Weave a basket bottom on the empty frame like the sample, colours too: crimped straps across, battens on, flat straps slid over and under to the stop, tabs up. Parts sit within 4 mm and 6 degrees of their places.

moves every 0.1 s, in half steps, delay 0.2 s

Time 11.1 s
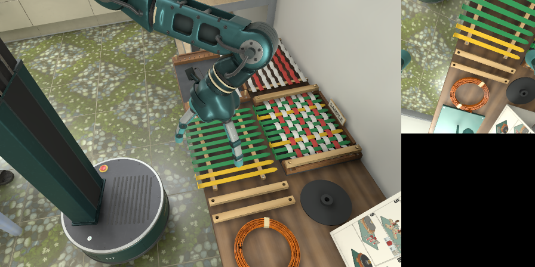C552 R502636351500600500600500504148t500416653i573542653m427542653e463558378

hold
R500494500
R500480500e500480500
R500466500e500468500
R498460501e500460500
R498468501e500468500
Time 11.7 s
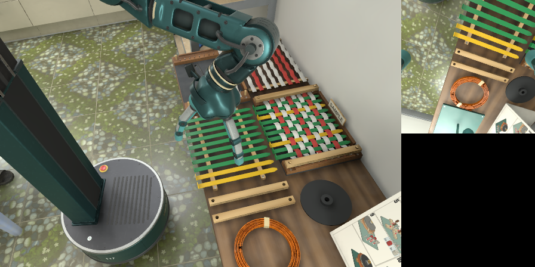C552 R503632351500600500600500504148t500416653i573542653m427542653e463555378

R500482500e500484500
Re498496501
hold
hold
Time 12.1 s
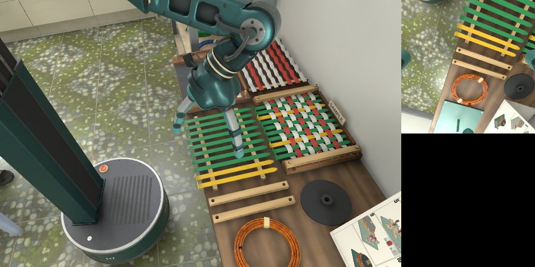C552 R502627351500600500600500504148t500416653i573542653m427542653e463549378

hold
Rt500501500i499500500m501500500
R500498500500498500500t500507500i494497500m506497500
Rt500512500i490494500m510494500
Rt500511500i490494500m510494500
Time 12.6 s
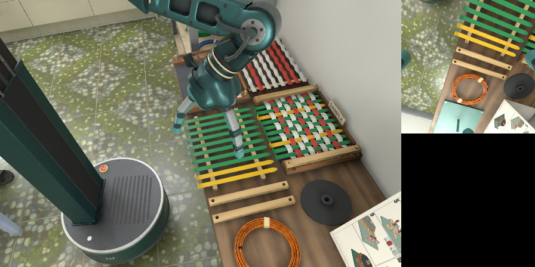C552 R502627351500600500600500504148t500417653i572542653m428542653e463549378

Rt500508500i491495500m509495500
Rt500505500i491495500m509495500
Rt500505500i491495500m509495500
Rt500506500i491495500m509495500
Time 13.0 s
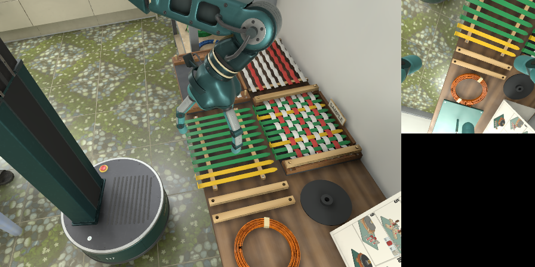C552 R502627351500600500600500505122t500430653i560534653m440534653e463549378

Rt500507500i491495500m509495500
Rt500508500i490494500m510494500
Rt500508500i490494500m510494500
Rt500508500i490494500m510494500
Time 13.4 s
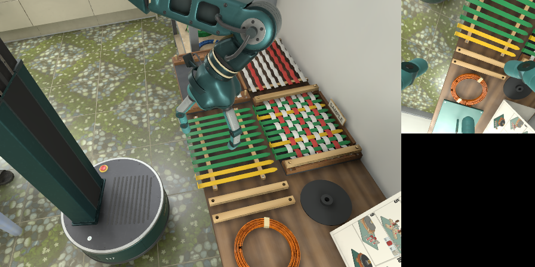C552 R502627351500600500600500505100t500438653i549528653m451528653e463549378

R499502503t500508500i490494500m510494500
R503506510500496500500t500508500i489494500m511494500
R509514522500492500500t500509500i489494500m511494500
R515524539498488501500t500512500i489494500m511494500
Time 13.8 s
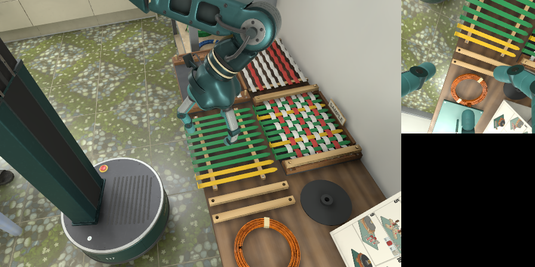C552 R502627351500600500600500505075t500448653i537521653m463521653e463548378

R519534556498482501500t500512500i489493500m511493500
R522544572499476503500t500513499i490494499m510494499
R522552585499472503500t500513499i494497499m506497499
R518560600498466501500t500513500i497498500m503498500e503564570
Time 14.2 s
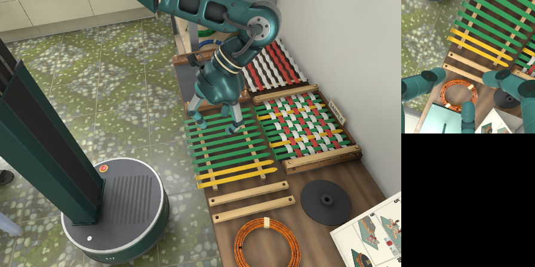C552 R506633361499600499599501517046t500462653i524514653m476514653e465552384

R515564615498462501500t500503500i498499500m502499500e495564580
R507570628498458501500t500507497i487493495m513493495e485572588
R499570639500452500500t500503500i499500500m501500500
R489568646502446499500t500506498i494497497m506497497
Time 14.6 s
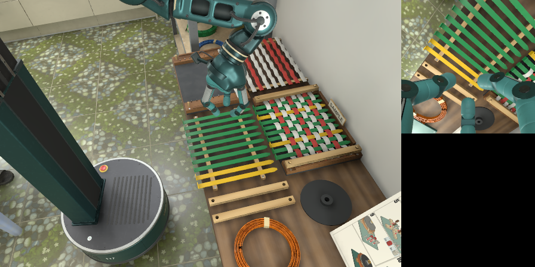C552 R509647384498600498591503542030t500473652i519511652m481511652e465567399

R477564652502444499500t500514495i486492492m514492492
R465556651504442498500t500501501i504503502m496502502
R454546646505440497500
R440538637506440499500
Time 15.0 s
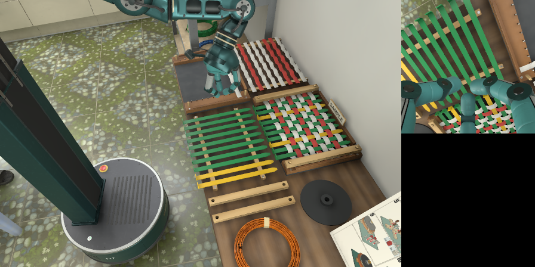C552 R506661417499600498566502575005t500485648i507504647m493504647e457584420

R428530629506440499500
R418524619506438499500i502501500m498501500
R406520604504438498500
R398514591504440498500
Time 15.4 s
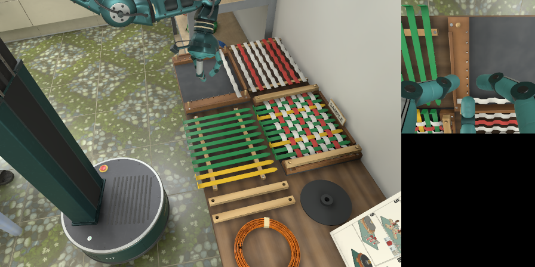C552 R492669447500600501525499597025t500479652i518511653m482510653e440600435

R391508578503442501500
R390504561503444501500
R391500545503444501500
R395496532500446500500
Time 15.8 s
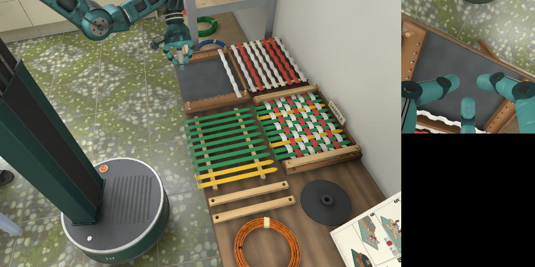C552 R470672466500600503479497598026t500479652i519511652m481511652e418612439

R401492520500450500500
R408488508500454500500
R417486499500458500500
R426486494498462501500
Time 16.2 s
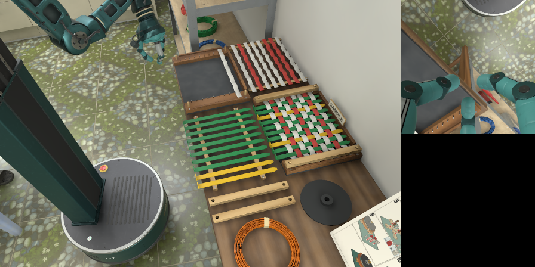C552 R447671472499600502443498582026t500479652i519511652m481511652e401619433

R437486489498466501500
R446486486500470500500
R455486486499474498500
R465488488497480499500
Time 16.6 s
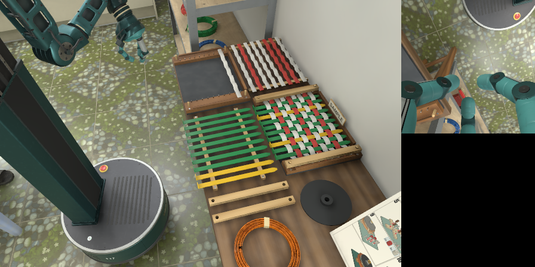C552 R431667470499600501422499563026t500479652i519511652m481511652e391622424

R475490490498484501500
R485494492500490500500
R494496496500496500500
R497500499
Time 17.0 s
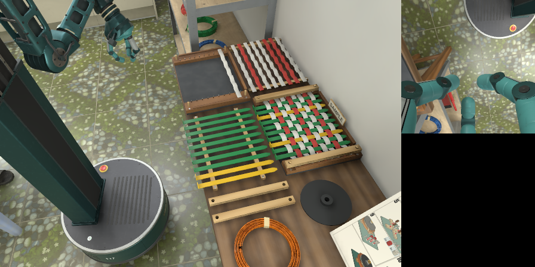C552 R424665468500600500414500550026t500479652i519511652m481511652e387623417

hold
hold
hold
B504500500
B514500500
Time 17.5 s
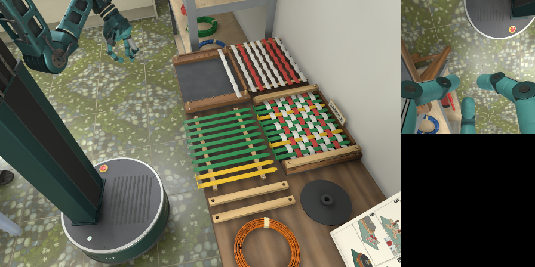C552 R423665468500600500413500550026t500479652i519511652m481511652e387623416

B527500500
B538500500
B548500500
B556500500
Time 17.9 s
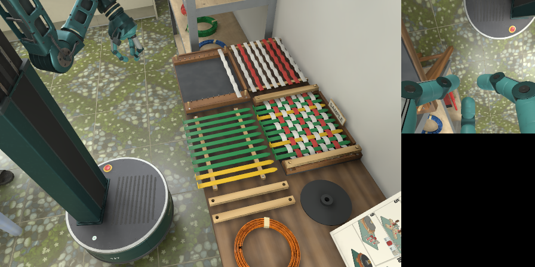C552 R430664468501600500413501550026t500479652i519511652m481511652e393623416

B561500499
B563500499
B563500499
B560500500
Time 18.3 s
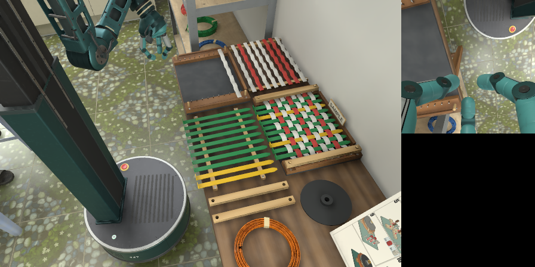C552 R457665469500600500413500550026t500479652i519511652m481511652e416623417

B554500500
B546500500
R496498500 B537500500
B525500500
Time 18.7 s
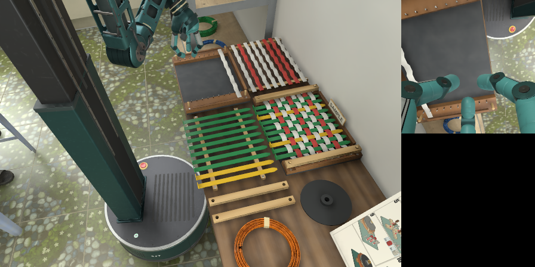C552 R483665470500600500413500550026t500479652i519511652m481511652e443623418

B512500500
hold
hold
hold
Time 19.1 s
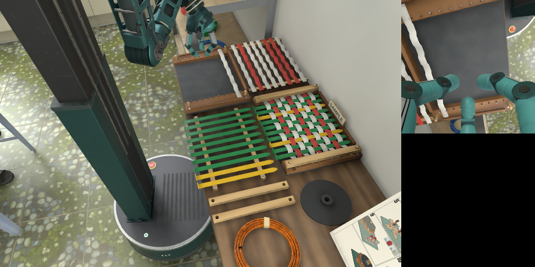C552 R492665470500600500413500550026t500479652i519511652m481511652e454623419

hold
hold
hold
hold
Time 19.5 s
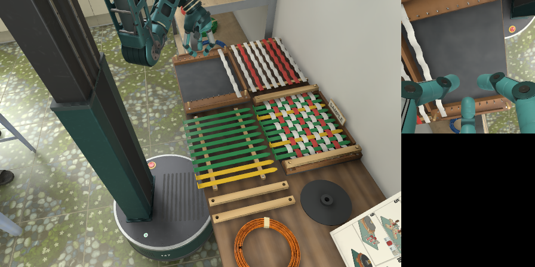C552 R491664470500600500413500550026t500479652i519511652m481511652e454623419

hold
hold
hold
B505500504
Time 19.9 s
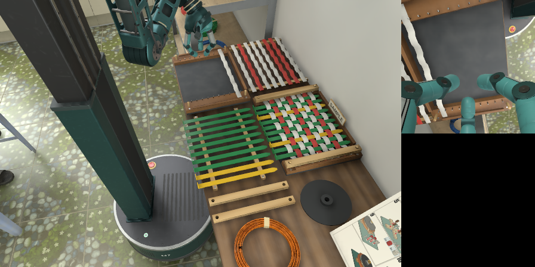C552 R491664470500600500413500550026t500479652i519511652m481511652e454623419

B517500513
B532501526
B544501536
B552502541
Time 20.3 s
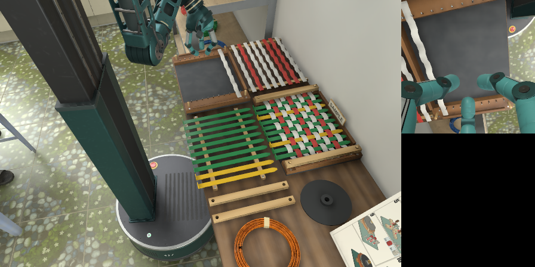C552 R493664472501600500412501548026t500479652i519511652m481511652e457623419

R508502503 B554502543
B551502540
B541501533
B528501522
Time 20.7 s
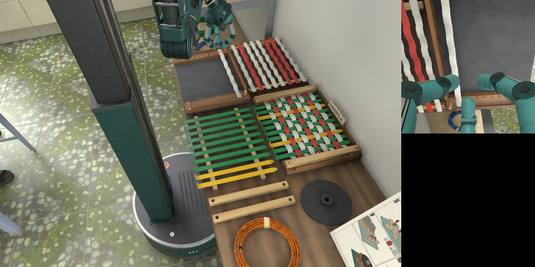C552 R510665482500600500407500536026t500479652i519511652m481511652e478623424

B512500510
hold
R494498496
hold
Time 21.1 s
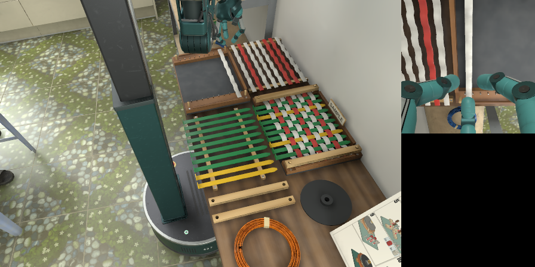C552 R516665487500600500405500531026t500479652i519511652m481511652e490623429

hold
hold
hold
hold
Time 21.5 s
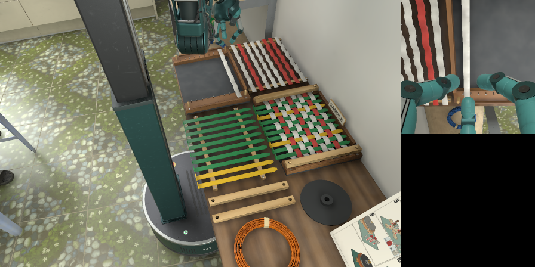C552 R515664486500600500405500531026t500479652i519511652m481511652e490623428

hold
R512510505503500501500t500502500i498499500m502499500
R530524516505500502500t500503499i496498498m504498498
R553540530507500501500t500513495i484491492m516491492
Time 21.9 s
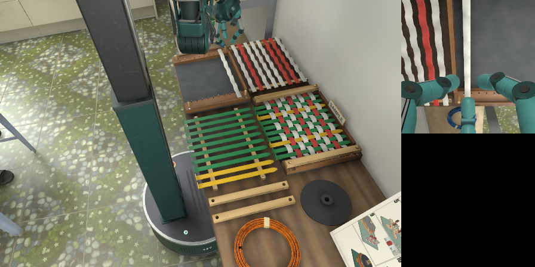C552 R515665486500600500405500531026t500479652i519511652m481511652e490623428

R566552539510498502500t500501499i498499499m502499499
R575560543513498503500t500509496i489494494m511494494
R578562544514500502500t500495503i506504504m493504504
R575558543513500500500t500503499i497498499m503498499
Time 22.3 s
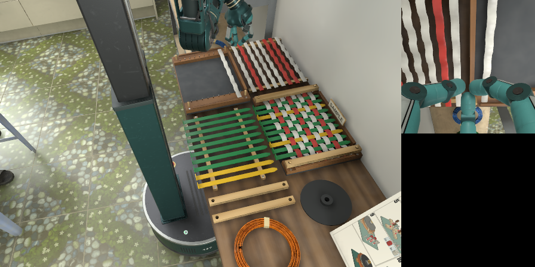C552 R527675493498600506405496530009t500486650i510506649m490506649e491623432

R569554540512500501500t500494503i507504505m492504505
R554542529509500500500i505503503
R537528520508500498500
R517512512
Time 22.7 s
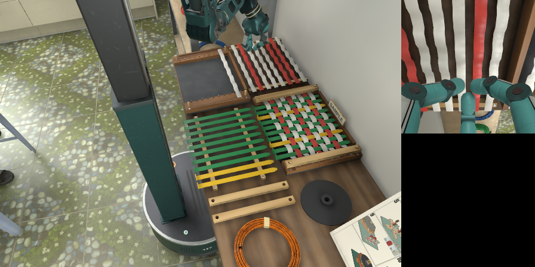C552 R543687502496599514405492530012t500485651i512507651m488507651e497621440

R504502503502500499500
hold
hold
R513510503
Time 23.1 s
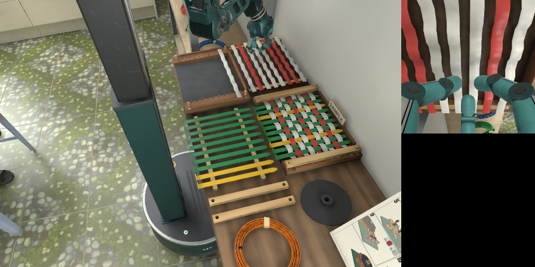C552 R546689504496598517405491529019t500482652i515509652m484509653e499620443

R523520506
R521524507
R515524504
R508518503
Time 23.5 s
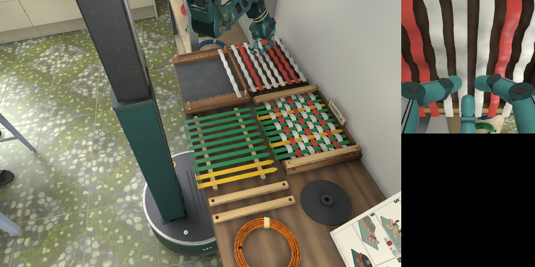C552 R549692505496598517405491529019t500482652i516509652m484509653e501620445

R502516499
R500512500
R500508500t500498500i502501500m498501500
hold
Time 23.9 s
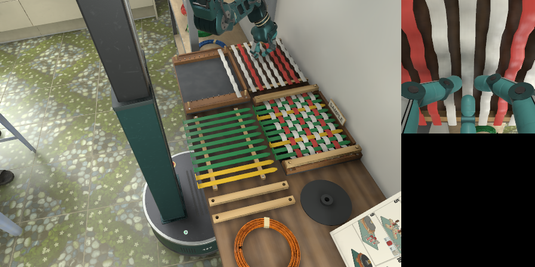C552 R551697505496598517405491529019t500482652i516509652m484509653e503619447

R502502499
R502504499
R500506500
R497506499
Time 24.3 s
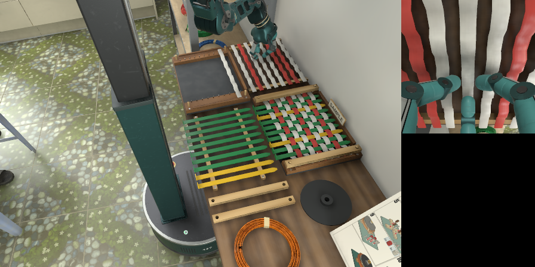C552 R551698505496598517405492529023t500480652i517510652m483510653e503619447

R495504498
R495504498
R497504499
hold
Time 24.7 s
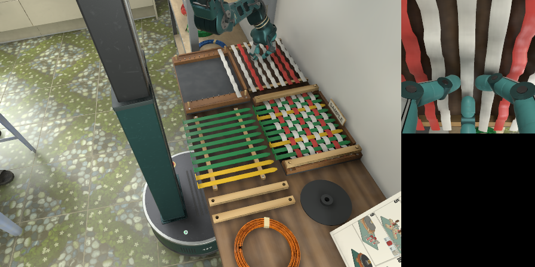C552 R550698505497598517405492529023t500480652i517510652m483510653e503619447

hold
Rt500502500i500500501m503498500
Ri499500500m503498499
hold
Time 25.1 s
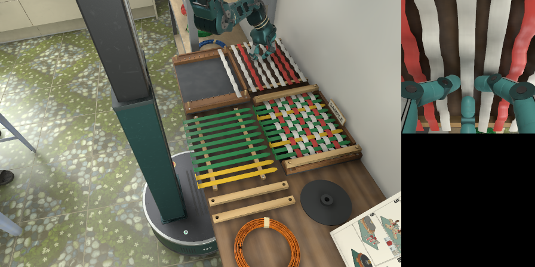C552 R550699505497598517405492529022t500480652i516509651m483510653e503619447

Rt500502500i499499500m503498499
R500502500t500502499
hold
Rt500502499i499499500
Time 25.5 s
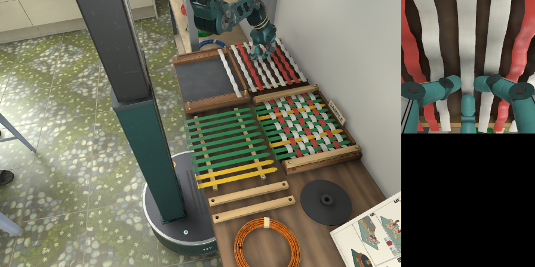C552 R550699505496598517405492529018t500482653i515508651m486508652e503619447

hold
hold
R500484500
R500462500
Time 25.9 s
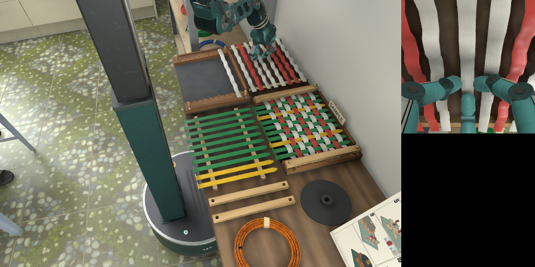C552 R550699505496598517405492529017t500482652i514508652m487508652e503619447

R497446499500504500500
R493442495501510502500i498498499
R483450484505532506500
R473464473510556511500
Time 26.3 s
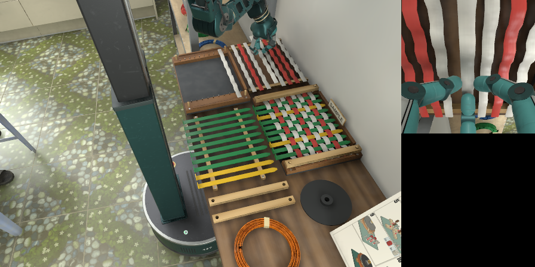C552 R550690505497598517405492531016t500482652i515509652m487507651e501620445

R468474467512570514500
R465476466512572516500
R465482466512572516500
R465490466515572517500
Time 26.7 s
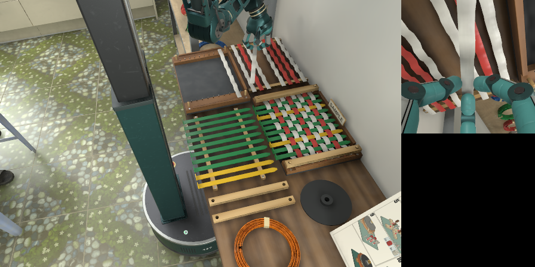C552 R544682499498597526428481567016t500482652i515508652m487507651e498621440

R465498466516572519500
R465504466518570518500
R465506466517570516500
R463508467514572515500
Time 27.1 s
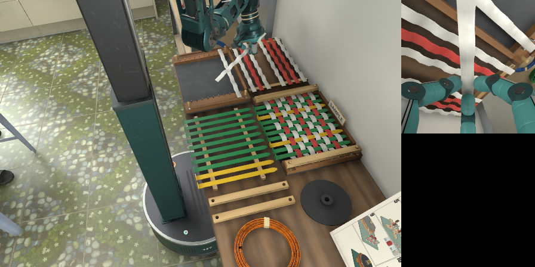C552 R536680492504593537476465590016t500482652i515508652m487507651e494622433

R462510468511574513500
R463510469510574511500
R463508469505574511500
R463508469500574509500
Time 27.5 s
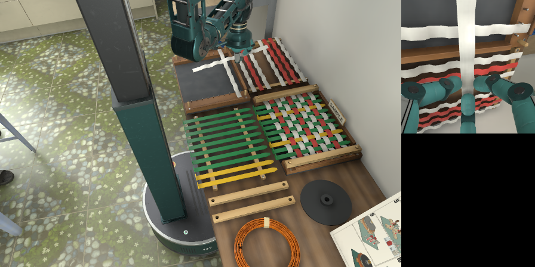C552 R528682485517590541530455584016t500482652i514508652m487507651e487623423

R463506471495574509500
R464506473493574512500
R470506475490574516500
R472508476486572518500
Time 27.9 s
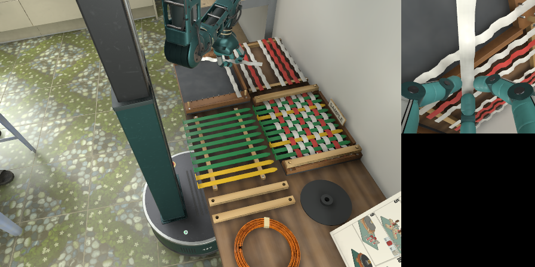C552 R520683478531591527573459555016t500482652i514508652m487507651e483622415

R475512477484570521500
R477514476483568524500
R482516478483566524500
R483516479485558523500
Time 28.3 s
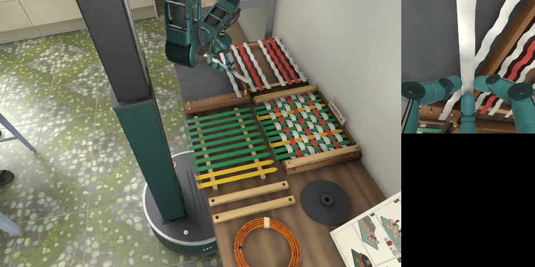C552 R513686472525597501596475511016t500482652i514508652m487507651e484622416

R488512484489544519500
R492508488493530512500
R497504495496516506500
R499502498
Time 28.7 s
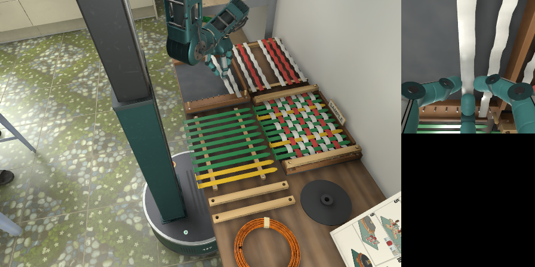C552 R510689468506599485596490475016t500482652i514508652m487507651e485622419

hold
hold
R501510497496500497500
R502518495496500496500
R501518497496500496500
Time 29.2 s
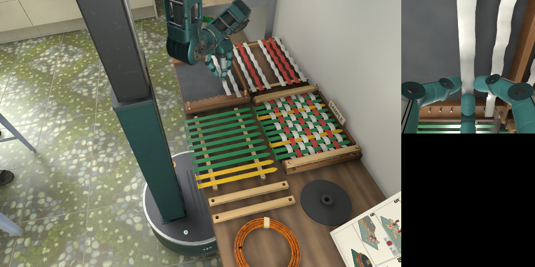C552 R509689467504599483595491470016t500482652i514508652m487507651e485623419

R499516498495500498500
R500514500
R500512500
R500508504
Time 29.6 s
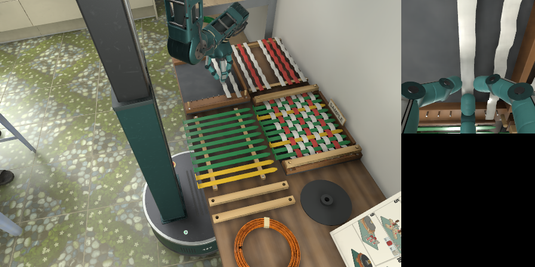C552 R509693466506598479595488471016t500482652i514508652m487507651e485623420

R500504509
R498500510
R496500511
R498504505505500502500
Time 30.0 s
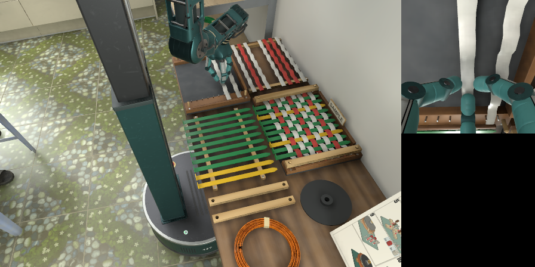C552 R509695467506598479595488471016t500482652i514508652m487507651e486623421

R499506498510500502500t500501500
R500504496509500500500t500499500i501500500
Ri502501501
Rt500498500i503502501m498501500
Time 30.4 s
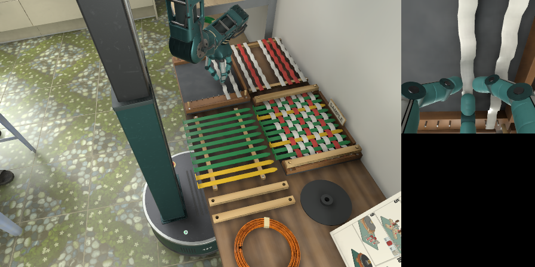C552 R509696469506598483595489470015t500483652i513508651m487507651e486623420

Rt500497500i503502501
Rt500497500i503502500m497502500
Rm496502500
Ri502501500
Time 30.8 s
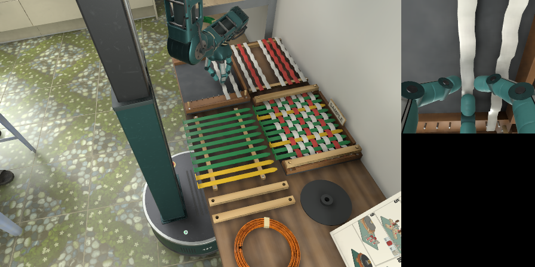C552 R509696468506599485595490470019t500481652i516509652m486508651e485623419

Rm497502501
hold
hold
R500480500
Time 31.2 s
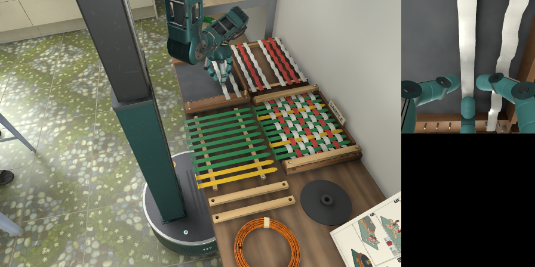C552 R509696468506599484595490470025t500479652i518510652m482510652e485623419

R506460504
R533458517501500497500
R566468534501498493500
R587484546500498491500
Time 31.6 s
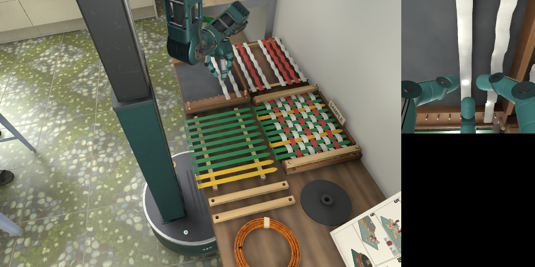C552 R510690469506599485595490470026t500479652i518510652m482511652e485623419

R596498551500498491500
R598504545501498493500
R591506535499498498500
R571508516495498509500
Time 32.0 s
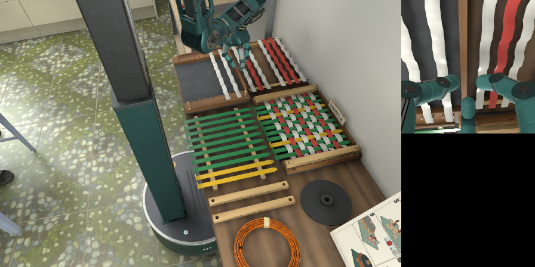C552 R530688479512598486594484471026t500479652i518510652m482511652e494623431

R549508500495498516500
R524506495497498513500
R507502496
hold
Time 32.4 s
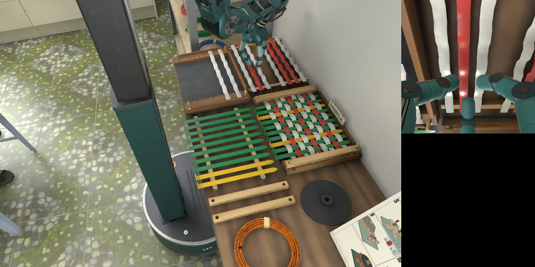C552 R544689482505598483596490473026t500479652i518510652m482511652e508619443

hold
hold
hold
R514510506499504503500
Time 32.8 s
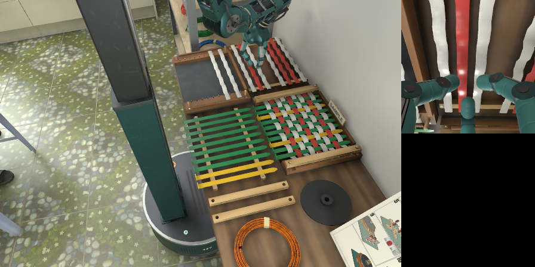C552 R544689481505598483596491473026t500479652i518510652m482511652e510618443

R528520511497504508500
R528524511498502510500
R521524507499502507500
R513520503
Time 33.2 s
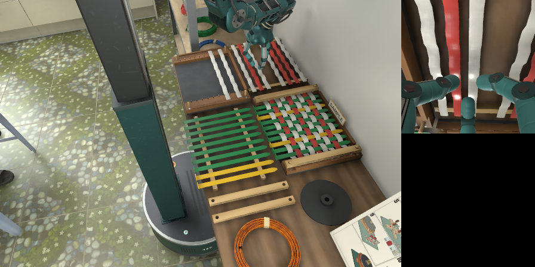C552 R547692482500598482596494472026t500479652i518510652m482511652e514616446

R503514501
R497512499
R499510498
R504506500500500496500
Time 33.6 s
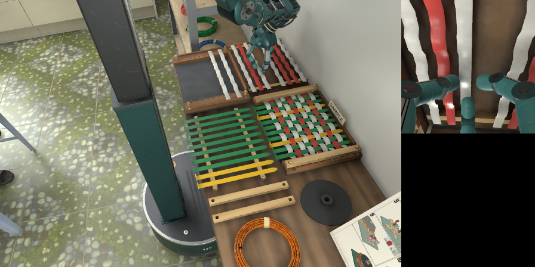C552 R549697483498598482596496471026t500479652i518510652m482511652e520613450

R508504503503500492500
R504506503503500492500
R500508500502500495500
hold
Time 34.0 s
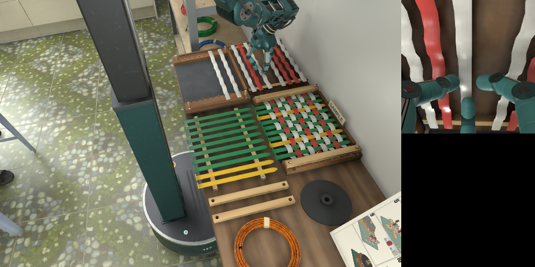C552 R550698483502598483595493471026t500479652i518510652m482511652e519613450

hold
Rt500502500i498499500m502499500
Rt500504500i497498500m504498500
hold
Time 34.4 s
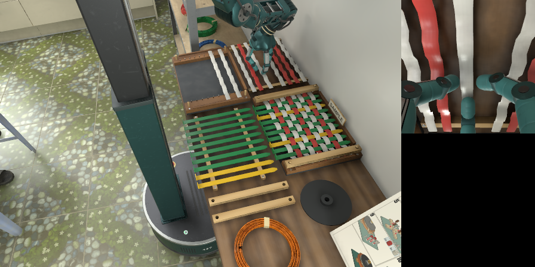C552 R550699483503598483595492471026t500479652i518510652m482511652e518614449

Rt500499500i499500500m501500500
Rt500500499i499499499m501499499
Rt500502499i498499499m502499499
hold
Rt500502500
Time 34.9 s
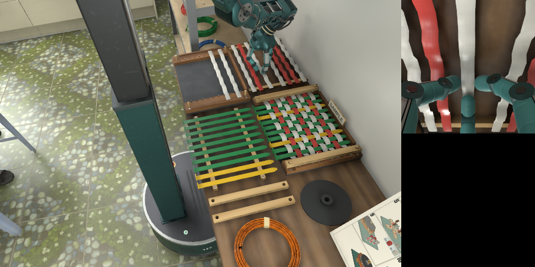C552 R550699483503598483595492471020t500481652i516509652m484509652e518614449

hold
R502498499i498499500
R500482500
R500462500499500498500
R496448502i498499499m501499500
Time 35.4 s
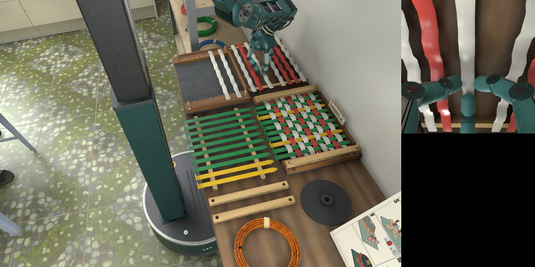C552 R550699483503599483595492471018t500482652i515509652m486508651e519614449

R486446503500500496500
R449464505503500483500
R410486502506500472500
R392498489505500479500
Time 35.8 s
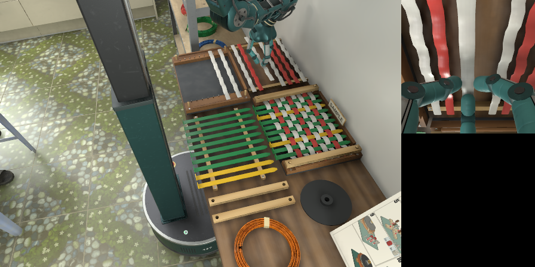C552 R549689484505598483595490471017t500482652i515508652m487508651e514617446

R390500472
R397500459498500505500
R401502453497500513500
R402500455498500514500
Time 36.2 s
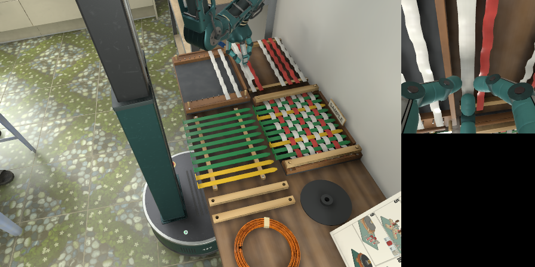C552 R528687482519597486593478470016t500482652i515508652m487507651e494622432

R400498456497500513500
R397498459
R395502463500500504500
R402508464499500507500
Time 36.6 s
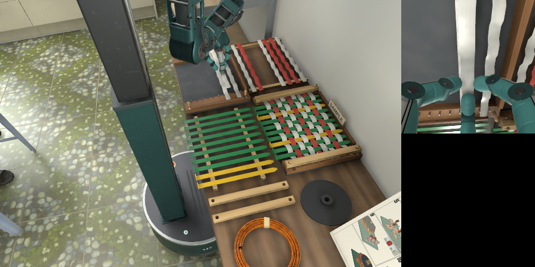C552 R506686472511598484594485471016t500482652i515508652m487507651e485622418

R415512464498500510500
R437512471500500509500
R457508481501502506500
R478504491500502504500
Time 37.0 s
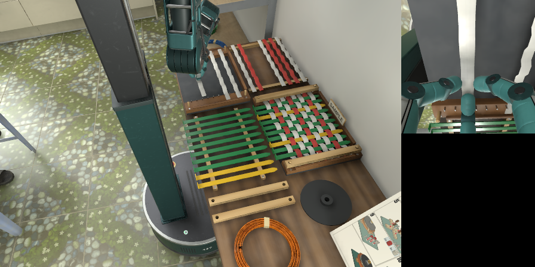C552 R484688464507598483595488471016t500482652i515508652m487507651e485620404

hold
hold
hold
hold
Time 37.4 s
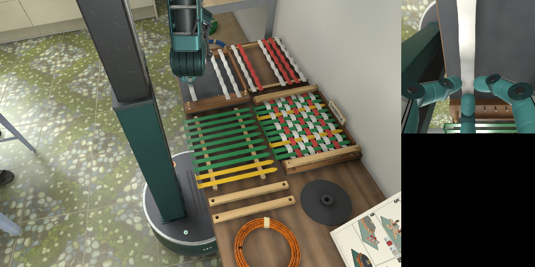C552 R478689461504598483595491471016t500482652i515508652m487507651e487619401

R503512496499500498500
R503522492498500496500
R501522493497500495500
R501518497
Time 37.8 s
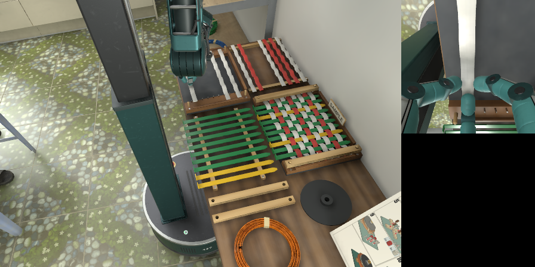C552 R479691460505598482595490471016t500482652i515508652m487507651e487619401

R500514500499500498500
R501510502
R500508504
R497504508
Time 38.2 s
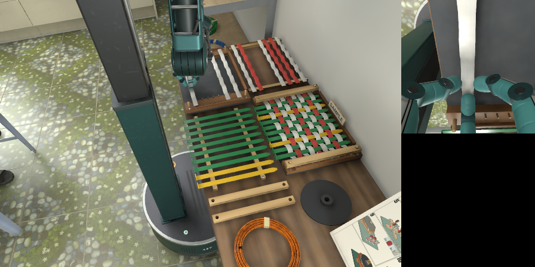C552 R479694460507598481595488471016t500482652i515508652m487507651e488619401

R496500511
R498500510
R500504504505500502500
R500506500510500502500
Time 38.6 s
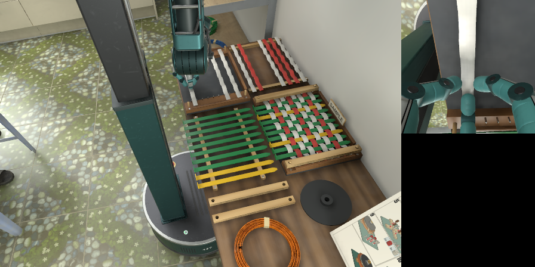C552 R478695461507598481595488471016t500482652i514508652m487507651e488620403

R501504497507500501500i499500500
R501502497503500501500t500499500i501500500
Rt500498500i501501500m499501500
Rt500497500i502501500m498501500
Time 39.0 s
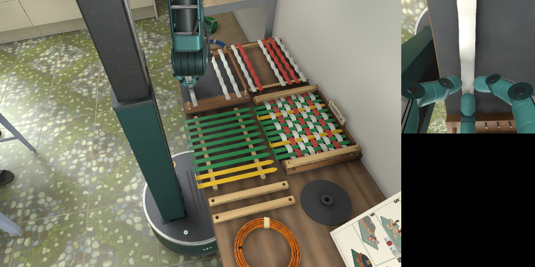C552 R478696462506599486595490470017t500482652i515508652m487507651e488619401

Ri502501500m497502500
Ri502501500m496502500
Ri502501500m496502501
hold
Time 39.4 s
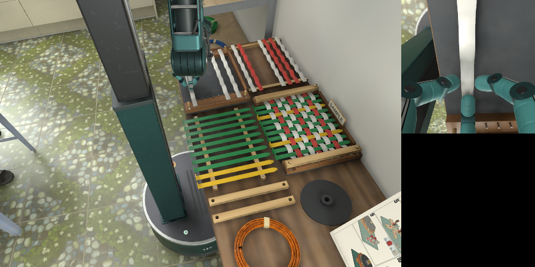C552 R478696462506599486595490470022t500479652i517510652m485509651e488619401

Rm498501501
Ri501501500
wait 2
R500482500
R505464502
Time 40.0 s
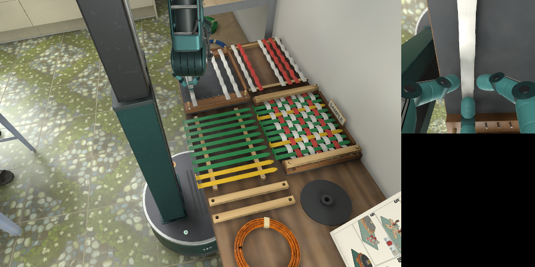C552 R478696462506599486595490470026t500479652i519511652m482511652e488619401

R531460514501500497500
R561468524
R583480533498500496500
R596490537
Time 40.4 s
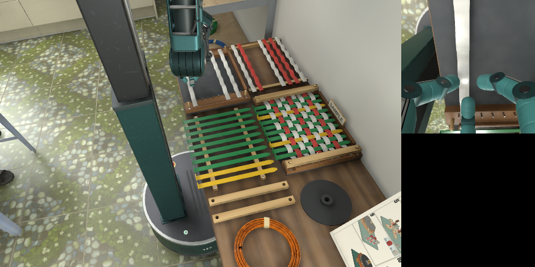C552 R481690463506599486595490470026t500479652i519511652m482511652e486619401

R604498538
R604504535498500496500
R603504536499498494500
R600500540499498494500
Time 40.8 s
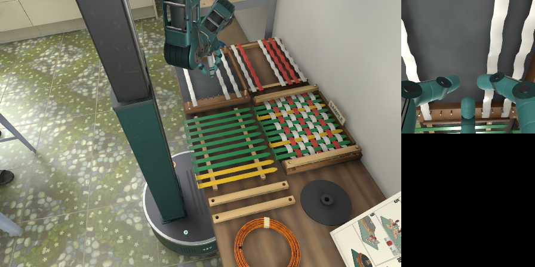C552 R501687470507599486595489470026t500479652i519511652m482511652e484622415

R599500538500500496500
R602500534
R598504527499500503500
R589508518497498508500
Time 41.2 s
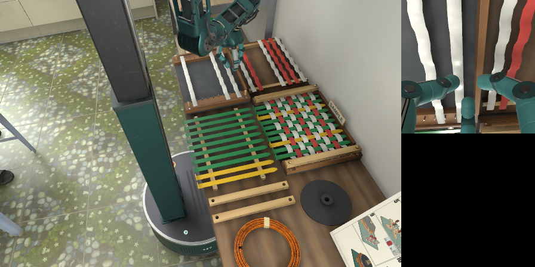C552 R524688478510598486594486470026t500479652i519511652m482511652e493623430

R567508509495498509500
R545504505496500506500
R523502502
hold
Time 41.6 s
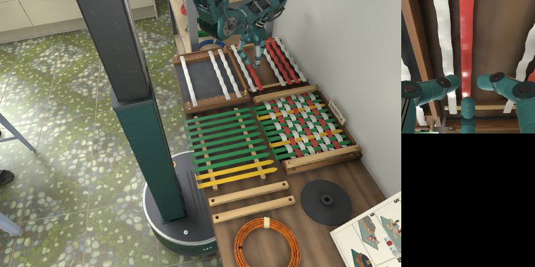C552 R543689482505599484595490471026t500479652i519511652m482511652e508619443

R498500501500500500500
hold
hold
R492510497499500503500
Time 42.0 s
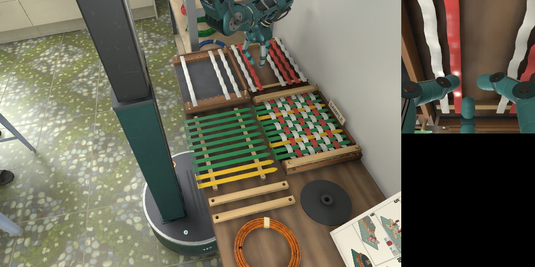C552 R546689482504598483595491471026t500479652i519511652m482511652e512618445

R484520495498500505500
R484524495499500507500
R487522497501500506500
R495520498
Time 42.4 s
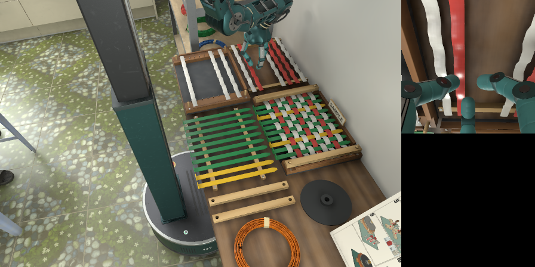C552 R544692482502598482596493471026t500479652i519511652m482511652e511618445

R500518500
R501512502
R500508500
R503506501500500496500
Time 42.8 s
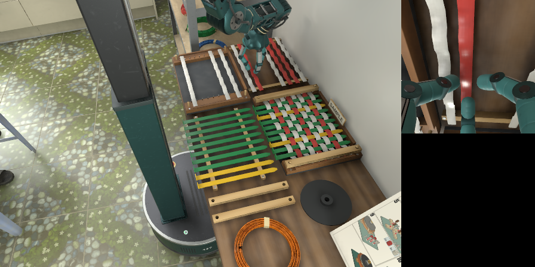C552 R542696481499598483596496471026t500479652i519511652m482511652e513617446

R507506501501502493500
R504506500502500495500
R503508501500500496500
R501506502501500497500
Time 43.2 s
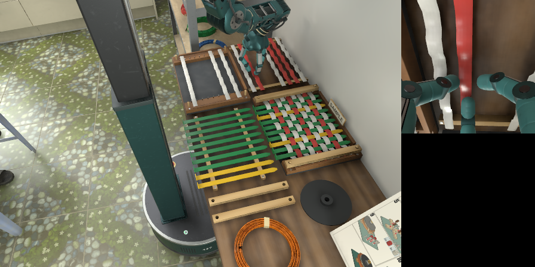C552 R543698482502598483595493471026t500479652i519511652m482511652e512617446

hold
hold
Rt500502500i498499500m502499500
Rt500504500i497498500m504498500
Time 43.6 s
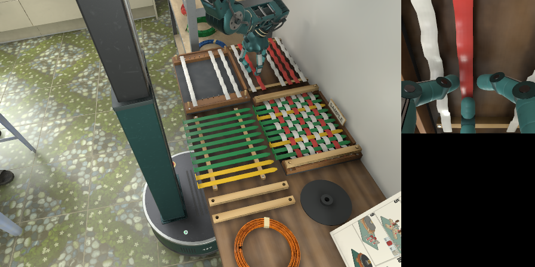C552 R543699482504599483595491471026t500479652i519511652m481511652e512617445

hold
Rt500499500i497498500
Rt500501499i499499499m502499499
Rt500502499i498499499m502499499
Rm502499499
hold
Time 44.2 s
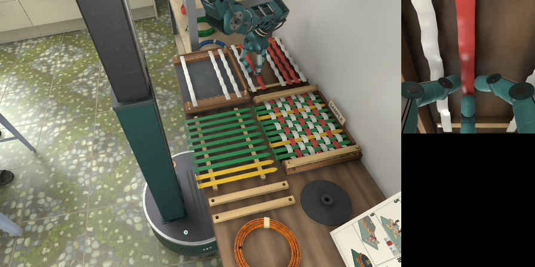C552 R543699482504599483595491471019t500481652i515509652m485509652e512617445

hold
R499480498
R500460500
R499448503501496497500t500501500
R495444509503490492500
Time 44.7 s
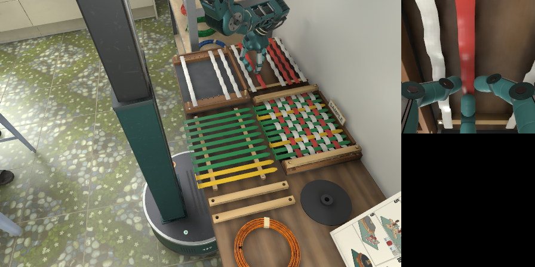C552 R543696482504599483595492471017t500482652i515509652m486508651e511618445

R484458526508470480500
R477476543514450469500
R472486547515440463500
R472488543517436463500
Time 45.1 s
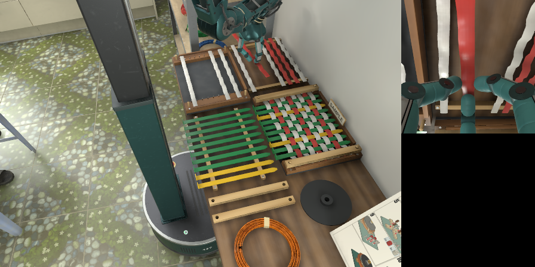C552 R541686486517598490597482486017t500482652i515509652m486508651e506620442

R473488531515432468500
R476488519512430474500
R479488503510428484500
R482490491508426489500
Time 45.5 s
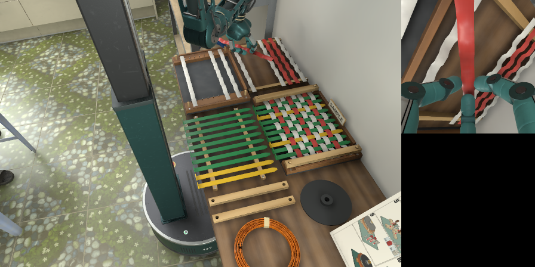C552 R536683495540590516585457529017t500482652i515509652m487508651e495622435

R482492482504424494500
R482490478500424496500
R481490476496424496500
R480490478490426494500
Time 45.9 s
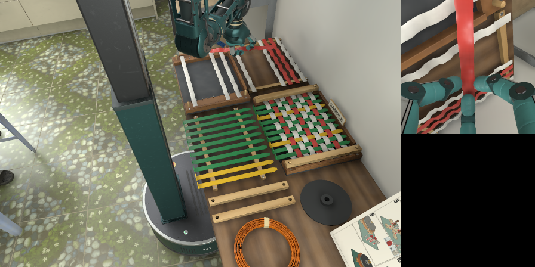C552 R532680493530586541553449568017t500482652i515509652m487508651e490623426

R479492486485426487500
R474494493483426484500
R471496501480430481500
R471500505478432478500
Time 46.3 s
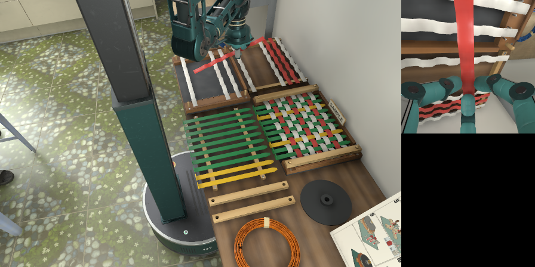C552 R527679489511588545504454589017t500482652i515509652m487508651e488623422

R469506509478430478500
R467514510478430478500
R466520508480430481500
R464528504482430486500
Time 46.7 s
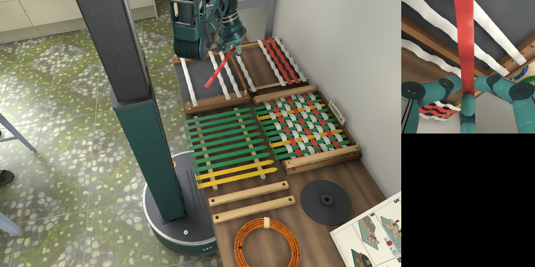C552 R520679490505594534451473583017t500482652i515509652m487508651e488623423

R467532501484432490500
R470532499486436494500i498500500
R477526498490450498500i498500500
R483518497495468498500
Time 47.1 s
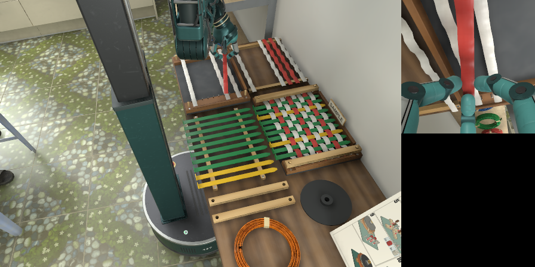C552 R513686491500598521413489549017t500482652i515509652m487508651e489623422

R490508498497484499500i498500499
Rt500502499i498500499
R500500500i498500499
Ri498500499
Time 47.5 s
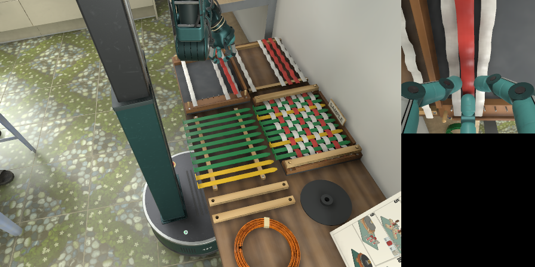C552 R509689490497599517405492529017t500482652i515509652m487508651e489623421

R500502500t500501500i498500500
R499510503504502498500i498500500
R498518505505506497500i498500500
R500520504505506497500i498500499
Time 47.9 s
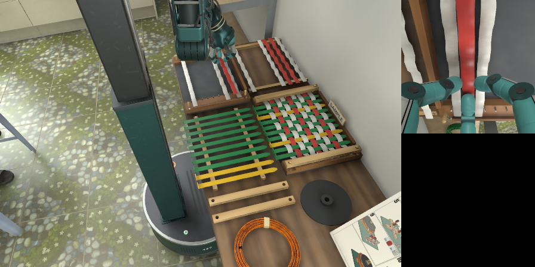C552 R509689490497598517405492530017t500482652i515509652m487508651e489623421

R499516503505504497500t500502499i498500499
R500514500i498500499
R500510500i498500499
R503506496i497500499
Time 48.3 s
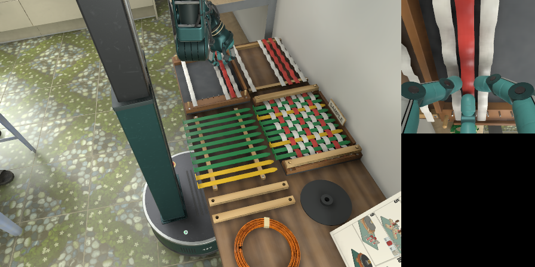C552 R509693491499598521406492533017t500483652i515509652m487508651e489623420

R503504492i497500499
R503502487i497500499
R502500490i497500499
R500500496497500499500i497500499
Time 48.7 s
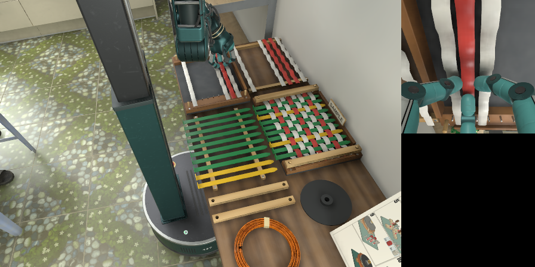C552 R510695490499598521406492533017t500483652i515509652m487508651e489623420

R500500500493500499500t500501500i498500499
Ri499500500
R500500500t500499500i501500500
Rt500499500i501501500m499501500
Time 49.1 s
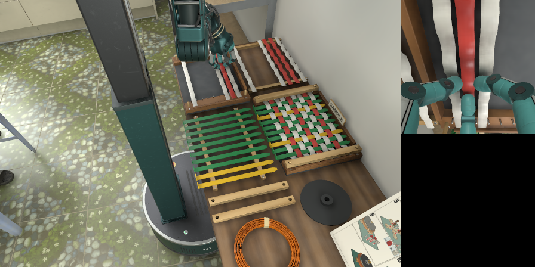C552 R510695490500598518406494533017t500483652i515509652m487508651e489623420

Rt500498500i502501500m498501500
Rt500498500i502501500m497502500
Rt500498500i502501500
Rt500498500m497502501
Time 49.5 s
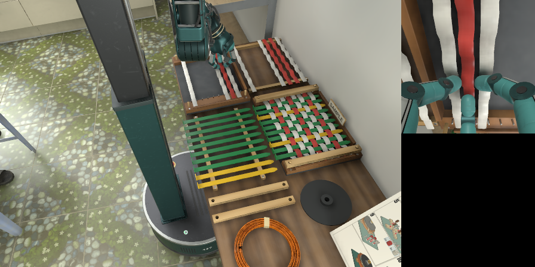C552 R510695489500598518406494533020t500481652i517510652m485508651e489623420

Ri501501500
Rm498501501
hold
hold
R500480500
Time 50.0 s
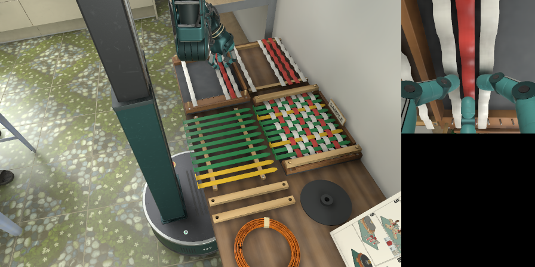C552 R510695489500598518406494533025t500479652i518511652m482510652e489623420

R508462503
R541464511500498500500
R577478520499496503500
R595490525499496503500
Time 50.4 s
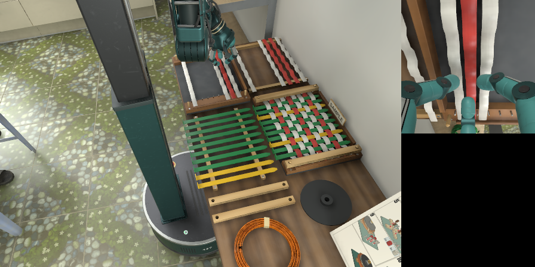C552 R511690490500598518406494533026t500479652i518511652m482510652e489623420

R593498525499496503500
R572508520
R548512512500498500500
R522508505
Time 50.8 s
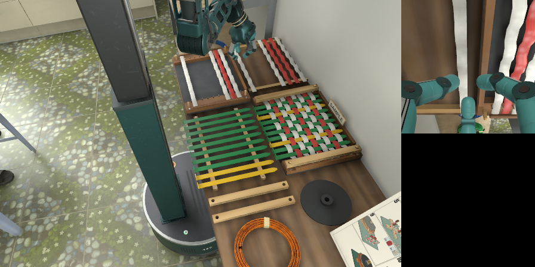C552 R531688495496598518405491530026t500479652i518511652m482510652e490623428

hold
hold
hold
R495514498496500515500
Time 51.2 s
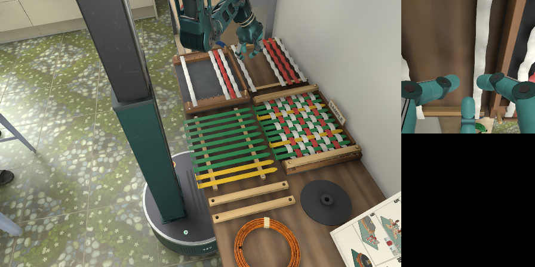C552 R535689496496598517405491529026t500479652i518511652m482510652e492623432

R490526498493500530500
R491530500491500536500
R493528499492500533500
R497522499496500520500
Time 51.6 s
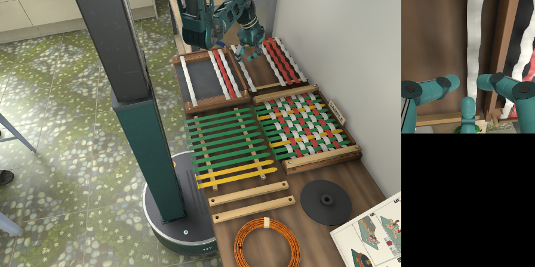C552 R533693495482597514407478530026t500479652i518511652m482510652e494622435

R499516498
R499512498
R500508500499500498500
R505504502502500490500
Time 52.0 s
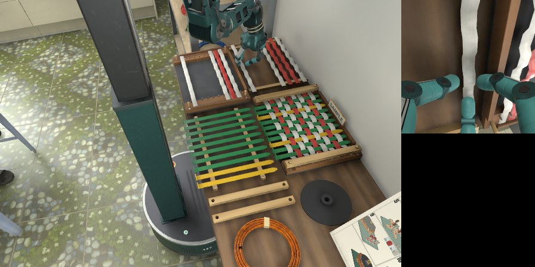C552 R532698495470595512410468530026t500479652i518511652m482510652e499621440

R508500503505500482500
R507498501505500475500
R504498500506500471500
R502502499505502475500
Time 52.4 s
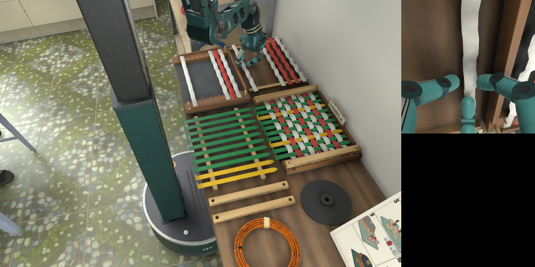C552 R534698495479597513408475530026t500479652i518511652m482510652e498621439

R500504500506500481500
R498504501504500489500
hold
Ri501501501
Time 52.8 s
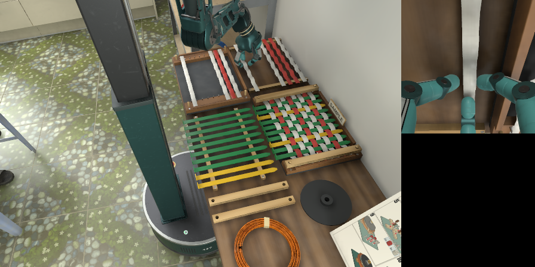C552 R534699495495598517405490529025t500479652i518510652m482510652e493622434

Rt500502500i499500501m502499500
Rt500504500i497498500m504498500
Rt500504500i496498500
Rt500502499i497498498m502499499
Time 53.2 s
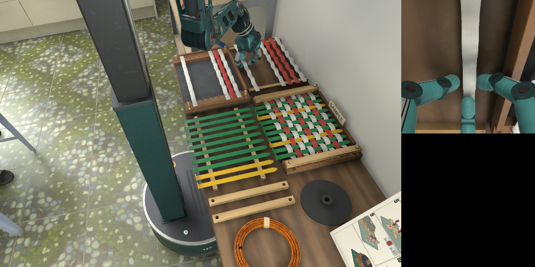C552 R534699496496598517405491529024t500480652i518510653m482510652e493622433

Rt500501499i497498498m502499499
Rt500501500i497498499
hold
Rt500502500
hold
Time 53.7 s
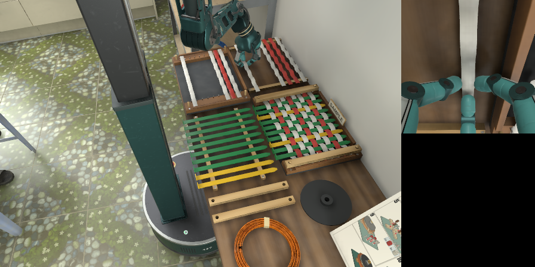C552 R534699496496598517405491529018t500482652i515509652m486508651e493622433

hold
R500482500
R500462500
R497448499
R488444495
R454460485
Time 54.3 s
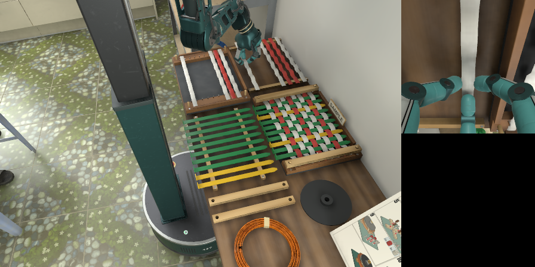C552 R534695496496598517405491529017t500483652i515509652m486508651e493623432

R417482472
R397496464
R395502463
R393502464
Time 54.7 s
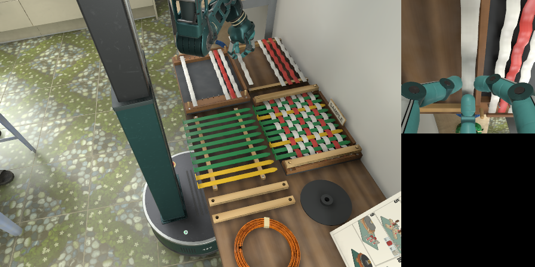C552 R525686492496598517405491529017t500483652i515509652m486508651e489623425

R395500463
R402506464
R410512466
R430514476
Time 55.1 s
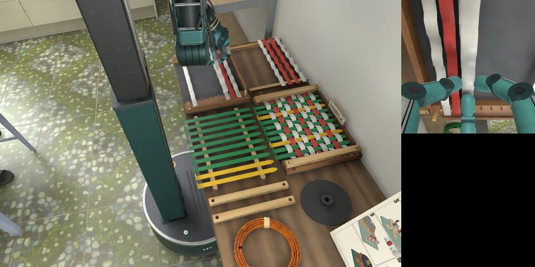C552 R501686484497598517405492529017t500483652i515509652m486508651e490622414

R454512485
R476508492
hold
hold
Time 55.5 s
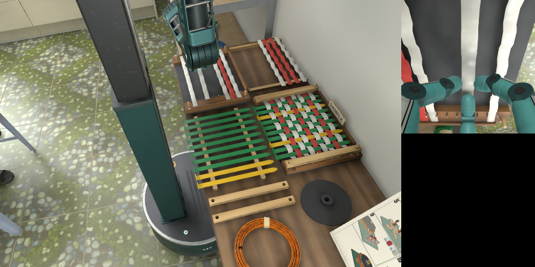C552 R486689479497598517405492530017t500483652i515509652m486508651e494622412

hold
R498510505501498502500
R496522511504496503500
R497522508505496502500
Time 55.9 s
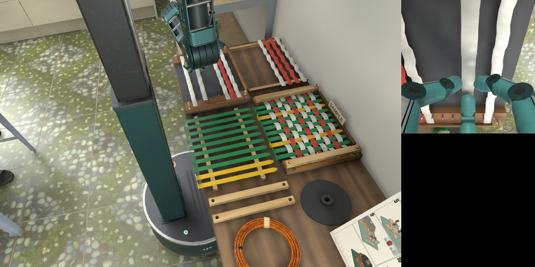C552 R485689478496598517405491529017t500483652i515509652m486508651e494622412

R500518504505498502500t500502499i499498499m501500500
R501514502i499498499
R500510500i499498499
R500506496i499498499
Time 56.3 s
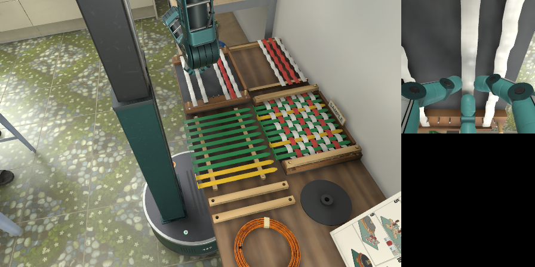C552 R485693480494598520404489527017t500483652i515509652m486508651e494622413

R502504490i499498499
R504502489i498498499
R502500490i498498499
R500504496495500498500i498498499
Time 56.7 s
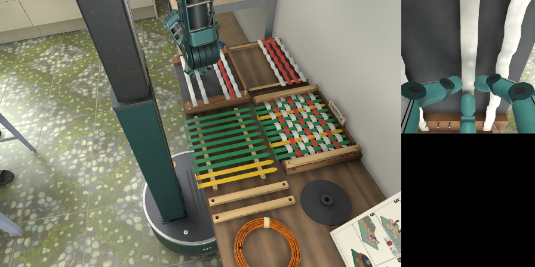C552 R485695479494598520404488527017t500483652i515509652m487508651e494622412

R500508500490500498500i499498499
Rt500501500i500499500
R500500500497500499500t500499500i501500500m499500500
Ri501501500m498501500
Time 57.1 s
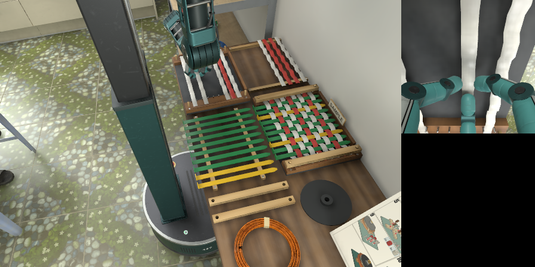C552 R485696478495598517404490527016t500483652i515509652m487508651e494622413

R500500500t500498500i502501500m497501500
Rt500497500i502501500
Rt500498500i502501500m498501500
Rt500498500m498501501
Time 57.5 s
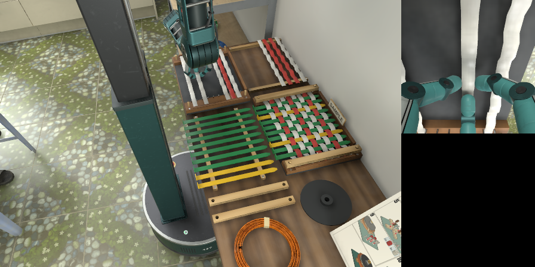C552 R485696478495599516404491527019t500482652i516509652m486508651e494622414

Ri501501500m497501501
hold
Rm498501501
hold
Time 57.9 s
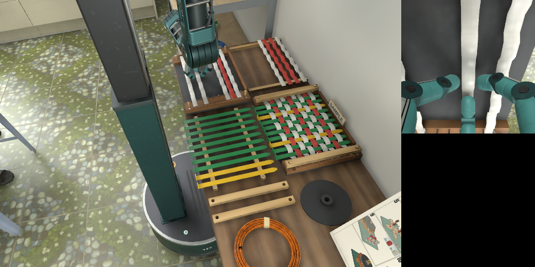C552 R485696478495599516404491527025t500479652i518511652m483510652e494622414

hold
R500480500
R505462502
R536460514
R568468529
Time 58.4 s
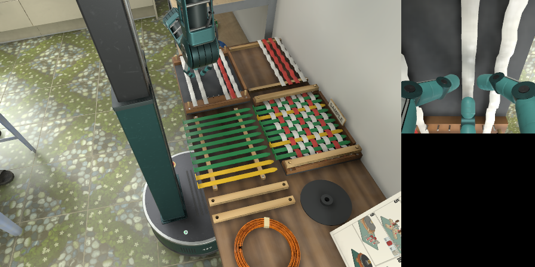C552 R485693478495599516404491527026t500479652i519511652m482511652e494622413

R588480539499502498500
R599492543
R605500546
R607502545501502497500
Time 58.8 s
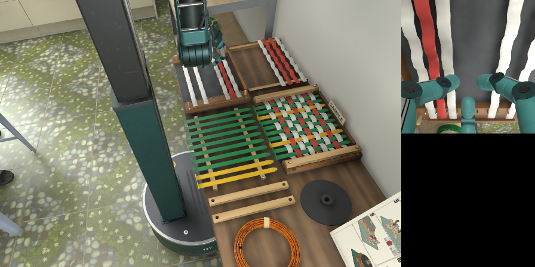C552 R500687485495599516404491528026t500479652i519511652m482511652e490622414

R606502543
R606500543501502497500
R607500545501502497500
R604500544501502497500
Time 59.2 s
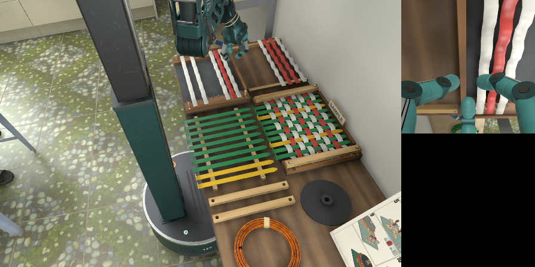C552 R524688494495599516405491529026t500479652i519511652m482511652e489623426

R599504543
R588510539502502499500
R568510529
R547506519
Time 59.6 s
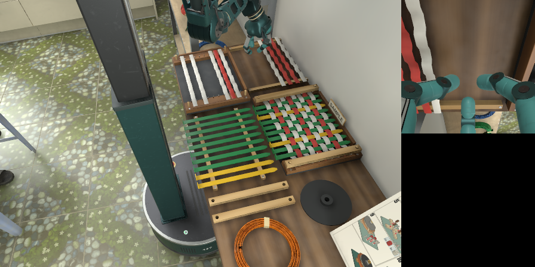C552 R546688503496599516405491530026t500479652i519511652m482511652e498621441

R522502509
hold
hold
hold
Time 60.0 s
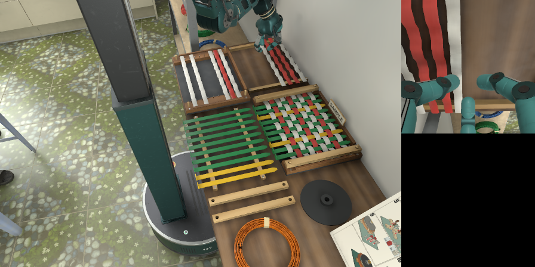C552 R555690507496599517405491530026t500479652i519511652m482511652e505618448

R500500500
R505506502501502497500
R512516501501502493500
R514522502502500490500
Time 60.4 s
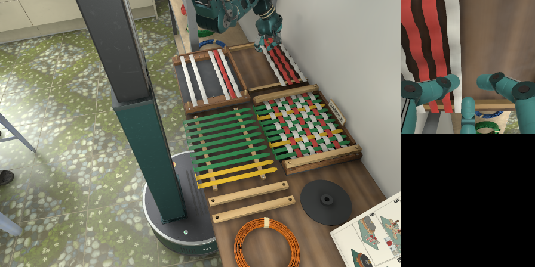C552 R555690507497598517405491531026t500479652i519511652m482511652e504618448

R513524503504500489500
R508522503503500492500
R503518501500500496500
R502514499
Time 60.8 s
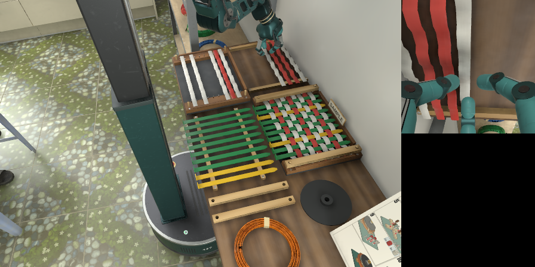C552 R558695507503598519405497531026t500479652i519511652m482511652e505618449

R500512500
R497506499
R493502499500500504500
R489502496499500507500
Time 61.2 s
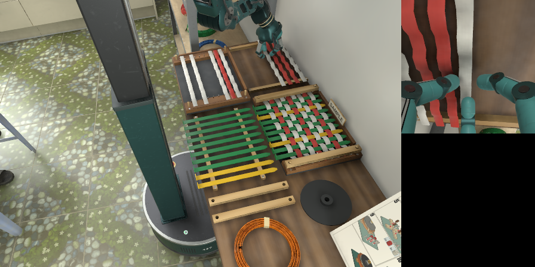C552 R558698507504598518405499531026t500479652i519511652m482511652e505618450

R492502497497500508500
R495504498497500508500
R498506501499500507500
R500506500
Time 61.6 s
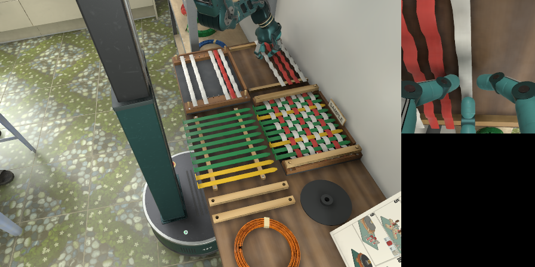C552 R556698507500599517405494531026t500479652i519511652m482511652e505618450

R502504499499500503500
hold
hold
Rt500504500i496498500m504498500
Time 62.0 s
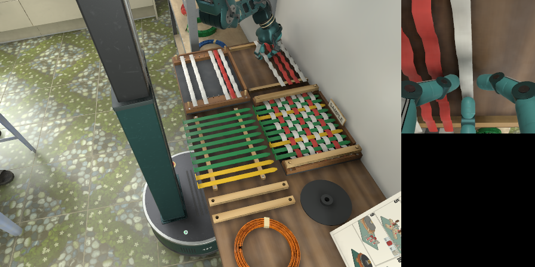C552 R556699507497599517405491531026t500479652i519511652m482511652e507617451

hold
Rt500504500i496498500
R499502498t500501499i499499499m501499499
Rt500500499
Rt500503499i497499499m503498499
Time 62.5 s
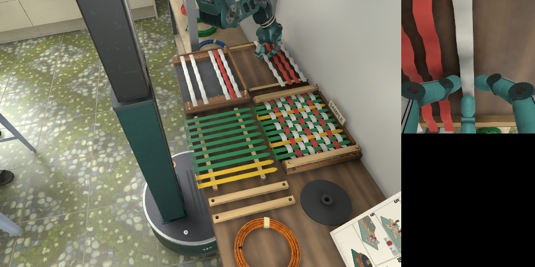C552 R556699507497599517405491531019t500482652i515509652m484509652e507617451

Rm502499500
Rm502499500
hold
R500492500
R498476501
R498458501
R500446500
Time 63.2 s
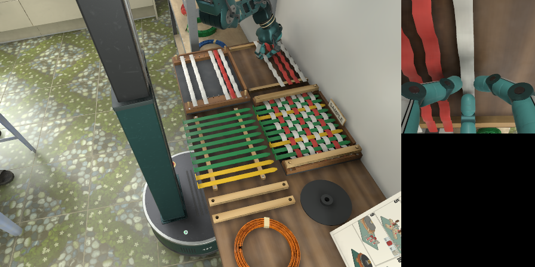C552 R556698506496599517405491531017t500483652i515509652m487508651e507617451

R479452493
R442470482
R414486471
R404496467
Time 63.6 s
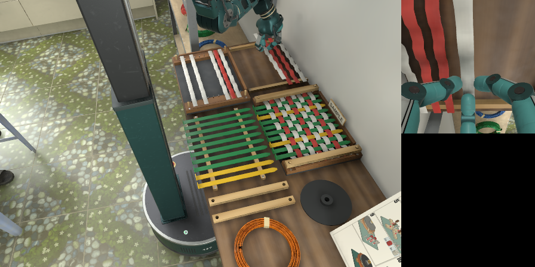C552 R554688506497599517405491531016t500483652i515509652m487508651e504619447

R398500466500498500500
R398502466
R401502466
R401500466
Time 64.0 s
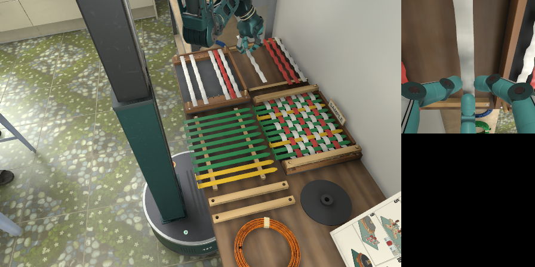C552 R534686499497599517405492531016t500483652i515509652m487508651e493622435

R404504467501498502500
R410510471
R428514476
R448512481
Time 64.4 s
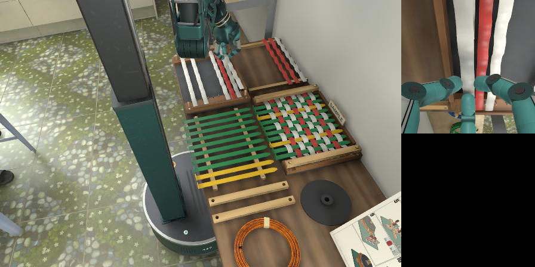C552 R512687492498599517405493530016t500483652i515509652m487508651e489623422

R469508491
R487504497
hold
hold
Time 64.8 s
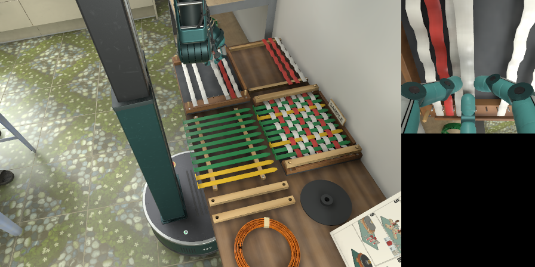C552 R500689488497598517405492530016t500483652i515509652m487508651e490623418

hold
R498508505501502502500
R496516511504506503500
R497516508505506502500
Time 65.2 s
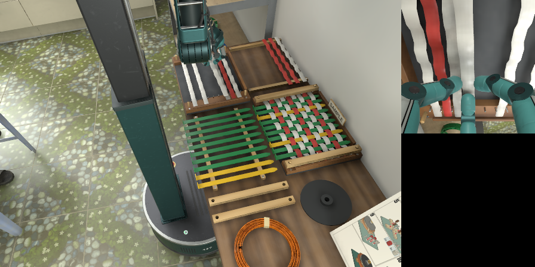C552 R499689488497599517405492530016t500483652i515509652m487508651e490623418

R498514505507504501500
R498514501
R499512498
R502508495
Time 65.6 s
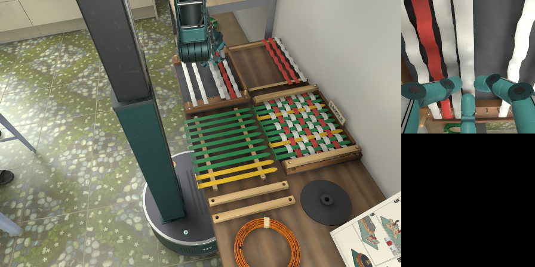C552 R499692490496598521406489533016t500483652i515509652m487508651e490623419

R503504492
R502500490
R502500490
R502500495497500499500
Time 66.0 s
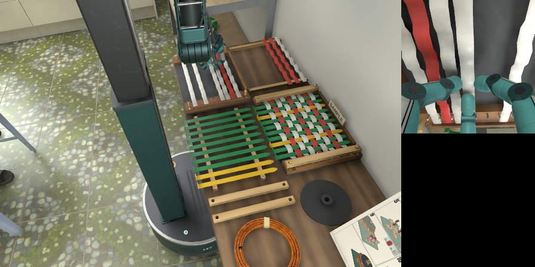C552 R499694489496598521406489533016t500483652i515509652m487508651e490623418

R500500500493500499500t500501500i498499499
Ri499500500
R500500500t500499500i501500500m499500500
Rt500499500i501501500m498501500
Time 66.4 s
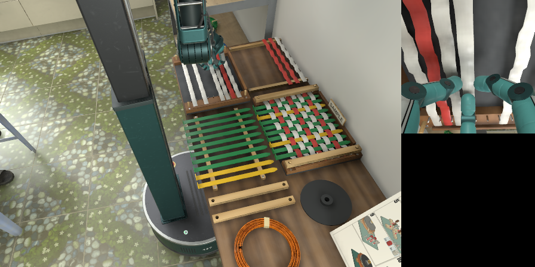C552 R499694487496598519406490533016t500483652i515509652m487507651e490623418

Rt500498500i502501500
Rt500497500i503501500m497502500
hold
Ri502501500m497502501
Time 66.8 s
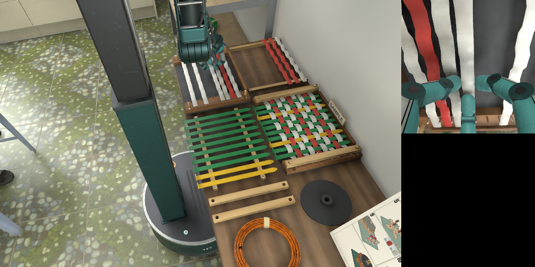C552 R499694487496598518406490533019t500481653i516509652m486508651e490623418

hold
Rm498501501
hold
hold
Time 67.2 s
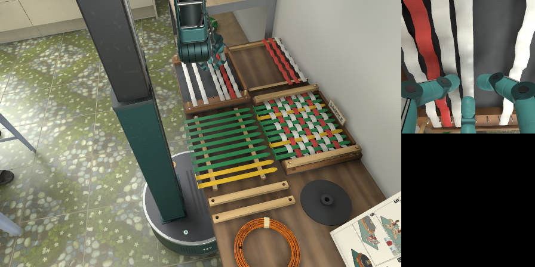C552 R499694487496598518406490533025t500479653i519511652m483510652e490623418

R503480501m499501500
R511464504
R543466510
R579478519499498498500
R602490526
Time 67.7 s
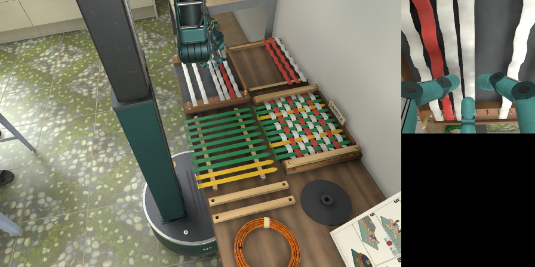C552 R500690488496598518406490533026t500479653i519511653m481511652e490623418

R610498528499498498500
R612502527
R612502527499498498500
R611500526499496498500
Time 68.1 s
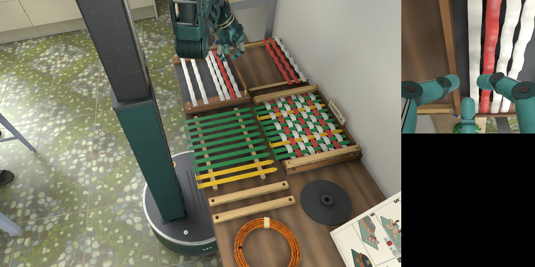C552 R520687493496598518406491532026t500479653i519511653m481511652e489623425

R609500526
R605504524499498498500
R596508522
R571510518500498500500
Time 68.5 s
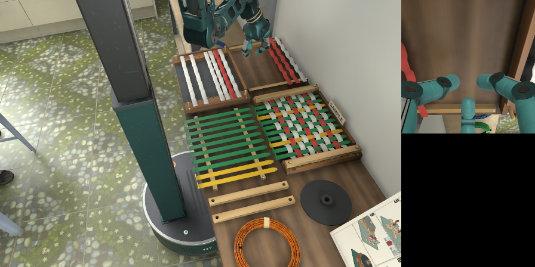C552 R545688498496598517405491530026t500479653i519511653m481511652e497622437

R548508512
R522504505
hold
R500498500
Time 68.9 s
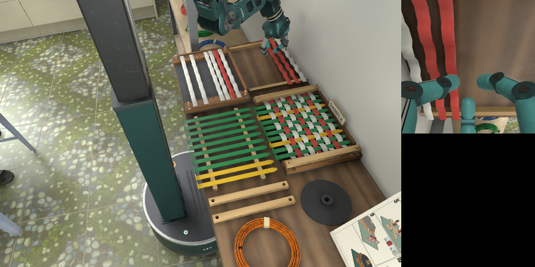C552 R561690502495599516405490529026t500479653i519511653m481511652e507618447

hold
R503502501
R510510502
R516516501501500497500
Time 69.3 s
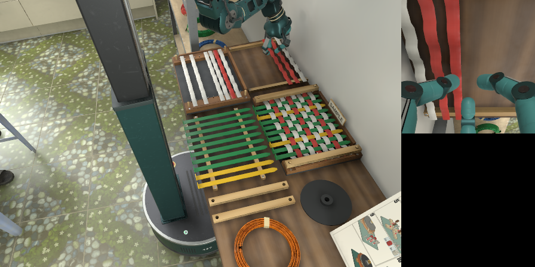C552 R562690502495599517405491529026t500479653i519511653m481511652e507618447

R516520501
R510522502
R505518502
R503516501
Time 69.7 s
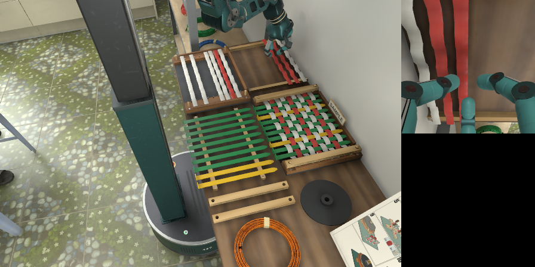C552 R565693502496599517405492529026t500479653i519511653m481511652e509617449

R500514500
R500510500
R496506500
R493506499
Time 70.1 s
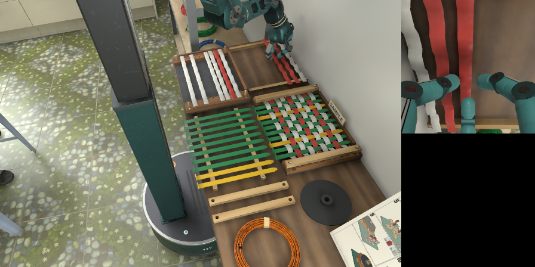C552 R565697502496599517405492529026t500479653i519511653m481511652e510616450

R494508496
R496508497
hold
hold
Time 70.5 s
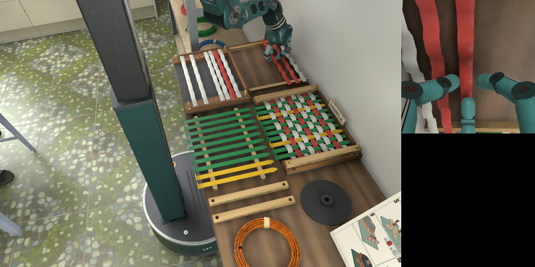C552 R564698502497599517405492529026t500479653i519511653m481511652e510616450

R500500500t500503500i498499500m502499500
Rt500505500i496497500m504498500
hold
Rt500501500i499499500m501500500
Rt500502499i498499499m501499499
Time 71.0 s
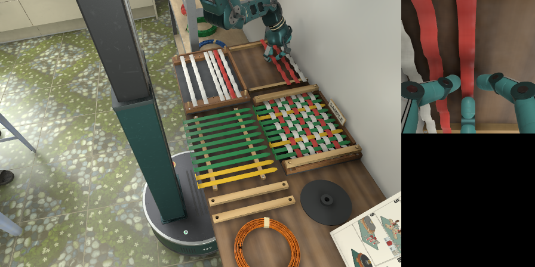C552 R564699502497598517405492529023t500481653i517510653m482510652e510616450

hold
Rt500503498i497498498m503499499
Rt500503499i497498499
hold
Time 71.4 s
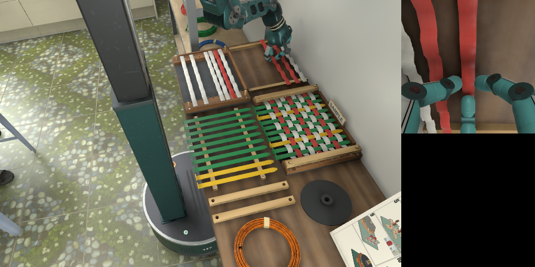C552 R564699502497599517405492529019t500483652i516509652m484509652e510616450

R500496500
R500482500
R500466500
R498452501
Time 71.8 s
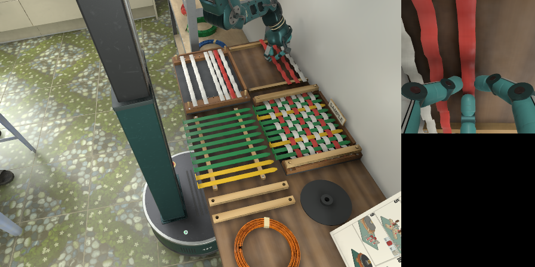C552 R564698502497599517405492529017t500484652i515509653m486508651e510617450

R490446498
R458460487
R426480476
R404494469
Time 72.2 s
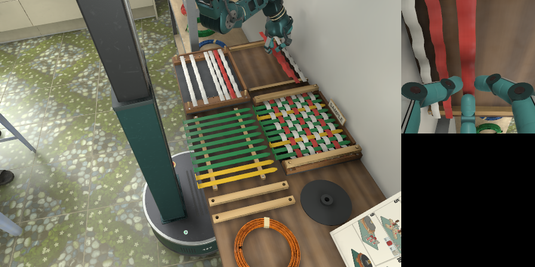C552 R562688502497598517405492529016t500484652i515509653m487508651e507618447

R397500468
R397502468
R399502467
R399502467
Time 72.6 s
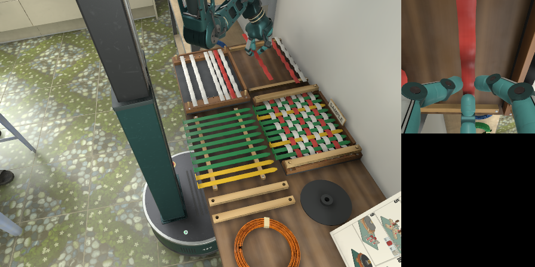C552 R541686495497599517405492529016t500484652i515509653m487508651e495622435

R399500467
R399500467
R399504467499500503500
R405508471
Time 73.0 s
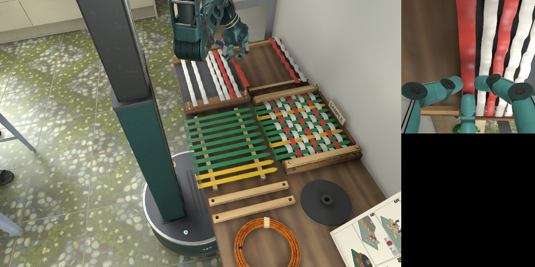C552 R519686488498599517405493529016t500484652i515509653m487508651e488623421

R416512475
R437512480
R457510485
R479506493
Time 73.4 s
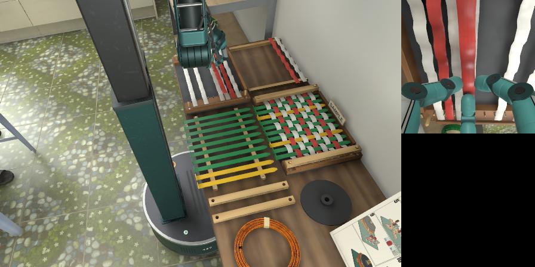C552 R500688482498599517405493529016t500484652i515509653m487508651e490622413

hold
hold
hold
R499500503
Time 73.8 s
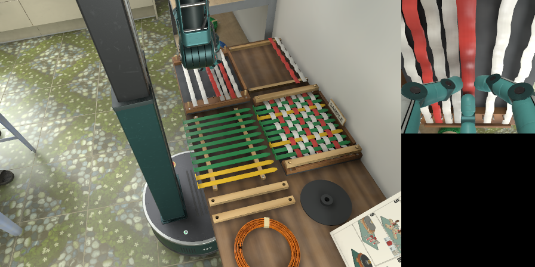C552 R496689480497599517405492529016t500484652i515509653m487508651e492622411

R499502503
R500508504504504503500
R499516507508506503500
R500518504509504500500
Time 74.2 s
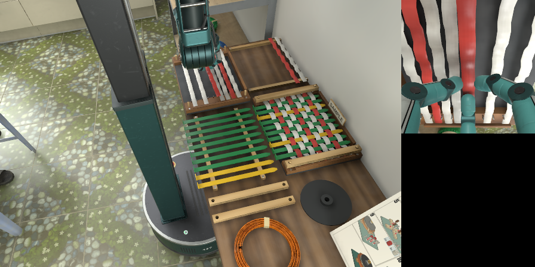C552 R495689481496598517405491529016t500484652i515509653m487508651e492622412

R498516501507502501500
R500514500
R502512499
R501506497
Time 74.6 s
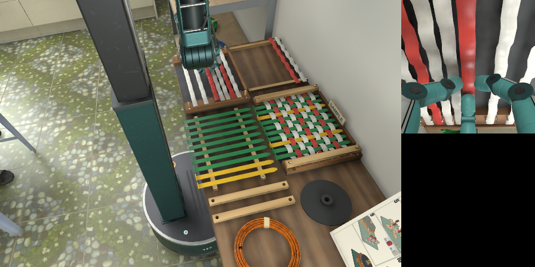C552 R495693482496597523406488531016t500484652i515509653m487508651e492622411

R501502493
R502502490
R504500489
R502500495497500499500
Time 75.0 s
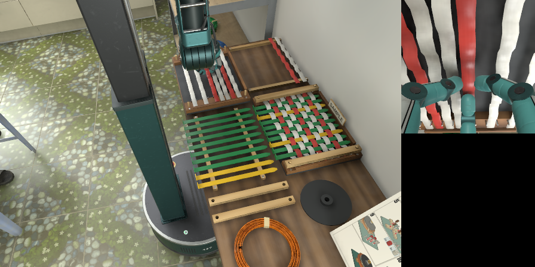C552 R495694481496597523406488531016t500484652i515509653m487508651e492621410

R500500500495500498500t500501500i497499499
R499500503i499500500
Rt500499500i501500500
Ri501501500m499501500
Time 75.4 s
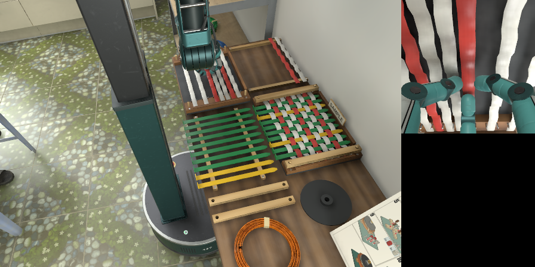C552 R496694480496598520406490532017t500483653i515509653m487508651e492621410

Rt500498500i502501500m498501500
Rt500497500i502501500m497502500
Ri502501500
Rt500497500m498501501
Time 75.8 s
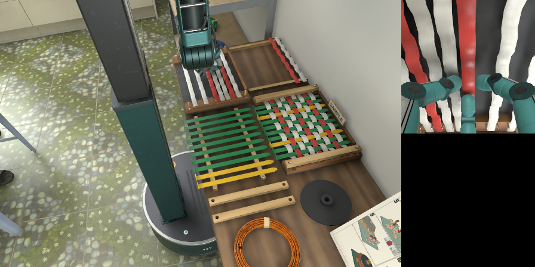C552 R496694480496598520406490532020t500482653i517510653m485508651e492622410

Rm498501501
Rm498501501
hold
hold
R502480499
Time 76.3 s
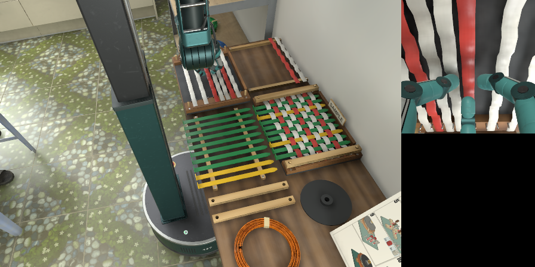C552 R496694480496598520406490532026t500478653i519511653m482510652e492622410

R510464502
R543468515499500498500
R578478526498500496500
R597488534498500496500
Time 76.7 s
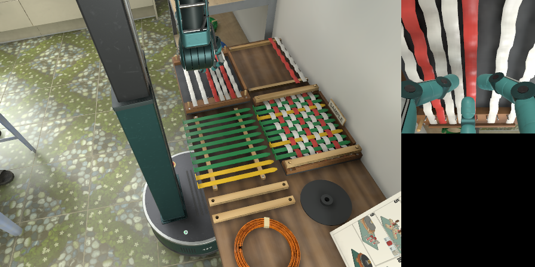C552 R498690481496598520406490532026t500478653i519511653m482510652e491621410

R605496537500498496500
R609500535499498494500
R609504535499500494500
R609502535499500494500
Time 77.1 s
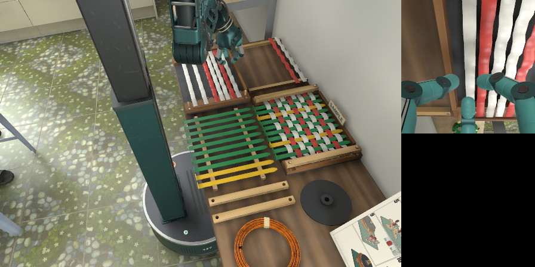C552 R519687488498598519405492531026t500478653i519511653m482510652e487622417

R609500535499498494500
R609500535
R607500536502500495500
R602504534502500495500
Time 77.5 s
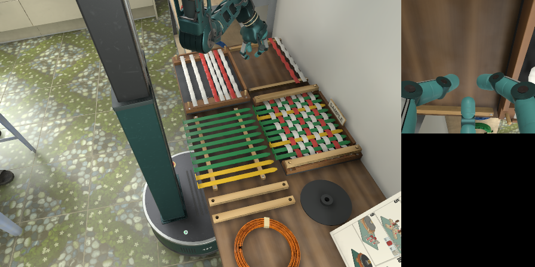C552 R543688495501598519405495530026t500478653i519511653m482510652e492623431

R593508530500498496500
R571508521
R546506515500500496500
R521504507
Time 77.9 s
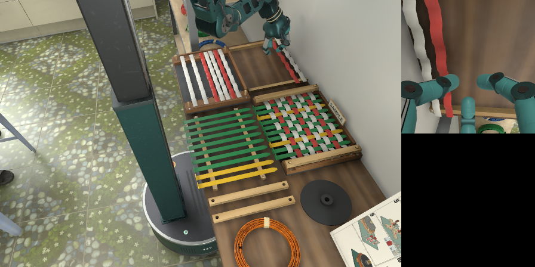C552 R565689502503598519404497529026t500478653i519511653m482510652e504619444

R505500502
hold
hold
R508510503
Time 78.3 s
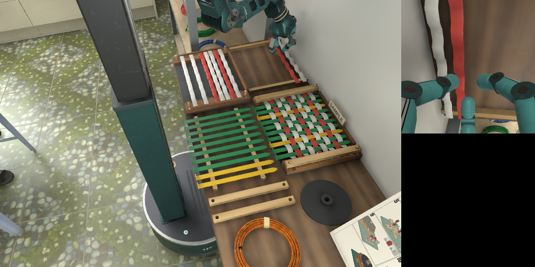C552 R569690503505598519404499529026t500478653i519511653m482510652e508618448

R518520505
R521522505
R515522504
R507518501
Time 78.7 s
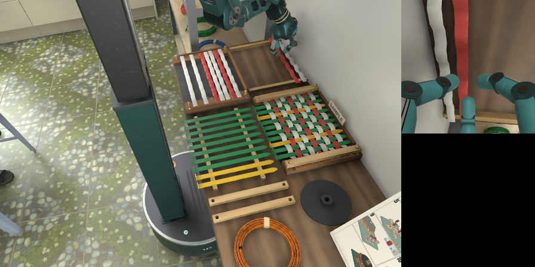C552 R571692504505598519404499529026t500478653i519511653m482510652e510617450

R500516500
R497512499
R500508500
R497506499
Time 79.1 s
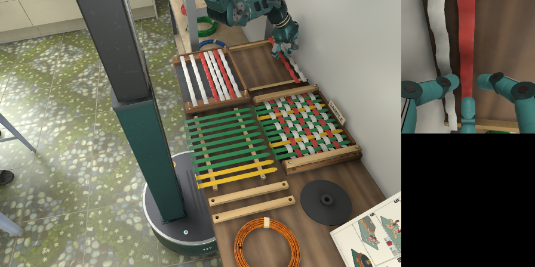C552 R573697504505598519404499529026t500478653i519511653m482510652e513615452

R495504498
R493502499
R493502499
R495506498
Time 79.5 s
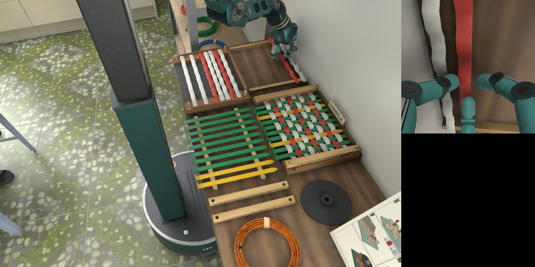C552 R572698504505598519404499529026t500478653i519511653m482510652e512615452

R497508499
R500506500
hold
Rm499501501
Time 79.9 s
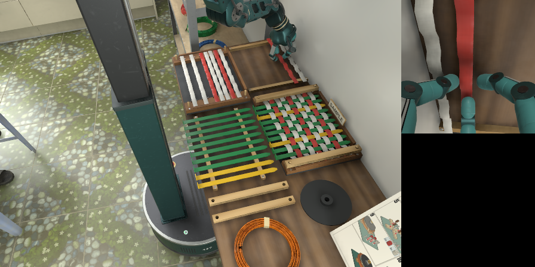C552 R571699504505598519404499529026t500478653i519511653m482510652e512615452

Rt500503500i497498500m501499501
Rt500506500i496497500m503498501
Rt500503499i498499499m502499500
Ri497498498m502499498
hold
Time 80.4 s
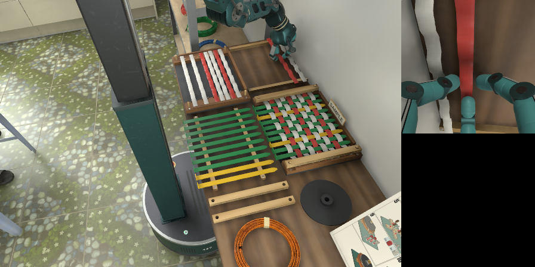C552 R571699504505598519404499529023t500480653i517510653m483510653e512615452

Rt500504499i497498499m503498499
hold
R500500500
hold
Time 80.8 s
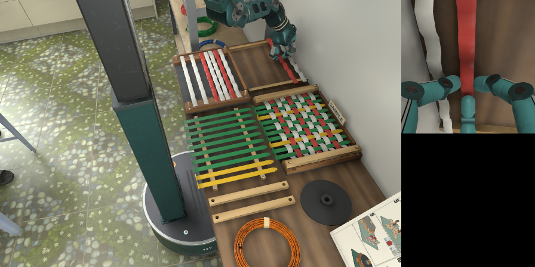C552 R571699504505598519404499529019t500481652i514508651m485509651e512615452

R500498500
R500482500
R500462500500502500500
R497448499501504502500
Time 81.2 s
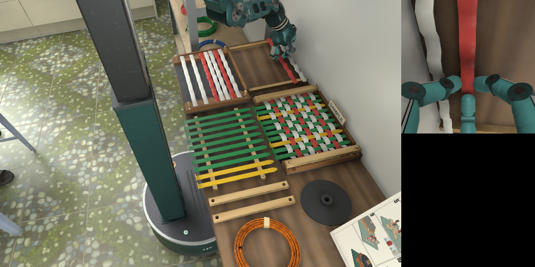C552 R571699504505598519404499529016t500482652i514508652m487508651e512615452

R489440496501510502500
R465446484505534506500
R439458472510558511500
R428466467513570513500
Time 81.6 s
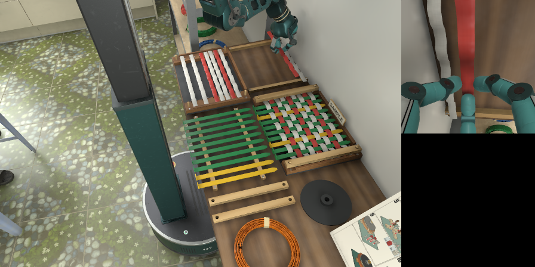C552 R570688503505598519406498533016t500482652i514508652m487508651e509617449

R425470466514572515500
R424480464517572516500
R424488464520572519500
R424496464523572520500
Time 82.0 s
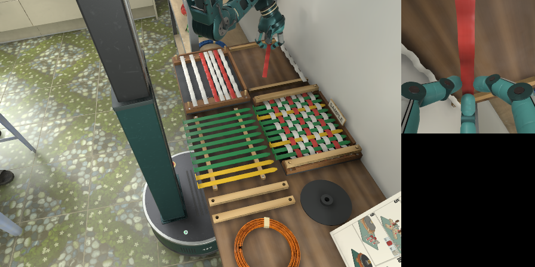C552 R555680497507596526432486572016t500482652i514508652m487508651e501621441

R422504465523570520500
R422508465523570520500
R420510464522572518500
R418512465518572518500
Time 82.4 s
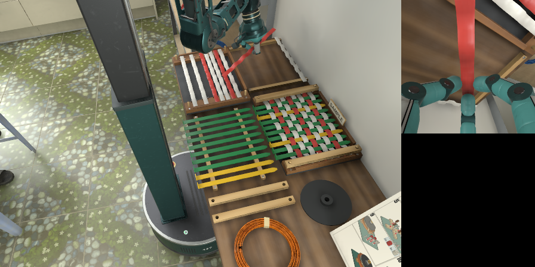C552 R539678489512592537481465592016t500482652i514508652m487508651e492623429

R419512467512572519500
R421510470506574517500
R424508473500574518500
R425506475494574519500
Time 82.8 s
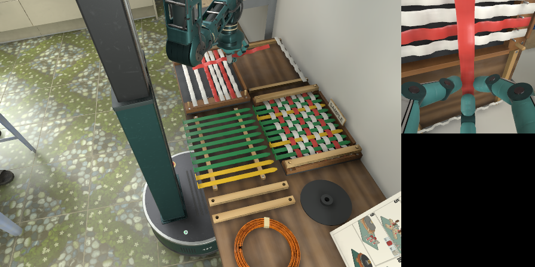C552 R521680482522589540535454582016t500482652i514508652m487508651e484622415

R429506477487574520500
R432510480485572523500
R437512482483570524500t500502499i497499499
R440516483481570525500
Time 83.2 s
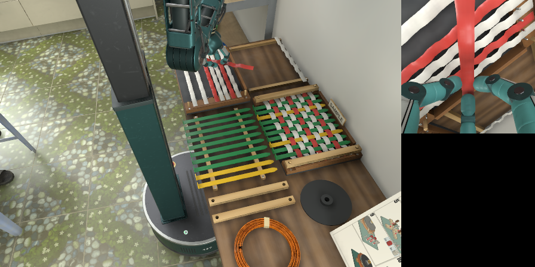C552 R505682476529593521579464550016t500482652i514508652m487508651e485621409

R445520483480568528500i497500499
R450520485480564528500i496500499
R455520486481558525500i496500499
R465516488485544519500i496500499
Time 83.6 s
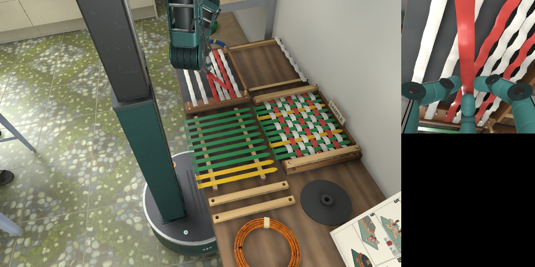C552 R491685471515599495599485506016t500482652i514508652m487508651e486622410

R478512491491530513500i497500499
R489506496496516506500i497500499
Ri497500499
R500500500i497500499
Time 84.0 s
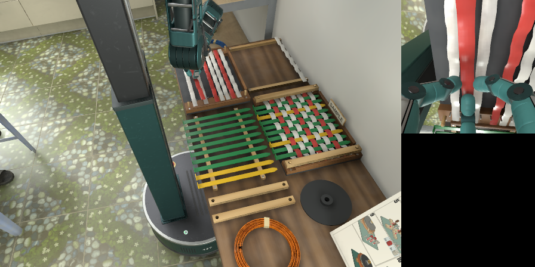C552 R483689468496598481596498472016t500482652i514508652m487508651e486622411

Ri497500498
Ri497500498
R501508497497500495500i497500499
R501516493494500487500i497500499
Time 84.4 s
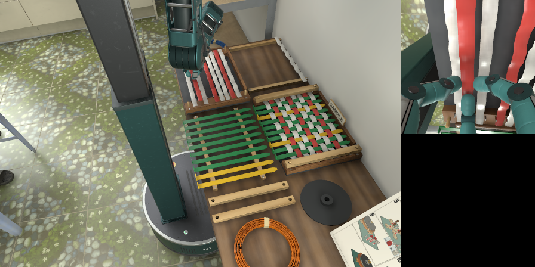C552 R482689468495598481595499470016t500482652i514508652m487508651e485622410

R502518495494500487500i497500499
R501516497495500494500i496499499
R500514500496500497500i496499499
R500510500i496500499
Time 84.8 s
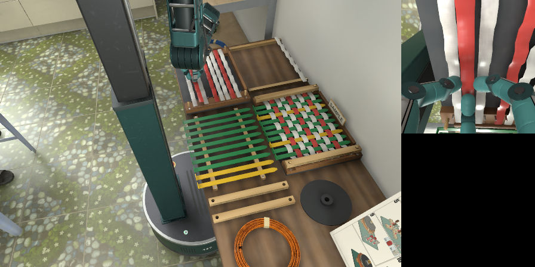C552 R483692467502597478595491470016t500482652i514508652m487508651e487622411

R500506504i497500499
R497504508i497500499
R496502511i497500499
R498500510i497500499
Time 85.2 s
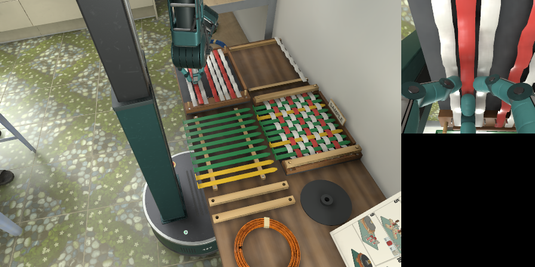C552 R483694467503597476595490470016t500482652i514508652m487508651e487622412

R500500504504500500500i497500499
R500500500507500501500t500501500i498500499
Ri499500500
Rt500499500i501500500
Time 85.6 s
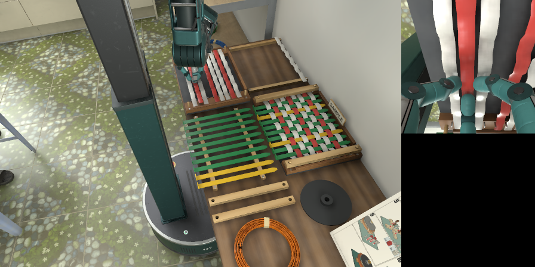C552 R482694469503597477595490471016t500482652i514508652m487508651e487622413

Ri501501500m499501500
Rt500498500i502501500m498501500
Rt500497500i502501500m497502500
Ri502501500
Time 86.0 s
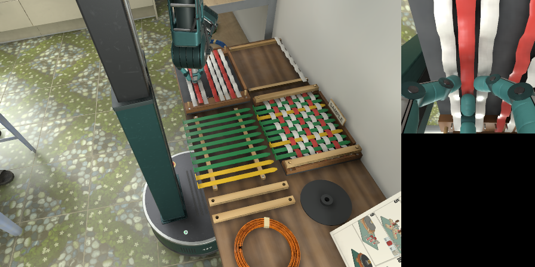C552 R482694469503598479595491470018t500481653i515509652m487508651e487622412

Ri502501500m497502501
Ri502501500
Rm498501501
Rm498501501
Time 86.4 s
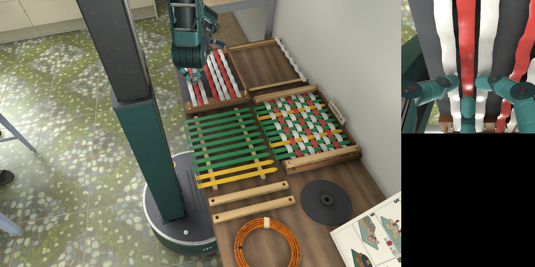C552 R482694469503598479595491470023t500478653i517510652m484509651e487622412

hold
hold
R502480499502498499500
R510462502504492498500
R538466513508470489500
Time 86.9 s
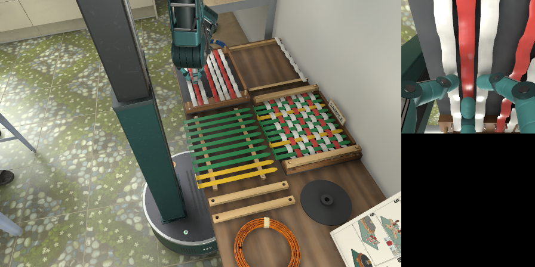C552 R482694469503598479595491470026t500478653i518511652m481511653e487622412

R564478522513446480500
R577486529514434478500
R582490531512430474500
R588494533508428471500
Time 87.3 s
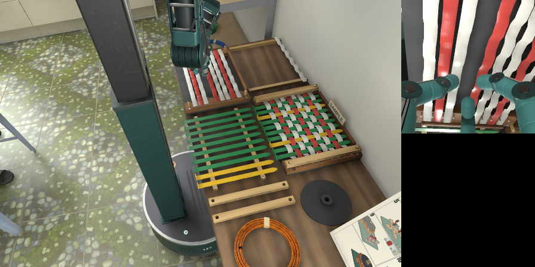C552 R493687472517598490598483498026t500478653i518511652m481511653e487622413

R589498532505426469500
R589500532500426469500
R589502532494428470500
R593502534488428470500
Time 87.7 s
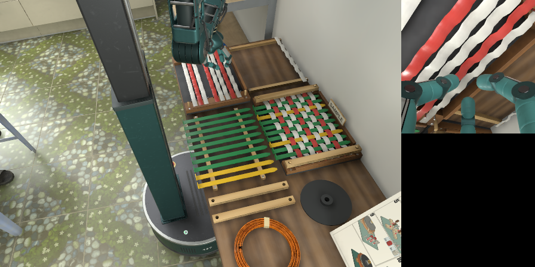C552 R512686479537592511580462547026t500478653i518511652m481511653e487623418

R596502535481428471500
R596502535478430473500
R596502535474430475500
R596502535471430478500
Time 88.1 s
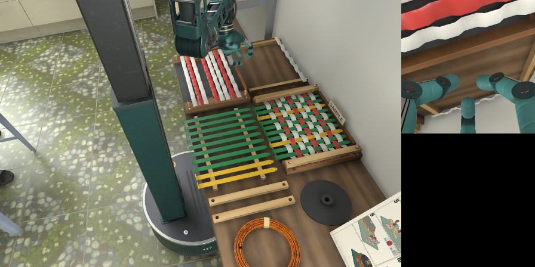C552 R533686487546586524535458583026t500478653i518511652m481511653e489623425

R596502535470430479500
R596506537471428478500
R596510535472428480500
R590514534473432482500
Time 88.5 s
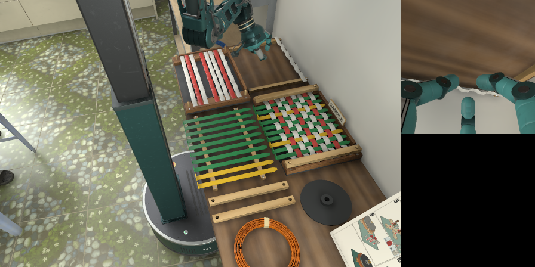C552 R554687495544585530481476595026t500478653i518511652m481511653e494622435

R583516533478438482500
R564514526484452486500
R542510517488466490500
R521504510495482494500
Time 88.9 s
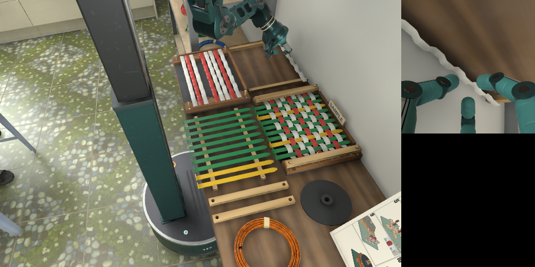C552 R573690501538586534436498577026t500478653i518511652m481511653e502620443

R506502504
hold
hold
R507508501
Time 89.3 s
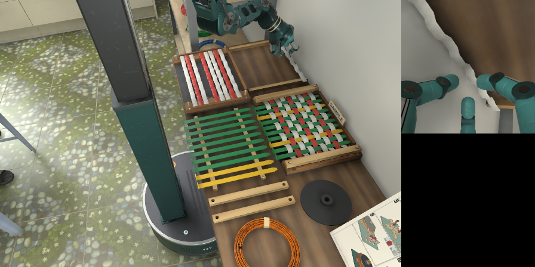C552 R577691503537586535428503569026t500478653i518511652m481511653e505619446

R516518501
R519522502501502497500
R514520502
R507516501500500500500
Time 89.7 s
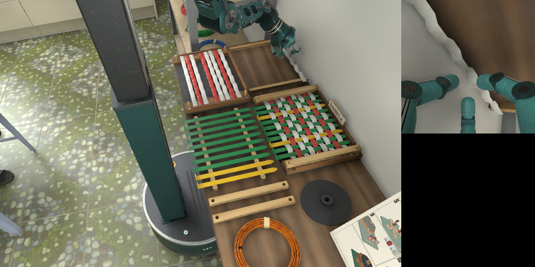C552 R579694503538586535428503570026t500478653i518511652m481511653e507618447

R500514500
R498512501
R497508499
R487504497
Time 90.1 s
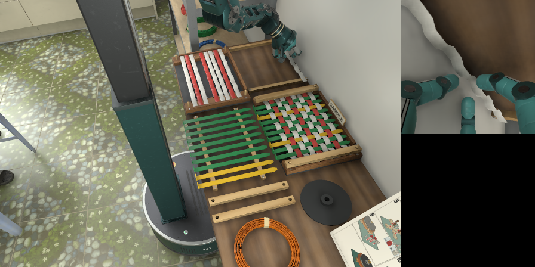C552 R580697503538585535429503570026t500478653i518511652m481511653e509617450

R475502495
R469502491
R469500491
R468500494
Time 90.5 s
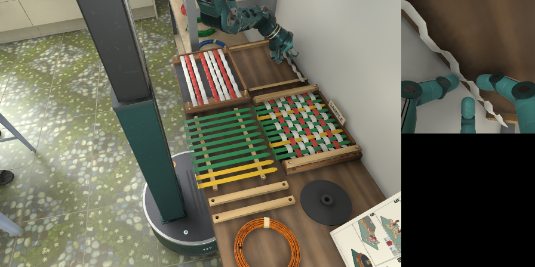C552 R577698503538585535428503570026t500478653i518511652m481511653e508617449

R471498494
R484484499499496503500
R496472504494490505500
R498474514485476514500
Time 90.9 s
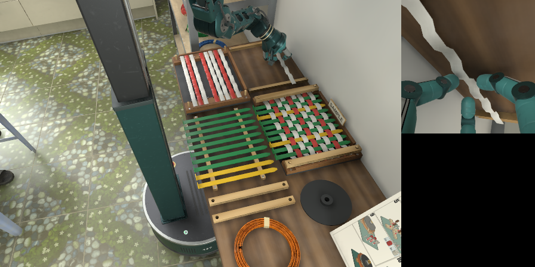C552 R570698501538586535428503570026t500478653i518511652m481511653e503620445

R492484524476460523500
R490488529473452527500
R489490528473454527500
R491492522478464522500
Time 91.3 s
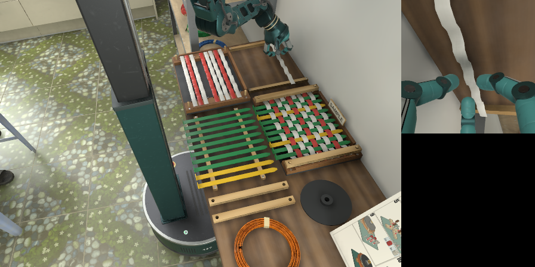C552 R568693505519594530414501552027t500478653i518511652m481511653e504619446

R494494514486474516500
R496498506493486508500
hold
R500498500
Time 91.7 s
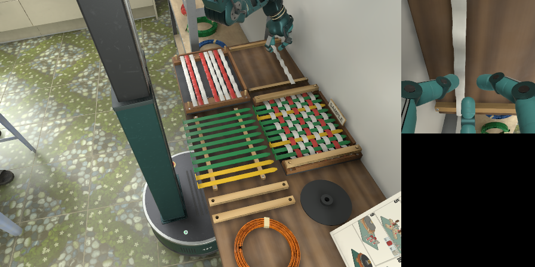C552 R566692509499598518405494530027t500478653i518511652m481511653e511615453

hold
R503502501
R508508503500506500500
R515510504500510500500
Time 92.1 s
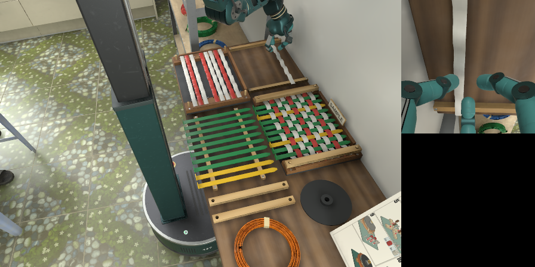C552 R566691509499598518405494529027t500478653i518511652m481511653e511615454

R517512503
R513512503
R505514502
R502514499
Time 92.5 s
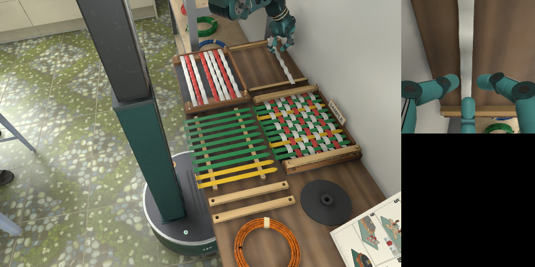C552 R569694510499598518406493533027t500478653i518511652m481511653e514613456

R500514500
R500514500
R500512500
R500510500
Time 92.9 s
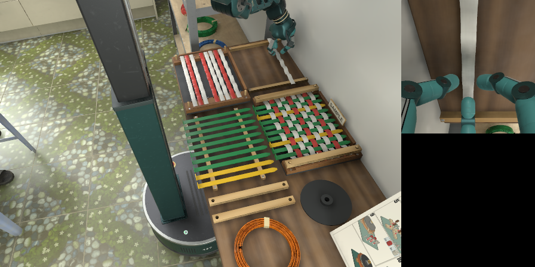C552 R570697510500598518406494533027t500478653i518511652m481511653e516612458

R500506500
hold
hold
Rt500503500i498499500m503499500
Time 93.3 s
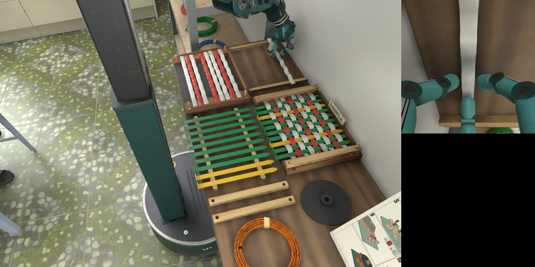C552 R570699510500598518406494533027t500478653i518511652m481511653e517611459

Rt500505500i496498500m505497500
Rt500505500
Rt500503499i497498499m503498499
Rt500502499m503498499
Rt500503499i497498499
hold
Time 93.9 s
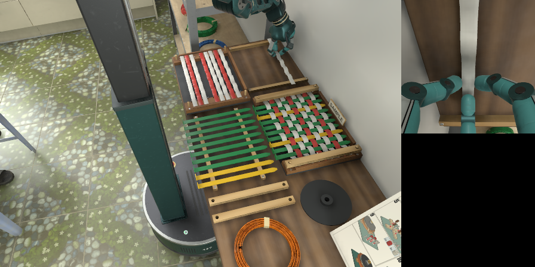C552 R570699510500598518406494533018t500482653i516509652m485508653e516611459

hold
hold
R500484500
R500464500
R498448501
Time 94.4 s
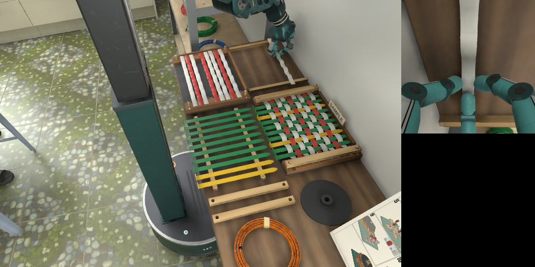C552 R570699510500598518406494533016t500483653i515509652m488507652e516611459

R489446496
R458462487
R424482477
R404494472
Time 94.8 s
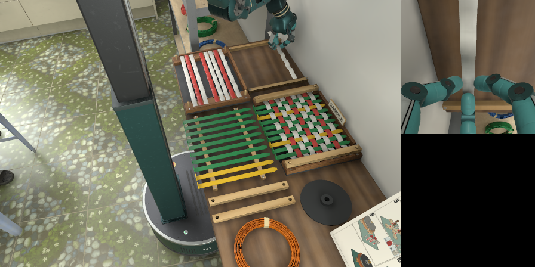C552 R569689509500598518406494533016t500483653i515509652m488507652e513614455

R398498470500498500500
R397500468
R397502468498498501500
R398502470498498501500
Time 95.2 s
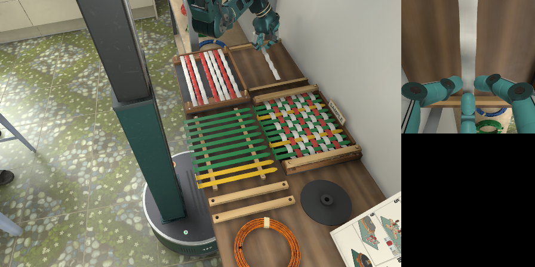C552 R549686504500598518406494533016t500483653i515509652m488507652e500620443

R398502470
R397500468501498502500
R397500468
R397502468501498502500
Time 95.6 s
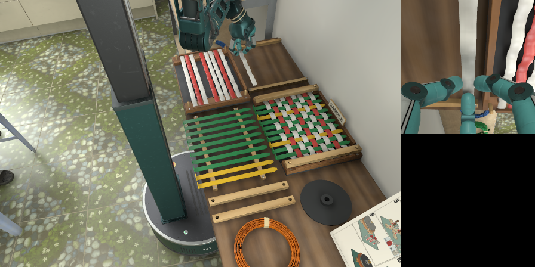C552 R527686497501598517405495532016t500483653i515509652m488507652e491623430

R398506470
R404510472499498503500
R414512475
R435512481499498503500
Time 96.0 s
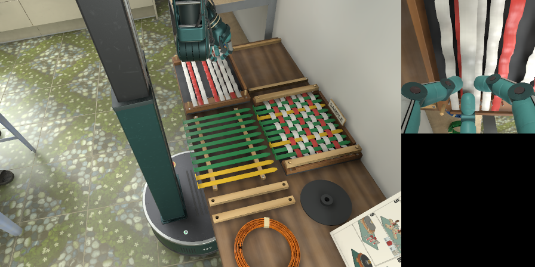C552 R504687490501598518405495531016t500483653i515509652m488507652e489623419

R456510488
R477506494
hold
hold
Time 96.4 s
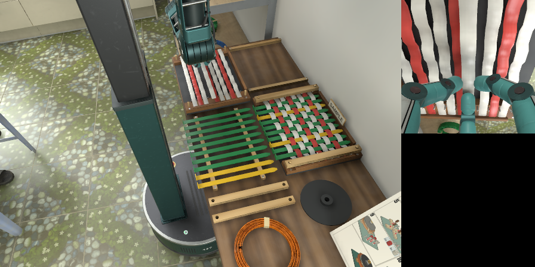C552 R490689486500598518405495530016t500483653i515509652m488507652e491623418

hold
R501508506501500506500
R501516511503500510500
R501518511504500507500
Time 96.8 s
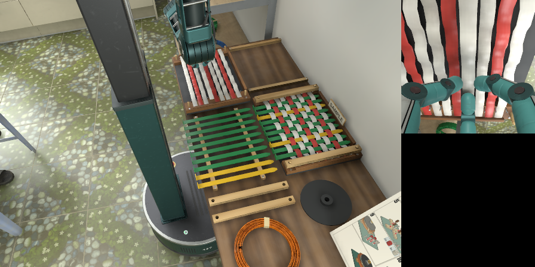C552 R489689485499598518405494530016t500483653i515509652m488507652e491623418

R501516506503500505500
R501514502
R501512497
R500508496
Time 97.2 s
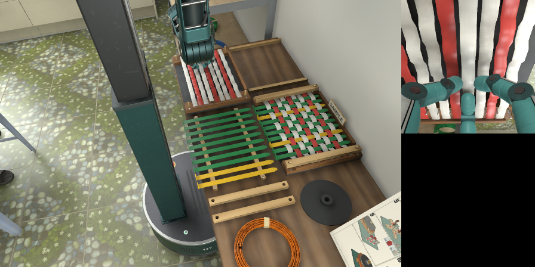C552 R489693488494598520405488529016t500483653i515509652m488507652e491623418

R503504492
R504502489
R502500490
R500498496497500499500
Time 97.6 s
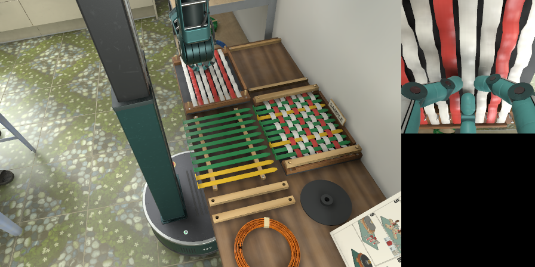C552 R489694486493598520405488529016t500483653i515509652m488507652e491622417

R500498500495500498500t500501500
Ri499500500
Rt500499500i501500500
R500500500t500499500i501501500m499501500
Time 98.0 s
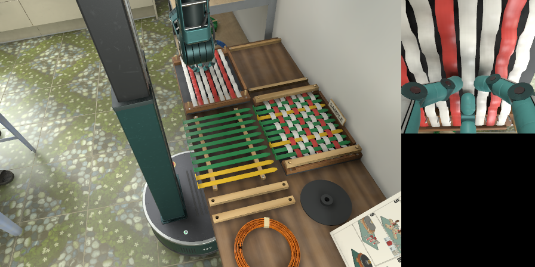C552 R489694485494598518405489530016t500483653i515509652m488507652e491622417

Rt500498500i502501500m498501500
Rt500497500i503501500m497502500
Rt500496500i503502500m495503501
Ri502501500
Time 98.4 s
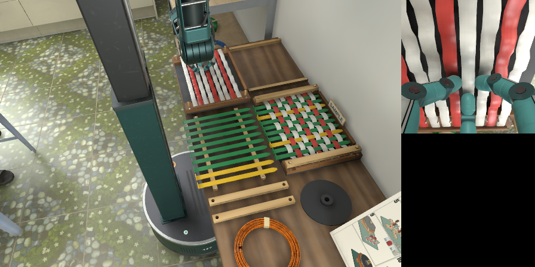C552 R489694485494598517405489530018t500482653i516509653m487508652e491623418

hold
Rm498501500
hold
hold
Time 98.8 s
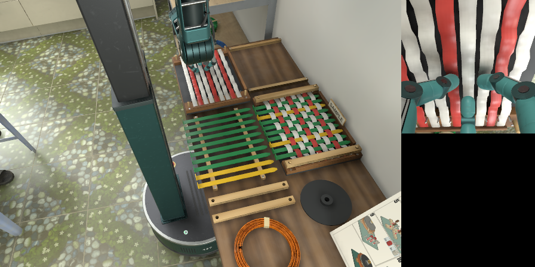C552 R489694485494598517405489530026t500478653i519511653m482510652e491623418

R500480500
R504462496498502501500t500498499i502501500m498501500
R529460477496518502500t500493499i507504500m493504500
R557468454495538503500t500492500i507504500m493504500
R581478433493554504500
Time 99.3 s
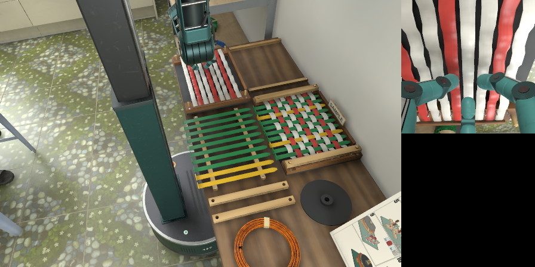C552 R490690485494598517405489530028t500477653i519511653m481511652e491622417

R595486422492566506500
R599490415492570506500
R596492410493572504500
R592492406494574501500
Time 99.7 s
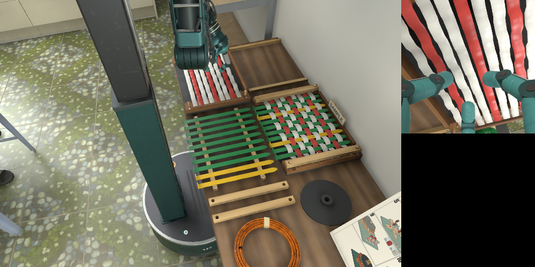C552 R506685472496599514424488564043t500470653i526515653m475515652e488621409

R585494400494574501500
R574498392494576501500
R563500384495578498500
R548502376494580496500
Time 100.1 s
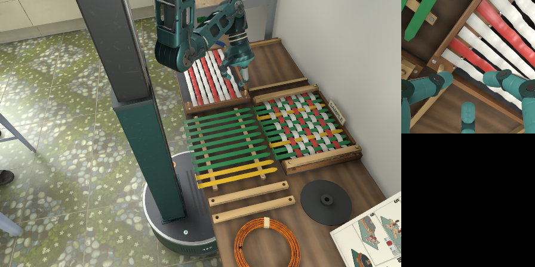C552 R526683451499599512469489594043t500470653i526515653m474515652e477621411

R531504373493578495500
R512506371492576493500
R498508369489576492500
R486510368488576490500
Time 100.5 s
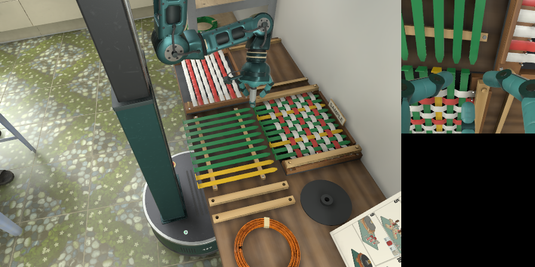C552 R536683424506600507527491596043t500470653i526515653m474515652e473621421

R480512369488574490500
R475512372491574491500
R474512370495576494500
R476514369496580497500
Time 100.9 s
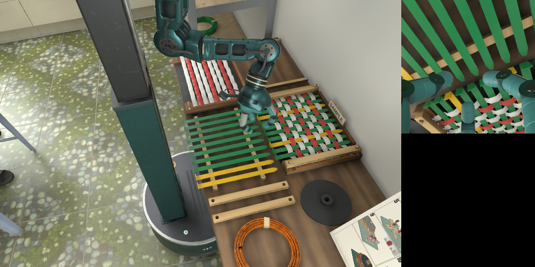C552 R533685396514599496574493567044t500470653i526515653m474515652e476622429

R478514370501582502500
R483514379504578504500
R489510396507570505500
R493506423505552506500
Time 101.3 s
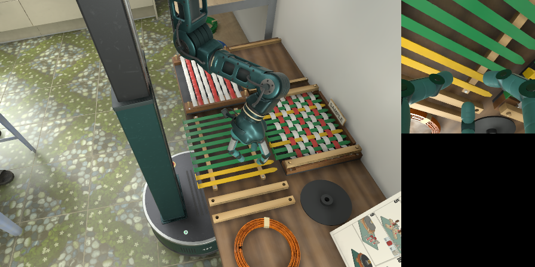C552 R527688368511599488599491513044t500470653i526515653m474515652e491623423

R496504451503534505500
R497502477502518504500
hold
hold
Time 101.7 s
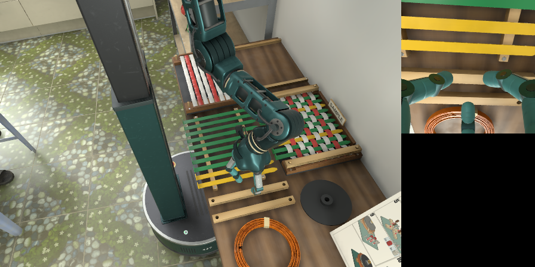C552 R525690351503599490596495473044t500470653i526515653m474515652e503619405

R498508501505500502500
R497520499513500503500
R496526497514500502500
R497526499512500501500
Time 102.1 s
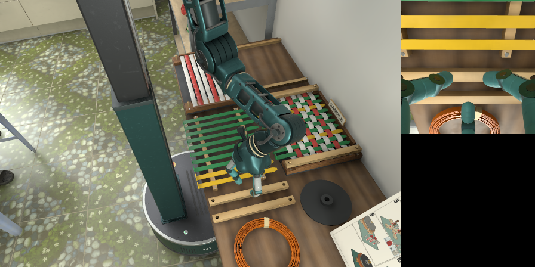C552 R525691350501600491595496470044t500470653i526515653m474515652e505618403

R498526501
R499524503
R501520502500498500500
R500516500
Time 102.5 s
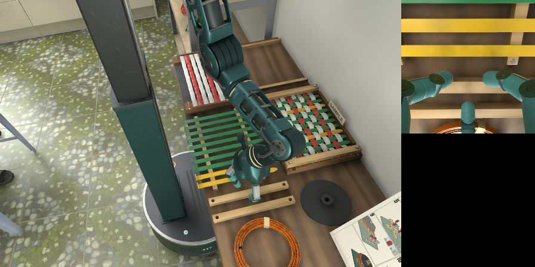C552 R524697350500600500595500470044t500470653i526515653m474515652e507616397

R500512500
R502508499
hold
R500500500
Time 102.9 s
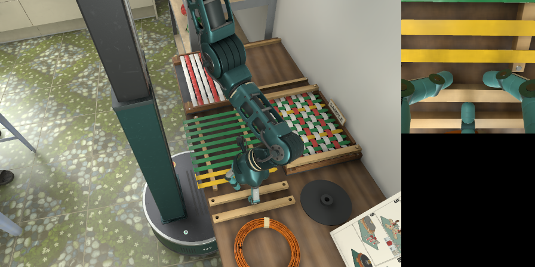C552 R524701350500600500596500470044t500470653i526515653m474515652e508615395

Rt500503500i497498500m502499500
Rt500509500i492495500m507496500
Rt500502499i497498499m502499499
Rt500505498i493496497m506496498
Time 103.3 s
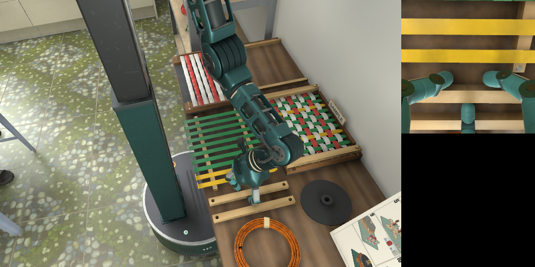C552 R524701350500600500596500471043t500470653i526515653m475515652e509615395

Rt500505498i494496497m507496498
hold
hold
hold
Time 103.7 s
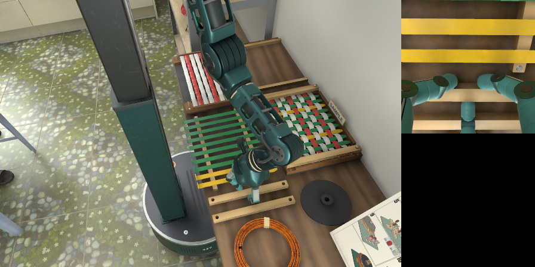C552 R524701350500600500596500471028t500477651i519511651m480512651e509615395

hold
hold
R500480500494500496500
R498458501487500491500
R497442504480500487500
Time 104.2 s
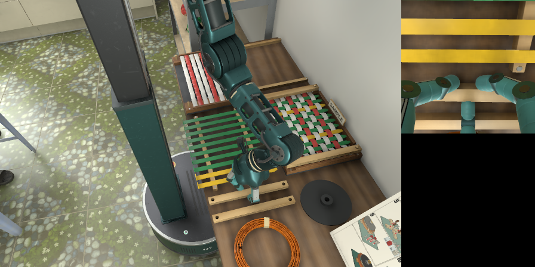C552 R524701350500600500596500471026t500479651i517510651m480511652e509615395

R503434510475500486500
R524444539470500484500
R546460571466500481500
R563474596465500479500
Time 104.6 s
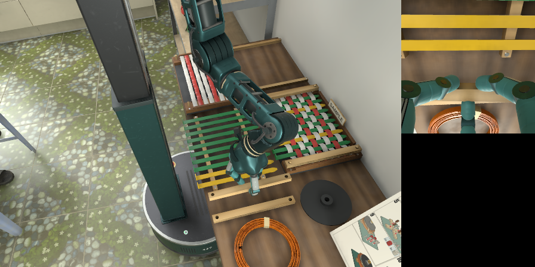C552 R525689350508599486595488471026t500479651i517510651m480512652e501620408

R569484609466500477500
R564488616471500477500
R556488617475498477500
R543488619480498477500
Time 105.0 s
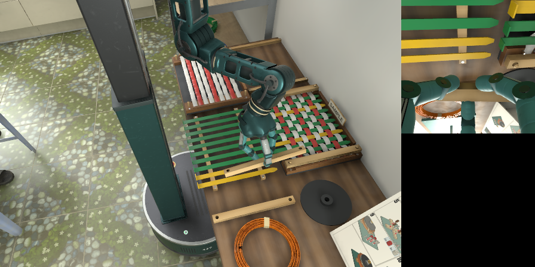C552 R537682369522589461592467477026t500479651i517510651m480512652e488623426

R532488623483498475500
R516486628490496476500
R500484631497494477500
R482484631505494479500
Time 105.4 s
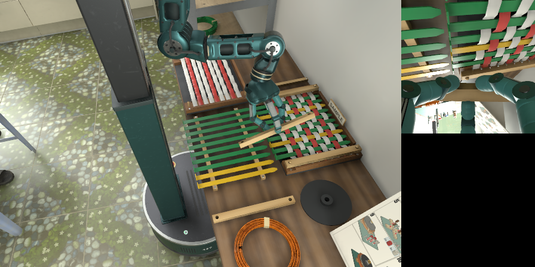C552 R548679394536576446585449485026t500479651i517510651m480512652e476622426

R468486630512494483500
R457488626515494486500
R448488621517494489500
R440490617519494493500
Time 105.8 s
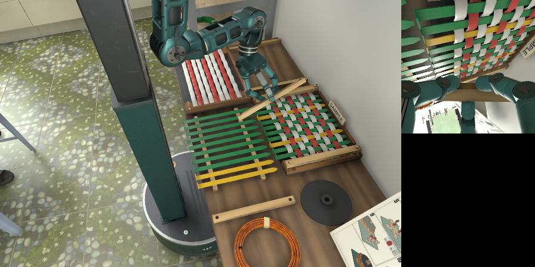C552 R545675423550570449576436487026t500479651i517510651m480512652e474621416

R432492616523494497500
R427498614525494505500
R426504612522494514500
R426514608518496527500
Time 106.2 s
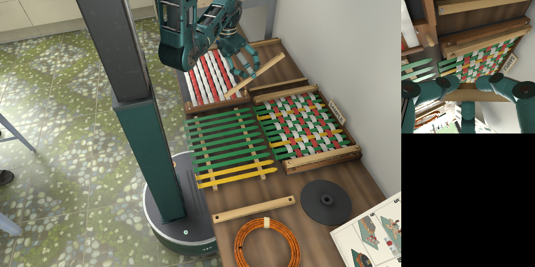C552 R533672449557572460572433482026t500479651i517510651m480512652e481621411

R428526607514500542500
R433540609512502556500
R440548608510502562500
R438542609515500553500
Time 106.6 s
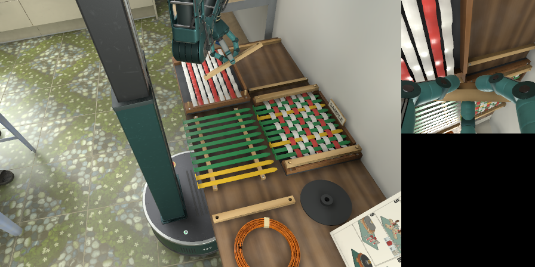C552 R516675472543586472584451476026t500479651i517510651m480512652e488623421

R431532608523500538500
R428522598526500525500
R433514585526500516500
R448508566522500509500
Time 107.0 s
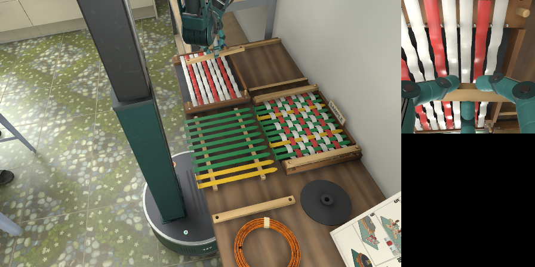C552 R501685496509598483595487472026t500479651i517510651m480512652e493622438

R463506547516502505500
R480504528509502505500
hold
hold
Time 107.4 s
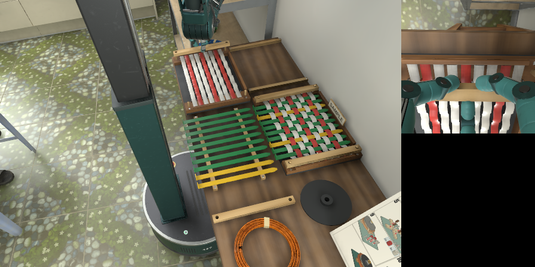C552 R489687511501600497596498471026t500479651i517510651m480512652e493621443

hold
R501502502497498499500
R502504504493498499500
R502506504
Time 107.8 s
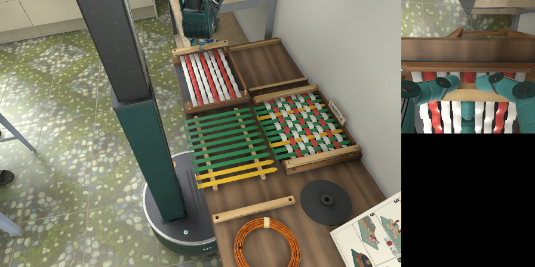C552 R488687512500600499596500471026t500479651i517510651m480512652e493621444

R501508502
R502508499
R502506499
R500506500
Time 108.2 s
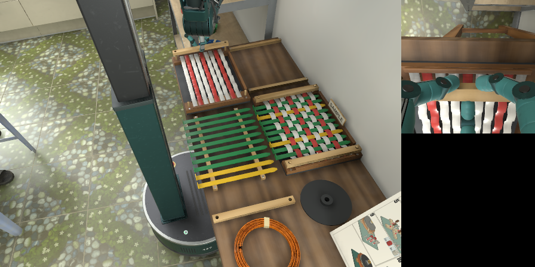C552 R489689513500600496596498471026t500479651i517510651m480512652e493620446

R500508500
R500510500
R500512500
R500512500
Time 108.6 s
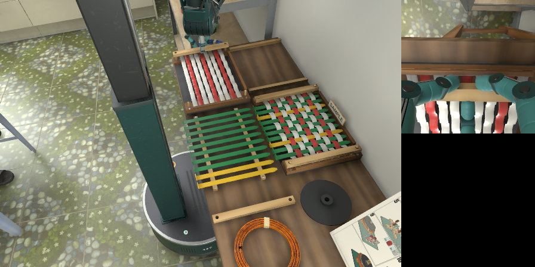C552 R489690513500600496596499471026t500479651i517510651m480512652e493620447

R500512500i498499500m505497498
R500508500t500499500i500500501m502499498
Rt500496501i504502501m499501500
Rt500493501i507504501m496502500
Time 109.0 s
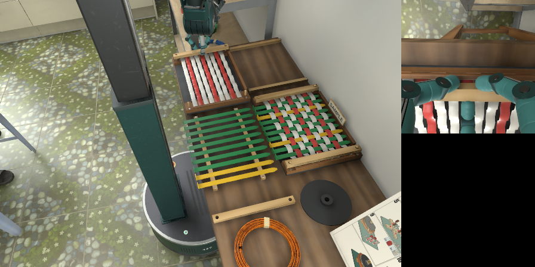C552 R489693513500600496596499471026t500479651i517510651m480512652e493620447

Ri507504501m496502501
hold
hold
Ri502501501
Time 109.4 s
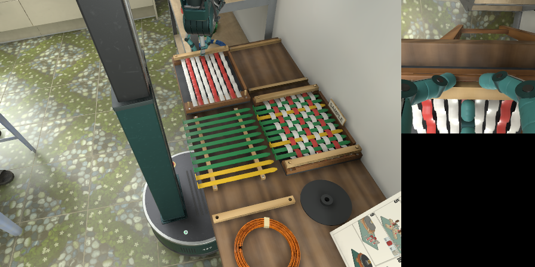C552 R489693513500600496596499471036t500473652i522513652m477513652e493620447

hold
Ri502501501
hold
R500496500
R501480497
R505464491497500499500t500498501i502501500m498501500
R523466462493500495500t500498500
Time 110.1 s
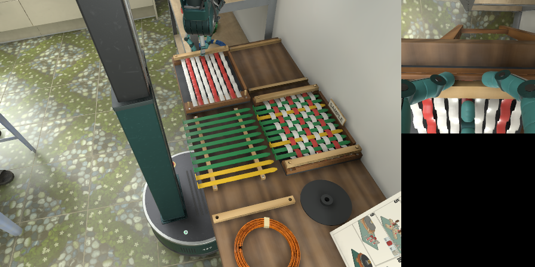C552 R489692513500600496596498471040t500472652i525515653m476514653e493620447

R546480426488500488500
R563492402486500485500
R569496392485500483500
R575500389485500483500
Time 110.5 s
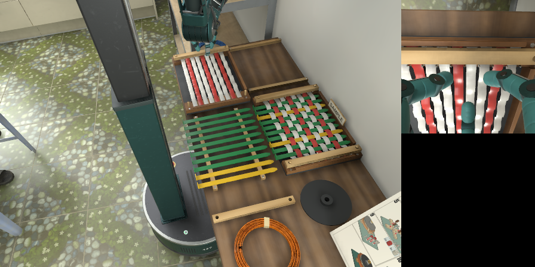C552 R496687501506599490596491472044t500470652i527515653m474515653e493621440

R577502390488500484500
R580502391492500484500
R581502393494500483500
R583504392496498482500
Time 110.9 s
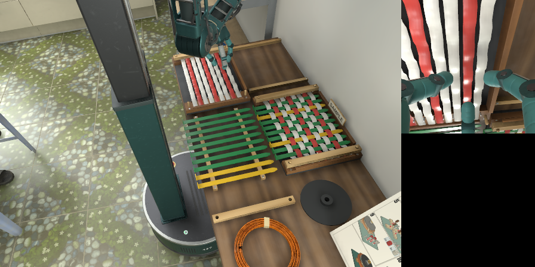C552 R512686477517597481594478473044t500470652i527515653m474515653e490623426

R582504390498498483500
R577504389498498487500
R570504385498498487500
R560504379496500488500
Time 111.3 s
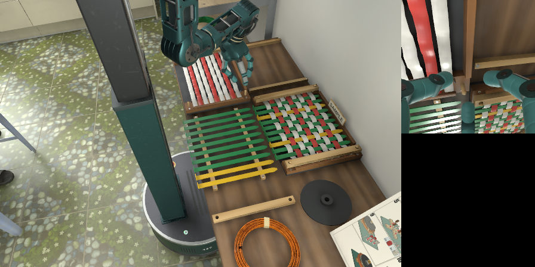C552 R530687453528594480591468474044t500470652i527515653m474515653e481622418

R549502373494500492500
R531502369491500495500
R519502366489502496500
R506502363488502499500
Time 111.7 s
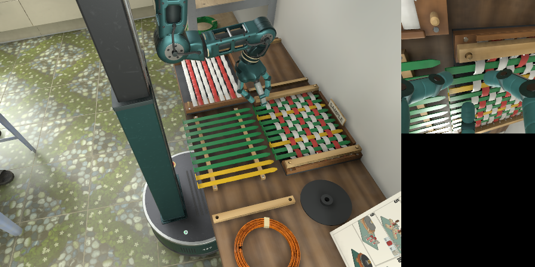C552 R542687426533592479589462475044t500470652i527515653m474515653e474621421

R497502363490502503500
R487502366492502506500
R480502365494502510500
R476504365497500513500
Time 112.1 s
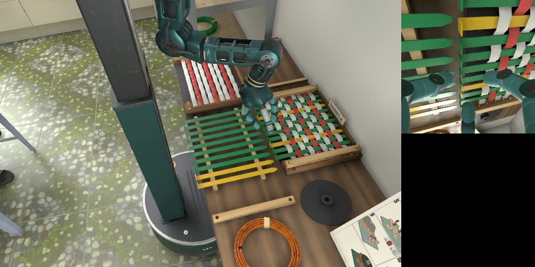C552 R542687397532591473589462475044t500470652i527515653m474515653e476622429

R473506364504500516500
R470508363512500521500
R469510366521500525500
R473508382524500526500
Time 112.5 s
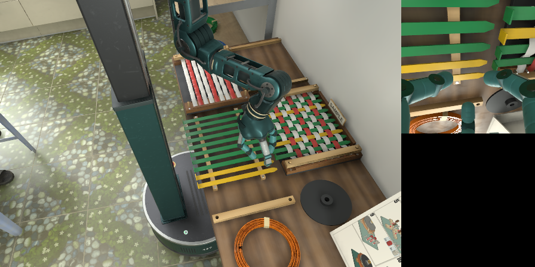C552 R536689368522594475592471474044t500470652i527515653m474515653e489623425

R477508400525500523500
R482506419523500520500
R486504440519500515500
R491502464512500510500
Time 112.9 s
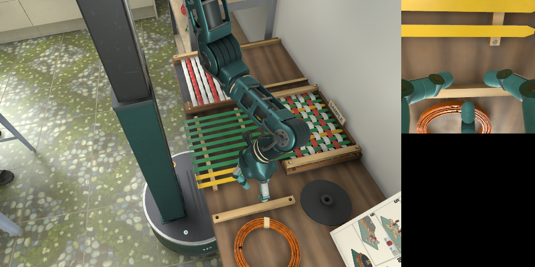C552 R529691344506600494595493471044t500470652i527515653m474515653e506617400

hold
hold
hold
hold
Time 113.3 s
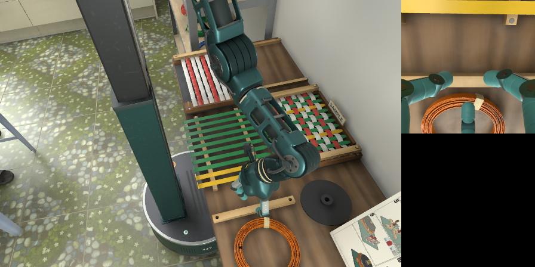C552 R527691338500600501596501471044t500470652i527515653m474515653e513609385

R499504498
R496510497
R496520497
R496526497
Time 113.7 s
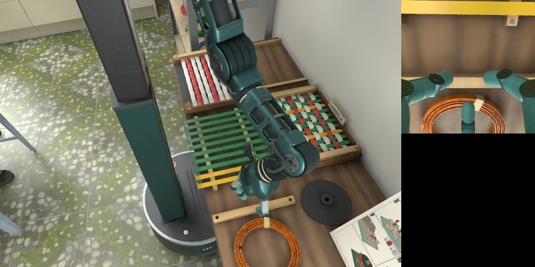C552 R527692338500600501596500471044t500470652i527515653m474515653e513609385

R499526498
R500524500
R500520500
R500516500
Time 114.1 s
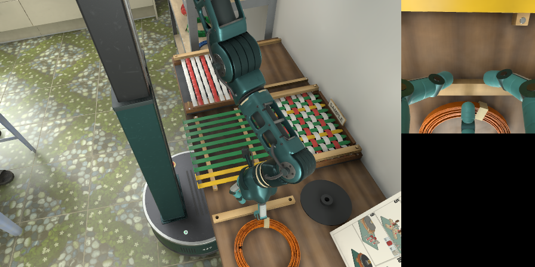C552 R527698337500600501596500471044t500470652i527515653m474515653e515606381

R500512500
R500506500i499500500
hold
R501502502
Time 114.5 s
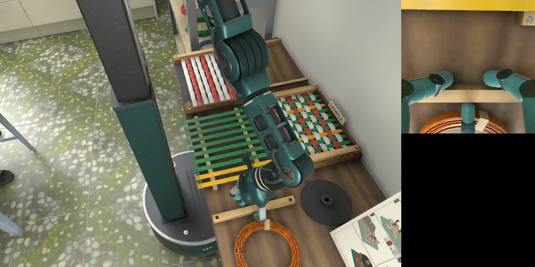C552 R527701338500600501596500471044t500470652i527515653m474515653e518602376

Rt500502501i497498500m503498500
Rt500508501i495497500m508496500
Rt500511500i495497500m505497500
Rt500506500i495497500m505497500
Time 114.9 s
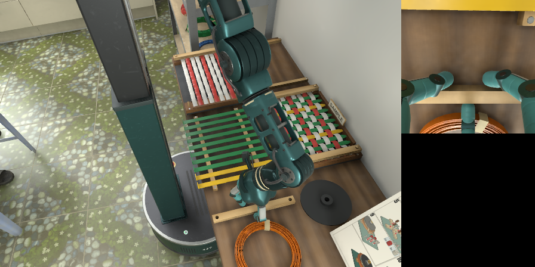C552 R527701338500600501596500471041t500471653i525514653m475514653e518601375

Rt500504500i495497500m505497500
Rt500503499i496498498m505497498
R498500501500500500500t500505498i495497497m506496497
hold
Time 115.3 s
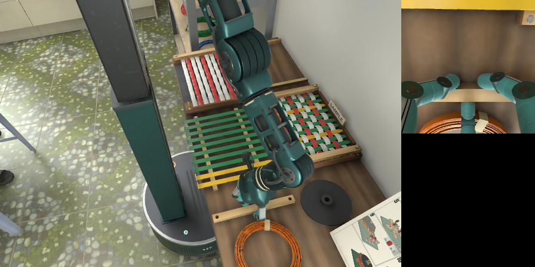C552 R527701337500600501596500471028t500479653i519511653m480512653e518601375

Rt500506498i495497498m508495497
Ri496498499
hold
R500498500t500503499i497499499
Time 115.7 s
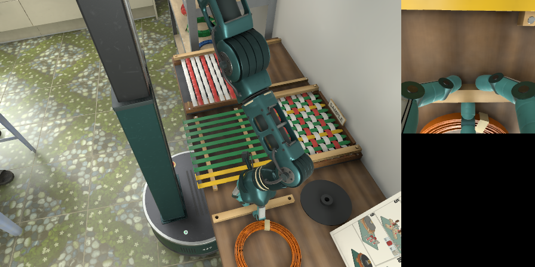C552 R527701338500600501596500471024t500482652i517510651m480512653e518601376

R502484499497500499500
R500468500496500500500
R499452503493500499500
R499438503492498497500
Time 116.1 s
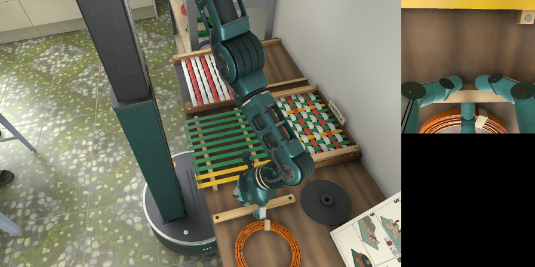C552 R527699337500600499596500471024t500482652i517510651m480512653e516604379

R500442518489486496500i497500499
R499456538487470495500i497500499
R499468556484456495500i497500499m509495496
R501476578483436497500i497501500
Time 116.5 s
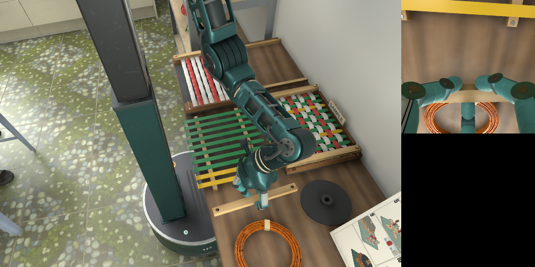C552 R527687340503600492598496478024t500482652i517510651m480512653e509614393

R502484595485420501500i497501500
R508488603491412509500i497500499
R516488604500412518500i496500499
R522492603510414524500i497500499
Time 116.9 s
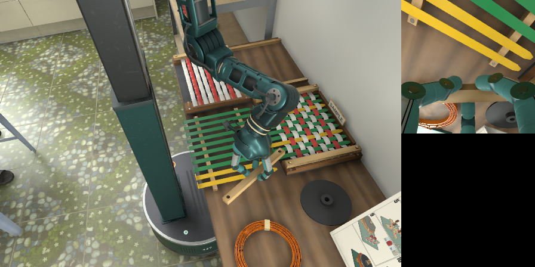C552 R527682357509598485596496529024t500482652i517510652m480512653e496622417

R525496606515416526500i497501499
R524498617515418526500i497501499
R521498628513420522500i497501499
R510500633509424518500i497501499
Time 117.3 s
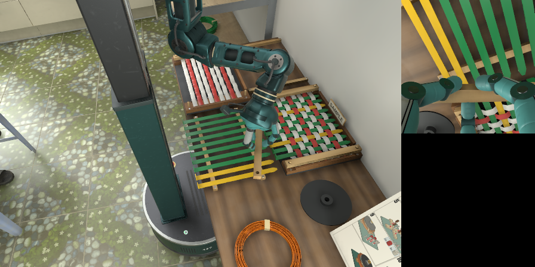C552 R532680381498600494558506581024t500482652i517510652m480512653e485623427

R501504633504426512500i497501499
R490506625499430507500i497501499
R482508616497434504500i497501499
R472510605496434502500i497501499
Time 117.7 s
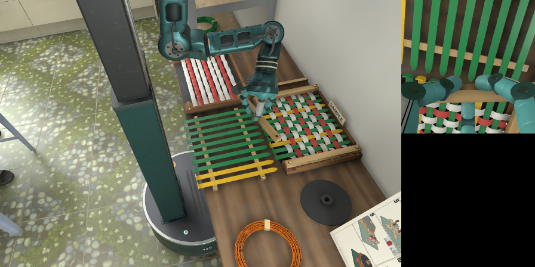C552 R534680410488599492503508600024t500482652i517510652m480512653e476622425

R462512595498434501500i497501499
R450512585501432502500i497501499
R436516565507426501500i497501499
R426518545514424502500i497501499m509495496
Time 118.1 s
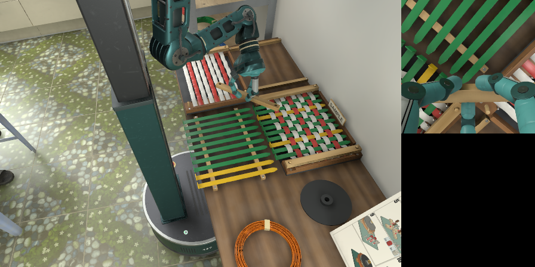C552 R527682431493598483453512588024t500482652i517510652m480512653e474621413

R427518523520428504500i497501500
R429516506521436503500i497501500
R442514500520450504500i497500499
R459510498515466504500i497501499
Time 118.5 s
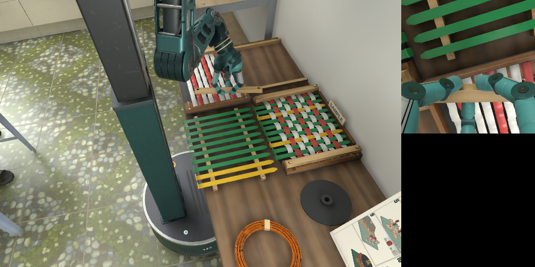C552 R512685440501600490414505550024t500482652i517510652m480512653e479616394

R478506500511482504500i497501499
Ri497501499
Ri497501499
Ri497501499
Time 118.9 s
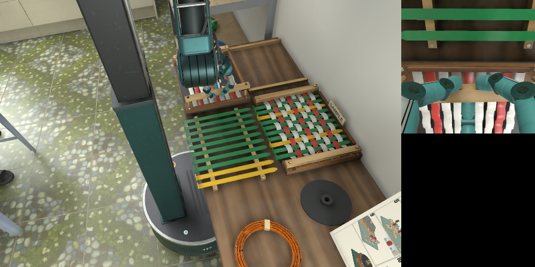C552 R505687440500600500404500530024t500482652i517510652m480512653e493611382

Ri497501499
R499506498501502502500i497501499
R498510496504504503500i497501499
R498510496504504503500i497501499
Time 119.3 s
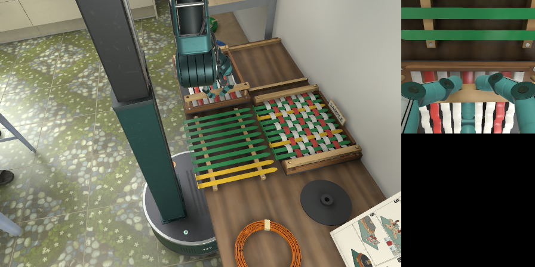C552 R504687440500600500405500530024t500482652i517510652m480512653e493611382

R499508498i497501500
R500508500i497501500
R500506500i497500499
R500506500i497500499
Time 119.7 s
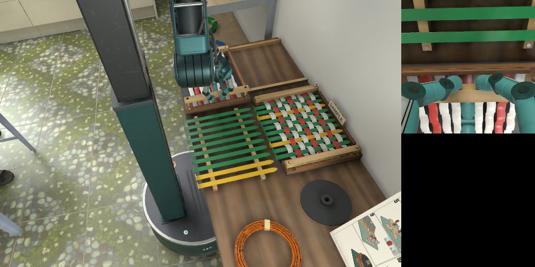C552 R504689439498600502405498532024t500482652i517510652m480512653e492611381

R500508500i497501499
R500510500i497501499
R500512500i497501499
R500512500i497501499
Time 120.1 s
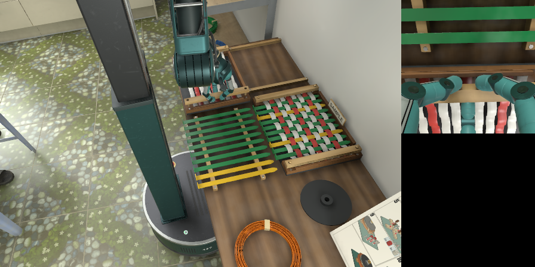C552 R504691439498600502405498532024t500482652i517510652m480512653e491611381

R500510500t500502499i497501499m508496497
R500506500t500501500i499500500m503498499
Rt500499500i501500500m499500500
Ri501501500
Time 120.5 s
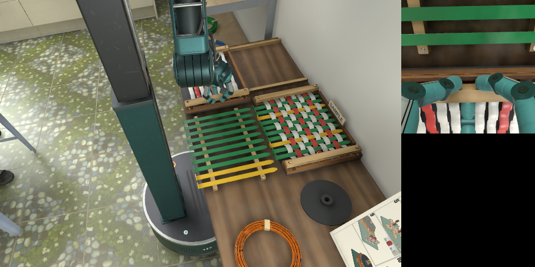C552 R504693439498600502405498532024t500482652i517510652m480512653e491611382

Rt500498500i502501500m499501500
Rt500497500i503502500m499501499
Rt500494500i504502500m497502499
Rt500491500i505503500m496503499
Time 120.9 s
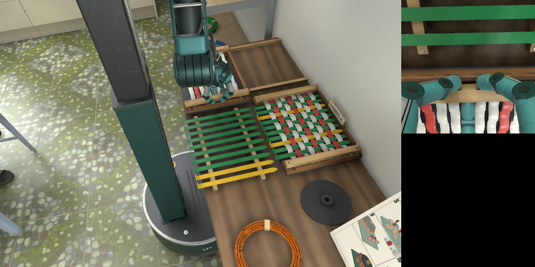C552 R504693439498600502405498532028t500481652i518511652m478513653e491611382

Rt500493500i504502501m497501500
Rm499500500
Rt500499500
Rm501499500
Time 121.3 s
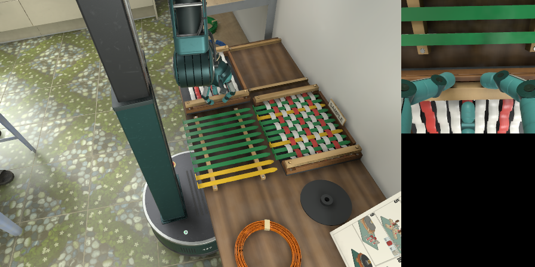C552 R504693439498600502405498532040t500472652i523514652m474515652e491611382

hold
Ri501500500
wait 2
R500486500
R500468500
R500460500
R498460501
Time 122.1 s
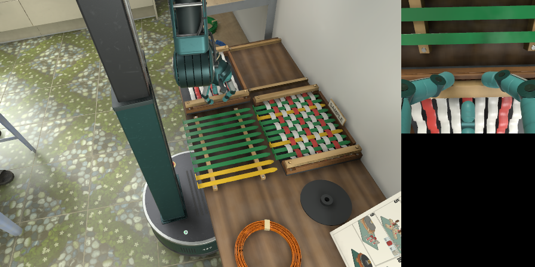C552 R504691439498600502405498532040t500471652i524514653m475514652e491611382

R498474501
hold
hold
R500500500
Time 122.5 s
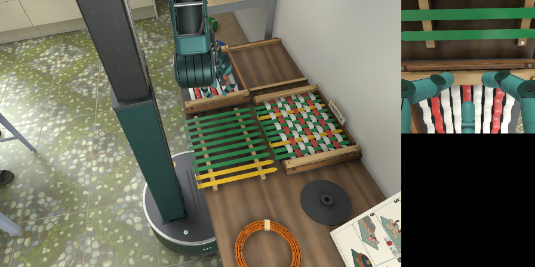C552 R504684439498600502405498532040t500471652i524514653m475514652e492610380

B496500498
B489500494
B480500488
B470501481
B461501476
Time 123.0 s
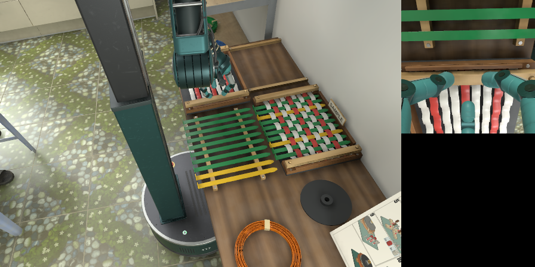C552 R503684439498600502405497532040t500471652i524514653m475514652e490610379

B454501473
B448502470
R500500500 B442502467
B437502466
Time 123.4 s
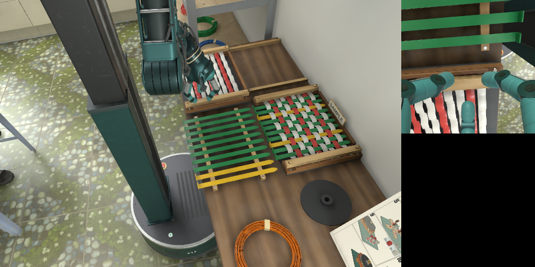C552 R488684433498600502408498538040t500471652i524514653m475514652e471610374

B434502464
B433503462
B432503462
B432503464
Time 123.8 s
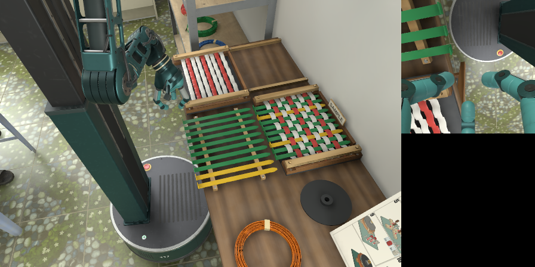C552 R463684425499600502412498548040t500471652i524514653m475514652e440610369

B434502466
B437502467
B441502468
B447502471
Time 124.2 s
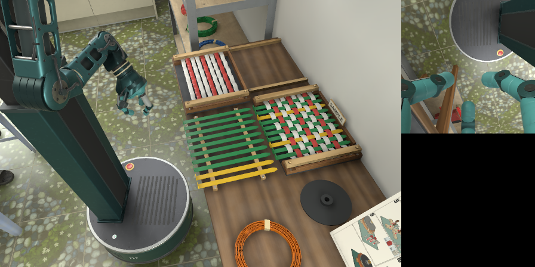C552 R434684420499600503418498558040t500471652i524514653m475514652e405610367

B454501475
B461501480
B469501483
B478501488
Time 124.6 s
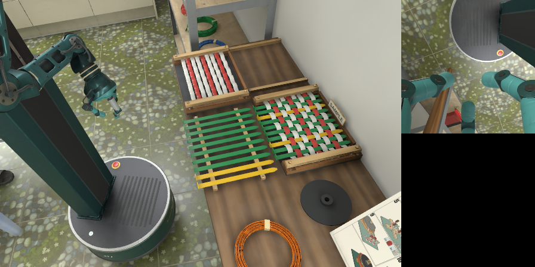C552 R410684419500600503424498565040t500471652i524514653m475514652e377610369

R503500501500500500500 B487501494
hold
hold
hold
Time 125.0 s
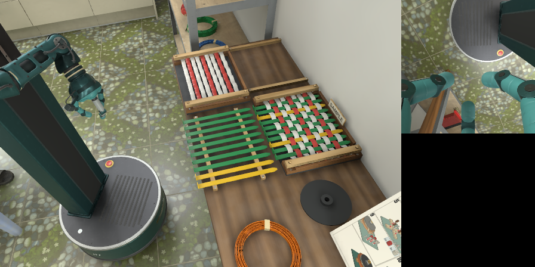C552 R400684419500600502427498568040t500471652i524514653m475514652e365610370

hold
hold
hold
hold
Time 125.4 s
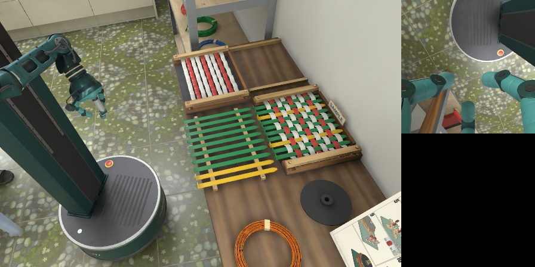C552 R401684419499600503427498568040t500471652i524514653m475514652e365610370

hold
hold
R521502501494500501500t500503500i496498500m503498500 B500500500
R545504500485502501500t500509500i491495500m508495500
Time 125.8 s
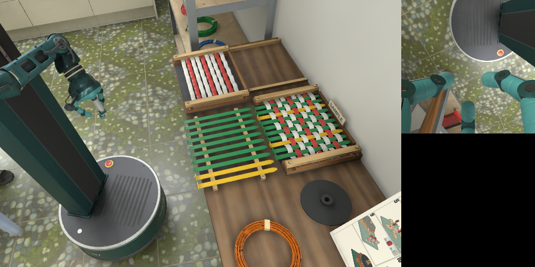C552 R400684419500600503427498568040t500471652i524514653m475514652e365610370

R572506496476502501500t500511500i490494500m510494500
R595508489472502503500t500507498i490494496m510494496
R611506472477502503500t500501500i498499500m501499500
R616504456485502501500t500501500i498499499m502499499
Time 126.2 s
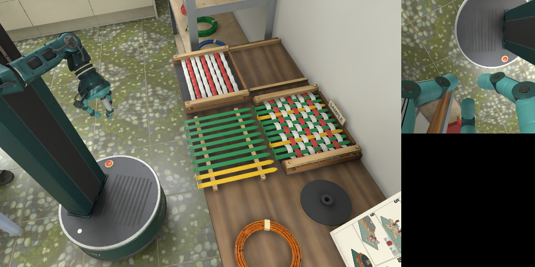C552 R409685419499600492427504568025t500479652i518510653m482511653e360615383

R610502439495504498500t500512495i485491492m514492493
R603500429503504496500t500501501i500500501m500500501
R599500424508502494500t500502499i497498499m503498499
R598498423510502493500t500510496i488493493m512493493
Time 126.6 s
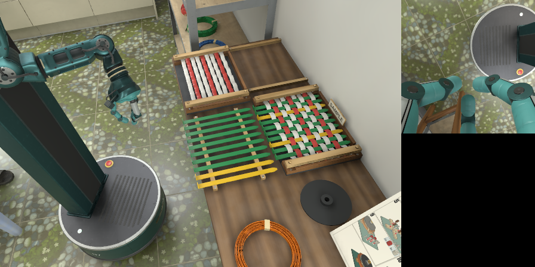C552 R433686409496598482429510569011t500484651i511506650m488507650e364621405

R599500420510502493500t500498501i505503502m496502502
R600502422511502495500t500495503
R601508424509502496500
R597510425508502494500
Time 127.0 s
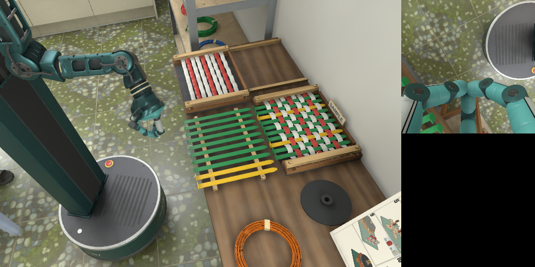C552 R455686392499599489431507572000t500490649i506504649m493504649e378623413

R590512429510502493500
R579514439511502495500
R562510454507502496500
R540506469504500498500
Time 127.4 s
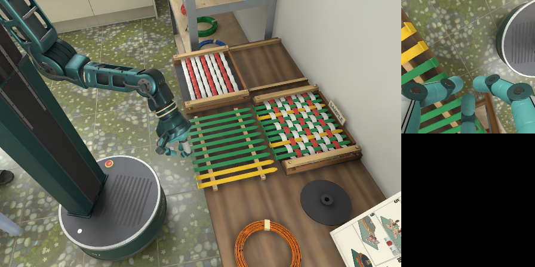C552 R475689375502600496432504573016t500484652i514508652m486508652e400621408

R520504486
R505500497501500497500
hold
hold
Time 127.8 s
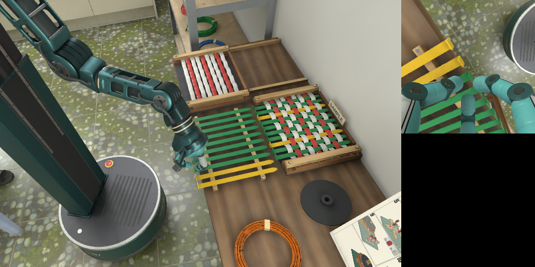C552 R485690368503600501432501574016t500484653i514508652m486508652e411617402

R498506501
R498512501
R498516501
R498516501
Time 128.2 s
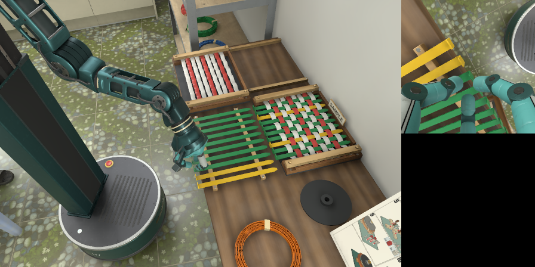C552 R485691368504600501433502574016t500484653i514508652m486508652e411617402

R497518499
R497516499
R500514500
R500510500
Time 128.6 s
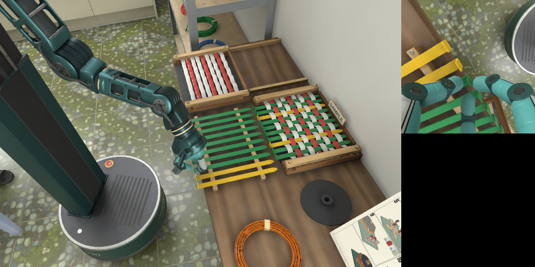C552 R485694368504600501432502574016t500484653i514508652m486508652e412616402

R500506500
R500504500
hold
hold
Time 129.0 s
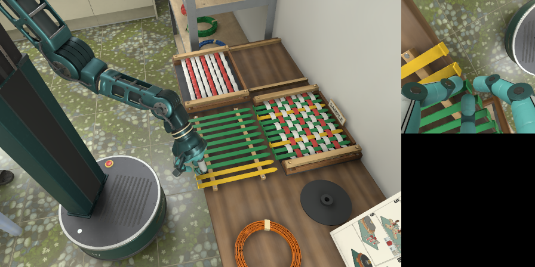C552 R484697368503600501433502574016t500484653i514508652m486508652e412616401

Rt500503500i498499500m502499500
Rt500505500i496498500m504498500
Rt500505500
Rt500505500i496498500m504498500
Rt500505500i496498500m504498500
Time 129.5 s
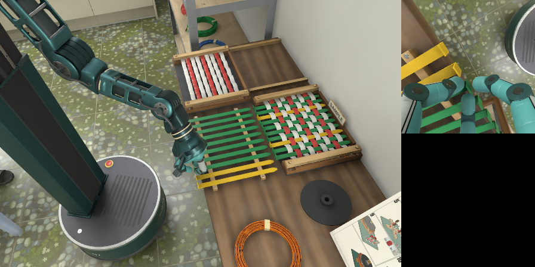C552 R484697368504600501433502574012t500486653i513507652m487507652e412616401

Rt500505500i496498500m504498500
Rt500501500i500500499m504498500
Rt500504497i495497496m504498497
Rt500508495i489494493m509495494
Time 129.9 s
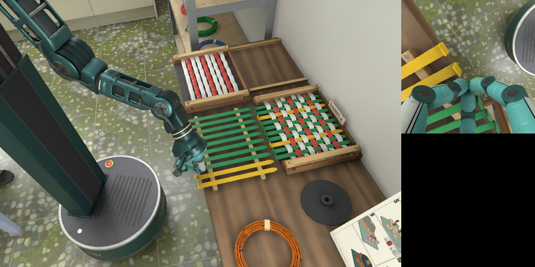C552 R484697368504600501433502574004t500491653i510506653m491505653e412616401

Rt500511493i485491491m512493491
Rt500510495m511494493
hold
Ri487492492
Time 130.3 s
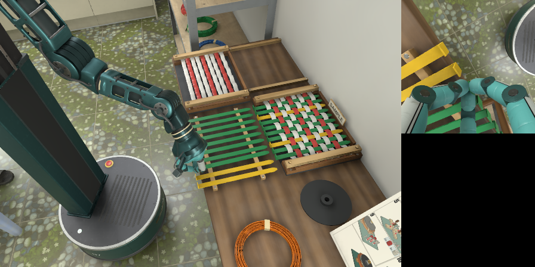C552 R484697368504600501433502574000t500493652i509505652m493504651e412616401

hold
hold
R500480500
R499462503
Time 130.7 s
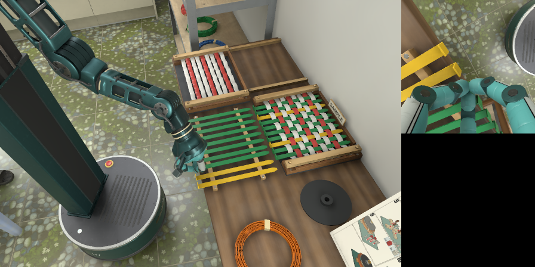C552 R484697368504600501433502574000t500493652i509505651m493504651e412616401

R489450510
R475448521
R450466543
R424490567501500502500
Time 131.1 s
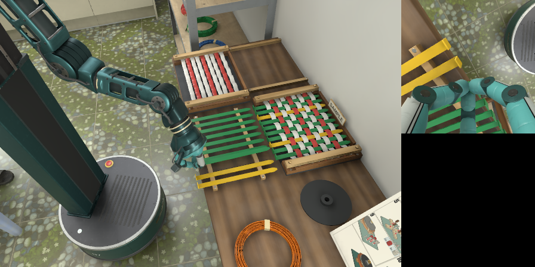C552 R484690369504600501433502574000t500493652i509505651m493504651e409618403

R411500577
R409502578499500503500
R409502578
R409502578
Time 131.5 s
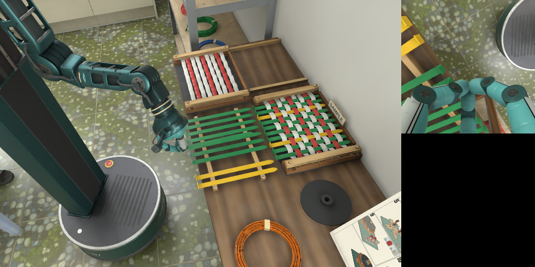C552 R469685381503600501433502574000t500493652i509505651m493504651e391622410

R409502578
R409502578
R410502580
R419502571502500504500t501510495i487491492m511495494
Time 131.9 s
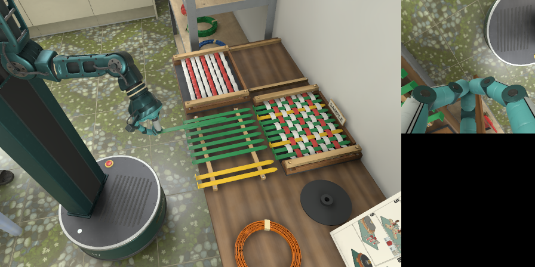C552 R449686399503600500433502574000t500493652i509505651m493504651e370622413

R452502542t501510495i487491492m511495494
R485502514t501510495i487491492m511495494
Rt501509495i487491493m511494493
Ri487491492
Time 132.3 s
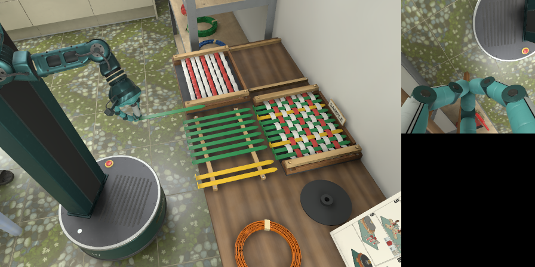C552 R433686413502600500433502574000t500493652i509505652m493504651e358619405

hold
hold
R496500515
R492500533
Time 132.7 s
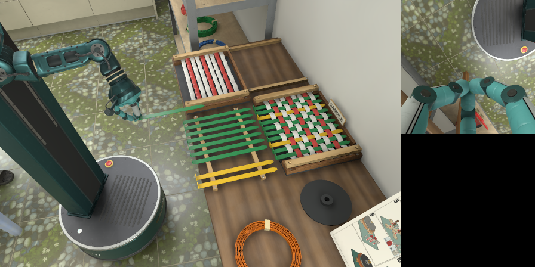C552 R433686413501600500433501574000t500493652i509505652m493504651e358619405

R488500553
R481500565
R463504565
R446510553
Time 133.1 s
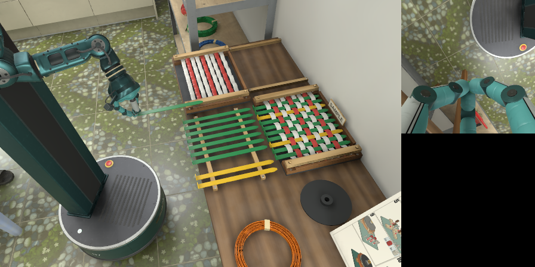C552 R431686420502600500433501574000t500493652i509505652m493504651e361620402

R436516529
R436518510t501509495i487492492m512494492
R448514499
R465510497
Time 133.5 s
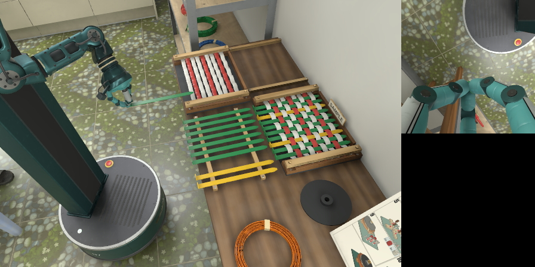C552 R421688431502600500433502574000t500493652i509505652m493504651e366619395

R481506498
hold
hold
hold
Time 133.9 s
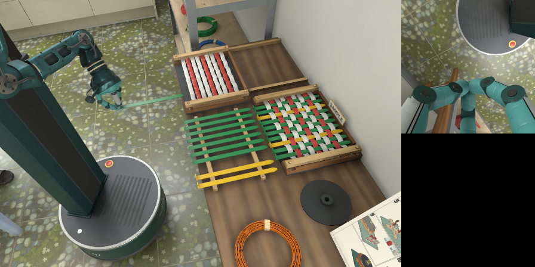C552 R413690431502600500433501574000t500493652i509505652m494504651e367618389

R507506496492500497500
R515512495488502495500
R520512499492502497500
R522510505
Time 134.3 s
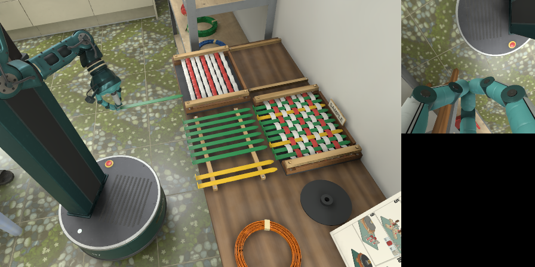C552 R413691430502600498433503574000t500493652i509505652m494504651e367618389

R522508505
R520506504
R518504505
R517504503499500498500
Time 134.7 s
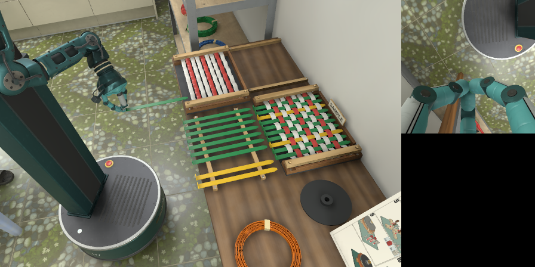C552 R418693431503600495433506574000t500493652i509505652m494504651e368620394

R517506503t501509495i487492492m512494492
R518508505t501509495i487492492m512494492
R518508505t501509495i487492492m513494492
R521504505t501509495i487492492m513494492
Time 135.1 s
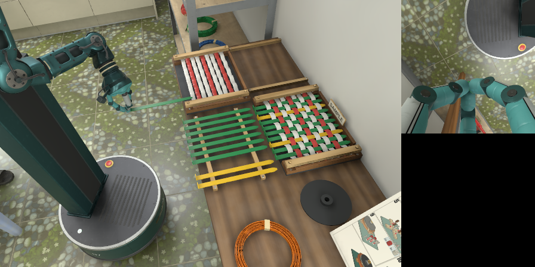C552 R422694431504600494433507574000t500493652i509505652m494504651e369621397

R520500504t501509495i487492492m513494492
R522498505t501509495i487492492m513494492
R526496507t501509495i487492492m513495492
R530496507t501509495i487492492m513495492
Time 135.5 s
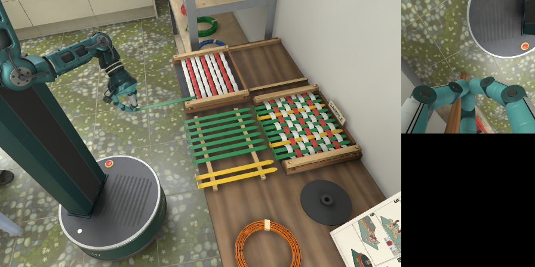C552 R426695432504600494433507574000t500493652i509505652m494504651e371621401

R538498508t501509495i487492492m513495492
R545500509t501509495i487492492m513495492
R554500514t501509495i487492492m513495492
R559498515t501509495i487492492m513495492
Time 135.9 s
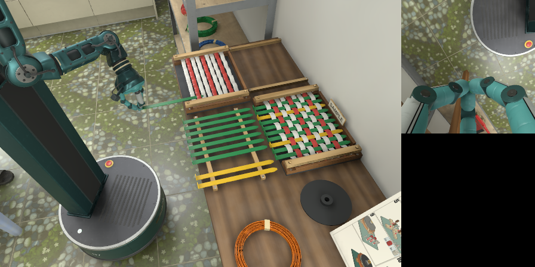C552 R433695434504600494433507574000t500493652i509505652m494504651e374622405

R563498516t501509495i487492492m513495492
R565500515t501509495i487492492m513495492
R565500515t501509495i487492492m513495492
R565500515t501509495i487492492m513495492
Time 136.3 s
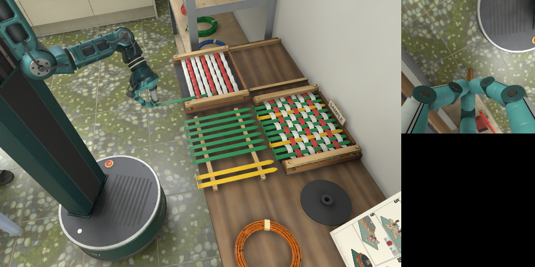C552 R445695437504600494433507574000t500493652i509505652m494504651e382623413

R561498515t501509495i487492492m513495492
R555498513t501509495i487492492m513495492
R546500511t501509495i487492492m513495492
R538500508t501509495i487492492m513495492
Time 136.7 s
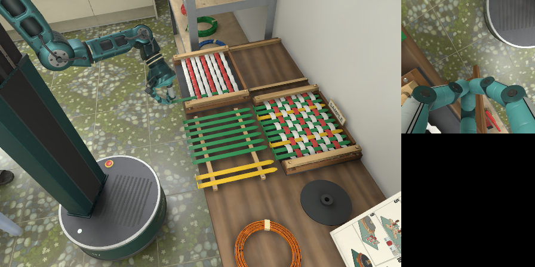C552 R460695440504600494433507574000t500493652i509505652m494504651e393622421

R528500506t501508495i487492492m513495492
R518498505t501508495i487492492m513495492
R510498502t501509496i487492492m513495492
R505500502t501507497i490494494m510496494
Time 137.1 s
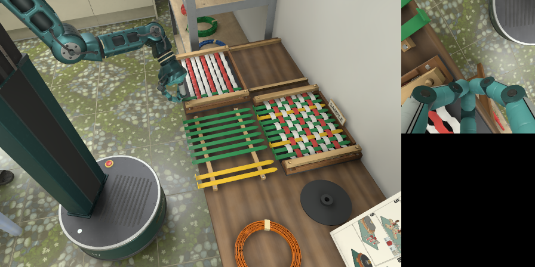C552 R468695442504600494433507574000t500493652i509505652m494504651e401620425

Rt500502499i497498498m503499498
Rt500499500i501500500m499500500
Rt500499500m499501500
Rt500498500i501501500m499501500
Rt500498500i501501500m498501500
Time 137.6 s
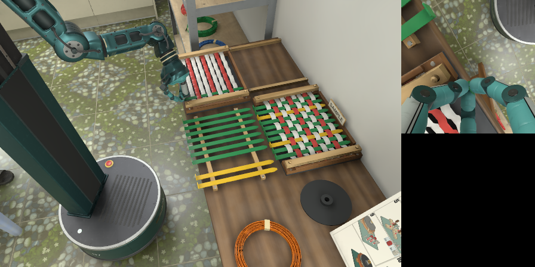C552 R470695442504600494433507574002t500492652i510506652m493504651e402619426

Rt500497499i502501499m497502499
Rm497502500
Rt500497500i501501500m498501500
Rm498501501
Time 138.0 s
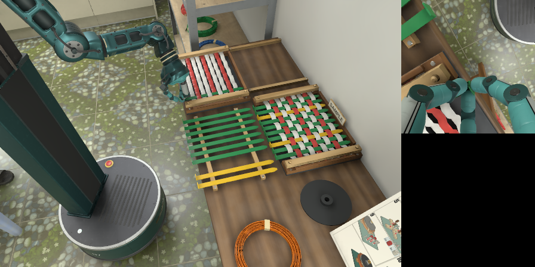C552 R470695442504600494433507574006t500489652i512507652m491505651e402619426

Rt500498501
hold
R499500498t500499500m499501501
Rt500499500
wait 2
R498478501t500498500i501501500m499501500
R501458493
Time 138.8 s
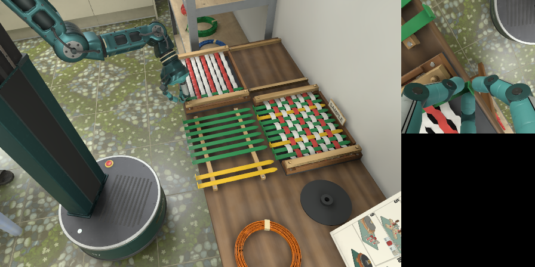C552 R470695442504600494433507574013t500485652i513507652m487507652e402619426

R509460460t500499500
R518470420503500501500
R523482393
R528490381503500501500
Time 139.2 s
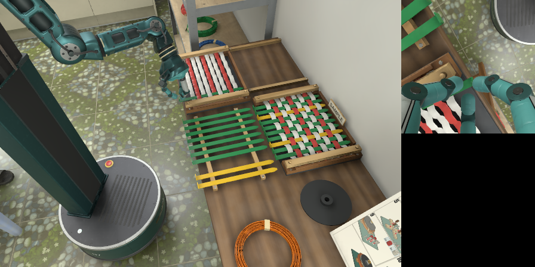C552 R470688439504600494433507574015t500484652i514508652m486508652e400620423

R528498377503498501500
R527502378502498499500
R525506378502500499500
R526508380502500499500
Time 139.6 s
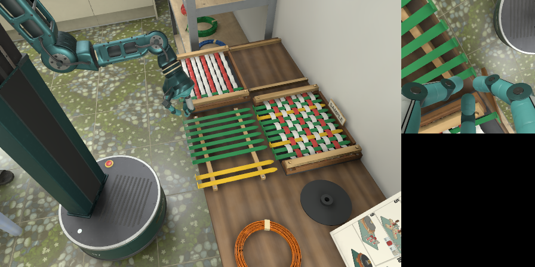C552 R476685413503600497433504574015t500484652i514508652m486508652e398621416

R525514387502500499500
R521518398502500499500
R516516423
R511512450
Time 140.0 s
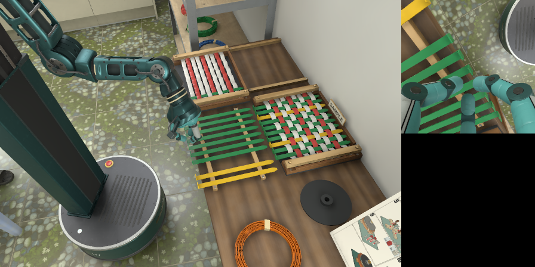C552 R481688387503600500433502574015t500484652i514508652m486508652e403620410

R506506477
hold
hold
hold
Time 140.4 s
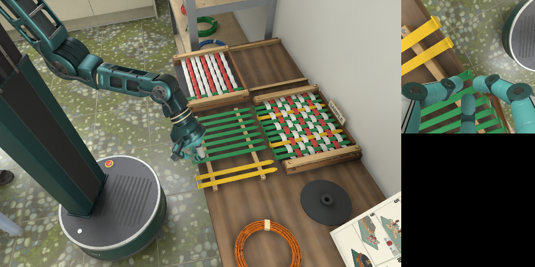C552 R484690375503600500433502574015t500484652i514508652m486508652e408618405

hold
R497506499502498499500
R496510497
R496514497
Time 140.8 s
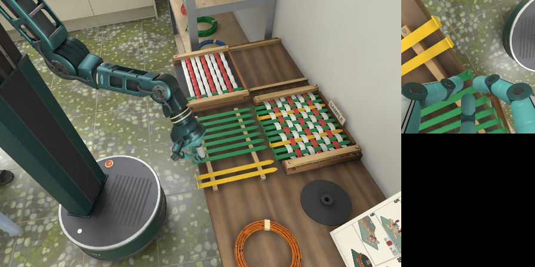C552 R484690375503600500433502574015t500484652i514508652m486508652e408618405

R497518499
R500518500
R500516500
R500512500
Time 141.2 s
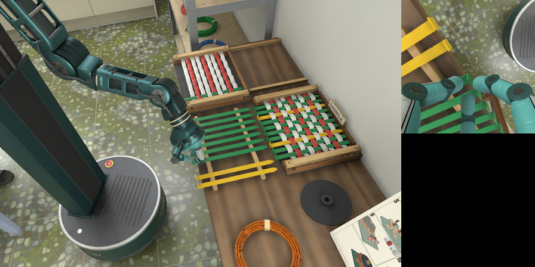C552 R483693375504600501432502573015t500484652i514508652m486508652e408618405

R500510500
R500508500
hold
hold
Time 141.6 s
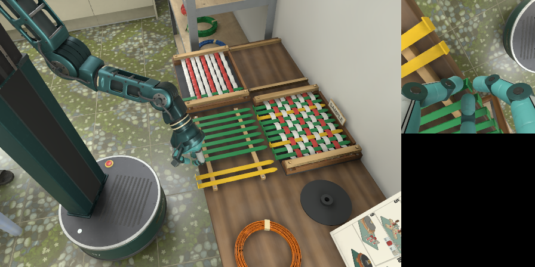C552 R483696375503600501432502573015t500484652i514508652m486508652e409618405

R500500500t500503500i498499500m502499500
Rt500505500i496498500m504498500
Rt500505500
Rt500505500i496498500m504497500
Rt500505500i496497500m504497500
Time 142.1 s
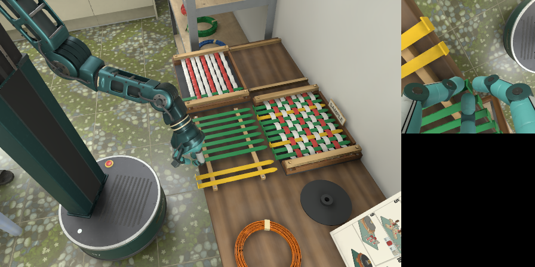C552 R483697375504600501432502573012t500486652i513507652m488507652e409618405

Rt500505500i496497500m504497500
Rt500501499i498499499m501499499
Rt500504497i493496495m506497496
Rt500508495i488493492m511494493
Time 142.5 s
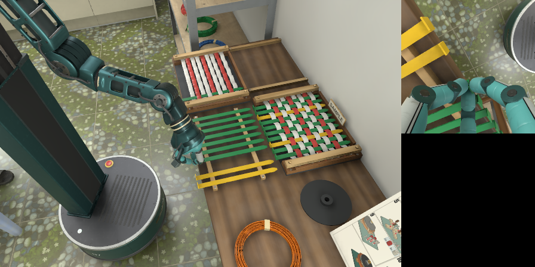C552 R483697375504600501432502573003t500491653i510506654m491505653e409618405

Rt500511494i485492490m513492491
Ri486492491m512493492
Rt500509495m511494493
hold
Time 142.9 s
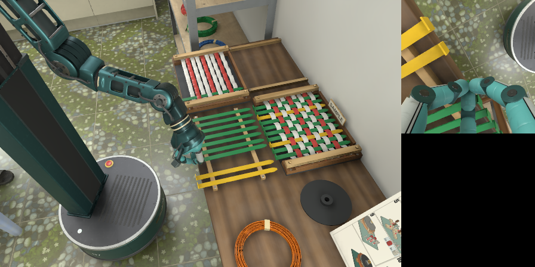C552 R483697375504600501432502573000t500492652i509505652m493504652e409618405

hold
R500482500
R499462503
R491448509
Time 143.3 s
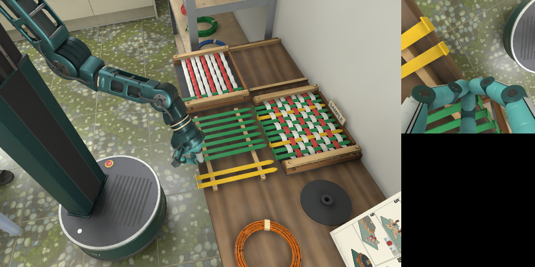C552 R483697375504600501432502573000t500493652i509505652m494504651e409618405

R478448518
R450468543
R425488564
R412498575
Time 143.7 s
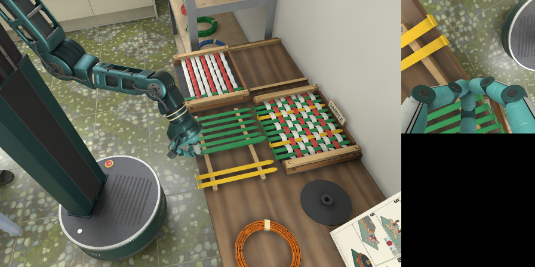C552 R481687377504600501432502573000t500493652i509505652m494504651e404620407

R409502578501500502500
R408502576
R410502576
R410504576501500502500
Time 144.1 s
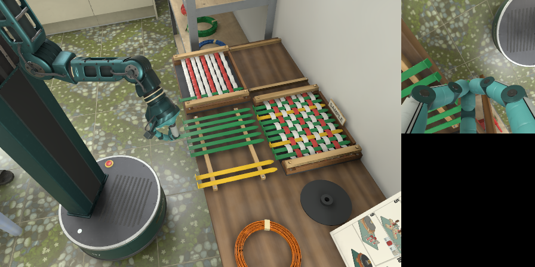C552 R463685393504600500432502573000t500493652i509505652m494504651e383623412

R410504576
R411502577501500502500
R409502578502500504500
R409502578
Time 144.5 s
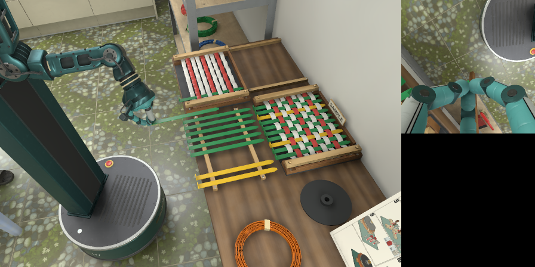C552 R443686409503600500432502573000t500493652i509505652m494504651e365621409

R411504577i486491491m511495494
R419506571
R428512562
R449520545500500504500
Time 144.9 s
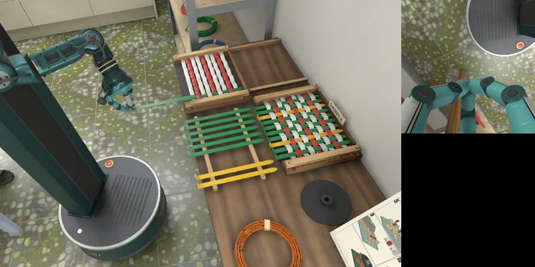C552 R423686426503600500432502573000t500493652i509505652m493504651e362619395

R469524528t501509495i486491491m511495493
R485518514t501509495i486491491m511495494
Rt501509495i486491491m511495494
Rt501509495i486491491m511495494
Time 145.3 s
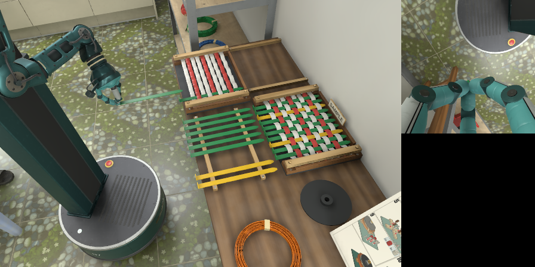C552 R412689436502600500432502573000t500493652i509505652m493504651e371619391

Rt501509495i486490491m511495493
Rt501509495i486490491m511495493
R507510501497502499500t501509495i486490491m511495494
R513518498496502497500t501509495i487490491m511496494
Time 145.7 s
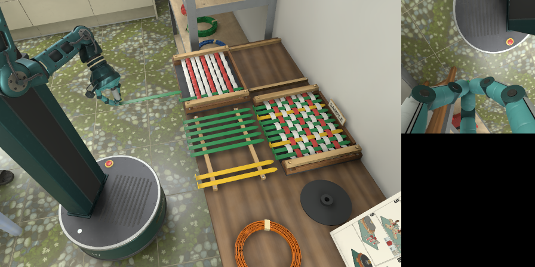C552 R411690436501600500432501573000t500493652i509505652m493504652e371619391

R515522499t501509495i487490491m511496494
R517520503t501509495i486490491m511496494
R520514504t501509496i486490491m511496494
R521508503t501509495i486490491m511496494
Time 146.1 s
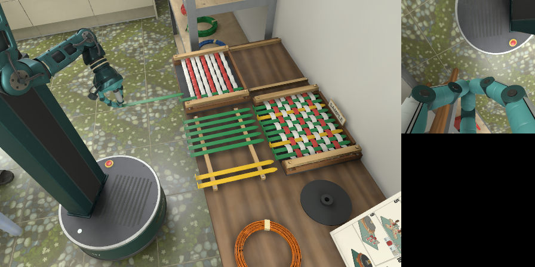C552 R413693436502600498433503574000t500493651i509505652m493504652e371620393

R522502505t501509495i486490491m511496494
R523498506t501509495i486490491m511496494
R521494505t501509495i486490491m511496494
R520490504t501509495i486490491m511496494
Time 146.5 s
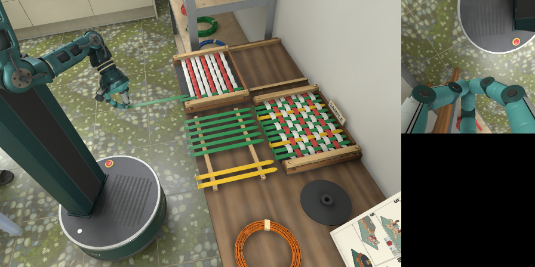C552 R418695437502600498433503574000t500493652i509505652m493504652e371621397

R521492505t501509495i486490491m511496494
R521496505t501509495i486490491m511496494
R520500504t501509495i486490491m511496494
R522502505t501509495i486490491m511496494
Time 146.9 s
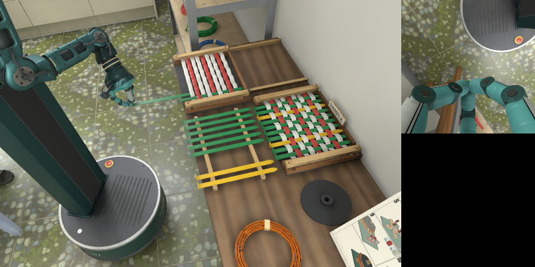C552 R423694438502600499433502574000t500493652i509505652m493504652e372621400

R526502507t501509495i486490490m511496494
R530502507t501509495i486490490m511496494
R538502508t501509495i486490490m511496494
R547502510t501509495i486490491m511496494
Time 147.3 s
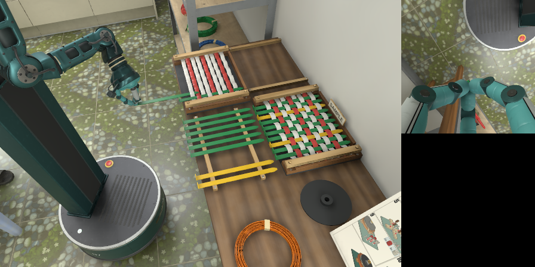C552 R428694440502600499433502574000t500493652i509505652m493504652e374622404

R555500513t501509495i486490491m511497494
R558500514t501509495i486490490m511497494
R563500514t501509495i486490490m510497494
R565500515t501509495i486490490m510497494
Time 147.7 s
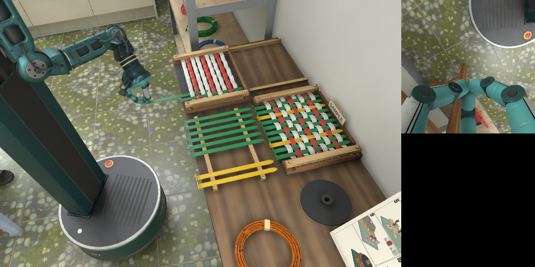C552 R438695442502600499433502574000t500493652i509505652m493504652e379623410

R566500516t501509495i486490490m510497494
R565498515t501509496i486490491m510497495
R563498514t501509495i486490491m510497495
R555500513t501509495i486490491m510497495
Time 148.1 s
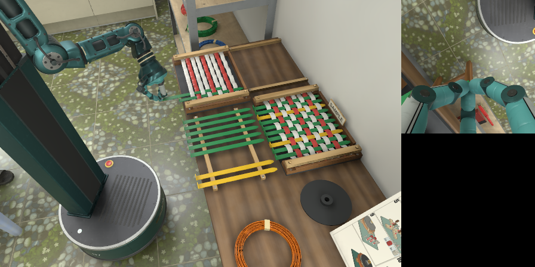C552 R452695445502600498433502574000t500493652i509505652m493504651e389622419

R546500511t501509495i486490491m511497495
R538498508t501508495i486490490m511497494
R528498506t501508495i486490490m511497494
R518500505t501509495i486490490m510497494
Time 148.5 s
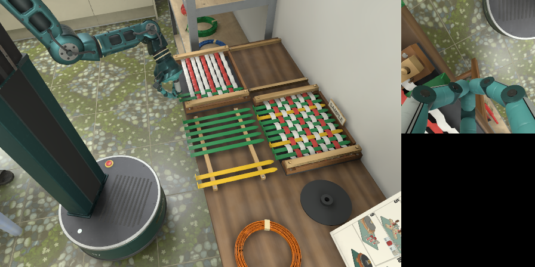C552 R464695447502600498433502574000t500493652i509505652m493504652e399620425

R510500502t501509495i486490490m510497495
R505500502t501507496i489492493m508498496
Rt500502499i496497498m503499499
Rt500499500i501500500m499500500
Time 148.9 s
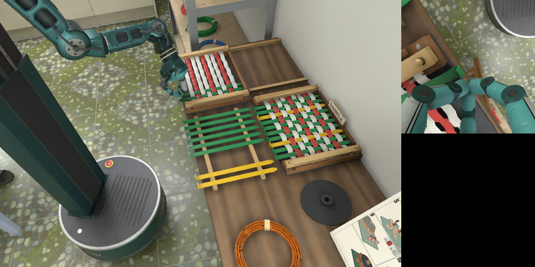C552 R468695448502600498433502574000t500493651i509505652m493504651e403619427

Rt500499500m499501500
Rt500498500i501500500m498501500
Rt500497500i501501499m498501500
Rt500497500i501501499m497501500
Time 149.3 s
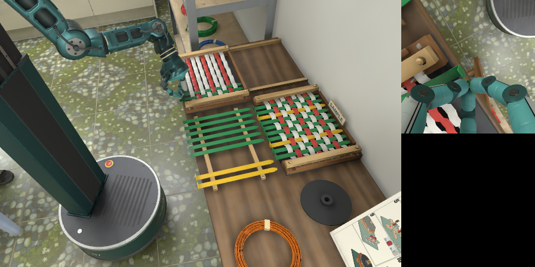C552 R469695449502600498433503574004t500491652i511506653m492504652e403619427

hold
hold
hold
hold
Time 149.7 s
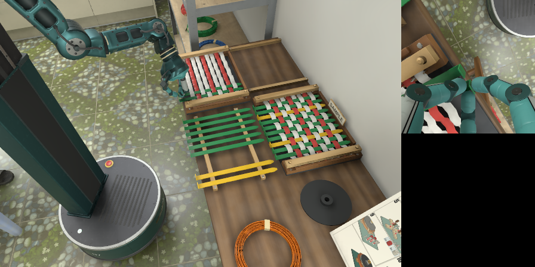C552 R469695449502600499433503574009t500488652i513507652m490506652e403619427

hold
R499500498
hold
Rt500499500m499500500
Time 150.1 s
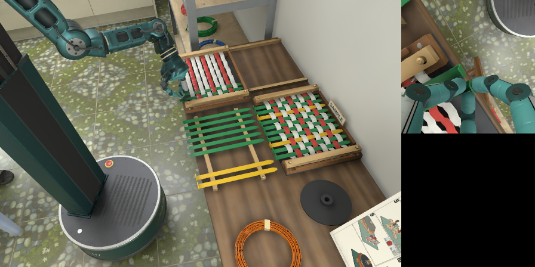C552 R469695449502600498433503574009t500488652i513507652m489506652e403619427

Rt500498500m499501500
Rt500498501
R498496501t500497501i501501501m497502501
R498478501
R501462493t500498500
R510462457
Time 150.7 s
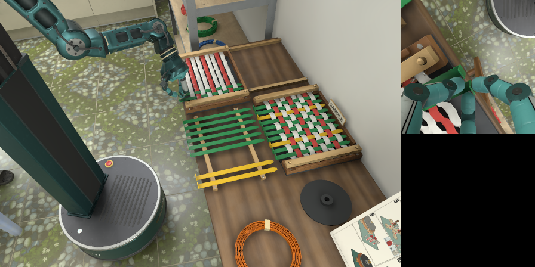C552 R469694449502600498433503574012t500486652i513507652m488507652e403619427

R517472418
R525482392
R527490379
R527496378500500500500
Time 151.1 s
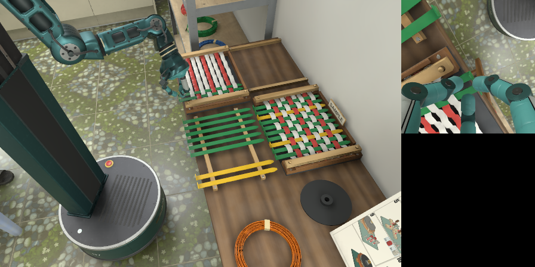C552 R471687440502600499433502574015t500484652i514508653m486508653e400620423

R527500378
R527502379
R527504379499500498500
R527504378
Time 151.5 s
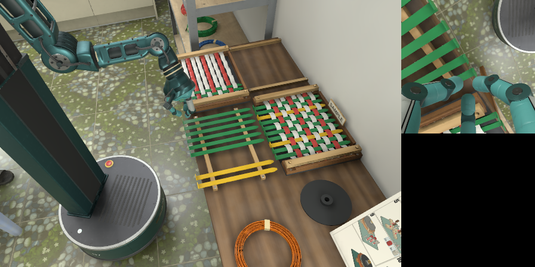C552 R476686413502600499433501574015t500484652i514508653m486508653e399621416

R526504376502500499500
R527506378
R526510380499500498500
R525514387
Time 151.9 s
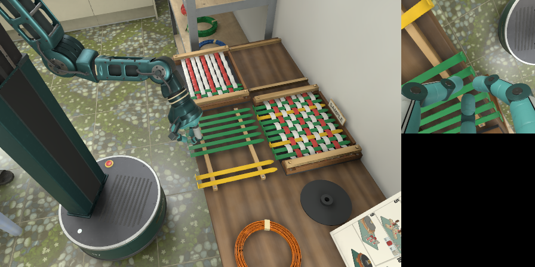C552 R482687386502600501433501574015t500484652i514508653m486508653e404620409

R521514398499500498500
R514512424
R509508451
R505504478499500498500
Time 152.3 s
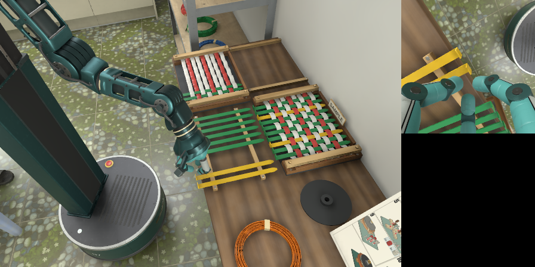C552 R487689361503600501433501574015t500484652i514508653m486508653e415615398

hold
hold
R501500502
hold
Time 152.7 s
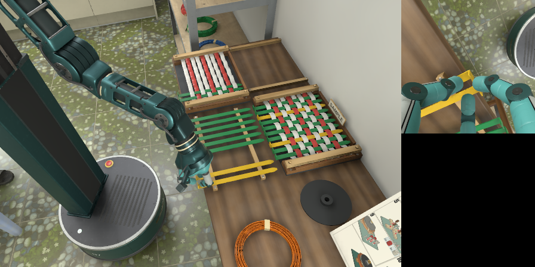C552 R488691354503600501433501574015t500484652i514508653m486508653e418612394

R499502498
R498506496
R496512497
R497516499
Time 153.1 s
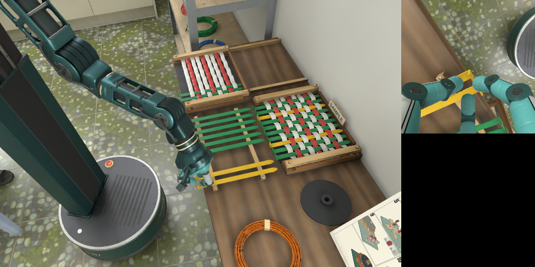C552 R488691354504600501433502574015t500484652i514508653m486508653e418612394

R497518499
R500518500
R502514499
R502512499
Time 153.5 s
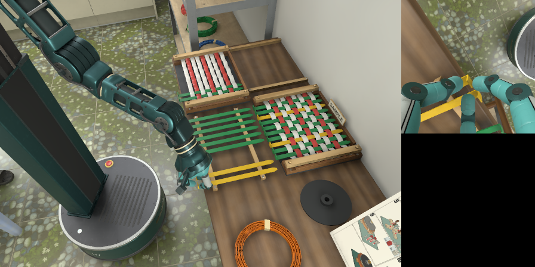C552 R488694354503600501433502574015t500484652i514508653m486508653e419611394

R498508501
R498504501
R500502500
hold
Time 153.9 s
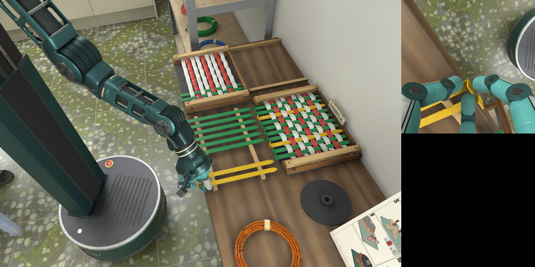C552 R488697353503600501433502574015t500484652i514508653m486508653e421610393

R500500500
Rt500503500i497498500m503499500
Rt500505500i495497500m504497500
Rt500505500m505497500
Rt500505500i495497500m505497500
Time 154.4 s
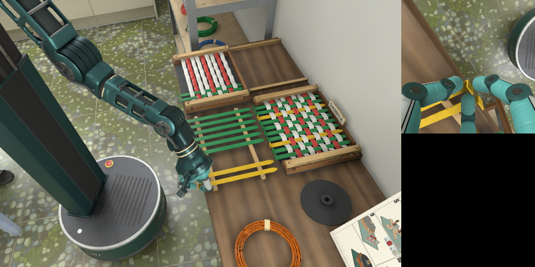C552 R488697353504600501433502574015t500484652i513508653m486508653e421610393

Rt500505500i495497500m505497500
Rt500501500i498499499m502499499
Rt500504497i492496495m507496496
Rt500508495i487493491m511494492
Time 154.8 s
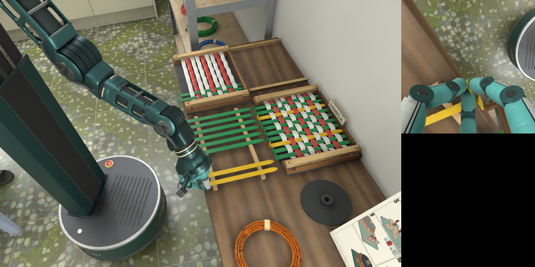C552 R488697354504600501433502574004t500490653i509505654m491505654e421610393

Rt500510494i485491490m514492491
Rm512493492
Rm511494493
hold
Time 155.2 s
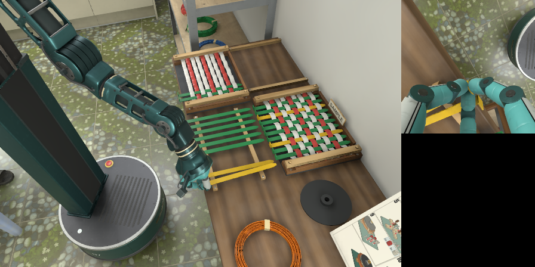C552 R488697354503600501433502574001t500491652i508505653m493504652e421610393

hold
R500482500
R498462501
R492450511
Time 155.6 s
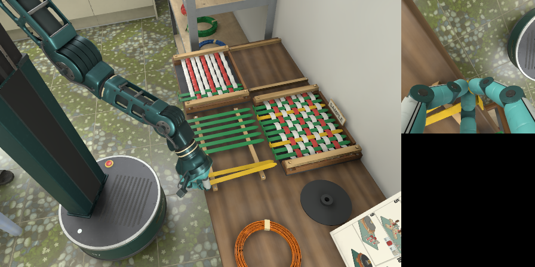C552 R488697354503600501433502574000t500492651i508505653m493504651e421610393

R483448524
R460466551
R438488578
R426498590501500502500
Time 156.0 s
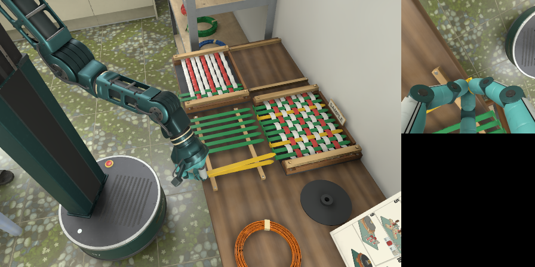C552 R485686357504600501433502574000t500492651i508505653m493504651e414615397

R425500593
R425502593i485491490m511495494
R427504592
R427502592501500502500i485490490m511495494
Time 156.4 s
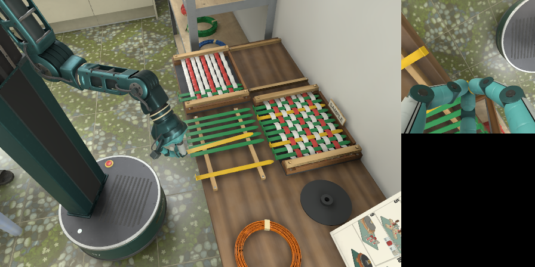C552 R469685377503600501433502574000t500492651i508505653m493504651e395622408

R427502592i485490490m511495494
R427502592501500502500i485490490m511495494
R425502593t501508496i485490490m511495494
R425502593501500502500t501508496i485490490m511496494
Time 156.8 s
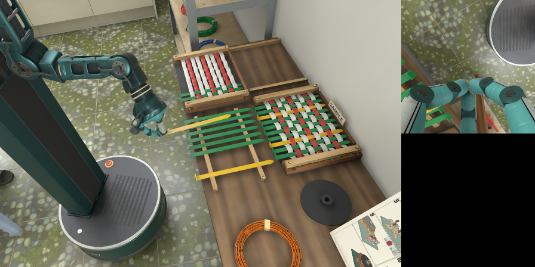C552 R453686397503600500433502574000t500492651i508505653m493504652e376623413

R427502592t501508496i485490490m511496494
R428502594t501508496i485490490m511496494
R427502592502500504500t501508496i485490490m511496494
R430502588t501508496i485490490m511496494
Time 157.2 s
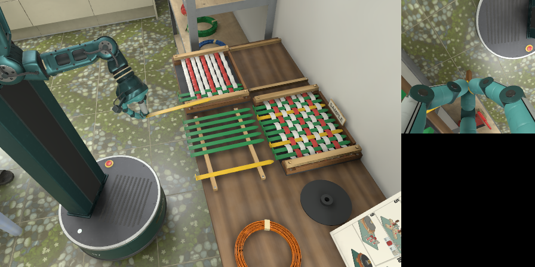C552 R437686418503600500433502574000t500491651i508505653m493504652e364621407

R435504581t501508496i485490490m511496494
R443510561t501508496i485490490m511496494
R452512542t501508496i485490490m511496494
R459514529t501508496i485490490m511496494
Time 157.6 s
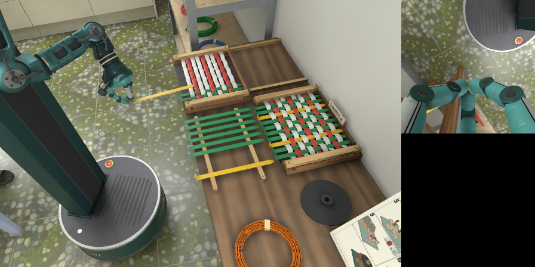C552 R422686435503600500433502574000t500491651i508505653m493504652e368620397

R464514522t501506497i487491491m508497496
R469512518t501505498i489492493m506499497
R472510516t501505497i489492492m506499497
R483506511i488491492m506499497
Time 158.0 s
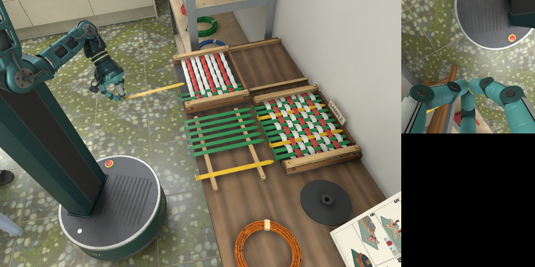C552 R413689441502600500433501574001t500491652i508505653m493504652e373621395

Rt501505497i487491491m506499497
Rt501505498i487491492m506499497
Rt501505498i487491491m506499497
R502500499t501505497i487491491m506499497
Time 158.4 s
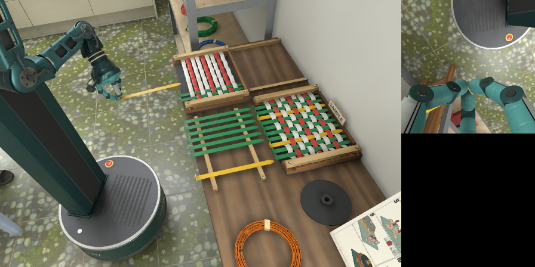C552 R410690443501600500433501574001t500491651i508505653m493504652e374621395

R504500496497504504500t501505497i487491491m506499497
R505500493495506507500t501505497i488491491m506499497
R509506496496504506500t501505498i488491492m506499497
R513512500t501505498i488491492m506499498
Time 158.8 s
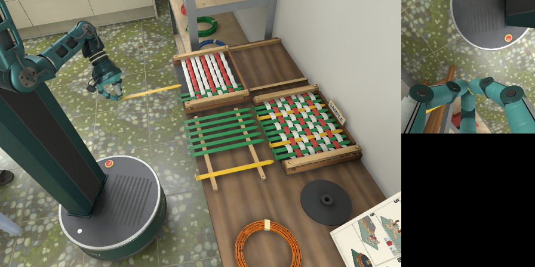C552 R411690442499600499434500575001t500491651i508505652m493504652e374621396

R517512503t501505498i487491492m506499498
R520510504t501505497i487491491m506499497
R522508505499500498500t501505497i487490491m506499497
R520506504t501505497i487490491m506499497
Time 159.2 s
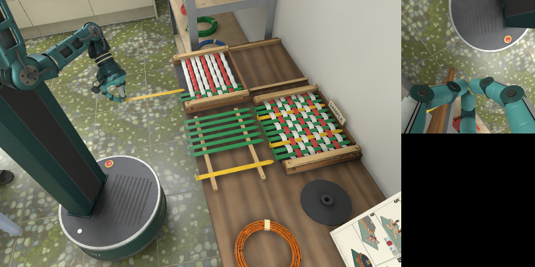C552 R414692442497600498435500576001t500491652i508505652m493504652e374621399

R518504505t501505498i487491492m506499498
R515504504t501505498i487490492m506499498
R515506504t501505497i487490491m506499497
R518508505t501505497i487490490m506499497
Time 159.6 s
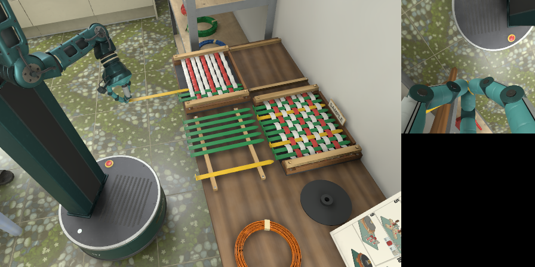C552 R418694443498600498435500576001t500491651i508505652m493504652e375622402

R520508504t501505497i487490491m506500497
R520504504t501505498i489491492m506500498
R521500505t501505498i488491492m506500498
R523498506t501505498i488490492m506500498
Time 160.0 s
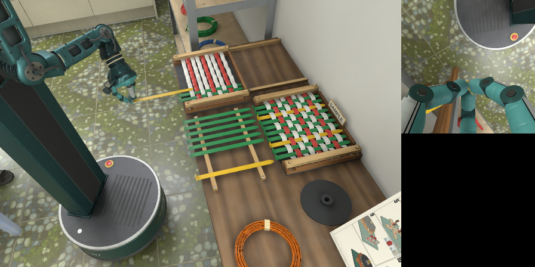C552 R422695444498600498435500576001t500491651i508505652m493504652e376622405

R525498505t501505498i487490491m506500498
R530496507t501505498i487490491m506500498
R538498508t501505498i487490491m506500498
R545500509t501505497i487490491m506500497
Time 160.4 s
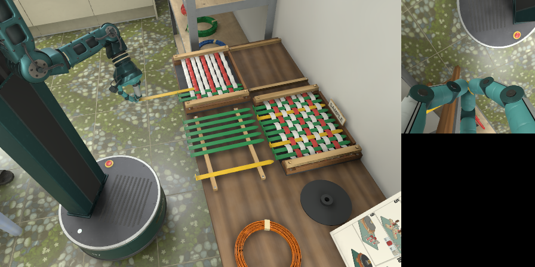C552 R427695445498600498435500576001t500491652i508505652m493504652e378623408

R553500512t501505497i487490491m506500497
R559498515t501505497i487490491m506500497
R563500516t501505498i487490491m506500498
R565500515t501505498i487490491m506500498
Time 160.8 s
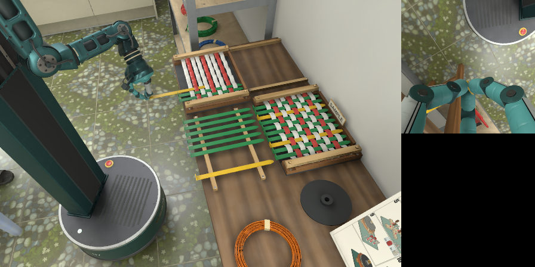C552 R438695448498600498435500576001t500491651i508505652m493504652e383623414

R565500515t501505498i487490491m506500498
R565500515t501505498i487490491m506500498
R561500515t501505498i487490491m506500498
R555498513t501505497i487490491m506500498
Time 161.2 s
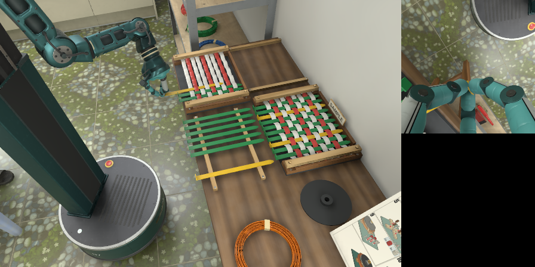C552 R452695451498600498435500576001t500491652i508505652m493504652e392622423

R547498510t501505497i487490491m506500497
R538500508t501505497i487490491m506501497
R528500506t501505497i487490491m506501497
R518498505t501505498i487490491m506501498
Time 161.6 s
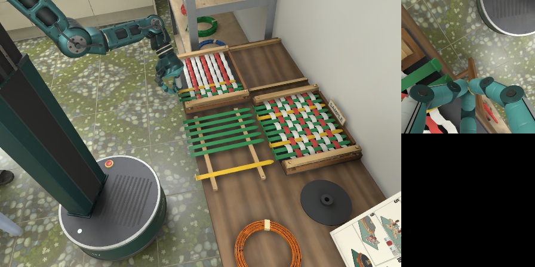C552 R464695453498600498435500576001t500491652i508505652m493504652e403618429

R510500502t501505498i487490491m506501498
R505500502t501504499i490492494m504501499
Rt500501499i496497498m501500499
Rt500499500i500500499m499500500
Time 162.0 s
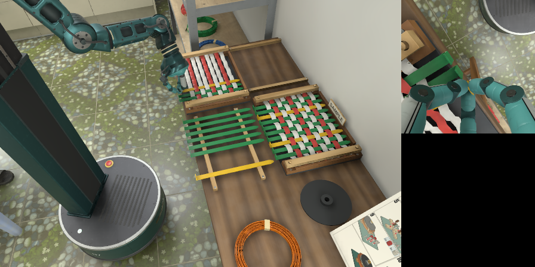C552 R467695454498600497435500576001t500491652i508505652m493504652e407617432

Rt500498500i501500500m499501500
Rt500498500i501500499m498501500
Rt500497500i501500499m497502500
hold
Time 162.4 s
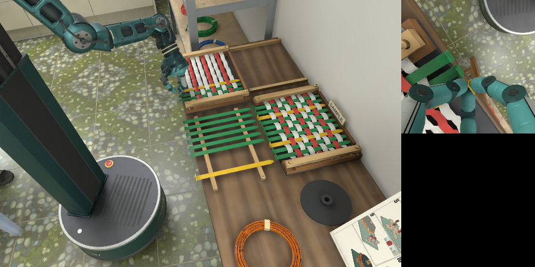C552 R468695454498600498435500576005t500490652i511506653m492505652e407617432

Ri500500499
hold
hold
hold
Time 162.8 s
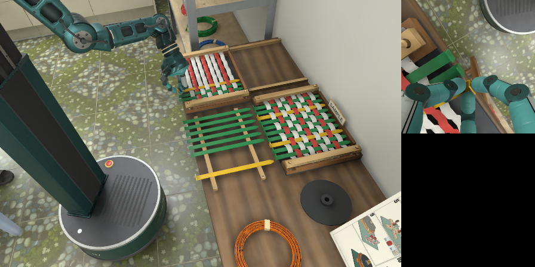C552 R468695454498600498435501576010t500487652i512507653m489506652e407617432

R497500499
hold
hold
Rt500499500m499501500
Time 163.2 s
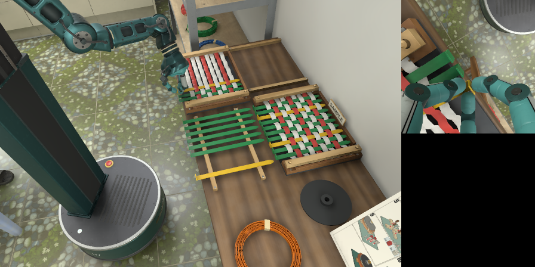C552 R467695454498600498435501576010t500487652i512507652m489506652e407617432

R500498500t500497500i502501500m497502500
R500482500m497502501
R502466495t500498501m498501501
R508462467t500499501
R515468435
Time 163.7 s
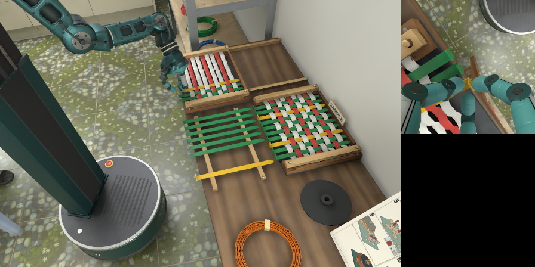C552 R467692454498600498435501576014t500485652i514508652m486508652e406617431

R518480406502500499500
R525488392
R525496387501498497500
R525502387
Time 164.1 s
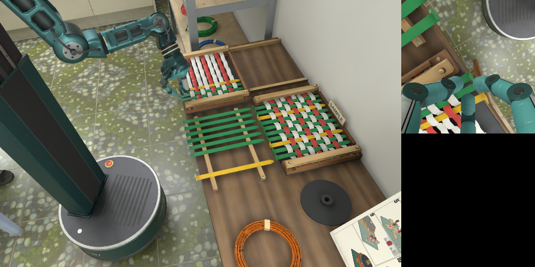C552 R471686438498600499435500576016t500484653i514508652m486508653e402619424

R523504388501498497500
R523504388500498496500
R523508388500498496500
R522510391
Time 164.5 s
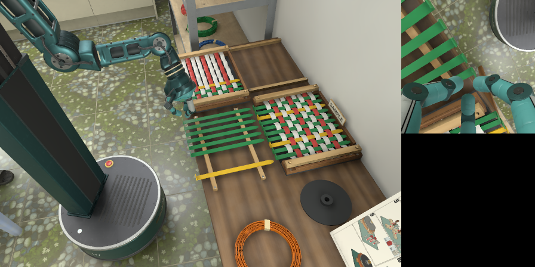C552 R476686414500600500434500575016t500484653i514508652m486508653e400621417

R521514398500500496500
R518516411
R513514436499498498500
R508510458499498498500
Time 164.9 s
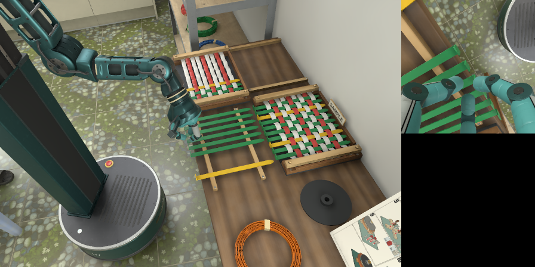C552 R481689390502600501433501574016t500484653i514508652m486508653e402620411

R503504479
R500502496
hold
hold
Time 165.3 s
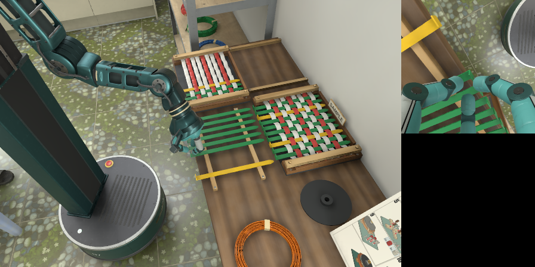C552 R482691382503600501432501574016t500484653i514508652m486508653e405619408

R499502498
R498506496
R496512496
R496516497
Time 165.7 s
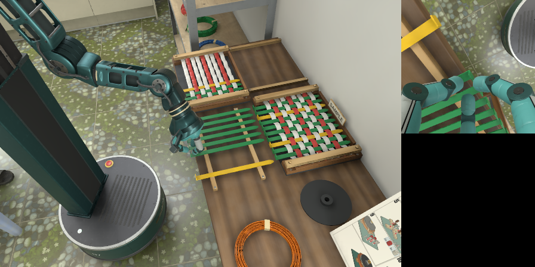C552 R482691382503600501432502574016t500484653i514508652m486508653e405619408

R497518499
R500516500
R500514500
R503510501
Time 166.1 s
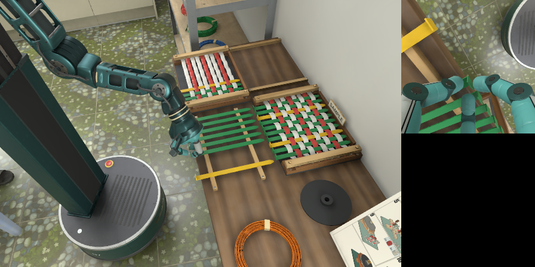C552 R481695382503600501432502574016t500484653i514508652m486508653e406619408

R501506502
R500504500
hold
hold
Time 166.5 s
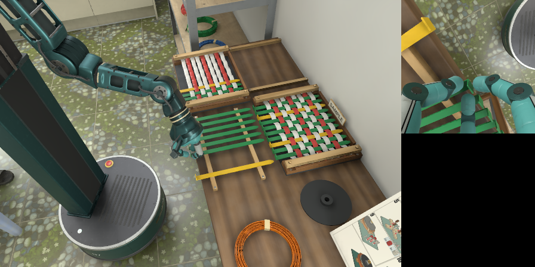C552 R482697382503600501432502574016t500484653i514508652m486508653e406619407

Rt500503500i498499500m503499500
Rt500506500i496498500m504497500
Rm505497500
Rt500506500i496498500m505497500
Rt500506500i496498500m505497500
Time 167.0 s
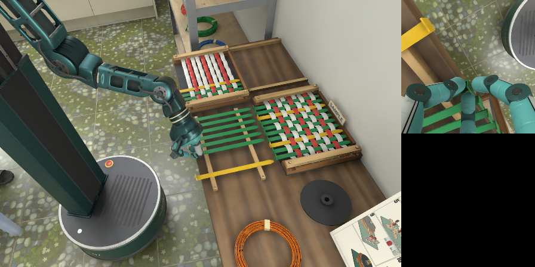C552 R482697382503600501432502574009t500488653i512507652m489507653e407619407

Rt500506500i496498500m505497500
Rt500503498i497498498m503498498
Rt500506495i491495494m508495494
Rt500510493i486492491m513493491
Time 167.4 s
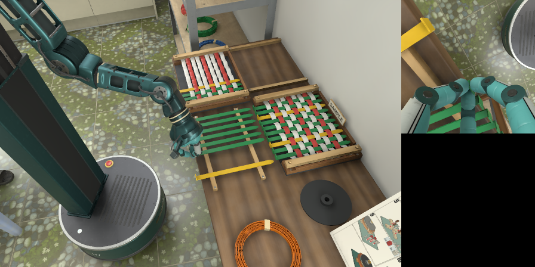C552 R482697382503600501432502574002t500492654i510506654m492505654e407619407

Rt500511494i486492491m514492491
hold
hold
R500480500
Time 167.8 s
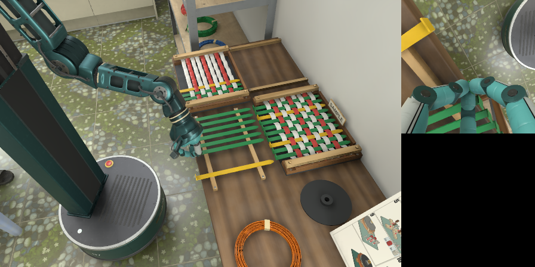C552 R482697382503600501432502574000t500493652i509505652m494504652e407619407

R499460503
R489448510
R473448522
R448468548
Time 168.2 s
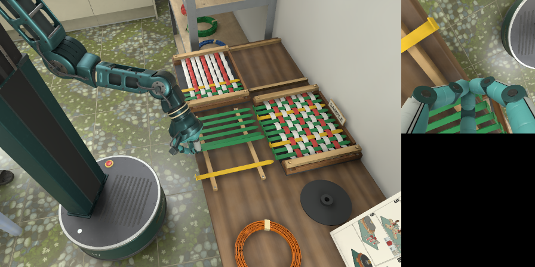C552 R481691382503600501433502574000t500493652i509505652m494504652e405619408

R425490570
R413500581
R409502583501500502500
R410502580
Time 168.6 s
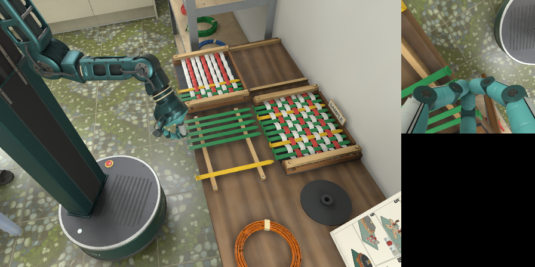C552 R469685394503600500432502574000t500493652i509505652m494504652e392622412

R410502580501500502500
R411502582
R411502582501500502500
R411502582
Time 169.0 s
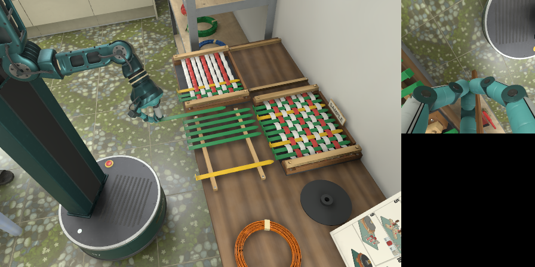C552 R449686412503600500432502574000t500493652i509505652m494504652e373622411

R412504584502500504500
R412508584
R411510582
R417516577
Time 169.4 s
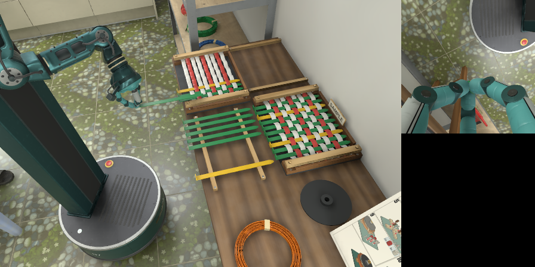C552 R429686430503600500432502574000t500493652i509505652m494504652e366621401

R429520569
R446516553
R462512536
R480508519
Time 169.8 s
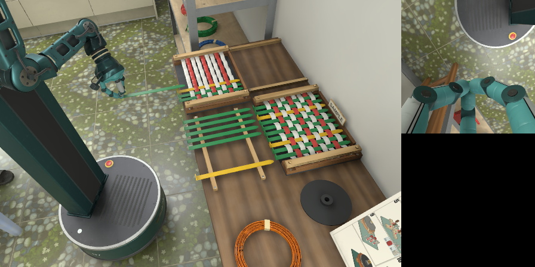C552 R413689445503600500432502574000t500493652i509505652m494504652e374621397

hold
hold
R501500502499500503500
hold
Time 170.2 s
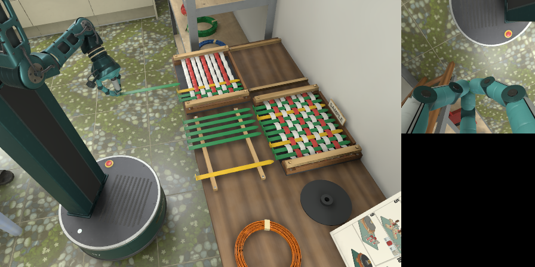C552 R409690449502600500433501574000t500493652i509505652m494504652e377622399

hold
R504510494497500495500
R508520489496498491500
R510522493
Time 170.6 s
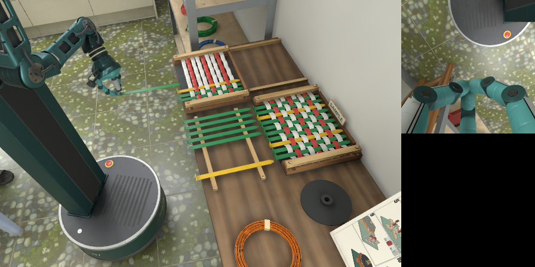C552 R409690449501600500433501574000t500493652i509505652m494504652e377622400

R514520502499500498500
R520514504
R522508505
R523502506
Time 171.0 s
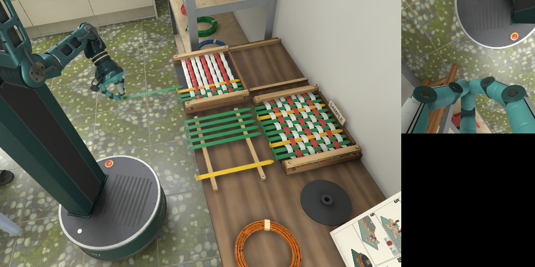C552 R412695448505600498432505573000t500493652i509505652m494504652e377622401

R522498505
R521492505
R520490504
R520492504
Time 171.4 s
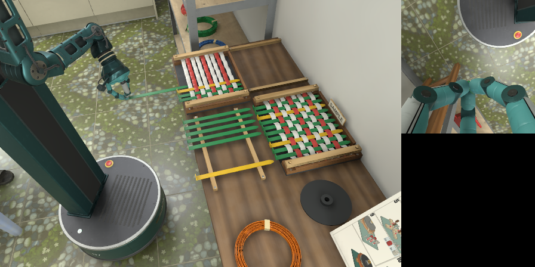C552 R417695449505600498432505573000t500493652i509505652m494504652e378622404

R521496505
R521500505
R522502505
R525502505
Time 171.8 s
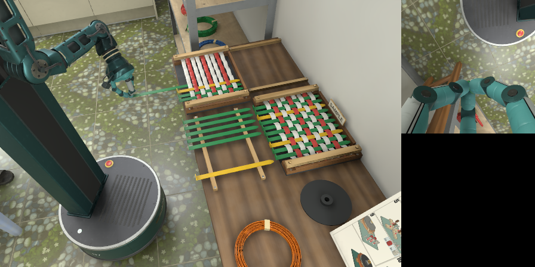C552 R422694450505600498432505573000t500493652i509505652m494504652e378623406

R530502507
R538502510
R546502511
R553500512
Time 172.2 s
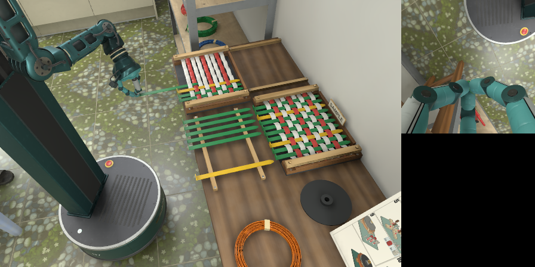C552 R428695451505600498432505573000t500493652i509505652m494504652e379623410

R560500513
R563500516
R566498516
R566498516
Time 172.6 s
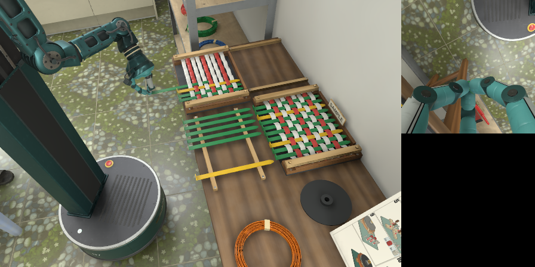C552 R440695454504600498432505573000t500493652i509505652m494504652e384623417

R565500515i486493492
R563500514i486493492
R555498513i486493492
R546498511i486493492
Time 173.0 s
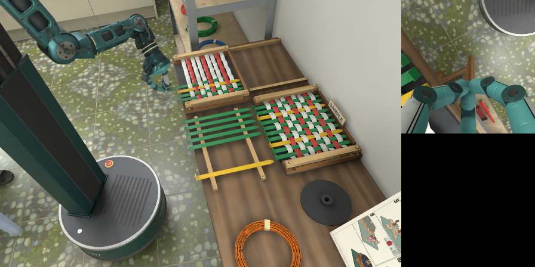C552 R454695457504600498432505573000t500493652i509505652m494504652e394621426

R538500508i486493492
R527500505i486493492
R517500503i486493492
R510500502i486494492
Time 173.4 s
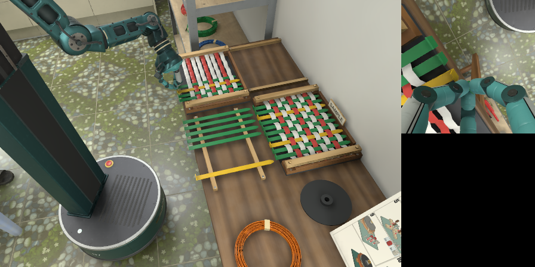C552 R464695459504600498432505573000t500493652i509505652m494504652e402618432

R505500502t500508496i490495494m510494494
Rt500503499i496498498m503498498
R501498502t500499500i501500500m499500500
Rt500499500m499501500
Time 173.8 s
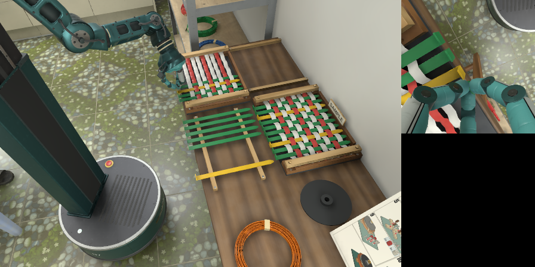C552 R466695460505600498432505573000t500493652i509505652m494504652e404617433

Rt500498500i501501500m499501500
Rt500498499i501501499m498501499
Rt500495500i503502500m496502500
Rt500495500i504502500m496502500
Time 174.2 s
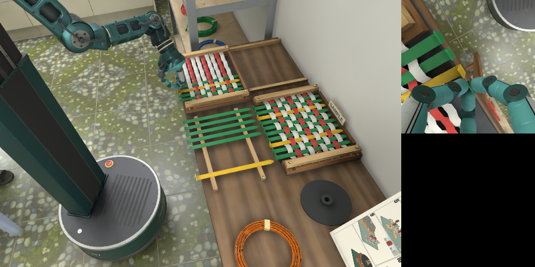C552 R466695460505600498432505573005t500491653i512507653m492505652e404617433

Ri502501500
Rt500498500i499500500
Rm499501500
hold
R499500498
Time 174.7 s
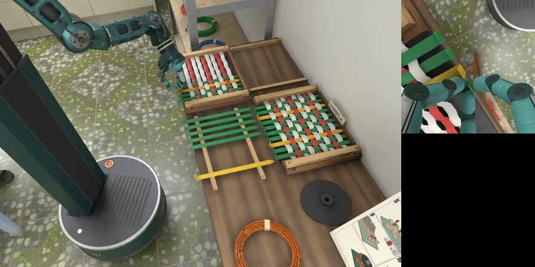C552 R466695460505600498432505573013t500485652i514508652m488507652e404617433

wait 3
R498482501t500498500i501501500m499501500
R500464496
R506462468t500499500
R513468436
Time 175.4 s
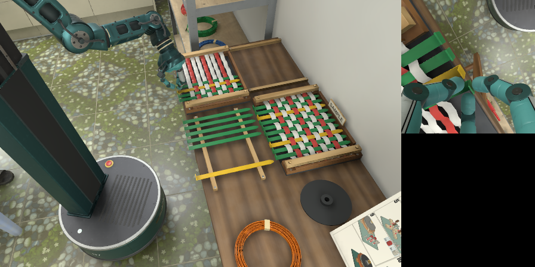C552 R466693460505600498432505573013t500485652i513508652m487507652e404618432

R520478410501500502500
R524488395
R526496389
R524502390500500500500
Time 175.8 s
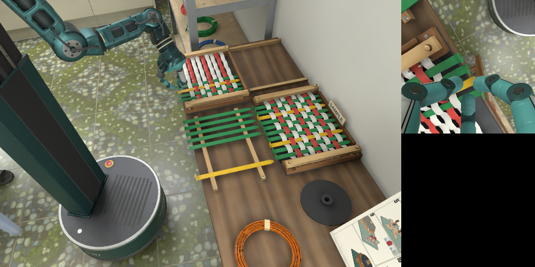C552 R468686448504600498432504573016t500484652i514508652m486508652e400620425

R524504390
R524504390502500499500
R523506388
R522510391
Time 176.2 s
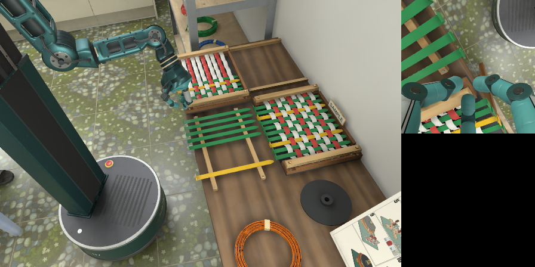C552 R474686423503600499432503573016t500484652i514508652m486508652e397621418

R520514401500502500500
R517516413
R514514437
R509510460
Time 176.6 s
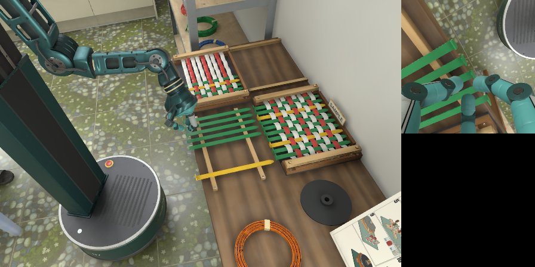C552 R478688399503600501432501574016t500484652i514508652m486508652e399621413

R505504479
hold
hold
hold
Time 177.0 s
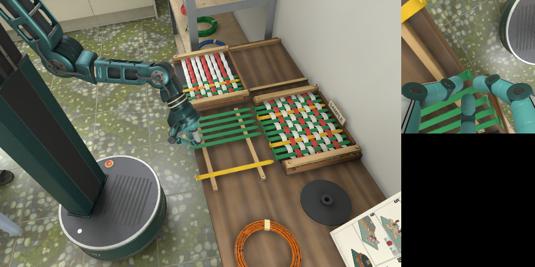C552 R480691389503600501433502574016t500484652i514508652m486508652e402620410

hold
R499504498
R496510497
R496514497502500499500
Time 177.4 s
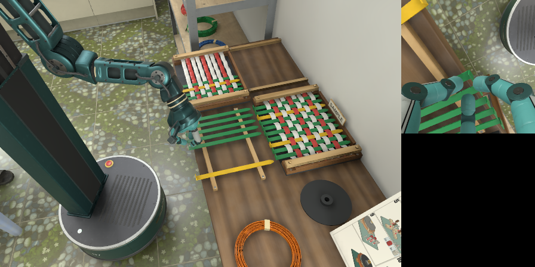C552 R480691389503600500433502574016t500484652i514508652m486508652e402620410

R497518499
R499518498
R500516500
R500514500
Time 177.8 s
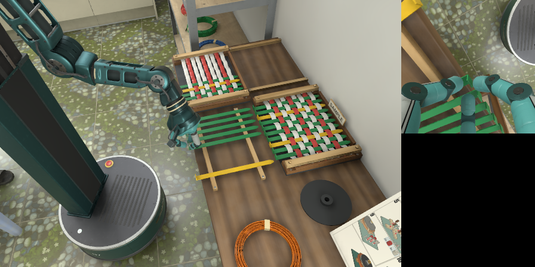C552 R480694389504600501433502574016t500484652i514508652m486508652e402620410

R500510500
R500506500
R500504500
hold
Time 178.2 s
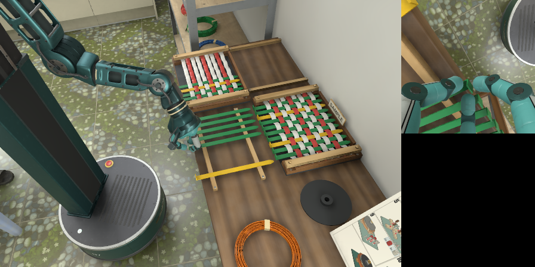C552 R480697389504600501433502574016t500484652i514508652m486508652e403620410

hold
Rt500503500i498499500m502499500
Rt500505500i496498500m504498500
hold
Rt500505500i496497500m504498500
Rt500505500i496497500m504498500
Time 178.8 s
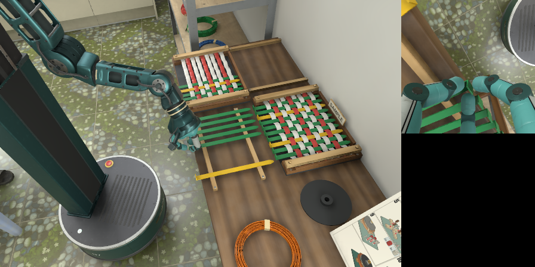C552 R480697389504600501433502574012t500486652i513507652m488507652e403620410

Rt500505500i496497500m504498500
Rt500501500i499499500m501500500
Rt500504498i493496496m505497497
Rt500508495i488493492m510494493
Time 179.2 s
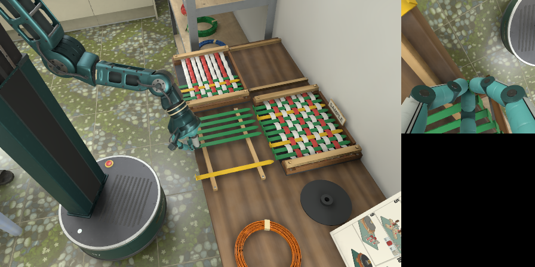C552 R480697389504600501433502574004t500491653i510506654m491505653e403620410

Rt500511493i485491489m513492491
Rt500510494i486492490
Ri486492491m511494494
hold
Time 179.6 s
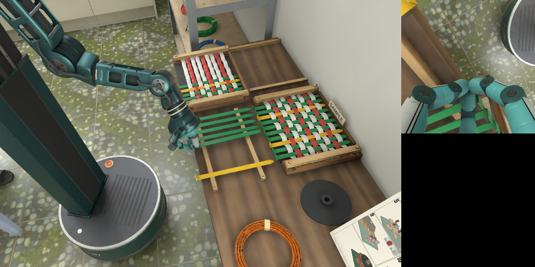C552 R480697389504600501433502574000t500493652i509505652m493504651e403620410

hold
R500480500
R498460501
R489450510
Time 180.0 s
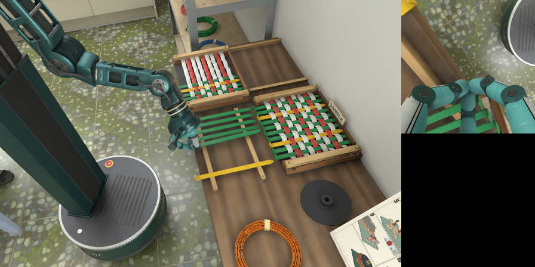C552 R480697389504600501433502574000t500493652i509505652m493504651e403620410

R475448521
R449466545
R425490569
R412500579499498503500
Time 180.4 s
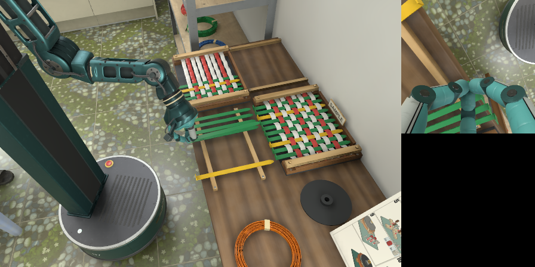C552 R477687391504600501433502574000t500493652i509505652m494504651e398621411

R411502582
R410502580501500502500
R412502579
R412502579
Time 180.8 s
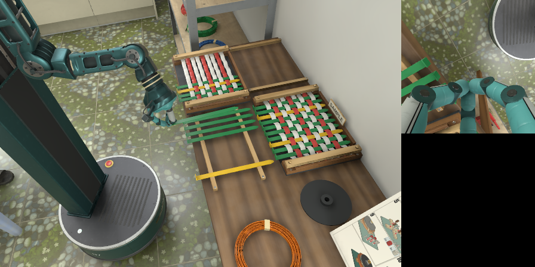C552 R460685407503600500432502573000t500493652i509505652m494504651e380623413

R410504580
R411504582502500504500
R411506582i486491491m510495493
R411510582i486491491m510495494
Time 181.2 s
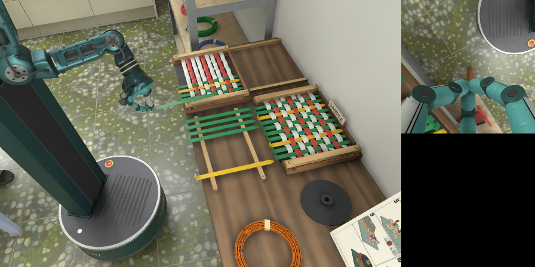C552 R440686425504600500432502574000t500493652i509505652m494504651e369622406

R413514581t501509495i487491491m510495494
R417516577t501509495i487491491m510496494
R426516568t501509495i487491491m510496494
R445514552500500504500t501509495i486491491m510496494
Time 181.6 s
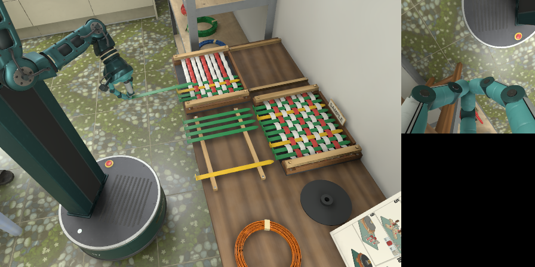C552 R421687442503600500432502573000t500493652i509505652m494504651e373621399

R463510534t501509495i487491491m510496494
R480504519t501509495i487491491m510496494
Rt501509495i487490491m510496494
Rt501509495i487490491m510496494
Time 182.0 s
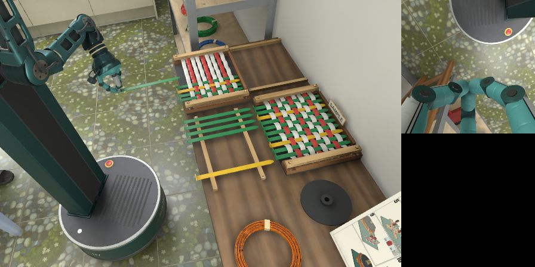C552 R408690454502600500432502573000t500493652i509505652m493504651e379622403

R501500502t501509495i487490491m510496494
Rt501509495i487490491m510496494
Rt501509495i487490491m510496494
Rt501509495i487490491m510496494
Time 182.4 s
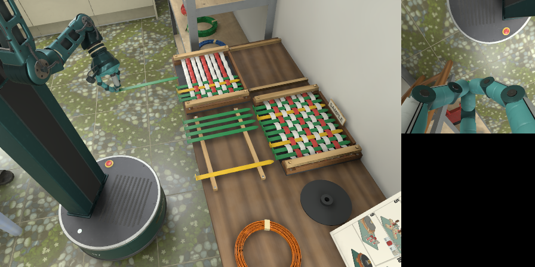C552 R407690454501600500432501573000t500493652i509505652m493504651e379622404

R501500502t501509495i487490491m510496494
Rt501509495i487490491m510496495
Rt501509495i487490491m510496495
Rt501509495i487490491m510496495
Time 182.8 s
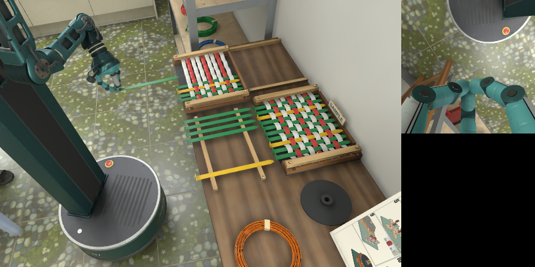C552 R408690455501600500432501573000t500493652i509505652m493504651e379622404

Rt501509495i486490491m510496494
R501502497498502501500t501509495i486490491m510496494
R505502491494504501500t501509495i487490491m510497495
R508504489t501509495i486490491m510497495
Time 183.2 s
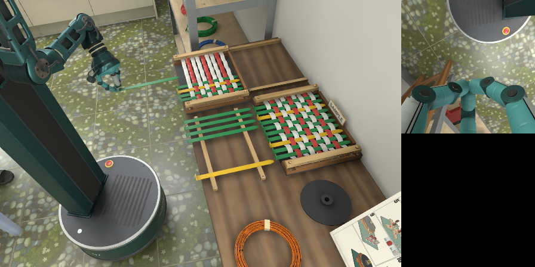C552 R408690455501600500432501574000t500493652i509505652m493504651e379622404

R512508496497502499500t501509495i486490491m510497495
R514512502t501509495i486490491m510497495
R518512505t501509495i486490491m510497495
R522510505t501509495i486490491m510497495
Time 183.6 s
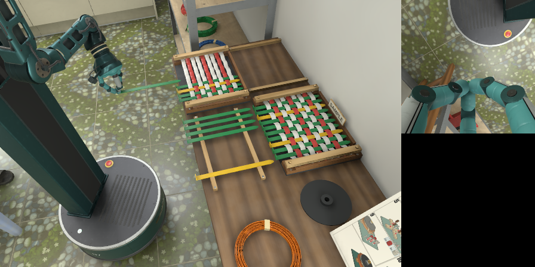C552 R410692453501600497434503575000t500493652i509505652m493504651e379623406

R522506505t501509495i486489491m510497495
R520504504t501509495i486489490m510497495
R515504504t501509495i486490491m510497495
R515506504t501509495i486490491m510497495
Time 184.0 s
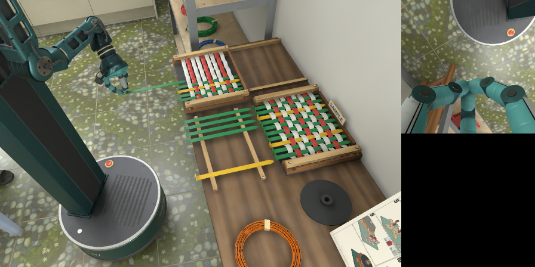C552 R414693454501600497434503575000t500493652i509505652m493504651e380623408

R518508505t501509495i486490491m510497495
R518508505t501509495i486489490m510497495
R518506505t501509495i486489490m509497495
R520502504t501509495i486489490m509497495
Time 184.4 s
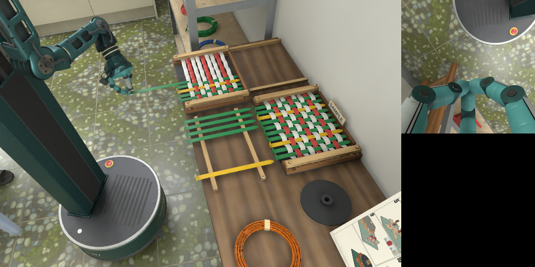C552 R418695455501600497434503575000t500493652i509505652m493504651e380623411

R522498505t501509495i486489490m509497495
R525496505t501509495i486489490m509497495
R528496506t501509495i486489490m509498495
R533498508t501509495i486489490m509498495
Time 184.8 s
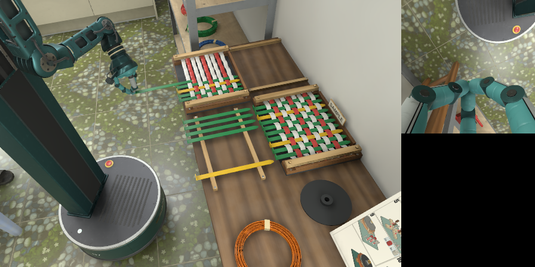C552 R422695456501600497434503575000t500493652i509505652m493504651e381623413

R540498509t501509495i486489490m509498495
R549498509t501509495i486489490m509498495
R557500512t501509495i486489490m509498496
R561500515t501509495i486489490m509498496
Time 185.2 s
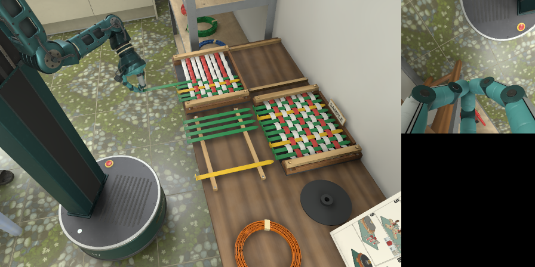C552 R430695458501600497434503575000t500493652i508505652m493504651e384623417

R563500516t501509495i486489490m509498496
R566500516t501509495i486489490m509498496
R568498516t501509495i486489490m509498496
R564498513t501509495i486489490m509498496
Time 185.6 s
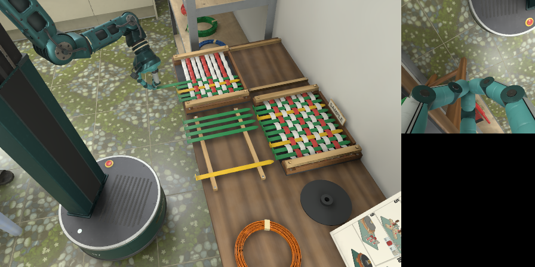C552 R444695461501600497434503575000t500493652i508505652m493504651e391621425

R557500512t501509495i486489490m509498496
R550500511t501509495i486489490m509498496
R543498510t501509495i486489490m509498496
R531498509t501509495i486489490m509498496
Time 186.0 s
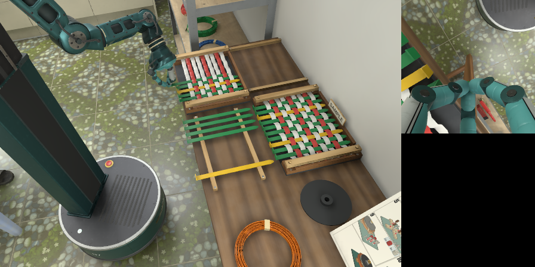C552 R458695464501600497434503575000t500493652i508505652m493504651e401618433

R521500505t501509495i486489490m509498496
R514500502t501509495i486489490m509498496
R507500501t501509495i486489490m509498496
R503500501t501505498i493494496m504499498
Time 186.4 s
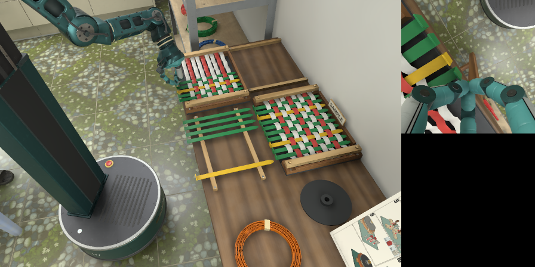C552 R464695465501600497434503575000t500493652i508505652m493504652e407615437

Rt500499500i499500500m500500501
R503500501i501500500m499501500
Rt500498500i501501500m498501500
Ri501501499m498501499
Rt500497500i501501499m497502500
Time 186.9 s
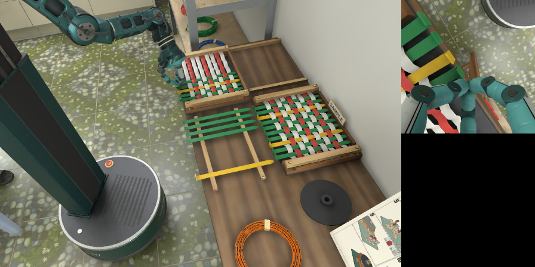C552 R465695465501600497434503575003t500491652i510506653m492504652e408615438

Ri502501499
hold
hold
Rt500498500m499501500
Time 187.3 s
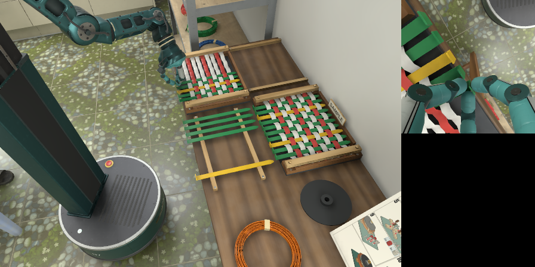C552 R465695465501600497434503575008t500489652i512507652m490506652e408615438

hold
Rt500498500m499501500
R497500499
hold
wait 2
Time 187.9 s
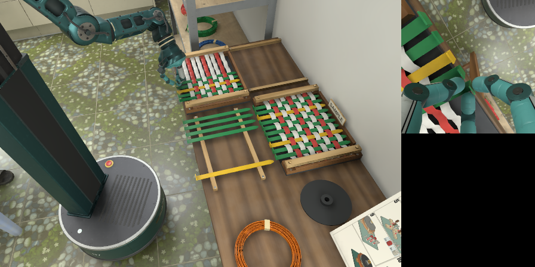C552 R465695465501600497434503575012t500486652i513508652m488507652e408615438

hold
hold
Rm499500501
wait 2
R499478498t500498501i501501501m499501500
R502458490
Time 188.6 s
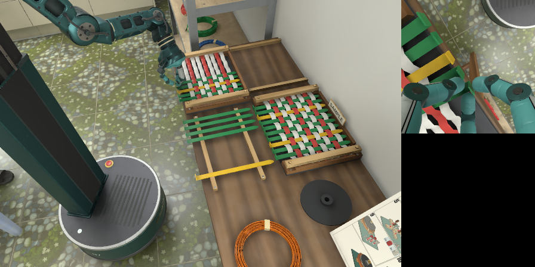C552 R465695465501600497434503575013t500486652i513508652m487507653e407615438

R509458455t500498500
R518470415
R525482387502498499500
R526492376
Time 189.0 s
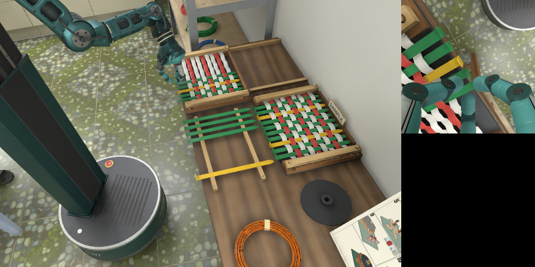C552 R466687459501600497434503575016t500484652i514508653m486508653e405617434

R525500374502500499500
R527504375501500497500
R526506376501500497500
R524510377501498497500
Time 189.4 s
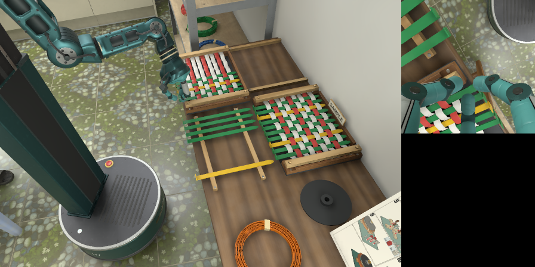C552 R472686432501600499433502575016t500483652i514508653m486508653e399621421

R525514383
R522518395501500497500
R517516422
R510514448
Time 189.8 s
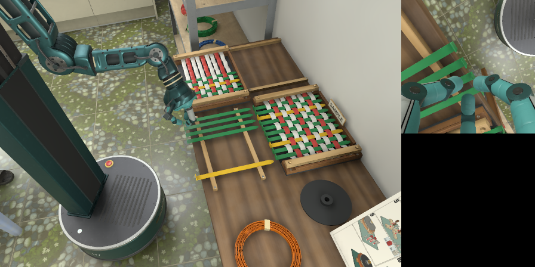C552 R477688405503600501433501574016t500483652i514508653m486508653e398621414

R505508475
hold
hold
hold
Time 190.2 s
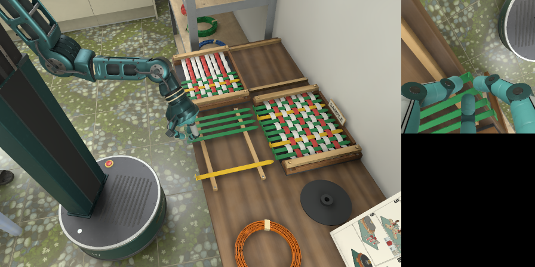C552 R479691396503600501433501574016t500483652i514508653m486508653e400621412

R498504501
R497508499
R497512499
R500516500
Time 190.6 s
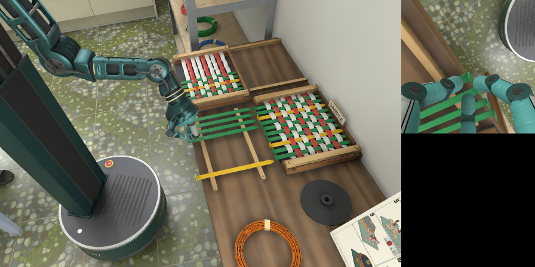C552 R478691396504600501433502574016t500483652i514508653m486508653e400621412

R500518500
R500516500
R500514500
R500510500
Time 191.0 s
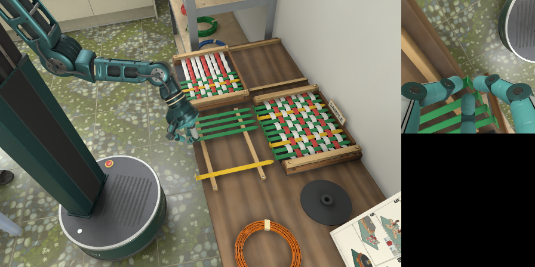C552 R478695396504600501433502574016t500483652i514508653m486508653e401621412

R500506500
R500504500
hold
hold
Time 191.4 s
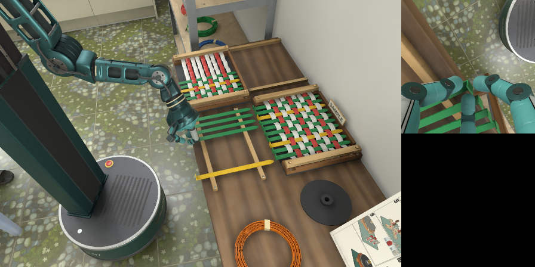C552 R478697396504600501433502574016t500483652i514508653m486508653e401620412

Rt500502501i497498500m503498500
Rt500504501i495497500m505497500
Rt500505500
Rt500506499i494497499m505497499
Rt500506499i494497499m505497499
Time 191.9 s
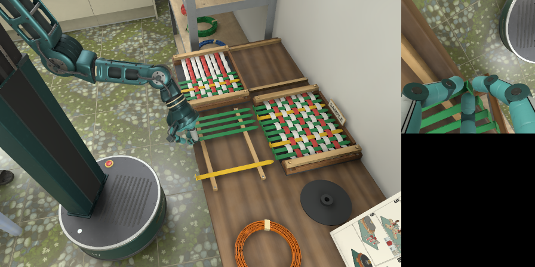C552 R478697396504600501433502574012t500485653i512507653m488507653e401620412

Rt500503500i499499500m501500500
Rt500503498i494496496m505497497
Rt500507495i488493492m511494493
Rt500510494i484491490m514492491
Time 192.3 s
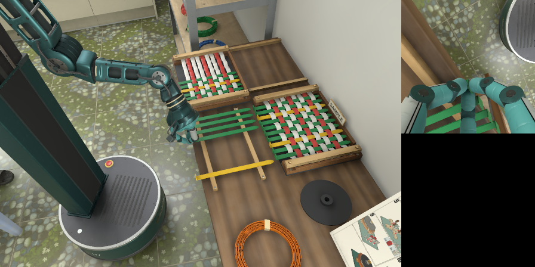C552 R478697396504600501433502574004t500490653i509505654m491505653e401620412

Rt500509495
Rm512493492
Rt500507496i486492491
hold
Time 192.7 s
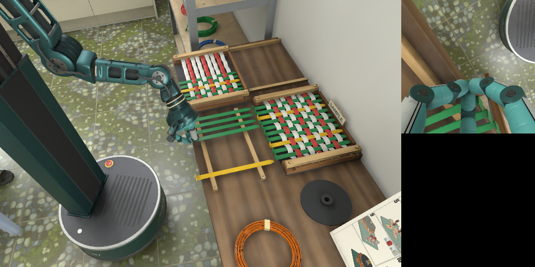C552 R478697396504600501433502574000t500492651i508505653m493504652e401620412

R500496500m512494493
R500480500
R499464503
R491452509
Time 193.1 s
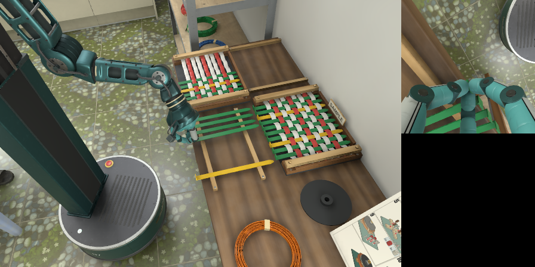C552 R478697396504600501433502574000t500492651i508505653m493504651e401620412

R477448520
R451466544i485492491m512494493
R424490567m512495493
R411500577m512495493
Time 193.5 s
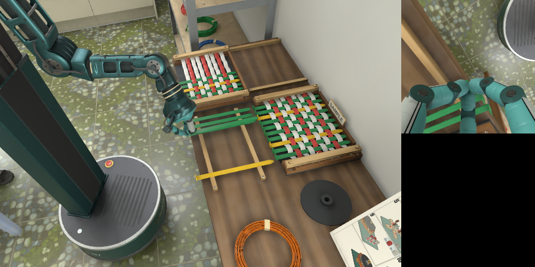C552 R476687398504600501433502574000t500492651i508505653m493504652e396621412

R410502580501498502500m512495493
R412502579m512495493
R412502579501500502500m513495493
R412504579m513495493
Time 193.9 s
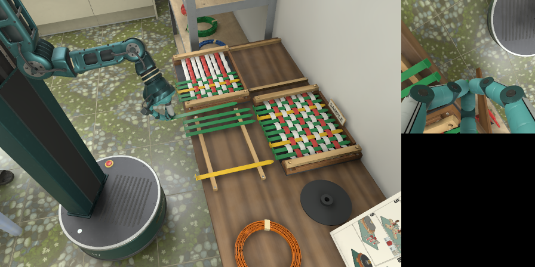C552 R458685414504600500432502574000t500492651i508505653m493504652e380623412

R410504580502500504500m513495493
R410506580t500506497m513495493
R412508579i485492490m513495493
R410512580i485492490m513496493
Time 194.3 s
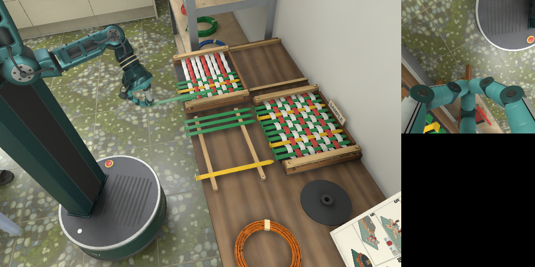C552 R439686431503600500432502574000t500492651i508505653m493504652e372622406

R412516579i485492490m513496492
R419516576500500504500i485492490m513496492
R426514568i485492490m513496492
R445510552m513496493
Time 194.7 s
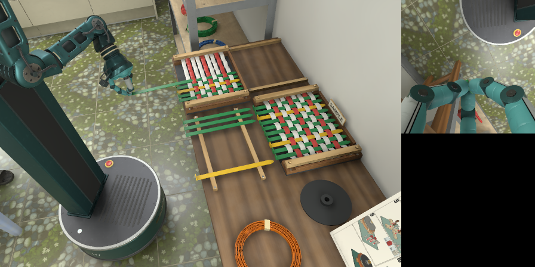C552 R419688448503600500432502574000t500492651i508505652m493504652e376622403

R463508534m513496493
R480504519i484492491m513496493
Ri484492491m513496493
Ri484492490m513497493
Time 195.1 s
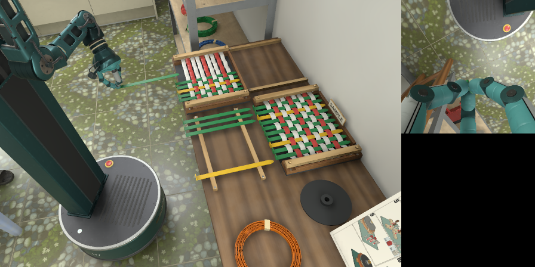C552 R407690460502600500432502574000t500492651i508505652m493504651e380623409

Rt501506497i484492490m513497493
R502502499t501506497i484492490m513497493
R505510497497500504500t501506497i484492490m513497493
R511518495494500505500t501506497i484492490m513497493
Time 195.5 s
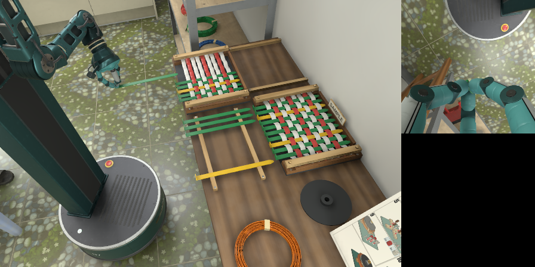C552 R406690460501600500432501574000t500492651i508505652m493504651e380623409

R515520499t501506497i484492490m513497493
R517520503498500501500t501506497i484492490m513497493
R518514505t501506497i484492490m513497493
R521508505t501506497i484492490m513497493
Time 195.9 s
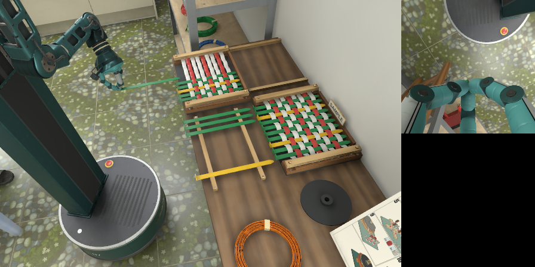C552 R408694460499600497432501574000t500492651i508505652m493504651e381623412

R522502505t501506497i484492490m513497493
R524498504t501506497i484492490m513497493
R522494505t501506497i484492490m513497493
R521490505t501506497i484492489m513497493
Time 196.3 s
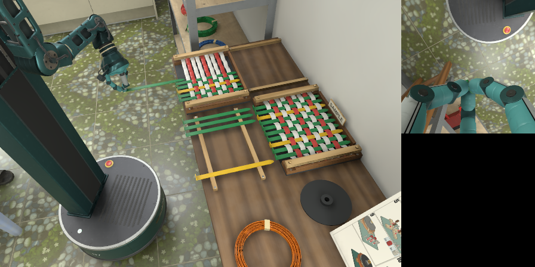C552 R413696461498600497432501574000t500492651i508505652m493504651e382623414

R518492505t501506497i484492489m513497493
R518496505t501506497i484492489m513497493
R520500504t501506497i484492490m513497493
R522502505t501506497i484492490m513497493
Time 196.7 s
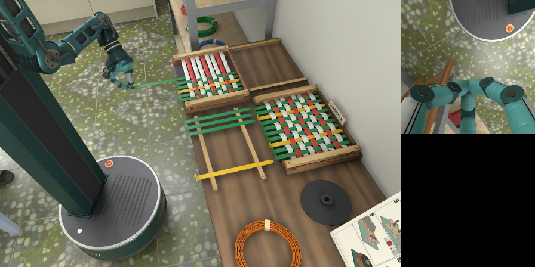C552 R417694462499600497432501574000t500492651i508505652m493504651e383623416

R528502506t501506497i484492490m513498493
R532502506t501505497i484492490m513498493
R538502508t501505497i484492490m513498493
R546502511t501505497m513498493
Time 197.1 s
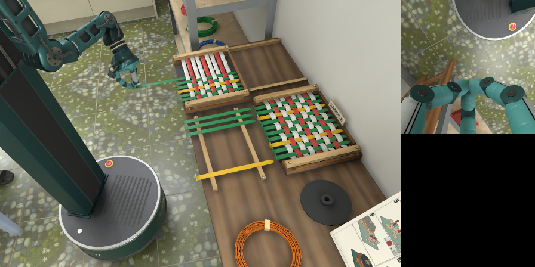C552 R422694463498600497432501574000t500492651i508505652m493504651e384623419

R553500512t501505498i484492490m513498494
R560500513t501505498i484492490m513498494
R565500515t500508496i486492492m512493493
R566500516
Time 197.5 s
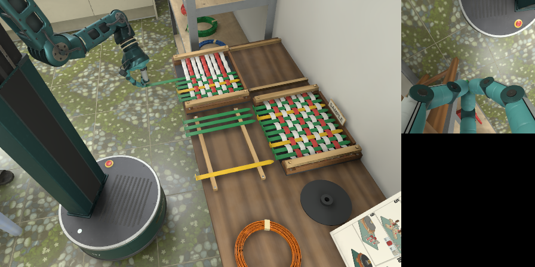C552 R432695465498600497432501574000t500492651i508505652m493504651e388622425

R565500515
R565500515
R561498515
R555498513
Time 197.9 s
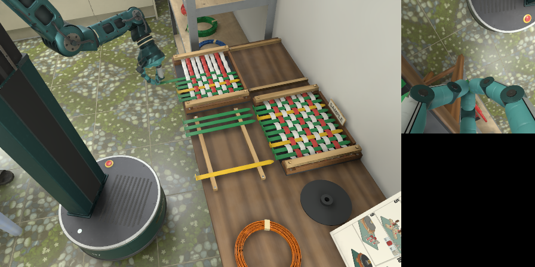C552 R447695468498600497432501574000t500492651i509505652m494504652e397619433

R547500510
R538500508
R525498505
R517498503
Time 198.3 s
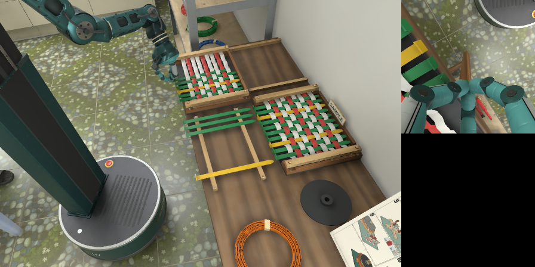C552 R459695471498600497432501574000t500492651i509505652m494504652e406614440

R510500502
R505500502
Rt500504498i490494494m507496495
Rt500498500i498499498m499500499
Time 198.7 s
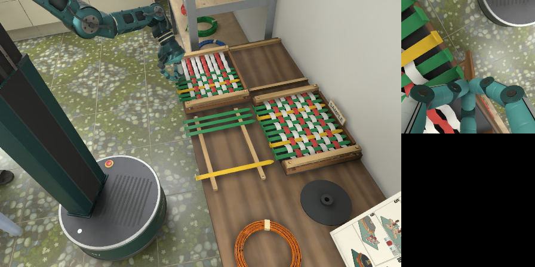C552 R463695472498600497432501574000t500492651i509505653m494504652e410612443

R503500501t500494502i503502500m494503501
Rt500494501i504502500m493504501
Rt500495501i503502500
hold
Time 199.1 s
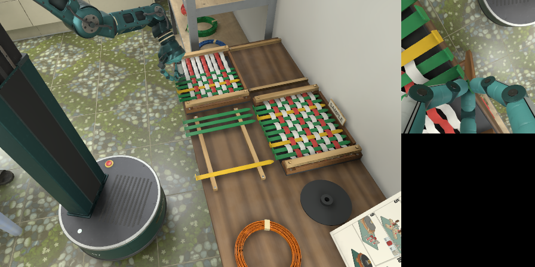C552 R463695472499600497432501574004t500490651i511506653m492505651e410612443

Rm499500500
hold
Ri499500500
R497500499
hold
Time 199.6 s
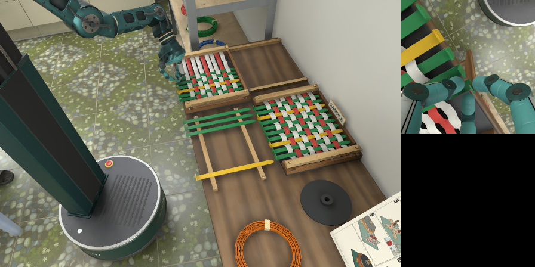C552 R464695472499600497432501574014t500485652i514508653m487508652e410612443

hold
hold
R500478500t500499500i501501500m499500500
R503458492
R510460457t500499500
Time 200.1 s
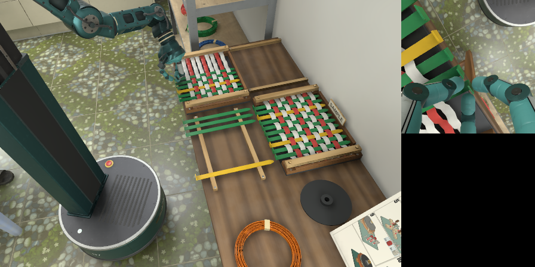C552 R463695472499600497432501574013t500485652i513507653m487508652e410612443

R516470416
R523482388501500497500
R527492378
R527500375501500497500
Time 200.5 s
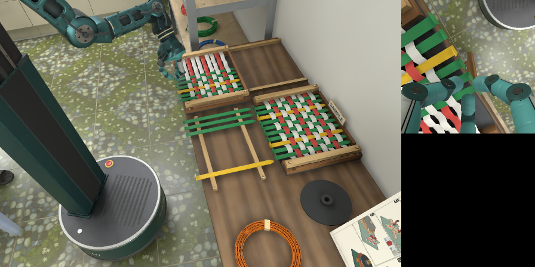C552 R465687463499600497432501574015t500484653i514508653m486508652e406616434

R526504376503500496500
R524508377
R525510378501500497500
R523514384501502497500
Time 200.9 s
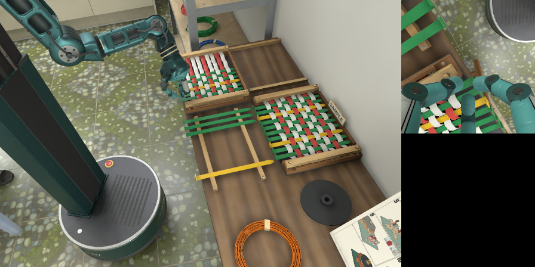C552 R471686435500600499432501574016t500484653i514508653m486508652e399620421

R520518396500502496500
R516518423
R511514450499500498500
R505506475
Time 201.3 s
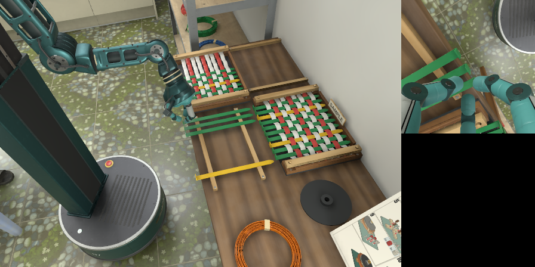C552 R476689410502600501433501574016t500484653i514508653m486508652e398621415

hold
hold
hold
R500504500
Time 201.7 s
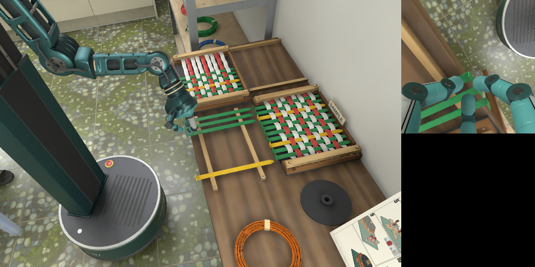C552 R477691403503600501433501574016t500484653i514508653m486508652e399621413

R499510498
R497514499
R498516501502498499500
R500516500
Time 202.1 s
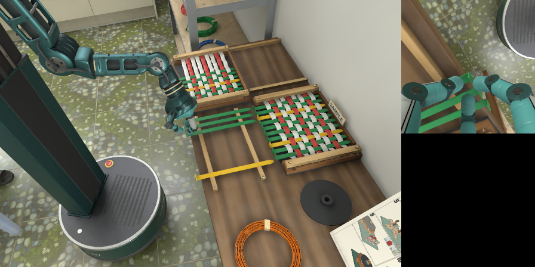C552 R477692403503600500433502574016t500484653i514508653m486508652e399621413

R499516498500500500500
R500514500
R500512500
hold
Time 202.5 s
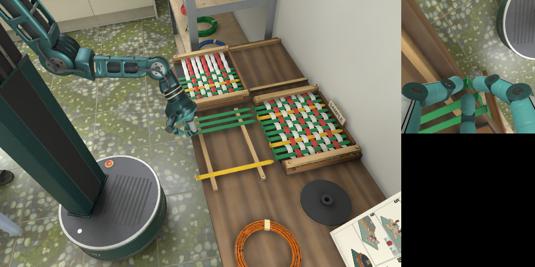C552 R477695403503600501432501574016t500484653i514508653m486508652e399621413

R500502500
Rt500503500i497498500m502499500
Rt500505500i495497500m504498500
Rt500505500
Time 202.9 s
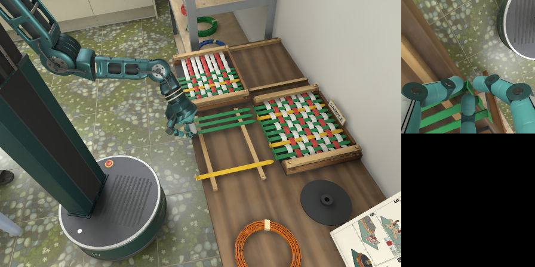C552 R477697403503600501432501574016t500484653i514508653m486508652e400621413

Rt500505500i495497500m504498500
Rt500505500i495497500m504498500
Rt500501500i499499499m504497500
Rt500503498i496497497m503498498
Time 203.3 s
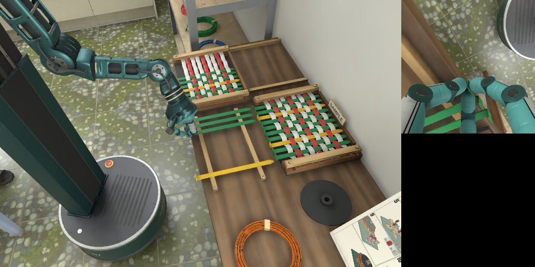C552 R477697403503600501432501574006t500489653i510506653m489506653e400621413

Rt500507496i490494494m508496495
Rt500511494i485491491m511494492
Rt500511494i484491490m511494492
Rm511494493
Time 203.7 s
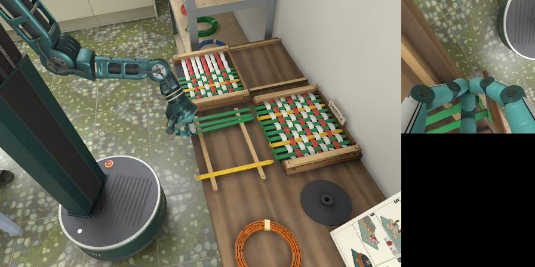C552 R477697403503600501432501574002t500491652i509505653m492505652e400621413

Rm510495494
Ri485491491
hold
hold
R500482500
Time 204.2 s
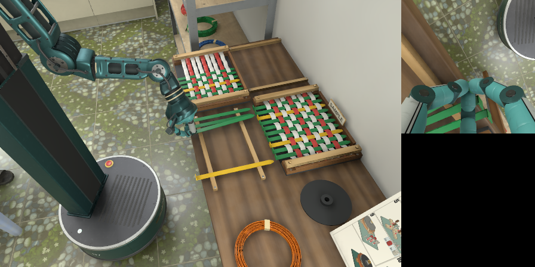C552 R477697403503600501432501574000t500492652i508505653m493504651e400621413

R498462501
R490450507
R478448520
R451466544i485490490m509496495
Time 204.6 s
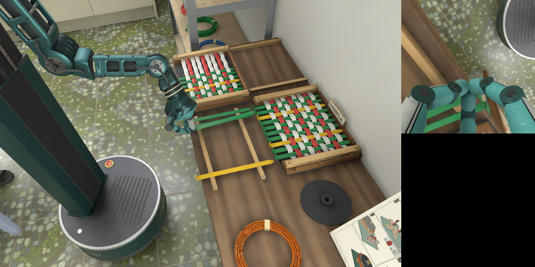C552 R477692403503600501432502574000t500492652i508505653m493504651e398621413

R425490566
R412500575i485490490m509496495
R409502578t501509495i485490490m510496495
R411502577501500502500t501509495i485490490m510496495
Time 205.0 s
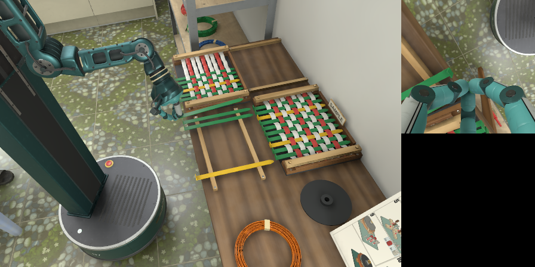C552 R464686414504600501432502574000t500492652i508505653m493504651e388623414

R411504577t501509495i485490490m510496495
R411504577t501509495i485490490m510496495
R412506579502500504500t501509495i485489490m510496494
R412508579t501509495i485489490m510496494
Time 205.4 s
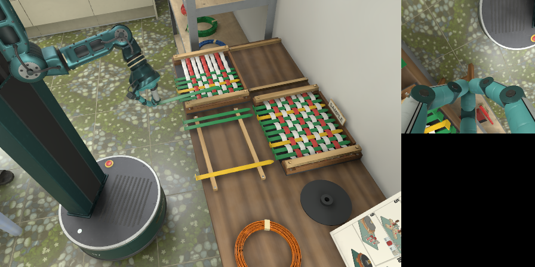C552 R445686431504600500432502574000t500492652i508505653m493504651e376623410

R410510580t501509495i485489490m509496495
R410512580t501509495i485489490m509496495
R412514579500500504500t501509495i485489490m509497495
R417514572t501509495i485489490m509497495
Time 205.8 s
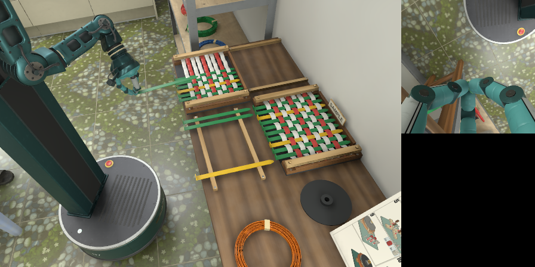C552 R425687448503600500432502574000t500492652i508505653m493504651e376622406

R427512565t501509495i485489490m509497495
R444508550t501509495i485489490m509497495
R463506534t501509495i485489490m509497495
R482502518t501510495i485489490m509497495
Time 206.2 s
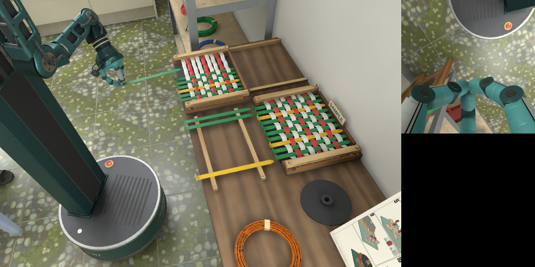C552 R409690463502600500432502574000t500492652i508505653m493504651e381623411

Rt501510495i485489490m509497495
Rt501509495i485489490m509497495
Rt501509495i485489489m509497495
Rt501509495i485488490m509497496
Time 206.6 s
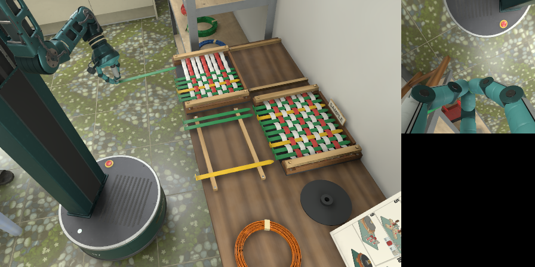C552 R405690466501600500432501574000t500492652i508505653m493504651e381623415

R502500495497506504500t501509495i485488490m509497496
R506502490495510507500t501510495i485488490m509497496
R510506493496506504500t501510495i485488489m509497495
R513512498t501509495i485488489m509498495
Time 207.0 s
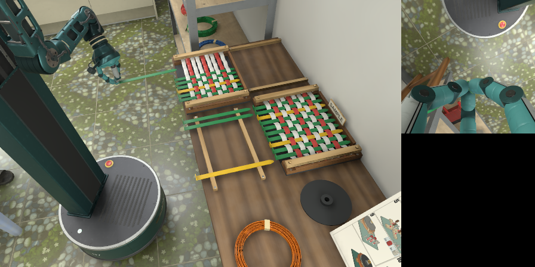C552 R405690466499600499435500576000t500492652i508505653m493504652e382623415

R517512503t501510495i485488489m509498495
R522510505t501510494i485488489m508498495
R522508505t501510495i485488490m508498496
R521506505t501509495i485488489m508498496
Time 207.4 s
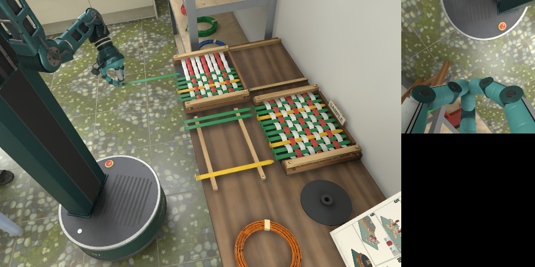C552 R409693465498600498436501577000t500492652i508505653m493504651e382623417

R518504505t501509495i485488489m508498496
R517504503t501509495i485488489m508498496
R515506504t501509495i485488489m508498496
R516508505t501509495i485488489m508498496
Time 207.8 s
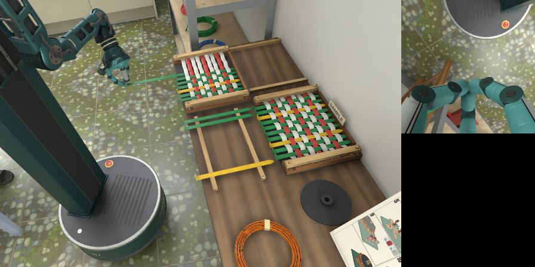C552 R413694466498600497436501577000t500492652i508505653m493504651e383623419

R518508505t501509495i485488489m508498496
R520504504t501509495i485488489m508498496
R521500503t501509495i485488489m508498496
R523498506t501509495i485488489m508499496
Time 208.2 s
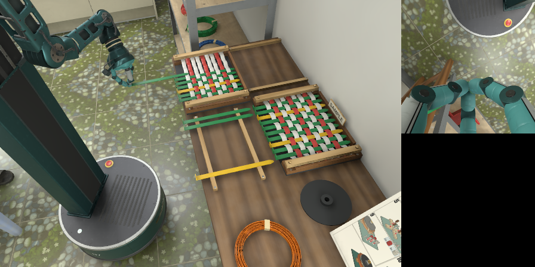C552 R417696467498600497436501577000t500492652i508505653m493504651e384622422

R526496507t501509495i485488489m508499496
R529496506t502509495i485488489m508499497
R538498508t502509495i485488489m508499497
R546500511t502509495i485488489m508499497
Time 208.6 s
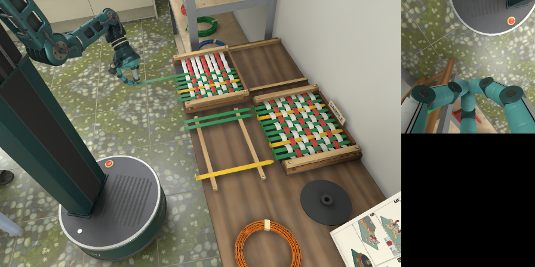C552 R422695468498600498436501577000t500492652i508505653m493504651e386622424

R553500512t502509495i485488489m508499496
R558500514499500498500t502509495i485488489m508499496
R563500514t502509495i485487489m508499496
R565498515t502509495i485487489m508499497
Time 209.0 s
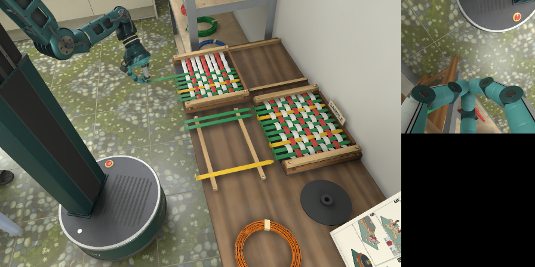C552 R433695471498600498436501577000t500492652i508505653m493504651e390621429

R565498515500500500500t502509495i485487489m508499497
R565500515t502509495i485487489m508499497
R563500514t502509495i485487489m508499496
R555498513t502509495i485487489m508499496
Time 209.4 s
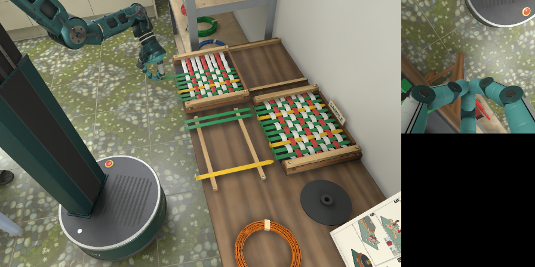C552 R447695474498600497436501577000t500492652i508505653m493504652e399617437

R546498511t502509495i485487489m508499496
R538500508t501509495i485487489m508500497
R528500506t501509495i485487489m508500497
R518500505t501509495i485487489m508500497
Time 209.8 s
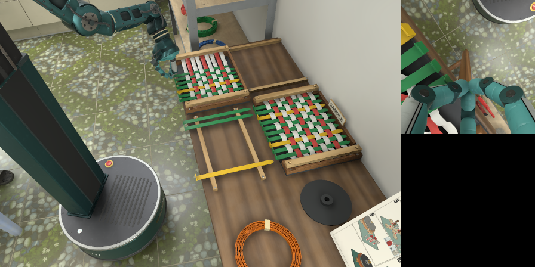C552 R459695476498600497436501576000t500492652i508505653m493504651e408612445

R510500502t501509495i485487489m508500497
R505500502t501507496i489490492m506500497
Rt500502499i496496498m502500499
Rt500499500i501500500m499500500
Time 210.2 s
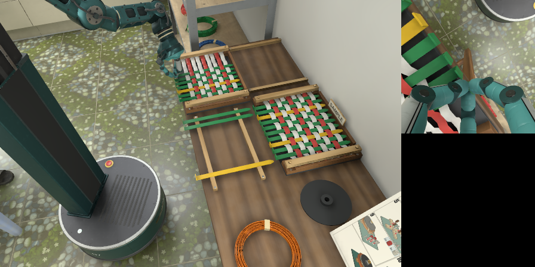C552 R462695477498600497436501577000t500492652i508505653m493504652e412609448

Rt500499500m499501500
Rt500498500i501500499m498501500
Rt500497500i501501499m497502500
Rt500496500i502501499m497502500
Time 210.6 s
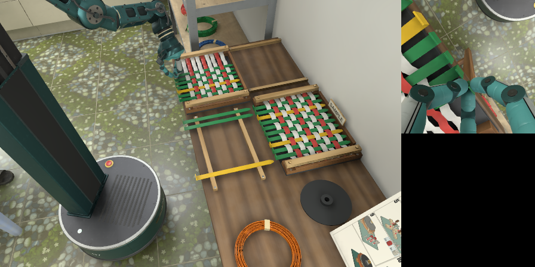C552 R462695477498600497436501577004t500491652i511506654m492505652e413609448

hold
hold
hold
Rt500499500m499501501
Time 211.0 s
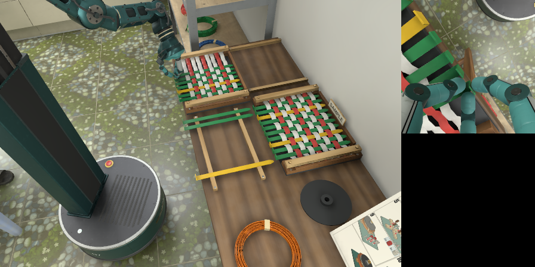C552 R462695477498600497436501577010t500487652i513507652m489506651e413609448

hold
R499500498
hold
Rm499501500
hold
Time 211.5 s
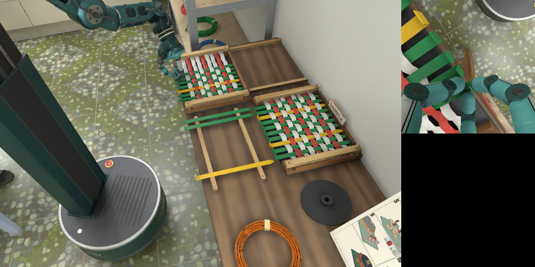C552 R462695477498600497436501577012t500486652i513507652m488507652e412609448

hold
R500480500t500498500i501501500m497501500
R501462493m497502501
R507462461m499501500
R516472423
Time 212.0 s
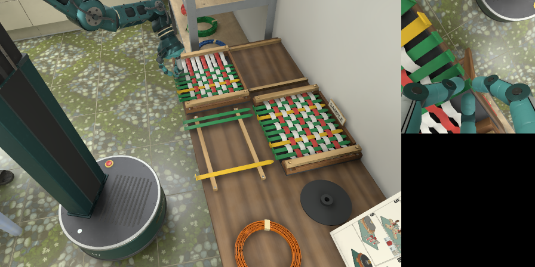C552 R463692477498600497436501577014t500485652i513508652m486508652e412609447

R523482397503498501500
R528488386
R528494381502500499500
R526498382502500499500
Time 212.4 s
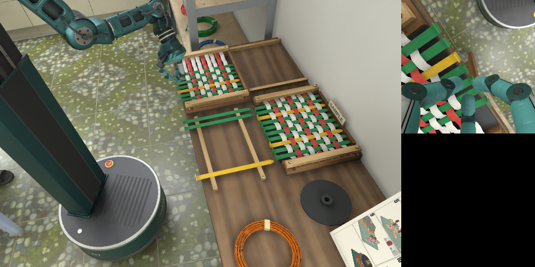C552 R466686459498600499435500576016t500484652i514508652m486508652e406616435

R525500383502498499500
R525502383501498497500
R525504383501500497500
R526504380501500497500
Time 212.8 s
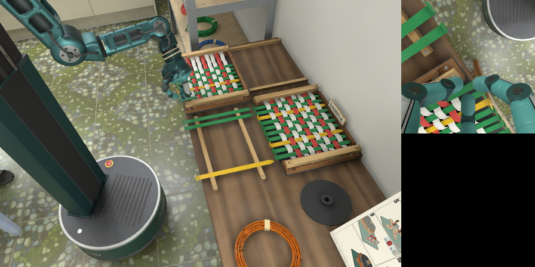C552 R472686433498600501434498576016t500484652i514508652m486508652e402620422

R526502382501498497500
R525504383502498499500
R525504383502500499500
R526504382501500497500
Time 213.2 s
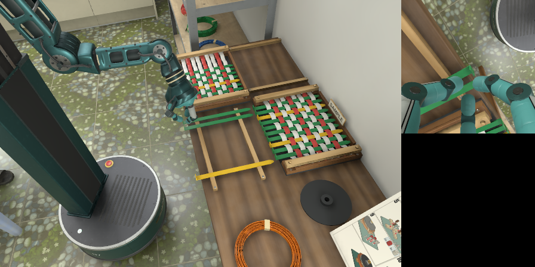C552 R477687407499600503434497575016t500484652i514508652m486508652e400621415

R525508383501498497500
R523512384503498496500
R522512391
R519512403501500497500
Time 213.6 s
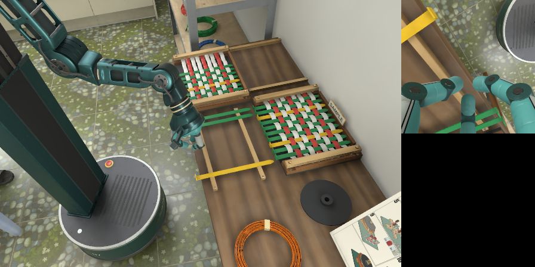C552 R483688381500600505433496574016t500484652i514508652m486508652e407619408

R514510429
R510506453499500498500
R505502478
hold
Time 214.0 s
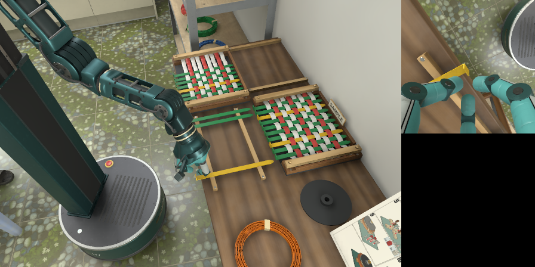C552 R486691363501600507433496574016t500484652i514508652m486508652e415615398

hold
R501500502
hold
hold
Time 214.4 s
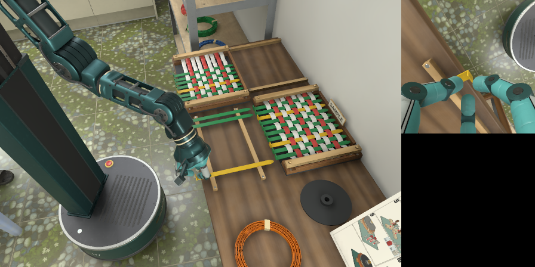C552 R486691361502600506433497574016t500484652i514508652m486508652e416614397

R499502498
R498506496
R498512496
R497516499500498500500
R498518501
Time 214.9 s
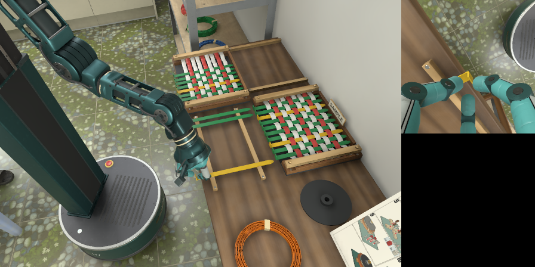C552 R486692360502600506433497574016t500484652i514508652m486508652e416614396

R500516500
R500512500
R500510500
R500508500
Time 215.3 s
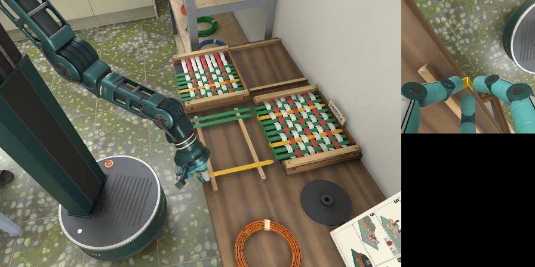C552 R486695360502600506432497573016t500484652i514508652m486508652e418613396

hold
hold
Rt500502500i498499500m502499500
Rt500504500i496497500m504498500
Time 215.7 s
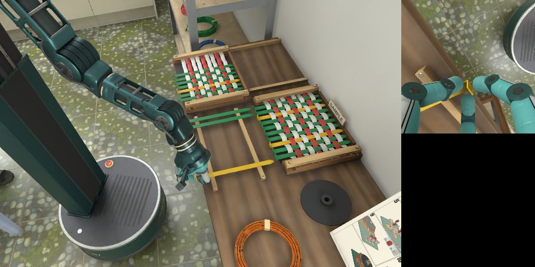C552 R486697360502600506432497573016t500484652i514508652m486508652e418612395

hold
Rt500504500i495497500m504498500
Rt500504500i495497500m504498500
Rt500504500i495497500m504498500
Rt500500499i498499499m501499499
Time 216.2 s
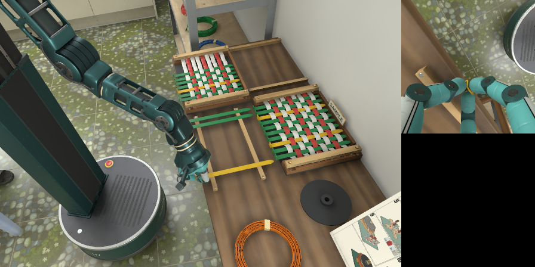C552 R486697360502600506432497573006t500488652i509505653m490506652e418612395

Rt500504498i493496495m506496496
Rt500508495i488493491m511494492
Rt500510495i486492491m513492492
Ri486492491m511493493
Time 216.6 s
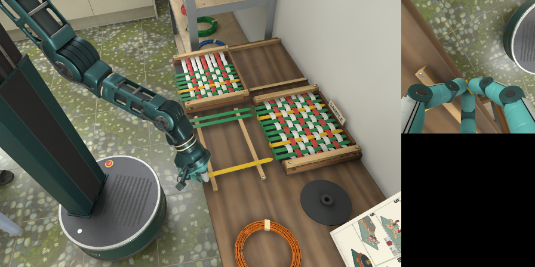C552 R486697360502600506432497573003t500490652i508505653m491505652e418612395

Rm510494495
Rm509495495
hold
hold
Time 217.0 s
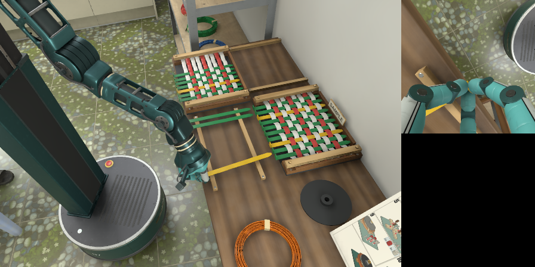C552 R486697360502600506432497573001t500491651i508505652m493504651e418612395

R500482500
R498462501
R492448511
R480448528
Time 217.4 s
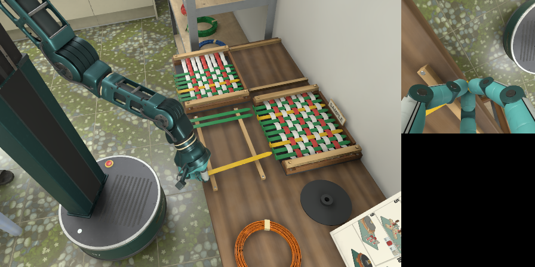C552 R486694360502600506432497574001t500491651i508505652m493504651e418613396

R459466556
R438490582
R427500596
R426502599i486491491
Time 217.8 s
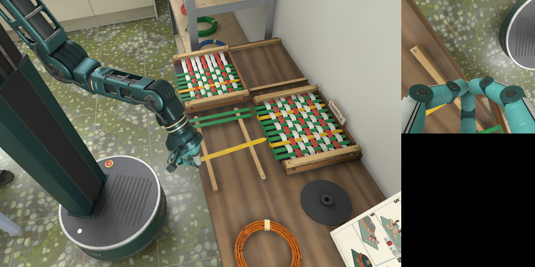C552 R480686369502600506432497573001t500491651i508505652m493504651e408618402

R427502596i486491491m509496495
R427502596501500502500i486490491
R427502596i486490491m509496495
R428502598i486490491m509496495
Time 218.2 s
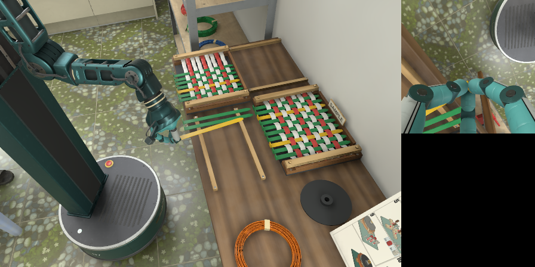C552 R464686391502600505432498574001t500491651i508505652m493504651e388623411

R428502598501500502500t501508496i486490491m509496495
R427502596t501508496i486490491m509496495
R429504595t501508496i486490491m509496495
R430504597t501508496i486490491m509496495
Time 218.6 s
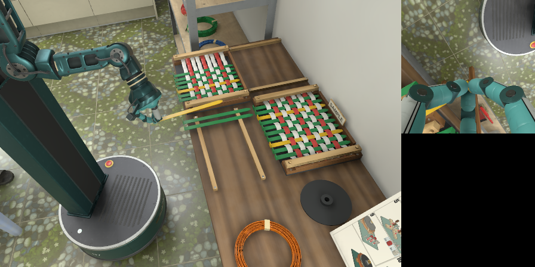C552 R448686412502600505432498574001t500491651i508505652m493504651e371622412

R428504598i486490490m509496495
R428504598502500504500t501508495i486489490m509496495
R429508600t501508495i486489490m509496495
R430510602t501508495i486489490m509496495
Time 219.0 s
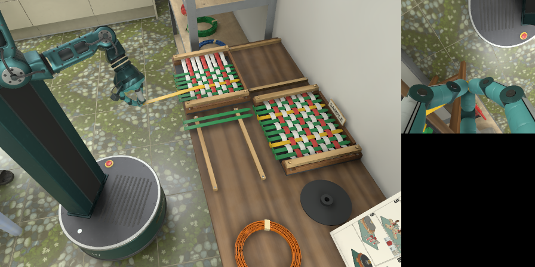C552 R432686433502600505432498574001t500491651i508505652m493504651e367621403

R427512601t501508496i486489490m509496495
R429512600t501508496i486489490m509497495
R432512594t501508496i486489490m508497495
R441512583t501508496i486489490m508497495
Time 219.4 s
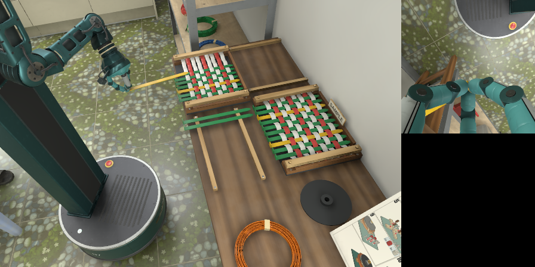C552 R416688455502600505432498574001t500491651i508505652m493504651e376622403

R453510563t501508496i486489490m508497496
R468506543t501508496i486489490m508497496
R484502521t501508496i486489490m508497496
R496500506t501508496i486489490m508497496
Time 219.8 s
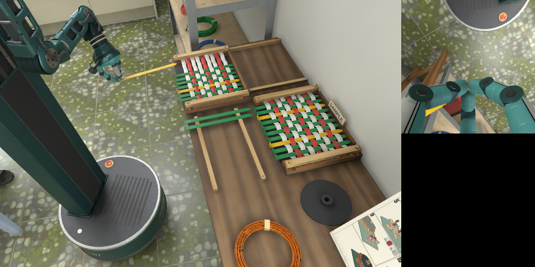C552 R405690470501600505432497574001t500491651i508505652m493504651e381623415

Rt501508496i486489490m508497496
R500500500501500502500t501508496i486489490m508497496
R500500500499502503500t501508496i486489490m508497496
R504498496496508506500t501508496i486489490m508497496
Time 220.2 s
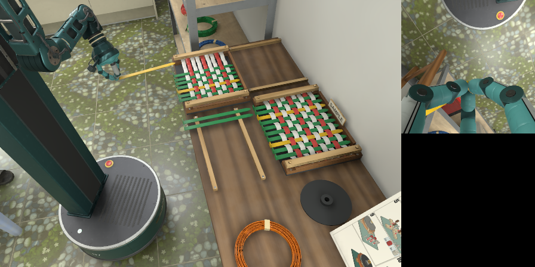C552 R404690472501600505432496574001t500491651i508505652m493504651e382623417

R507498492495514509500t501508496i486489490m508497496
R508508494t501508496i486489490m508497496
R506518499t501508496i486489490m508497497
R510522502t501508496i486488490m508498497
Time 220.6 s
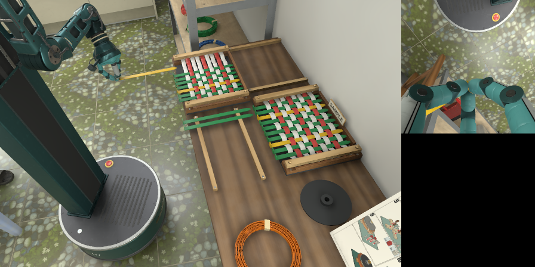C552 R404690471496600503438495578001t500491651i508505652m493504651e382623418

R514520502t501508495i486488489m508498496
R518514505t501508496i486488490m508498496
R521506505t501508496i486488490m508498496
R523502506t501508496i486488490m507498496
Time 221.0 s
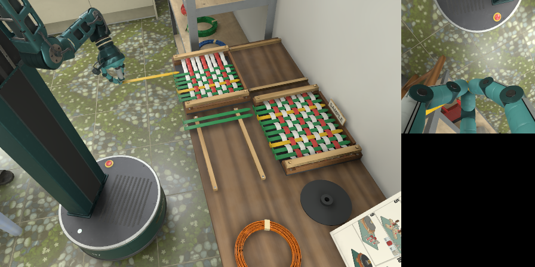C552 R407695471496600503438495578001t500491651i508505652m493504651e383623420

R524498504t501509495i486488489m507498496
R522494505t501509495i486488489m507498496
R520490504t501508496i486488490m507498497
R518492505t501508496i486488490m507498497
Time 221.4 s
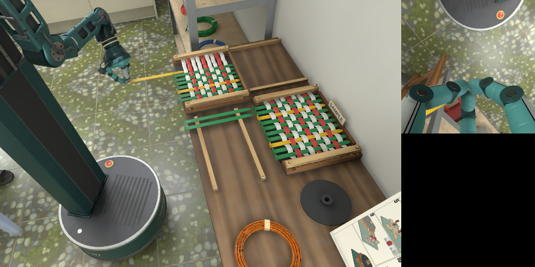C552 R412695472496600503438495578001t500491651i508505652m493504651e384622422

R520496504t501508496i486488490m507498497
R521500505t501508496i486488490m507498497
R522502505t501508496i486488490m507498497
R525504505t501508496i486488490m507498497
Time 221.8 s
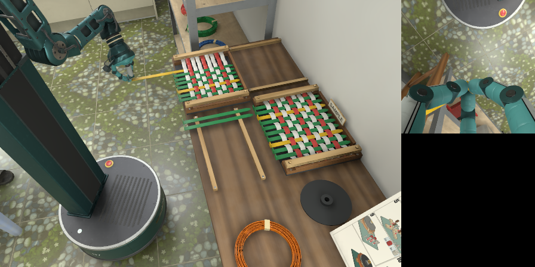C552 R416694473496600503438495578001t500491651i508505652m493504651e385622424

R530504507t501508495i486488489m507498496
R538502508t501508495i486488489m507498496
R546502511t501508496i486488490m507498497
R555502513t501508496i486488490m507499497
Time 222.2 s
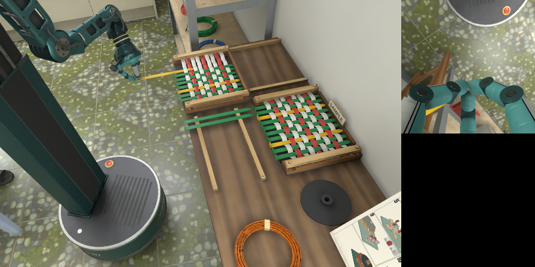C552 R423695475496600503438495578001t500491651i508505652m493504651e387621427

R561500515t501508496i486488490m507499497
R563498516t501508496i486488490m507499497
R565500515t501508496i486488490m507499497
R565500515t501508495i486488489m507499497
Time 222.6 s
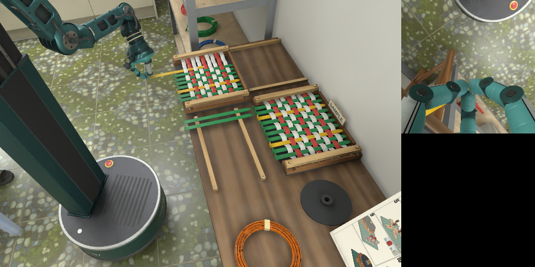C552 R435695477496600503438495578001t500491651i508505652m493504651e393619433

R565500515t501508495i486488489m507499497
R563500514t501508495i486488489m507499497
R555500513t501508496i486488489m507499497
R546498511t501508496i486488489m507499497
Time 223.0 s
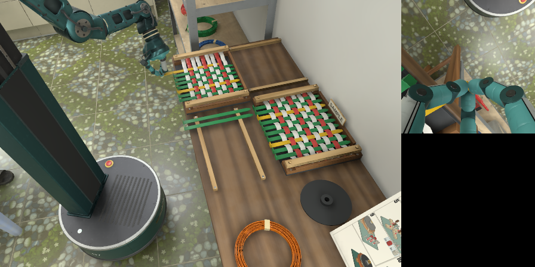C552 R449695480496600503438495578001t500491651i508504652m493504651e402615442

R538498508t501508496i486488489m507499497
R527500505t501508496i486488489m507499497
R517500503t501508496i486487489m507499497
R511500504t501508496i486487489m507499497
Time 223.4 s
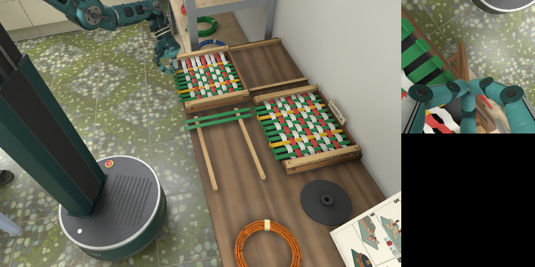C552 R459695483496600503438495578001t500491651i508504652m493504651e411609448

R505500502t501506497i490490493m505499498
R503500501t500502499i496497498m502500499
Rt500499500i501500500m499500500
Rt500498500m499501500
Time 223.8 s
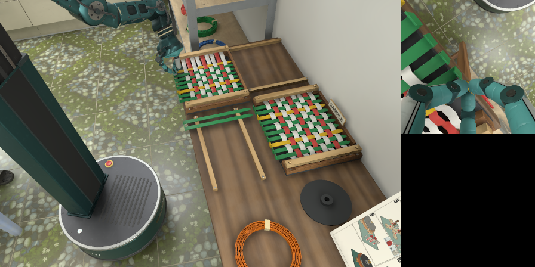C552 R461695483496600503438495578001t500491651i508505652m493504651e413607450

Rt500498500i501500499m498501500
Rt500498500i501500499m498501500
Rt500499500m498501500
hold
hold
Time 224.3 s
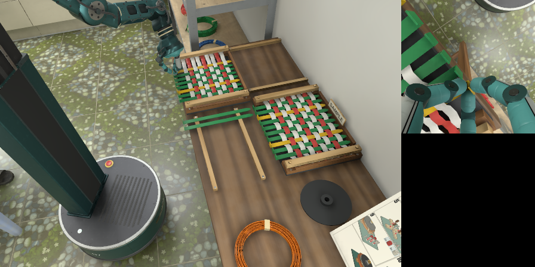C552 R461695483496600503438495578006t500489651i511506652m491505651e414607450

hold
hold
R499500498
hold
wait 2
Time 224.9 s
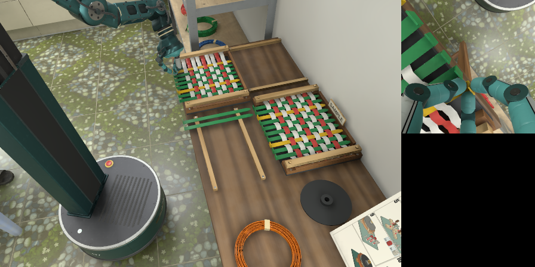C552 R461695483496600503438495578008t500488651i511506652m490506651e413607450

hold
R500482500t500499500i501500500m499501500
R502464495
R507462465t500498500i502501500m498501500
R514468433t500498501i502501500m498501501
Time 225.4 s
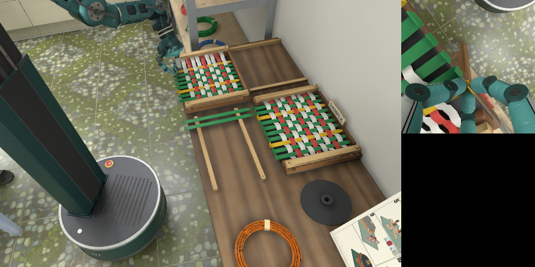C552 R461694483496600503438495578008t500488651i511506652m490506651e413608449

R520480405499498498500t500498501m498501501
R524490390501496497500t500498501m498501501
R524496386i501501500
R525502387501498497500
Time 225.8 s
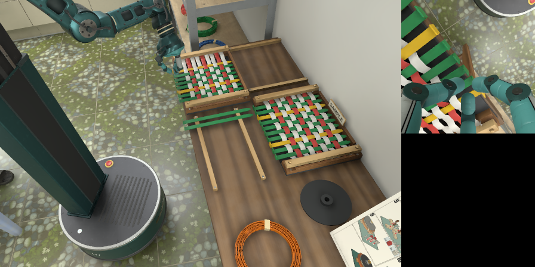C552 R464687470497600503437495578012t500486652i513508652m488507652e408615438

R525504387500496496500t500499500
R522506387
R522508387501498497500
R521510389501498497500
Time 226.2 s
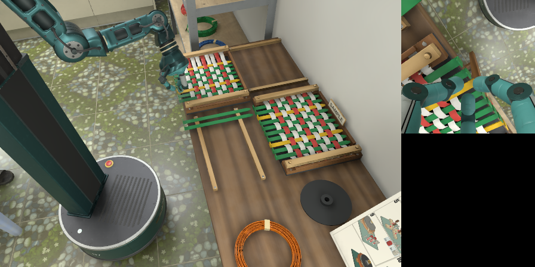C552 R469686445498600505435495576015t500484652i514508652m487508652e401620424

R521514398500496496500
R518518411
R512514434501498497500
R508510458
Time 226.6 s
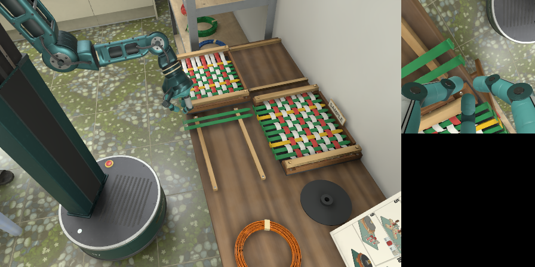C552 R474689421500600506433496574015t500484652i514508652m487508652e398621417

R504506480499500498500
R502502495
hold
hold
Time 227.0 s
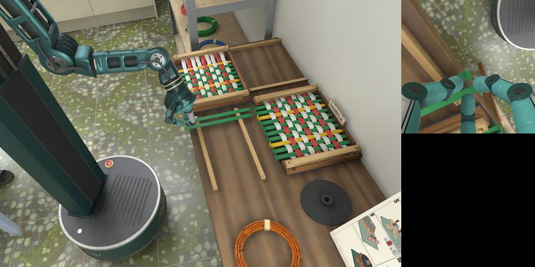C552 R476691410501600507433496574015t500484652i514508652m487508652e398621414

hold
R497504499499500498500
R496510497
R498516496
R499518498
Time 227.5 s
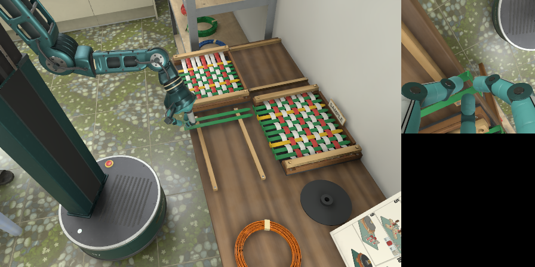C552 R475692410502600506433497574015t500484652i514508652m487508652e398621414

R500516500
R500514500
R500512500
hold
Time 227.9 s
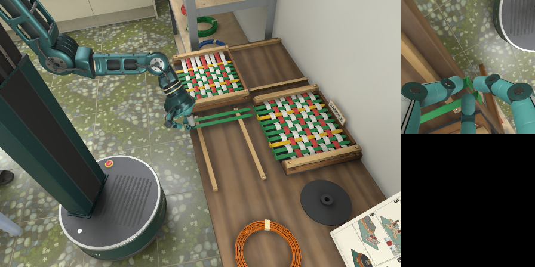C552 R475695410502600506433497574015t500484652i514508652m487508652e398621414

R500502500
Rt500502500i498499500m502499500
Rt500504500i496498500m504498500
Rt500504500
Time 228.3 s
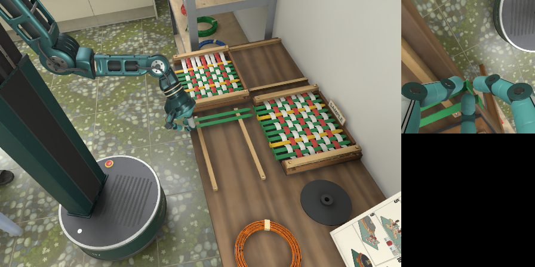C552 R475697410502600506433497574015t500484652i514508652m487508652e399621414

Rt500504500i496498500m504498500
Rt500504500i496498500m504498500
Rt500504500i496498500m504498500
Rt500501500i501500500m502499500
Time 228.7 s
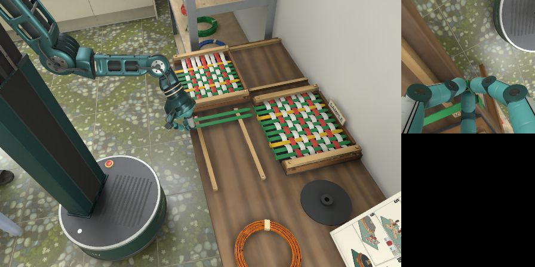C552 R475697410502600506433497574006t500489652i510506652m491505652e399621414

Rt500503498i494497497m505497497
Rt500507496i489494493m510494493
Rt500510494i485491490m513493491
Rt500509495i486492491
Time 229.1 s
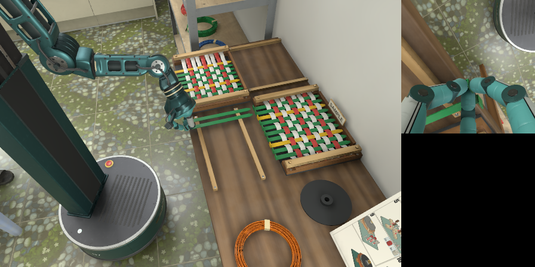C552 R475697410502600506433497574003t500491652i510506653m493504652e399621414

hold
hold
R500482500
R499462503
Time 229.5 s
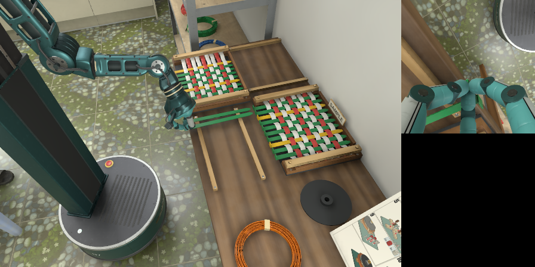C552 R475697410502600506433497574000t500492651i509505652m494504651e399621414

R489448510
R473448522
R448468548
R424490571499500503500
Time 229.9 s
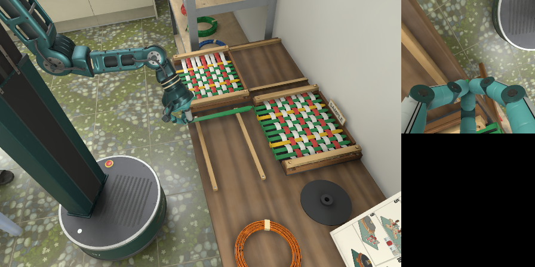C552 R474688411502600506433497574000t500492651i509505652m494504651e396622414

R413500581
R412502584
R410504585
R409506583
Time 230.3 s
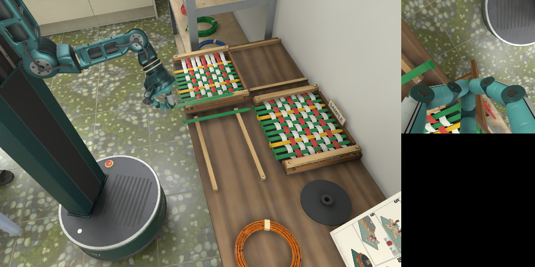C552 R457685427502600505433498574000t500492651i509505652m494504651e384623414

R411506582
R412508584502500504500
R410510585
R410510585
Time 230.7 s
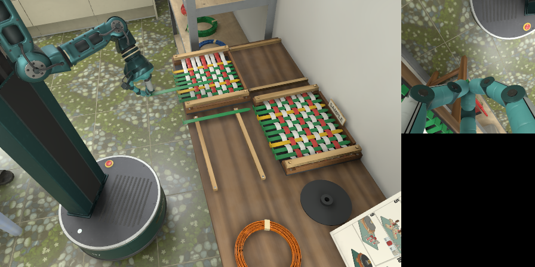C552 R438686445502600505433498574000t500492651i509505652m494504651e378623410

R410510585
R412512584
R418510578500500504500
R425508570
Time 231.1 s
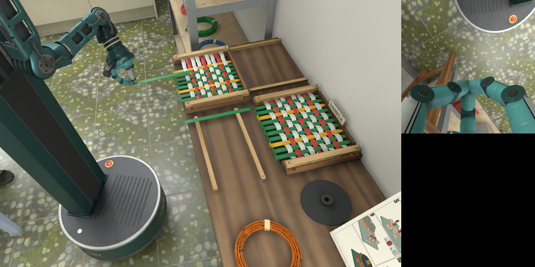C552 R418688463502600505433497574000t500492651i509505652m494504651e380623411

R442506555
R462506536
R482502518
hold
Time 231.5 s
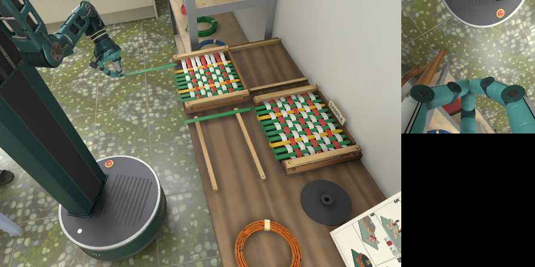C552 R404690477501600505433497574000t500492651i509505652m494504651e382622421

R500500500
hold
R502502499
R508506498496500500500
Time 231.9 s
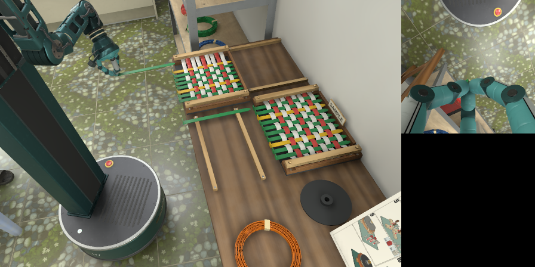C552 R402690478500600505433496574000t500492651i509505652m494504651e382622423

R514510497494500501500
R520512499496500500500
R521510503
R522508505
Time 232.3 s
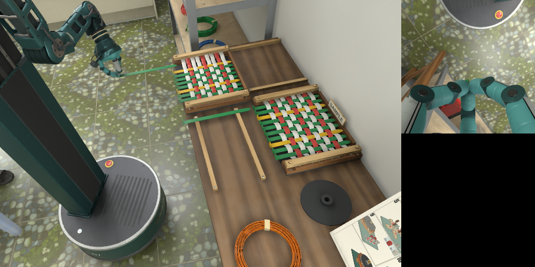C552 R405692477499600502433498574000t500492651i509505652m494504651e383622425

R520506504
R517504503
R516504505
R516506505
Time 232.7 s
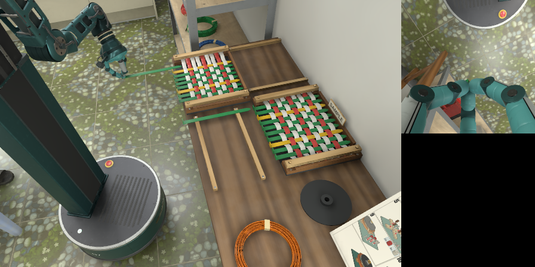C552 R409694478499600501433499574000t500492651i509505652m494504651e384622427

R518508505
R520508504
R520504504
R520500504
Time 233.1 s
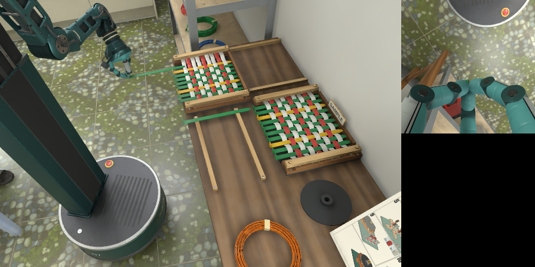C552 R413695479500600502433499574000t500492651i509505652m494504651e385621429

R522498505
R525496505
R530496507
R538498508
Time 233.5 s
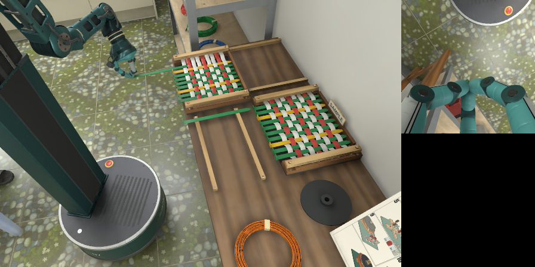C552 R418695480500600502433499574000t500492651i509505652m494504651e387621431

R546500511
R553500512
R558500514
R563500516
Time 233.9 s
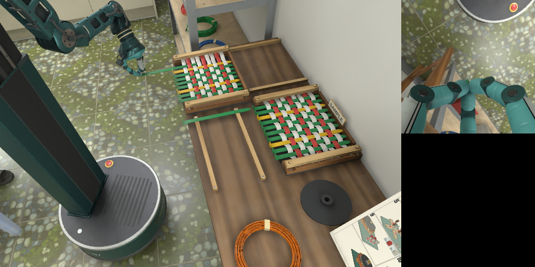C552 R427695482499600502433498574000t500492651i509505652m494504651e390619435

R565498515
R565498515
R565500515
R563500514
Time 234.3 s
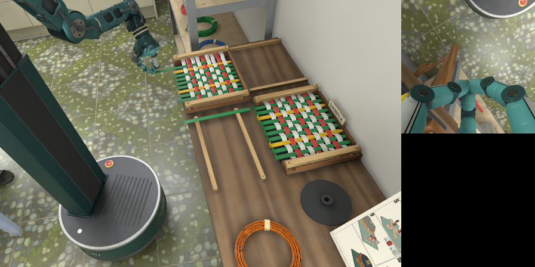C552 R441695485499600502433498574000t500492651i509505652m494504651e397616442

R555500513
R546500511
R538498508
R526498507
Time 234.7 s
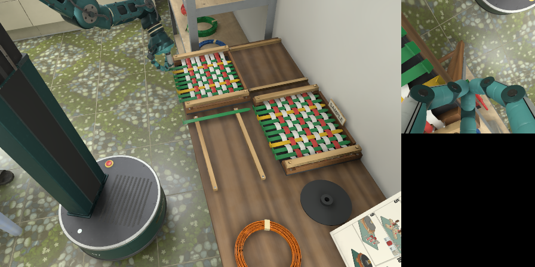C552 R454695488499600502433498574000t500492651i509505652m494504651e407610450

R518498505
R510500502
R505500502i487493492
Rt500504497i491495494m507496495
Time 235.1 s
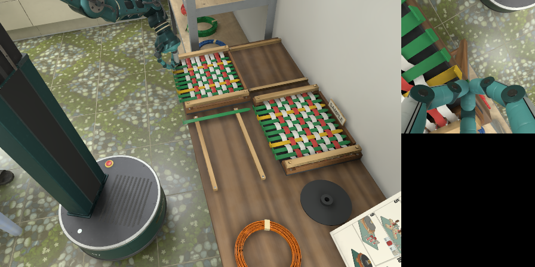C552 R459695489500600502433499574000t500492651i509505652m494504651e413604455

Rt500498500i498499498m499500499
Rt500493501i503502500m494503501
Rt500493502i504502501m493504502
Rm493504502
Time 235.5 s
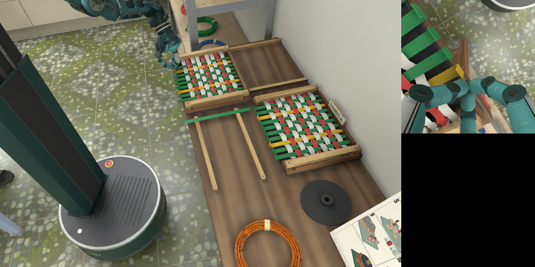C552 R459695490500600502433499574003t500491651i510506652m493504651e413604456

Rm497502501
R499500498
Rm501500500
hold
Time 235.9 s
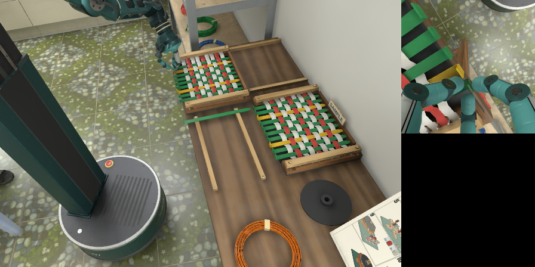C552 R460695490500600502433499574014t500485653i513507653m486508653e413604456

hold
R500482500t500499500i501501500m499500500
R502464495
R506462466
R514470433
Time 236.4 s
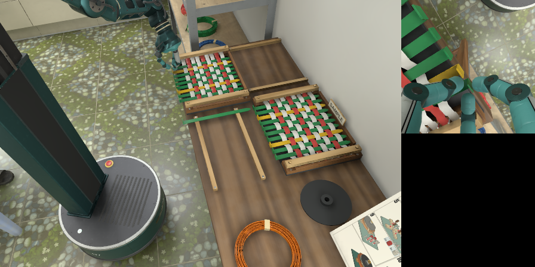C552 R460693490500600502433499574014t500484653i513508653m487508653e413605455

R520480405502500499500
R524488390
R526498385502500499500
R525502387
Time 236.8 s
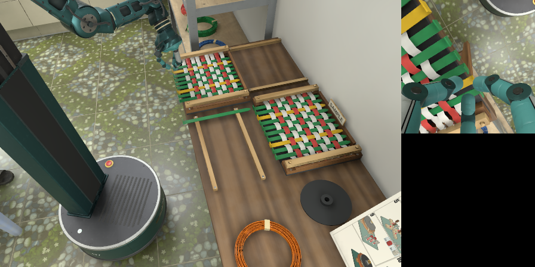C552 R462686477500600502433498574016t500484653i514508653m486508653e407614441

R523504388502500499500
R523506388
R523508388501500497500
R524510390
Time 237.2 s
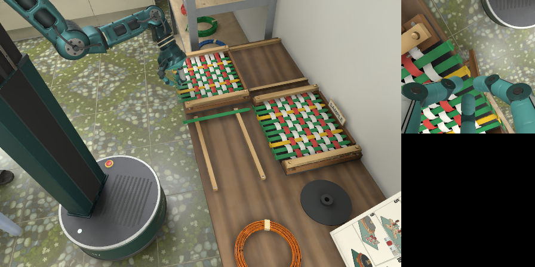C552 R467686452500600504433497574016t500484653i514508653m486508653e401619426

R521514398501500497500
R517518412
R513514436
R508510458499500498500
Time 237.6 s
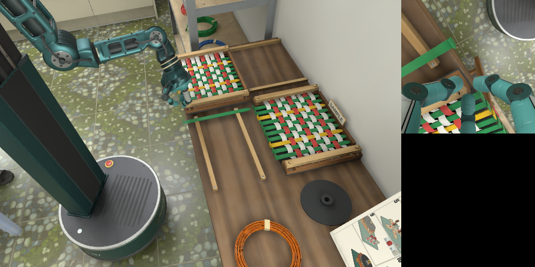C552 R472689428501600506433496574016t500484653i514508653m486508653e397621418

R505506479
R501502493
hold
hold
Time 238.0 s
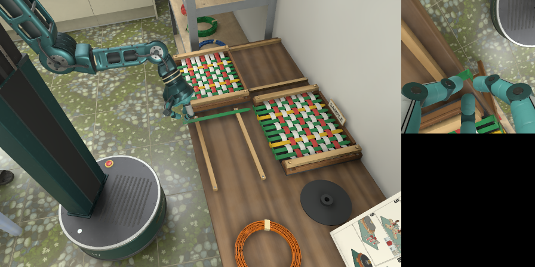C552 R474691418502600506432497574016t500484653i514508653m486508653e397621416

R497504499
R497508499
R496512497
R497516499
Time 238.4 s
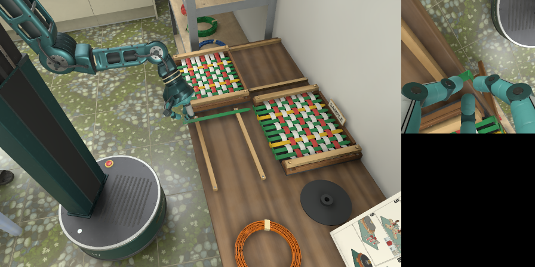C552 R474691417502600506432497574016t500484653i514508653m486508653e397621416

R500518500
R500516500
R500512500
R500510500
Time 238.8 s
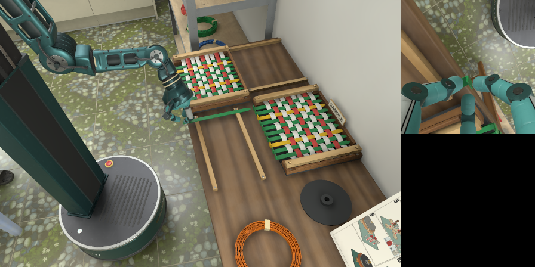C552 R474695417502600506433497574016t500484653i514508653m486508653e397621416

R500506500
R500504500
hold
hold
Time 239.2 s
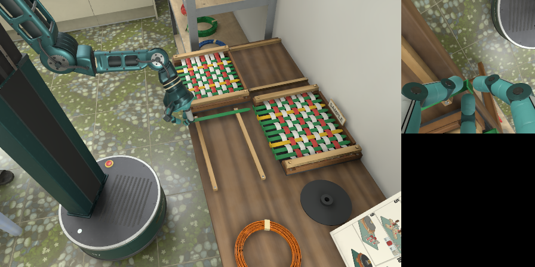C552 R474697417502600506433497574016t500484653i514508653m486508653e398621416

Rt500503500i497498500m503498500
Rt500506500i495497500m505497500
hold
Rt500506500i495497500m505497500
Rt500506500i495497500m505497500
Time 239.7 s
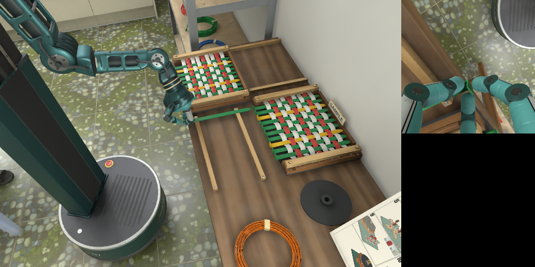C552 R474697417502600506433497574011t500486653i512507653m488507653e398621416

Rt500501499i498499499m502499499
Rt500504497i493496495m506496495
Rt500508494i488493491m511494492
Rt500511494i485491490m514492491
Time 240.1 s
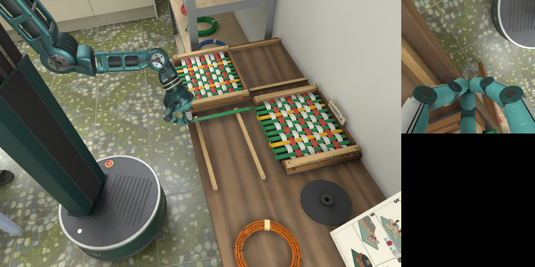C552 R474697417502600506433497574003t500491654i510506654m492505654e398621416

Rm512493493
hold
Rm511494493
hold
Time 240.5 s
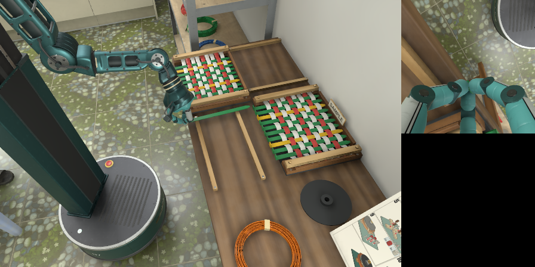C552 R474697417502600506433497574000t500492652i509505652m494504651e398621416

R500496500
R500482500
R498464501
R489450510
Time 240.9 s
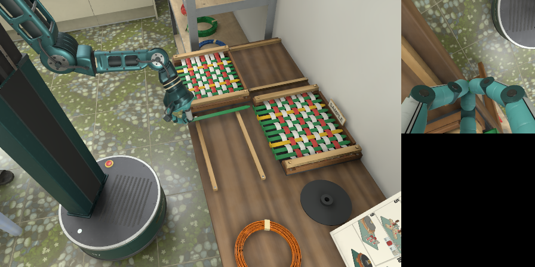C552 R474696417502600506432497574000t500492652i509505652m494504651e398621416

R475448521
R451466544
R425490569
R411502577501500502500i486491491m511495493
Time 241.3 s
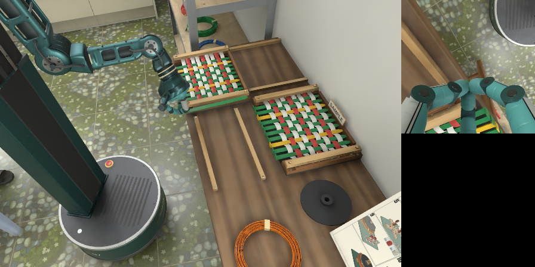C552 R470686421502600506433497574000t500492652i509505652m494504651e394622415

R410502580i486491491m511495493
R410504580i486491491m511495494
R410506580i486491491m511495494
R411508582i486491491m511495494
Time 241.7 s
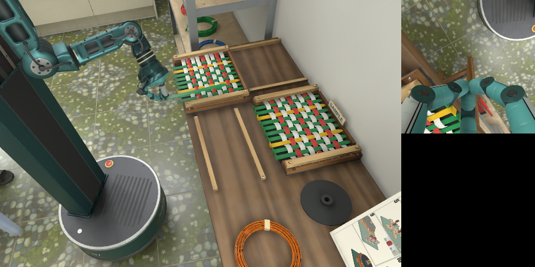C552 R451686438502600505433498574000t500492652i509505652m494504651e383623414

R411508582502500504500i486491491m511495494
R410510580i486491491m511495494
R411510582t501509496i486491491m512495494
R411510582t501509496i486491491m512496494
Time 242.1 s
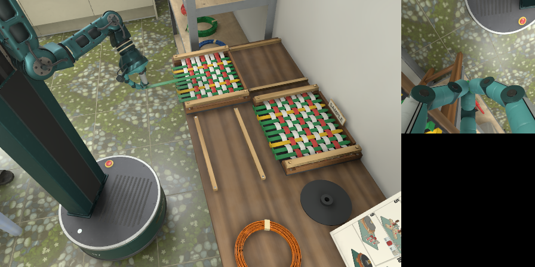C552 R431687455502600505433497574000t500492652i509505652m494504652e380623411

R411510582500500504500t501509495i486490490m512496493
R417508577t501509495i485490490m512496493
R426506568t501509495i486490491m512496493
R443506553t501509495i486490490m511496493
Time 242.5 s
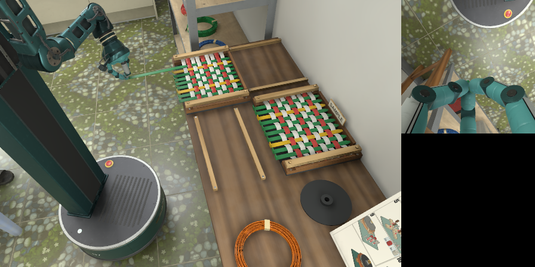C552 R412689472501600505433497574000t500492652i509505652m494504652e383623418

R462504536t501509495i486490490m511496493
R482502518t501509495i486490490m511496493
R496500504t501509495i486490491m511496494
Rt501508495i486490491m511496494
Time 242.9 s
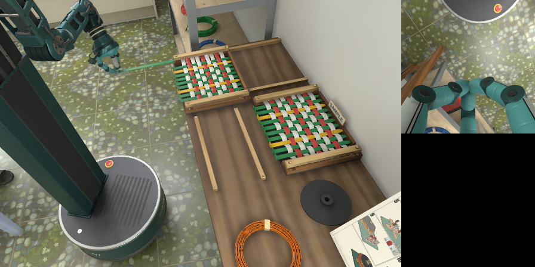C552 R401690483501600505433497574000t500493652i509505652m494504651e383622427

Rt501508495i486490490m511496494
R500502500t501509495i486490490m511497494
R504510498t501509495i486490490m511497494
R509518496501502502500t501509495i486490490m511497494
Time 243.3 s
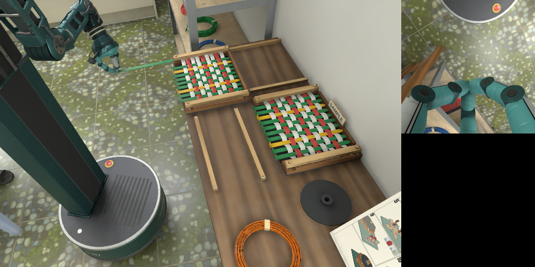C552 R401690483500600505433496574000t500492651i509505652m494504651e383622428

R513522498t501509495i486490490m511497494
R515520504t501509495i486490490m511497494
R518514505t501509496i486490491m511497495
R522508505t501508496i485490491m511497495
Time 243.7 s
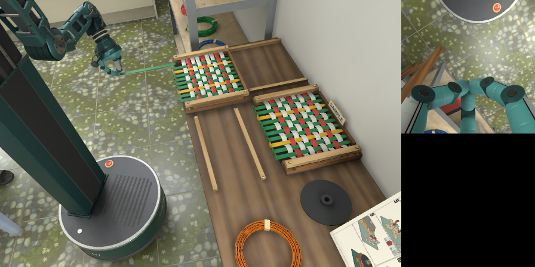C552 R403694482499600506433495574000t500492651i508505652m494504651e383621428

R522502505t501509495i485490490m511497494
R522498505t501509495i485490490m511497494
R521492505t501509495i485490490m511497494
R521490505t501508496i485490490m511497495
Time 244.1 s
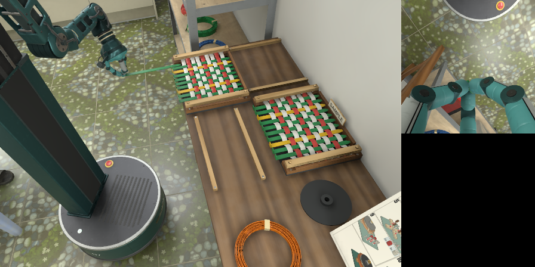C552 R408696483499600506433495574000t500492652i509505652m494504652e384621430

R520492504t501508496i485490490m511497495
R520496504t501508496i485490490m511498495
R521500505t501509495i485490490m511498494
R522502505t501509495i485490490m511498494
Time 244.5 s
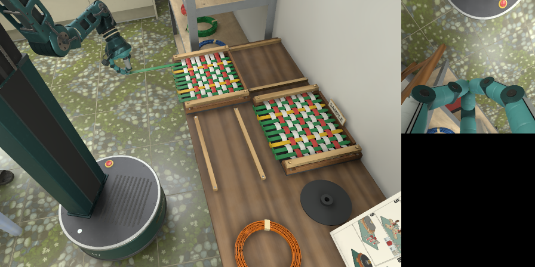C552 R412694484499600506433495574000t500492652i509505652m494504652e386621432

R525502505t501509495i485490489m511498494
R530502507t501508496i485489490m511498495
R538504508t501508496i485490490m511498495
R546502511t501508496i485490490m511498495
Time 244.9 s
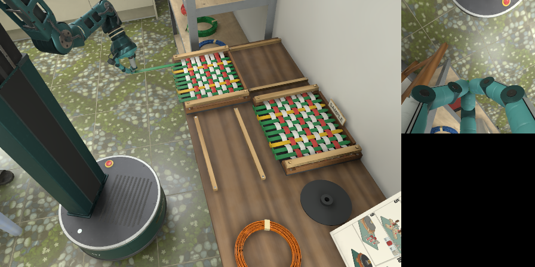C552 R418694486499600506433495574000t500492652i508505652m494504652e387620434

R555500513t501508496i485489490m511498495
R561500515t501508496i485489490m511498495
R563500514t501508496i485489490m511498495
R565500515t501508495i485489489m511498494
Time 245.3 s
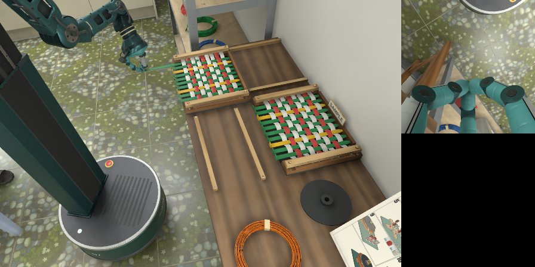C552 R429695488499600506433495574000t500492652i508505652m493504652e392618439

R566500516t501508495i485489489m510498494
R565498515t501508496i485489490m510498495
R563498514t501508496i485489490m510499495
R555500513t501508496i485489490m510499496
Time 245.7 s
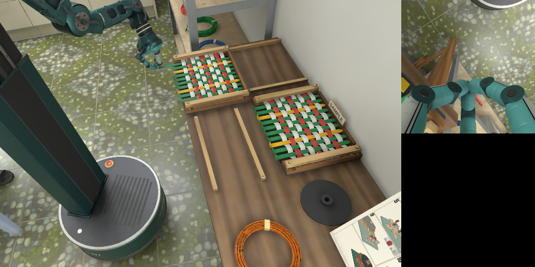C552 R443695491499600506433495574000t500492651i508505652m493504652e400614447

R546500511t501508495i485489489m510499495
R538498508t501508495i485489489m510499495
R526498507t501508495i485489489m510499495
R518500505t501508496i485489489m510499495
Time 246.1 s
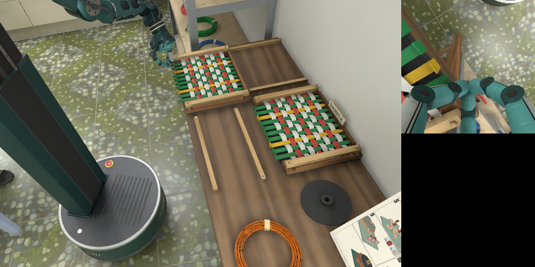C552 R454695494499600506433495574000t500492651i508505652m493504652e409606455

R510500502t501508496i485489489m510499495
R504500500t501506498i489492493m508499497
R503500501t500502499i496497498m503500499
Rt500499500i501500500m499500500
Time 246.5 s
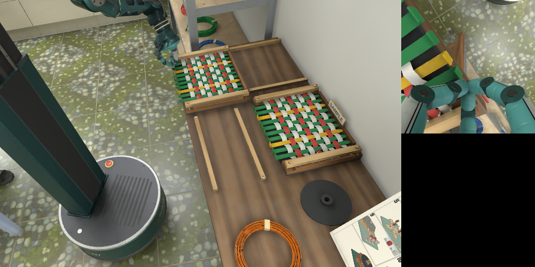C552 R458695495499600506433495574000t500492651i508505652m493504652e414602459

Rm499501500
Rt500498499i501501499m498501499
Rt500498499i501501499m498501499
Rt500497500i502501500m497502500
Ri502501500
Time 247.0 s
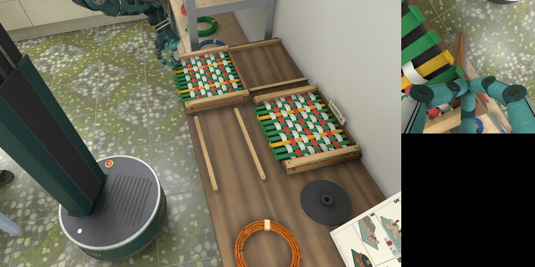C552 R458695495499600506433495574004t500490652i511506653m492505652e414601459

Ri501500500m498501501
Rt500498501m498501501
R497500499
hold
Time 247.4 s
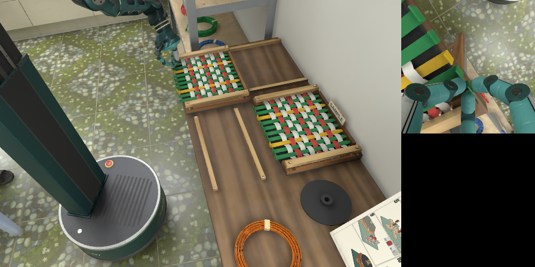C552 R458695495499600506433495574009t500488652i512507652m489506652e414601459

Rt500499500
hold
Rt500499500i501500500
R502496499t500497500i503502500m497502500
R502480499t500495500i504503500m495503500
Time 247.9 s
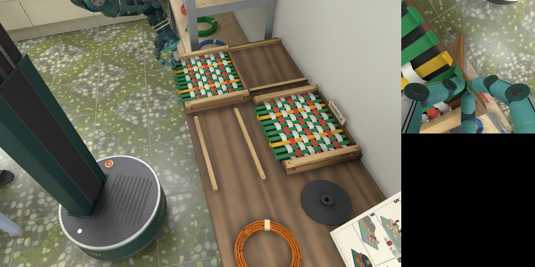C552 R458695495499600506433495574011t500486652i512507652m488507652e414602459

R499462498t500497500i502501500m497502500
R495444489t500493500i506503500m494504500
R489430478t500489500i510506500m490506500
R481426461t500485500i514508500m486508500
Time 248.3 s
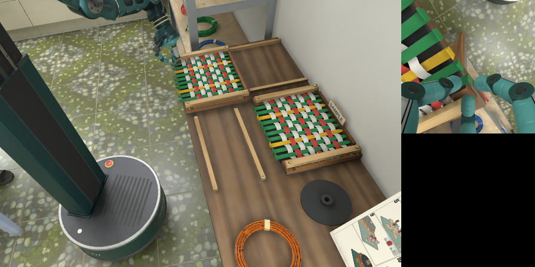C552 R458689494499600506433495574020t500482652i515509652m484509652e411605455

R473424446t500483500i516509500m484509500
R472428443t500483500i516509500m484509500
R473434446t500486500i514508500m487508500
R479448457t500491500
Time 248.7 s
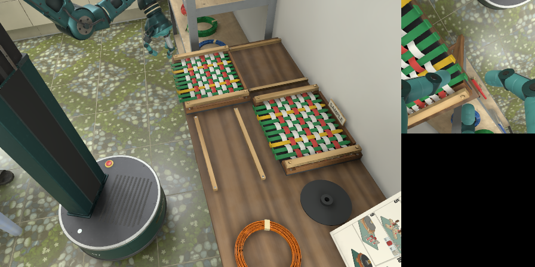C552 R453673486500600506433495574055t500463652i531518652m469518652e403614443

R488464470
R496482487
R498496496
hold
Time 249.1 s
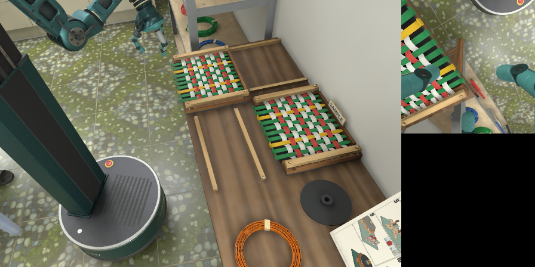C552 R449662477500600506433495574079t500452652i542524652m459524652e399618436

hold
hold
hold
hold
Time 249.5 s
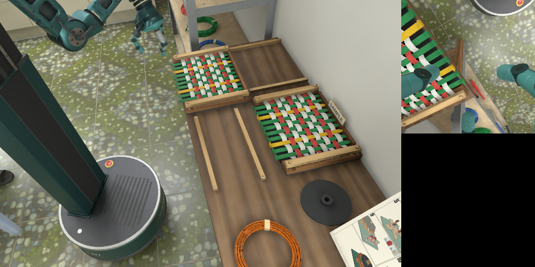C552 R449662477499600506433495574080t500452652i542524652m459524652e398618436

hold
hold
hold
hold
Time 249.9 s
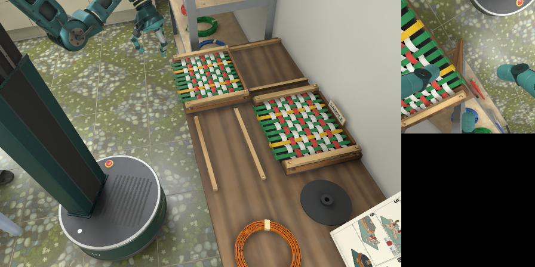C552 R449662477499600506433495574080t500452652i542524652m459524652e399618436

done
